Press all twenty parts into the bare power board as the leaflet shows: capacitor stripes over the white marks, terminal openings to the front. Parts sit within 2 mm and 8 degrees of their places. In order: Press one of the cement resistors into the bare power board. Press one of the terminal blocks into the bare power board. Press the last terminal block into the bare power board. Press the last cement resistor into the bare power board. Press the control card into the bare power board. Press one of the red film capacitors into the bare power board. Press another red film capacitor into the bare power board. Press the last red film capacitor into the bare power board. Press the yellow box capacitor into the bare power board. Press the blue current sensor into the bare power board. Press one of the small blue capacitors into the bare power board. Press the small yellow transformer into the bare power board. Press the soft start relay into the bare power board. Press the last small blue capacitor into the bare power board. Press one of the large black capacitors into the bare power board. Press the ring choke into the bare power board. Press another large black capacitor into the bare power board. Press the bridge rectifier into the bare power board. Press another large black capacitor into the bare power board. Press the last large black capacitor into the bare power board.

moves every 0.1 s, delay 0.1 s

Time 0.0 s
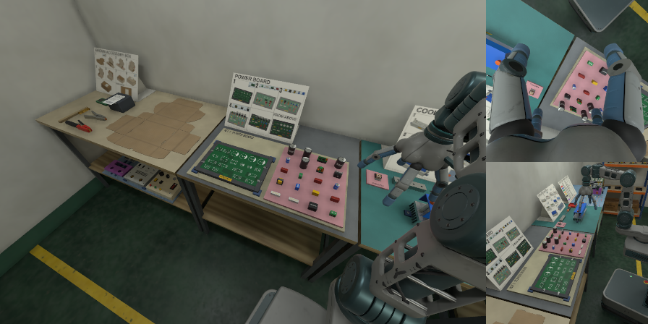C547 R612609332500600500423500564161t500407658i593500658m500593658r407500658e573551272 E540547

hold
B500500502
B500500507
B500500515
B500500523
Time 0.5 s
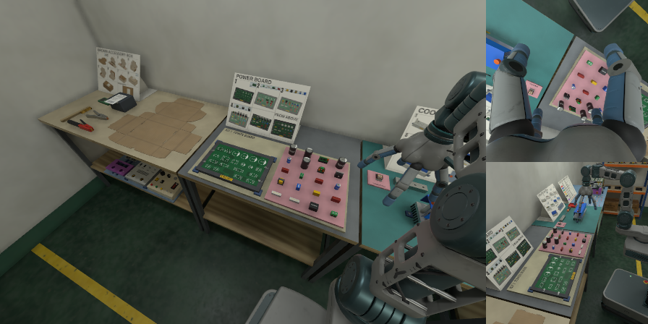C547 R612609332500600500423500564161t500407658i593500658m500593658r407500658e574551271 E540547

B500500529
R499500500 B500500536
B500500542
R499500501 B500500548
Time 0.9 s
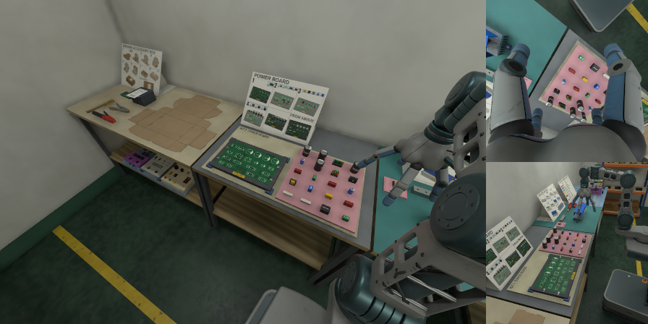C547 R612609332500600500423500564161t500407658i593500658m500593658r407500658e574551271 E540547

B500500554
B500500559
B500500564
B500500568
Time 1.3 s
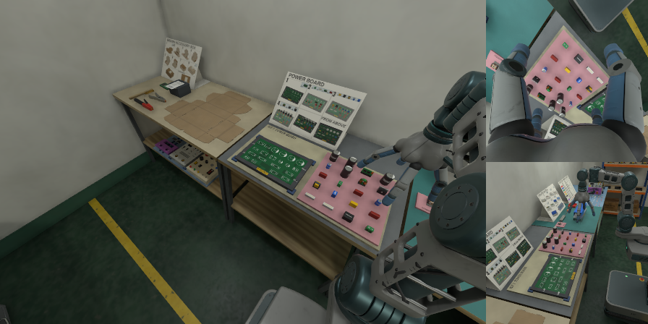C547 R612609332500600500423500564161t500407658i593500658m500593658r407500658e575551271 E540547

R499500500 B500500573
B500500576
B500500579
B500500581
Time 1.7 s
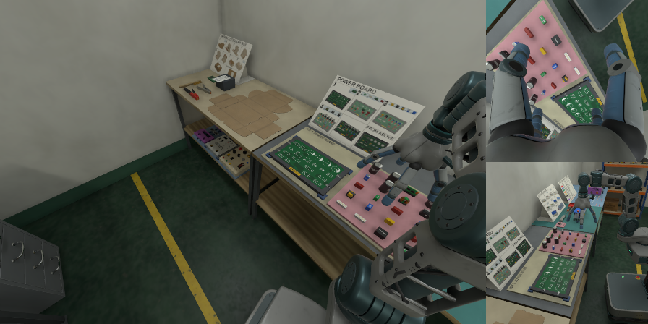C547 R611609332500600500423500564161t500407658i593500658m500593658r407500658e575551271 E540547

B500500583
B500500584
B500500585
B500500585
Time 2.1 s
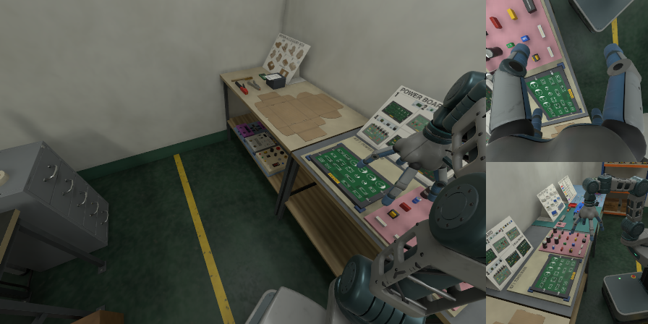C547 R611609332500600500423500564161t500407658i593500658m500593658r407500658e575551271 E540547

B500500584
B500500582
B500500580
B500500577
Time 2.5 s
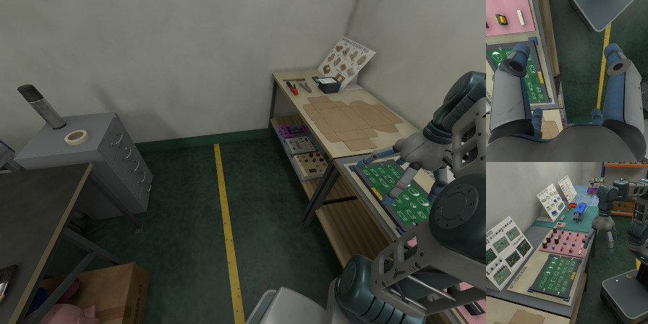C547 R611609332500600500423500564161t500407658i593500658m500593658r407500658e575551271 E540547

B500500574
B500500570
B500500566
B500500561
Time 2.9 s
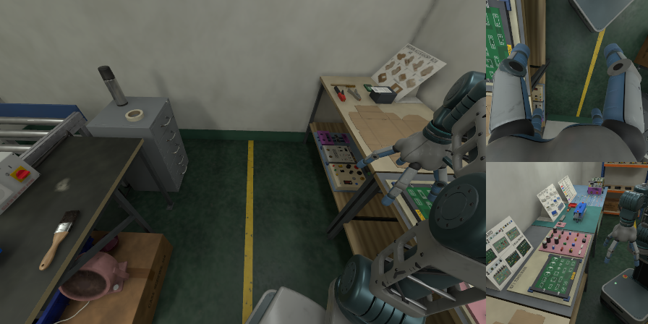C547 R611609332500600500423500564161t500407658i593500658m500593658r407500658e575551271 E540547

B500500555
B500500549
R501500499 B500500543
B500500537
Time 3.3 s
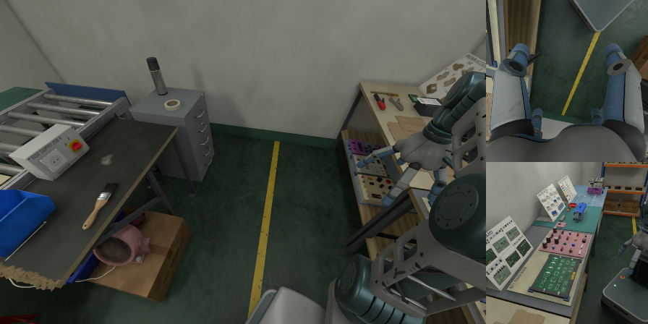C547 R611609332500600500423500564161t500407658i593500658m500593658r407500658e574551271 E540547

B500500530
R501499500 B500500524
B500500517
R501500499 B500500509
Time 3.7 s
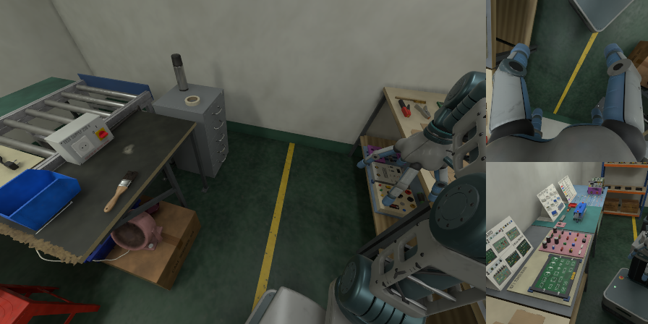C547 R612609332500600500423500564161t500407658i593500658m500593658r407500658e574551271 E540547

B501500501
B504500490
B509500477
B515499462
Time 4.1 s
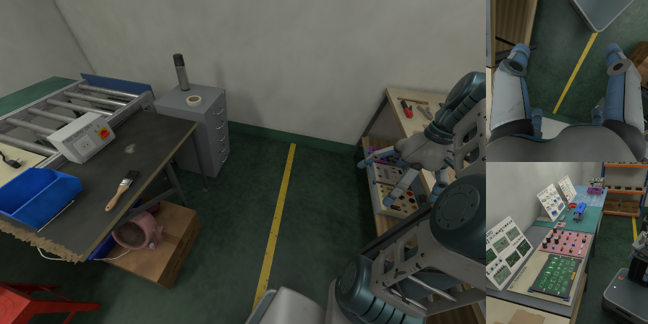C547 R612609332500600500423500564161t500407658i593500658m500593658r407500658e573551272 E540547

R502500500 B521499451
B525499442
R502500500 B528498435
B530498428
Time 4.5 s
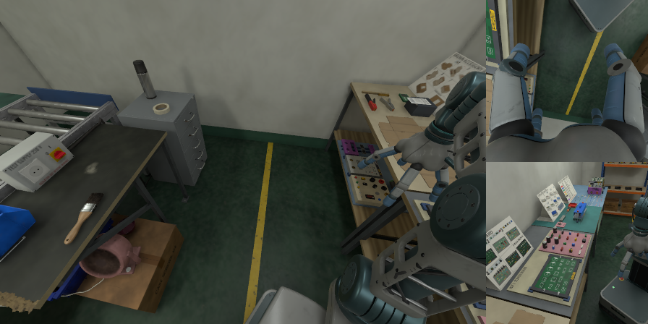C547 R612609332500600500423500564161t500407658i593500658m500593658r407500658e571551271 E540547

B532498427
B533498426
B532498426
B530498430
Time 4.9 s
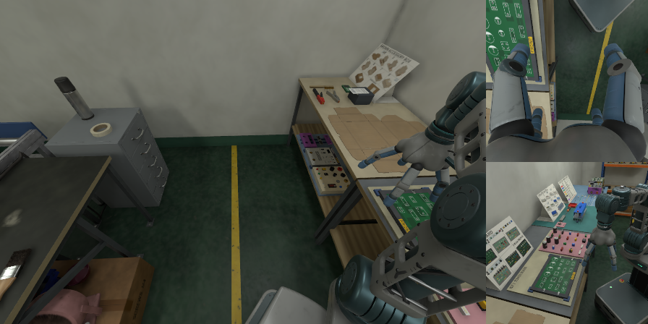C547 R612609332500600500423500564161t500407658i593500658m500593658r407500658e571551271 E540547

B527498437
B524499446
B520499457
B515499467
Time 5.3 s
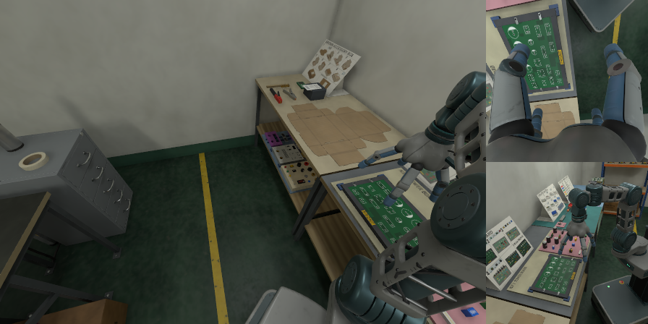C547 R612609332500600500423500564161t500407658i593500658m500593658r407500658e572551271 E540547

B509499479
R498500500
hold
hold
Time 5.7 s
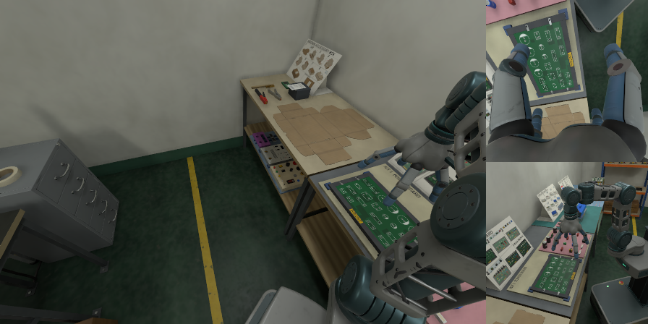C547 R612609332500600500423500564161t500407658i593500658m500593658r407500658e574551272 E540547

hold
hold
hold
B500500500 E498500
E483498
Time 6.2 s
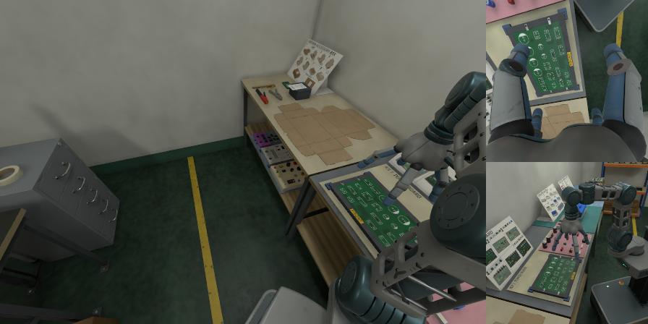C547 R612609332500600500423500564161t500407658i593500658m500593658r407500658e573551272 E540547

E457496
E425493
E394490
E370487
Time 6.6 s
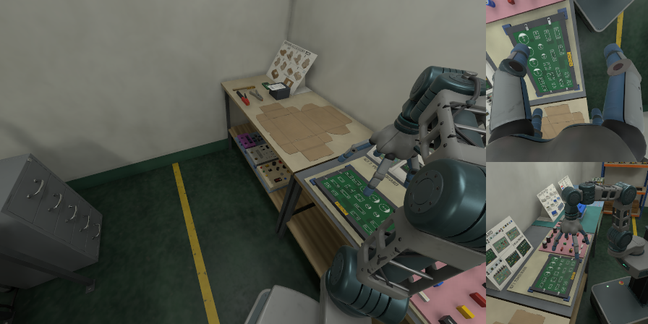C547 R595610348500600500415500552161t500407658i593500658m500593658r407500658e566552282 E531546

E354485
E348485
E353486
E369487
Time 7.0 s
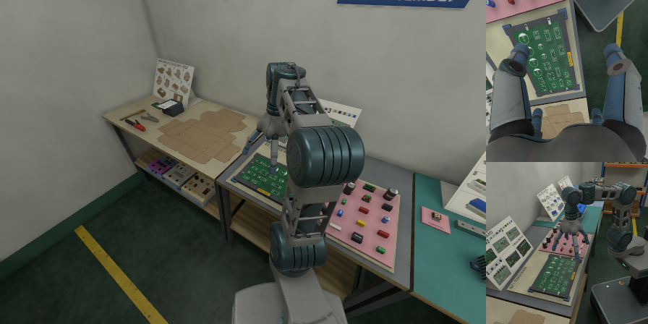C543 R513611380500600500400500495161t500407658i593500658m500593658r407500658e526553309 E497543

E394490
E426493
hold
hold
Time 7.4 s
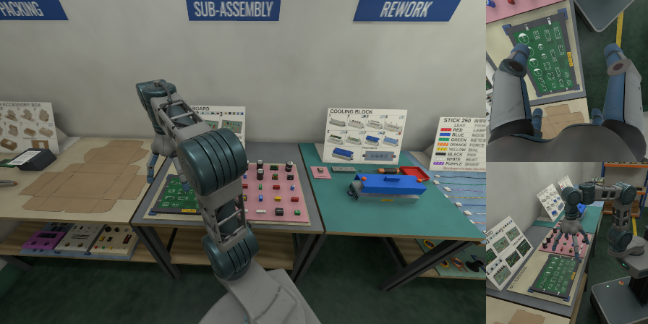C540 R439612367500600500415500447161t500407658i593500658m500593658r407500658e484554311 E468540

hold
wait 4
Ri501500499r499500499
Ri508500496r492500496
Ri518500491r482500491
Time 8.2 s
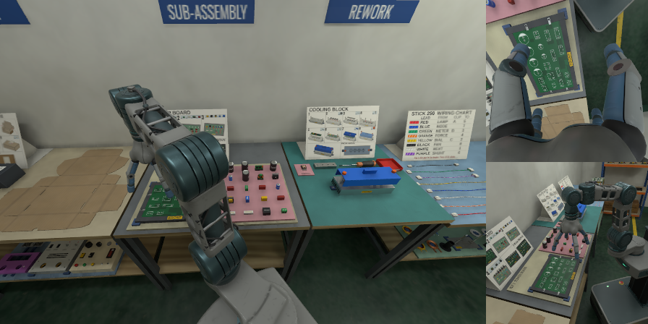C540 R430612363500600500418500442161t500407658i593500657m500593658r407500657e479554310 E465540

Ri526500484r474500484
Ri520500487r480500487
Ri514500490r486500490
Ri508500493r492500493
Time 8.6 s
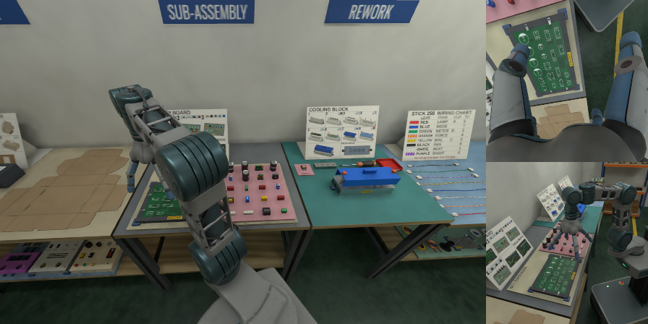C540 R430612363500600500418500442161t500407658i616500645m500593658r384500645e479554310 E465540

hold
hold
R507500503t500509500m500491500
R516501506t500512500m500488500
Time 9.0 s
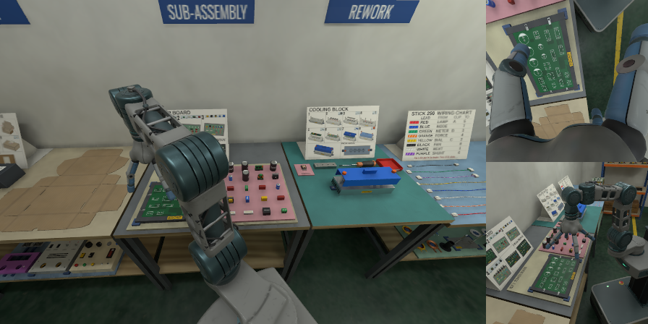C540 R430612363500600500418500442161t500407658i624500638m500593658r376500638e479554310 E465540

R527502511500499500500t500511500m500489500
R536503515t500511499m500490499
R545504518500498500500t500511500m500489500
R551504520500498500500t500511500m500489500
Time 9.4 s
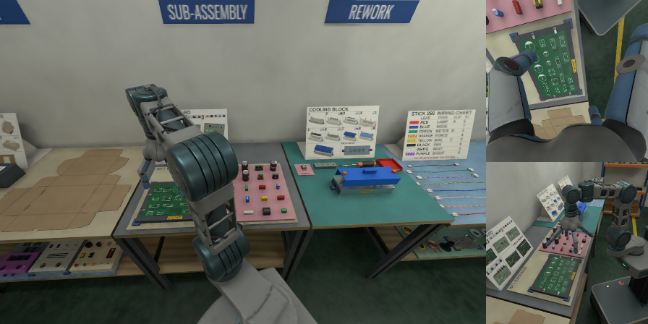C540 R440613367500600500419500441141t500421658i624500638m500580658r376500638e484554310 E465540

R554504521500498500500t500512500m500489500
R554504522500498500500t500511500m500489500
R554504522500498500500t500504500m500489500
R553504521t500505500m500496500
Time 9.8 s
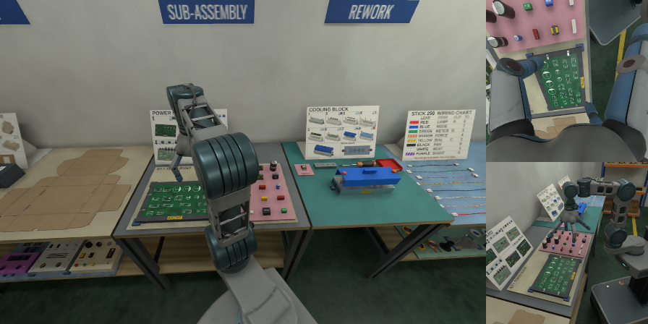C540 R462615376499600500421500438112t500436658i624500638m500567658r376500638e493553310 E465540

R549504519500499499500t500503500m500496500
R543504517500498499500t500508499i499500501m500490499r501500501
R536503515t500501500i500500499m500498500r500500499
R529502512i500500499r500500499
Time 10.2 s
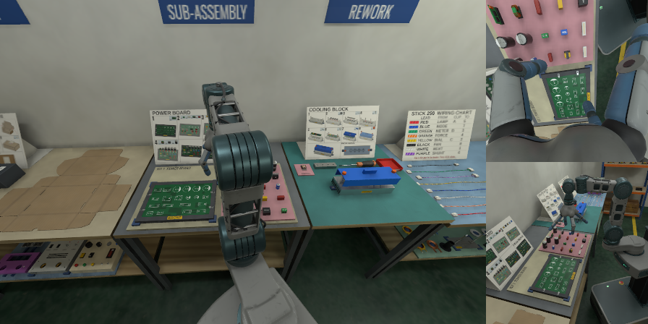C540 R483617384500600500423500436099t500441657i624500638m500560658r376500638e500553314 E465540

R520501508i501500499m500503500r499500499
R513501505500499500500
R507501503
hold
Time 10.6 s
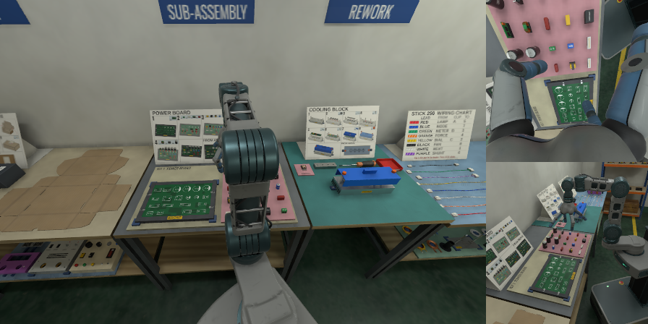C540 R492617387500600500423499436100t500441658i625500637m500559658r375500637e503553316 E465540

hold
hold
hold
hold
hold
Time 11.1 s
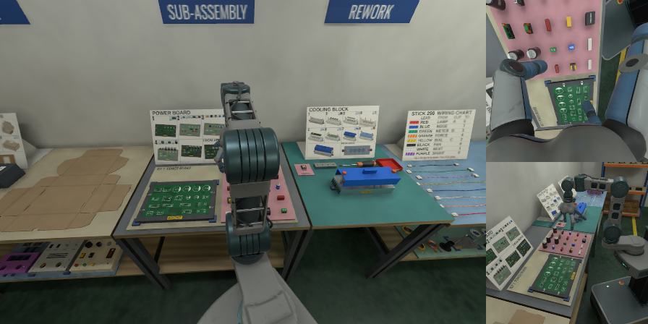C540 R493617388500600500424500435100t500441658i625500637m500559657r375500637e503553317 E465540

R499507497500507500500t500512500m500488500e494500495
R498516494501515500500
R497524490500526500500t500512500m500488500
R497529488500535500500t500512500m500488500
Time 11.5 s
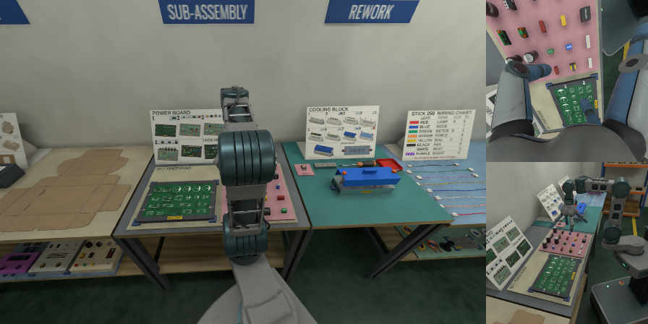C540 R492622386500600500415500447080t500451658i625500638m500550658r375500637e502553315 E465540

R496530487500540500500t500513500m500488500
R495528485500541499500t500513500m500488500
R496526486500541500500t500513500m500488500
R496525486500541500500t500513500m500488500
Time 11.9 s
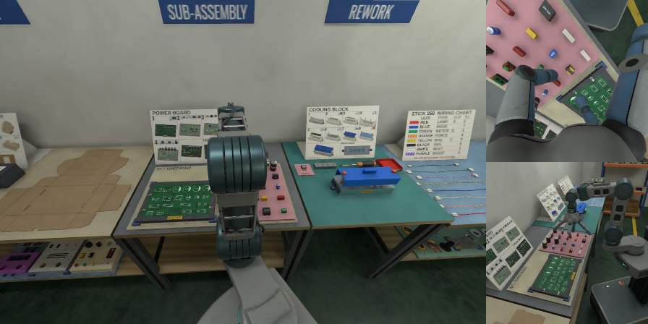C540 R491634380500600500400500502052t500466658i625500638m500537658r375500638e498554311 E465540

R496524485500541500500t500512500m500487500
R495523484500541500500t500506500m500488500
R496522484500542500500t500504500m500494500
R496522483500542500500t500502499m500498499
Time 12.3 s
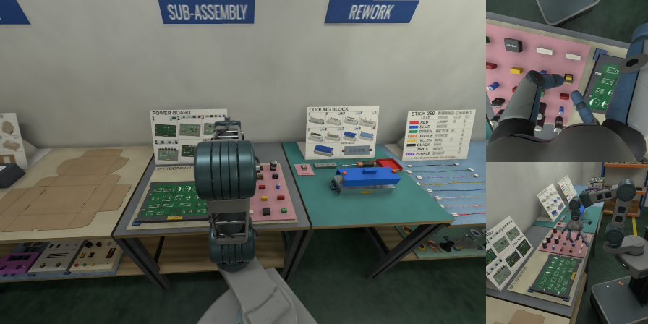C540 R489644374500600500419500559025t500479658i625500638m500522658r375500638e494554307 E465540

R495524482500541500500t500506498i497500502m500494497r503500502
R495525482500540500500t500501500i499500500m500498500r501500500
R496526486500537500500
R497526490500531500500e489499506
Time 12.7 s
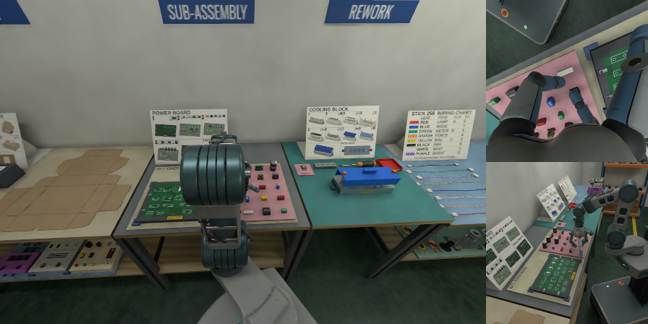C540 R487655367500600500466500594018t500482657i623500639m500519657r377500639e489554304 E465540

R498521495500522500500i501500500r499500500e488500509
R499515498500514500500e491500508
R500507500i500500501r500500501e496500504
R501502500500502500500i500500501r500500501e498500501
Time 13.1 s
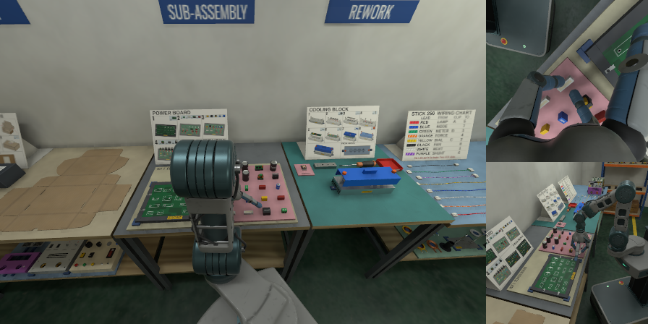C540 R486663365500600500495500600020t500481658i624500638m500520658r376500638e485554308 E465540

hold
hold
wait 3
R501504500
R503508500
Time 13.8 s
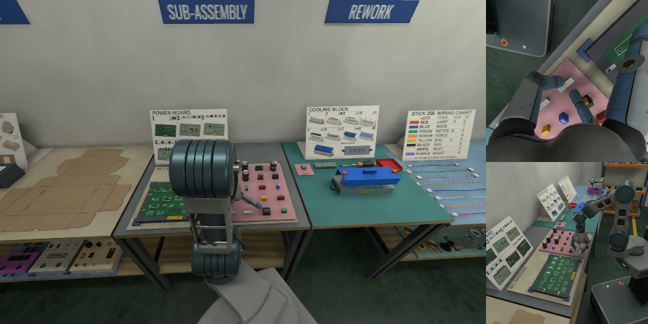C540 R487663365500600500495500600020t500481658i624500638m500520658r376500638e485554308 E465540

R503507500
R501503500e496501501
R500504499e495501501
R499506499e496501503
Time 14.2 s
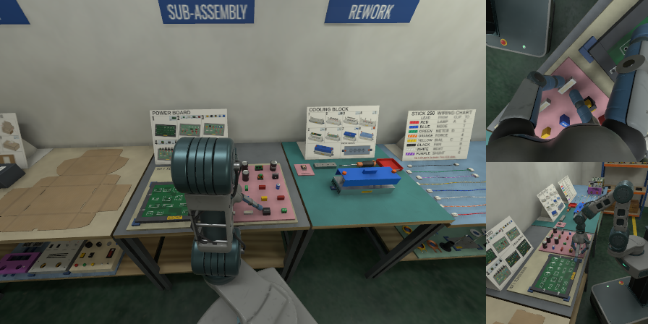C540 R487665365500600500496500600020t500481658i624500638m500520658r376500638e484554310 E465540

R500506500e498500504
R500506500t500499500e498501504
hold
R500506500
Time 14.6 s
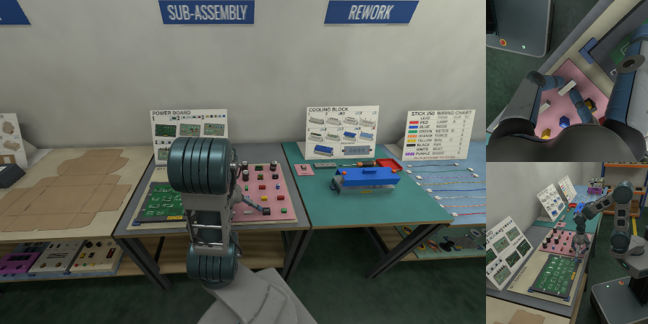C540 R487666365500600500495500600020t500481657i624500638m500519657r376500638e483554311 E465540

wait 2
R500503500
R500500500t500504501m500496501
hold
Rt500505500m500495500
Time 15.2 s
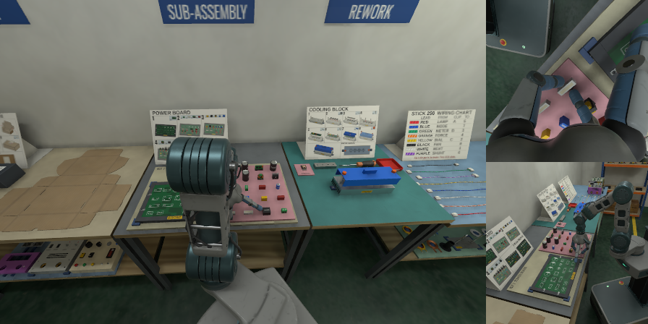C540 R487666365500600500495500600019t500481658i624500638m500519658r376500638e483554310 E465540

Rt500507499m500494499
Rm500494499
Rt500502499m500499499
Rt500510494i499500501m500483490r501500501
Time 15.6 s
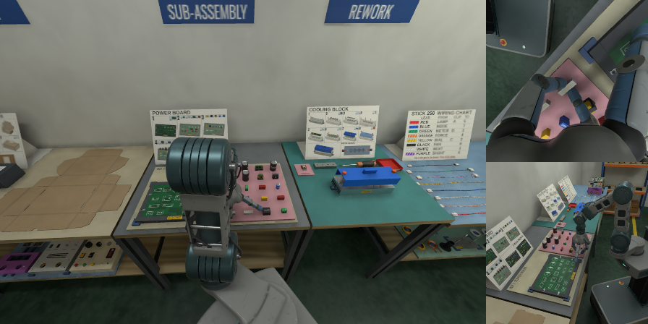C540 R487666365500600500495500600009t500486658i624500638m500515658r376500638e483554310 E465540

Rt500520487i496500504m500469478r504500504
Rt500527481i493500506m500460467r507500506
Ri492500506m500461468r508500506
R500496500i493500506r507500506
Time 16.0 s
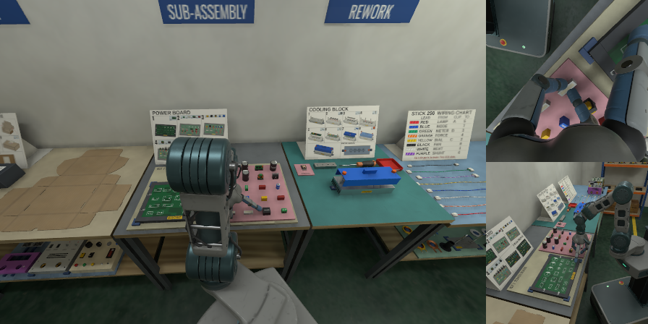C540 R487666365500600500495500600005t500488656i621500641m500513657r379500641e483554310 E465540

R498489500t500525483i493500505r507500505
R487486501i493500505r507500505
R470488504i493500505r507500505
R453493506i493500505r507500505
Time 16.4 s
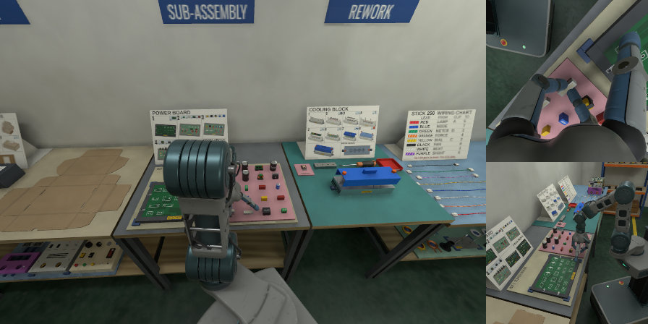C540 R485663365500600500496500600005t500489656i612500648m500513657r388500648e482554308 E465540

R442496507
R437498507i499500501m500461468r501500501
R436499507i503500498r497500498
R436499507501499501500
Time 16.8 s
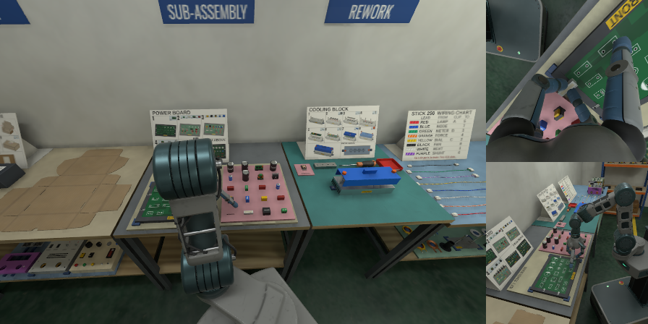C540 R463660368501600499496501600005t500489656i606500652m500513657r394500652e476555310 E465540

R436499508
R435499508
R436499508
R438499507
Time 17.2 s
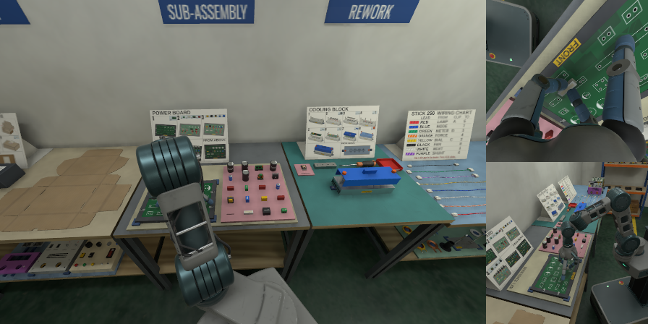C540 R436660371501600500495500600005t500489656i609500650m500513657r391500650e465559316 E465540

R442499507
R449501507
R458502506
R470504504
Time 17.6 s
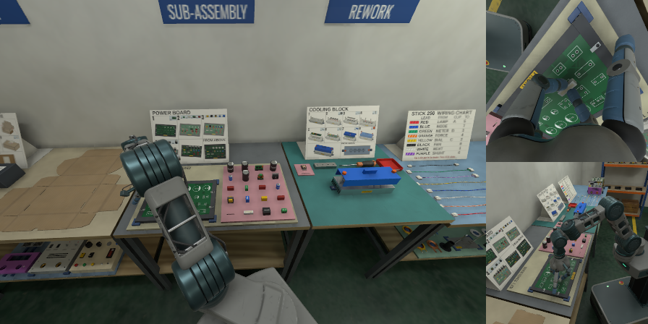C540 R412660373501600500495500600005t500489656i609500650m500513657r391500650e453566322 E465540

R483507503
R492507502
hold
hold
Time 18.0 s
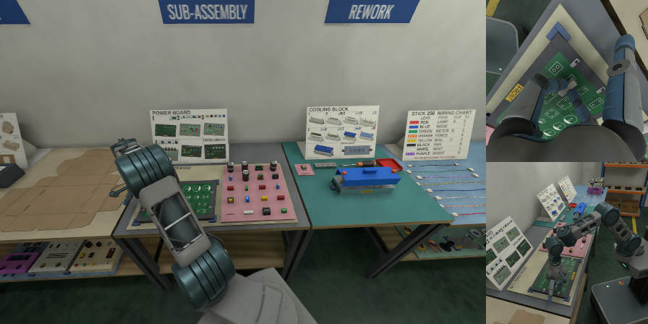C540 R403662374501600500495500600005t500489656i609500650m500513657r391500650e448570325 E465540

hold
hold
hold
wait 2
R501500500
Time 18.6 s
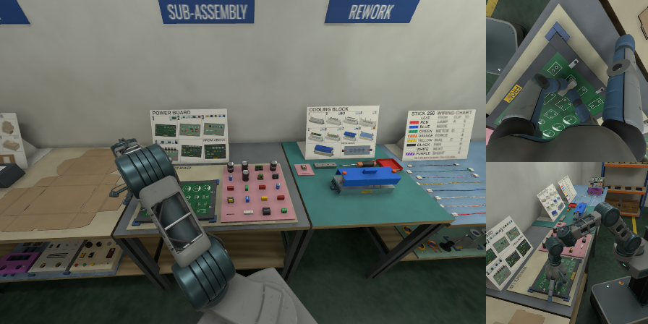C540 R403662375500600500495500600005t500489656i609500650m500513657r391500650e448570325 E465540

R501501499
R501502499
R501504500
R500505500
R500506500
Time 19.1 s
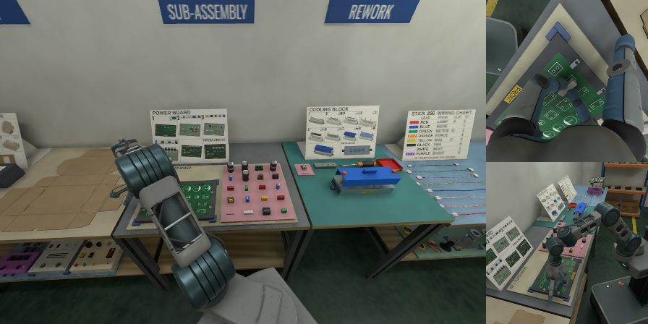C540 R403663374500600500495500600005t500489656i609500650m500513657r391500650e448570325 E465540

R500507500
R500508500
R500510500
R500510500
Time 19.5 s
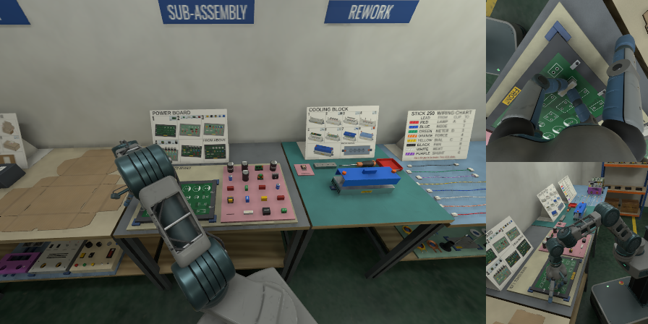C540 R403664374500600501495499600005t500489656i609500650m500513656r391500650e447571325 E465540

R501509500
hold
hold
R501505500t500513492m500478487
R501502500t500499500m500499500
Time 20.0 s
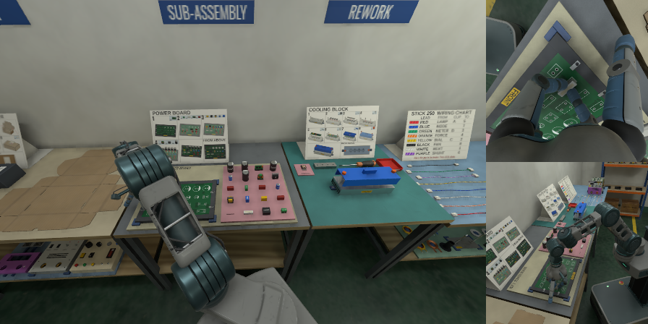C540 R402665375500600501495499600005t500489656i609500650m500512656r391500650e447571325 E465540

R500500500t500498500m500502500
Rt500497500m500504500
hold
hold
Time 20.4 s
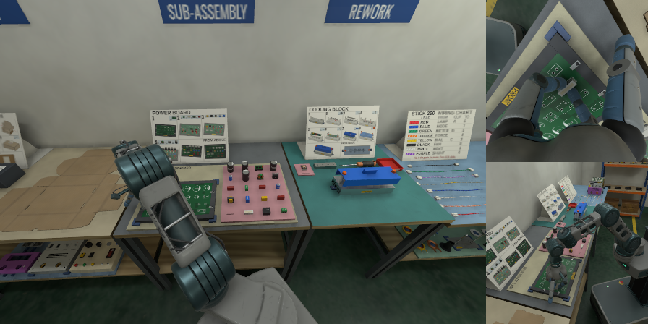C540 R403665374500600500495500600010t500485656i609500650m500515657r391500650e447571325 E465540

Rt500499500m500502500
Rt500499500
hold
R500498500t500499500
R501496500
R501493500t500499500i505500496r495500496
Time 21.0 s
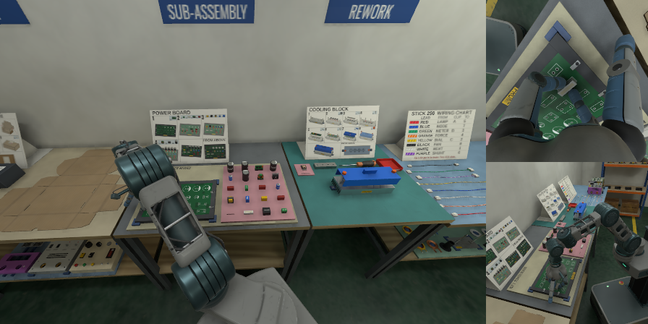C540 R403664374500600500495500600015t500484656i609500650m500517656r391500650e448571325 E465540

R500491501t500498501i510500493m500501501r490500493
R500491501t500498501i510500492m500502501r490500492
R500494500t500498501i509500492r491500492
R500497500
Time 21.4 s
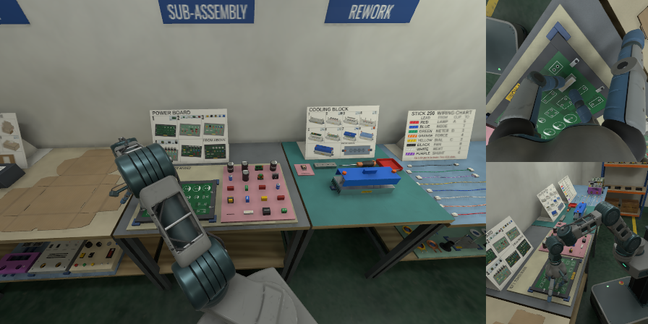C540 R403661374500600500495500600018t500482657i618500644m500518657r382500644e448570324 E465540

Ri505500496r495500496
hold
Rt500504500i502500498m500496500r498500498
hold
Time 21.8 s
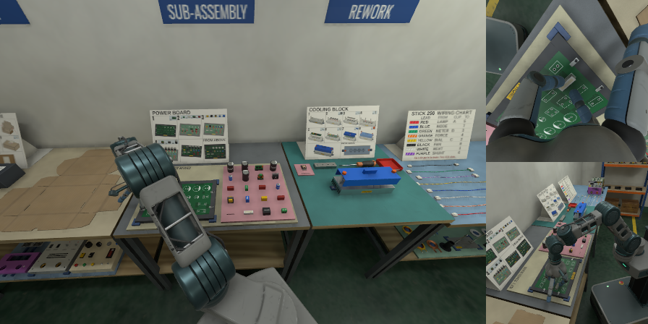C540 R403661374500600500495500600019t500481657i623500639m500519657r377500639e448570324 E465540

Rt500505500m500495500
Rt500505500m500495500
Rt500505500m500495500
Rt500505500m500495500
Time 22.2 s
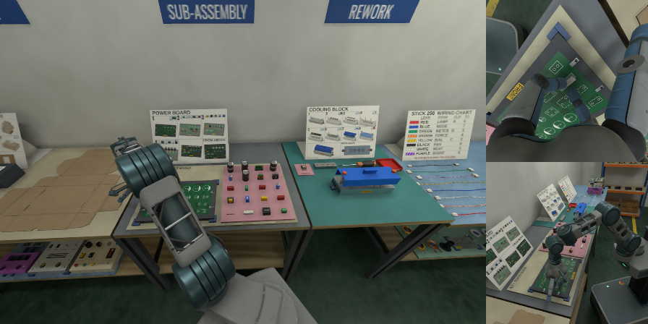C540 R403661374500600500495500600007t500487657i624500638m500513657r376500638e448570324 E465540

Rt500505500m500495500
Rt500505500m500495500
Rt500502499m500496498
R500502500t500512493i498500502m500482489r502500502
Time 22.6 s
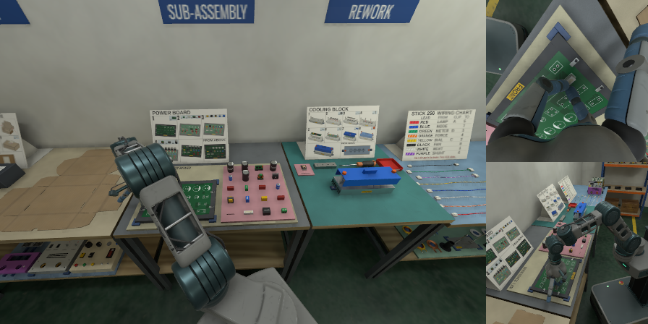C540 R403661374500600500495500600000t500492658i624500638m500509658r376500638e448570324 E465540

R500505500t500508496i493500506m500488494r507500506
R500506500t500503499i493500506m500495498r507500506
R501506500i493500506m500496498r507500506
R501506500t500505497m500491495
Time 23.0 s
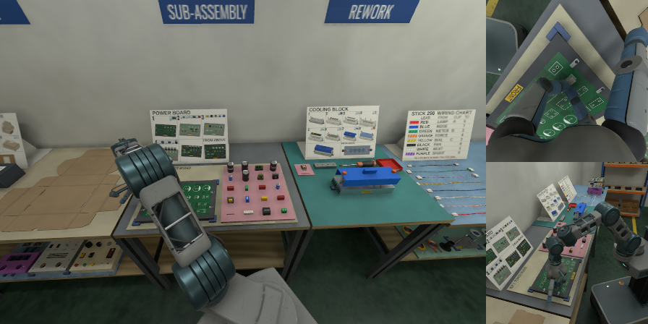C540 R403662374500600500495500600000t500493657i618500643m500508658r382500643e448570325 E465540

R500507500t500507496i498500501m500489494r502500501
Rt500507496i502500498m500487493r498500499
Rt500508496m500486492
Rt500509496m500485492
Rt500509495m500484491
Rt500510494m500483490
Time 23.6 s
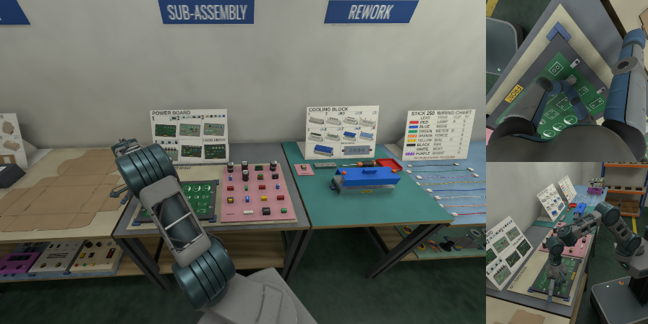C540 R403662374500600500495500600000t500494657i618500644m500508657r383500644e448570325 E465540

R502503501t500511494m500482489
R506496501500499500500t500512493i499500500m500481488
R518491500500497500500t500509495i500500499m500484490
R535490499500494500500t500498498i503500498m500497496r497500497
R549493498500490500500t500486500i506500495m500512499r495500495e526482487
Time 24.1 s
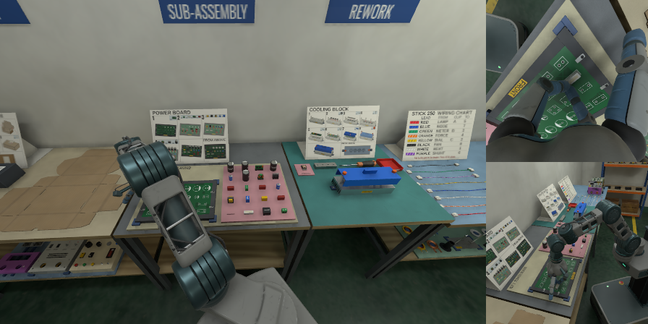C540 R408660374500600501492499600000t500494657i617500644m500508657r383500644e451568324 E465540

R559497497499486500500t500484501i506500495m500517501r495500495
R563498496500484499500t500485502r495500496
R565499497500483499500
R565499497500481499500t500497500
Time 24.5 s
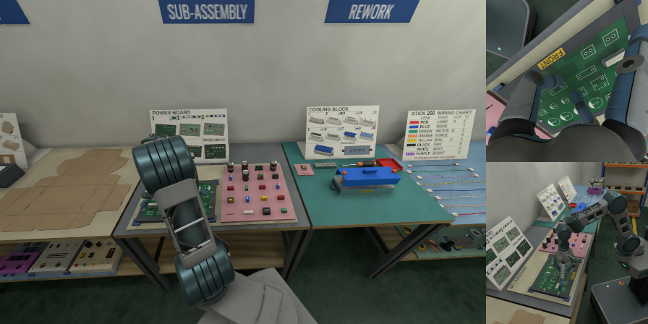C540 R432659373499600501472499596027t500477658i623500639m500522657r377500639e463560318 E465540

R565499497499480499500
R565499497499480499500
R565499497500479499500
R565499497500479499500
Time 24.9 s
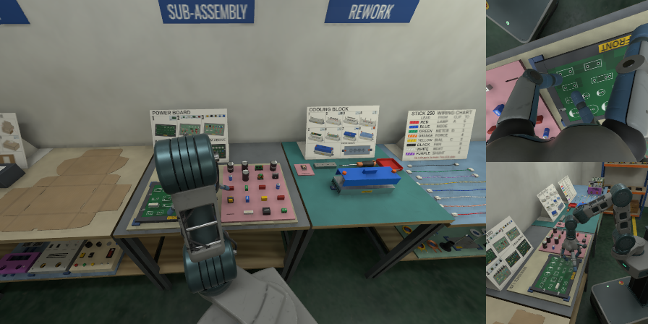C540 R459658372499600500445499584030t500476657i624500639m500524658r376500638e476555313 E465540

R565499497499479499500
R565500497499478499500
R565500497500478499500
R566499497500480499500e515499501
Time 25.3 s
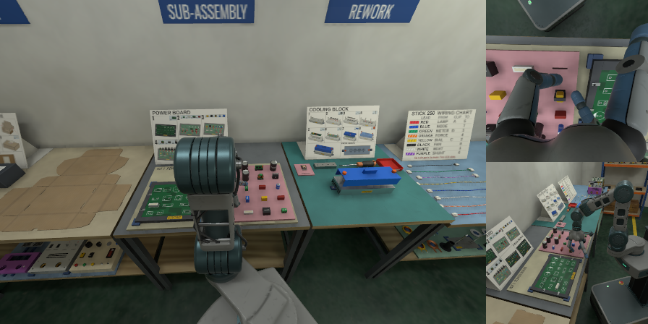C540 R487658370499600500422499562030t500476657i624500639m500524658r376500638e486554310 E465540

R566499497500480499500
R565499497499481499500
R565499497500482499500
R563499497500483499500
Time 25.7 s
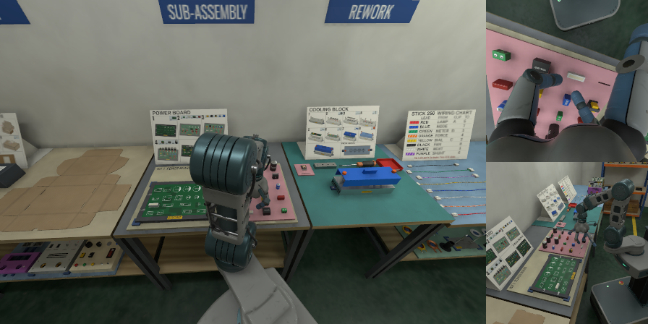C540 R514658369499600500407499538030t500476657i624500639m500524658r376500638e493553311 E465540

R559500497500485499500
R552501498500489499500
R543502498500492499500
R530504498500494499500
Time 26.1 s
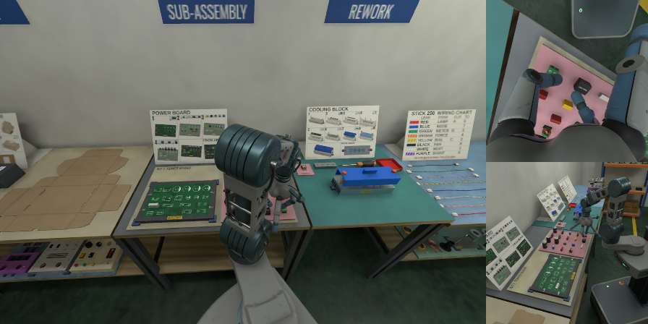C540 R537658368499600500402499519030t500476657i624500639m500524658r376500638e503553317 E465540

R518508499
R509507500500499499500
hold
hold
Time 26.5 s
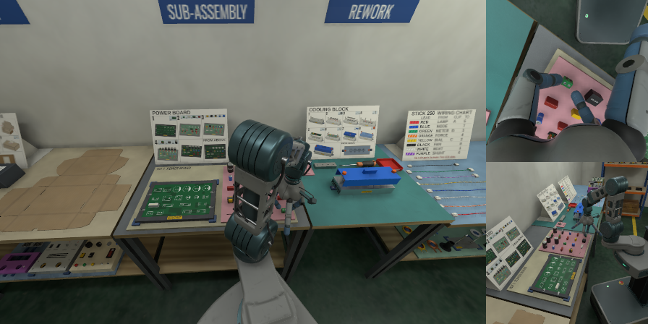C540 R544661367499600500401499514030t500476657i624500639m500524658r376500638e509554321 E465540

hold
hold
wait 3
R500505500
R499509500
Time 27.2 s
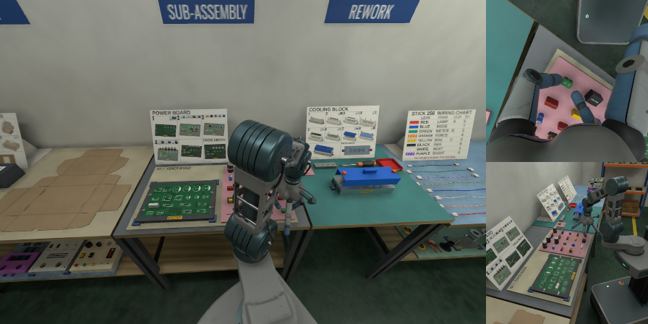C540 R544661367500600500401500515030t500476657i624500639m500524658r376500638e509554321 E465540

R499509500
R500506500
R500505500
R500504500t500505500m500494500
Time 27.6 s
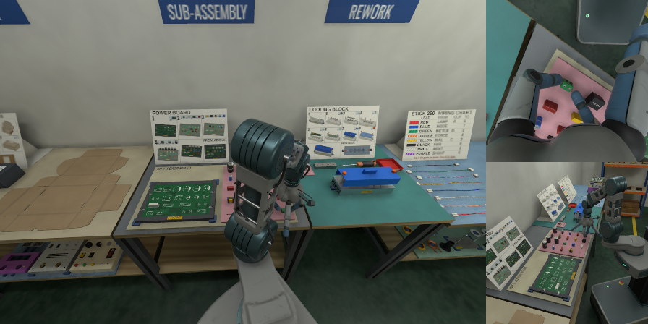C540 R544664367500600500401500515030t500476657i624500639m500524658r376500638e510554322 E465540

R500503500
R500502500t500505500m500494500
Rt500505500m500494500
Rt500504498m500492496
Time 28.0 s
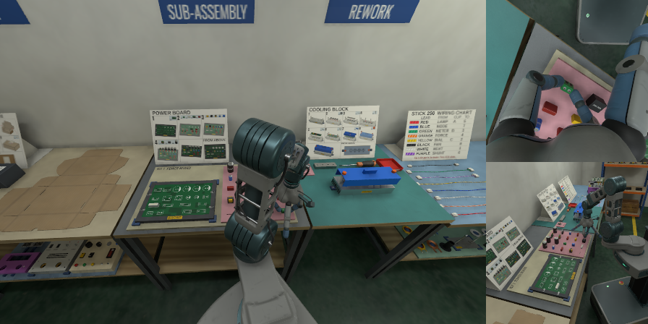C540 R544665368500600500401500515021t500480658i624500639m500520658r376500638e511554323 E465540

Rt500515492i498500502m500476486r503500503
Rt500524484i494500505m500463473r506500505
Rt500527482i493500506m500460469r507500506
Ri493500506r507500506
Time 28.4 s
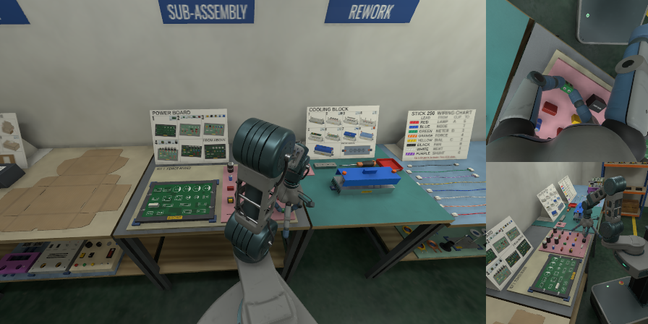C540 R544665367500600500401500515016t500482656i622500640m500517657r378500640e511554323 E465540

Rt500525484i493500505m500460469r507500505
R500495500i493500505r507500505
R499487500i493500505r507500505
R490480500500499500500i493500505r507500505
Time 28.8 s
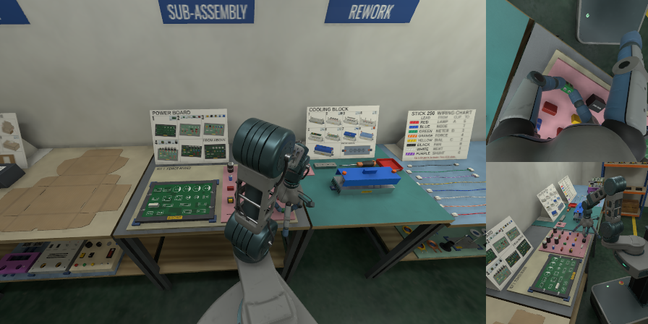C540 R544665367500600500401500515015t500483656i613500647m500517657r387500647e510554323 E465540

R475477500i493500505r507500505
R457482499i496500502r504500503
R443491499i500500499r501500500
R435498499500499500500i503500498r497500498
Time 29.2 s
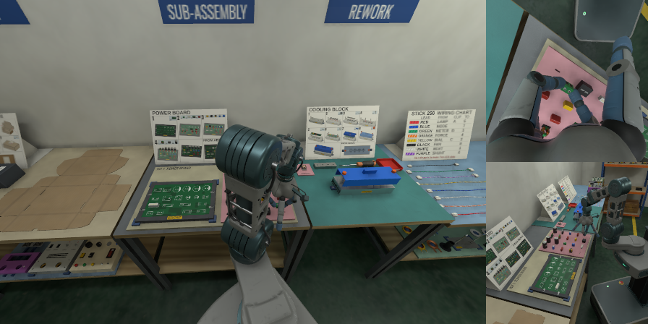C540 R534656367500600500401500514015t500483656i606500652m500517657r394500652e502553315 E465540

R433501499
R433501499
R433502499500499501500
R433502499500498501500
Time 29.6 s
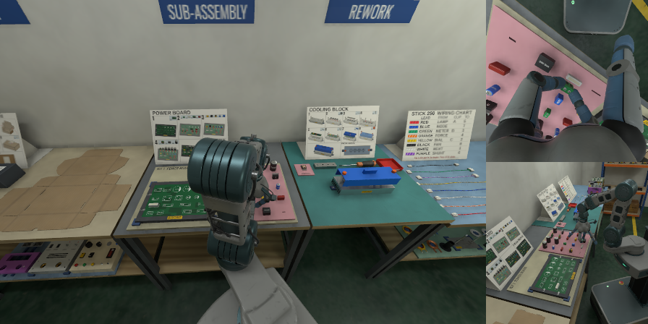C540 R507656367501600500401501513015t500483656i608500651m500517657r392500651e492554307 E465540

R433501499
R433501499500499501500
R433502499500499501500
R434502499500498501500
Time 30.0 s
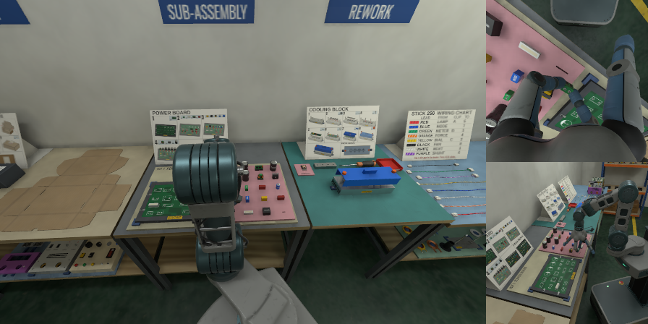C540 R479657366501600500401501512015t500483656i608500651m500517657r392500651e486553305 E465540

R434502499t500524485i501500499m500459468r499500499
R433502499500499501500
R433501499500499501500
R433501500r503500502
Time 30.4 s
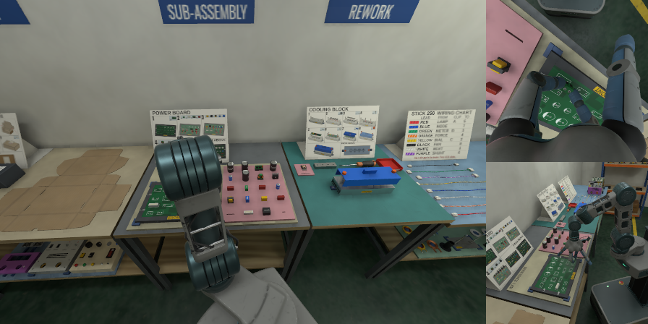C540 R451658366501600500401501510015t500483656i609500650m500517657r391500650e476555310 E465540

R434501500500499501500
R436502500500498501500e465513510
R439502499
R446503499
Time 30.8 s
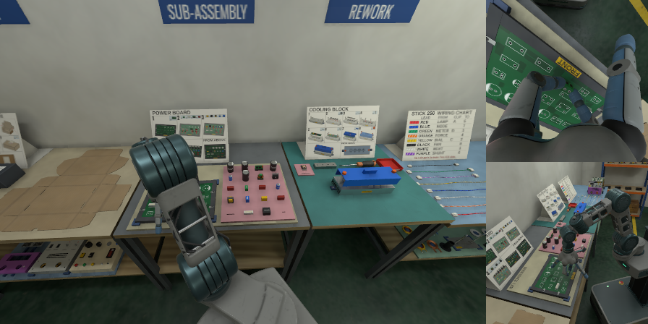C540 R423658365501600499400501508015t500483656i609500650m500517657r394500652e462559316 E465540

R455504501
R468506501
R481508501r499500499
R492507501
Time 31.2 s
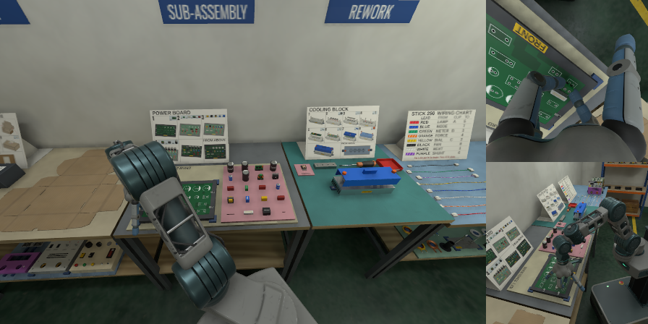C540 R404660365501600499400501508015t500483656i609500650m500517657r394500652e451566319 E465540

hold
Rm500459467r503500501
hold
Rr505500503
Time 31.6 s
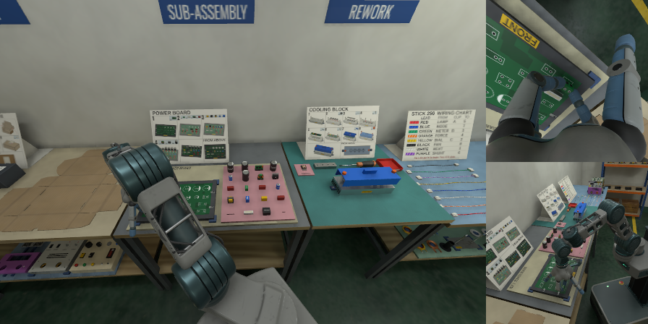C540 R401662365500600500400500508015t500483656i609500650m500517657r394500652e449567320 E465540

Rr506500503
hold
hold
R500500500501499500500
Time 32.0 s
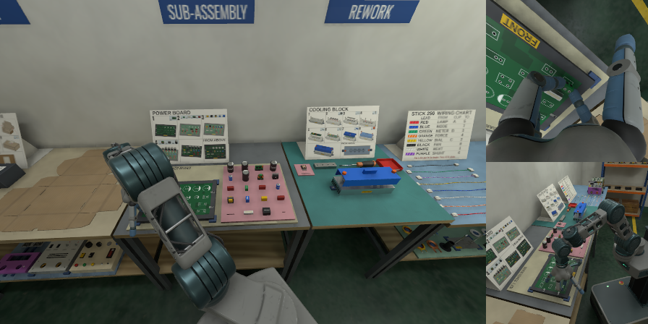C540 R402662365500600500400500508015t500483656i609500650m500517657r400500655e449567320 E465540

R500501500501498500500
R500502500500498500500
R500503501
R501504501
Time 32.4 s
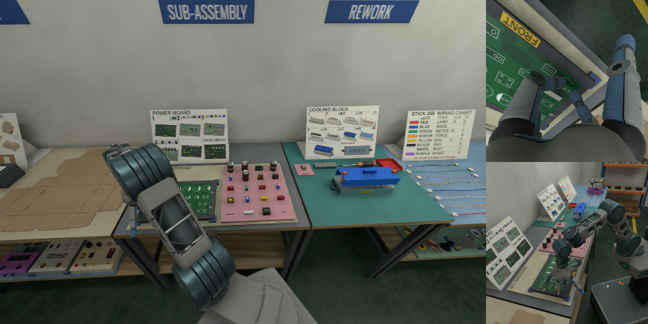C540 R402662365500600500400500506015t500483656i609500650m500517657r402500655e449567320 E465540

R501506500
R501508500
R501509500
R500510500
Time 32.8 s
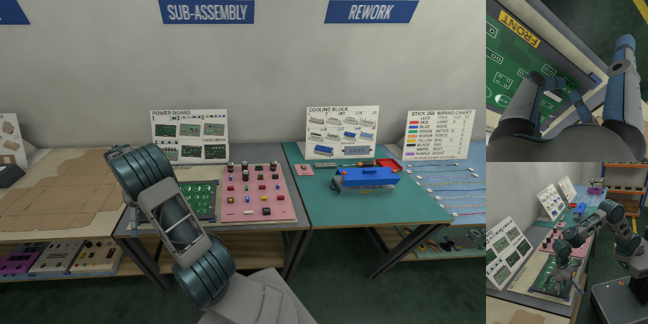C540 R401664365500600500400500506015t500483656i609500650m500517657r402500655e449567321 E465540

R500511500
hold
hold
R501505500t500520488m500469479r501500500
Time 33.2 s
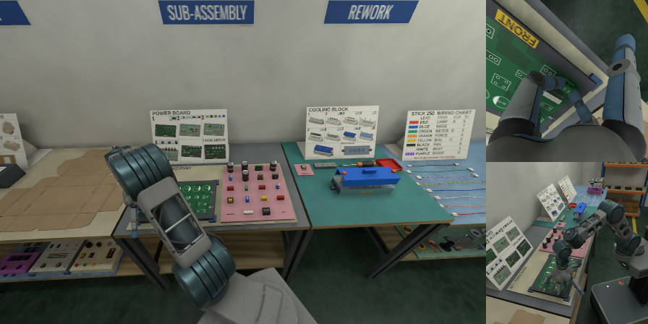C540 R401665365499600500400499506015t500482656i609500650m500516656r402500655e448567321 E465540

R501502500t500507497m500489495
R501501500t500499500m500501500r499500500
R501500500t500497500m500503500r499500500
Rt500497500m500503500
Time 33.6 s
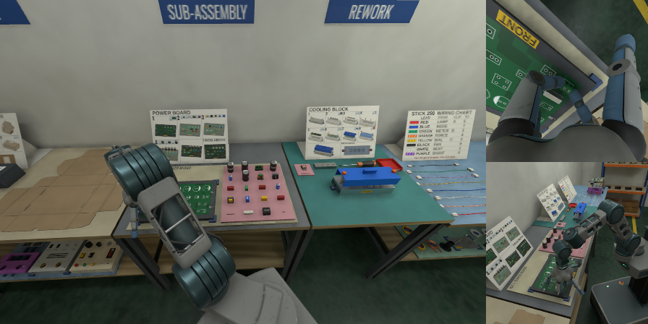C540 R402664365500600500400500506019t500481656i609500650m500518657r402500655e449567321 E465540

hold
Rm500501499
Rt500501500
Rt500501500
R500495501
R501487501
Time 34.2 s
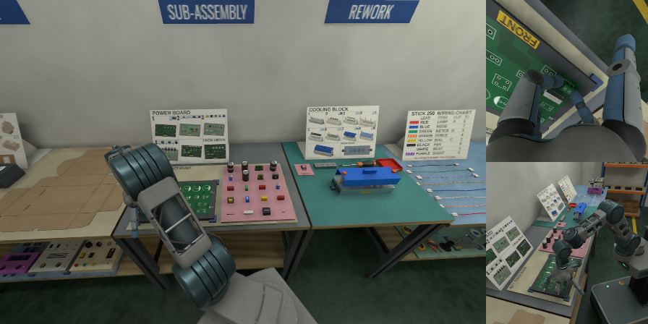C540 R402665365500600500400500506023t500479656i609500650m500521656r401500656e449567321 E465540

R510480503i515500488m500499500r475500483
R525477508500501500500t500507497i512500490m500487494r479500486
R541480514t500502500i512500490m500496499r480500485
R552487518500502500500t500510495i502500498m500485492r496500497
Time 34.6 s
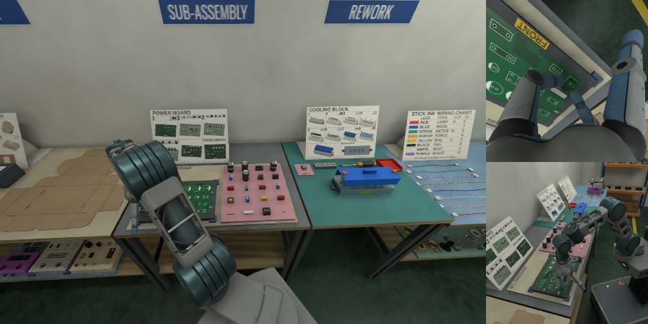C540 R406657367500600500400500506019t500481656i618500643m500518655r385500646e453564319 E465540

R558493520500502500500t500498501i503500498m500502502r495500496
R561496521499502499500t500506497i497500503m500491496r502500502
R561496521499503499500t500495503i502500499m500506504r498500498
R561497521500503499500t500503499i498500502m500496498r504500503
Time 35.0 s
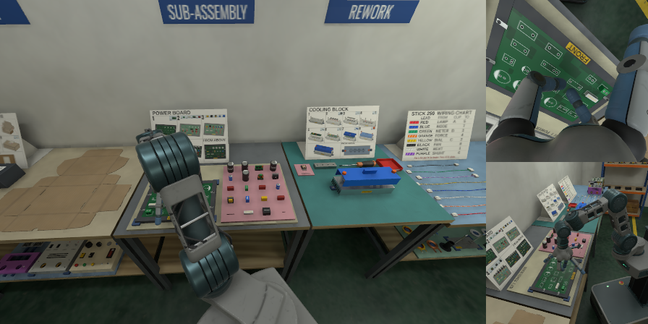C540 R430653375499600500400499509007t500485654i622500640m500511652r378500640e466559319 E465540

R561497520500503500500t500493504i503500497m500512506r497500497e523496503
R561497520500503500500
R560497520500503499500r496500497
R561497521500503499500
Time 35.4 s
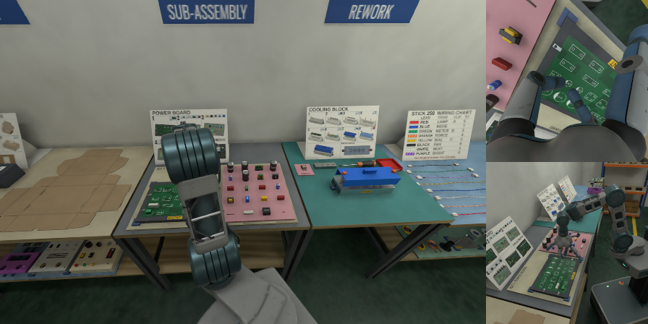C540 R455652383499600500401499513016t500482656i623500639m500516656r378500640e477557321 E465540

R561497521
R560497520500502499500
R558498519500503499500
R555499519
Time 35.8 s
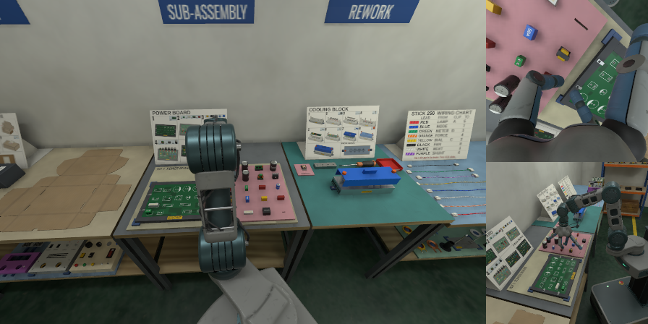C540 R480651392500600500401500516022t500480657i624500638m500521658r376500638e486556326 E465540

R548501516500502500500
R539505513
R527509509
R514512505
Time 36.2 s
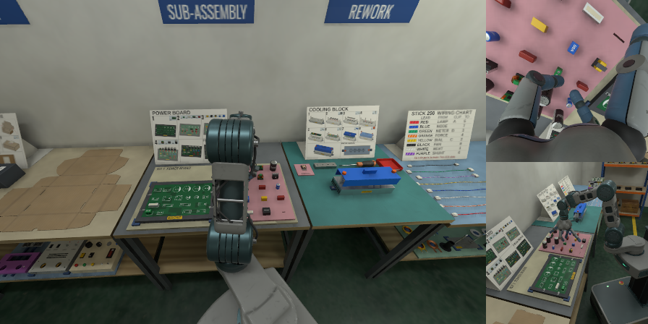C540 R501651398499600500402499519022t500480657i624500638m500521658r376500638e495557333 E465540

R505510502
R501505500
hold
hold
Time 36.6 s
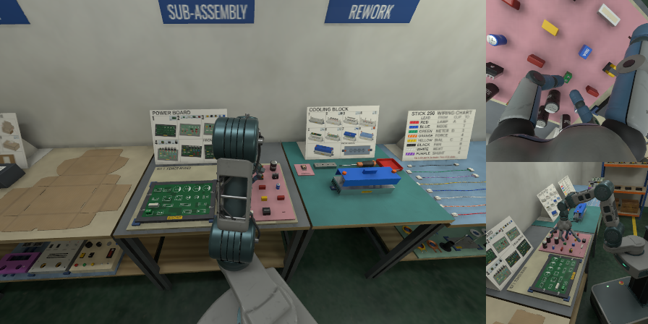C540 R505655400500600500402500519022t500480657i624500638m500521658r376500638e497558336 E465540

hold
hold
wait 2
R500506500
R500512500500501500500
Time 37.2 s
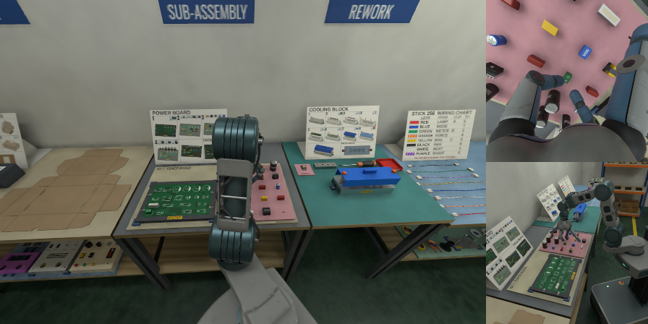C540 R505655400500600500402500519022t500480657i624500638m500521658r376500638e497558336 E465540

R499516500
R499515500
R500514499
R500512499
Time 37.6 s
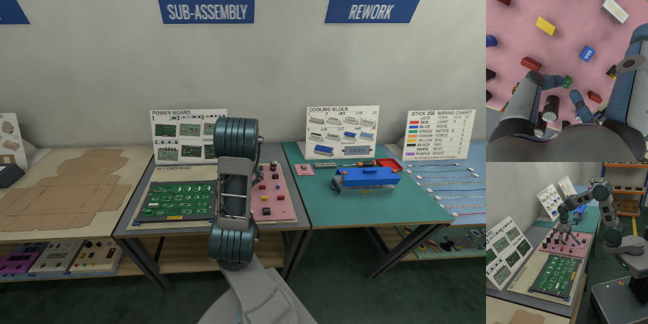C540 R504662400500600500402500520022t500480657i624500638m500521658r376500638e497559338 E465540

R501508500
R500505500t500505500m500495500
R500503500
R500502500t500505500m500494500
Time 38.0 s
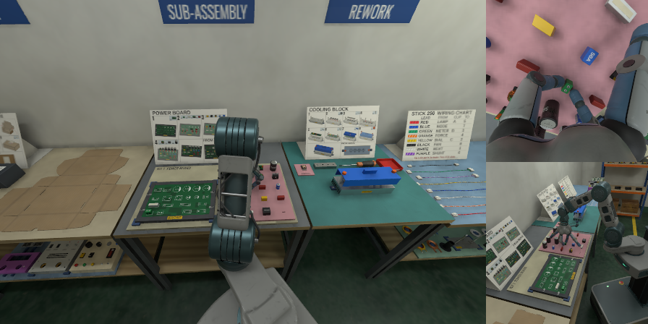C540 R504665400500600500402500520018t500482657i624500638m500519658r376500638e497560340 E465540

R500501500t500505500m500494500
Rt500501500m500498499
Rt500510494i498500502m500483490r502500502
Rt500520486i495500504m500468477r505500504
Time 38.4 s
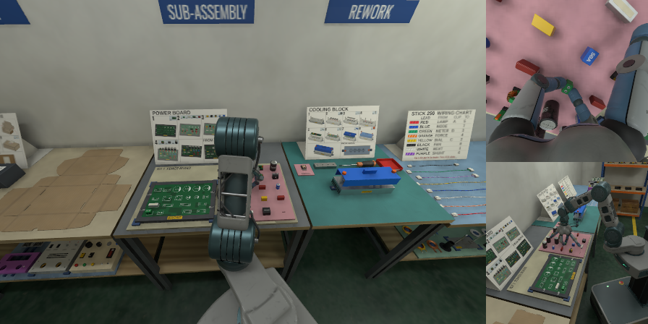C540 R504665400500600500402500520012t500485658i624500638m500516658r376500638e497560340 E465540

Rt500527481i493500506m500460468r507500506
Rt500525482i493500506m500462469r507500506
R500500500t500524483i493500505m500462469r507500505
R500496500t500524484i493500505r507500505
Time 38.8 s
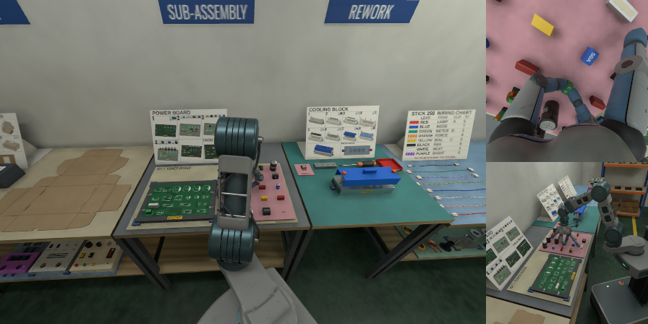C540 R504665400500600500402500520007t500488655i617500644m500514657r383500644e497560340 E465540

R500489500i493500505r507500505
R500477500i493500505r507500505
R500466500i493500505r507500505
R496457499500501500500i494500504r506500504
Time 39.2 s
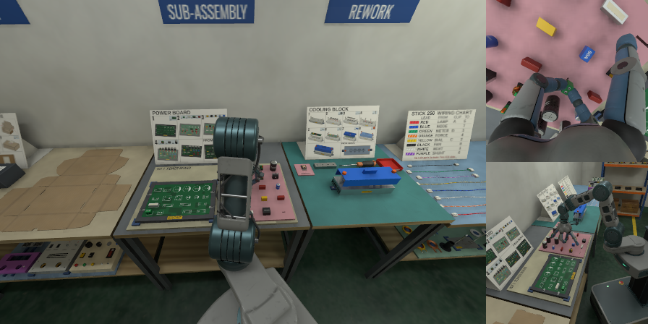C540 R504659400500600500402500520007t500488655i609500650m500514657r391500650e497559338 E465540

R488453496500503500500
R474463490500508500500i499500500r501500500
R457485484499515500500
R446503480499521500500e473500483
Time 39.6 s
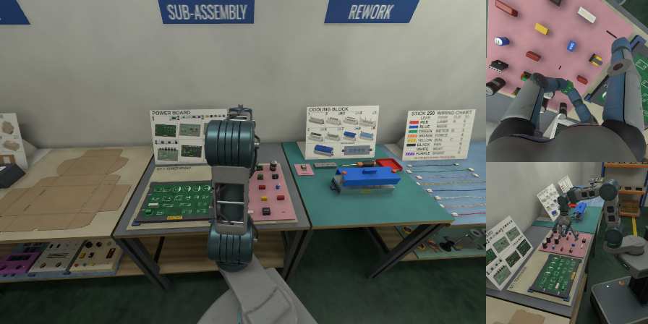C540 R497642397500600501404500528007t500488655i604500653m500514657r396500653e494556329 E465540

R442510479499524500500i497500502m500461468r503500502
R443511479500526500500i495500502r505500502
R444511480500528500500
R443512479500529501500
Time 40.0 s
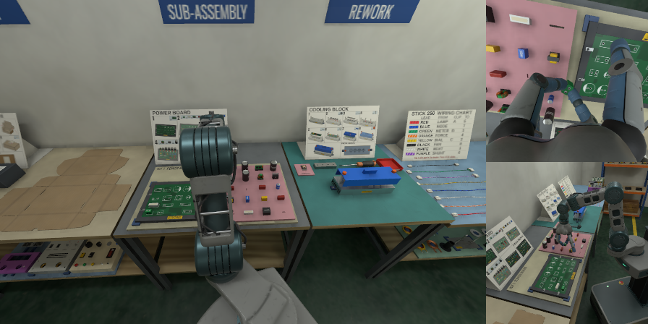C540 R473646388501600500420500560007t500488655i601500654m500514657r399500654e484556322 E465540

R443511479500529501500i497500501r503500501
R444511479500530501500
R443511480500530501500
R443512479500529501500
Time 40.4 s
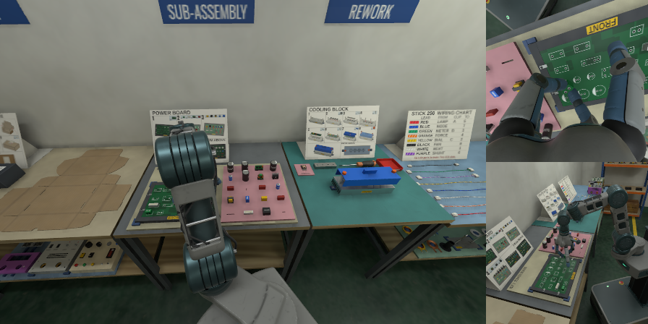C540 R450651380501600500452500588007t500488655i598500655m500514657r402500655e474557318 E465540

R444511479500527501500
R446511480500525501500
R450510482500521501500
R457509484500517501500
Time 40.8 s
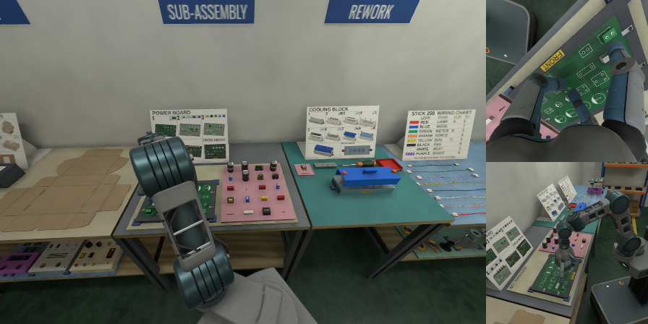C540 R426656371500600500489500599007t500488655i598500655m500514657r402500655e463560316 E465540

R466509487500512501500
R476510491500508500500
R487511496500504500500
R494508498
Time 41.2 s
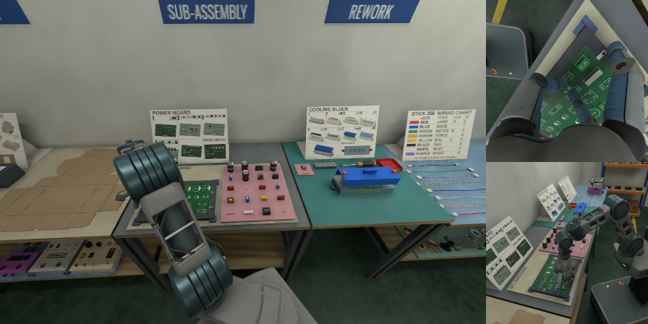C540 R414660366501600500505500600007t500488655i598500655m500514657r402500655e455563316 E465540

R498504499500500501500
Rt500523485
hold
hold
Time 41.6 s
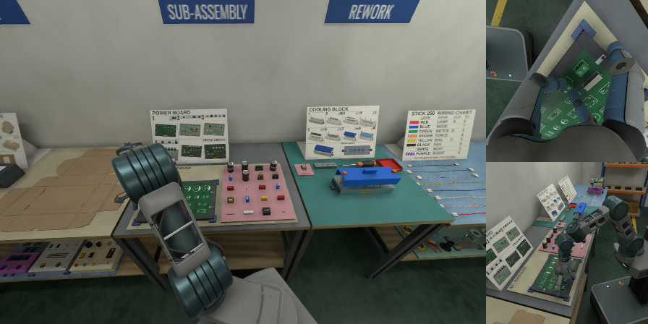C540 R413662366500600500505500600007t500487655i598500655m500514657r402500655e454564316 E465540

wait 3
R501500500500501500500
R501500499
R501502499500501500500
R500503500
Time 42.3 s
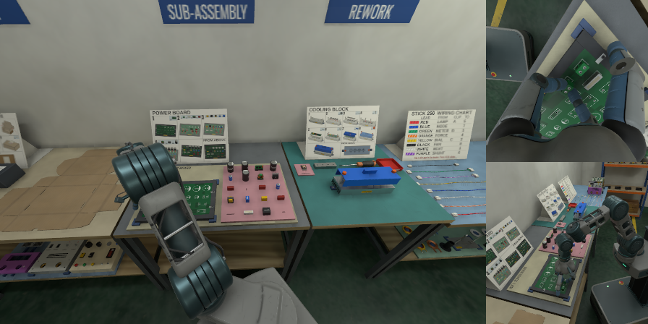C540 R413662366500600500506500600007t500487655i598500655m500514657r402500655e454564316 E465540

R500505500m500460467
R500506500
R500507499
R500508499
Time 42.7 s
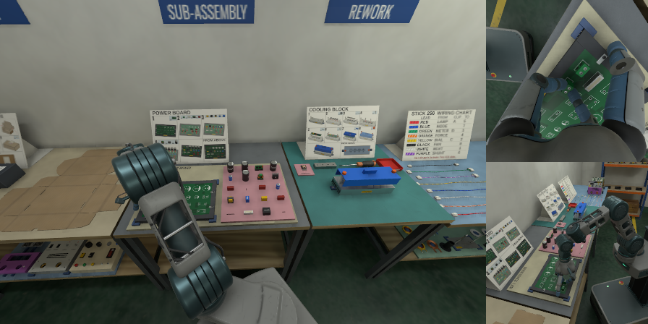C540 R413663366500600500507500600007t500487655i598500655m500514657r402500655e453564317 E465540

R500510499
R500510500
R500508500
hold
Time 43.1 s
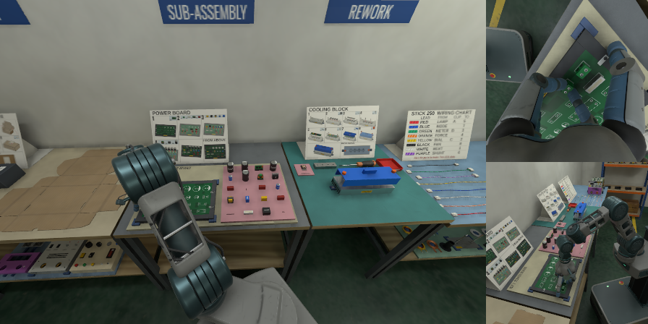C540 R412665366500600500507500600007t500487655i598500655m500513656r402500655e453565317 E465540

hold
R500504500t500512493m500478486
R500501500t500501500m500501500
R500500500t500498500m500502500
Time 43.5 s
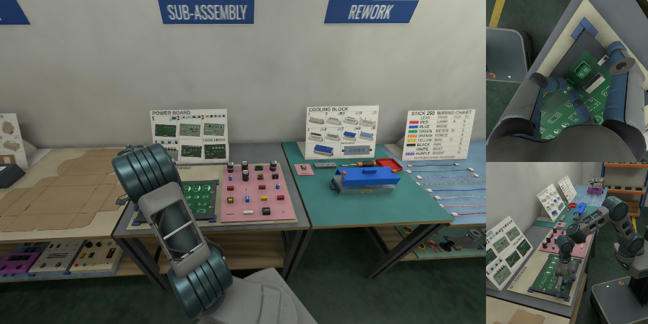C540 R412664366500600500507500600008t500487656i598500655m500513656r402500655e453564317 E465540

Rt500496500m500504500
R500500500
Ri502500499m500503500r498500499
Ri510500495r490500495
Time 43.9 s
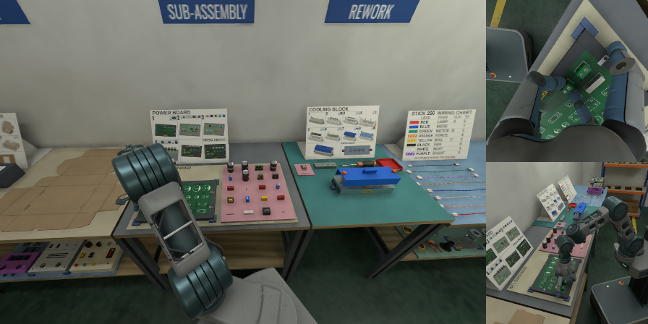C540 R413664366500600500507500600015t500483656i598500655m500517656r402500655e453564317 E465540

Rt500498501i514500492m500503501r486500492
Rt500498501i519500488r485500491
R501496500t500498501i516500489m500502501r486500491
R503488500t500498501i512500491r489500492
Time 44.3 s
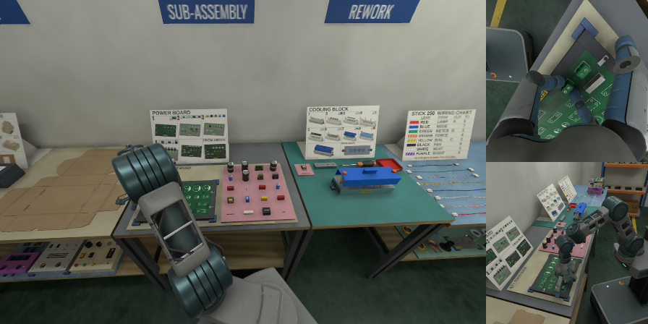C540 R413664365500600500507500600020t500481657i611500648m500519657r390500649e453564317 E465540

R513483500t500501500i507500494m500497499r490500492
R529484500t500505498i501500499m500492496r498500498
R544490501500499500500t500502500i502500498m500497499r497500497
R555495501500498500500t500499501i502500498m500502501r498500498
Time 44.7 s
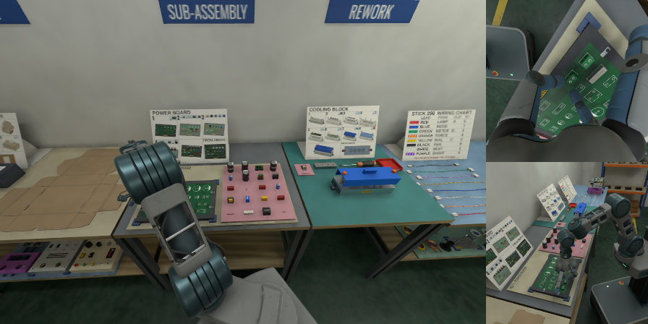C540 R419659365500600500507500600017t500481657i622500640m500518656r378500640e458561314 E465540

R560499500500498499500e525489486
R562501500500498499500e523491487
R562502499500497499500r499500499e522493489
R563502500
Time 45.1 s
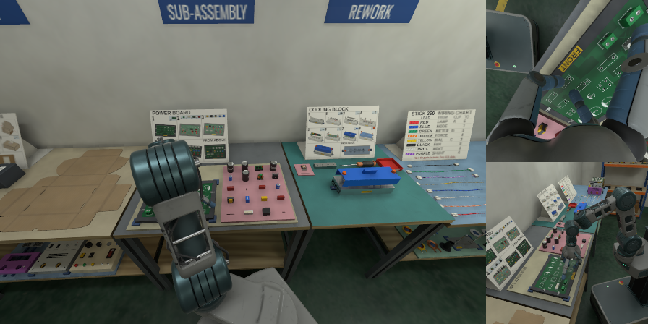C540 R442658366499600501504499600019t500481657i624500638m500519657r377500639e469556309 E465540

R562501500499498499500
R562501500499497499500
R562501501
R562501501500498499500
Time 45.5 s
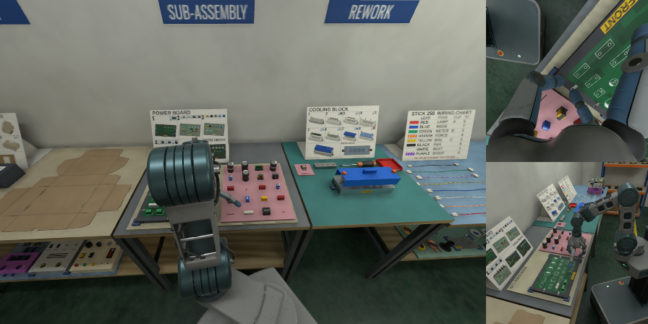C540 R468658366499600500499500600020t500480658i624500638m500519657r376500638e478554305 E465540

R560501500500498499500
R556502500500498499500
R548503500
R539504500499499499500
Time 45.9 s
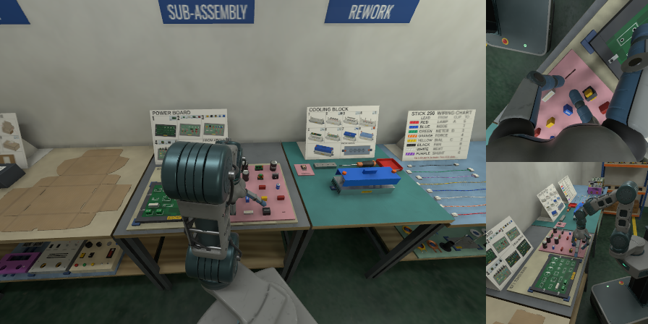C540 R493659366499600501496499600020t500480658i624500638m500519657r376500638e484554306 E465540

R528505500
R516507500
R507507500
hold
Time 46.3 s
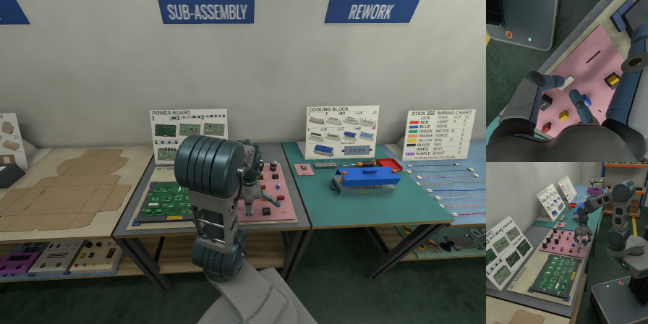C540 R506661366500600500495500600020t500480658i624500638m500519657r376500638e487554310 E465540

hold
R500500500
hold
hold
hold
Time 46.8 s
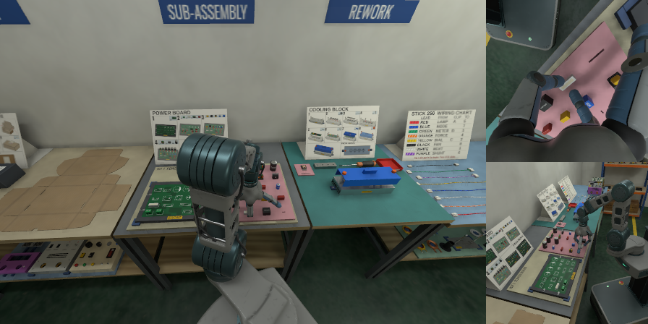C540 R506662366500600500495500600020t500480658i624500638m500519657r376500638e488554311 E465540

hold
R499504500
R499508500
R500507500
R500504500
R500503500
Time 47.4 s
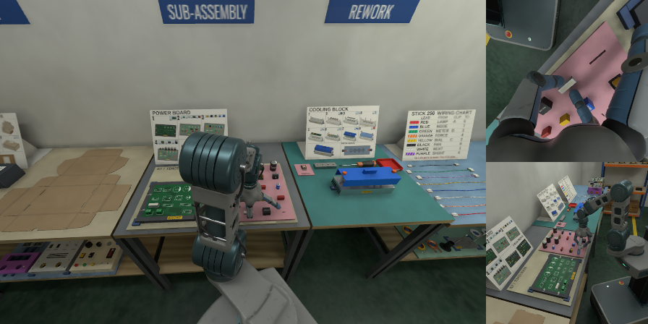C540 R506664366500600500495500600020t500480658i624500638m500519657r376500638e488554312 E465540

R500504500t500505500m500496500
R500503500
R500502500t500505500m500496500
Rt500505500m500496500
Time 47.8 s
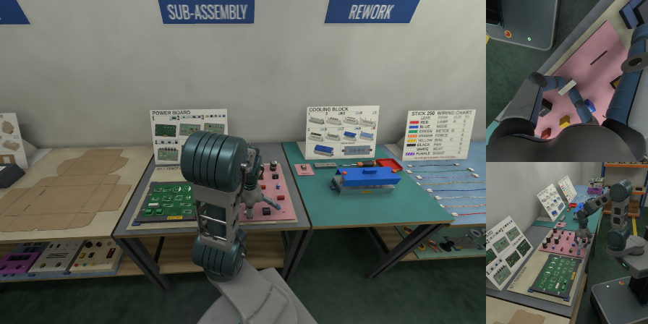C540 R506666366500600500495500600014t500484658i624500638m500517657r376500638e489554313 E465540

Rt500505500m500496500
Rt500502500m500499500
Rt500511494i498500502m500484491r503500503
Rt500520486i496500504m500469478r506500505
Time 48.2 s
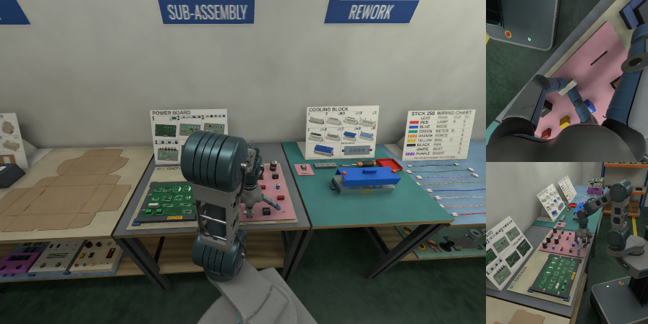C540 R506666366500600500495500600009t500487659i624500638m500515658r376500638e489554314 E465540

Rt500527480i493500506m500460467r507500506
Ri493500505m500461468r507500505
R499496500i493500505r507500505
R497489500i493500505r507500505
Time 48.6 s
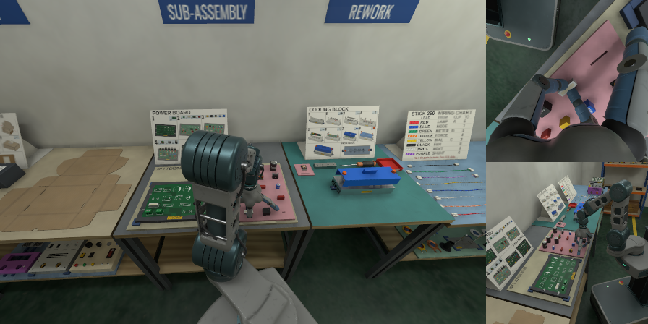C540 R506666366500600500495500600005t500489656i618500643m500513657r383500644e489554314 E465540

R485485501i493500505r507500505
R468488504i493500505m500461468r507500505
R452493506t500525483i493500505r507500504
R441497507i493500504r507500504
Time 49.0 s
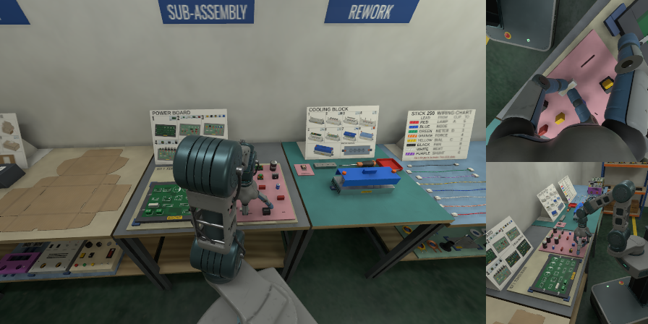C540 R500661366500600500495500600005t500489656i610500649m500513657r391500649e486554309 E465540

R435498507i492500504r508500504
R433499507i493500504r507500504
R434499507i494500503r506500503
R434499507
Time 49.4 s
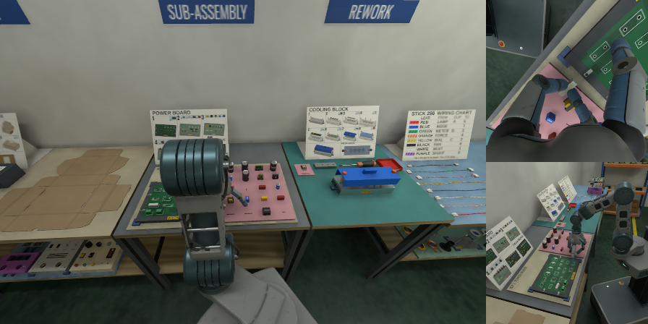C540 R474660369501600500496501600005t500489656i601500654m500513657r399500654e479555310 E465540

R434499507
R433499507
R435499507
R439499507
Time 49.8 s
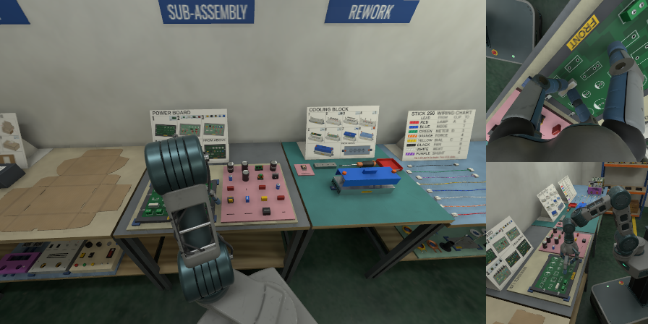C540 R446660372501600499496501600005t500489656i598500655m500513657r403500656e469558315 E465540

R447500506
R456502506
R468504504
R481507503
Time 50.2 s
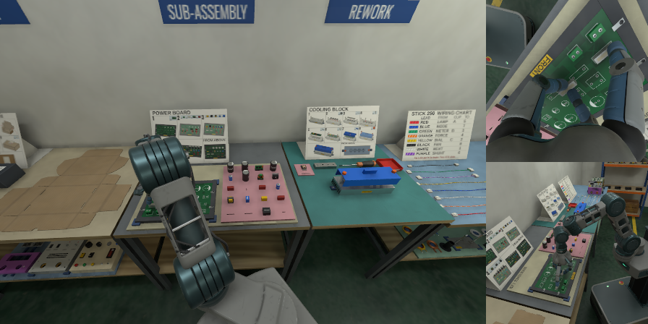C540 R423660374501600500495501600005t500489656i598500655m500513657r403500656e459563321 E465540

R492507502
hold
R500500500
hold
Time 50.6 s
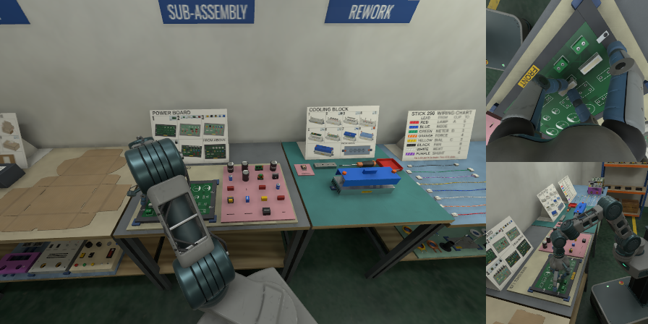C540 R418662375501600500495500600005t500489656i598500655m500513657r403500656e456565323 E465540

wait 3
Rt500524483m500460467
hold
hold
R500501500500499501500
R501501500
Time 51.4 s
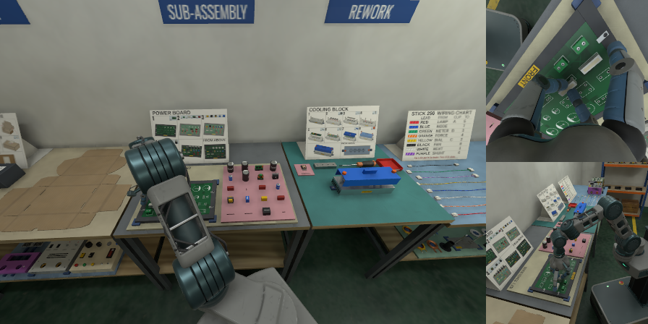C540 R418662375500600500495500600005t500489656i598500655m500513657r403500656e456565323 E465540

R501502500
R500503500
R500505500
R500506500
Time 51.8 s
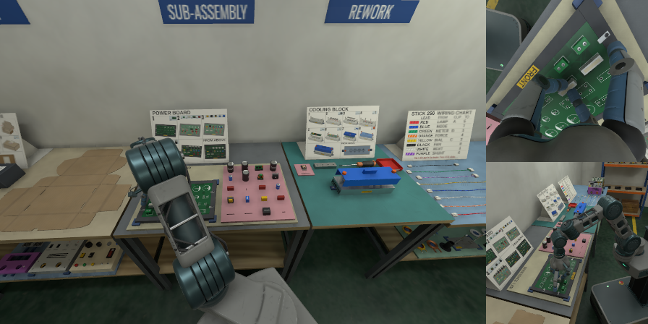C540 R418663375499600500494500600005t500489656i598500655m500513657r403500656e456565323 E465540

R501507500
R500508500
R500510500
R500510500
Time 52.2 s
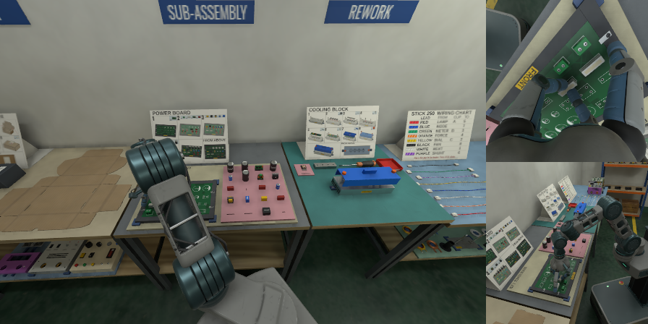C540 R418665375499600500494500600005t500489656i598500655m500513656r403500656e455565324 E465540

R500509500
Rt500526482m500462470
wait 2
R500505500t500514492m500479487
R501502500t500499500m500499500
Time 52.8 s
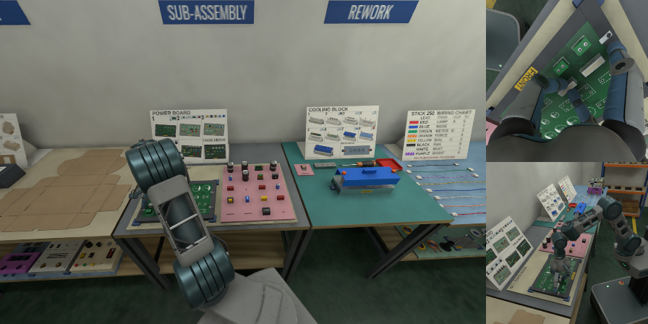C540 R418665375499600501494499600005t500489656i598500655m500513656r403500656e455566324 E465540

R501500500t500498500m500502500
Rt500497500m500503500
R500500500
hold
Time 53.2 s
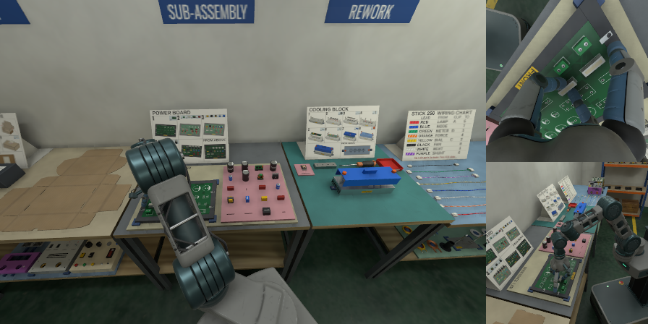C540 R418665375500600500494500600012t500485656i598500655m500516656r403500656e456565323 E465540

hold
Rt500499500i506500497r494500497
Rt500498501i514500492m500502501r484500491
R500499500t500497501i515500491r482500489
R500496500i514500491m500502501r483500489
R500493500i511500492r488500491
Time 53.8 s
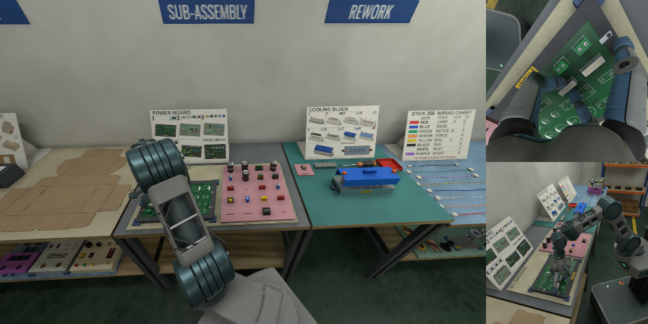C540 R418665375500600500494500600015t500483657i608500650m500517657r390500649e456565323 E465540

R500491501i509500493m500501500r491500493
R500492501i507500494
R500494500i505500496m500501500r497500497
R500497500
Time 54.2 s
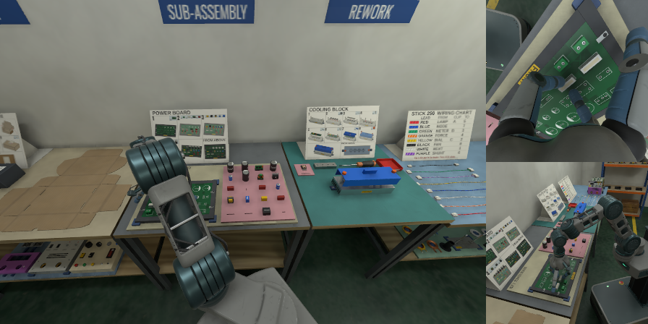C540 R418661375499600500494500600018t500482657i620500641m500518657r378500640e456565323 E465540

Ri502500498
R500500500
Rt500504500i501500499m500495500
hold
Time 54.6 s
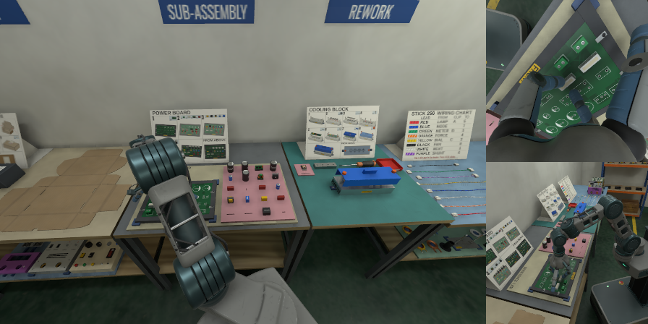C540 R418661375499600500494500600018t500482657i623500638m500519657r376500639e457564322 E465540

Rt500504500
Rt500505500m500495500
Rm500495500
Rt500505500m500495500
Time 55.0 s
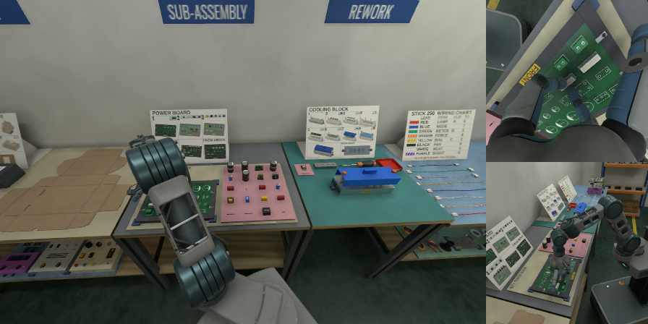C540 R418661375499600500494500600006t500488657i624500638m500513657r376500639e457564322 E465540

Rt500505500m500495500
Rt500505500m500495500
Rt500506496i499500501m500490494r501500500
R500502500t500517489i497500503m500474483r503500503
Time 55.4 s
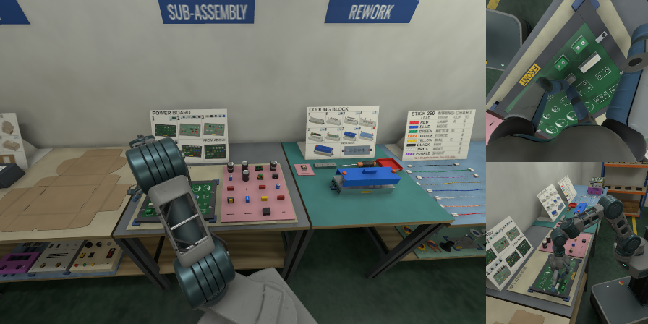C540 R418661375499600500494500600000t500492658i624500638m500508658r376500639e457564322 E465540

R500505500t500512493i493500506m500481488r507500506
R500506500t500506498m500491496
R500506500t500502499i493500505m500496498r507500505
R500505500t500506497i493500505m500489494r507500505
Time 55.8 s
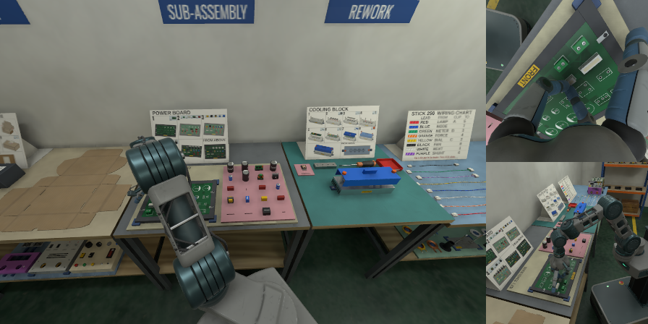C540 R418662375499600500494500600000t500493657i618500643m500507657r382500644e456565323 E465540

R500506500t500517489m500473481r506500504
R500506500t500526481i495500504m500461467r507500505
Rt500527480i494500504m500460465r507500505
Rt500527480i493500505r507500504
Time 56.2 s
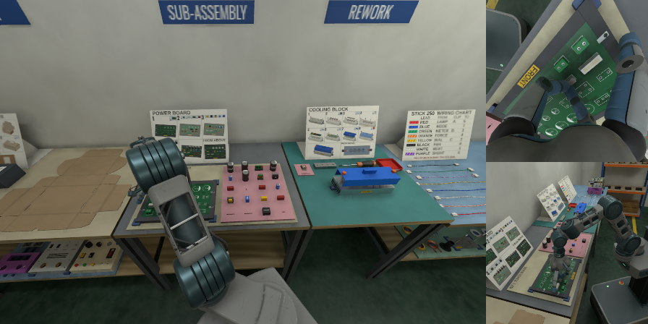C540 R418662375499600500494500600000t500494656i611500648m500506657r390500649e456565323 E465540

Ri493500504m500461466r506500504
Ri493500504r505500503
R501501501i493500504r505500502e498502497
R503493502i493500504r502500501
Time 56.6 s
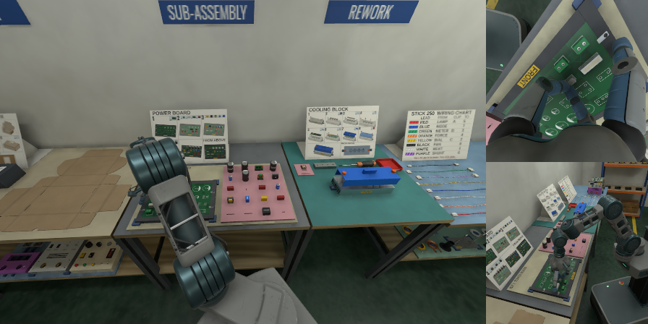C540 R418662375499600500494500600000t500494656i603500653m500506657r397500654e456565323 E465540

R511486507500499499500t500524483i498500501m500465471r498500499
R526481515t500510492i510500494m500482486r488500493
R539486522500498500500t500494499i517500489m500504498r482500488
R548491527500497500500t500488501i519500488m500512501r483500487
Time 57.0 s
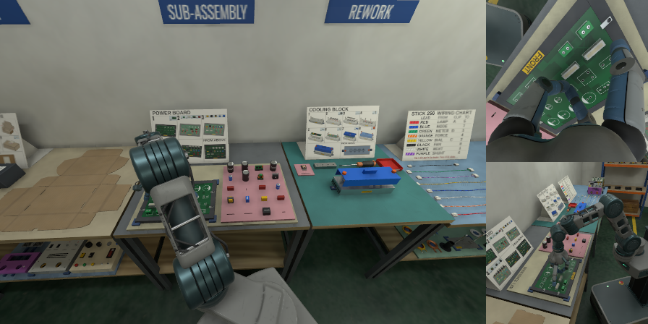C540 R425657379500600500493500600000t500493656i604500652m500506656r393500651e459564322 E465540

R553494531500497500500i516500488r487500489
R554495532500497500500t500493502
R555496532500497500500i505500495
R555496531500496500500
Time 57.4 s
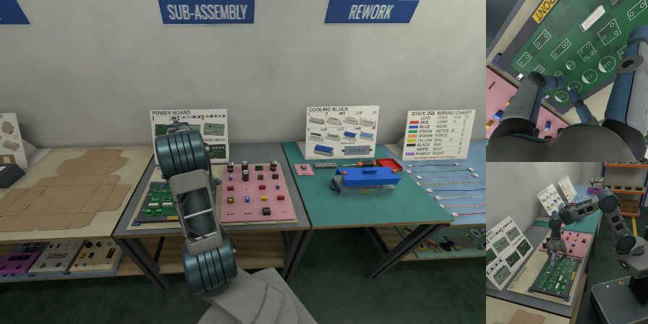C540 R447654392499600500488500599016t500482657i622500640m500517657r377500639e469562328 E465540

R554496531500496499500
R554496531500496499500
R554496532500496500500
R555496532500496500500
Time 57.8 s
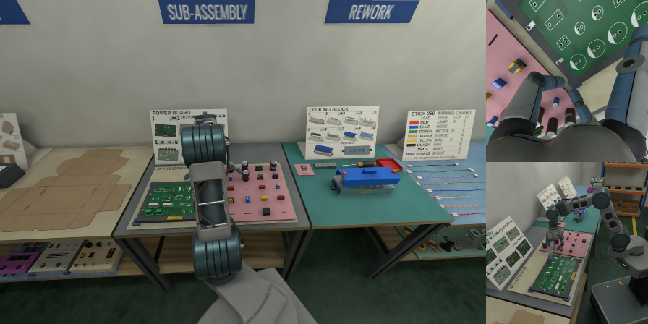C540 R470653405500600500482500598017t500482657i624500638m500518658r376500638e479562337 E465540

R554496531501496500500
R554496531501496499500
R554496531500497499500
R555496532500497500500
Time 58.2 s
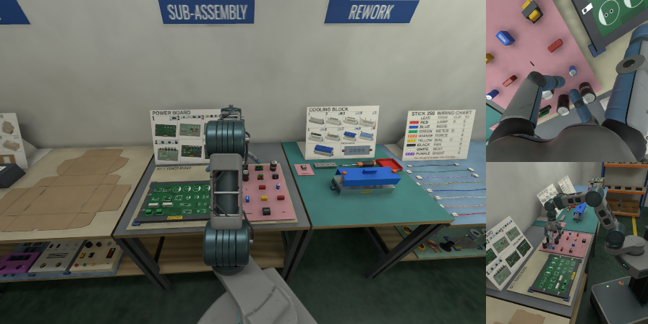C540 R492651418500600500476500597017t500482657i624500638m500518658r376500638e490565347 E465540

R553498530500497500500
R549500528501497500500
R540506524501498500500
R531513518
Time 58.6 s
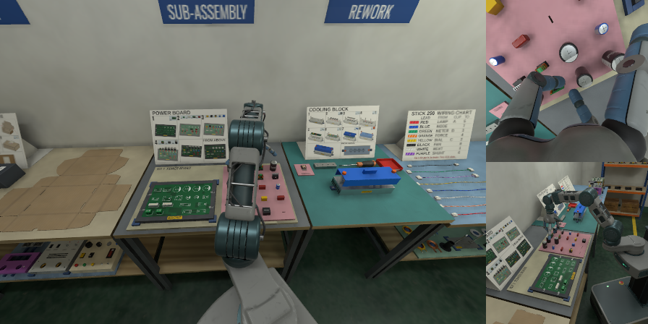C540 R514650430500600500472500596017t500482657i624500638m500518658r376500638e503571359 E465540

R520517511
R509516505
R502511502
Re496504500
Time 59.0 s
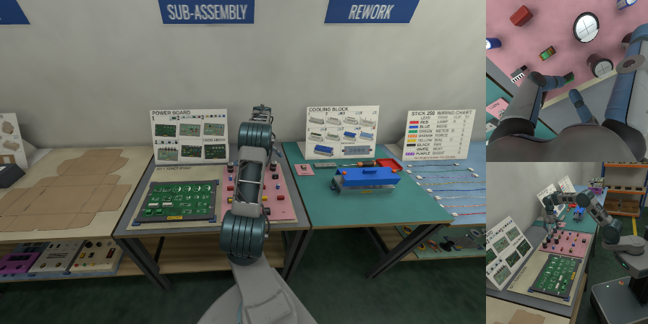C540 R521657434499600500471500596017t500482657i624500638m500518658r376500638e509576365 E465540

hold
R499500499500499499500
hold
R500500500500500500500
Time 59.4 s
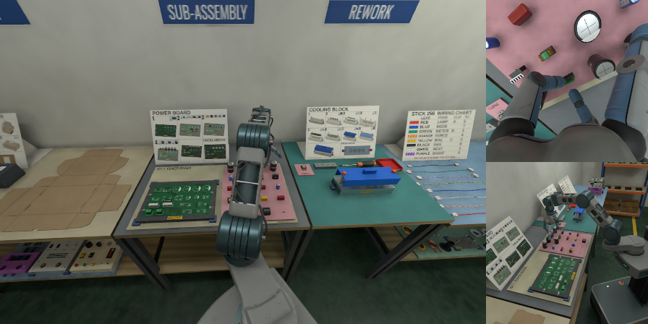C540 R521658434500600500471500596017t500482657i624500638m500518658r376500638e508577365 E465540

hold
hold
hold
hold
R500504500
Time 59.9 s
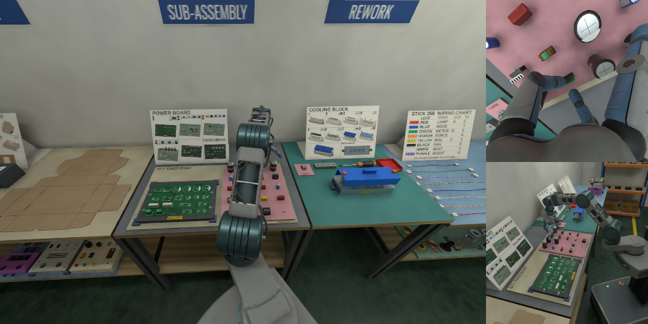C540 R521657435500600500471500596017t500482657i624500638m500518658r376500638e508577365 E465540

R499508500
R499511500
R500511499
R501509500
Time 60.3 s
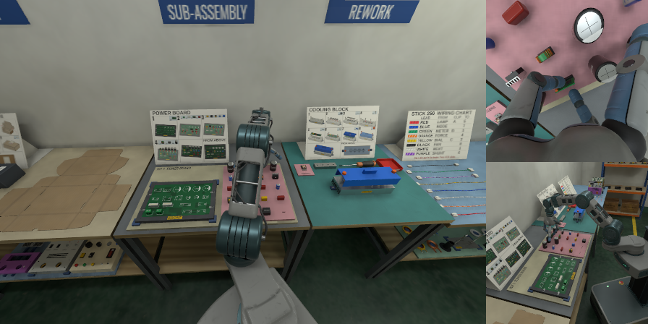C540 R521661435500600500471500596017t500482657i624500638m500518658r376500638e508578365 E465540

R500506500
hold
hold
hold
R500501500t500505500m500495500
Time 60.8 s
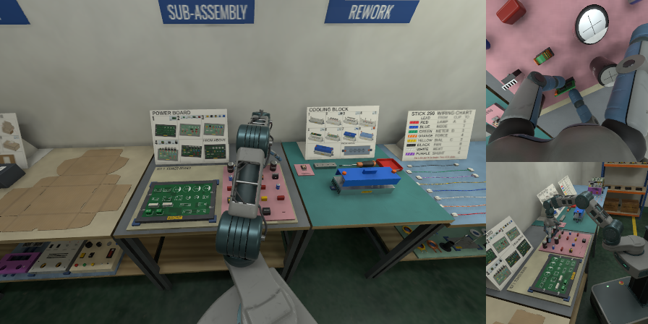C540 R521663434500600500471500596017t500482657i624500638m500518658r376500638e508579366 E465540

hold
R500501500t500505500m500494500
Rt500505500m500494500
Rt500505500m500494500
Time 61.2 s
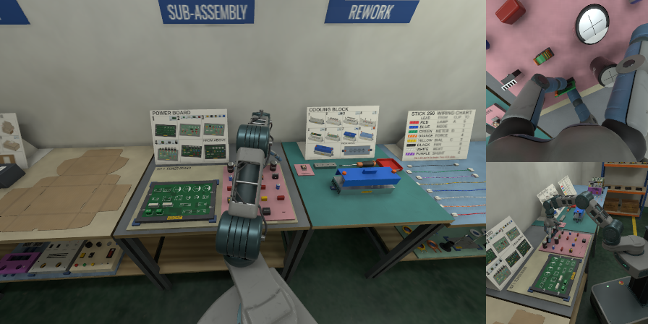C540 R521663434500600500471500596007t500487657i624500638m500513658r376500638e508579366 E465540

Rt500505500m500494500
Rt500505497m500491495
R500499500t500516489i497500503m500475482r502500502
R500492500t500525481i494500505m500463468r504500504
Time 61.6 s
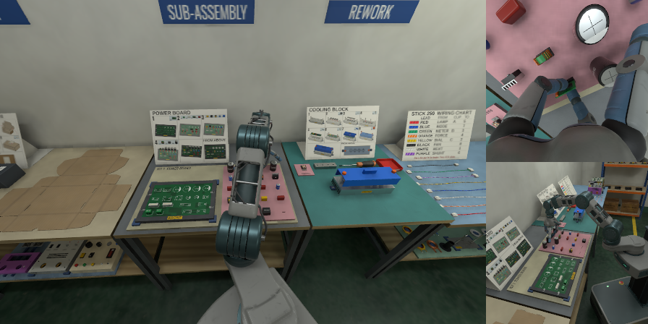C540 R521663434500600500471500596001t500490658i624500638m500510658r376500638e508579366 E465540

R499482499t500526480i493500506m500461466r507500505
R495469497i493500505r507500505
R489462493t500525482i493500505r507500505
R474465482500501500500i493500505r507500505
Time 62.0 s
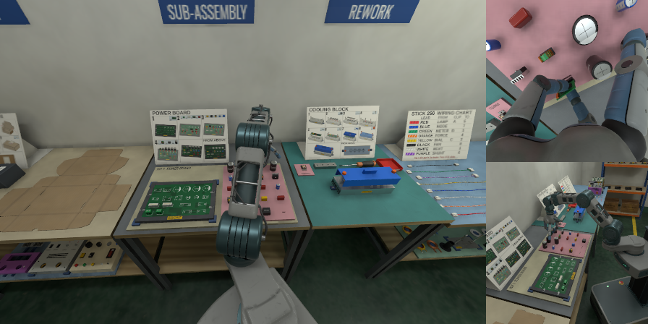C540 R519654434500600500471500596000t500491656i616500645m500508657r384500644e508576364 E465540

R459475472500502500500i493500505r506500504
R449490466499502500500i493500505r506500504
R447502464499503500500i493500504r506500504
R447508463499503500500i493500504
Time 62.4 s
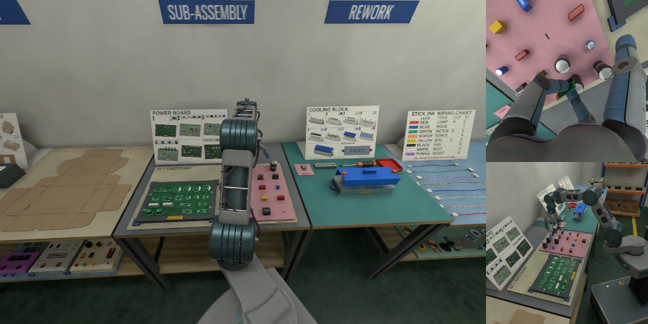C540 R502646422500600501474499597000t500492656i608500651m500508657r390500648e498567353 E465540

R446508463500503500500t500525483r505500503
R446508463499503500500i494500503r505500503
R447508464499504500500
R447508464499504500500i496500502r505500503
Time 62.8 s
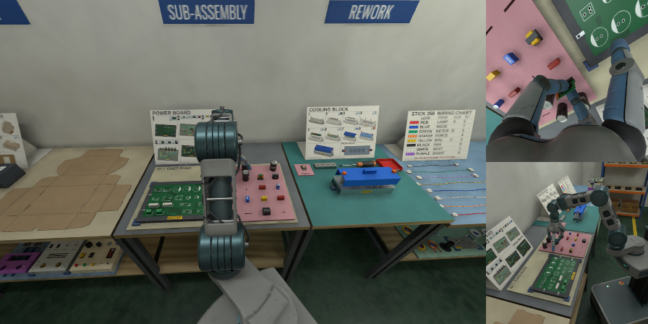C540 R480650407500600500479500598000t500491656i601500654m500508657r396500652e486562339 E465540

R447508463500503500500
R446508463500503501500i498500501r505500503
R447508464500503501500
R450508466499503500500
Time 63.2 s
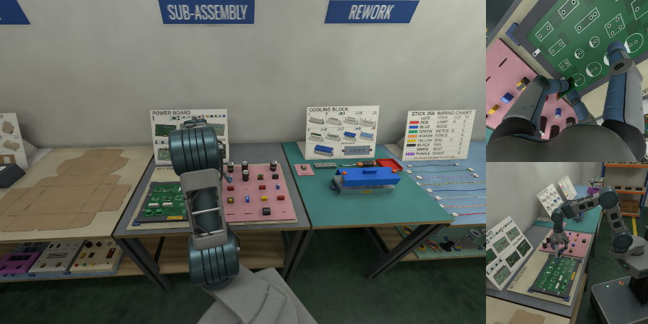C540 R457653391500600501484499599000t500491656i598500656m500508657r401500655e476560328 E465540

R454508469499502500500
R461508474500502500500e481503485
R469508479
R480509486
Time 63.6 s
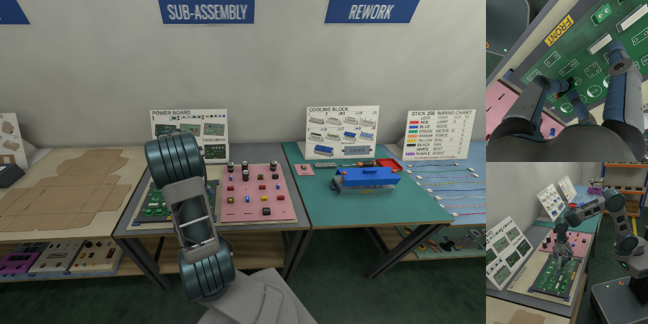C540 R439657379501600500487500599000t500491656i598500656m500508657r403500656e467560321 E465540

R490509493500500501500
R497506498
hold
hold
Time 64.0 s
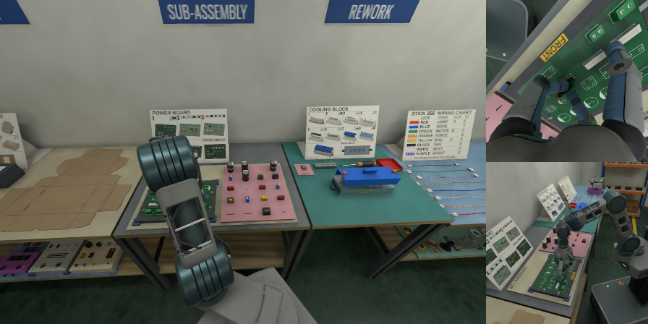C540 R435659376500600501488499599000t500491656i598500656m500508657r403500656e465560319 E465540

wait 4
R500501500t500524483m500461466
R500502499
R501503499
R501503500
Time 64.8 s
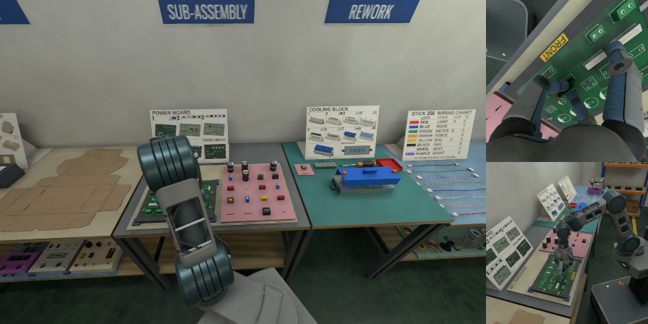C540 R435660376500600500488500599000t500491656i598500656m500508657r403500656e464560319 E465540

R500504500
R500506500
R500507499
R500508499
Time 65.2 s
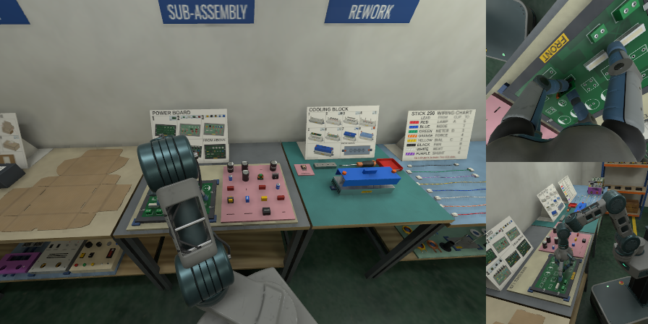C540 R435661376500600501488499599000t500491656i598500656m500508657r403500656e464561320 E465540

R500509499
R500509499
hold
Rt500526482m500463468
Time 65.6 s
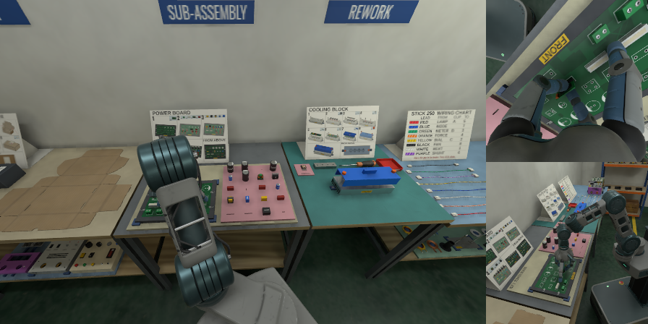C540 R435663376500600501488499599000t500491656i598500656m500507656r403500656e464561320 E465540

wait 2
R500504500t500514492m500479486
R500502500t500499500m500499500
R500501500t500498500m500502500
R500501500t500496500m500504500
Rt500494500i508500496m500508500r492500496
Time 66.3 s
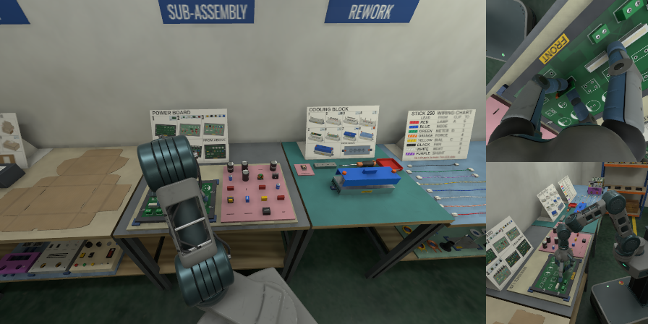C540 R435662376500600501488499599003t500488656i598500656m500510657r403500656e464561320 E465540

R500500500t500492501i515500491m500509500r485500491
Rt500496501i518500489r480500487
Ri514500490m500503501r484500489
Ri512500491r487500490
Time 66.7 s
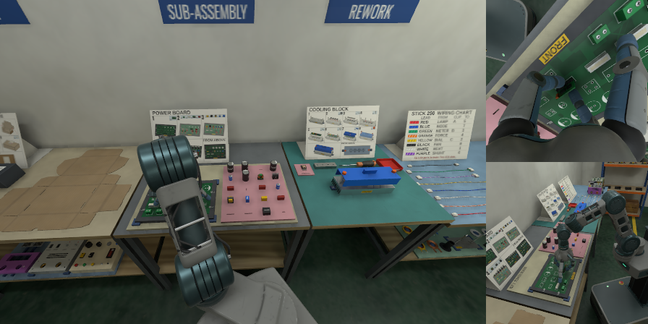C540 R436663376500600500488500599018t500481657i612500647m500518657r387500647e464561320 E465540

R500495500i509500493r493500494
R501486500r495500496
R506476502500498500500t500488500i503500497m500512500
R516468505499495500500
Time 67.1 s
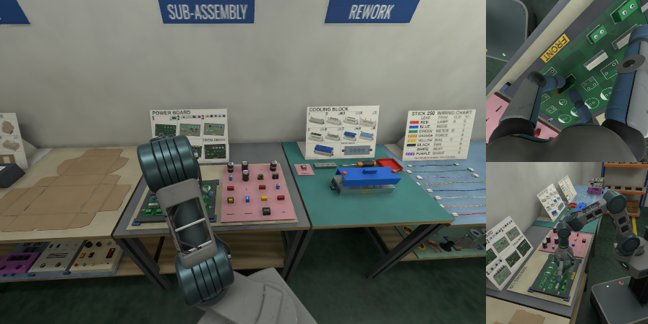C540 R436659376500600501487499599018t500482657i623500639m500519658r377500639e465560319 E465540

R531470509499489500500i501500499m500510500r499500499
R547480513500481500500
R558493516500475499500
R562501518500471499500
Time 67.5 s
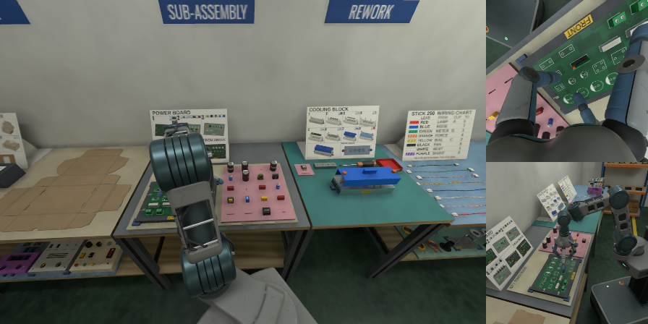C540 R451648380499600501467499594041t500470657i624500638m500530658r376500638e472557316 E465540

R562505518499468499500
R562505518500465500500
R562505517500464500500
R562505517500464499500
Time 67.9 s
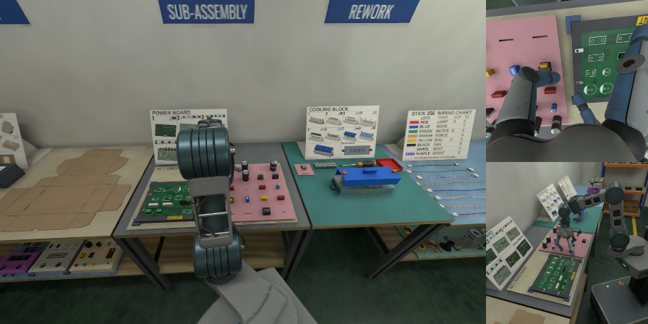C540 R477650387499600500427499569041t500470657i624500638m500530658r376500638e483556321 E465540

R562505518500465499500e522502519
R562506518500466499500
R559506516501470499500
R556506516501474499500
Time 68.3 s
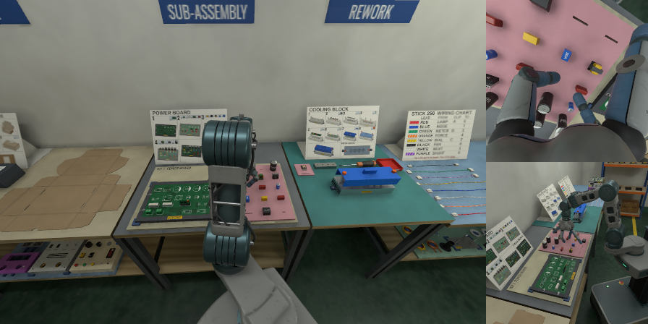C540 R503652395499600500403500525041t500470657i624500638m500530658r376500638e493556329 E465540

R548508513500479499500
R538511511500485499500
R526513507501491500500
R514513504501495500500
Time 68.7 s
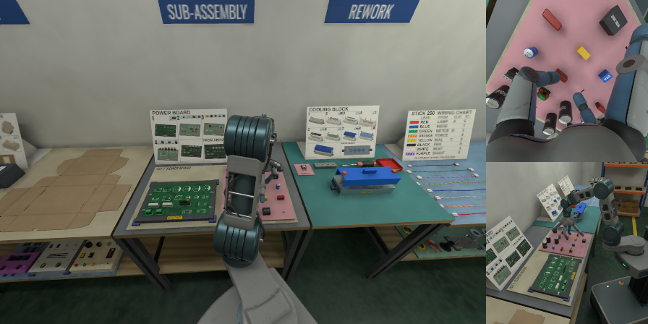C540 R521656400500600500400500498041t500470657i624500638m500530658r376500638e504558337 E465540

R506510501
hold
hold
R499500500
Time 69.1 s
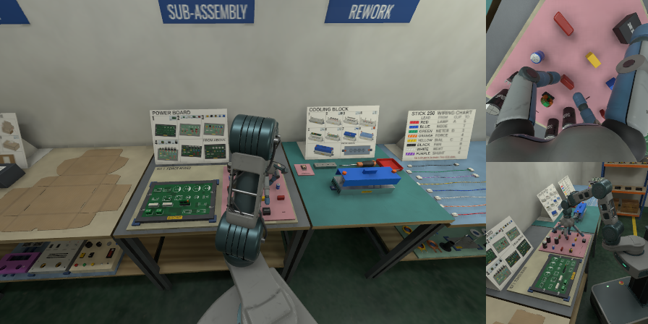C540 R524660401499600500400499495041t500470657i624500638m500530658r376500638e506559340 E465540

hold
hold
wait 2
R500504500
R500508500
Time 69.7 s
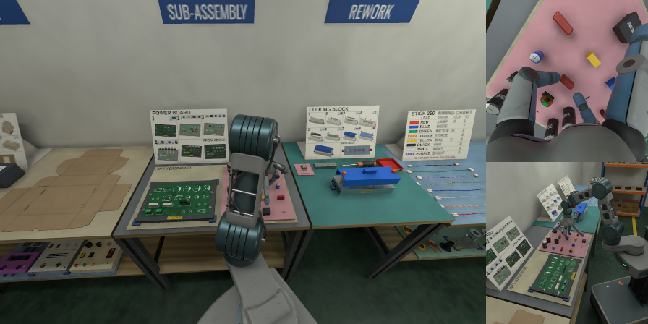C540 R523660401500600500400500495041t500470657i624500638m500530658r376500638e506559340 E465540

R500509500
R500507499
R500506499
R500505500t500505500m500494500
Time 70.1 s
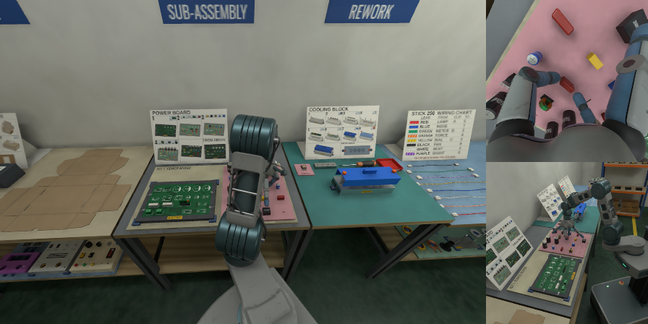C540 R523663400500600500400500495041t500470657i624500638m500530658r376500638e507560341 E465540

hold
R500502500t500505500m500494500
Rt500505500m500494500
Rt500502500m500499500
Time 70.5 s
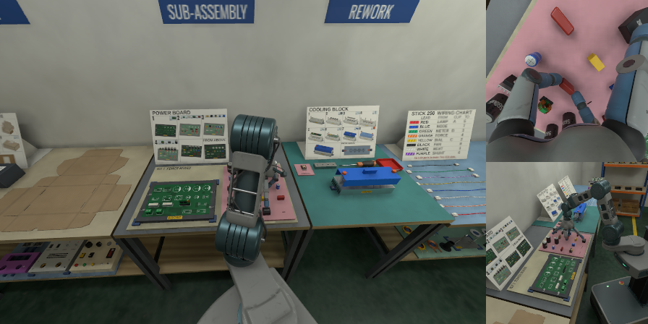C540 R523664401500600500400500495032t500475657i624500638m500525658r376500638e507560342 E465540

Rt500510495i499500501m500483492r503500503
Rt500520489i496500504m500468481r506500505
Rt500527483i493500506m500458469r507500506
Ri493500506m500459470r507500505
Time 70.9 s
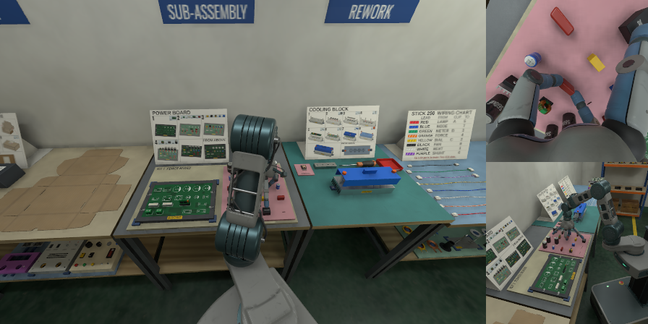C540 R523665400500600500400500495027t500477656i623500639m500523658r378500640e507560342 E465540

Rt500525485i493500506m500458470r507500505
R499495500i493500505r507500505
R499488500i493500505r507500505
R494479498i494500504r507500505
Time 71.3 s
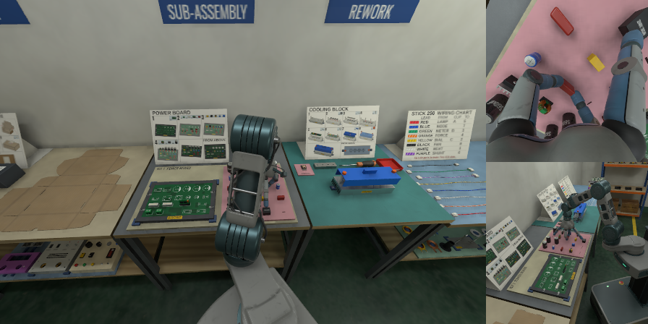C540 R523664400500600500400500495026t500478656i614500646m500523657r387500646e507560342 E465540

R485473494i493500504r507500504
R471474488i494500504r507500504
R456483482i494500503r508500504
R446493478i495500503r507500504
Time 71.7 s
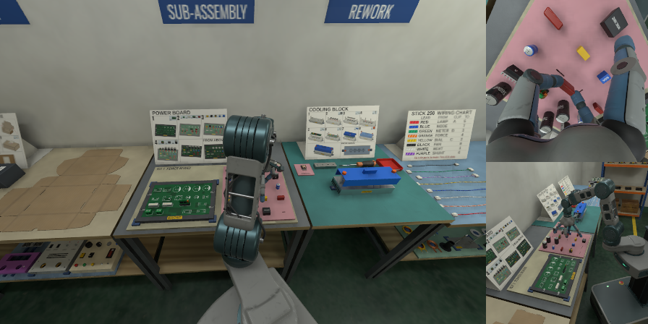C540 R517654398500600501400500495026t500478656i606500651m500523657r395500652e502557335 E465540

R442499476
R442502476i496500502r504500502
R441503476
R441503476
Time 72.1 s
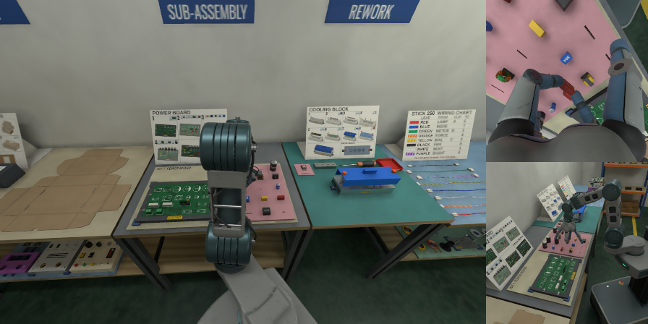C540 R494653389500600501400500495026t500478656i602500654m500523657r402500655e492555324 E465540

R442502477
R442503477t500524486i498500500m500458469e477500485
R442503476e476501487
R444503477
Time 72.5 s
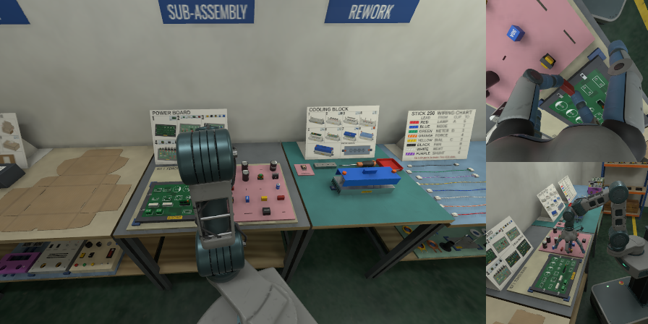C540 R469654379500600501400500495026t500478656i599500655m500523657r403500656e482555316 E465540

R448504479
R456506482
R464509485
R476511490
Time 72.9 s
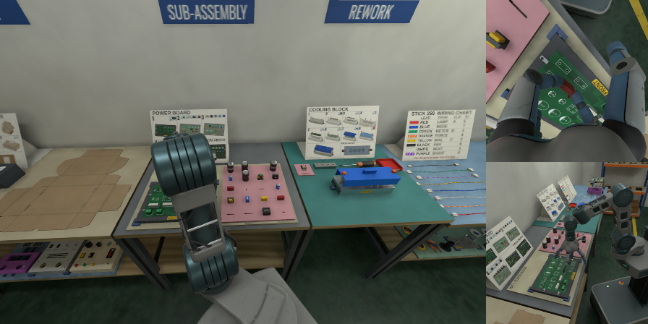C540 R448656370500600500400500495026t500478656i597500655m500523657r403500656e474555312 E465540

R487513495
R496510498
R499505500
hold
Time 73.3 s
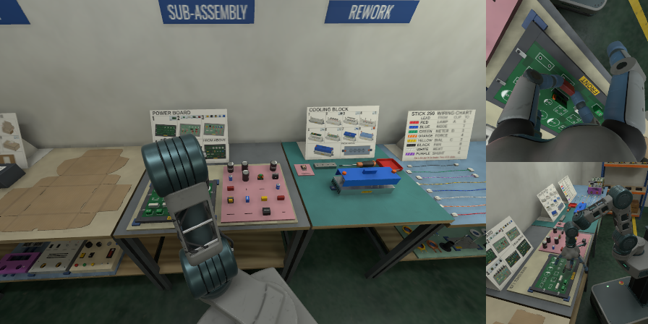C540 R441661367500600500400500495026t500478656i597500655m500523657r403500656e470556314 E465540

hold
hold
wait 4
R500501500
R500502500
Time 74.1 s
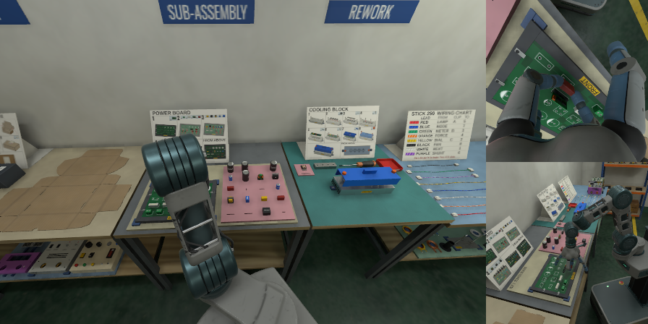C540 R441661367500600500400500495026t500478656i597500655m500523657r403500656e470556314 E465540

R500504500
R500505500
R501506500
R501507500
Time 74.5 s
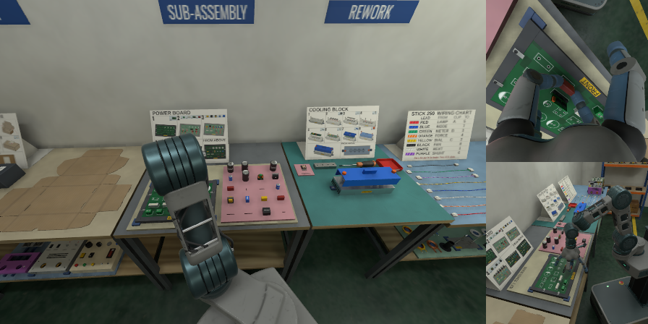C540 R441663367500600500400500495026t500478656i597500655m500523657r403500656e470557315 E465540

R501508500
R501509500
R501510500
hold
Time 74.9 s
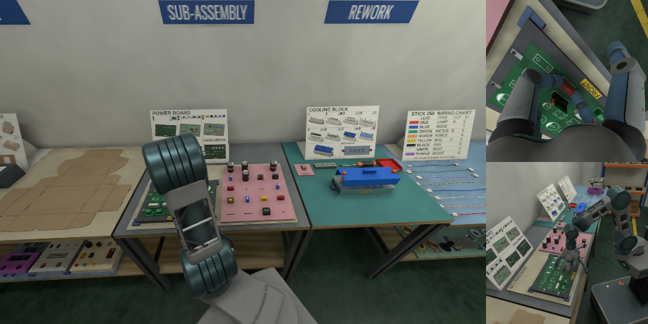C540 R441664367499600501400499495026t500477656i597500655m500522656r403500656e469557315 E465540

R501508500499500499500t500526485i500500501m500460472
hold
hold
R501504500t500514494m500478489
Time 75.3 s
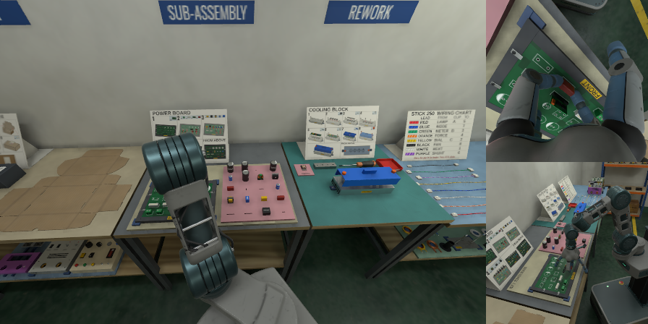C540 R441664367500600500400500495026t500477655i598500656m500522656r403500656e469557316 E465540

R501501500t500499500i500500499m500499500
R500501500t500498500m500502500
R500500500t500497500m500503500
hold
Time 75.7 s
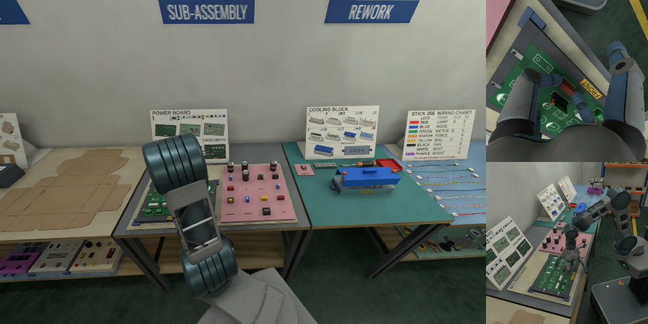C540 R441664367500600500400500495031t500475656i597500655m500525657r403500656e470557315 E465540

Rt500498500i502500499m500502500r498500499
Rt500499500
Ri507500497m500502500r492500496
Rt500499501i515500492m500502500r486500492
R501496500t500498501i515500491m500502500r485500491
R501487500t500498501i517500488r486500490
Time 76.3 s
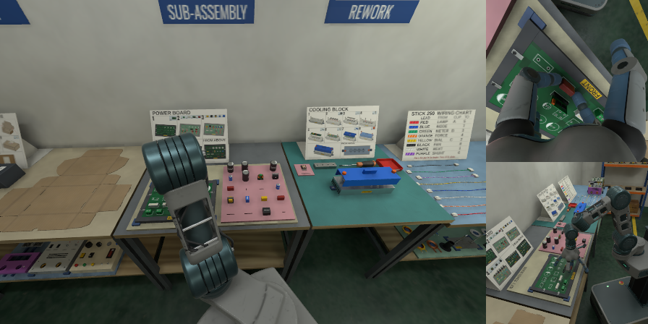C540 R441664367500600500400500495036t500473656i604500652m500528657r396500653e470557315 E465540

R508480502500503500500t500503501i514500489m500496500r485500489
R521477504500506500500t500508501
R537482507500512500500t500504500
R551492509500518500500t500505500m500496500
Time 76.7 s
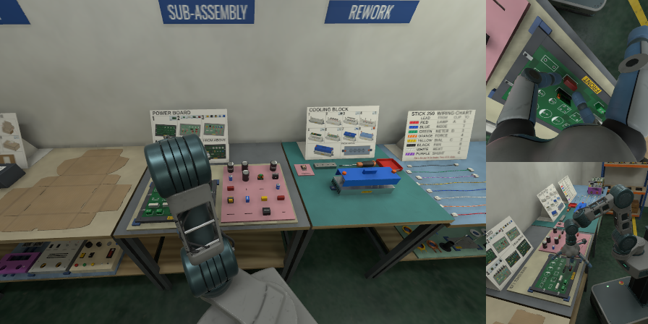C540 R445657368500600500400500499032t500475658i622500640m500526657r378500640e473555312 E465540

R559499510499524500500m500496501
R562501510499527500500m500496500
R562501510500529500500t500503498i500500501m500496498
R561502511500530499500t500508497i496500504m500489495r503500503
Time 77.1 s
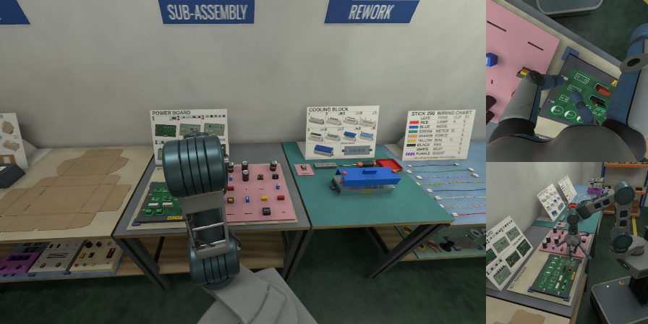C540 R468655372499600500405500530023t500480658i624500638m500522658r376500638e481554310 E465540

R561502511500531499500t500500501i501500500m500499500r500500499
R561502511500531499500t500498502i501500499
R561501510500532500500
R561501511500532500500t500498500
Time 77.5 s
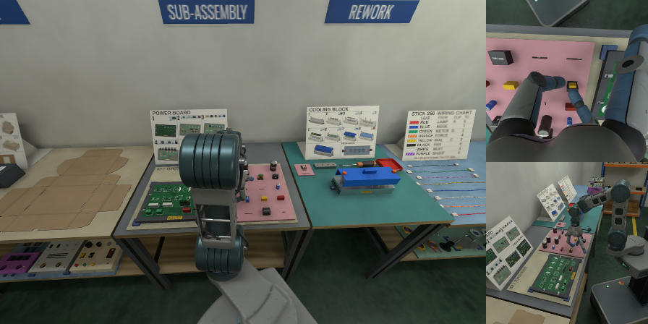C540 R494655376500600500427500569017t500482657i623500639m500518656r377500639e488554314 E465540

R561502511500530499500m500501501
R561502510500528499500
R559502510500526500500
R555501509500523500500
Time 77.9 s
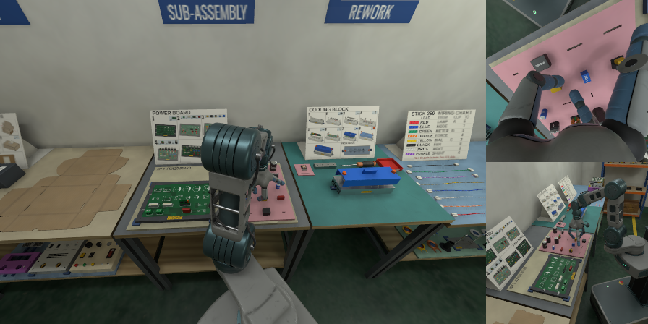C540 R519656380500600500464500593021t500480657i624500638m500520657r376500638e497554322 E465540

R547502508500518499500e520506518
R538503506500513499500
R526505504500508499500
R516508503501505499500
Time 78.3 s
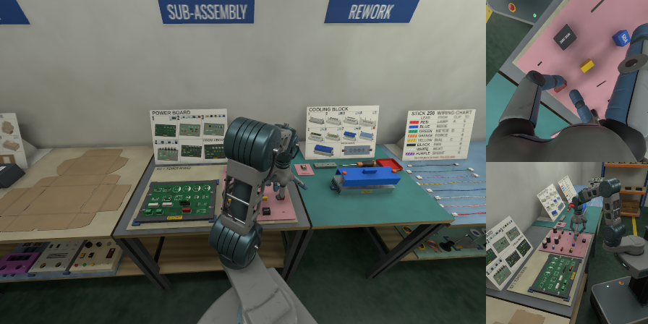C540 R539657384500600499491501600021t500480657i624500638m500520658r376500638e507556330 E465540

R507508502
hold
R500501500500500500500
hold
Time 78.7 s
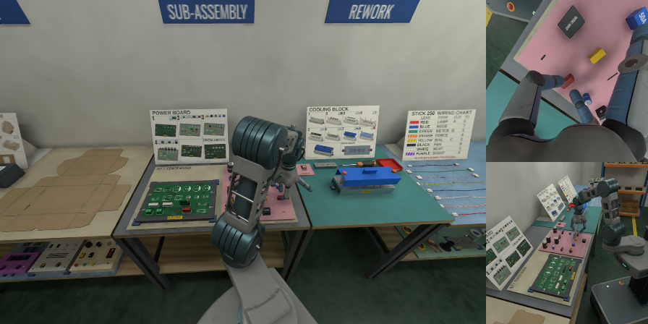C540 R544660385500600500495500600021t500480657i624500638m500520658r376500638e510557333 E465540

hold
hold
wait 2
R500504499
R500508499
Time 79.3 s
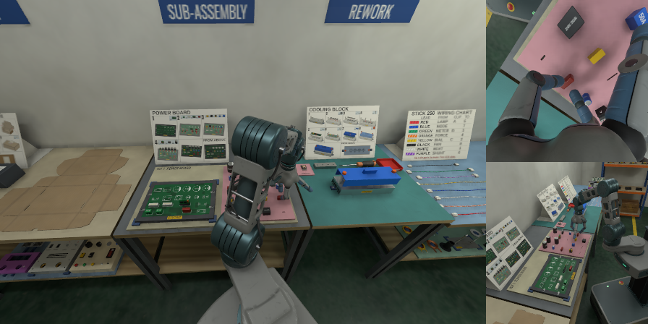C540 R543660385500600500495500600021t500480657i624500638m500520658r376500638e509557333 E465540

R500510500
R500508501
R500506500
R500504500t500505500m500495500
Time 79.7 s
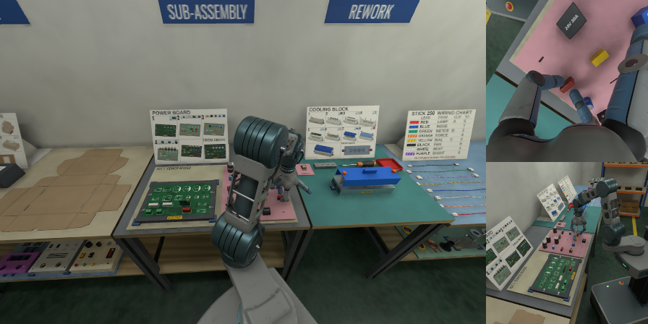C540 R543663385500600500495500600021t500480657i624500638m500520658r376500638e510558334 E465540

R500503500
R500502500t500505500m500495500
Rt500505500m500494500
Rt500505500m500494500
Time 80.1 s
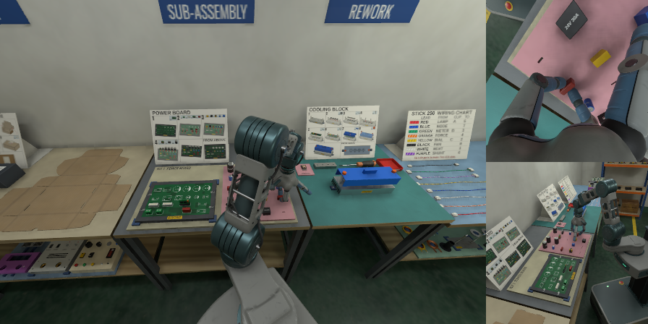C540 R543664385500600500495500600012t500485658i624500638m500515658r376500638e511558335 E465540

Rt500505497i499500501m500492495r501500500
Rt500515490i495500504m500476484r503500503
Rt500524482i493500506m500463470r507500506
Rt500526481i493500506m500461467
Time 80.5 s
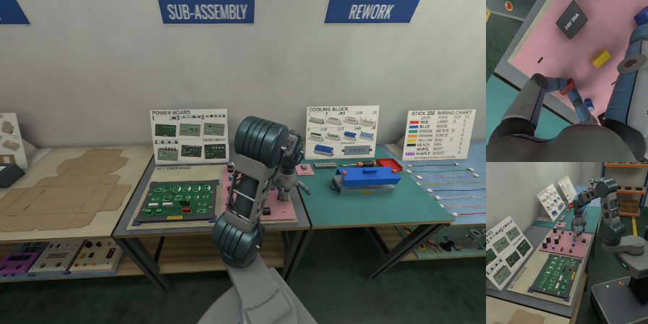C540 R543664385500600500495500600007t500487657i622500640m500513657r377500639e511558335 E465540

Ri493500505m500461468r507500505
R500496500t500525483i493500505r507500505
R499489500i493500505r507500505
R492482498i493500505r507500505
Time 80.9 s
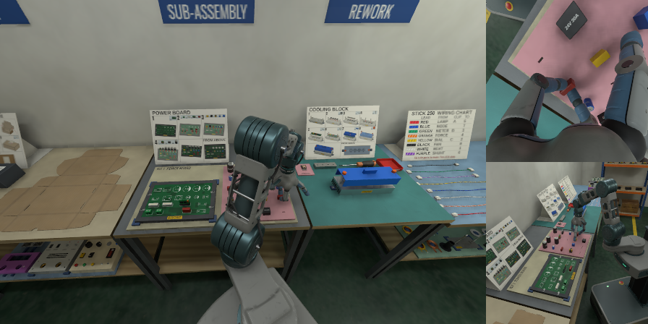C540 R543663384500600500495500600006t500488656i613500647m500513657r386500646e511558334 E465540

R480477496i493500505r507500505
R465480493i493500504r507500504
R451488491i494500504r507500504
R442495489r507500504
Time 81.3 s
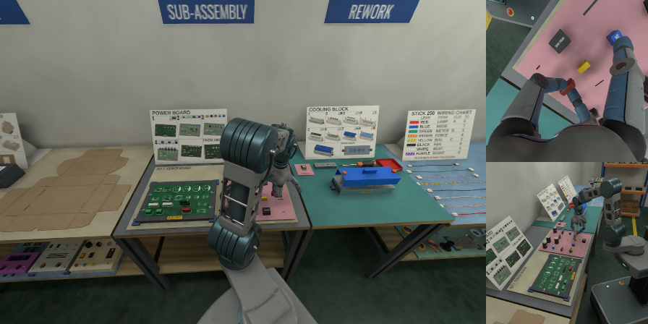C540 R533655383500600500495500600006t500488656i605500652m500513657r394500652e504556328 E465540

R439498489i496500502r507500503
R439500488i500500499
R440501488
R439501488i498500501r502500501
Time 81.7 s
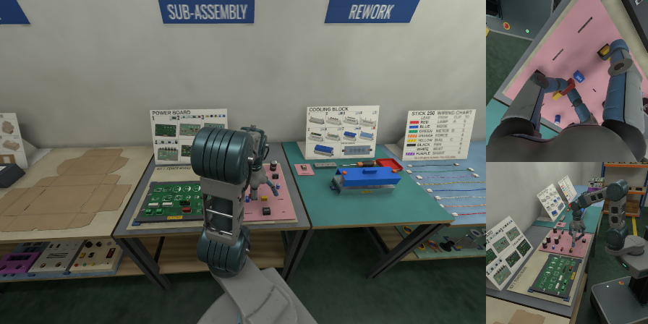C540 R508655378501600500495500600006t500488656i602500654m500513657r402500655e492554318 E465540

R439501489i495500502
R439500489
R440500489
R442501489
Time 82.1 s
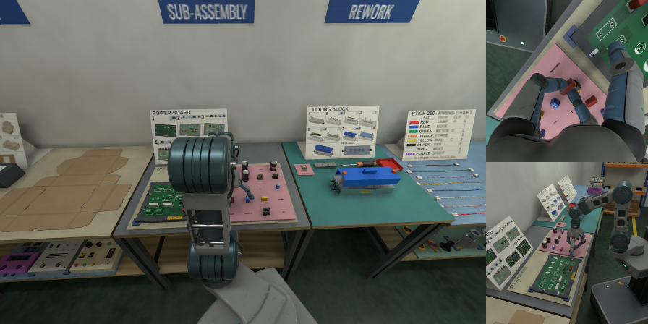C540 R482655373501600500496500600006t500488656i598500656m500513657r403500656e483554311 E465540

R446503490
R454505491
R464508493
R475510495
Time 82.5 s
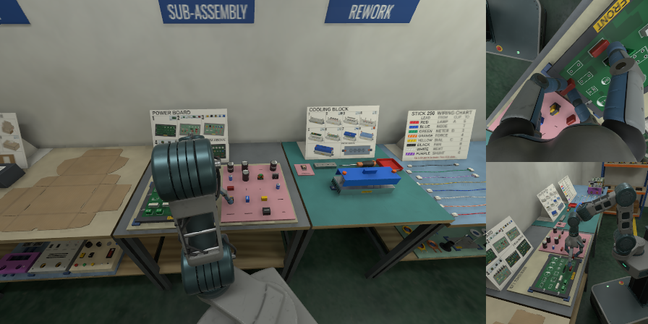C540 R461656369501600500495500600006t500488656i597500656m500513657r403500656e477555308 E465540

R487512498
R495509499
hold
R500501500
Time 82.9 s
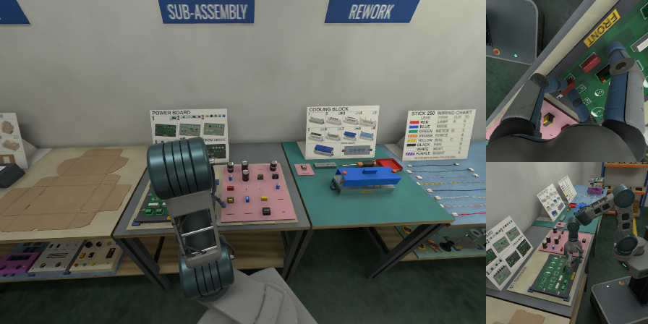C540 R456660368501600500495500600006t500488656i597500656m500513657r403500656e474555310 E465540

Rt500524484m500461467
hold
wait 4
R501501499
R501502499
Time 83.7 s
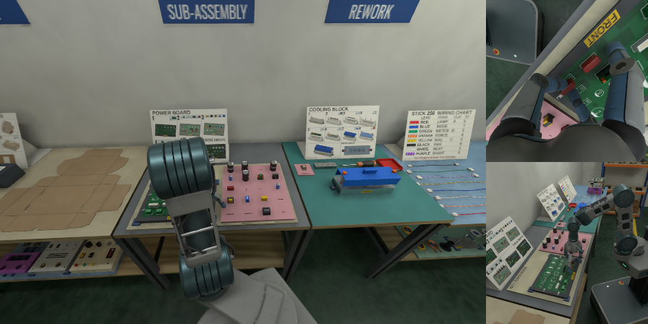C540 R456661368500600500495500600006t500488656i597500656m500513657r403500656e474555310 E465540

R500504500
R500505500
R500506500
R500506499
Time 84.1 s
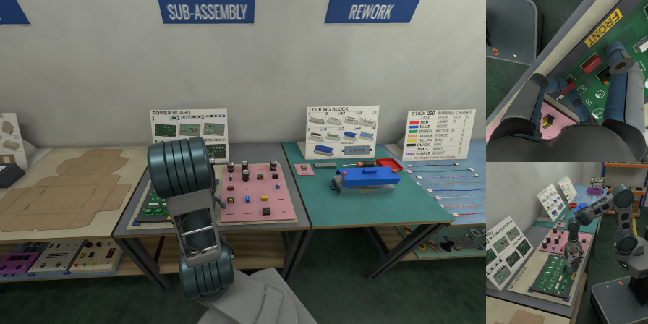C540 R456662368500600500495500600006t500488656i597500656m500513657r403500656e474556311 E465540

R500508499
R500509499
R500509499
R500507499
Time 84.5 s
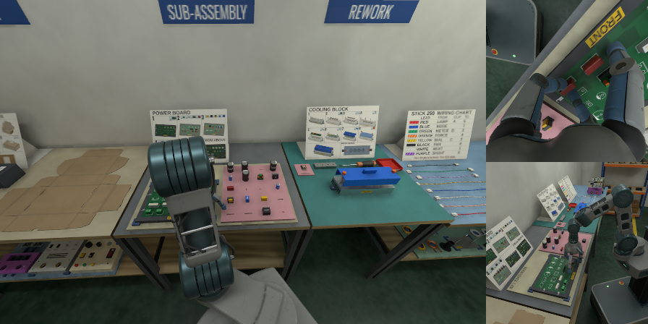C540 R456664368500600501495499600006t500488656i597500656m500512656r403500656e473556312 E465540

hold
Rt500526483m500462469
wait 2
R500504499t500513493m500479487
R500501499t500499500m500499500
Rt500498500m500502500
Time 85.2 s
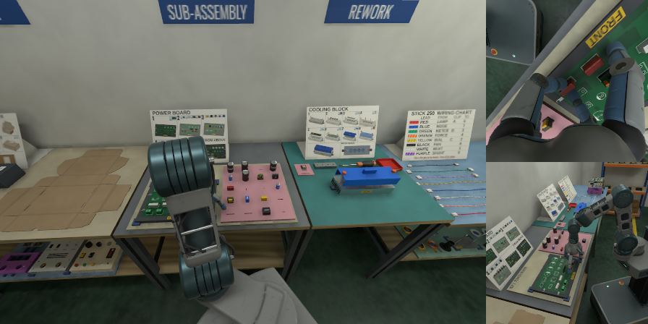C540 R456664368500600501495499600006t500487656i597500656m500513656r403500656e473556312 E465540

R500500500t500496500m500503500
hold
Ri502500499m500502499r498500499
hold
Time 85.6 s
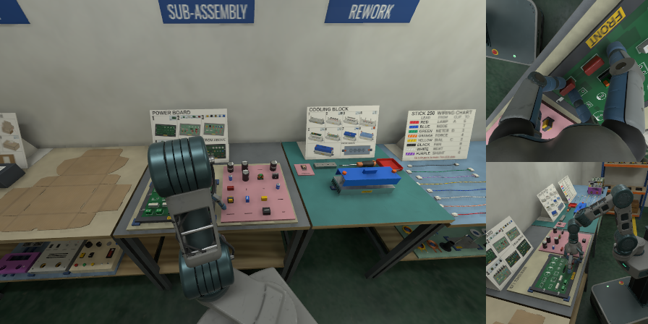C540 R456663368500600500495500600014t500484656i597500656m500516657r403500656e474556312 E465540

Ri509500496m500502500r491500496
Rt500498501i517500491m500502501r486500492
R500495500i518500489m500502501r485500491
R501487500t500498501i514500490m500502501r486500490
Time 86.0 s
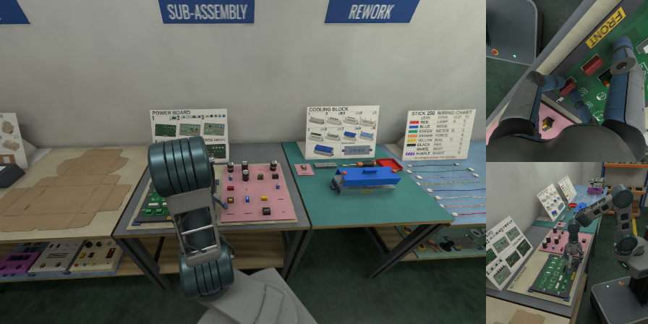C540 R456663368500600500495500600017t500482656i609500650m500518657r393500651e474556312 E465540

R506479506500505500500t500489501i508500493m500512501r488500491
R515475515500514500500i506500495r490500493
R523479524500526500500t500491500i505500495m500509500
R529489530500536500500i504500496r496500497
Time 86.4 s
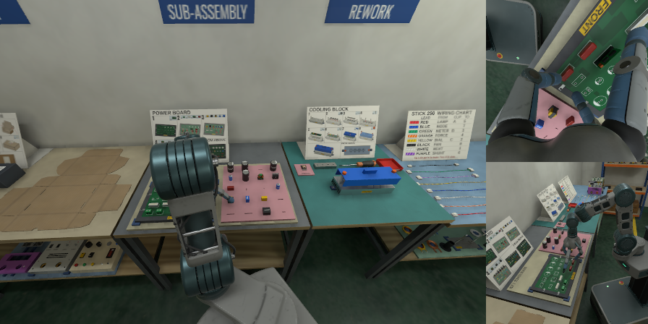C540 R460655372500600501509499600037t500472658i620500641m500528658r379500641e476555310 E465540

R530499532499542500500
R530504532500543501500r499500499
R530506531500543500500
R530506531500543500500
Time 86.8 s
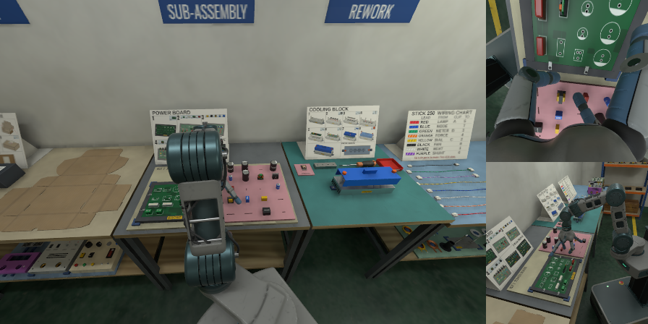C540 R472654385500600500564500577041t500470657i624500638m500530657r376500639e479556319 E465540

R528507530501539500500
R526508527501531500500
R519509520501521500500
R511510512501511500500
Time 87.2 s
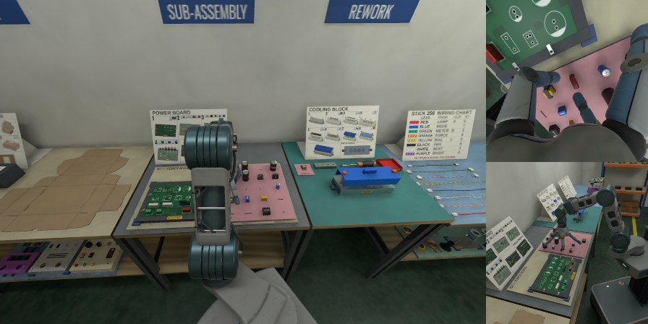C540 R484657397500600499593500536041t500470657i624500638m500530657r376500639e483560331 E465540

R505508505501505500500
hold
hold
hold
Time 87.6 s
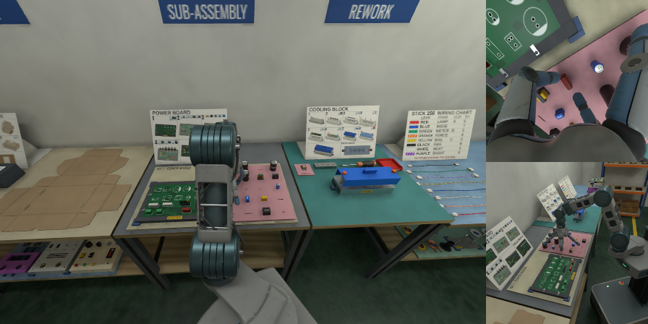C540 R486660399500600500596500529041t500470657i624500638m500530657r376500639e485561334 E465540

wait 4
R500504500
R500509500
R500510500
R500508500
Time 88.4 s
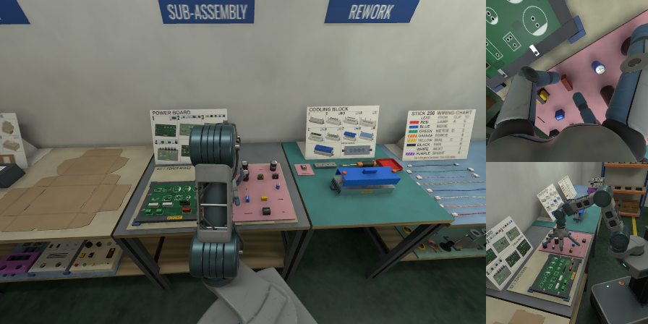C540 R486661399500600500596500529041t500470657i624500638m500530657r376500639e485562335 E465540

R500505499
R500504500t500504500m500495500
R500503500
R500503500t500504500m500495500
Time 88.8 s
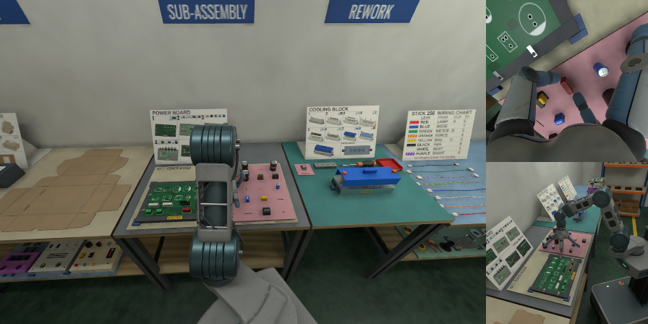C540 R486664399500600500596500529040t500471657i624500638m500529657r376500639e485562336 E465540

Rt500504500m500495500
Rt500502500m500499500
Rt500510496i498500502m500484493r501500501
Rt500520489i495500504m500469481r504500504
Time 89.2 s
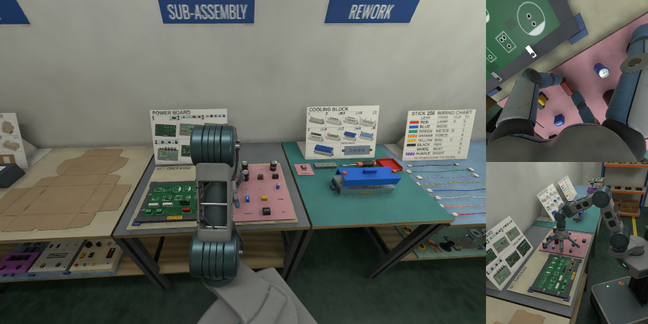C540 R486665399500600500596500529032t500474658i624500638m500525658r376500639e485562336 E465540

Rt500527483i493500506m500459470r507500506
Ri493500505m500460472r507500506
Rt500525486i493500505m500460472r507500506
R499496500i493500505r507500505
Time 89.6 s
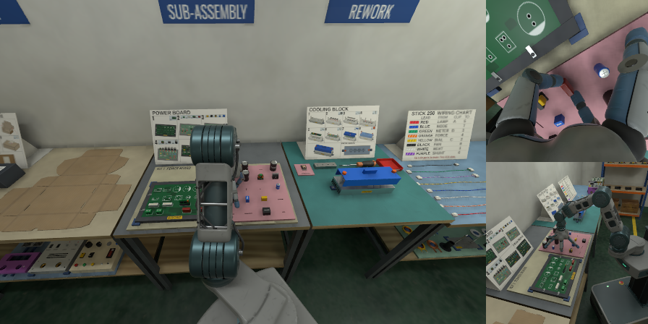C540 R486665399500600500596500529027t500477655i618500643m500523657r382500643e485563336 E465540

R499489499i493500505r506500504
R492486494i493500505r505500504
R481488486i493500504r507500504
R468492477499501500500i493500504r506500504
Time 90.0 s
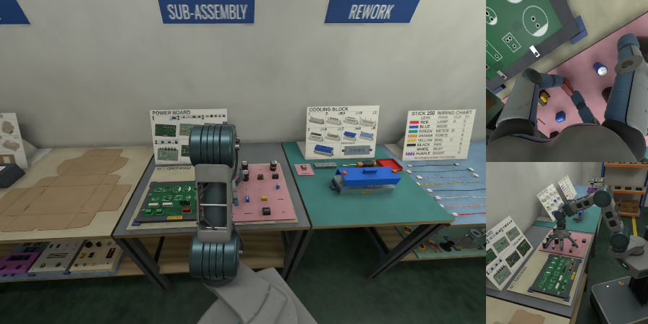C540 R484661398500600501596500529027t500477655i609500649m500523657r389500649e484561334 E465540

R460494471499502500500i493500504r503500502e479496473
R458497469500502500500r504500502
R459498470500502500500i495500503m500460471r502500501
R465500475i496500502
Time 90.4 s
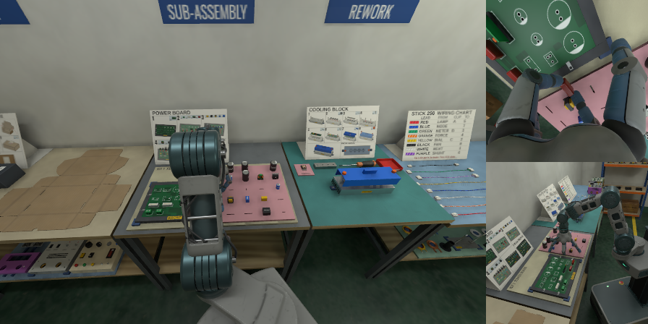C540 R469659387500600500596500527027t500477655i602500653m500523657r395500652e477559323 E465540

R472501480499501500500r502500501
R480504485
R488507491
R495507496r502500501
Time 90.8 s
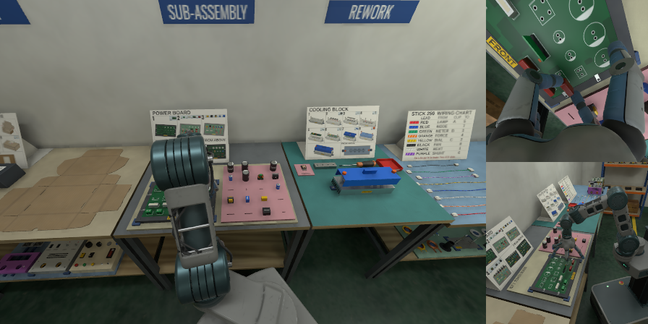C540 R457659378500600500597500525027t500477655i598500655m500523657r397500654e472559317 E465540

R498503499
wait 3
Rm500459471r502500501
R500500500
hold
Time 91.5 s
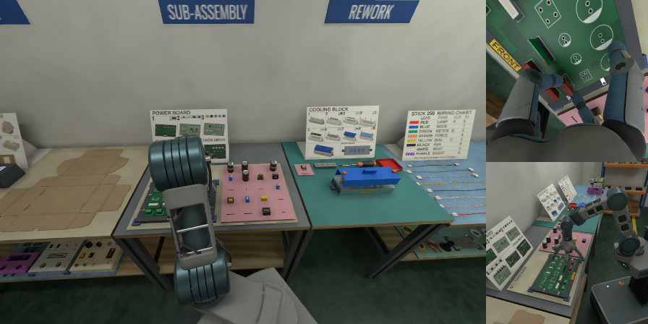C540 R456661377500600500597500525027t500477655i598500655m500523657r400500655e471559317 E465540

hold
R500501500501502500500
R501501500501504500500
R501502500
R500503501
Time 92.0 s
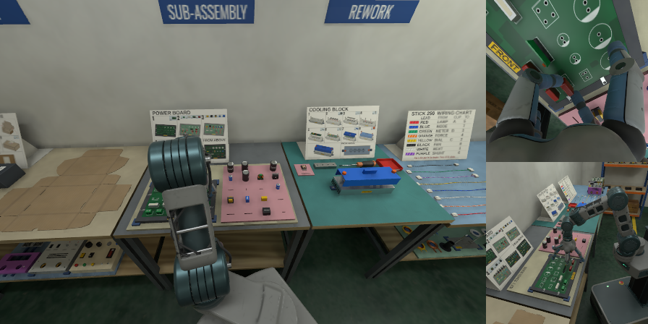C540 R456661377500600500598500522027t500477655i598500655m500523657r401500655e471559317 E465540

R500505500
R500506500
R500507500
R500509500
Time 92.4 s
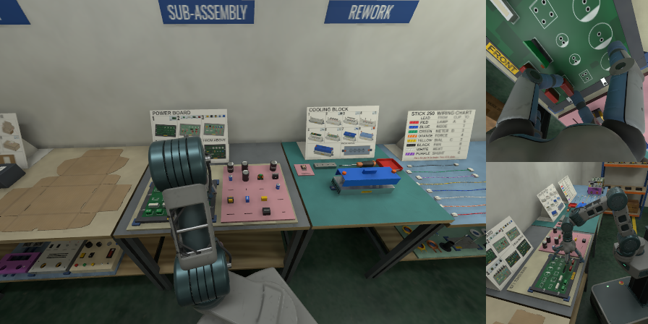C540 R456663377500600501598500522027t500477655i598500655m500523657r401500655e471559318 E465540

R500510499
R500510499
hold
R500508500
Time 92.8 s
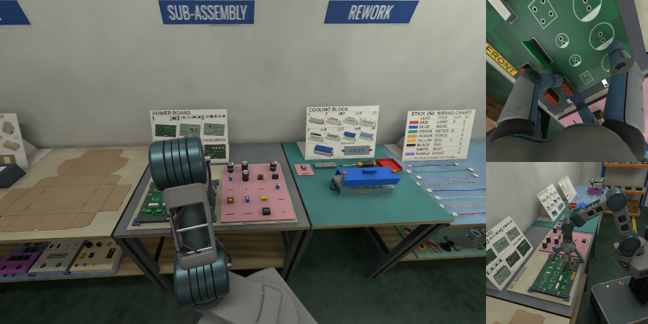C540 R455664377500600501598500522027t500477656i598500655m500522656r401500655e470559318 E465540

Rt500525486m500461473r501500500
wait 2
R500505500t500513494m500478489
R500502500t500500501m500499500r499500500
R500501500499500500500t500498500m500502500
R500501500t500497500m500503500
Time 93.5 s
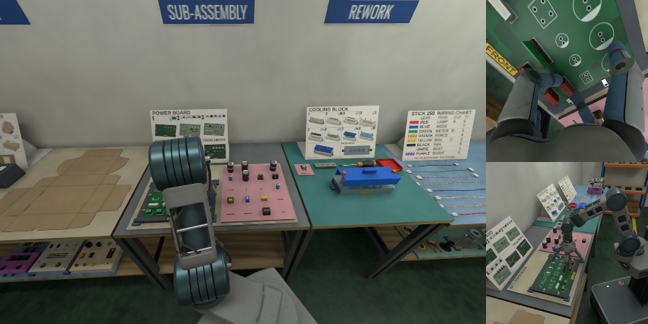C540 R456664377500600501598500522030t500475656i598500655m500524657r401500655e471559318 E465540

R500501500
hold
Rm500501500
Rt500501500
Rt500499500i512500493m500503500r488500493
R501495500t500498501i518500489m500503500r482500488
R501486500t500497501i518500489r482500488
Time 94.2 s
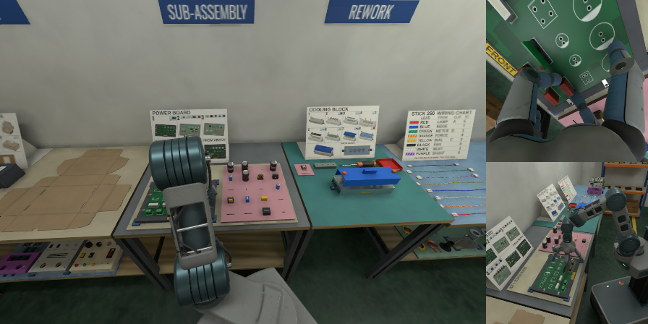C540 R456664377500600500598500522035t500473656i600500654m500527657r399500654e471559318 E465540

R510479501500496500500t500508501i517500487m500496501r484500488
R524477502500489500500t500501500i511500492m500497499r491500492
R541484504500480500500t500510496i503500498m500482493r499500499
R555494506500471500500t500504500i503500498m500496500r498500498
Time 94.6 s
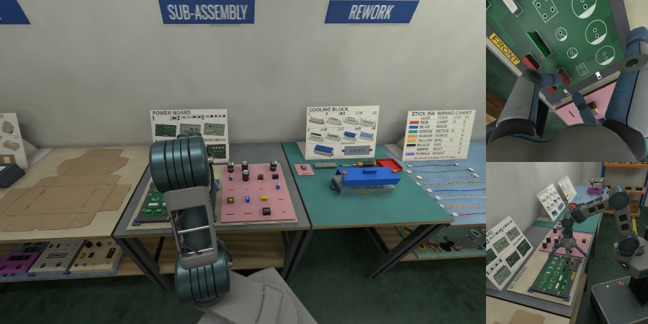C540 R460657377500600500596500529032t500476657i621500640m500526657r378500640e473557315 E465540

R563501507500464499500t500502501r498500498
R565503507499459499500t500500503m500503504
R564503506499456499500t500503499m500496499r499500500
R564503506500456500500t500515493i497500502m500478489r504500504
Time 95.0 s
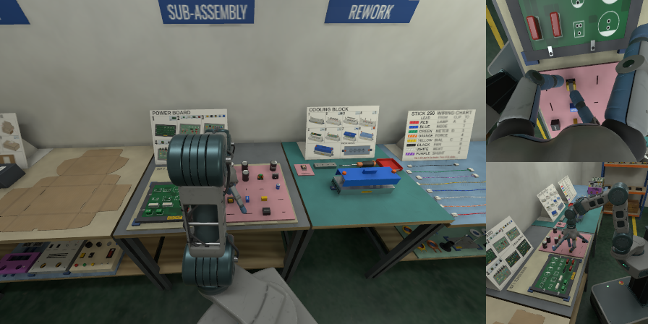C540 R485655380500600500571500571024t500479657i623500639m500521657r377500638e482556316 E465540

R562503506500459499500t500504498i500500499m500495498r500500501
R558502505500464499500t500507497i497500503m500489495r503500503
R551503505500470499500t500491504i502500498m500512506r498500498
R542504504500478499500r498500498
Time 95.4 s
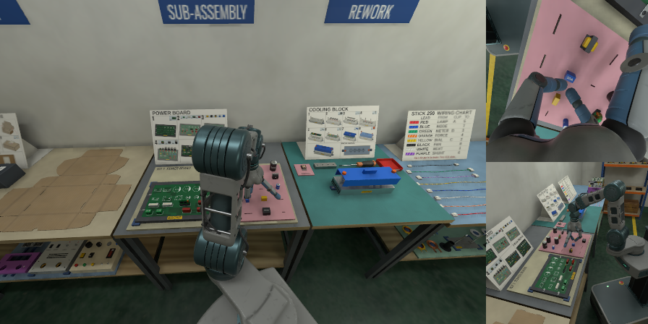C540 R510657382500600500519500598004t500487654i622500639m500510652r378500640e492555322 E465540

R530506503500486499500
R517508502500493499500
R507508501500497500500
R502505500
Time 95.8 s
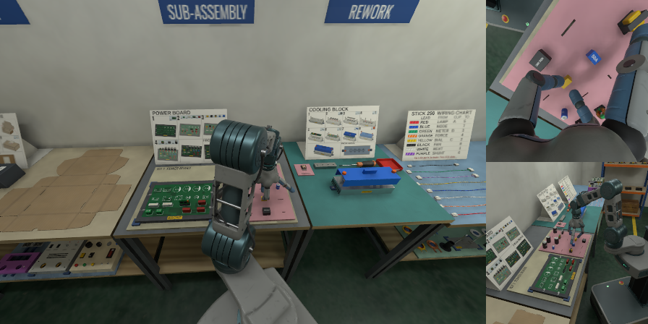C540 R524659384500600500496500600021t500480657i624500638m500520657r376500638e499556327 E465540

hold
hold
hold
hold
hold
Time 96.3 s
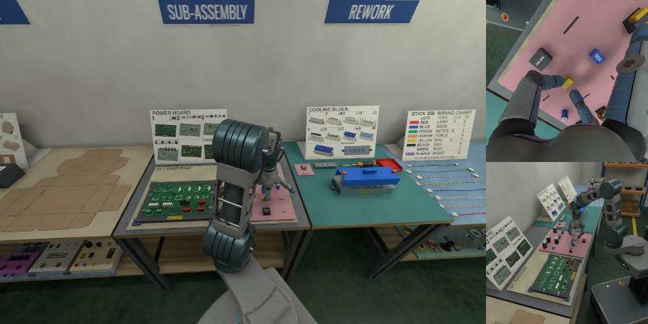C540 R524660384500600500495500600021t500480657i624500638m500520657r376500638e500556328 E465540

hold
R500504500
R499508500
R499509500
R500508500
R500506500
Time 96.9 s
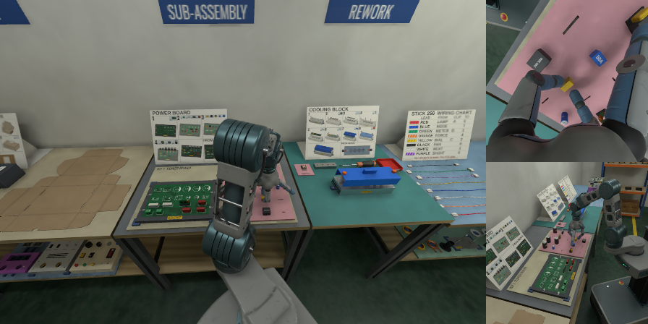C540 R524663383500600500495500600021t500480657i624500638m500520657r376500638e500557329 E465540

R500505500t500504500m500496500
R500503500
R500502500m500496500
Rt500504500m500496500
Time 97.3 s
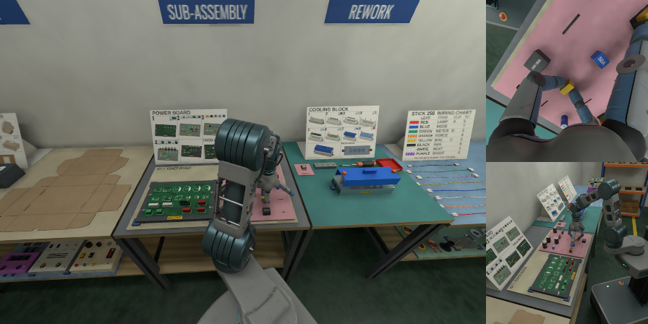C540 R524665384500600500495500600016t500483657i624500638m500518657r376500638e501557330 E465540

Rt500504500m500496500
Rt500504500m500496500
Rt500504498m500493496
Rt500514491i497500503m500477485r503500503
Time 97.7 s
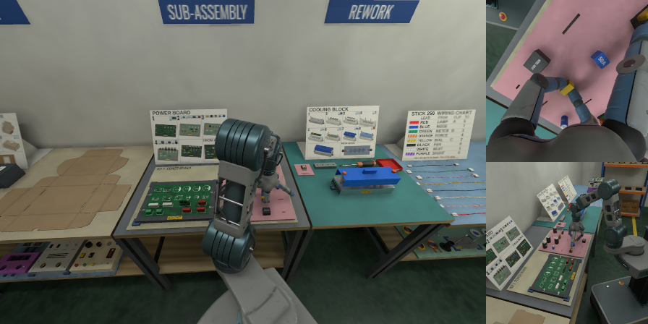C540 R524665384500600500495500600010t500486658i624500638m500515658r376500638e501557330 E465540

Rt500523483i494500506m500464472r506500505
Rt500525482i493500506m500462469r507500506
R500495500i492500506r507500506
R500487500t500524484i493500506r507500505
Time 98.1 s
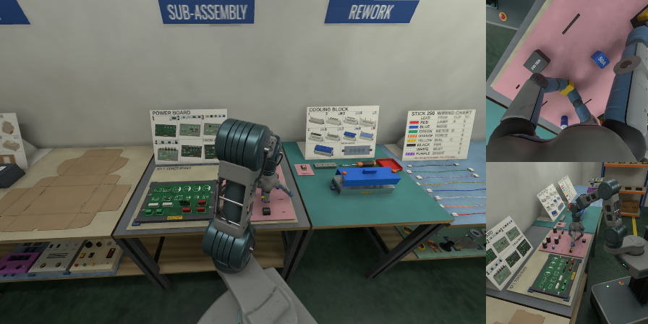C540 R524665384500600500495500600006t500488655i619500642m500513656r381500642e501557330 E465540

R491481500i493500505r507500505
R476477501i493500505r507500505
R459480501i494500504r507500505
R445489500i494500503r507500505
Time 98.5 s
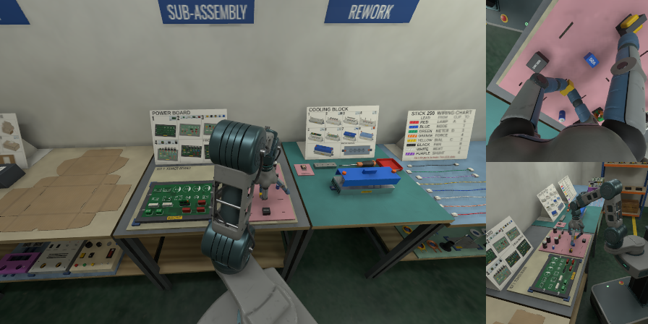C540 R520658384500600500495500600006t500488655i611500649m500513656r389500648e497556326 E465540

R437496500i496500502r504500502
R434500500i496500502r501500500
R434500501i494500503r498500499
R435501501i494500503r503500501
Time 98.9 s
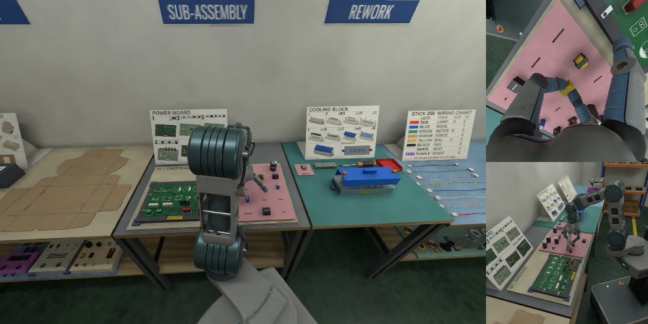C540 R495655384500600500495500600006t500488655i605500652m500513656r395500652e488555321 E465540

R435501500e475505500
R435501500i496500502r502500501
R435500500r504500502
R435500501r505500502
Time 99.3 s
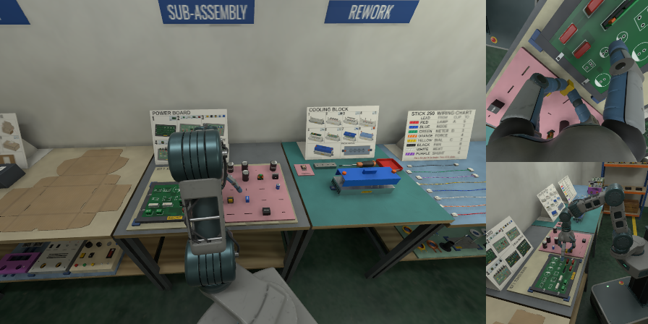C540 R468656384500600500495500600006t500488655i599500655m500513656r397500653e478557321 E465540

R435500501r504500502
R434501500r503500501
R435501500
R435501501
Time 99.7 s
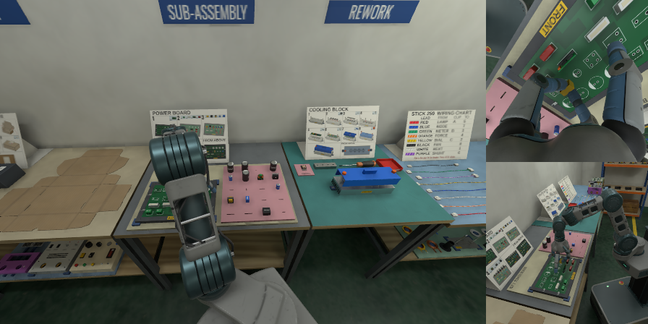C540 R440656384500600500495500600006t500488655i598500656m500513656r401500655e467561324 E465540

R437501501
R441502501
R449504501
R459508501
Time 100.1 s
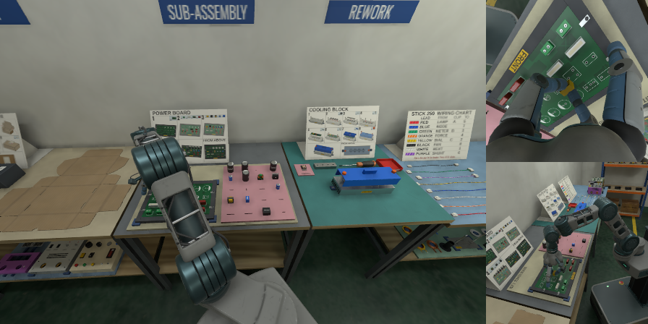C540 R414656384501600500495500600006t500488655i598500656m500513656r402500656e454569329 E465540

R472511501
R485512501
R495510501
hold
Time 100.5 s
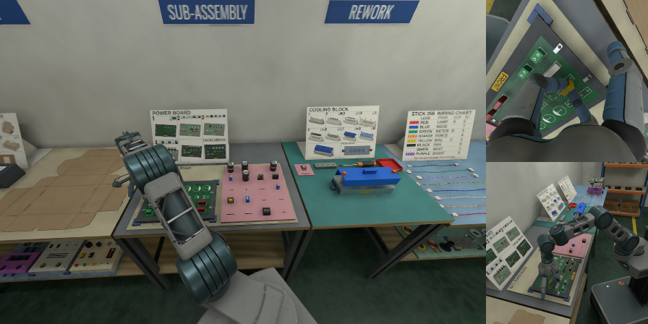C540 R401660384501600500495500600006t500488655i598500656m500513656r402500656e446575332 E465540

R501501501500500500500
hold
hold
R500500500
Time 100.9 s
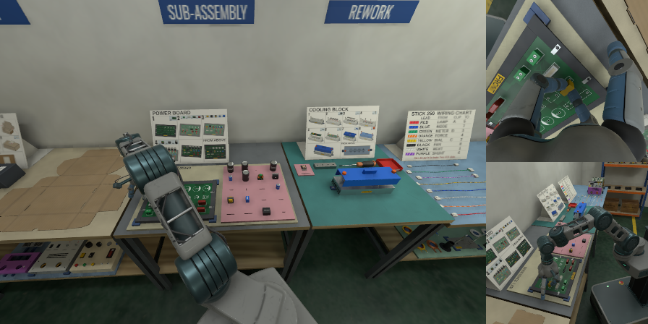C540 R401662384500600500495500600006t500488655i598500656m500513656r402500656e446576332 E465540

hold
Rt500523485m500462469
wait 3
R500501500500499500500
R500502500
R500504500
R500505500
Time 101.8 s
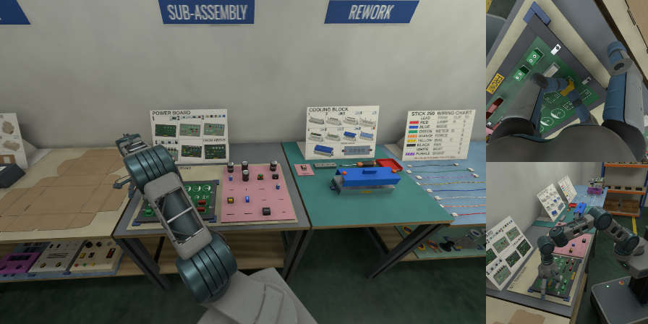C540 R401662384500600500494500600006t500488655i598500656m500513656r402500656e446576332 E465540

R500506500
R500507499
R500508499
R500510500
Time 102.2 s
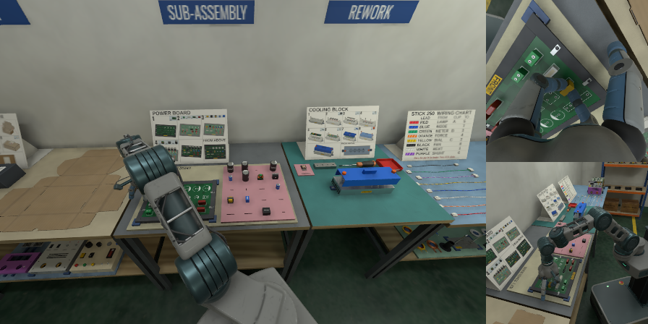C540 R400663384500600500494500600006t500488655i598500656m500513656r402500656e445576333 E465540

R500511500
hold
hold
R500505500t500518489m500470478
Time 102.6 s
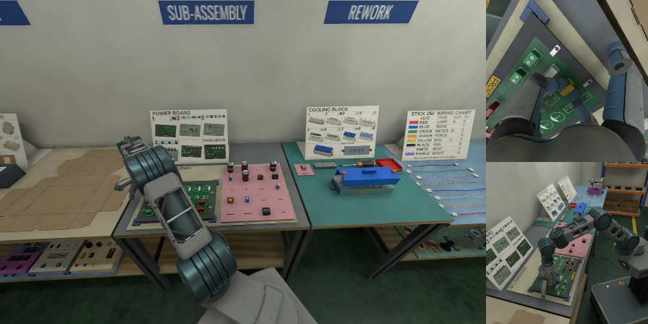C540 R400665385500600501494499600006t500488655i598500656m500512656r402500656e445577333 E465540

R500502500t500506497m500489494
R500501500t500499500m500501500
R500500499t500497500m500503500
Rt500497500m500503500
hold
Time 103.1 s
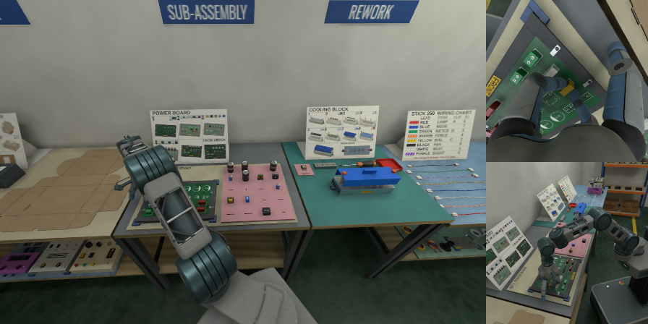C540 R400664384500600500494500600011t500485656i598500656m500515656r402500656e446576332 E465540

Rm500501500
hold
hold
R501491501
R505483501t500496500i505500498m500505500r495500498
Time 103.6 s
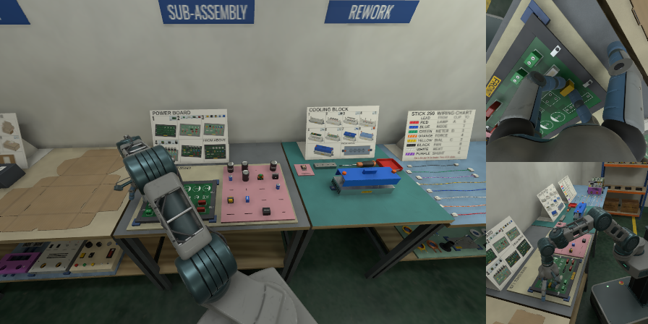C540 R400664384500600500494500600015t500483656i598500656m500517656r402500656e446577332 E465540

R518478500t500494501i515500492m500506501r485500491
R533479499t500494501i517500490m500506501r482500489
R547485500t500496501i513500491m500504501r483500489
R557492499i508500494r487500490e529479486
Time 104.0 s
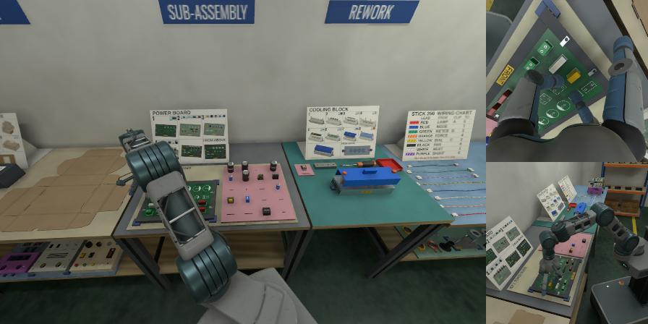C540 R408657384500600500494500600025t500478657i609500650m500521657r391500649e451571330 E465540

R562498499i506500495m500502500r491500493e529482486
R562499498i506500495
R563500499i505500495r497500497
R563500500i505500495
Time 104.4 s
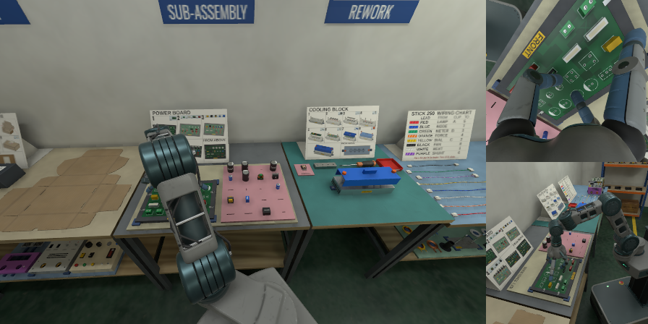C540 R432654384499600501494499600029t500476657i619500643m500524657r378500640e463562324 E465540

R563500500
R563500500
R563500499
R562500499
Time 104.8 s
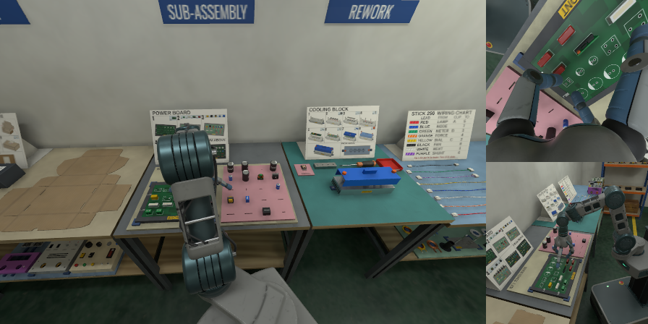C540 R459654383499600501494499600030t500476657i623500638m500524657r376500638e475558320 E465540

R562500499i501500500
R562500499499501499500
R558501499
R552502499
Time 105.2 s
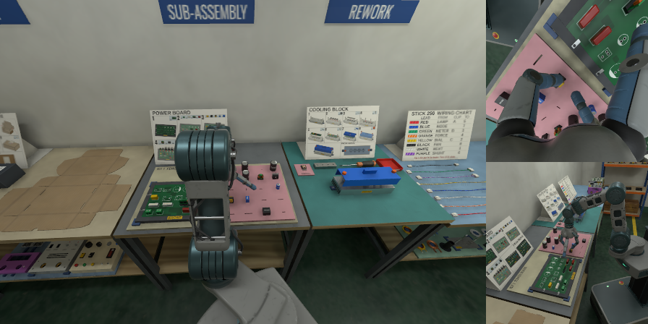C540 R485654383500600500494500600030t500476657i624500638m500524657r376500638e484555319 E465540

R543506499
R533509500
R519511500
R509511500
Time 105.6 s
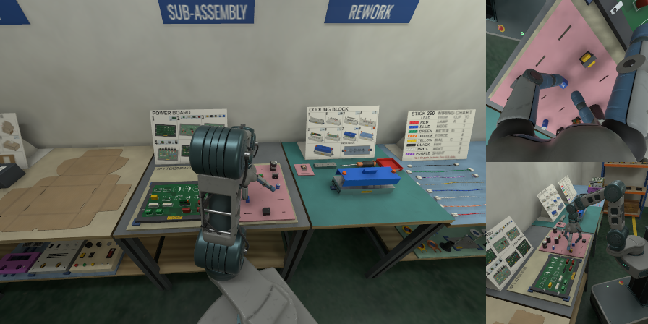C540 R503657383500600500495500600030t500476657i624500638m500524657r376500638e490555322 E465540

R503507499
R501503500
hold
hold
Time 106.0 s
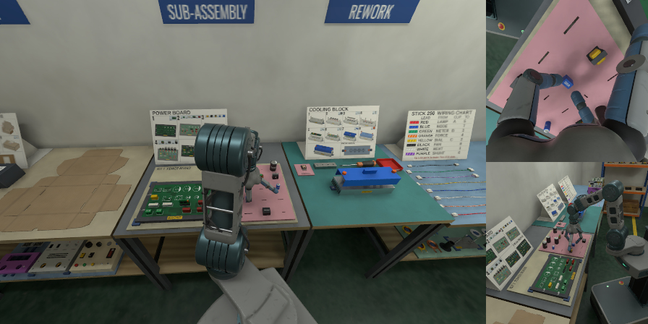C540 R506660383500600500495500600030t500476657i624500638m500524657r376500638e492556324 E465540

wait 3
R500504500
R500508500
R499510500
R500508500
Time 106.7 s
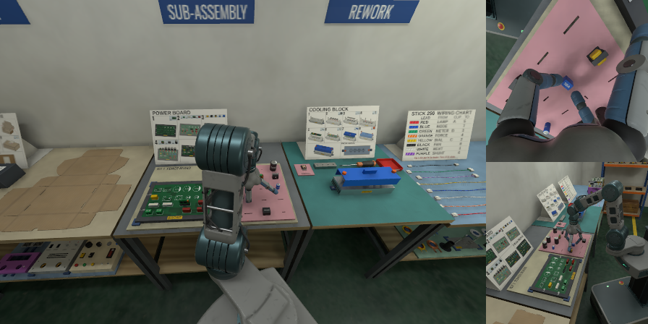C540 R505661383500600500495500600030t500476657i624500638m500524657r376500638e492556325 E465540

R500506500
R500504500t500504500m500496500
R500503500
R500502500t500504500m500496500
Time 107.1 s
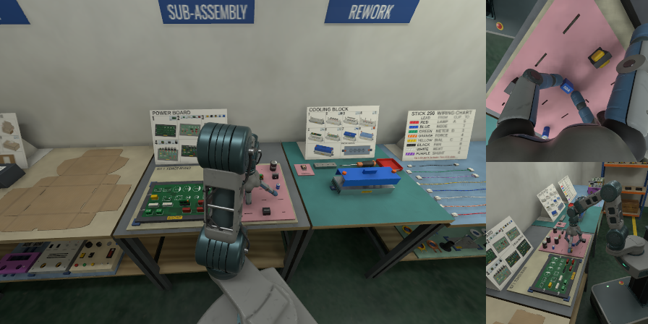C540 R505664383500600500495500600028t500477657i624500638m500524657r376500638e492556326 E465540

Rt500504500m500496500
Rt500504500m500496500
Rt500499500m500498500
Rt500509495i498500501m500485492r501500501
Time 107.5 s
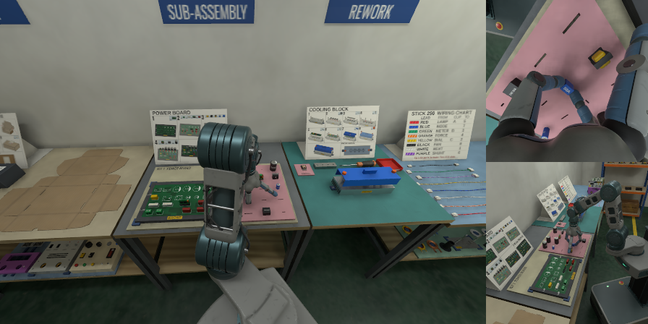C540 R505665383500600500495500600020t500481657i624500638m500520658r376500638e492556326 E465540

Rt500520488i495500504m500470480r504500504
Rt500527482i493500506m500461470r507500506
Rt500526483i493500505r507500506
R500496500i493500505m500463472r507500506
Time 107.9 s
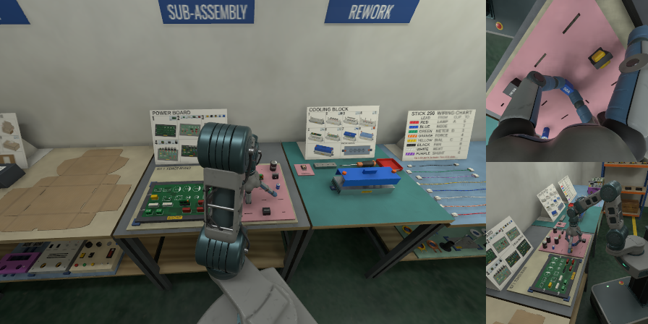C540 R505665383500600500495500600015t500483656i620500641m500517656r379500641e492556326 E465540

R500489500i493500505r507500505
R493482500500505500500i493500505r507500505
R480477502501514500500t500525485i493500505r506500504
R468480503500525500500i493500504r507500504
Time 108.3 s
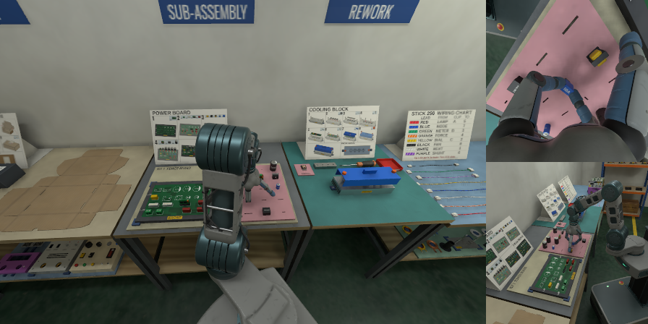C540 R504661383500600500497500600015t500483655i612500648m500517656r388500648e491556324 E465540

R460488504500535500500i493500504r506500504
R458496504500541501500i492500504r506500503
R459499504500542501500m500462471r505500503
R461500504500543500500i495500503
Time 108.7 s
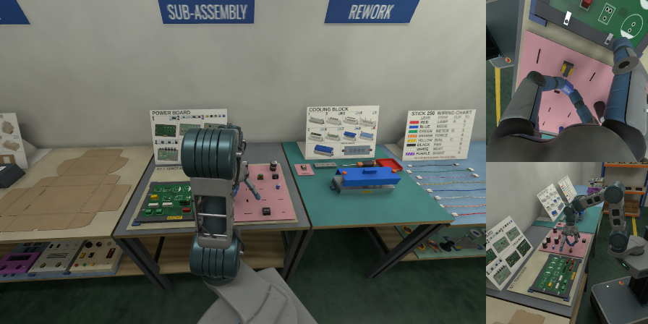C540 R489655384500600500542500591015t500483656i603500652m500517656r395500652e485556320 E465540

R462501504500543500500i496500502r504500502
R460502503501542501500
R459503503501542501500
R461505504500537501500
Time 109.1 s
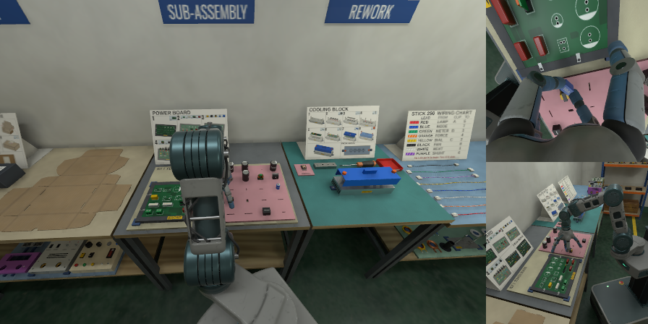C540 R473655386500600500587500549015t500483656i598500655m500517656r400500655e479558322 E465540

R466508504500529500500r502500500
R476511502501519500500
R487512500501510501500
R496509500
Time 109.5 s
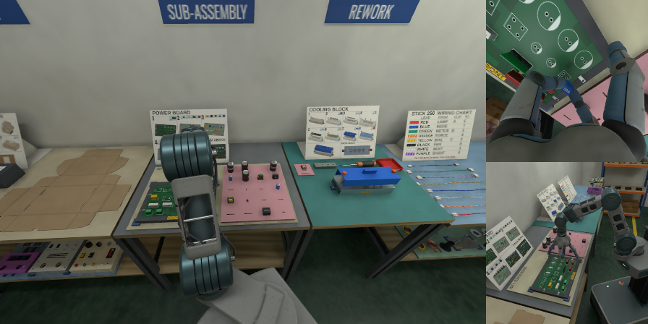C540 R459659387501600500600499508015t500483656i597500655m500517656r402500655e473560324 E465540

hold
R500501500
hold
hold
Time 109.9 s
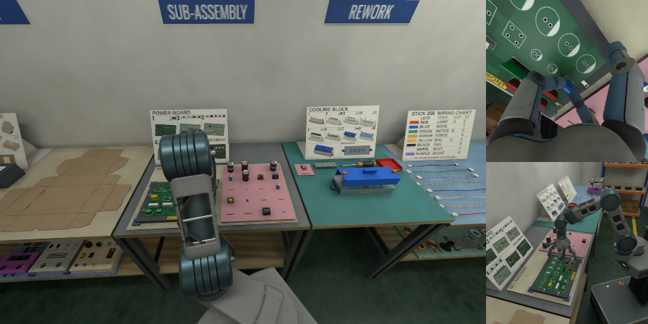C540 R457661387500600500600500505015t500483656i597500655m500517656r403500655e472561325 E465540

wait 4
R500501500
R500502500
R500504500
R500505500
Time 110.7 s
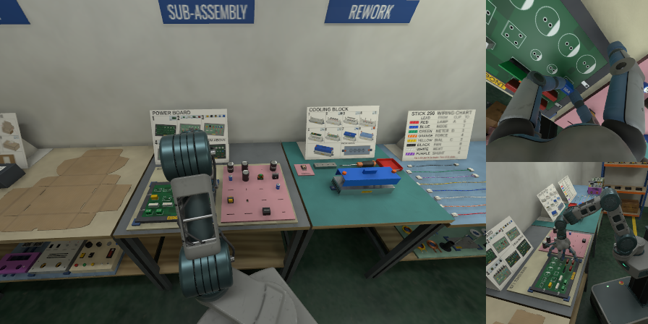C540 R458662387500600500600500505015t500483656i597500655m500517656r403500655e472561325 E465540

R500506500
R500507500
R500508500
R500510500
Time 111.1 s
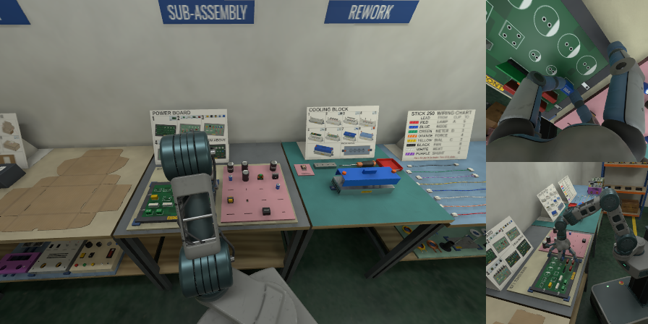C540 R457663387499600501600500505015t500483656i597500655m500517656r403500655e472561326 E465540

R500510500
R500509500
hold
R500508500499500499500
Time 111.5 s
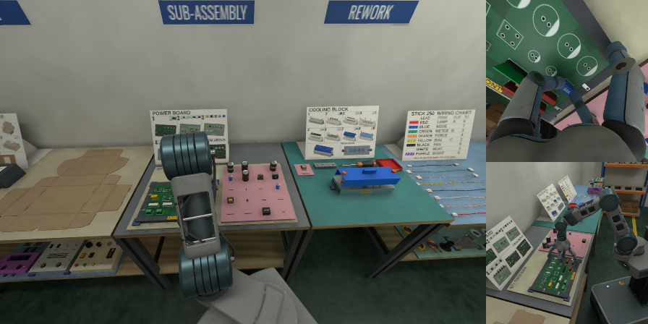C540 R457664388499600501600500505015t500483656i597500655m500517656r403500655e472562327 E465540

hold
hold
R500504500t500513493m500479488
R500501500t500501500m500500499
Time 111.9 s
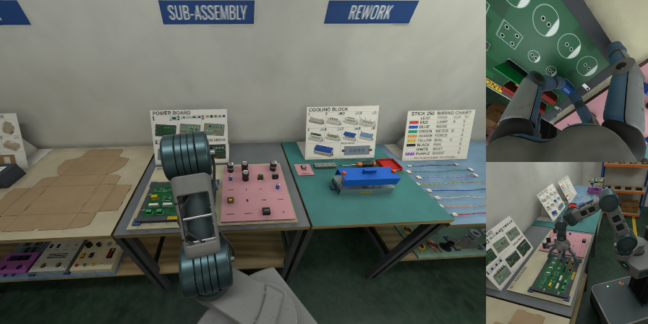C540 R457664387500600500600500505015t500483656i597500655m500517656r403500655e471562327 E465540

R500501500t500498500m500502500
R501500500t500496500m500503500
hold
Ri502500499m500502500r498500499
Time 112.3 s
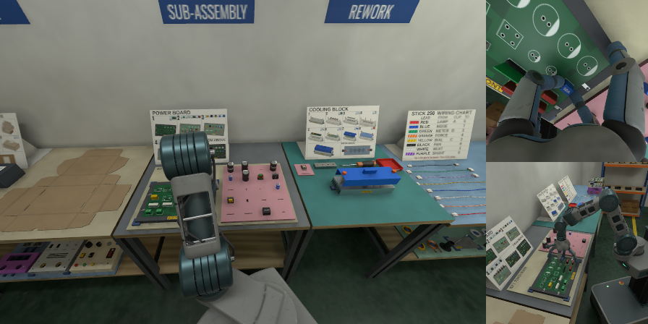C540 R458664387500600500600500505022t500480656i597500655m500520656r403500655e472562327 E465540

Ri503500498r497500498
Ri506500497r494500497
Rt500498501i515500492m500502501r488500494
R500495500t500497501i515500491m500503501r482500490
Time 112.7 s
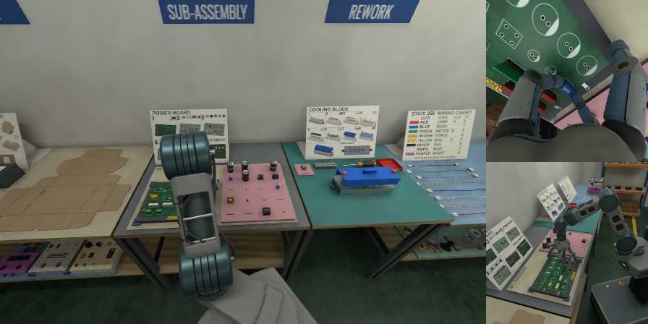C540 R458664387500600500600500505024t500479656i602500653m500522656r399500653e472562327 E465540

R500487500t500497501i514500491r486500491
R505479506500497500500t500501500i513500490m500498499r486500489
R515474515500492500500t500507497i506500495m500489495r495500496
R526478528500484500500t500502499i506500495m500495498r494500495e511502513
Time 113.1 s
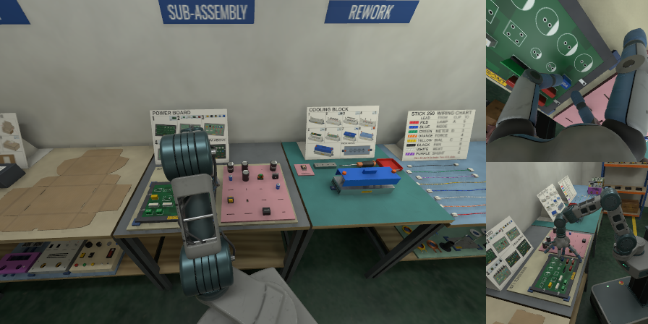C540 R459658389500600500600500508027t500477657i619500642m500523657r381500642e473561325 E465540

R536490538500475500500t500508496i499500501m500487494r502500501
R540501542499470500500t500499501i503500498m500501501r498500498
R540506541499470500500t500505498i497500503m500493497r503500503
R534507535500475500500t500493503i503500497m500509504r496500497
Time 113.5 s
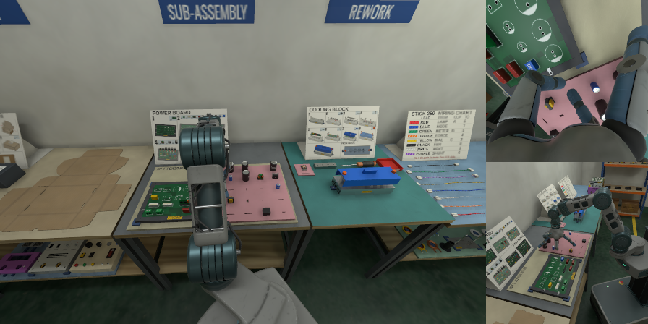C540 R474654404500600499590500543013t500482655i622500640m500514653r379500640e479563335 E465540

R527507529501481500500t500495503m500509504
R520508521501488500500t500495503
R512509512501494500500
R505508505
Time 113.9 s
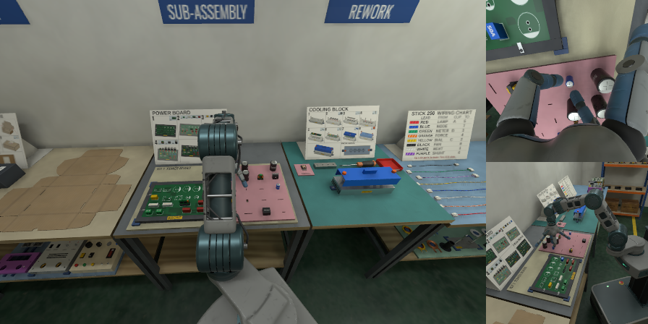C540 R484657415500600499577500564026t500477657i624500638m500522657r376500638e485567346 E465540

hold
R500501500500500500500
hold
R500500500
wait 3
R500504500
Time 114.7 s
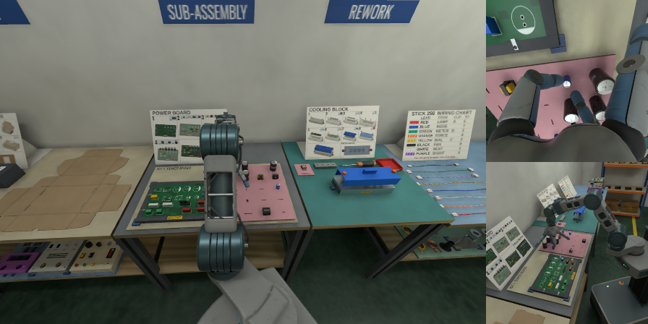C540 R485659416500600500576500565026t500477657i624500638m500523657r376500638e486568348 E465540

R500508500
R500510500
R500509500
R500507500
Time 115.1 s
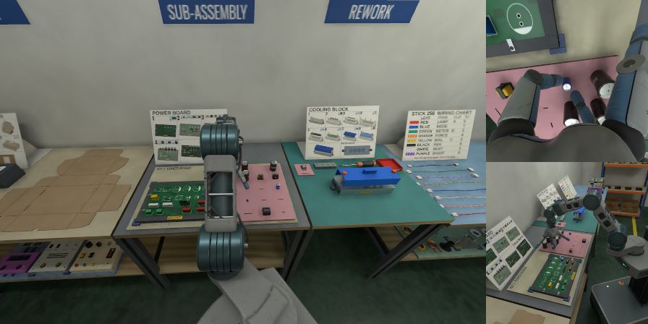C540 R485662416500600500576500565026t500477657i624500638m500523657r376500638e486569349 E465540

R500505500t500505500m500496500
R500503500
Rt500505500m500496500
R500501500t500505500m500496500
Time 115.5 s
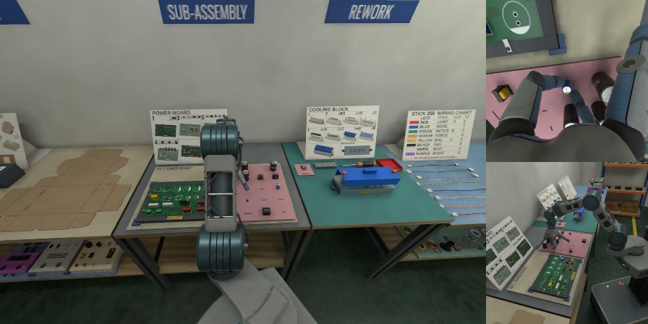C540 R485664416500600500576500565019t500482657i624500638m500520657r376500638e486569350 E465540

Rt500505500m500496500
Rt500501500m500498500
Rt500510494i498500501m500485492r502500501
Rt500520487i495500504m500470480r504500504
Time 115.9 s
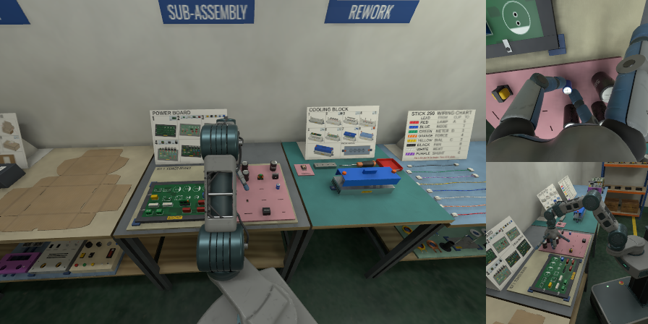C540 R485664416500600500576500565015t500484658i624500638m500518658r376500638e486570350 E465540

Rt500527481i493500506m500460469r507500506
Ri493500505r507500505
R500496499t500525483i493500505r507500505
R500489499t500524484i493500505r507500505
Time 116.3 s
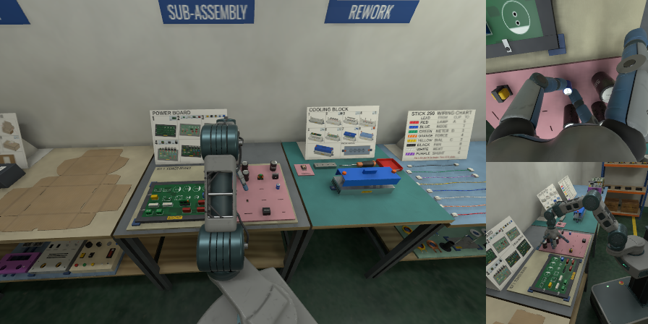C540 R485664416500600500576500565011t500487656i617500644m500516657r383500644e486570350 E465540

R493485494i493500505r507500505
R482486487i493500505m500461469r507500505
R469490477i493500504r507500505
R460493470i493500504r507500504
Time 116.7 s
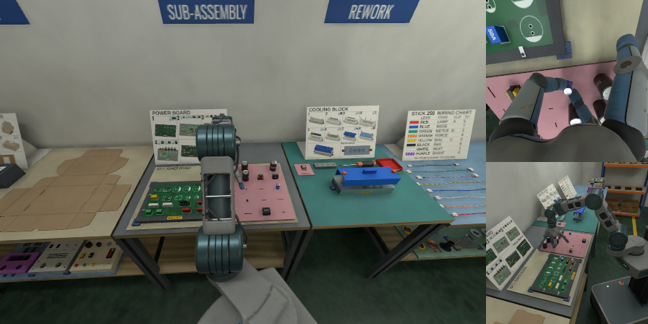C540 R480659412500600500576500565011t500487656i609500650m500516657r391500650e484567346 E465540

R456494466i492500504r507500504
R454495465
R456495466i495500503r505500503
R460496469
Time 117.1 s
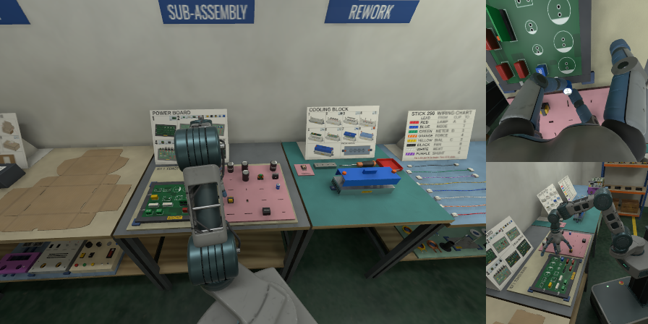C540 R462656398500600500576500565011t500487656i601500654m500516657r398500654e476563334 E465540

R466500474
R473506480
R482510486
R492511493
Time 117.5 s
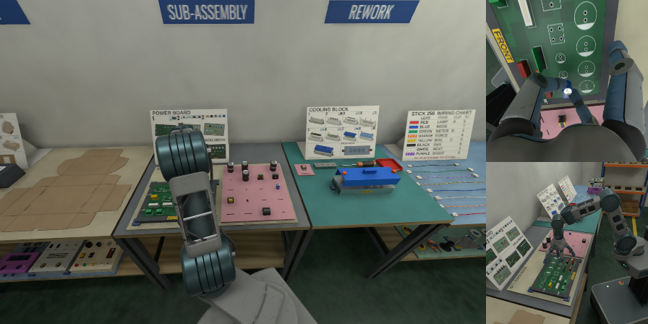C540 R448657388500600500576500564011t500487656i599500655m500516657r401500656e470561326 E465540

R498509498
R500505500i499500500m500460468r499500499
hold
hold
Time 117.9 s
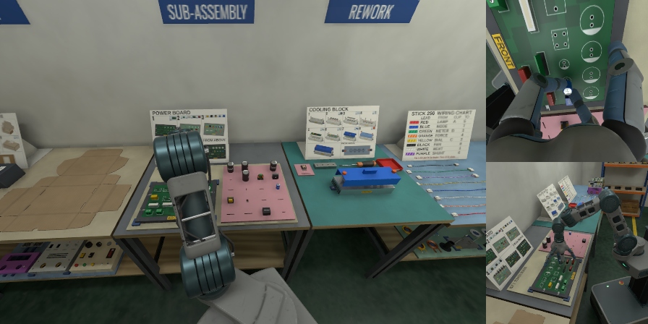C540 R447660386500600500576500565011t500487656i598500656m500516657r401500655e469562326 E465540

Rr502500501
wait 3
R500501500500502500500
R500501500500503500500
R500502500
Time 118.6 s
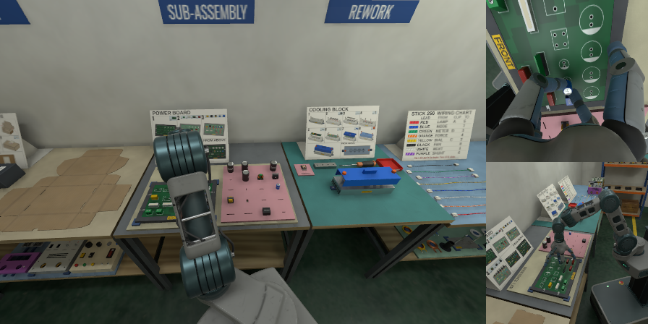C540 R447661387500600500577500563011t500487656i597500655m500516657r403500656e469562326 E465540

R500503500500501500500
R500505500
R500506500
R500507500t500523485
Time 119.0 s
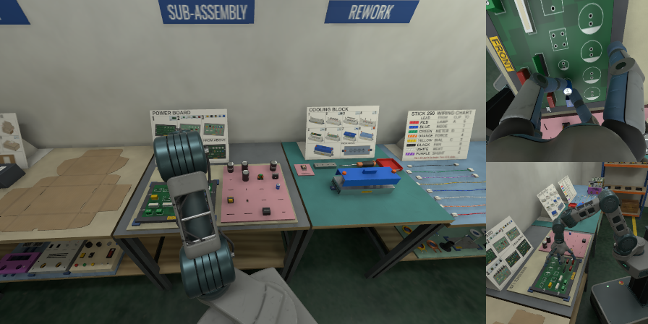C540 R447662387500600500578500562011t500487656i597500655m500516657r403500656e468562327 E465540

R500509500
R500510500
R500511499
hold
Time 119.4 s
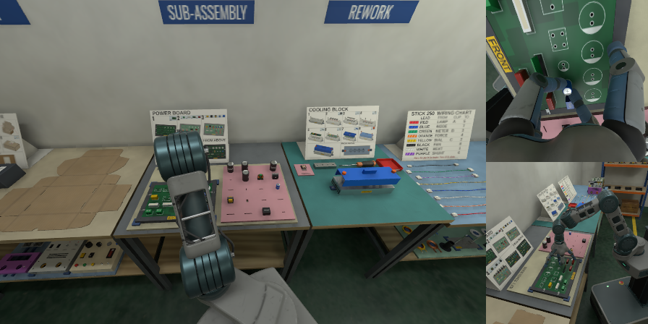C540 R447663387500600500578500562011t500486656i597500655m500515656r402500656e468563328 E465540

Rt500526483m500463471
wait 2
R500505500t500514493m500479488
R500502500t500499500m500499500r501500500
R500501500t500498500m500502500r499500500
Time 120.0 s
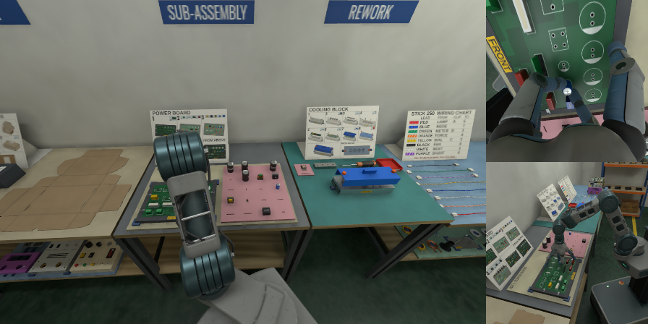C540 R447663387500600500578500562011t500486656i597500655m500516656r402500656e468562328 E465540

R500500500t500497500m500503500r499500500
Rr500500501
Rt500498500i502500499r499500499
Rr498500499
hold
Rr500500499
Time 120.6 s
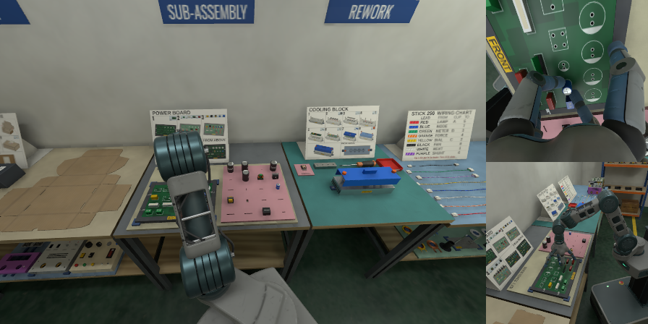C540 R447663386500600500578500562019t500481656i599500655m500519656r400500655e468562327 E465540

R500495500t500499500i510500495m500501500r492500495
R501487500t500498501i514500492m500502501r488500492
R508479499500503500500t500492501i515500491m500507501r485500491e504495488
R521474498500508500500i514500490m500507501r486500490
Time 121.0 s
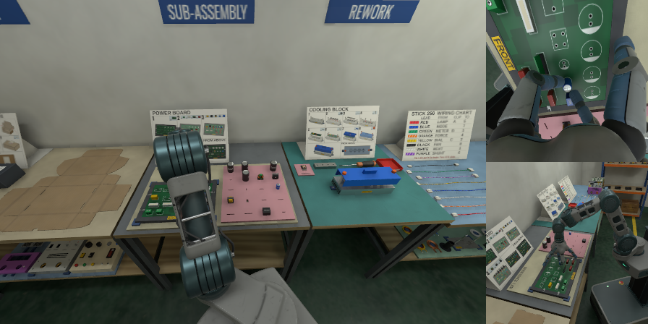C540 R448660386500600500579500562022t500480657i609500650m500520657r392500650e469562326 E465540

R537479496500516500500i511500492r488500491
R552491494500524500500t500498500i509500493m500503500r492500493
R558502493500528500500
R556507493500528500500
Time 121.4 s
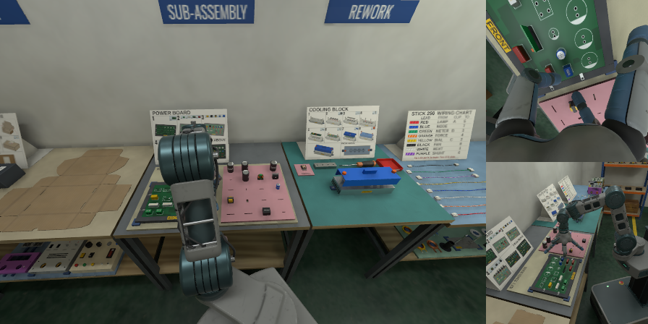C540 R464653384500600500592500539035t500473657i622500640m500527657r378500640e474558320 E465540

R549508495499524500500i501500499
R540508496499518499500i501500499r499500499
R528509496500511499500
R516510497500506499500
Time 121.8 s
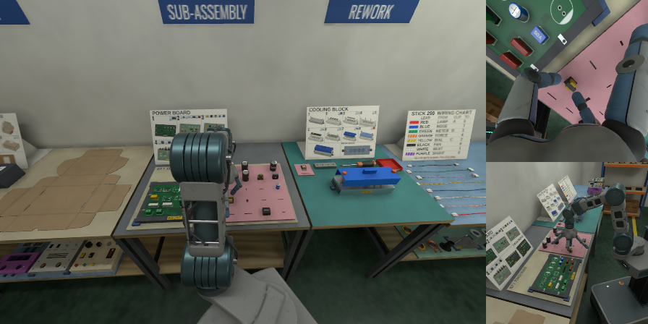C540 R483656382500600500600500509035t500473657i624500639m500527657r377500639e481557319 E465540

R508508499
hold
R500501500500500500500
hold
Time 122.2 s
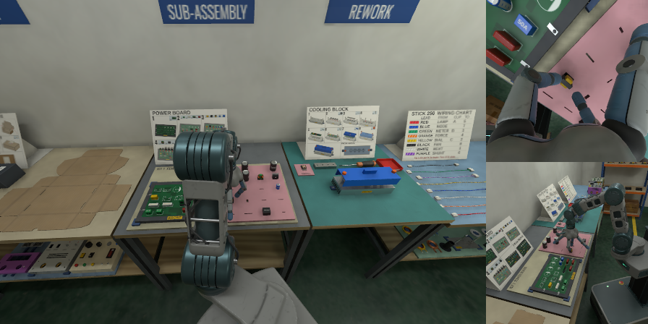C540 R487659382500600500600500505035t500473657i624500638m500527657r376500639e482557320 E465540

R500500500
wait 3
R500504500
R500508500
R500510500
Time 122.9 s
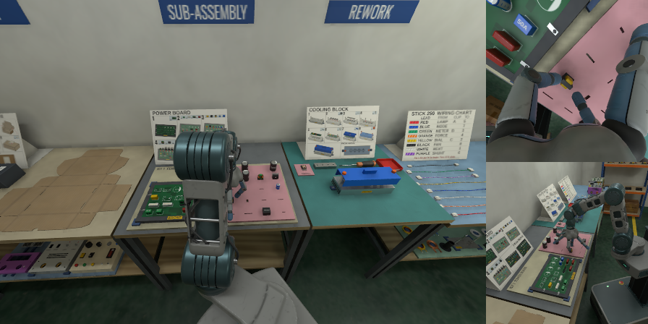C540 R486660382500600500600500505035t500473657i624500638m500527657r376500638e482557320 E465540

R500508500
R500506499
R500504499t500504500m500496500
R500503500
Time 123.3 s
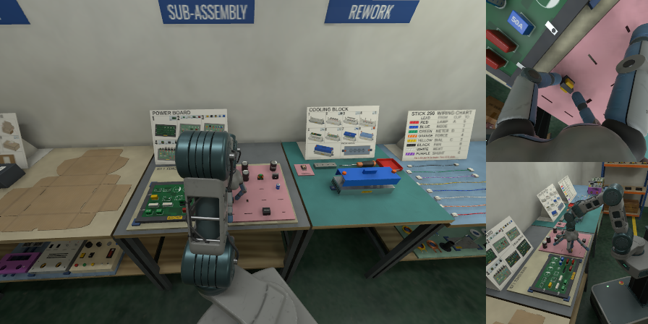C540 R486663382500600500600500505035t500473657i624500638m500527657r376500638e482558322 E465540

R500502501t500504500m500496500
Rt500504500m500496500
Rt500504500m500496500
Rt500499500m500498500
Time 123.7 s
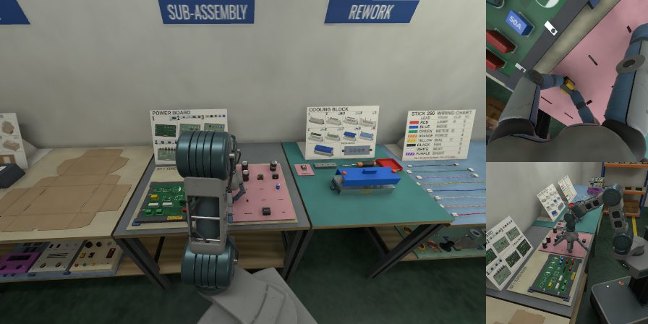C540 R486664382500600500600500505026t500478657i624500638m500523657r376500638e482558322 E465540

Rt500510495i499500501m500485492r501500501
Rt500520488i496500504m500470481r504500504
Rt500528483i493500506m500460471r507500506
Ri493500506m500462472r507500506
R500496500t500526484i493500506r507500506
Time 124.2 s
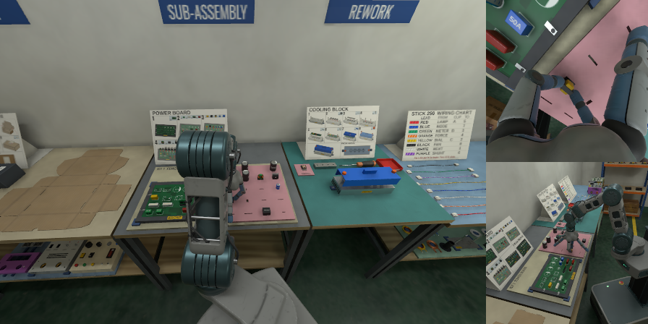C540 R486664382500600500600500505021t500480656i619500642m500520656r381500643e482558322 E465540

R500489500i493500505r507500505
R493482500i493500505r506500504
R481477501t500525485i494500504r505500504
R466478502i493500504r507500504
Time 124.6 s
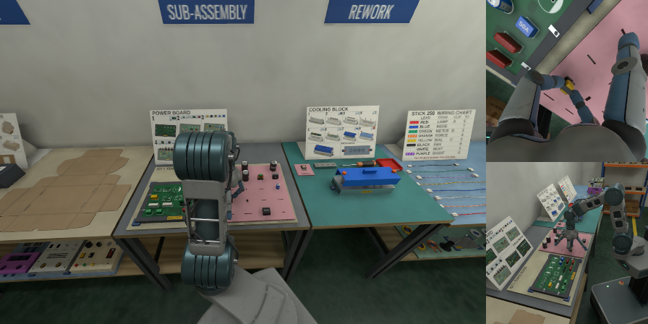C540 R484659382500600500600500505021t500480656i611500649m500520656r389500649e482557320 E465540

R452485504
R443492504i494500503r503500502
R439496504i494500503r505500503
R439497504i494500503r505500503
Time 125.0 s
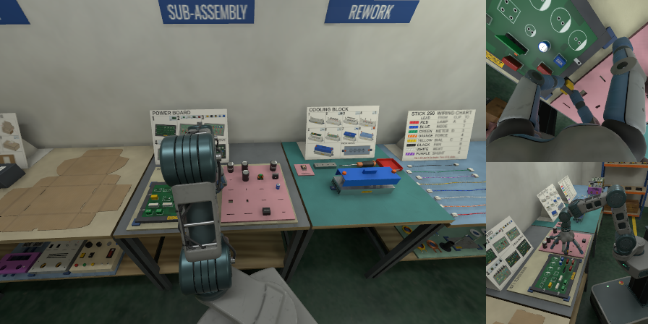C540 R464653383501600500600499505021t500480656i604500652m500520656r394500652e476558318 E465540

R439498504i494500503r502500501
R442500504
R447503503r501500500
R457508503
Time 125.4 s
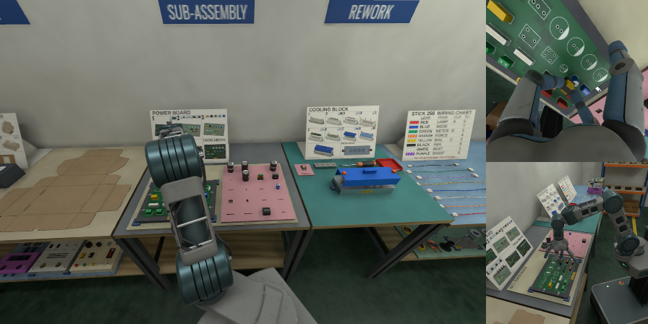C540 R439652385501600500600499505021t500480656i598500655m500520656r397500654e467561322 E465540

R467514502
R479516502m500461472r503500501
R491515501r504500502
R498511500
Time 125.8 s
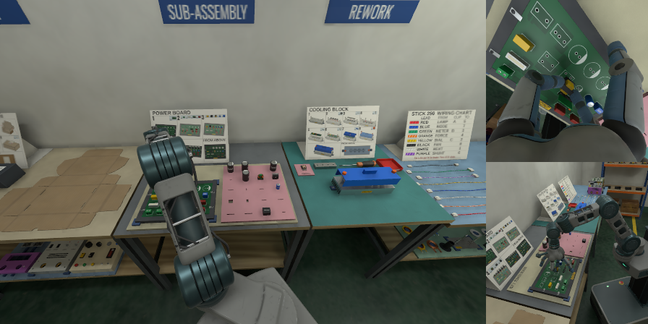C540 R427658386501600500600499505021t500480656i598500656m500520656r400500655e459566327 E465540

hold
hold
hold
hold
hold
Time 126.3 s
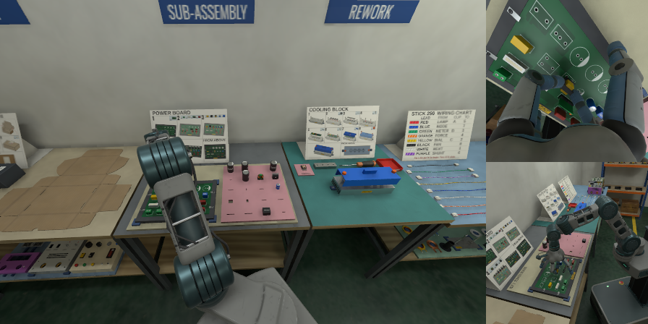C540 R427660386500600500600500505021t500480656i598500656m500520656r403500656e459567327 E465540

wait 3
R500501500
R500503500
R500504500
R500504500
R500505500
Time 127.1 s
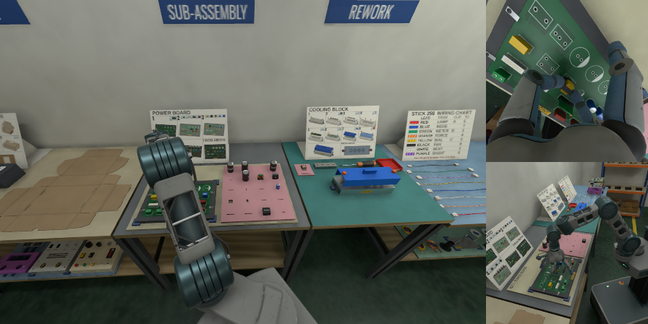C540 R427661386500600500600500505021t500480656i598500656m500520656r403500656e458567328 E465540

R500507500
R500508500
R500510500
R500510500
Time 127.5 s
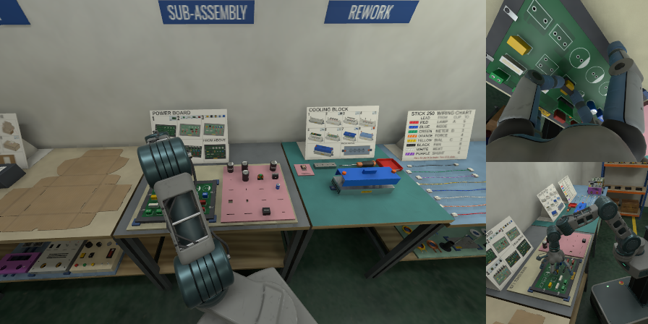C540 R427662386500600500600500505021t500480655i598500656m500520656r403500656e458567328 E465540

R500509500
R500507500
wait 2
R500504500t500513494m500478488
R500501500t500499500m500499500
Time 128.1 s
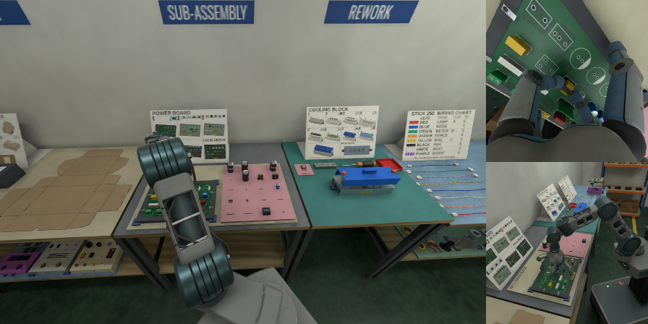C540 R426663386500600500600500505021t500480655i598500656m500520656r403500656e458568329 E465540

R500501500t500498500m500502500
R500500500t500496500m500504500
hold
hold
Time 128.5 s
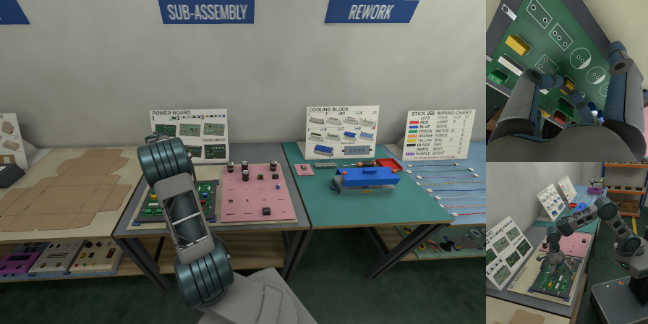C540 R427663386500600500600500505027t500477656i598500656m500523657r403500656e458568328 E465540

Ri508500496m500502500r492500496
Rt500498501i516500490m500503501r485500491
Rt500497501i518500489r485500491
R500495500t500497501i517500488m500503501r486500490
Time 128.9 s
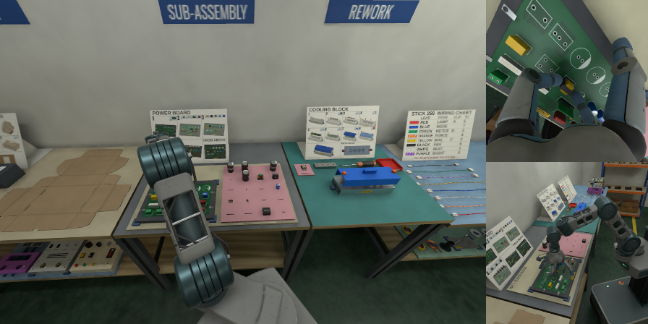C540 R427663386500600500600500505033t500474656i607500650m500526657r394500651e458568328 E465540

R501487500i512500491r488500491
R507479499500502500500t500501500i508500493m500497499r489500491
R518474497500505500500t500508497i501500499m500487495r496500497
R533476494500510500500t500503499i502500498m500494498r496500497
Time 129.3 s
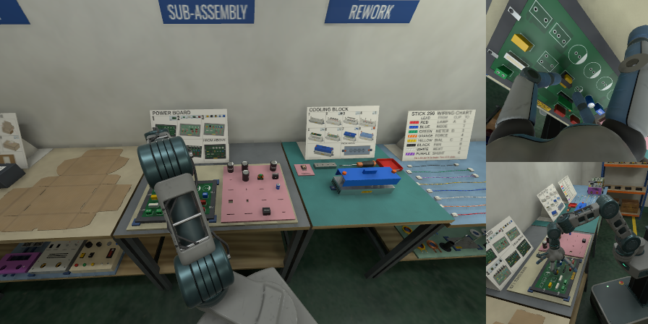C540 R429657385500600500600500503034t500473657i622500640m500526657r379500641e460566326 E465540

R548484491500515500500t500509496i498500502m500486493r502500502
R557494489500519500500t500499501i502500499m500500501r498500499
R560500488499521500500t500505498i498500502m500493497r504500503
R561502488499523500500t500494503i502500498m500510505r497500497
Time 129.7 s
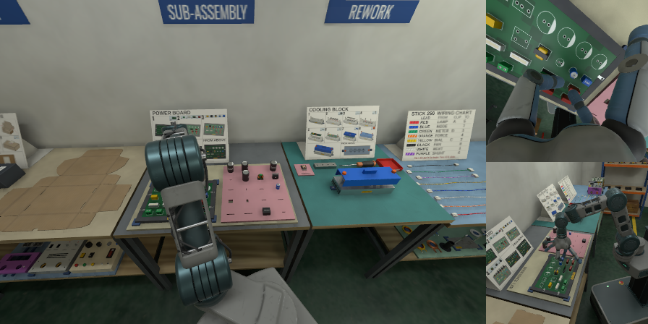C540 R449651381499600501598501480018t500479655i622500640m500516653r378500640e469559318 E465540

R561503489499525499500i502500498
R561503488499526499500
R560503489499526499500
R560502489500526499500
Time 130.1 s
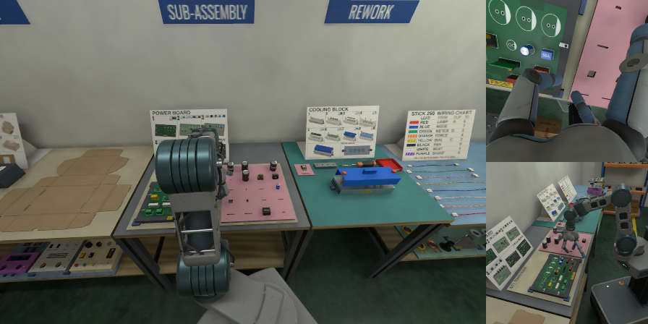C540 R474652376499600500585501447031t500475657i624500638m500524657r376500638e477556312 E465540

R560503489500526499500
R560503488500525500500
R560503488499524500500
R558503489499521499500
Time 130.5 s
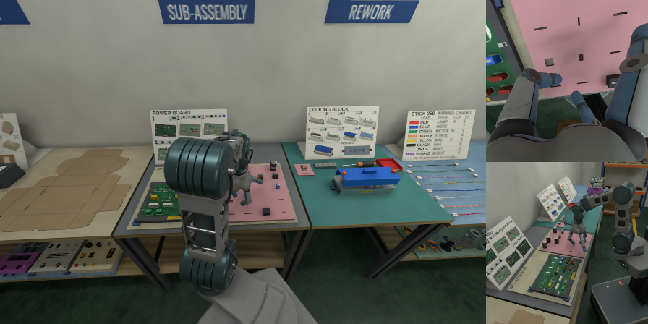C540 R499654372499600501560501420032t500474657i624500638m500525657r376500638e483554310 E465540

R553504490499518499500
R545506491500514499500
R536509493500510500500
R524511495500507500500
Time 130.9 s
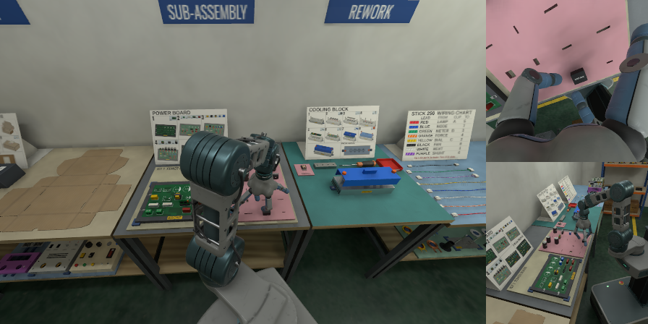C540 R520656368500600500538500408032t500474657i624500638m500525657r376500638e489554313 E465540

R513512498
R505510499500501499500
R501505500
hold
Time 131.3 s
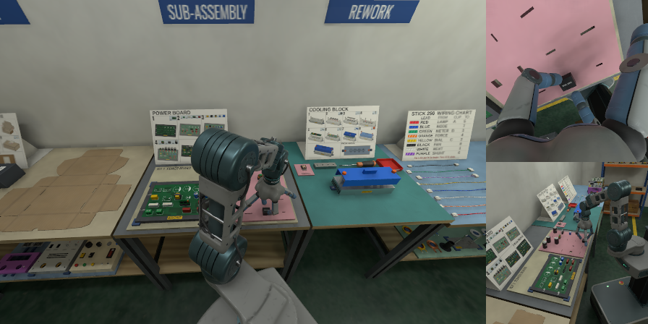C540 R525660367500600500534500406032t500474657i624500638m500525657r376500638e493555316 E465540

hold
hold
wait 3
R500504500
R500508499
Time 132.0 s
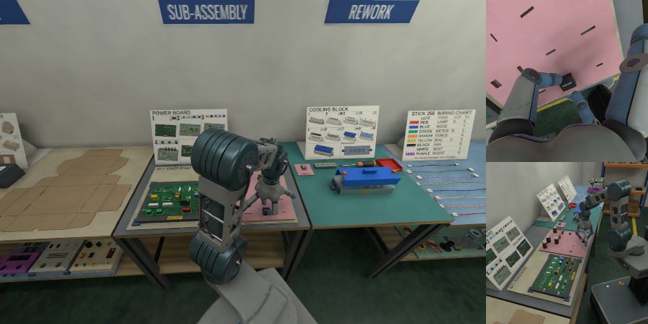C540 R525660367500600500534500406032t500474657i624500638m500525657r376500638e493555316 E465540

R500509499
R500507500
R500505501e500504502
R500504500t500504500m500495500
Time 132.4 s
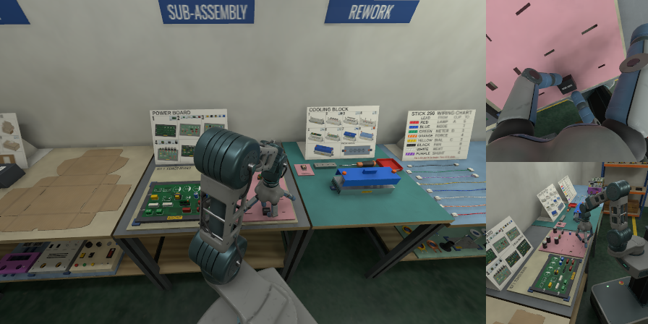C540 R525663367500600500534500406032t500474657i624500638m500525657r376500638e494555318 E465540

R500503499
R501502500t500504500m500495500
Rt500504498m500493497r501500501
Rt500514492i495500504m500477487r503500503
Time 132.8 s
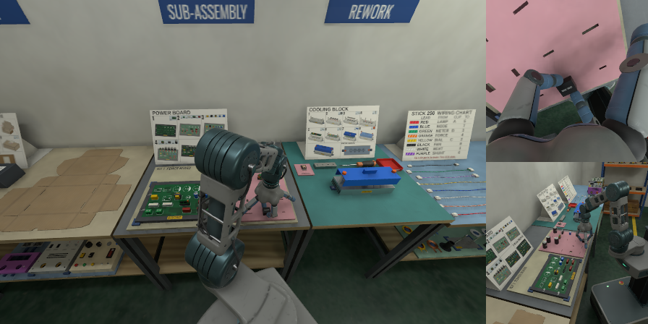C540 R525665367500600500534500406026t500477657i624500638m500522658r376500638e494556318 E465540

Rt500524486i493500506m500464475r506500505
Rt500526484m500460471r507500506
Ri493500505r507500505
Ri493500505r507500505
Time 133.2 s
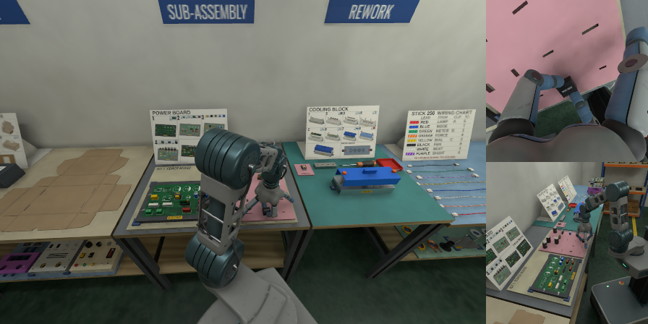C540 R525665367500600500534500406021t500480656i618500643m500520657r381500642e494556318 E465540

Rt500524486i493500505r507500505
R499496501i493500505r507500505
R497489501500499500500i493500505r507500505
R487485502500493500500i493500504r507500504
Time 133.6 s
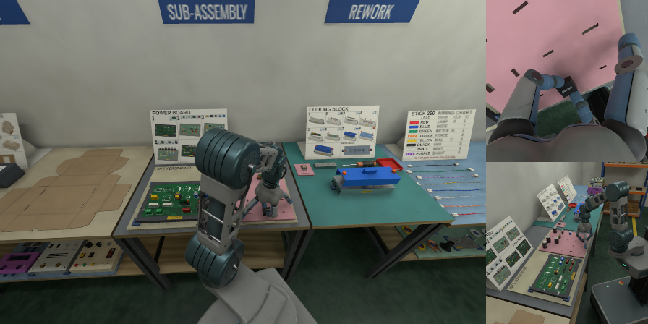C540 R525664367500600500534500406021t500480655i611500648m500520657r389500648e493556318 E465540

R472486504500484500500i493500504r507500504
R456489507500474500500i493500504r508500504
R446492509500465500500i493500504r507500504
R442494510500459500500
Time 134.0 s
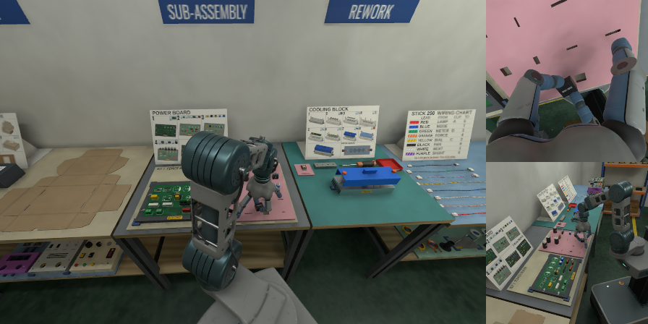C540 R515659368500600500553500415021t500480655i602500653m500520657r397500653e488555313 E465540

R443495509500456500500
R446495509500456500500
R449495508500456500500
R451495508500456501500
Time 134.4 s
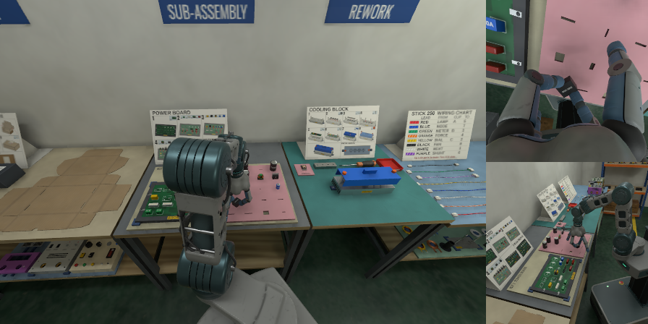C540 R491656372501600500593500462021t500480655i598500656m500520657r402500656e481555310 E465540

R453495508500456501500
R453495508500456500500
R453496508500456500500
R453496508500456501500
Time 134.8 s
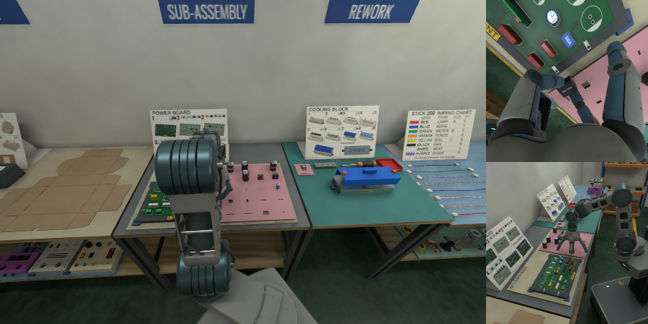C540 R471654376501600500597499525021t500480655i598500656m500520657r402500656e477556312 E465540

R453496508500456501500
R451495508500456500500
R450495508500456500500e480508513
R447495509500456500500
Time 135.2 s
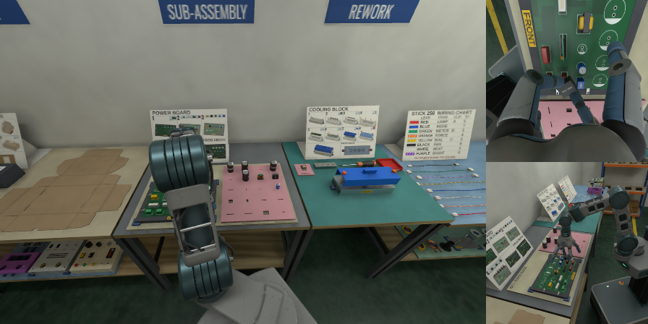C540 R451652379500600500562500579021t500480655i598500656m500520657r402500656e471558316 E465540

R444495509500456501500
R444498510500458501500
R447504510500464501500
R456512507500473501500
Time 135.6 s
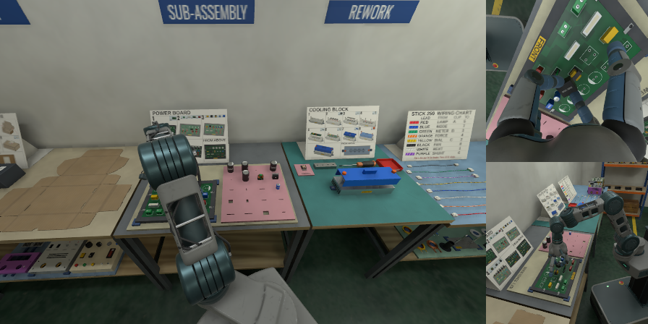C540 R428651383500600500503500600021t500480655i598500656m500520657r402500656e462563323 E465540

R470521505501483501500
R484523503501491501500m500461470r501500500
R493519501
R499512501
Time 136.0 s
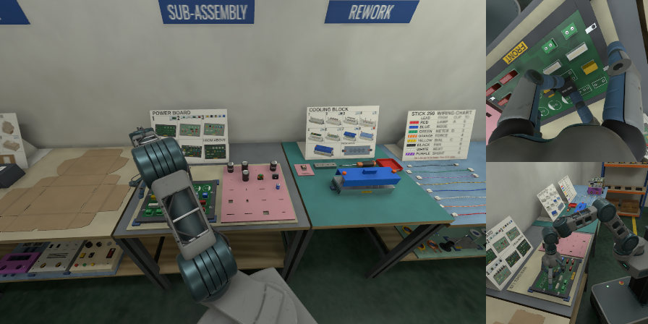C540 R414658385500600500474500597021t500480655i598500656m500520657r402500656e454569330 E465540

R501505500500500500500
hold
hold
hold
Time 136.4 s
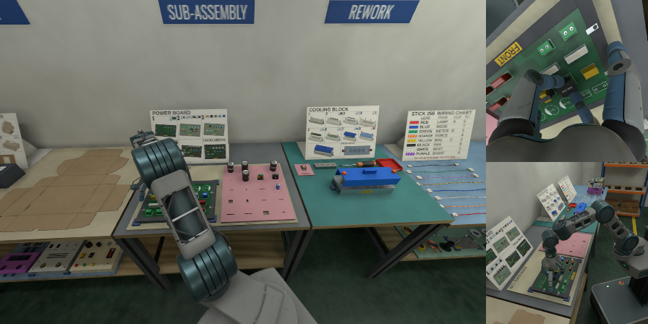C540 R414661385500600500473500596021t500480655i598500656m500520656r403500656e453570331 E465540

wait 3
R500501500500501500500
hold
R501502500
R501503500
R500505500
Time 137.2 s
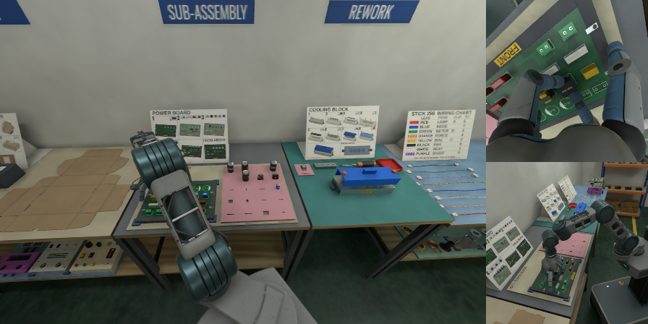C540 R414662385500600500474500597021t500480655i598500656m500520656r403500656e453570331 E465540

R500506500
R500507500
R500509500
R500510500
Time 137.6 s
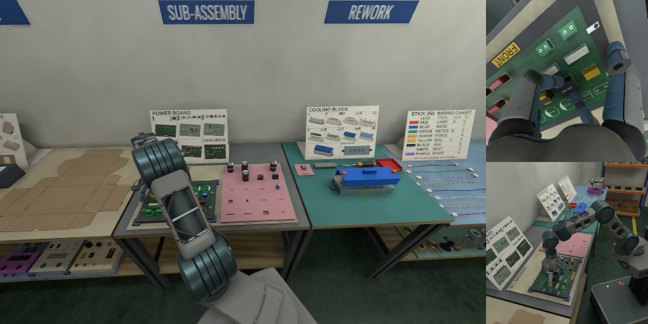C540 R414663385500600500474500597021t500480655i598500656m500519656r403500656e453570331 E465540

R500511500500500500500
hold
Rt500525485m500462473
hold
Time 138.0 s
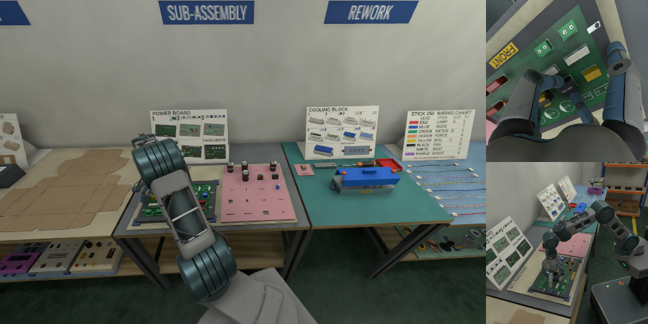C540 R413664385499600501474499597021t500480655i598500656m500519656r403500656e452571332 E465540

R500508500
hold
R500506500t500513494m500479489
R500503500t500500501m500501500
R500501500t500498500m500502500
R500501500t500497500m500503500
R500500500
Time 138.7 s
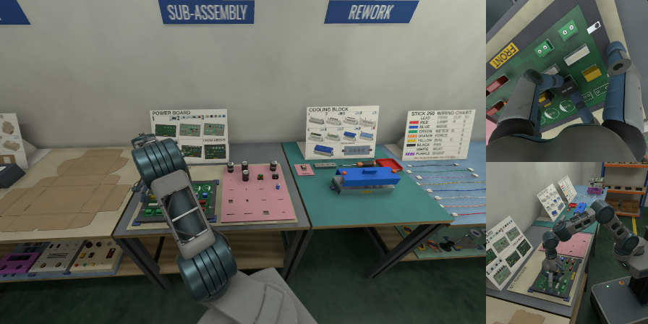C540 R414664385500600500474500597025t500478656i598500656m500522656r403500656e453570331 E465540

Ri502500499m500502500r498500499
Rt500499500
Ri507500496m500502500r492500496
Rt500498501i515500491m500503501r486500492
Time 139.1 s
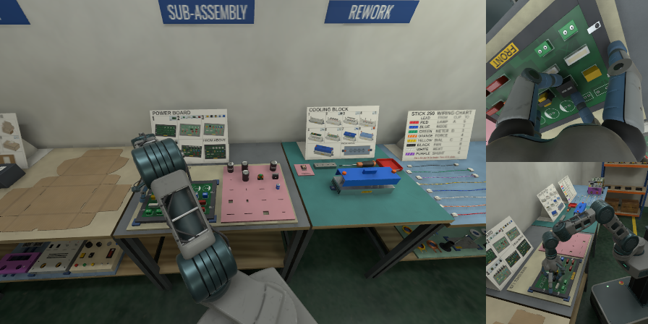C540 R414664385500600500474500597030t500476656i599500655m500524656r402500655e453570331 E465540

R500499500i515500491m500503501r485500491
R501491501t500497502i514500490m500503501r486500491
R506482501t500502501i514500489m500497500r485500489
R521478503500498500500t500503501
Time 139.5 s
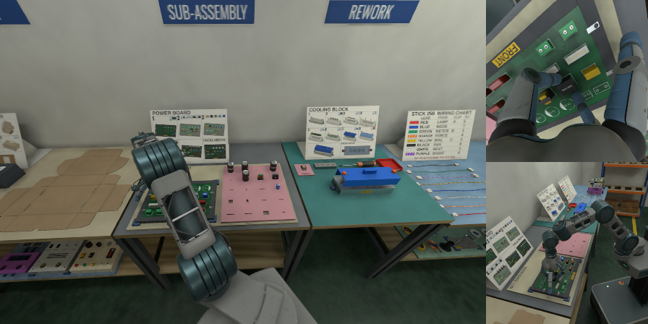C540 R414661385500600500474500597035t500473657i615500645m500527657r385500645e453570331 E465540

R538480505500497500500t500503499i506500495m500496499
R554487507500495500500t500511495i498500502m500483493r501500501
R563495508499493500500t500504498i500500499m500495498r499500499
R566500508499492499500t500509496i497500503m500487494r502500502
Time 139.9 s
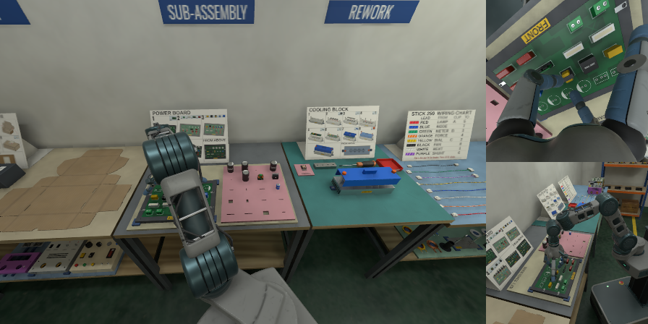C540 R431655387499600501469499595017t500481655i622500640m500517654r378500640e462564328 E465540

R566501509499492499500t500494503i503500498m500507504r498500498
R566500508500491499500t500500501i500500501m500499500r501500500
R566501508500490499500t500494504i502500498m500510505r498500498e525495500
R566501508500490499500t500497502m500506503e524497502
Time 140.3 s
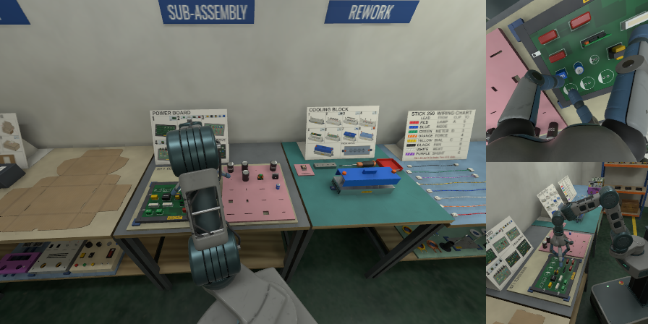C540 R459655391500600500457499590017t500481656i622500640m500516655r378500639e475559327 E465540

R566501508500490499500e524497505
R567501509500491500500t500499500i501500499
R566501509499491500500
R566501509499490499500m500501500
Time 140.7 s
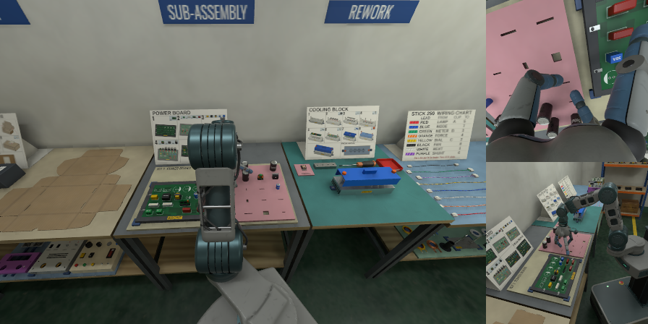C540 R487655394499600500444499583025t500478658i624500639m500522658r376500638e486558329 E465540

R566501509500490499500
R566501508501491499500
R566501508500492499500
R563501508500493499500
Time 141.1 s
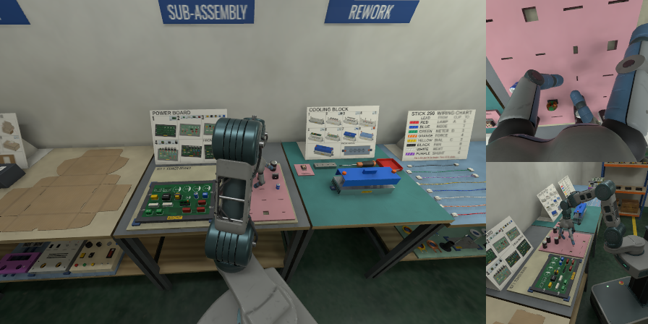C540 R514656398500600500433500574026t500478657i624500638m500522658r376500638e498558334 E465540

R558502508500494500500
R549502506500495500500
R539504505500496499500
R525506503
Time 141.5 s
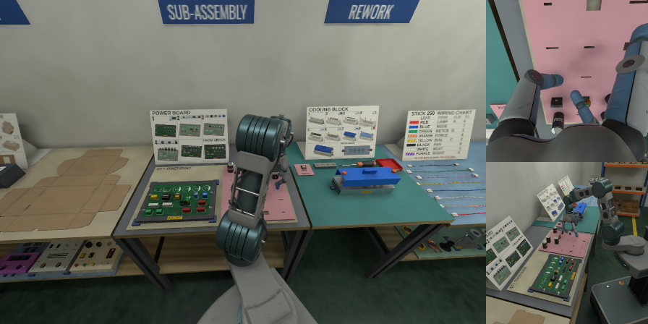C540 R537656401499600500427500568026t500478657i624500638m500523658r376500638e510560341 E465540

R513508502
R505506500
hold
hold
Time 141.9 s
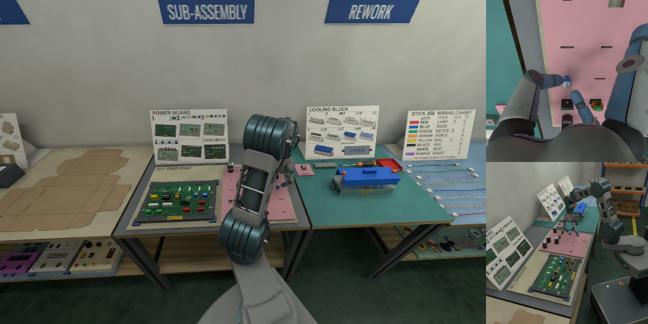C540 R543659401500600500426500567026t500478657i624500638m500523658r376500638e515561344 E465540

hold
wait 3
R500504500
R500508500
R499510500
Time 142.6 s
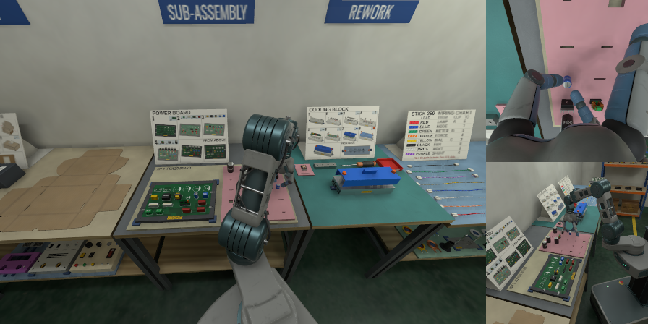C540 R543659401500600500426500567026t500478657i624500638m500523658r376500638e515561344 E465540

R499509500
R500506500
R500504500t500505500m500495500
R500503500
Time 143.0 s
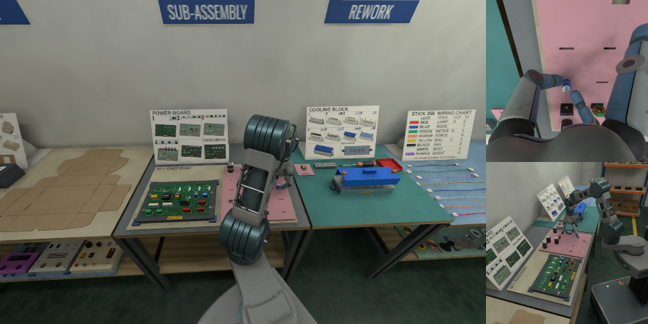C540 R542663401500600500426500567026t500478657i624500638m500523658r376500638e515562345 E465540

R500502500t500505500m500495500
Rt500505500m500495500
Rt500505500m500495500
Rt500505497m500491495r501500501
Rt500515490i497500502m500475484r506500505
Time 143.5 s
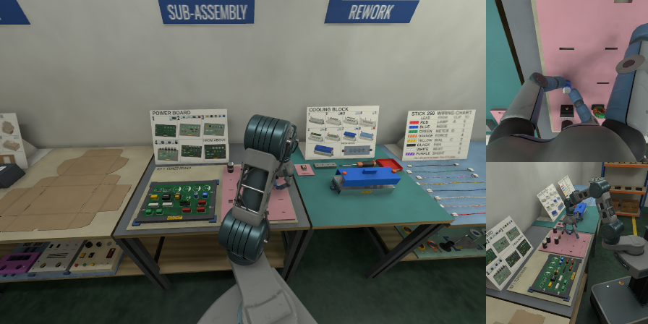C540 R542664401500600500426500567015t500484658i624500638m500517659r376500638e515562345 E465540

Rt500524483i494500505m500462471r507500506
Rt500526482i493500506m500461469r507500506
Ri493500505r507500505
R500496500t500520488i493500505m500468477r507500505
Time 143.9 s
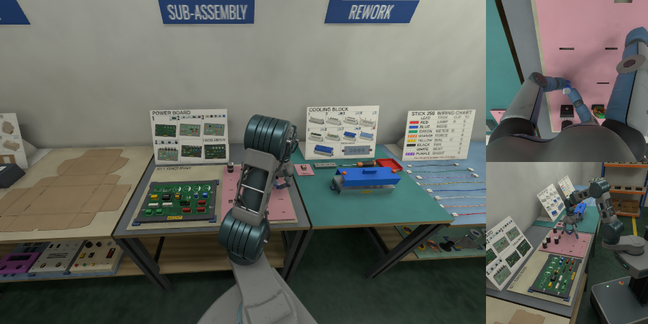C540 R542664401500600500426500567011t500486656i618500643m500515657r382500644e515562345 E465540

R499488500t500514492i493500505m500475484r507500505
R489482499t500510495i493500505m500481489r507500505
R473480496i493500505r507500505
R456484494500499500500i493500504r507500504
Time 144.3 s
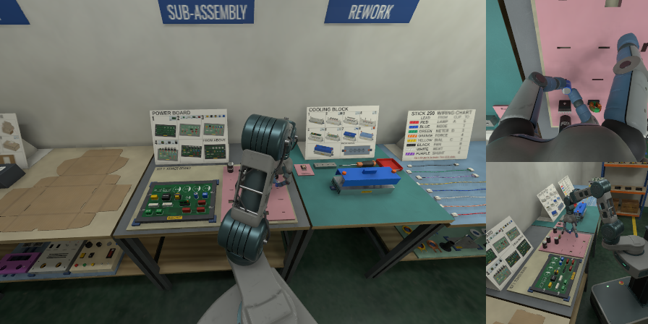C540 R539659401500600500426500567012t500485656i610500649m500516657r391500650e514561343 E465540

R445489492t500513493i493500504m500479487r507500504
R439492491t500516491i493500504m500475484r506500503
R436494490t500519489i493500503m500471480r506500503
R435495490t500521488m500467477e468498483
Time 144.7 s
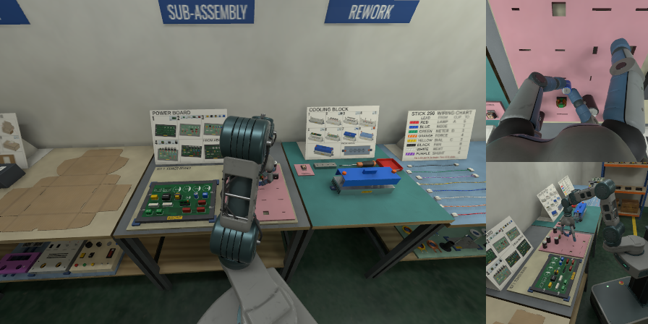C540 R516654398501600500426500567012t500485656i602500654m500515657r398500654e502558335 E465540

R436495491500500501500t500523485i497500501m500464473r504500502
R436495491t500526483m500461469r502500501
R437495491
R436495491t500525484
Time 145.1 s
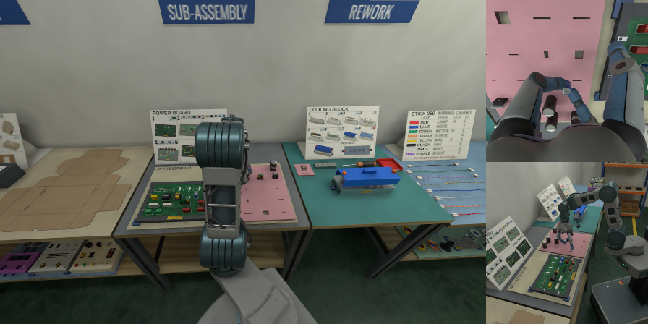C540 R489652394500600500426500567011t500485656i598500655m500515657r402500656e489557328 E465540

R435495490
R436495490
R436495491
R439498492
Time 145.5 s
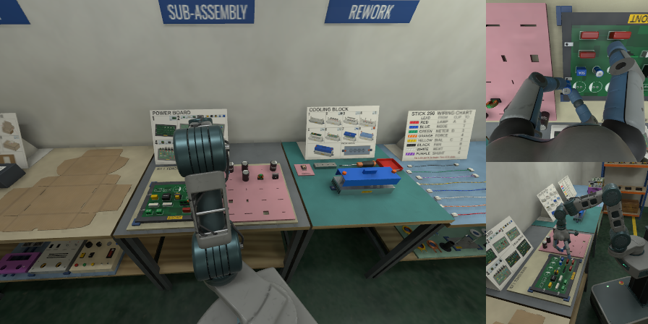C540 R462650390500600500426500567011t500485656i598500655m500515657r402500656e480557325 E465540

R443504492
R454513493
R468521495
R482523497
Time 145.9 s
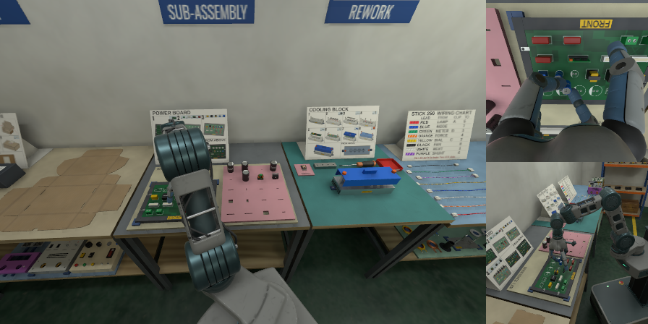C540 R441653387501600500426500567011t500485656i598500655m500515657r402500656e470560326 E465540

R493520499
R499513500
Rt500520488i498500501m500467476r502500501
Rt500515492i495500502m500474483r504500502
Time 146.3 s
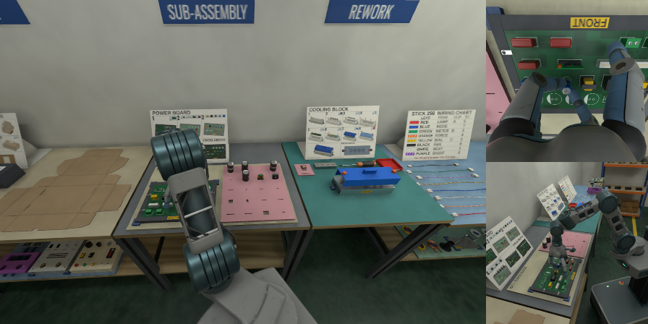C540 R438660386500600500426500567011t500485656i598500655m500515657r402500656e466562328 E465540

R500500500t500510495i496500502m500480488
R500500500i499500501r501500500
Ri502500500r499500499
hold
hold
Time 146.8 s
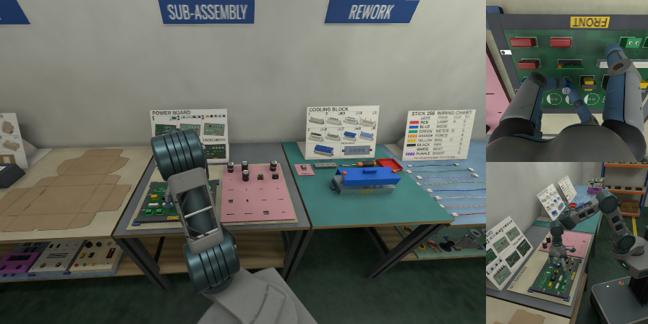C540 R438660386500600500426500567012t500484656i596500657m500515657r405500657e466562328 E465540

R500500500500502500500
R500501500500504500500i501500499r499500500
R500502500
R500504500500502500500
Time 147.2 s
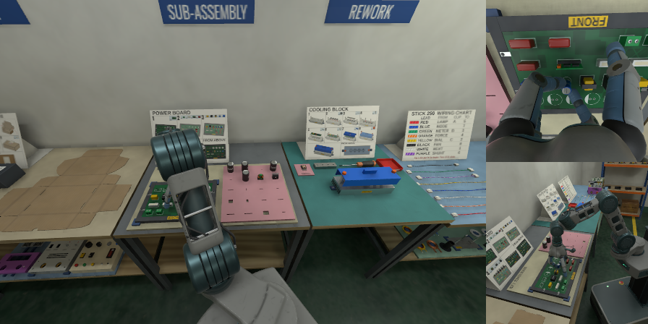C540 R437660386500600500428500569012t500484656i597500657m500515657r404500656e466562328 E465540

R500505499
R500506499
R500507500t500514493m500476485
R500508500t500517491m500473482r499500499
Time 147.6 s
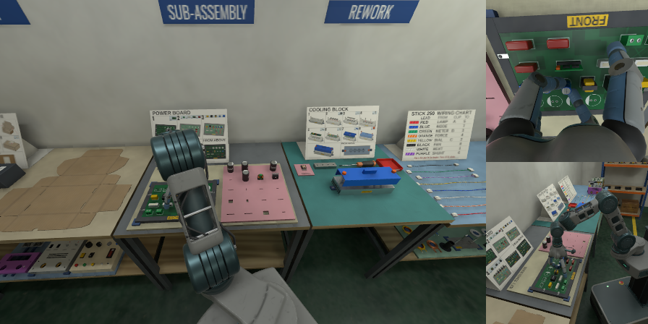C540 R437662386500600501429499570012t500484656i597500656m500515657r403500656e466562329 E465540

R500510500t500520489m500469479
R500510499t500522487m500466475
R500508500t500524485m500463472
Rt500526483m500462470
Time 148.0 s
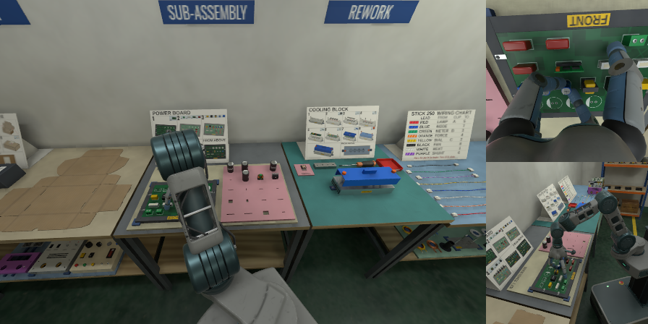C540 R437663386500600501429499570011t500485656i597500656m500515656r402500656e465563330 E465540

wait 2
R500504500t500514493m500479488
R500501500t500499500m500499500
R500501500t500498500m500502500
R500500500t500497500m500503500
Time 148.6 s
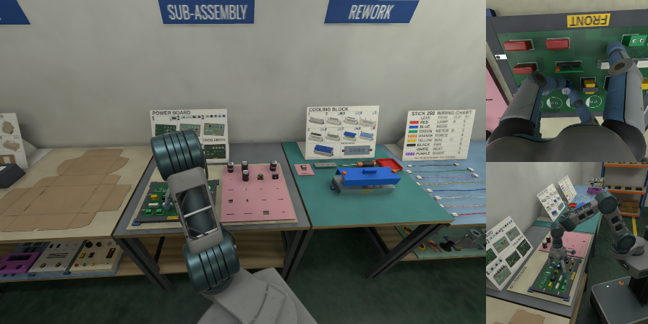C540 R437663386500600501429500570015t500483656i597500656m500516657r402500655e466563329 E465540

hold
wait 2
R501491501t500499500i511500494m500502500r489500494
R505481502500498500500t500493501i515500492m500508501r485500492
R519476508500495500500t500489501i515500491m500512501r481500488
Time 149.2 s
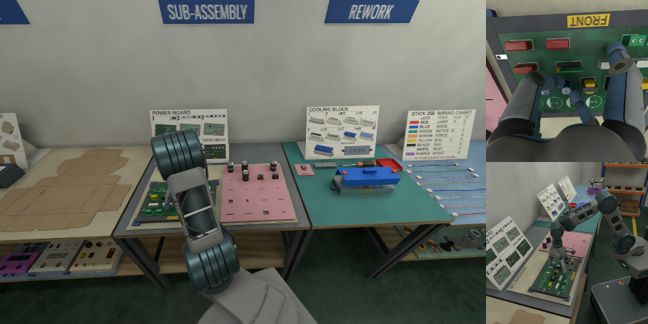C540 R438662386500600500429500570019t500481656i599500655m500519657r401500655e466562329 E465540

R534478516499491500500t500490501i514500490r484500489
R548484523499485500500i512500490r488500491e521497507
R556491526500480500500i510500492r493500494
R559495527500477500500t500499500
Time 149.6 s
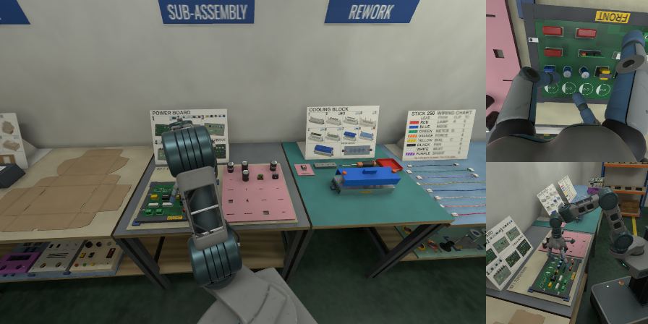C540 R450653392500600500420500560041t500470657i617500643m500530658r380500642e473560329 E465540

R561497528500476499500r498500498
R560497528500475499500i501500499
R559497527500475499500i501500499
R557497527500478500500
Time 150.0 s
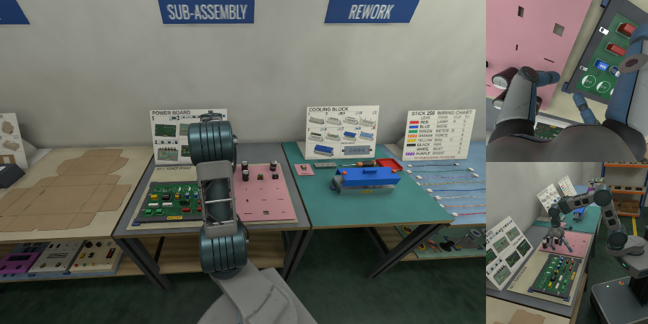C540 R475651403500600500404500529043t500469657i623500639m500530658r377500639e485560337 E465540

R553499524500481500500
R544500520501485500500
R535502516501490499500
R523505511501494499500
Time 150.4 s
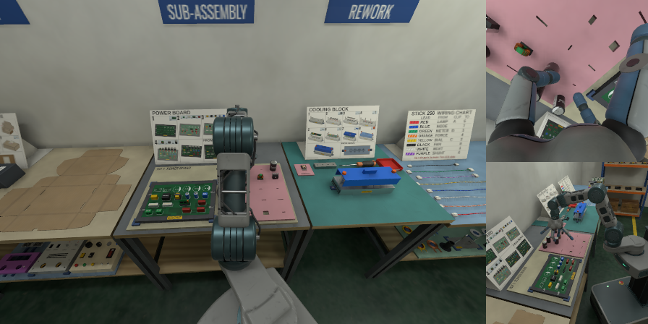C540 R497651413499600500400499501043t500469657i624500638m500530658r376500638e496562345 E465540

R513507506500497500500
R504505503
R501502501
hold
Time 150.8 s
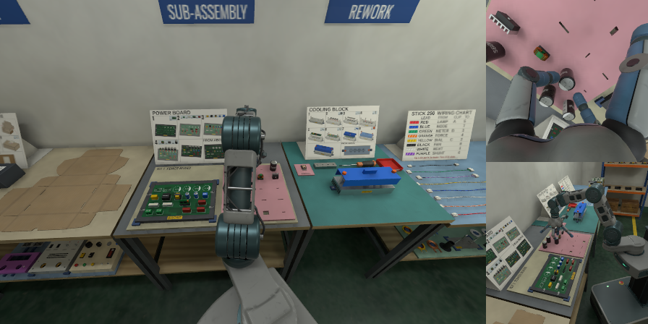C540 R504653417499600500400499495043t500469657i624500638m500530658r376500638e500563349 E465540

hold
hold
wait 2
R500504500
R501508500
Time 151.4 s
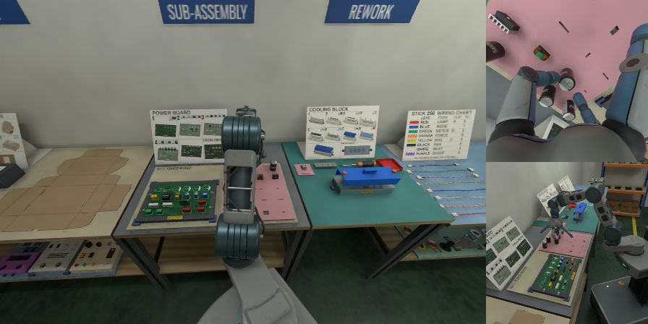C540 R504653417500600500400500495043t500469657i624500638m500530658r376500638e500563349 E465540

R501511500
R500510500
R500508499
R500505499t500505500m500494500
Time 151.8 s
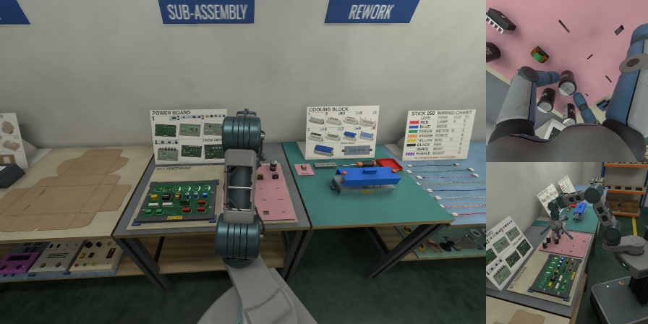C540 R504657417500600500400500495043t500469657i624500638m500530658r376500638e500564350 E465540

R500503500
R500502501t500505500m500494500
Rt500505500m500494500
Rt500501500m500498499
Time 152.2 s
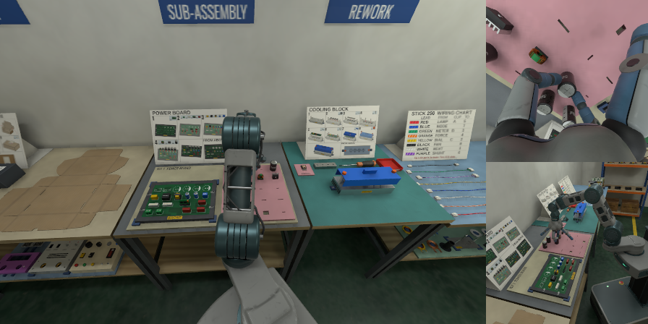C540 R504658417500600500400500495032t500474658i624500638m500525658r376500638e500564351 E465540

Rt500510495i497500503m500482491r501500501
R500501500t500521489i494500506m500467480r504500504
Rt500528483m500458470r507500506
Ri493500506m500459471r507500506
Ri493500506r507500506
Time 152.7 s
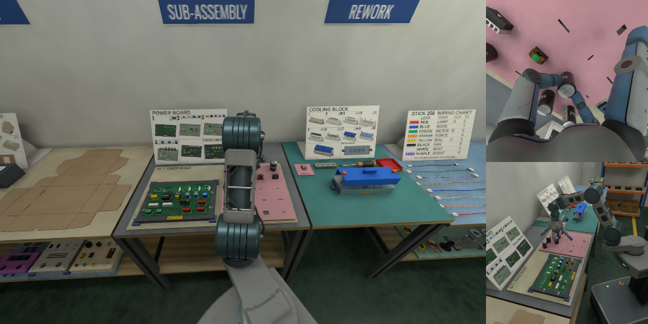C540 R504659417500600500400500495028t500476656i619500642m500524657r380500641e500565351 E465540

R500496499t500525485i493500505r507500505
R499489499i494500504r506500505
R491486497500507500500
R477488493500517500500i494500504r506500504
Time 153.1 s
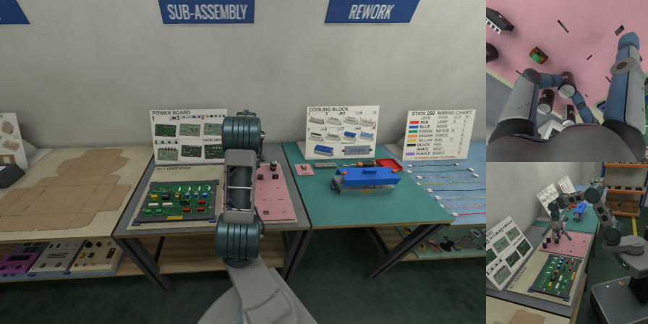C540 R504657416500600500400500495028t500477656i611500648m500524657r388500648e500564350 E465540

R465492488500528500500i493500504r502500502
R460495486500536499500
R460497486500540500500
R461498487499541500500t500525486i496500502
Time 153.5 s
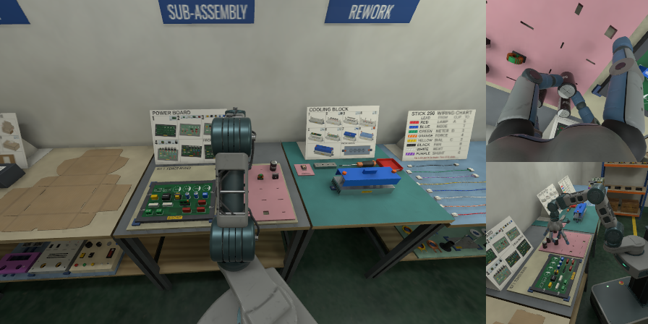C540 R491653412500600500405500531028t500477656i604500653m500524657r391500651e493562345 E465540

R463498487500541500500
R464498488500541500500i496500502
R463499487500540501500
R462499487500539501500
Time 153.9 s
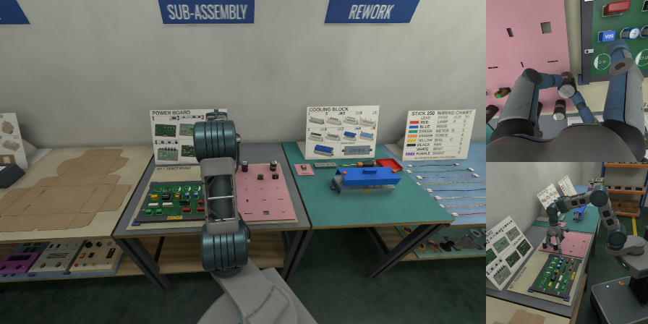C540 R475652407501600500439500579028t500477656i601500654m500524657r391500650e484562340 E465540

R463501487500535501500i497500501
R468502489500528500500
R477504492499519500500e485504494
R486506495500510501500
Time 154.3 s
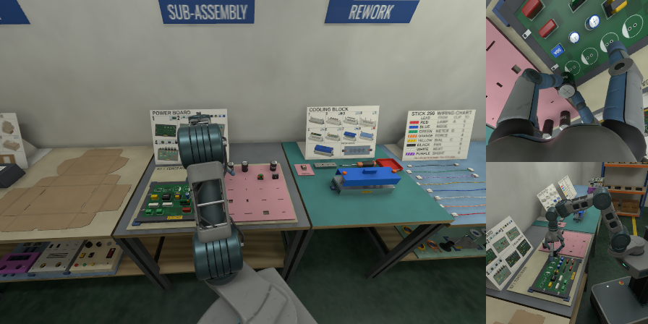C540 R461653402500600500485500599028t500477656i597500656m500524657r391500650e476562336 E465540

R493506497500504501500
hold
hold
hold
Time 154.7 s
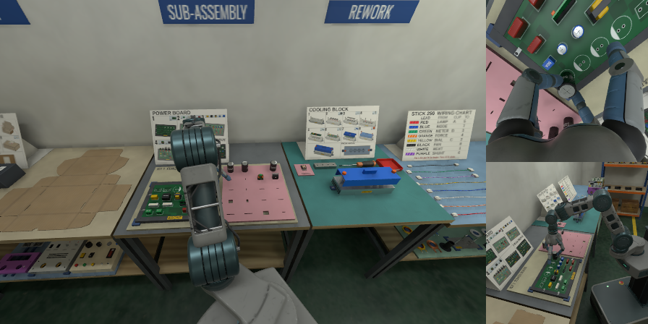C540 R457655400500600500495500600028t500477656i597500656m500524657r391500650e473564335 E465540

hold
hold
R500500500
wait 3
R499501501500499500500
R499502501m500458470
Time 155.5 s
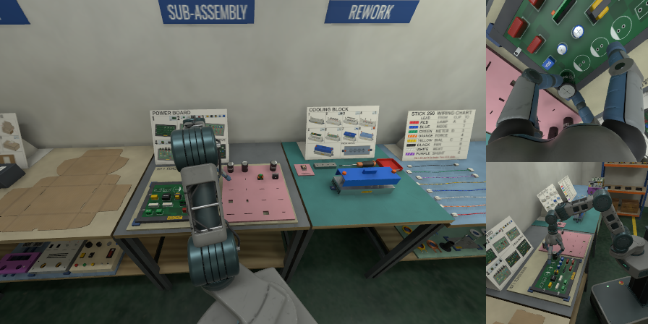C540 R457655400500600500494500600028t500477656i597500656m500524657r391500650e474564335 E465540

R500504500
R501504500
R500505500
R500507499
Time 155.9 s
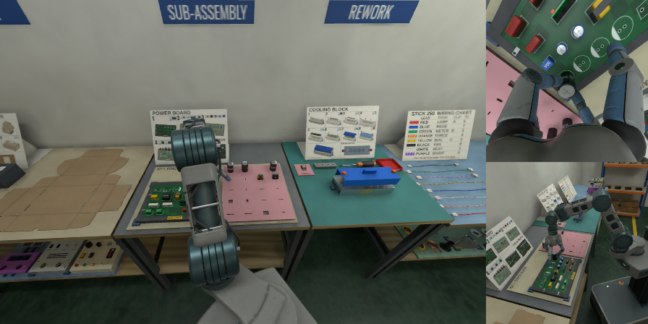C540 R456656401500600500494500600028t500477656i597500656m500524657r391500650e473564336 E465540

R500509499
R500511499
R500511499
R500509499
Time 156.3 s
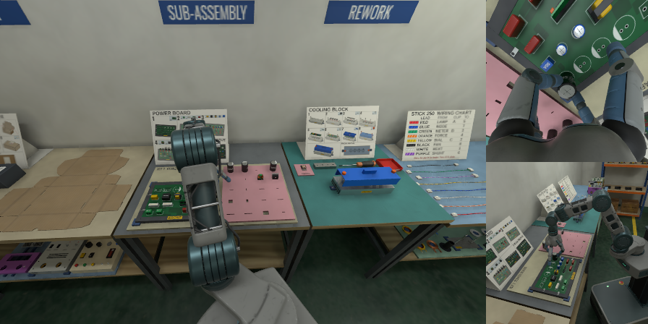C540 R456658401499600500494500600028t500476656i597500656m500523657r391500650e473564336 E465540

Rt500526485m500460472
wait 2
R500505500t500514494m500478489
R500502499499500499500t500500501m500500501
R500501499t500498500m500502500
R500500500t500496500m500504500
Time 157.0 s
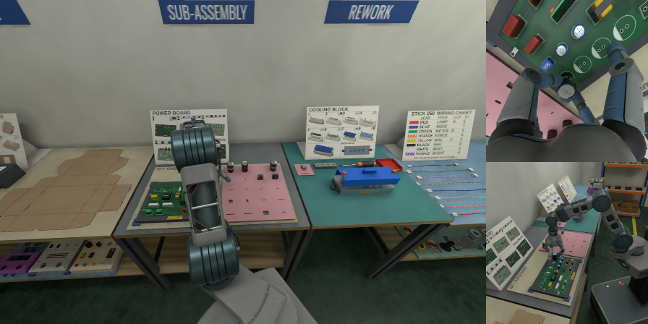C540 R456657400500600500494500600030t500476656i597500656m500524657r391500650e473564336 E465540

Rm500502499
hold
Ri509500495m500502500r495500496
Rt500499501i515500492m500503501r490500493
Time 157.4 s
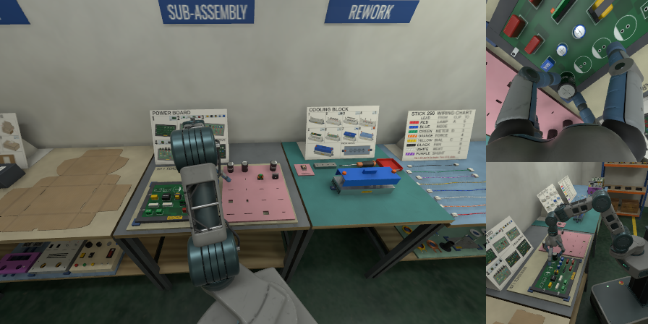C540 R456657400500600500494500600037t500472656i597500656m500527657r391500650e473564336 E465540

Rt500498501i515500491r490500492
R501496500i517500489r491500492
R503488500i514500490
R513483503t500510501i511500491m500495500r495500495
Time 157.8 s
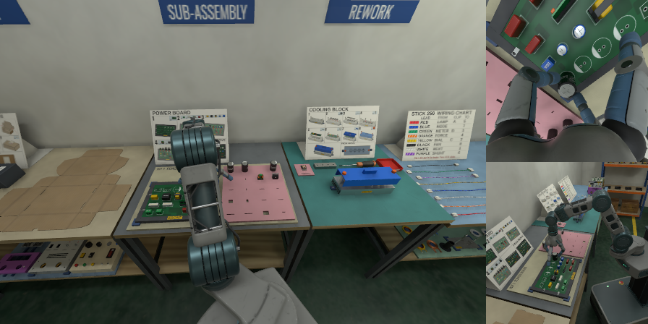C540 R457656400500600500494500600041t500470657i616500645m500530658r380500642e473564336 E465540

R529485507
R545491512t500505500m500494500
R555496515t500503500m500495500
R559499516500501500500m500495500
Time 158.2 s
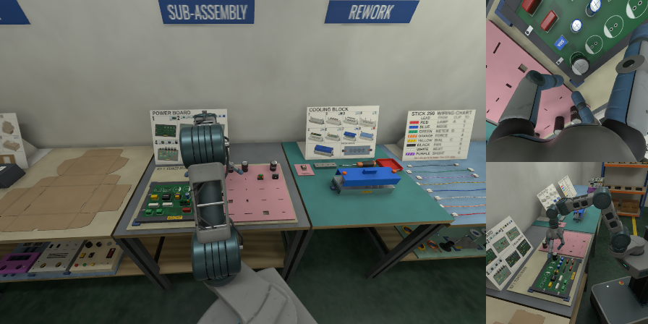C540 R470651404500600500494500600028t500478658i624500639m500525658r376500639e479562336 E465540

R561501516t500504498m500496498
R562502516t500510495i498500502m500487494r502500502
R562502516t500501500i500500499m500498500r500500499
R559503515t500497502
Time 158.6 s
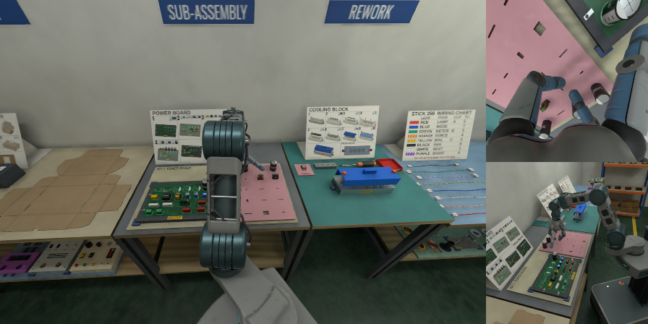C540 R496651411500600500494500600012t500485655i623500639m500516655r377500639e490562341 E465540

R555503514
R547506512
R538508510
R525511507
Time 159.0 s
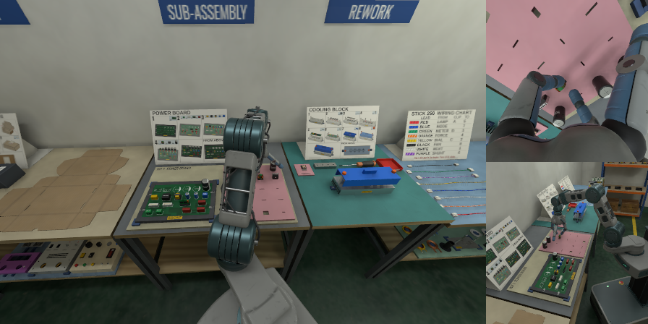C540 R517653416500600500494500600019t500480658i624500638m500519657r376500638e502565349 E465540

R513512503
R505510501
hold
R500501500500501500500
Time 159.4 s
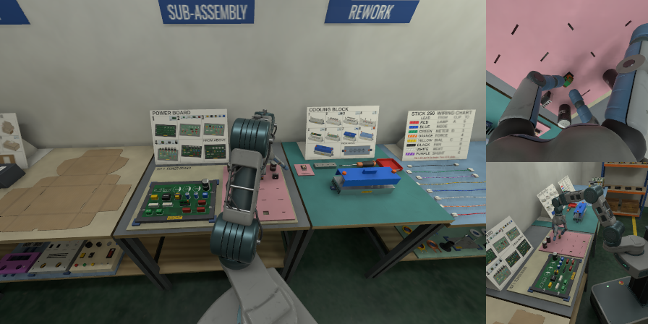C540 R523658417500600500494500600020t500480658i624500638m500519657r376500638e506567352 E465540

hold
hold
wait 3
R500505500
R500510500
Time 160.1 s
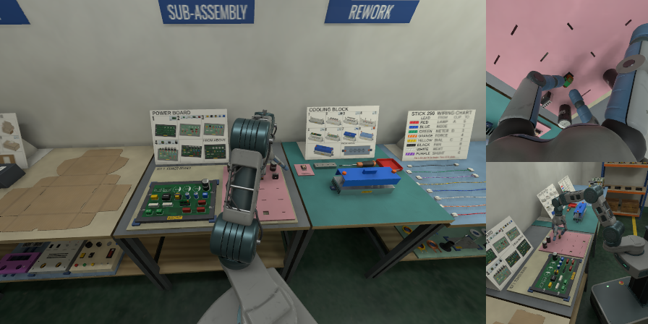C540 R523658418500600500495500600020t500480658i624500638m500519657r376500638e506567352 E465540

R500514500
R500515500
R500512500
R500507500t500506500m500496500
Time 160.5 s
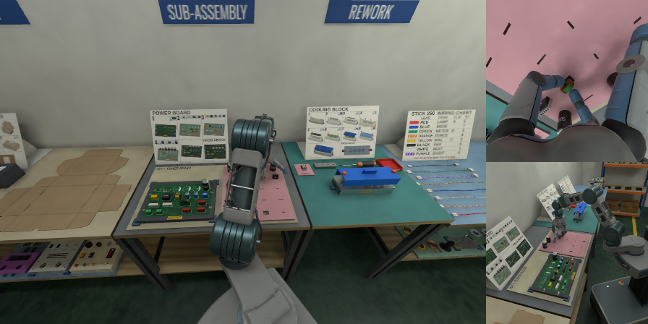C540 R523664418500600500495500600020t500480658i624500638m500519657r376500638e506568354 E465540

R500503500
R500502500t500506499m500495500
Rt500506499m500495500
Rt500505500m500495500
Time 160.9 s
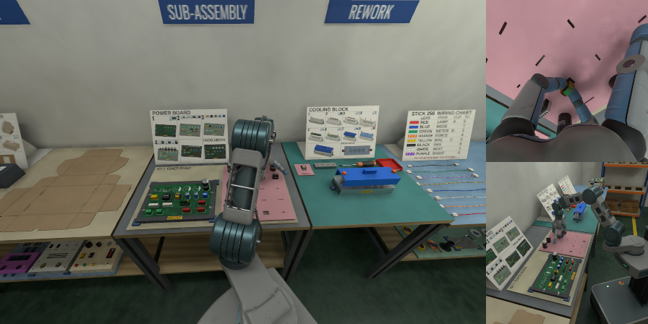C540 R523665418500600500495500600009t500487657i624500638m500515657r376500638e506569354 E465540

Rt500504500m500495500
Rt500501500m500499500
Rt500505497i499500501m500492496r501500501
Rt500506497i498500502m500490495r502500502
Rt500506497i497500502r503500503
Ri498500502m500492496
Ri498500502
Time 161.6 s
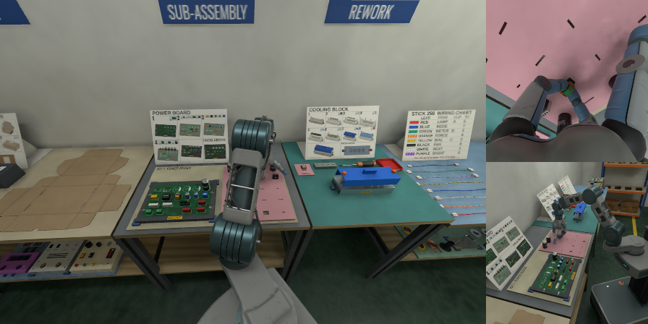C540 R523665418500600500495500600001t500491657i622500640m500511657r378500640e506569354 E465540

R500496500i496500503r501500501
R500488500i498500502
R496477499t500506497m500491495r501500501
R488467498t500507497i498500502m500490495
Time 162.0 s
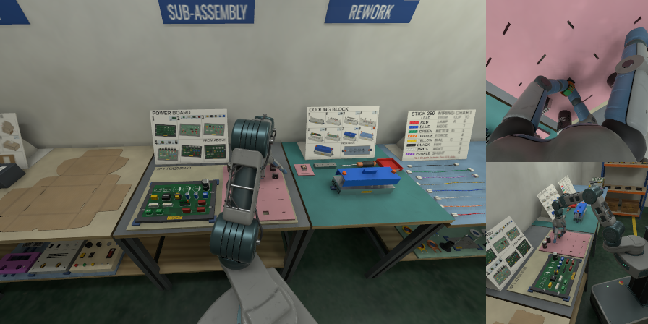C540 R523662417500600500495500600001t500491657i619500643m500511657r379500641e506568354 E465540

R473466496t500507496i499500501m500488494r501500501
R456473493
R443484491t500508495m500486492r502500501
R438493490
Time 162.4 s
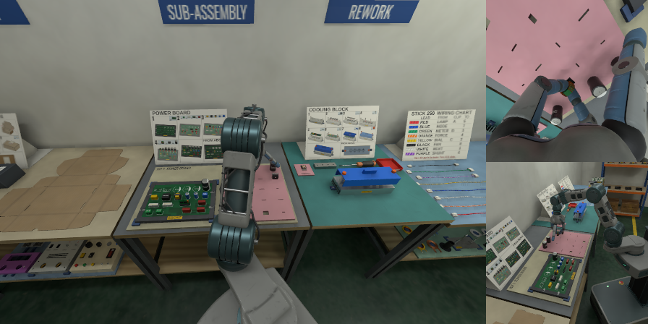C540 R509649415500600500495500600000t500491657i618500644m500510657r380500642e500564348 E465540

R437499490t500510495m500484491r502500502e468500488
R437501490m500483490r506500504
R436500490t500511494i499500501m500482489r506500505
R437500490
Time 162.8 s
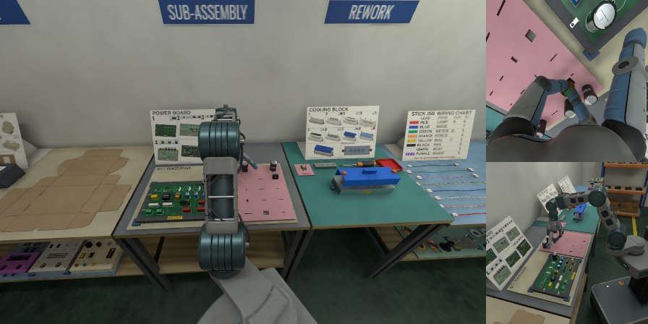C540 R483649411500600500495500600000t500492657i618500644m500510657r385500645e487563342 E465540

R437500490t500512493m500480488r504500502
R436500489t500513492i499500501m500479486r501500500
R437500490
R437501490t500514491i499500501m500477485r502500501
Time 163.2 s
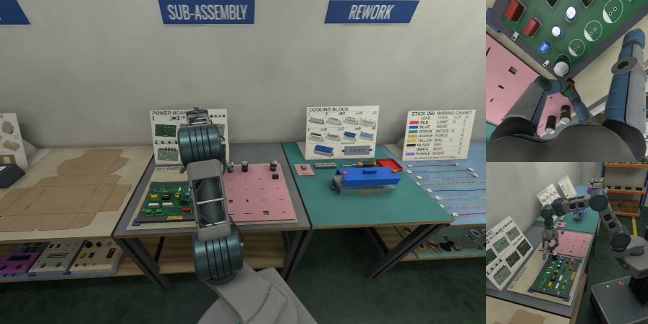C540 R456649407500600500495500600000t500492656i617500645m500509657r389500648e476565340 E465540

R437500490
R437500490t500515491i499500501m500475484r504500503
R437500490t500516490i498500501m500474482
R437501490
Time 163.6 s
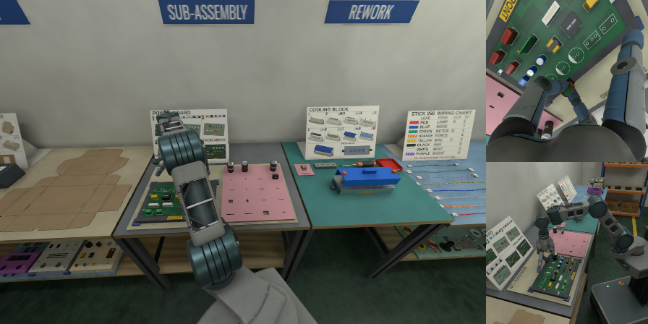C540 R430649403501600500495500600000t500493656i616500645m500509657r391500650e464569340 E465540

R440504490t500517489i498500501m500472480r502500501
R444509491t500518489i494500504r503500501
R456517493t500518488i493500505m500471478r503500502
R471524496t500519487i493500505m500470477
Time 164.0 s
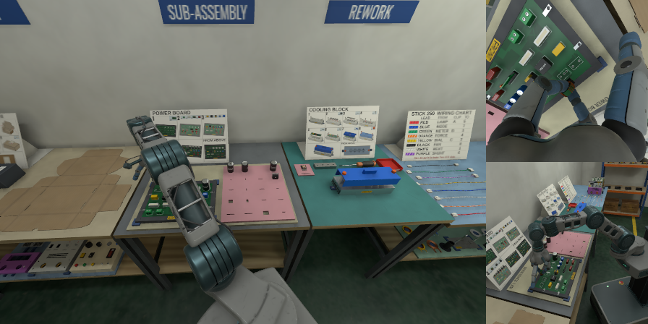C540 R405651398501600500495500600000t500493656i612500648m500509657r394500651e451578342 E465540

R484524498t500520487i495500503m500469476r502500501
R494519500
R499512500t500521486m500467475r503500501
R501505501t500516490i496500502m500474481r505500503
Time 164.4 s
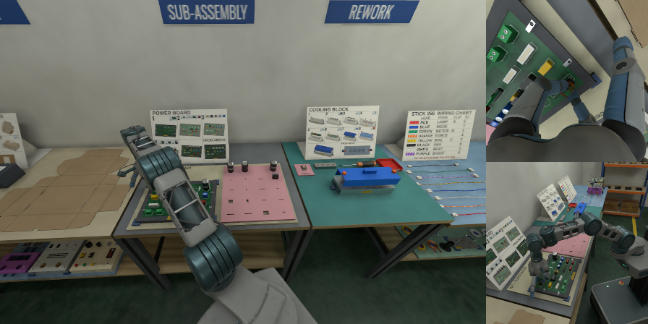C540 R399660397500600500495500600000t500493656i605500652m500509656r397500653e445585343 E465540

Rt500511494i494500503m500481488r506500503
Ri494500503
Rt500511494i495500502
R500500500
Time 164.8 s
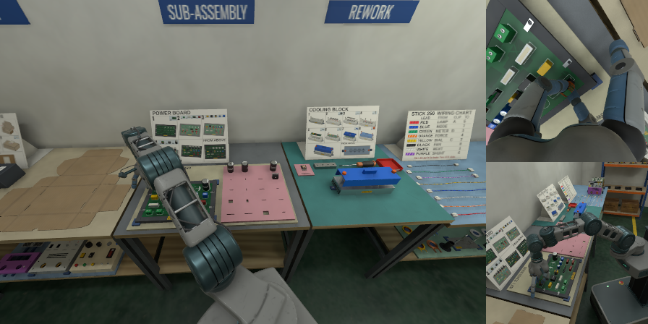C540 R399661398500600500495500600000t500492656i600500655m500509656r402500655e445585343 E465540

hold
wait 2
R500501499
R500502499
R500503500
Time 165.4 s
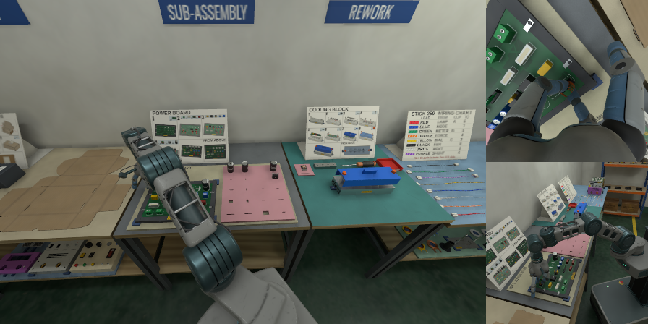C540 R399661397500600500495500600000t500492656i597500655m500509656r403500656e445585343 E465540

R501505500
R501506500
R500507500t500513493m500479487
R500509500t500515491m500475483
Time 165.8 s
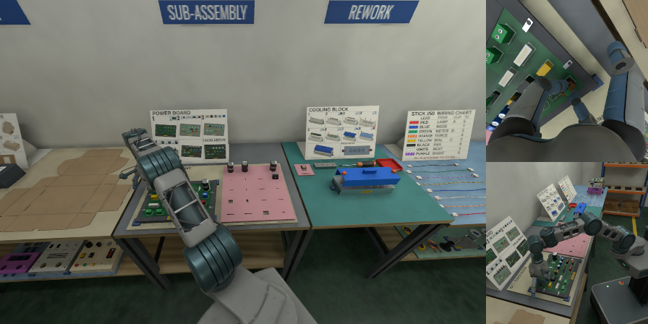C540 R399663397500600500495500600000t500493656i597500655m500509656r403500656e445585343 E465540

R500511500t500518488m500472479
R500511500t500520487m500468476
R500509500t500522485m500465472
Rt500525482m500463469
hold
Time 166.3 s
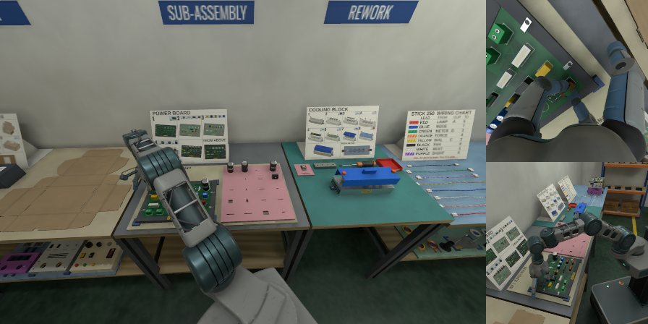C540 R399664398500600501495499600000t500493655i597500655m500508656r403500656e445585344 E465540

hold
R500505500t500513492m500479487
R500502500t500499500m500500501
R500501500t500498500m500502500
R500501500t500496500m500504500
Rt500492500i508500496m500509500r492500496
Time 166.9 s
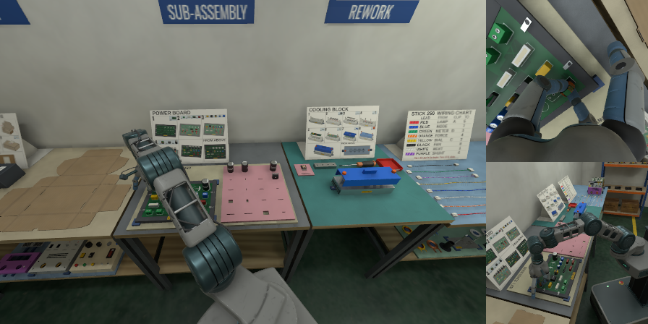C540 R399664397500600500495500600000t500491656i597500655m500509656r403500656e445585343 E465540

R500500500t500490501i514500492m500511501r483500490
Rt500491501i515500491m500510501r482500489
Rt500496501i517500489m500504501r483500488
Ri513500490m500500501r488500491
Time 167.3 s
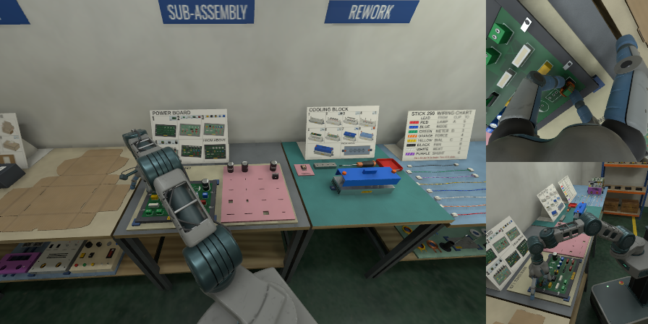C540 R399664397500600500495500600021t500481657i611500648m500520657r387500647e445585343 E465540

R500495500i510500492r492500494
R501486500t500501500m500499500
R505474501t500489501i503500497m500511500r498500498
R511463503t500489500
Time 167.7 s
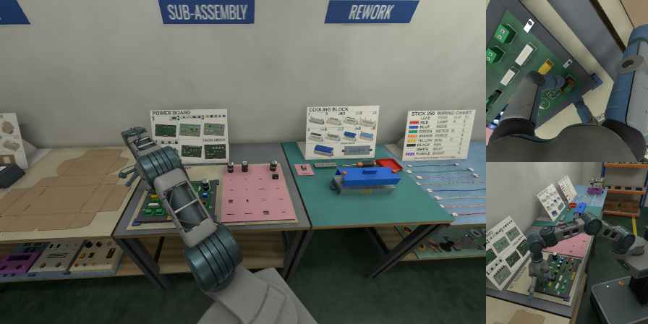C540 R399660397500600500495500600020t500480657i623500639m500520658r377500639e445585343 E465540

R524461507500501500500r499500499e514485497
R542468511500502500500
R555481514500503500500
R562493517499503499500t500499500
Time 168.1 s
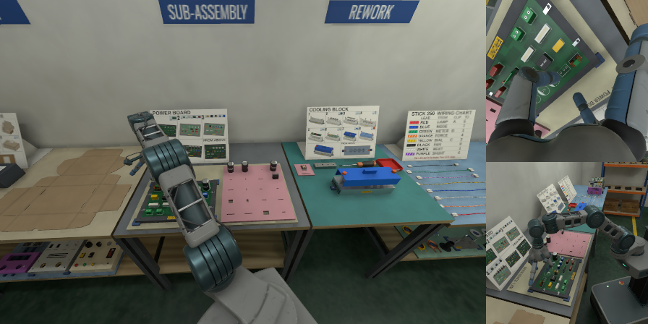C540 R412646401499600501497499600042t500470657i624500638m500530658r376500638e452577342 E465540

R563501518499503499500
R563503517500503499500
R564502517500504500500
R564502516500504500500
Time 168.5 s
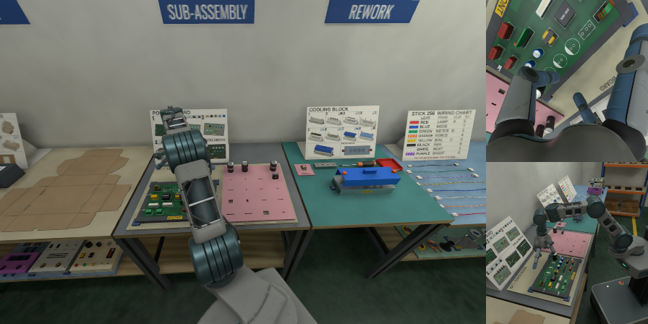C540 R438645408500600500501500600043t500469657i624500638m500531658r376500638e465570342 E465540

R563503517500504499500
R563503517500504499500
R563503517500504499500
R564502517500504500500
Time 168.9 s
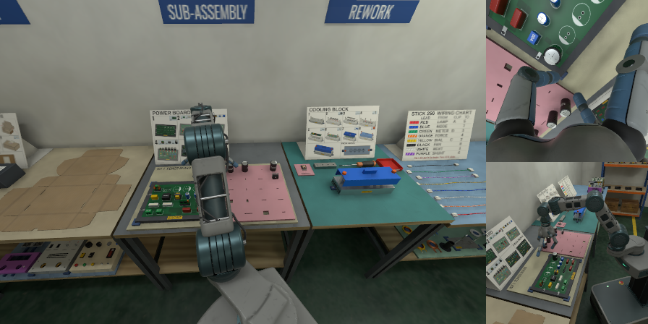C540 R465647415500600500507500600043t500469657i624500638m500531658r376500638e477567345 E465540

R563502517500504500500
R563503517500504500500
R563503517500504499500e526508516
R563502517500504499500
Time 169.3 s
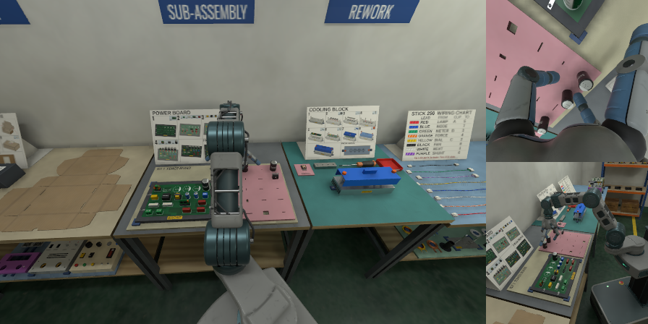C540 R491648422500600500513500599043t500469657i624500638m500531658r376500638e490567350 E465540

R562502517500504500500
R564503517500503500500
R562503516500503500500
R557503515500503500500
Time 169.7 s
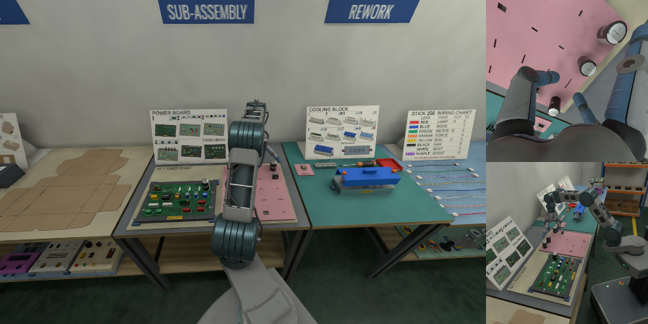C540 R518649429500600500517500598043t500469657i624500638m500531658r376500638e503572358 E465540

R550504514
R542505511501502499500
R529506508
R517508505
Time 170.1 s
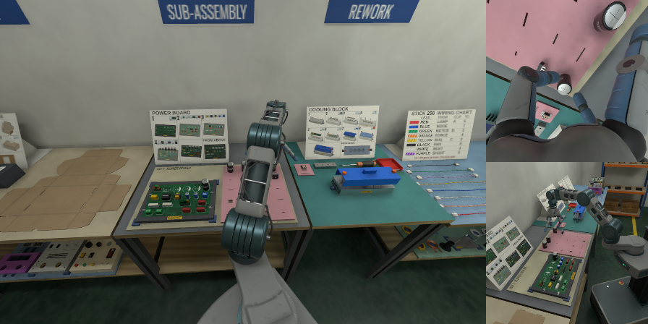C540 R537651434500600500521500598043t500469657i624500638m500531658r376500638e516577365 E465540

R508507503
R503504501500500500500
hold
hold
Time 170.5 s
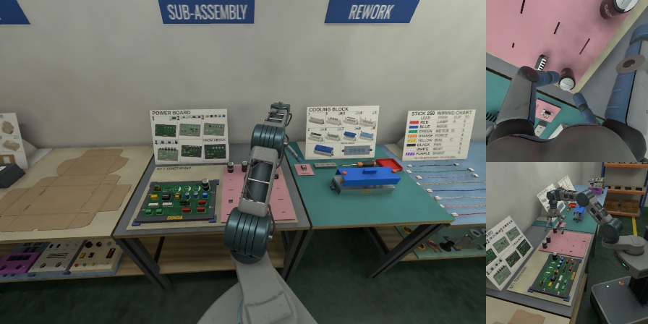C540 R541653436500600500521500598043t500469657i624500638m500531658r376500638e520579367 E465540

hold
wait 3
R499504500
R499508499
R499511499
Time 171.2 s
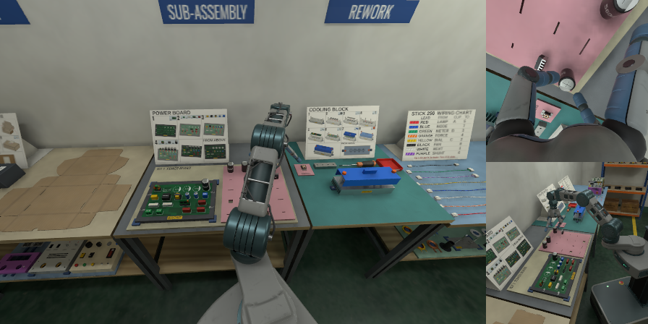C540 R541654436500600500521500598043t500469657i624500638m500531658r376500638e519580367 E465540

R500510500
R501508500
R501506500t500504500m500494499
hold
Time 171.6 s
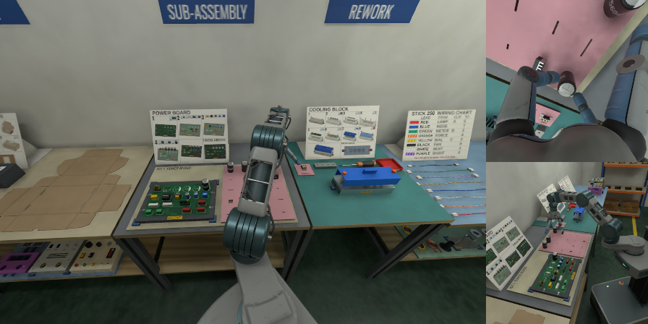C540 R541658435500600500521500598043t500469657i624500638m500531658r376500638e519580367 E465540

R500502500t500504500m500494500
R500501500t500504500m500496500
Rt500504500m500501500
Rt500501500m500499500
Rt500510495i498500501m500482492r502500501
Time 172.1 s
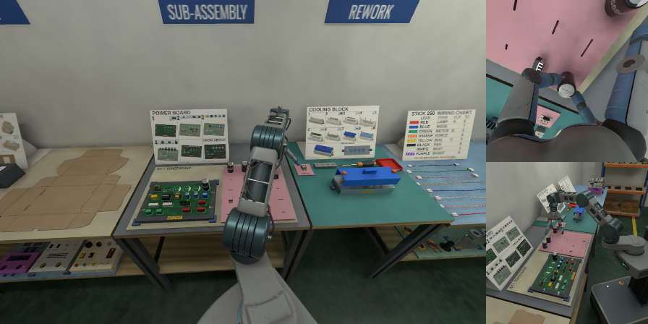C540 R541658435500600500521500598033t500475658i624500638m500526658r376500638e519581368 E465540

Rt500519489i495500504m500466481r505500504
Rt500527484i493500506m500458471r507500506
Rt500526485i493500505r507500505
R500495499i493500505r507500505
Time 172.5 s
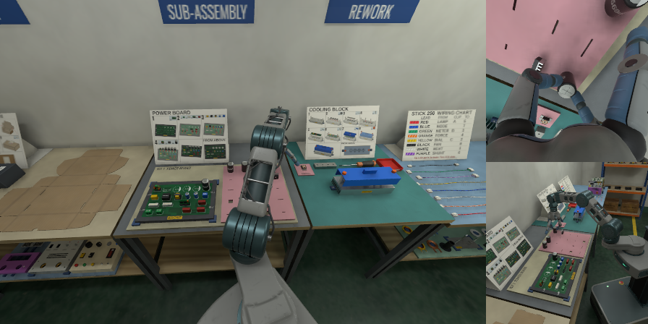C540 R541659435500600500521500598028t500477656i619500643m500523657r381500643e519581368 E465540

R500487499i493500505r507500505
R496477498i493500505r507500505
R489467497i493500505m500459471r507500505
R474465493i493500504r507500504
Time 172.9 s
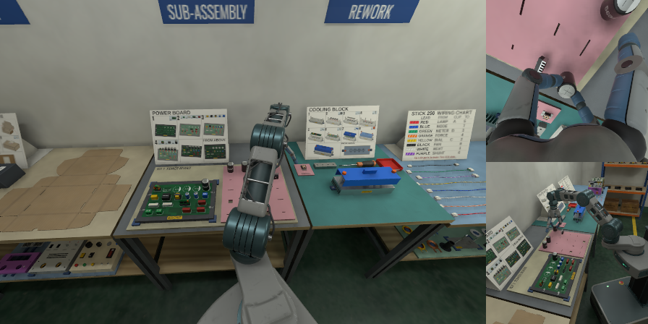C540 R540652435500600500521500598028t500477656i610500649m500523657r390500649e519579367 E465540

R457473487t500525486i493500504r507500504
R444484483i492500504r508500504
R439493481
R439498481i494500503r506500503
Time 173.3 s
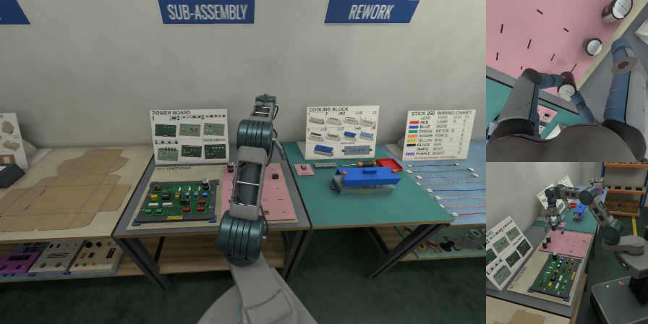C540 R521642430500600500521500598028t500477656i602500653m500523657r398500653e509572360 E465540

R439500481e464492480
R439500482
R438500481
R439500481
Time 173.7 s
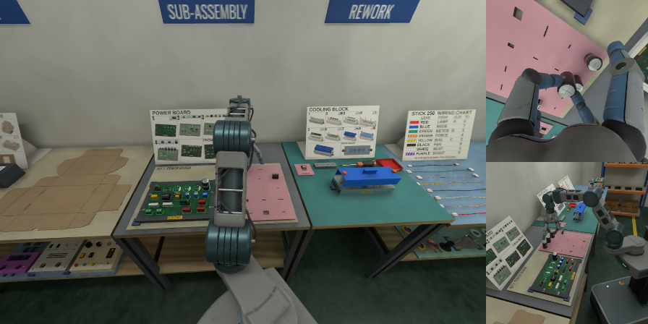C540 R496642422500600500521500598028t500477656i598500655m500523657r402500655e494567351 E465540

R439500481
R439500481
R439500481
R439500481
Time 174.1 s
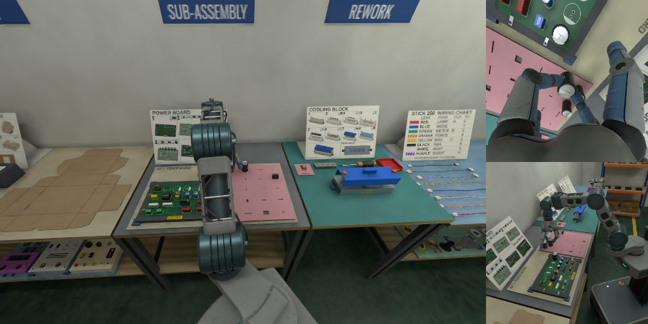C540 R470642414501600500521500598028t500477656i598500656m500523657r402500656e482565344 E465540

R439500481
R439500481
R439500481
R441504482
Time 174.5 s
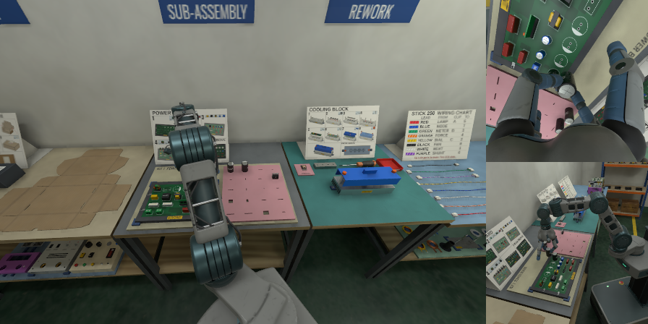C540 R444642406501600500521500598028t500477656i598500656m500523657r402500656e471566339 E465540

R446509484
R458517487
R472523491
R485524496
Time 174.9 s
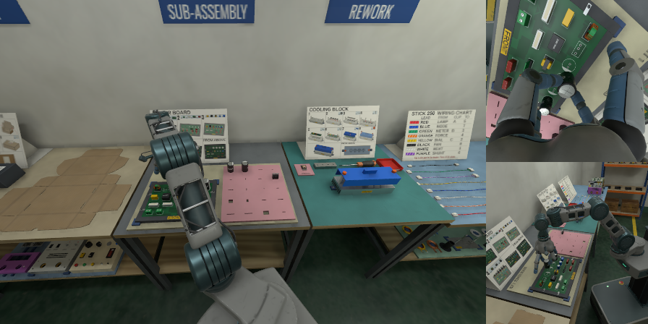C540 R424647399501600500521500598028t500477656i598500656m500523657r402500656e460570338 E465540

R493519499
R498512499
R501505500
Rt500524487m500459470
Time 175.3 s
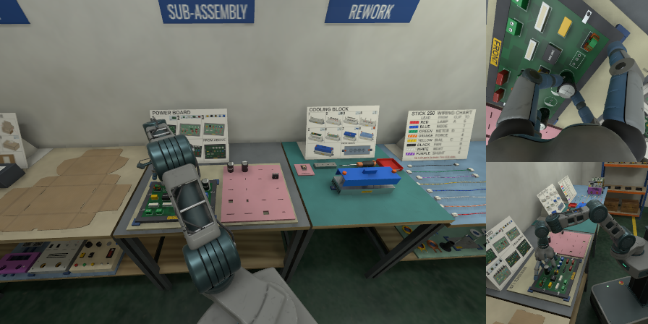C540 R421655398501600500521500598028t500477656i598500656m500523657r402500656e457572339 E465540

hold
hold
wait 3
R500500500500499500500
R500501500
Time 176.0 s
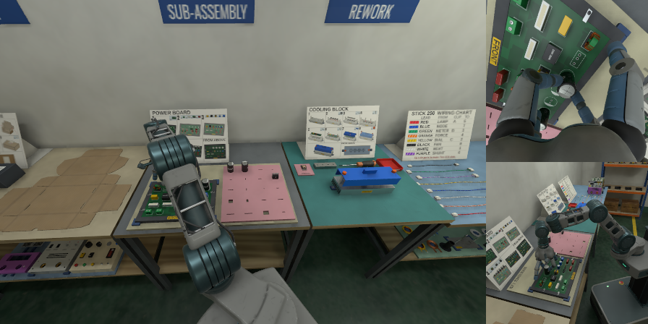C540 R421655399500600500521500598028t500477656i598500656m500523657r402500656e457572339 E465540

R500502500
R500503500
R500504500
R500506500
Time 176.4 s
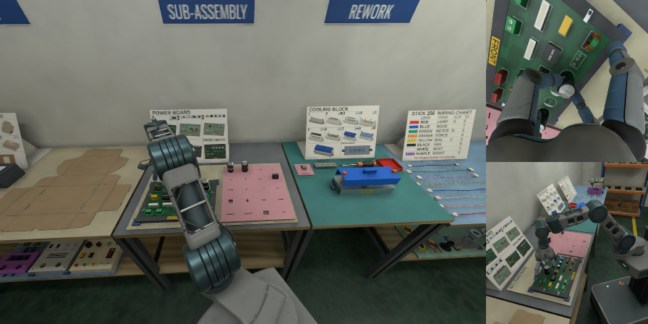C540 R421655399500600500520500598028t500477656i598500656m500523657r402500656e457572339 E465540

R500507499
R500509499
R500510499
R500512499
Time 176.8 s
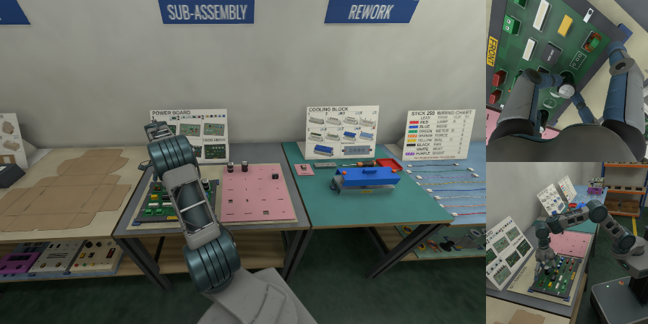C540 R421656399500600501520499598027t500476656i598500656m500523657r402500656e457572339 E465540

hold
Rt500526485m500461472
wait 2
R500505499t500513494m500478489
R500501499t500500501m500499500
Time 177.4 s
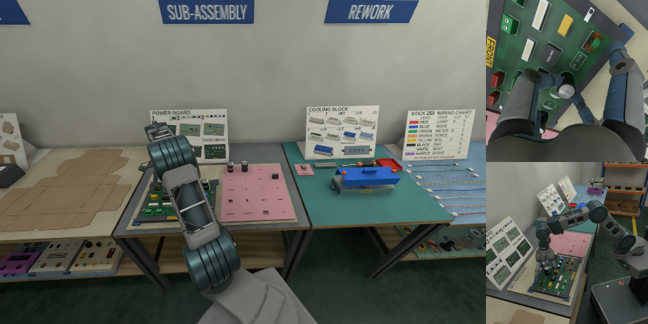C540 R421657399500600501520499598027t500476656i598500656m500523656r402500656e457573339 E465540

R500500499t500498500m500502500
Rt500496500m500503500
hold
hold
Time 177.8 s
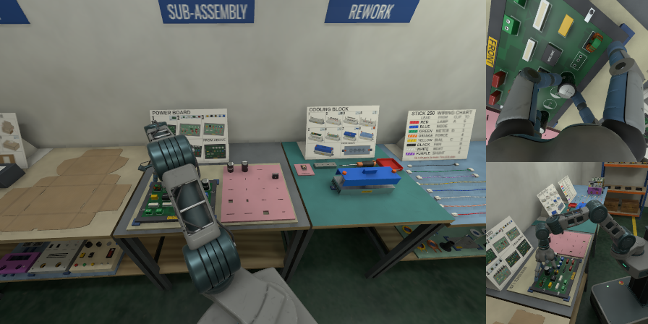C540 R421657398500600500520500598034t500473656i598500656m500526657r402500656e457572339 E465540

Rt500501500m500501499
Rt500501500
hold
R501495500
R502486501t500498501i512500494m500502501r488500494e500498495
R511480502500499500500t500502501i527500482m500498501r473500482
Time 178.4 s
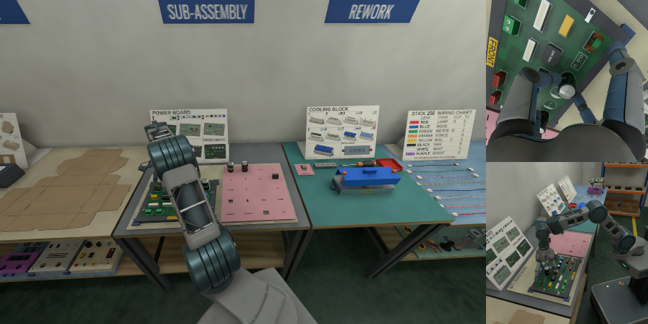C540 R421657398500600500520500598036t500473656i598500656m500527656r402500656e457572339 E465540

R525479504500498500500t500502501
R543485508500498500500t500503501i516500488m500497501r484500488
R555493510500498500500t500504501m500496501
R561500510500497500500t500501500m500499500
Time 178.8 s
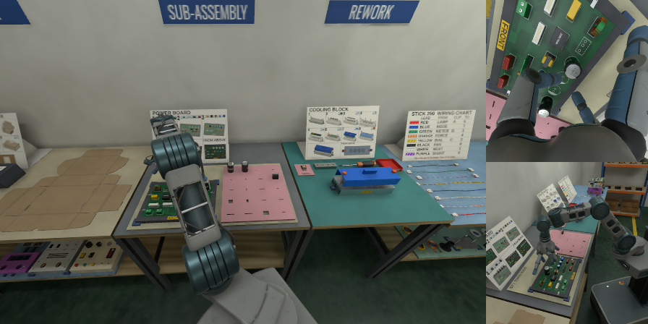C540 R431649400500600500518500598033t500474657i622500640m500526657r378500640e462569337 E465540

R563502511500497500500t500508497i498500501m500489496r501500501
R563503511500496500500t500502499i499500500m500498499r501500500
R562504510500496499500t500507497i498500502m500490496r502500501
R563504510499496499500t500510496i496500504m500485493r505500505
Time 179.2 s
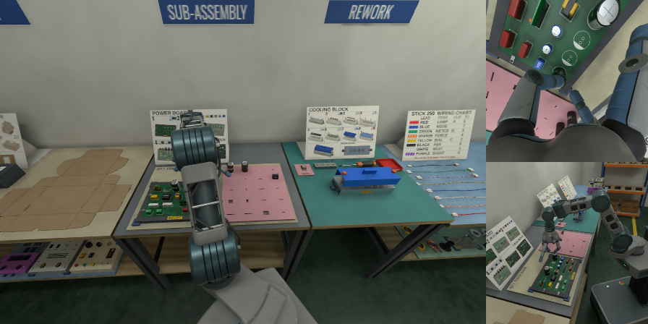C540 R457650405499600501513499599020t500480656i623500639m500519656r377500639e474564337 E465540

R563503511499496499500t500511495i493500505m500483492r507500505
R563503511500496500500t500494503i502500498m500508504r498500498
R562504510500496500500
R562504510500496499500r495500496
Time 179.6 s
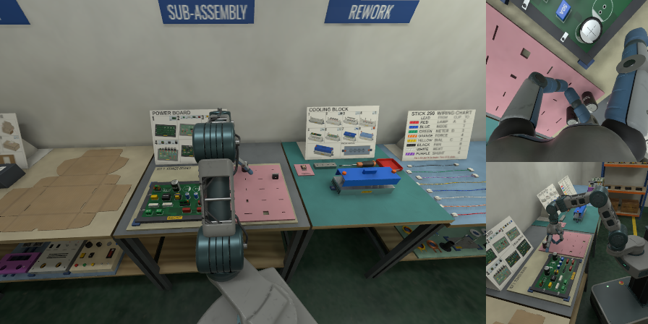C540 R483651409500600500507500600001t500488653i618500643m500508651r382500643e486563341 E465540

R563504511500496499500
R563503511500496500500r499500499
R563503511500497500500
R560504510500497499500
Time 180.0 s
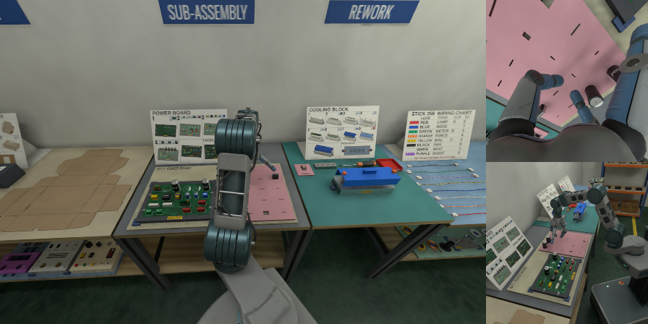C540 R510653413500600500500500600024t500478657i624500638m500521657r377500638e499564346 E465540

R556504509500497499500
R549504508501498500500e525510512
R540505507501499500500
R528507505
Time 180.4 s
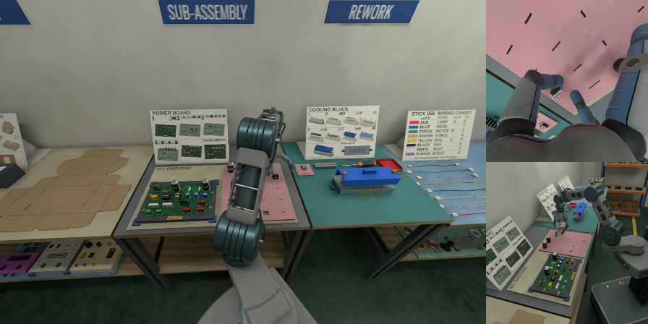C540 R533655417499600500496500600024t500478657i624500638m500522657r376500638e511567352 E465540

R517508503500499499500
R508507501
hold
R500501500
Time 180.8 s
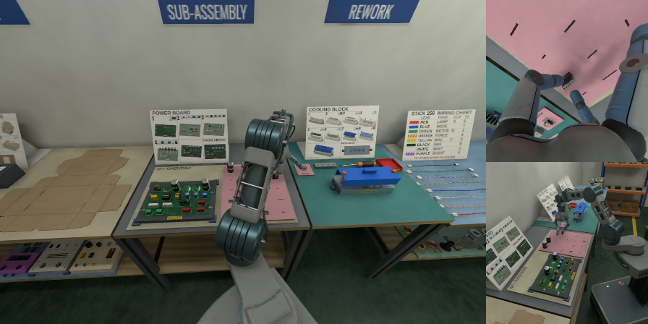C540 R541657419500600500495500600024t500478657i624500638m500522657r376500638e516570355 E465540

hold
hold
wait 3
R500504500
R500509499
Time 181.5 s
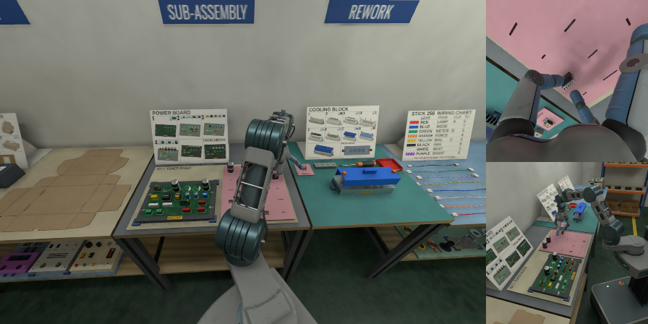C540 R542658419500600500495500600024t500478657i624500638m500522657r376500638e516570355 E465540

R500513499
R500513500
R500510500
R500506500t500504500m500495500
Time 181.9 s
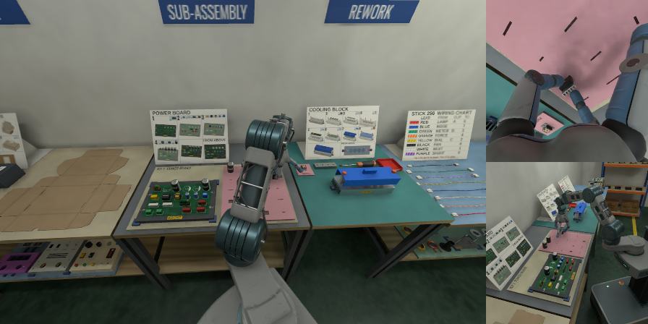C540 R542663419500600500495500600024t500478657i624500638m500522657r376500638e516571356 E465540

R500503500
R500502500t500505500m500495500
Rt500505500m500495500
Rt500505500m500495500
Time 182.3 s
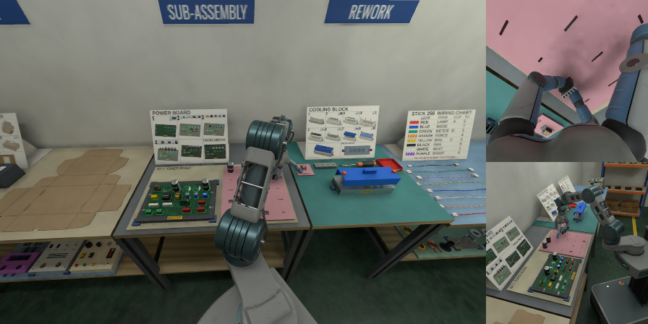C540 R542664419500600500495500600016t500483657i624500638m500517658r376500638e516571357 E465540

Rt500504498i499500501m500492496
Rt500515491i495500504m500476485r502500502
Rt500524483i493500506m500463471r504500504
Rt500526481i493500505m500461468r507500505
Rt500526482i493500505m500461469r507500505
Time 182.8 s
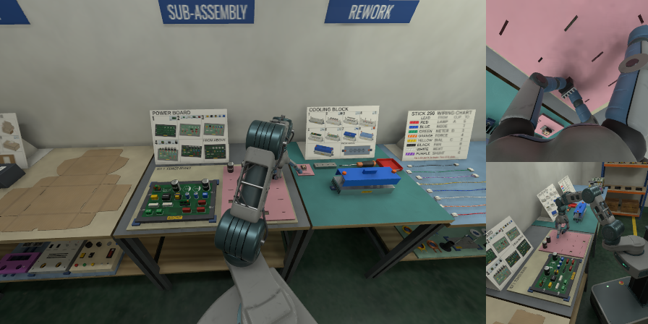C540 R542664419500600500495500600011t500485657i620500641m500515657r378500639e516571357 E465540

R499496500i493500505r507500505
R499488500t500525484i493500505r506500505
R490482498i493500505r506500504
R476480496i493500504r507500504
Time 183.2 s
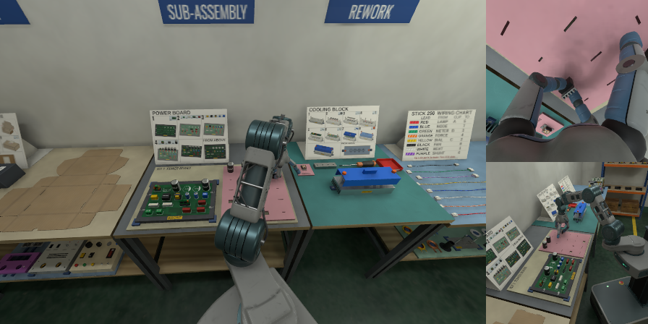C540 R541662419500600500495500600010t500486656i612500647m500514657r386500646e516571356 E465540

R460481494i493500504r507500505
R448485492i493500504r505500503
R441489491r504500503
R438492490i495500503r506500504
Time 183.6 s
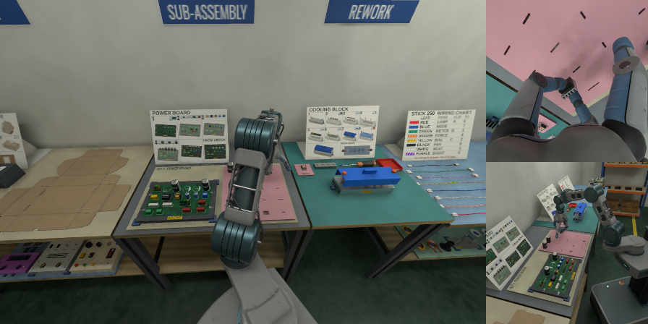C540 R527655417500600500495500600010t500486656i604500652m500514657r393500651e507566351 E465540

R438492490i495500503
R438492491r507500504
R438492491
R438493490
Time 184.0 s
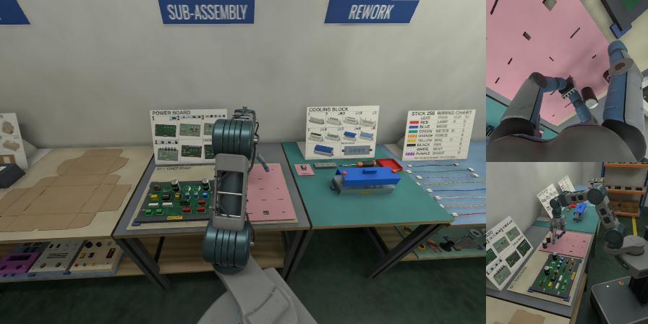C540 R501651413501600500495500600010t500486656i598500656m500514657r399500654e494563344 E465540

R438492490
R439491491
R439492491
R438493490
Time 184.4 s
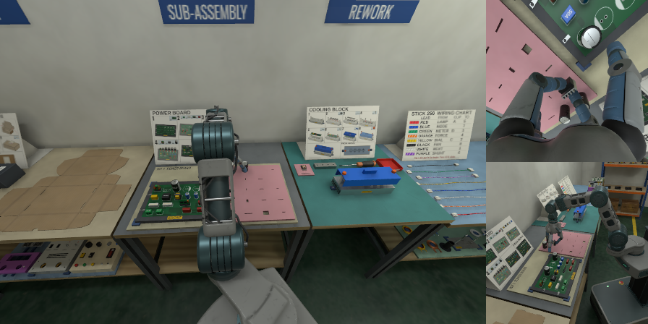C540 R475648408501600500495500600010t500486656i597500656m500514657r402500656e482563339 E465540

R438492491
R438492491
R439492491m500460468
R438492490
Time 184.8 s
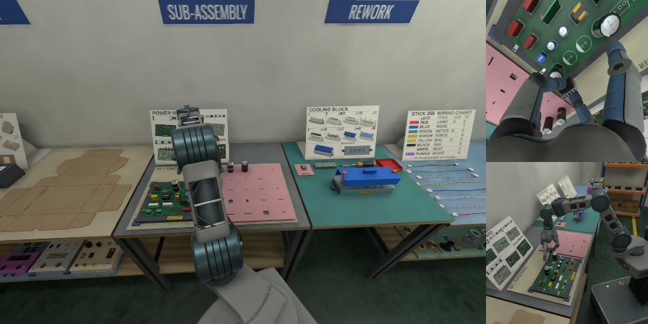C540 R449645405501600500495500600010t500486656i597500656m500514657r402500656e472565338 E465540

R438494490
R439499491
R446510492
R457525494
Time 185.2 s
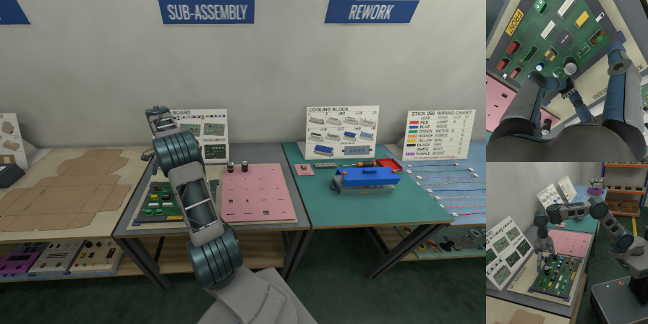C540 R423642400501600500495500600010t500486656i597500656m500514657r402500656e460570339 E465540

R472534496e481518502
R486535498
R495529500
R500521501
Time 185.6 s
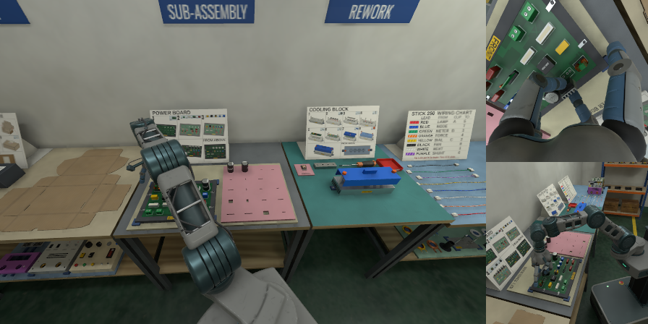C540 R410654398501600500495500600010t500486656i597500656m500514657r402500656e451578341 E465540

R501513500
hold
hold
hold
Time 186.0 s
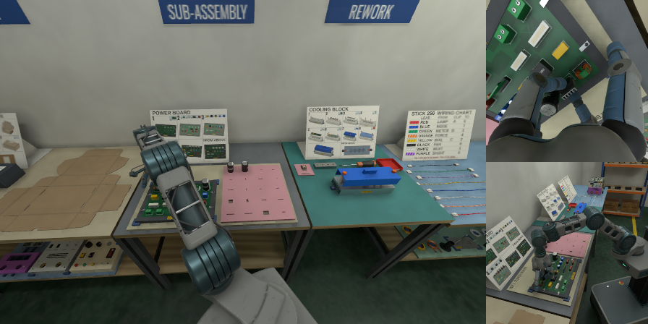C540 R410661398500600500495500600010t500486656i597500656m500514657r402500656e450579341 E465540

R500500500
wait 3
R500500501
R500501501
R500502501
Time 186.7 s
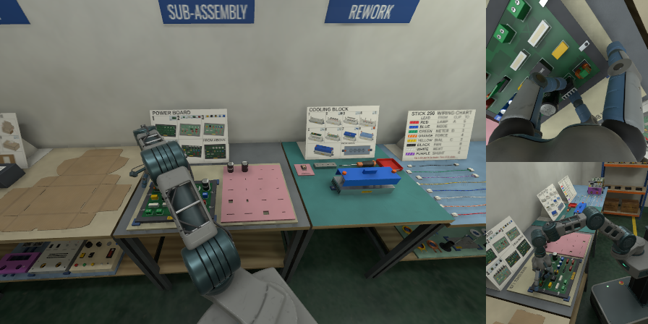C540 R410661398500600500495500600010t500486656i597500656m500514657r402500656e450579341 E465540

R500504500
R500505500
R500506500
R500507500
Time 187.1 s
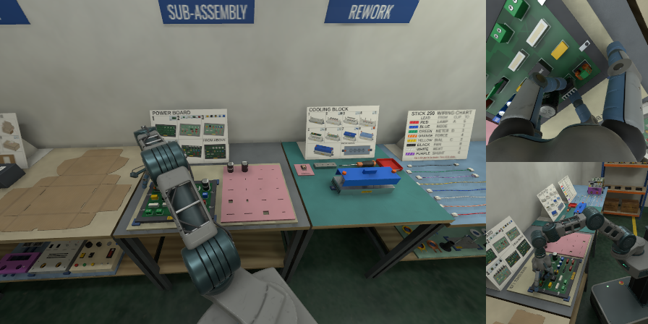C540 R409662399500600500495500600010t500486656i597500656m500514657r402500656e450579342 E465540

R500508500t500524485m500460467
R500510500
R500511500
hold
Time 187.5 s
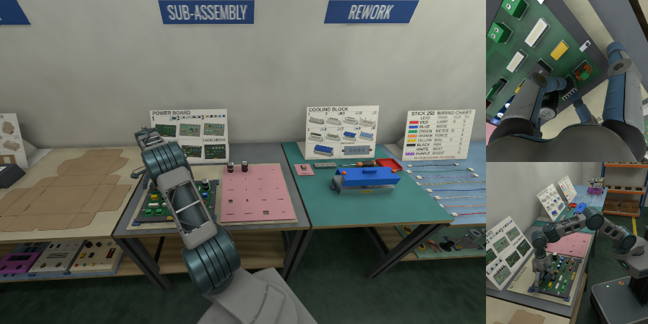C540 R409663399500600500495500600010t500486656i597500656m500514657r402500656e450580342 E465540

R500508500
hold
hold
R500505500t500513493m500477486
R500502500t500501500m500501500
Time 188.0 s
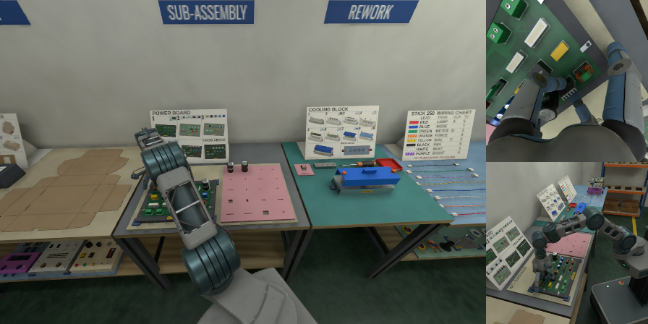C540 R409663399500600501495499600010t500486656i597500656m500514657r402500656e450580342 E465540

R500501500t500498500m500502500
R500500500t500496500m500504500
Rt500496499m500503499
Rt500497500
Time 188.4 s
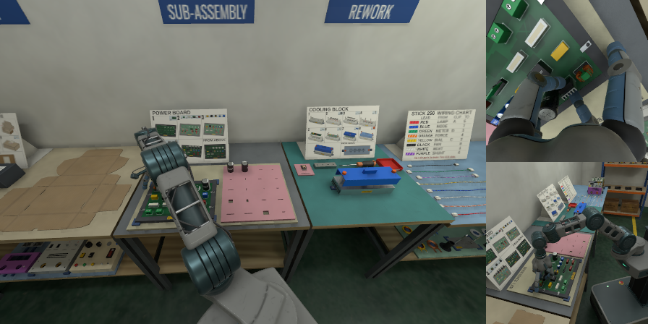C540 R410663398500600500495500600016t500483656i597500656m500517657r402500656e450580341 E465540

Ri508500496m500503500r492500496
Rt500498501i515500491m500503501r485500491
Rt500498501i520500487r485500491
R500496500t500498501i517500488m500502501r486500490
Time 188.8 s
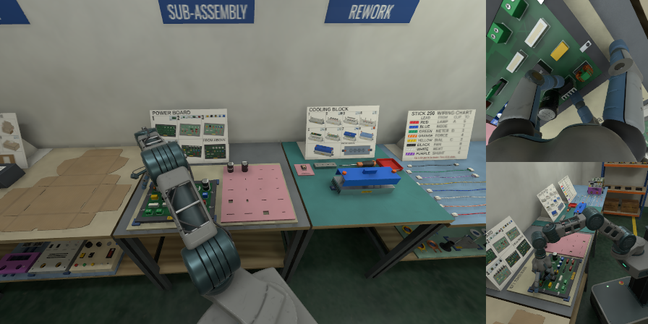C540 R410663398500600500495500600022t500480656i604500653m500520657r396500653e450580341 E465540

R500488500i512500491r487500490
R503476502t500491500i508500494m500509500r489500492
R507466504500499500500t500491500i505500496m500509500
R519464509500497500500
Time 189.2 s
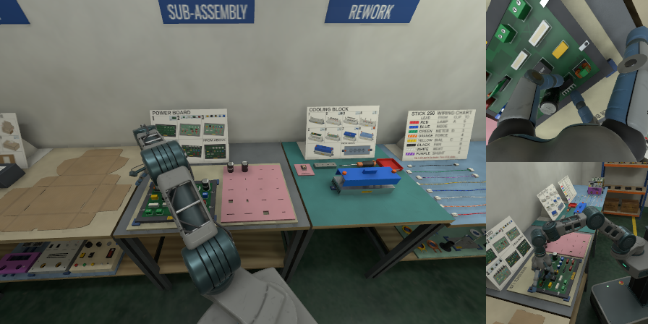C540 R410658398500600500495500600028t500476657i621500641m500523658r380500641e451578341 E465540

R533468515500495500500r499500499
R546479521500492500500
R553492525500490500500
R555502525499489500500
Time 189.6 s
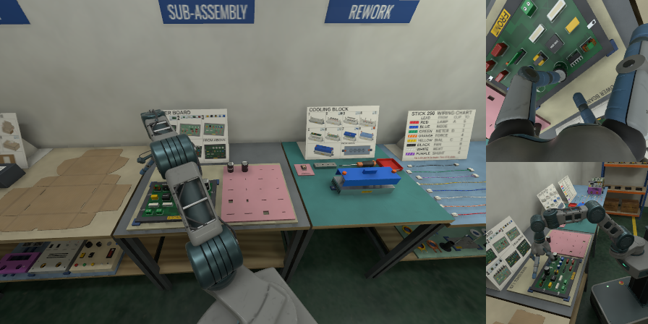C540 R422645404500600501487499599043t500469657i624500638m500531657r376500639e459573342 E465540

R555505525499488500500
R555504525500488500500
R555504525500487500500
R555505525500487499500
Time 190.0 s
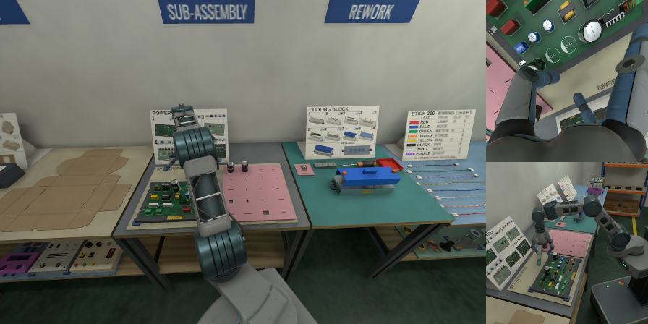C540 R445646415499600500471500596043t500469657i624500638m500531657r376500638e471571348 E465540

R555506526500488499500
R552505524500489500500e523507517
R548504522500491500500
R540505519501493500500
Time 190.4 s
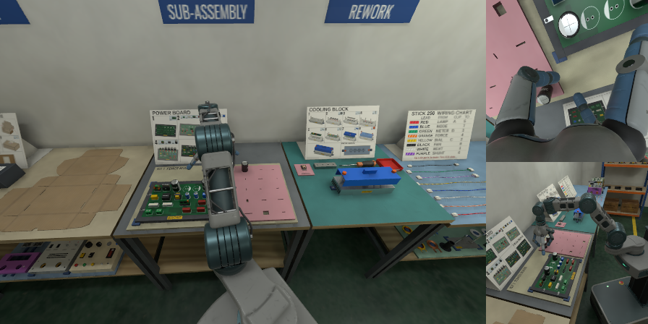C540 R468649425500600500454500589043t500469657i624500638m500531657r376500638e482573355 E465540

R534506516501495499500
R524507511500497499500
R513508506500498500500
R506507503
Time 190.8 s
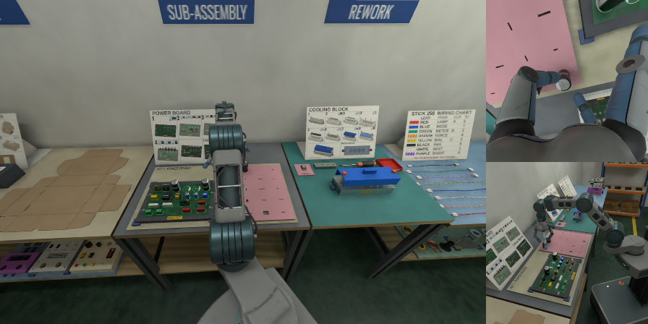C540 R482651432500600500446500584043t500469657i624500638m500531657r376500638e489576361 E465540

R503503501
hold
hold
hold
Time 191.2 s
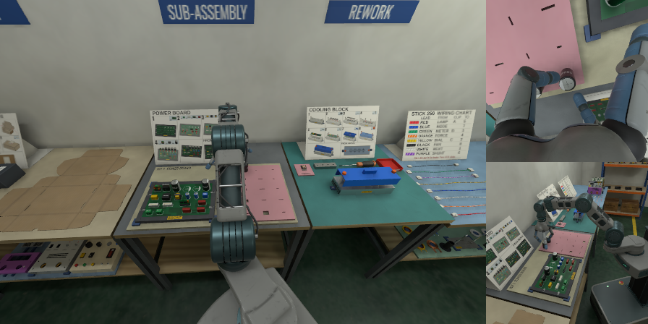C540 R484653433500600500446500584043t500469657i624500638m500531657r376500638e490576362 E465540

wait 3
R499505500
R499509500
R499511500
R500510500
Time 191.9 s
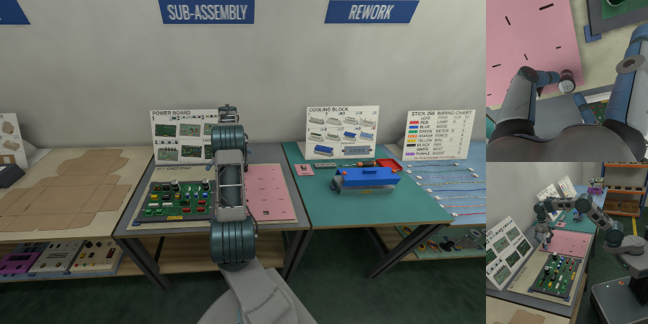C540 R484655433500600500446500584043t500469657i624500638m500531657r376500638e490577362 E465540

R500508499
R500506500t500504500m500495500
R500503500
R500502500t500504500m500495500
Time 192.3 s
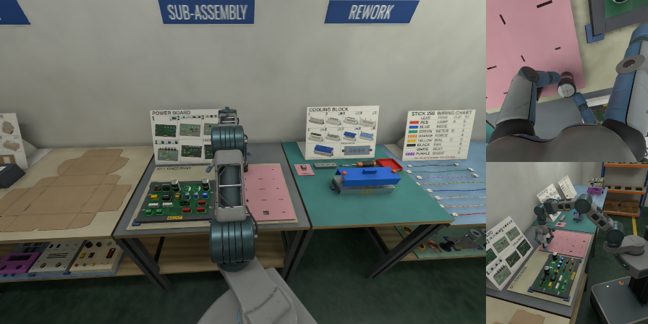C540 R484659433500600500446500584039t500471657i624500638m500529658r376500638e490577362 E465540

Rt500504500m500495500
Rt500504500m500495500
Rt500499500m500499499
Rt500509496i499500501m500483492r501500501
Rt500520489i496500504m500468481r504500504
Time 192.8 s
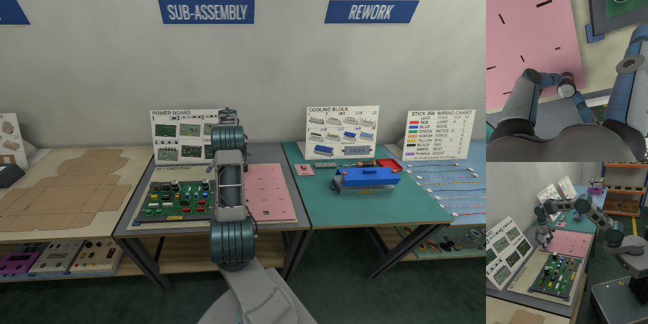C540 R484659433500600500446500584032t500474658i624500638m500525658r376500638e489577363 E465540

Rt500528484i493500506m500460472r507500506
Ri493500506r507500506
R500496500i493500506r507500506
R500489500i493500505r507500505
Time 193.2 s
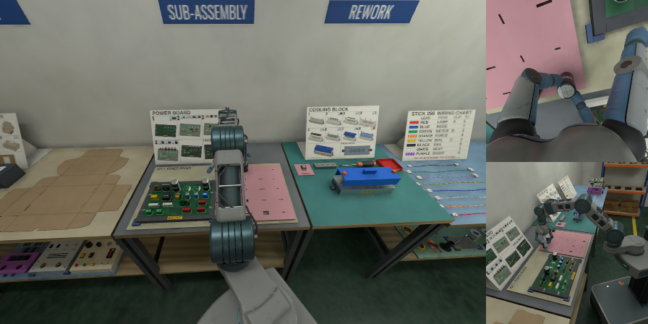C540 R484659433500600500446500584028t500476656i618500643m500523657r382500643e490577362 E465540

R493483495i494500505r506500504
R482482488i495500504r505500504
R468485479i494500504r507500504
R458490473i498500501r506500504
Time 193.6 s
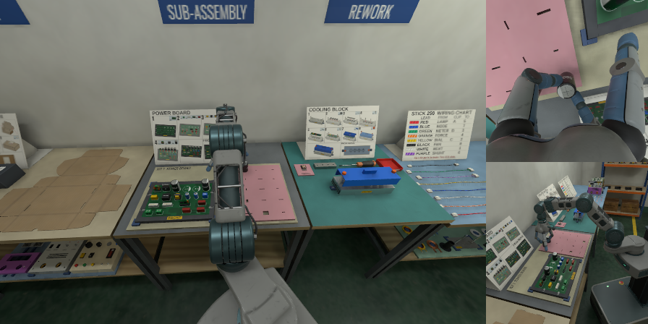C540 R480653430500600500446500584028t500476656i611500649m500523657r389500649e488575360 E465540

R452495469r503500502
R451497468i498500501r504500502
R451498467i496500503r502500501
R451498467
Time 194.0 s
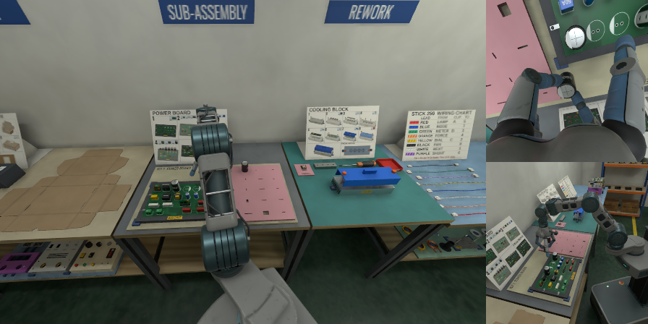C540 R462650418500600500446500584028t500476656i608500651m500523657r395500652e478569350 E465540

R452499469r502500501
R456501472i502500498
R464504476i505500497r502500501
R471507481
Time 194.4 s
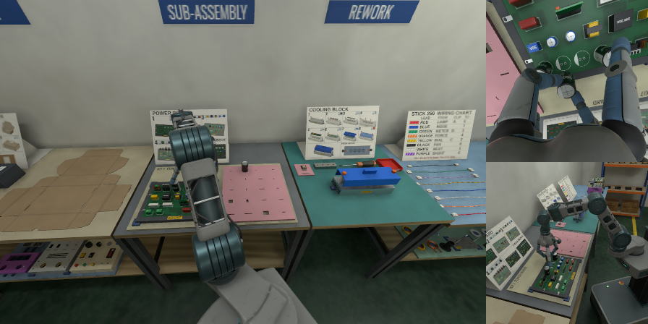C540 R442650405500600500446500584028t500476656i605500653m500523657r397500654e469567341 E465540

R480509487m500461472r502500501
R489511493
R497509497
hold
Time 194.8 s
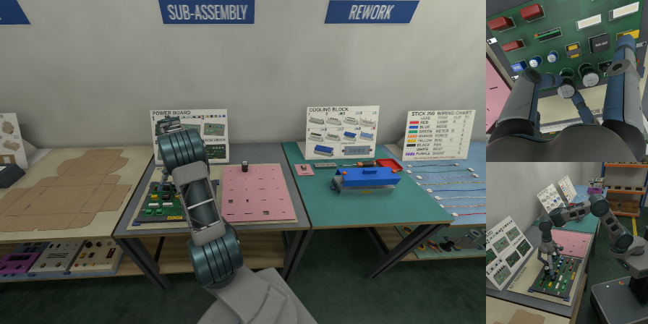C540 R433654399500600500446500584028t500476656i609500650m500523657r399500655e465567338 E465540

hold
hold
R500500500
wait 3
R500500500500499500500
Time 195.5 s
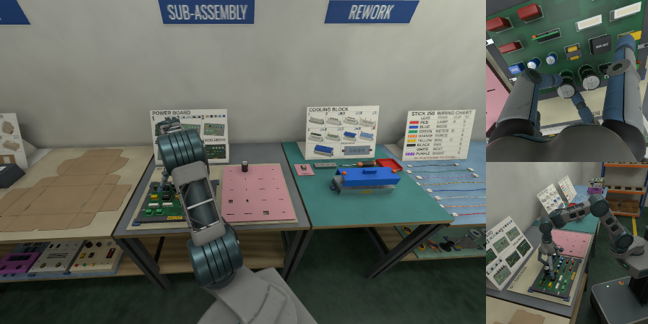C540 R433655399500600500446500584028t500476656i609500650m500523657r399500655e464568338 E465540

R500500500500498500500
R500501500
R500503500
R500505500
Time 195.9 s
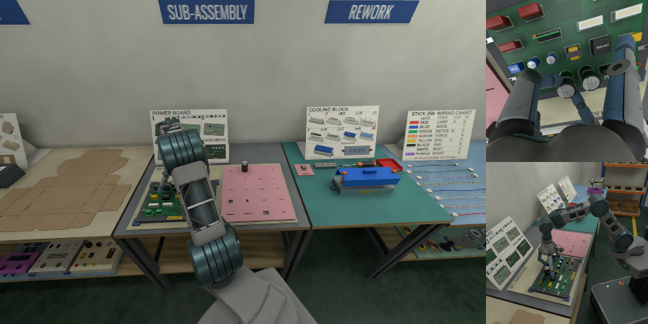C540 R433656399500600500444500583028t500476656i609500650m500523657r399500655e464568338 E465540

R500506500
R500507500
R500508500
R500510500
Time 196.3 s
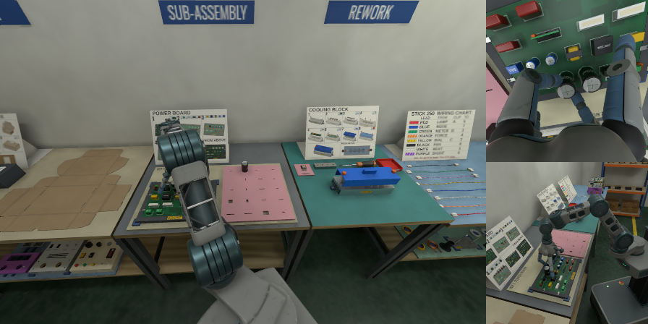C540 R433657399500600500444500583027t500476656i609500650m500522656r399500655e464568339 E465540

R500510499
R500510499
hold
hold
R500504500t500513494m500478489r501500500
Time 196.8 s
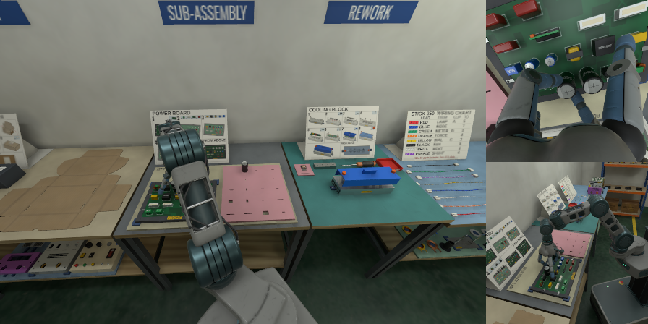C540 R433658399499600501445499583027t500476655i609500650m500522656r399500655e464568339 E465540

R500501500t500500501m500500501r499500500
R500500500t500498500m500502500r499500500
Rt500496500m500504500
Rr501500500
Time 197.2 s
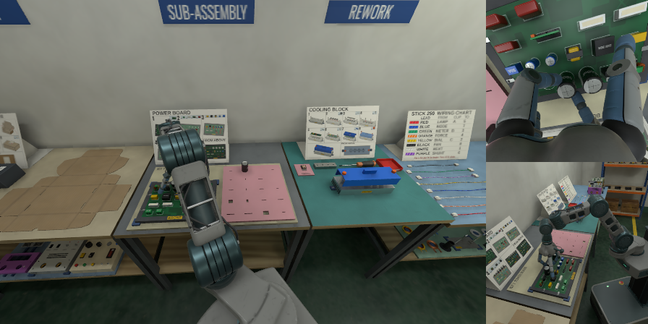C540 R433658399500600500444500583032t500474656i609500650m500525657r399500655e464568339 E465540

R500500500
Ri504500497m500503500r494500496
Rt500499501i507500495m500503500r486500492
Rt500498501i510500492m500503500r483500489
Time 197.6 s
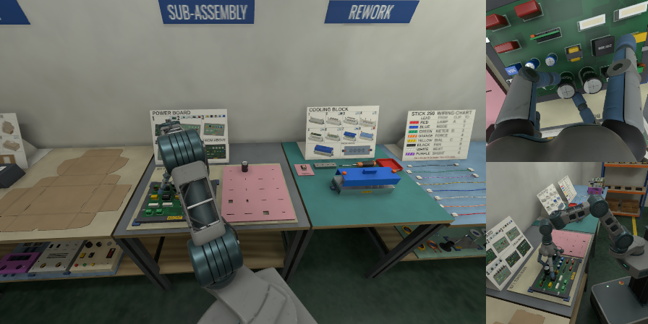C540 R433658399500600500444500583038t500471656i611500649m500528657r397500653e464568339 E465540

R501496500i509500492r486500490
R502488501i508500493m500502501
R510483505r494500495
R524484512500498500500t500499500i504500497r495500495e510498501
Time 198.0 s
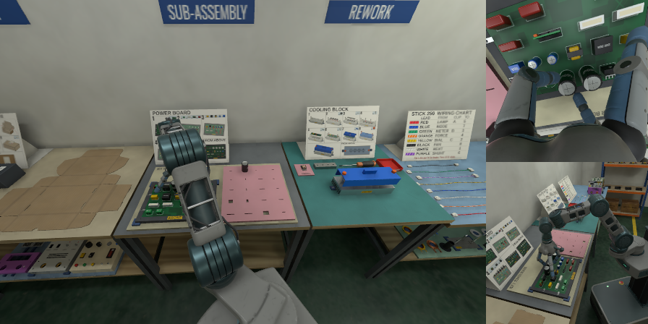C540 R433655399500600500444500583042t500470657i621500641m500531657r381500643e465567338 E465540

R538489519500497500500
R548494523500496500500
R553497526500495499500
R555499527500494499500r499500499
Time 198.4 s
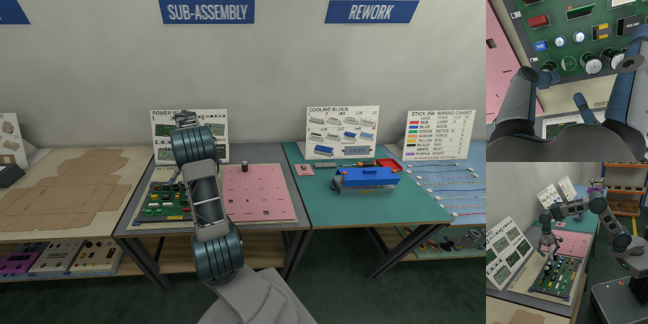C540 R450650407500600500440500580044t500469657i624500639m500532658r377500639e471566340 E465540

R554499527500493500500
R555500527500494500500
R555500527500494500500
R554500527500494500500
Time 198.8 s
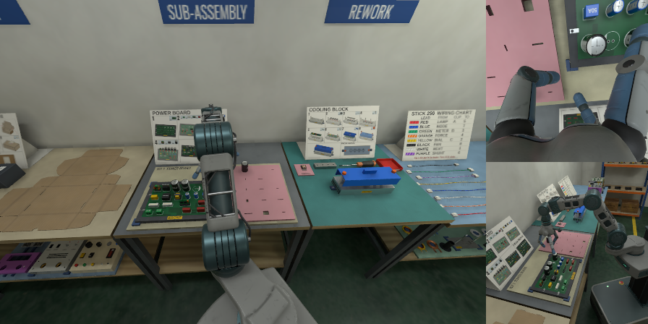C540 R473650419500600500433500574044t500469657i624500638m500532658r376500638e482567348 E465540

R552499526501494500500
R548500523501495499500
R540501520500497499500
R533503517500498500500
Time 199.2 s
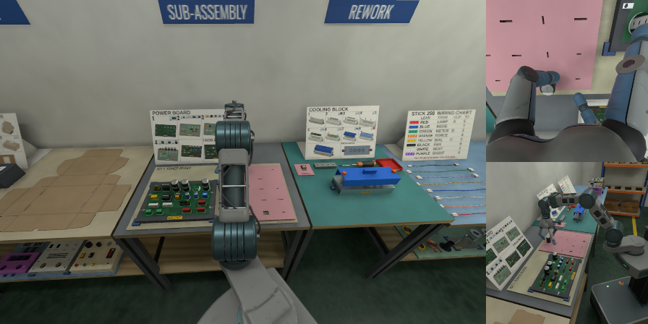C540 R494650429500600500427500569044t500469657i624500638m500532658r376500638e494571357 E465540

R524505512
R514507506501499500500
R506506503
R502504501
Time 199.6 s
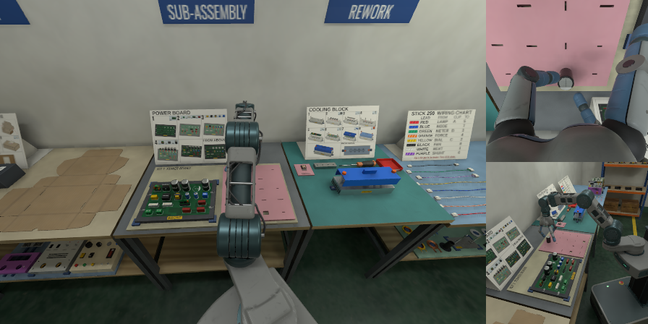C540 R502652433500600500426500567044t500469657i624500638m500532658r376500638e500574362 E465540

hold
hold
hold
hold
hold
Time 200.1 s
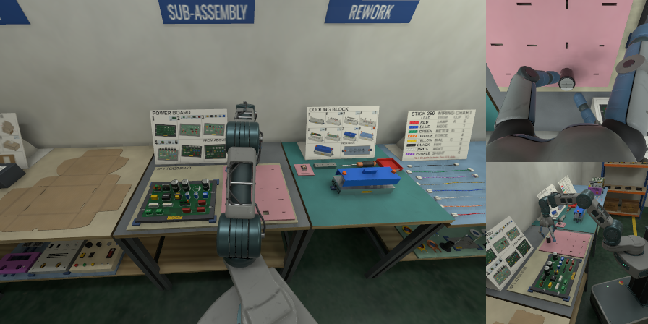C540 R503653434500600501426500567044t500469657i624500638m500532658r376500638e500574362 E465540

R500500500
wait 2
R500504500
R500509500
R500511500
R500510500
R500508499
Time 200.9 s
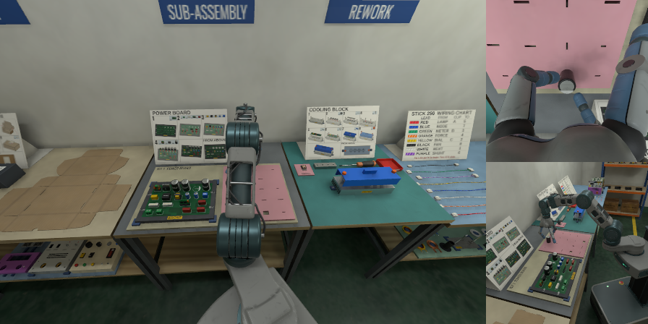C540 R503656434500600500426500567044t500469657i624500638m500532658r376500638e500575363 E465540

R500506500t500504501m500494500
R500503500
R500502500t500504500m500494499
Rt500506500m500494500
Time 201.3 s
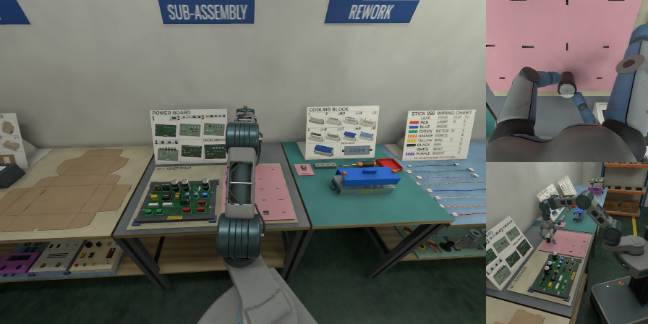C540 R503658434500600500426500567037t500472658i624500638m500528658r376500638e500575363 E465540

Rt500506500m500494500
Rt500501500m500499500
Rt500510494i499500501m500483491r502500501
Rt500521488i496500504m500467480r505500504
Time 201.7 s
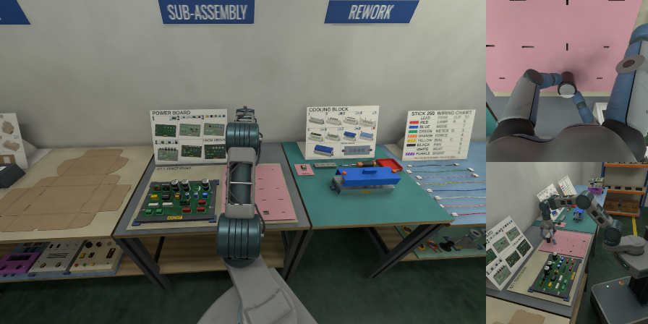C540 R503659434500600501426499567032t500475658i624500638m500526659r376500638e500575363 E465540

Rt500528483i493500506m500458470r507500506
Ri493500506r507500505
R499495500i493500506r507500505
R498487499499501500500i493500505r507500505
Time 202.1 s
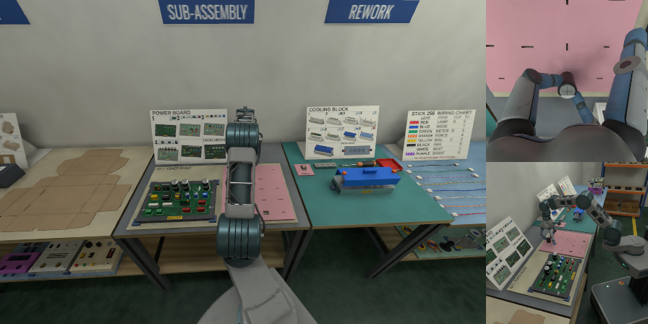C540 R503659433500600500426500567028t500477656i617500644m500524657r384500644e500575363 E465540

R489481494500506500500i493500505r507500505
R475480486500515500500t500526485r507500505
R460480477500525500500i494500504r507500504
R452481471500535500500i495500503r507500504
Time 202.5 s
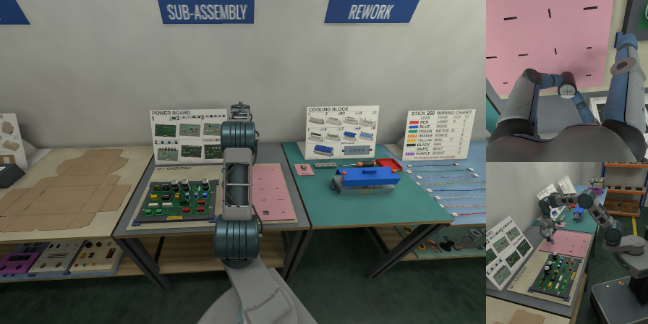C540 R496651430500600500437500577028t500477656i610500649m500524657r392500650e497572360 E465540

R449482469500542500500r508500504
R448482470499545500500i497500502e468492472
R449483471499546500500i496500502r506500503
R449483470499547500500
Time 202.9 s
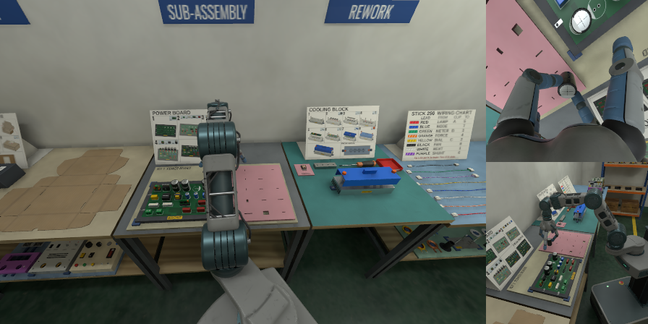C540 R474644417500600500492500600028t500477656i605500652m500524657r399500654e485567348 E465540

R449483469500546500500
R447483469500543501500i498500501
R452495472500535501500i497500501
R464516479499524501500
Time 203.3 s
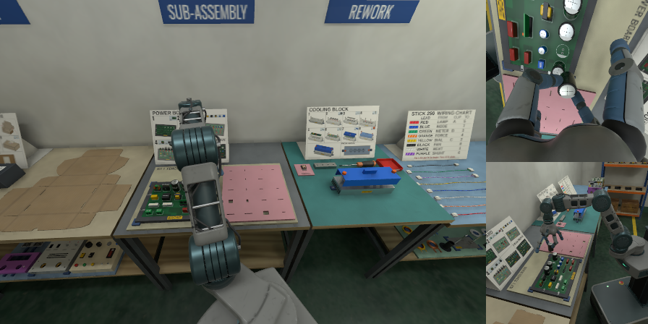C540 R453637404500600501553499585028t500477656i602500654m500524657r402500655e474564336 E465540

R478533487499513500500
R491538495500505500500i497500501m500458470
R498532499
R501523500500500501500
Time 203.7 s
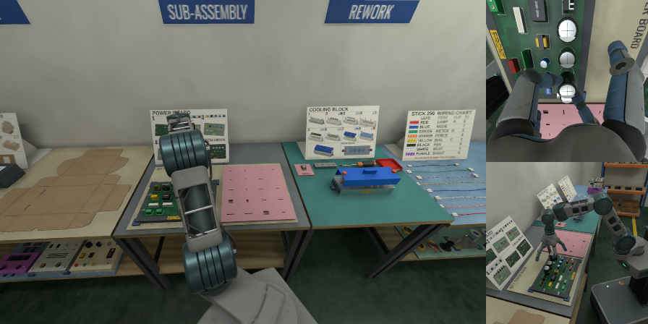C540 R445650400501600500567499574028t500477656i598500655m500524657r402500655e468565334 E465540

R500513500
R500505500
hold
hold
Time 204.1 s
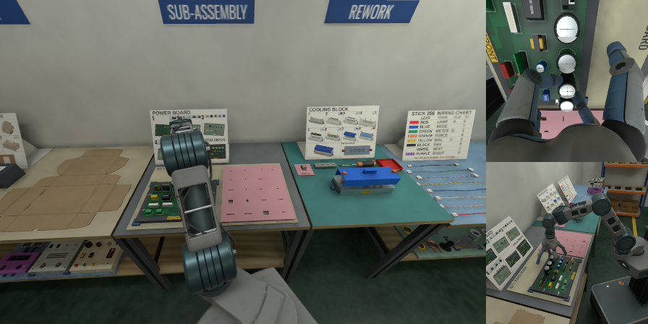C540 R445655400500600500567500574028t500477656i597500656m500524657r402500655e467567335 E465540

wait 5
R500500501500501500500
R500502501
R501504500
R501505499
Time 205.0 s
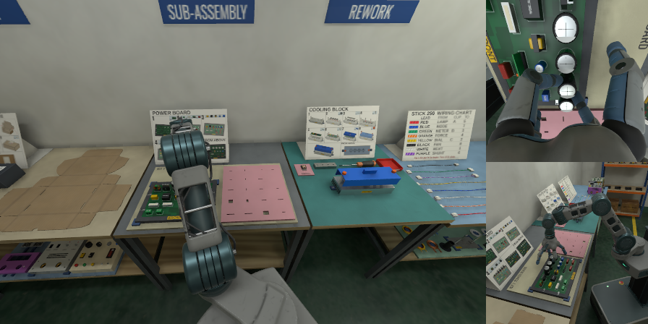C540 R445655400500600500568500574028t500477656i597500656m500524657r402500655e467567335 E465540

R500505500
R499507500
R499508499t500525486m500458469
R499510498
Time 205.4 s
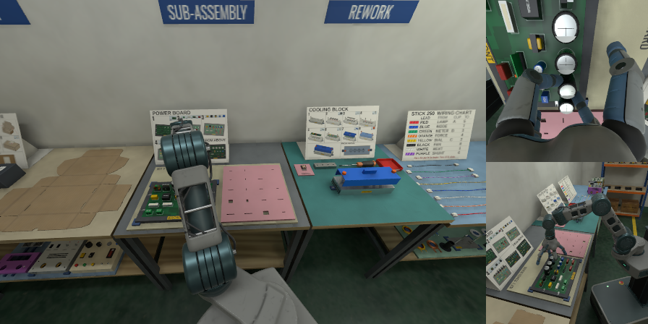C540 R445657400500600500568500574028t500477656i597500656m500524657r402500655e467567336 E465540

R499511499
R499510499
hold
Rt500527484m500461472
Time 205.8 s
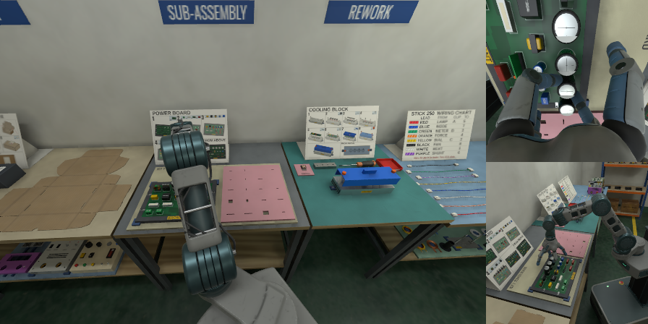C540 R445658400500600501568500574028t500476656i597500656m500523656r402500655e467567336 E465540

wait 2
R500504500t500514494m500478489
R500501500t500500501m500499500
R500500500t500498500m500502500
Rt500497500m500503500
R499500500
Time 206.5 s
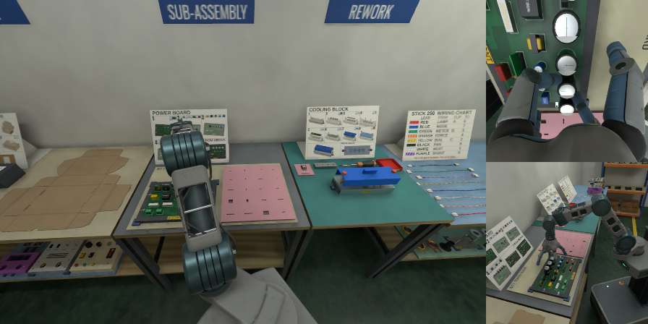C540 R445657400500600500568500574033t500474657i597500656m500525657r402500655e467567336 E465540

Rt500498500i502500499m500502500r498500499
Rt500500499
Rt500501500
Rt500500501i509500495m500501500r491500495
R500495499t500498501i514500492m500502500r484500490
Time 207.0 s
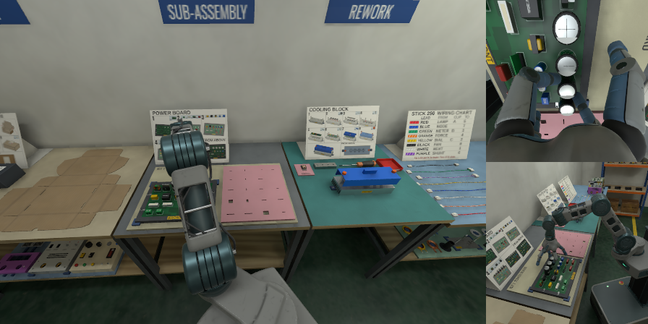C540 R445657400500600500568500574036t500473656i599500655m500528657r401500655e467567336 E465540

R500487499i519500488r482500489
R500475496500502500500t500487501i515500490m500513501r488500492
R498464491500506500500t500476501m500524501r492500494
R496456480500515500500t500467500i507500495m500534500r493500494
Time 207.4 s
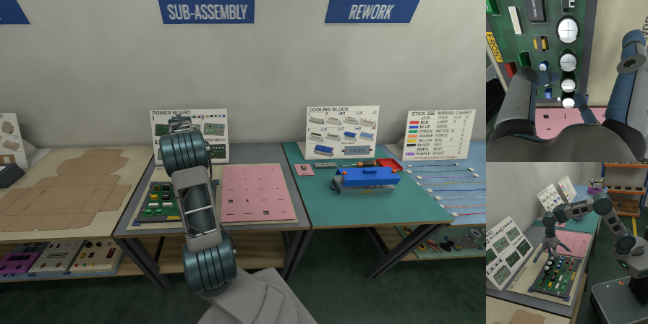C540 R445650398500600500569500572051t500464658i617500643m500535658r383500644e468566334 E465540

R494452470500525500500t500463500i505500496m500538500r494500495
R493453463500532500500t500462499i504500497m500540499
R492457462499535500500t500470499m500532499
R493464465499532500500i501500499m500520499
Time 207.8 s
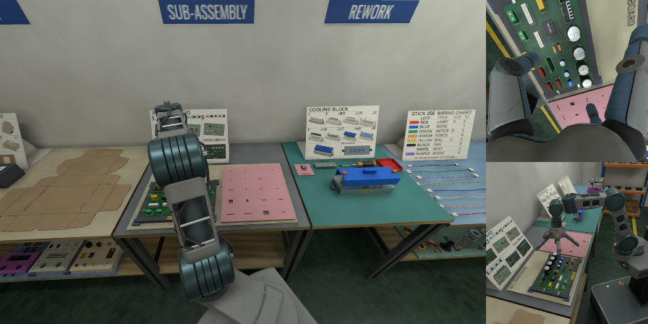C540 R442631386499600501591500542143t500418658i623500639m500579659r377500639e469559321 E465540

R494471470499526499500
R496480477499519499500
R496488483499512500500
R498495490499506500500
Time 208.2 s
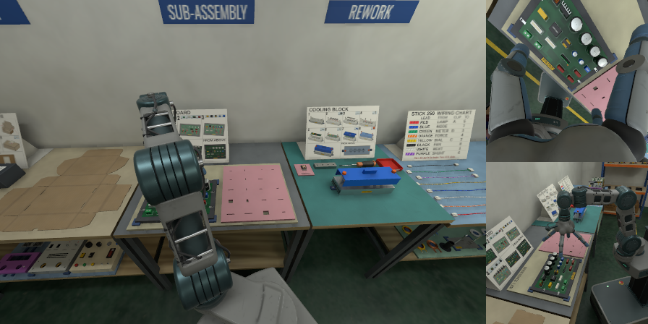C540 R440620374500600501600500509161t500406657i624500638m500593658r376500638e469556309 E465540

hold
hold
R500500500500500500500
hold
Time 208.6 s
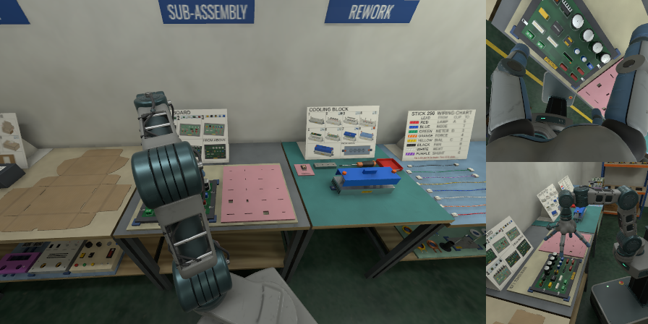C540 R439619372500600500600500505161t500406657i624500638m500593658r376500638e469556307 E465540

hold
hold
hold
hold
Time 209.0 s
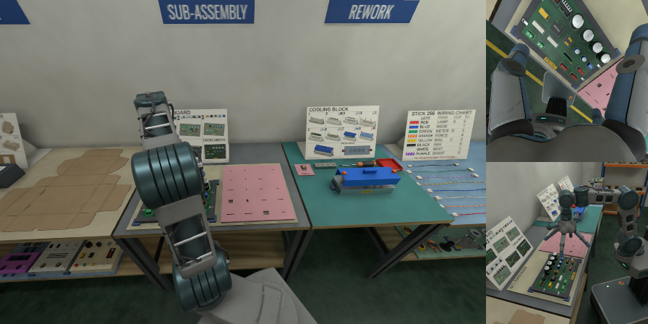C540 R439619372500600500600500505161t500406657i624500638m500593658r376500638e470556307 E465540

hold
hold
hold
hold
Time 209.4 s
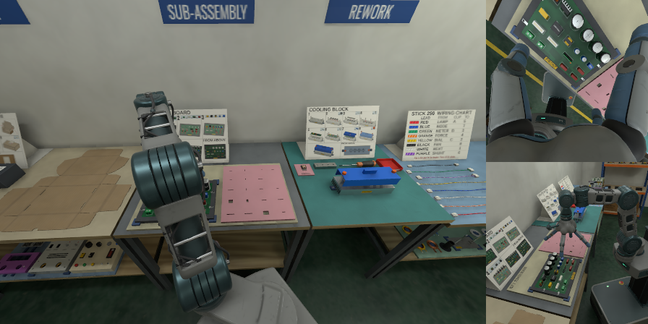C540 R439619372500600500600500505161t500406657i624500638m500593658r376500638e470556307 E465540

done
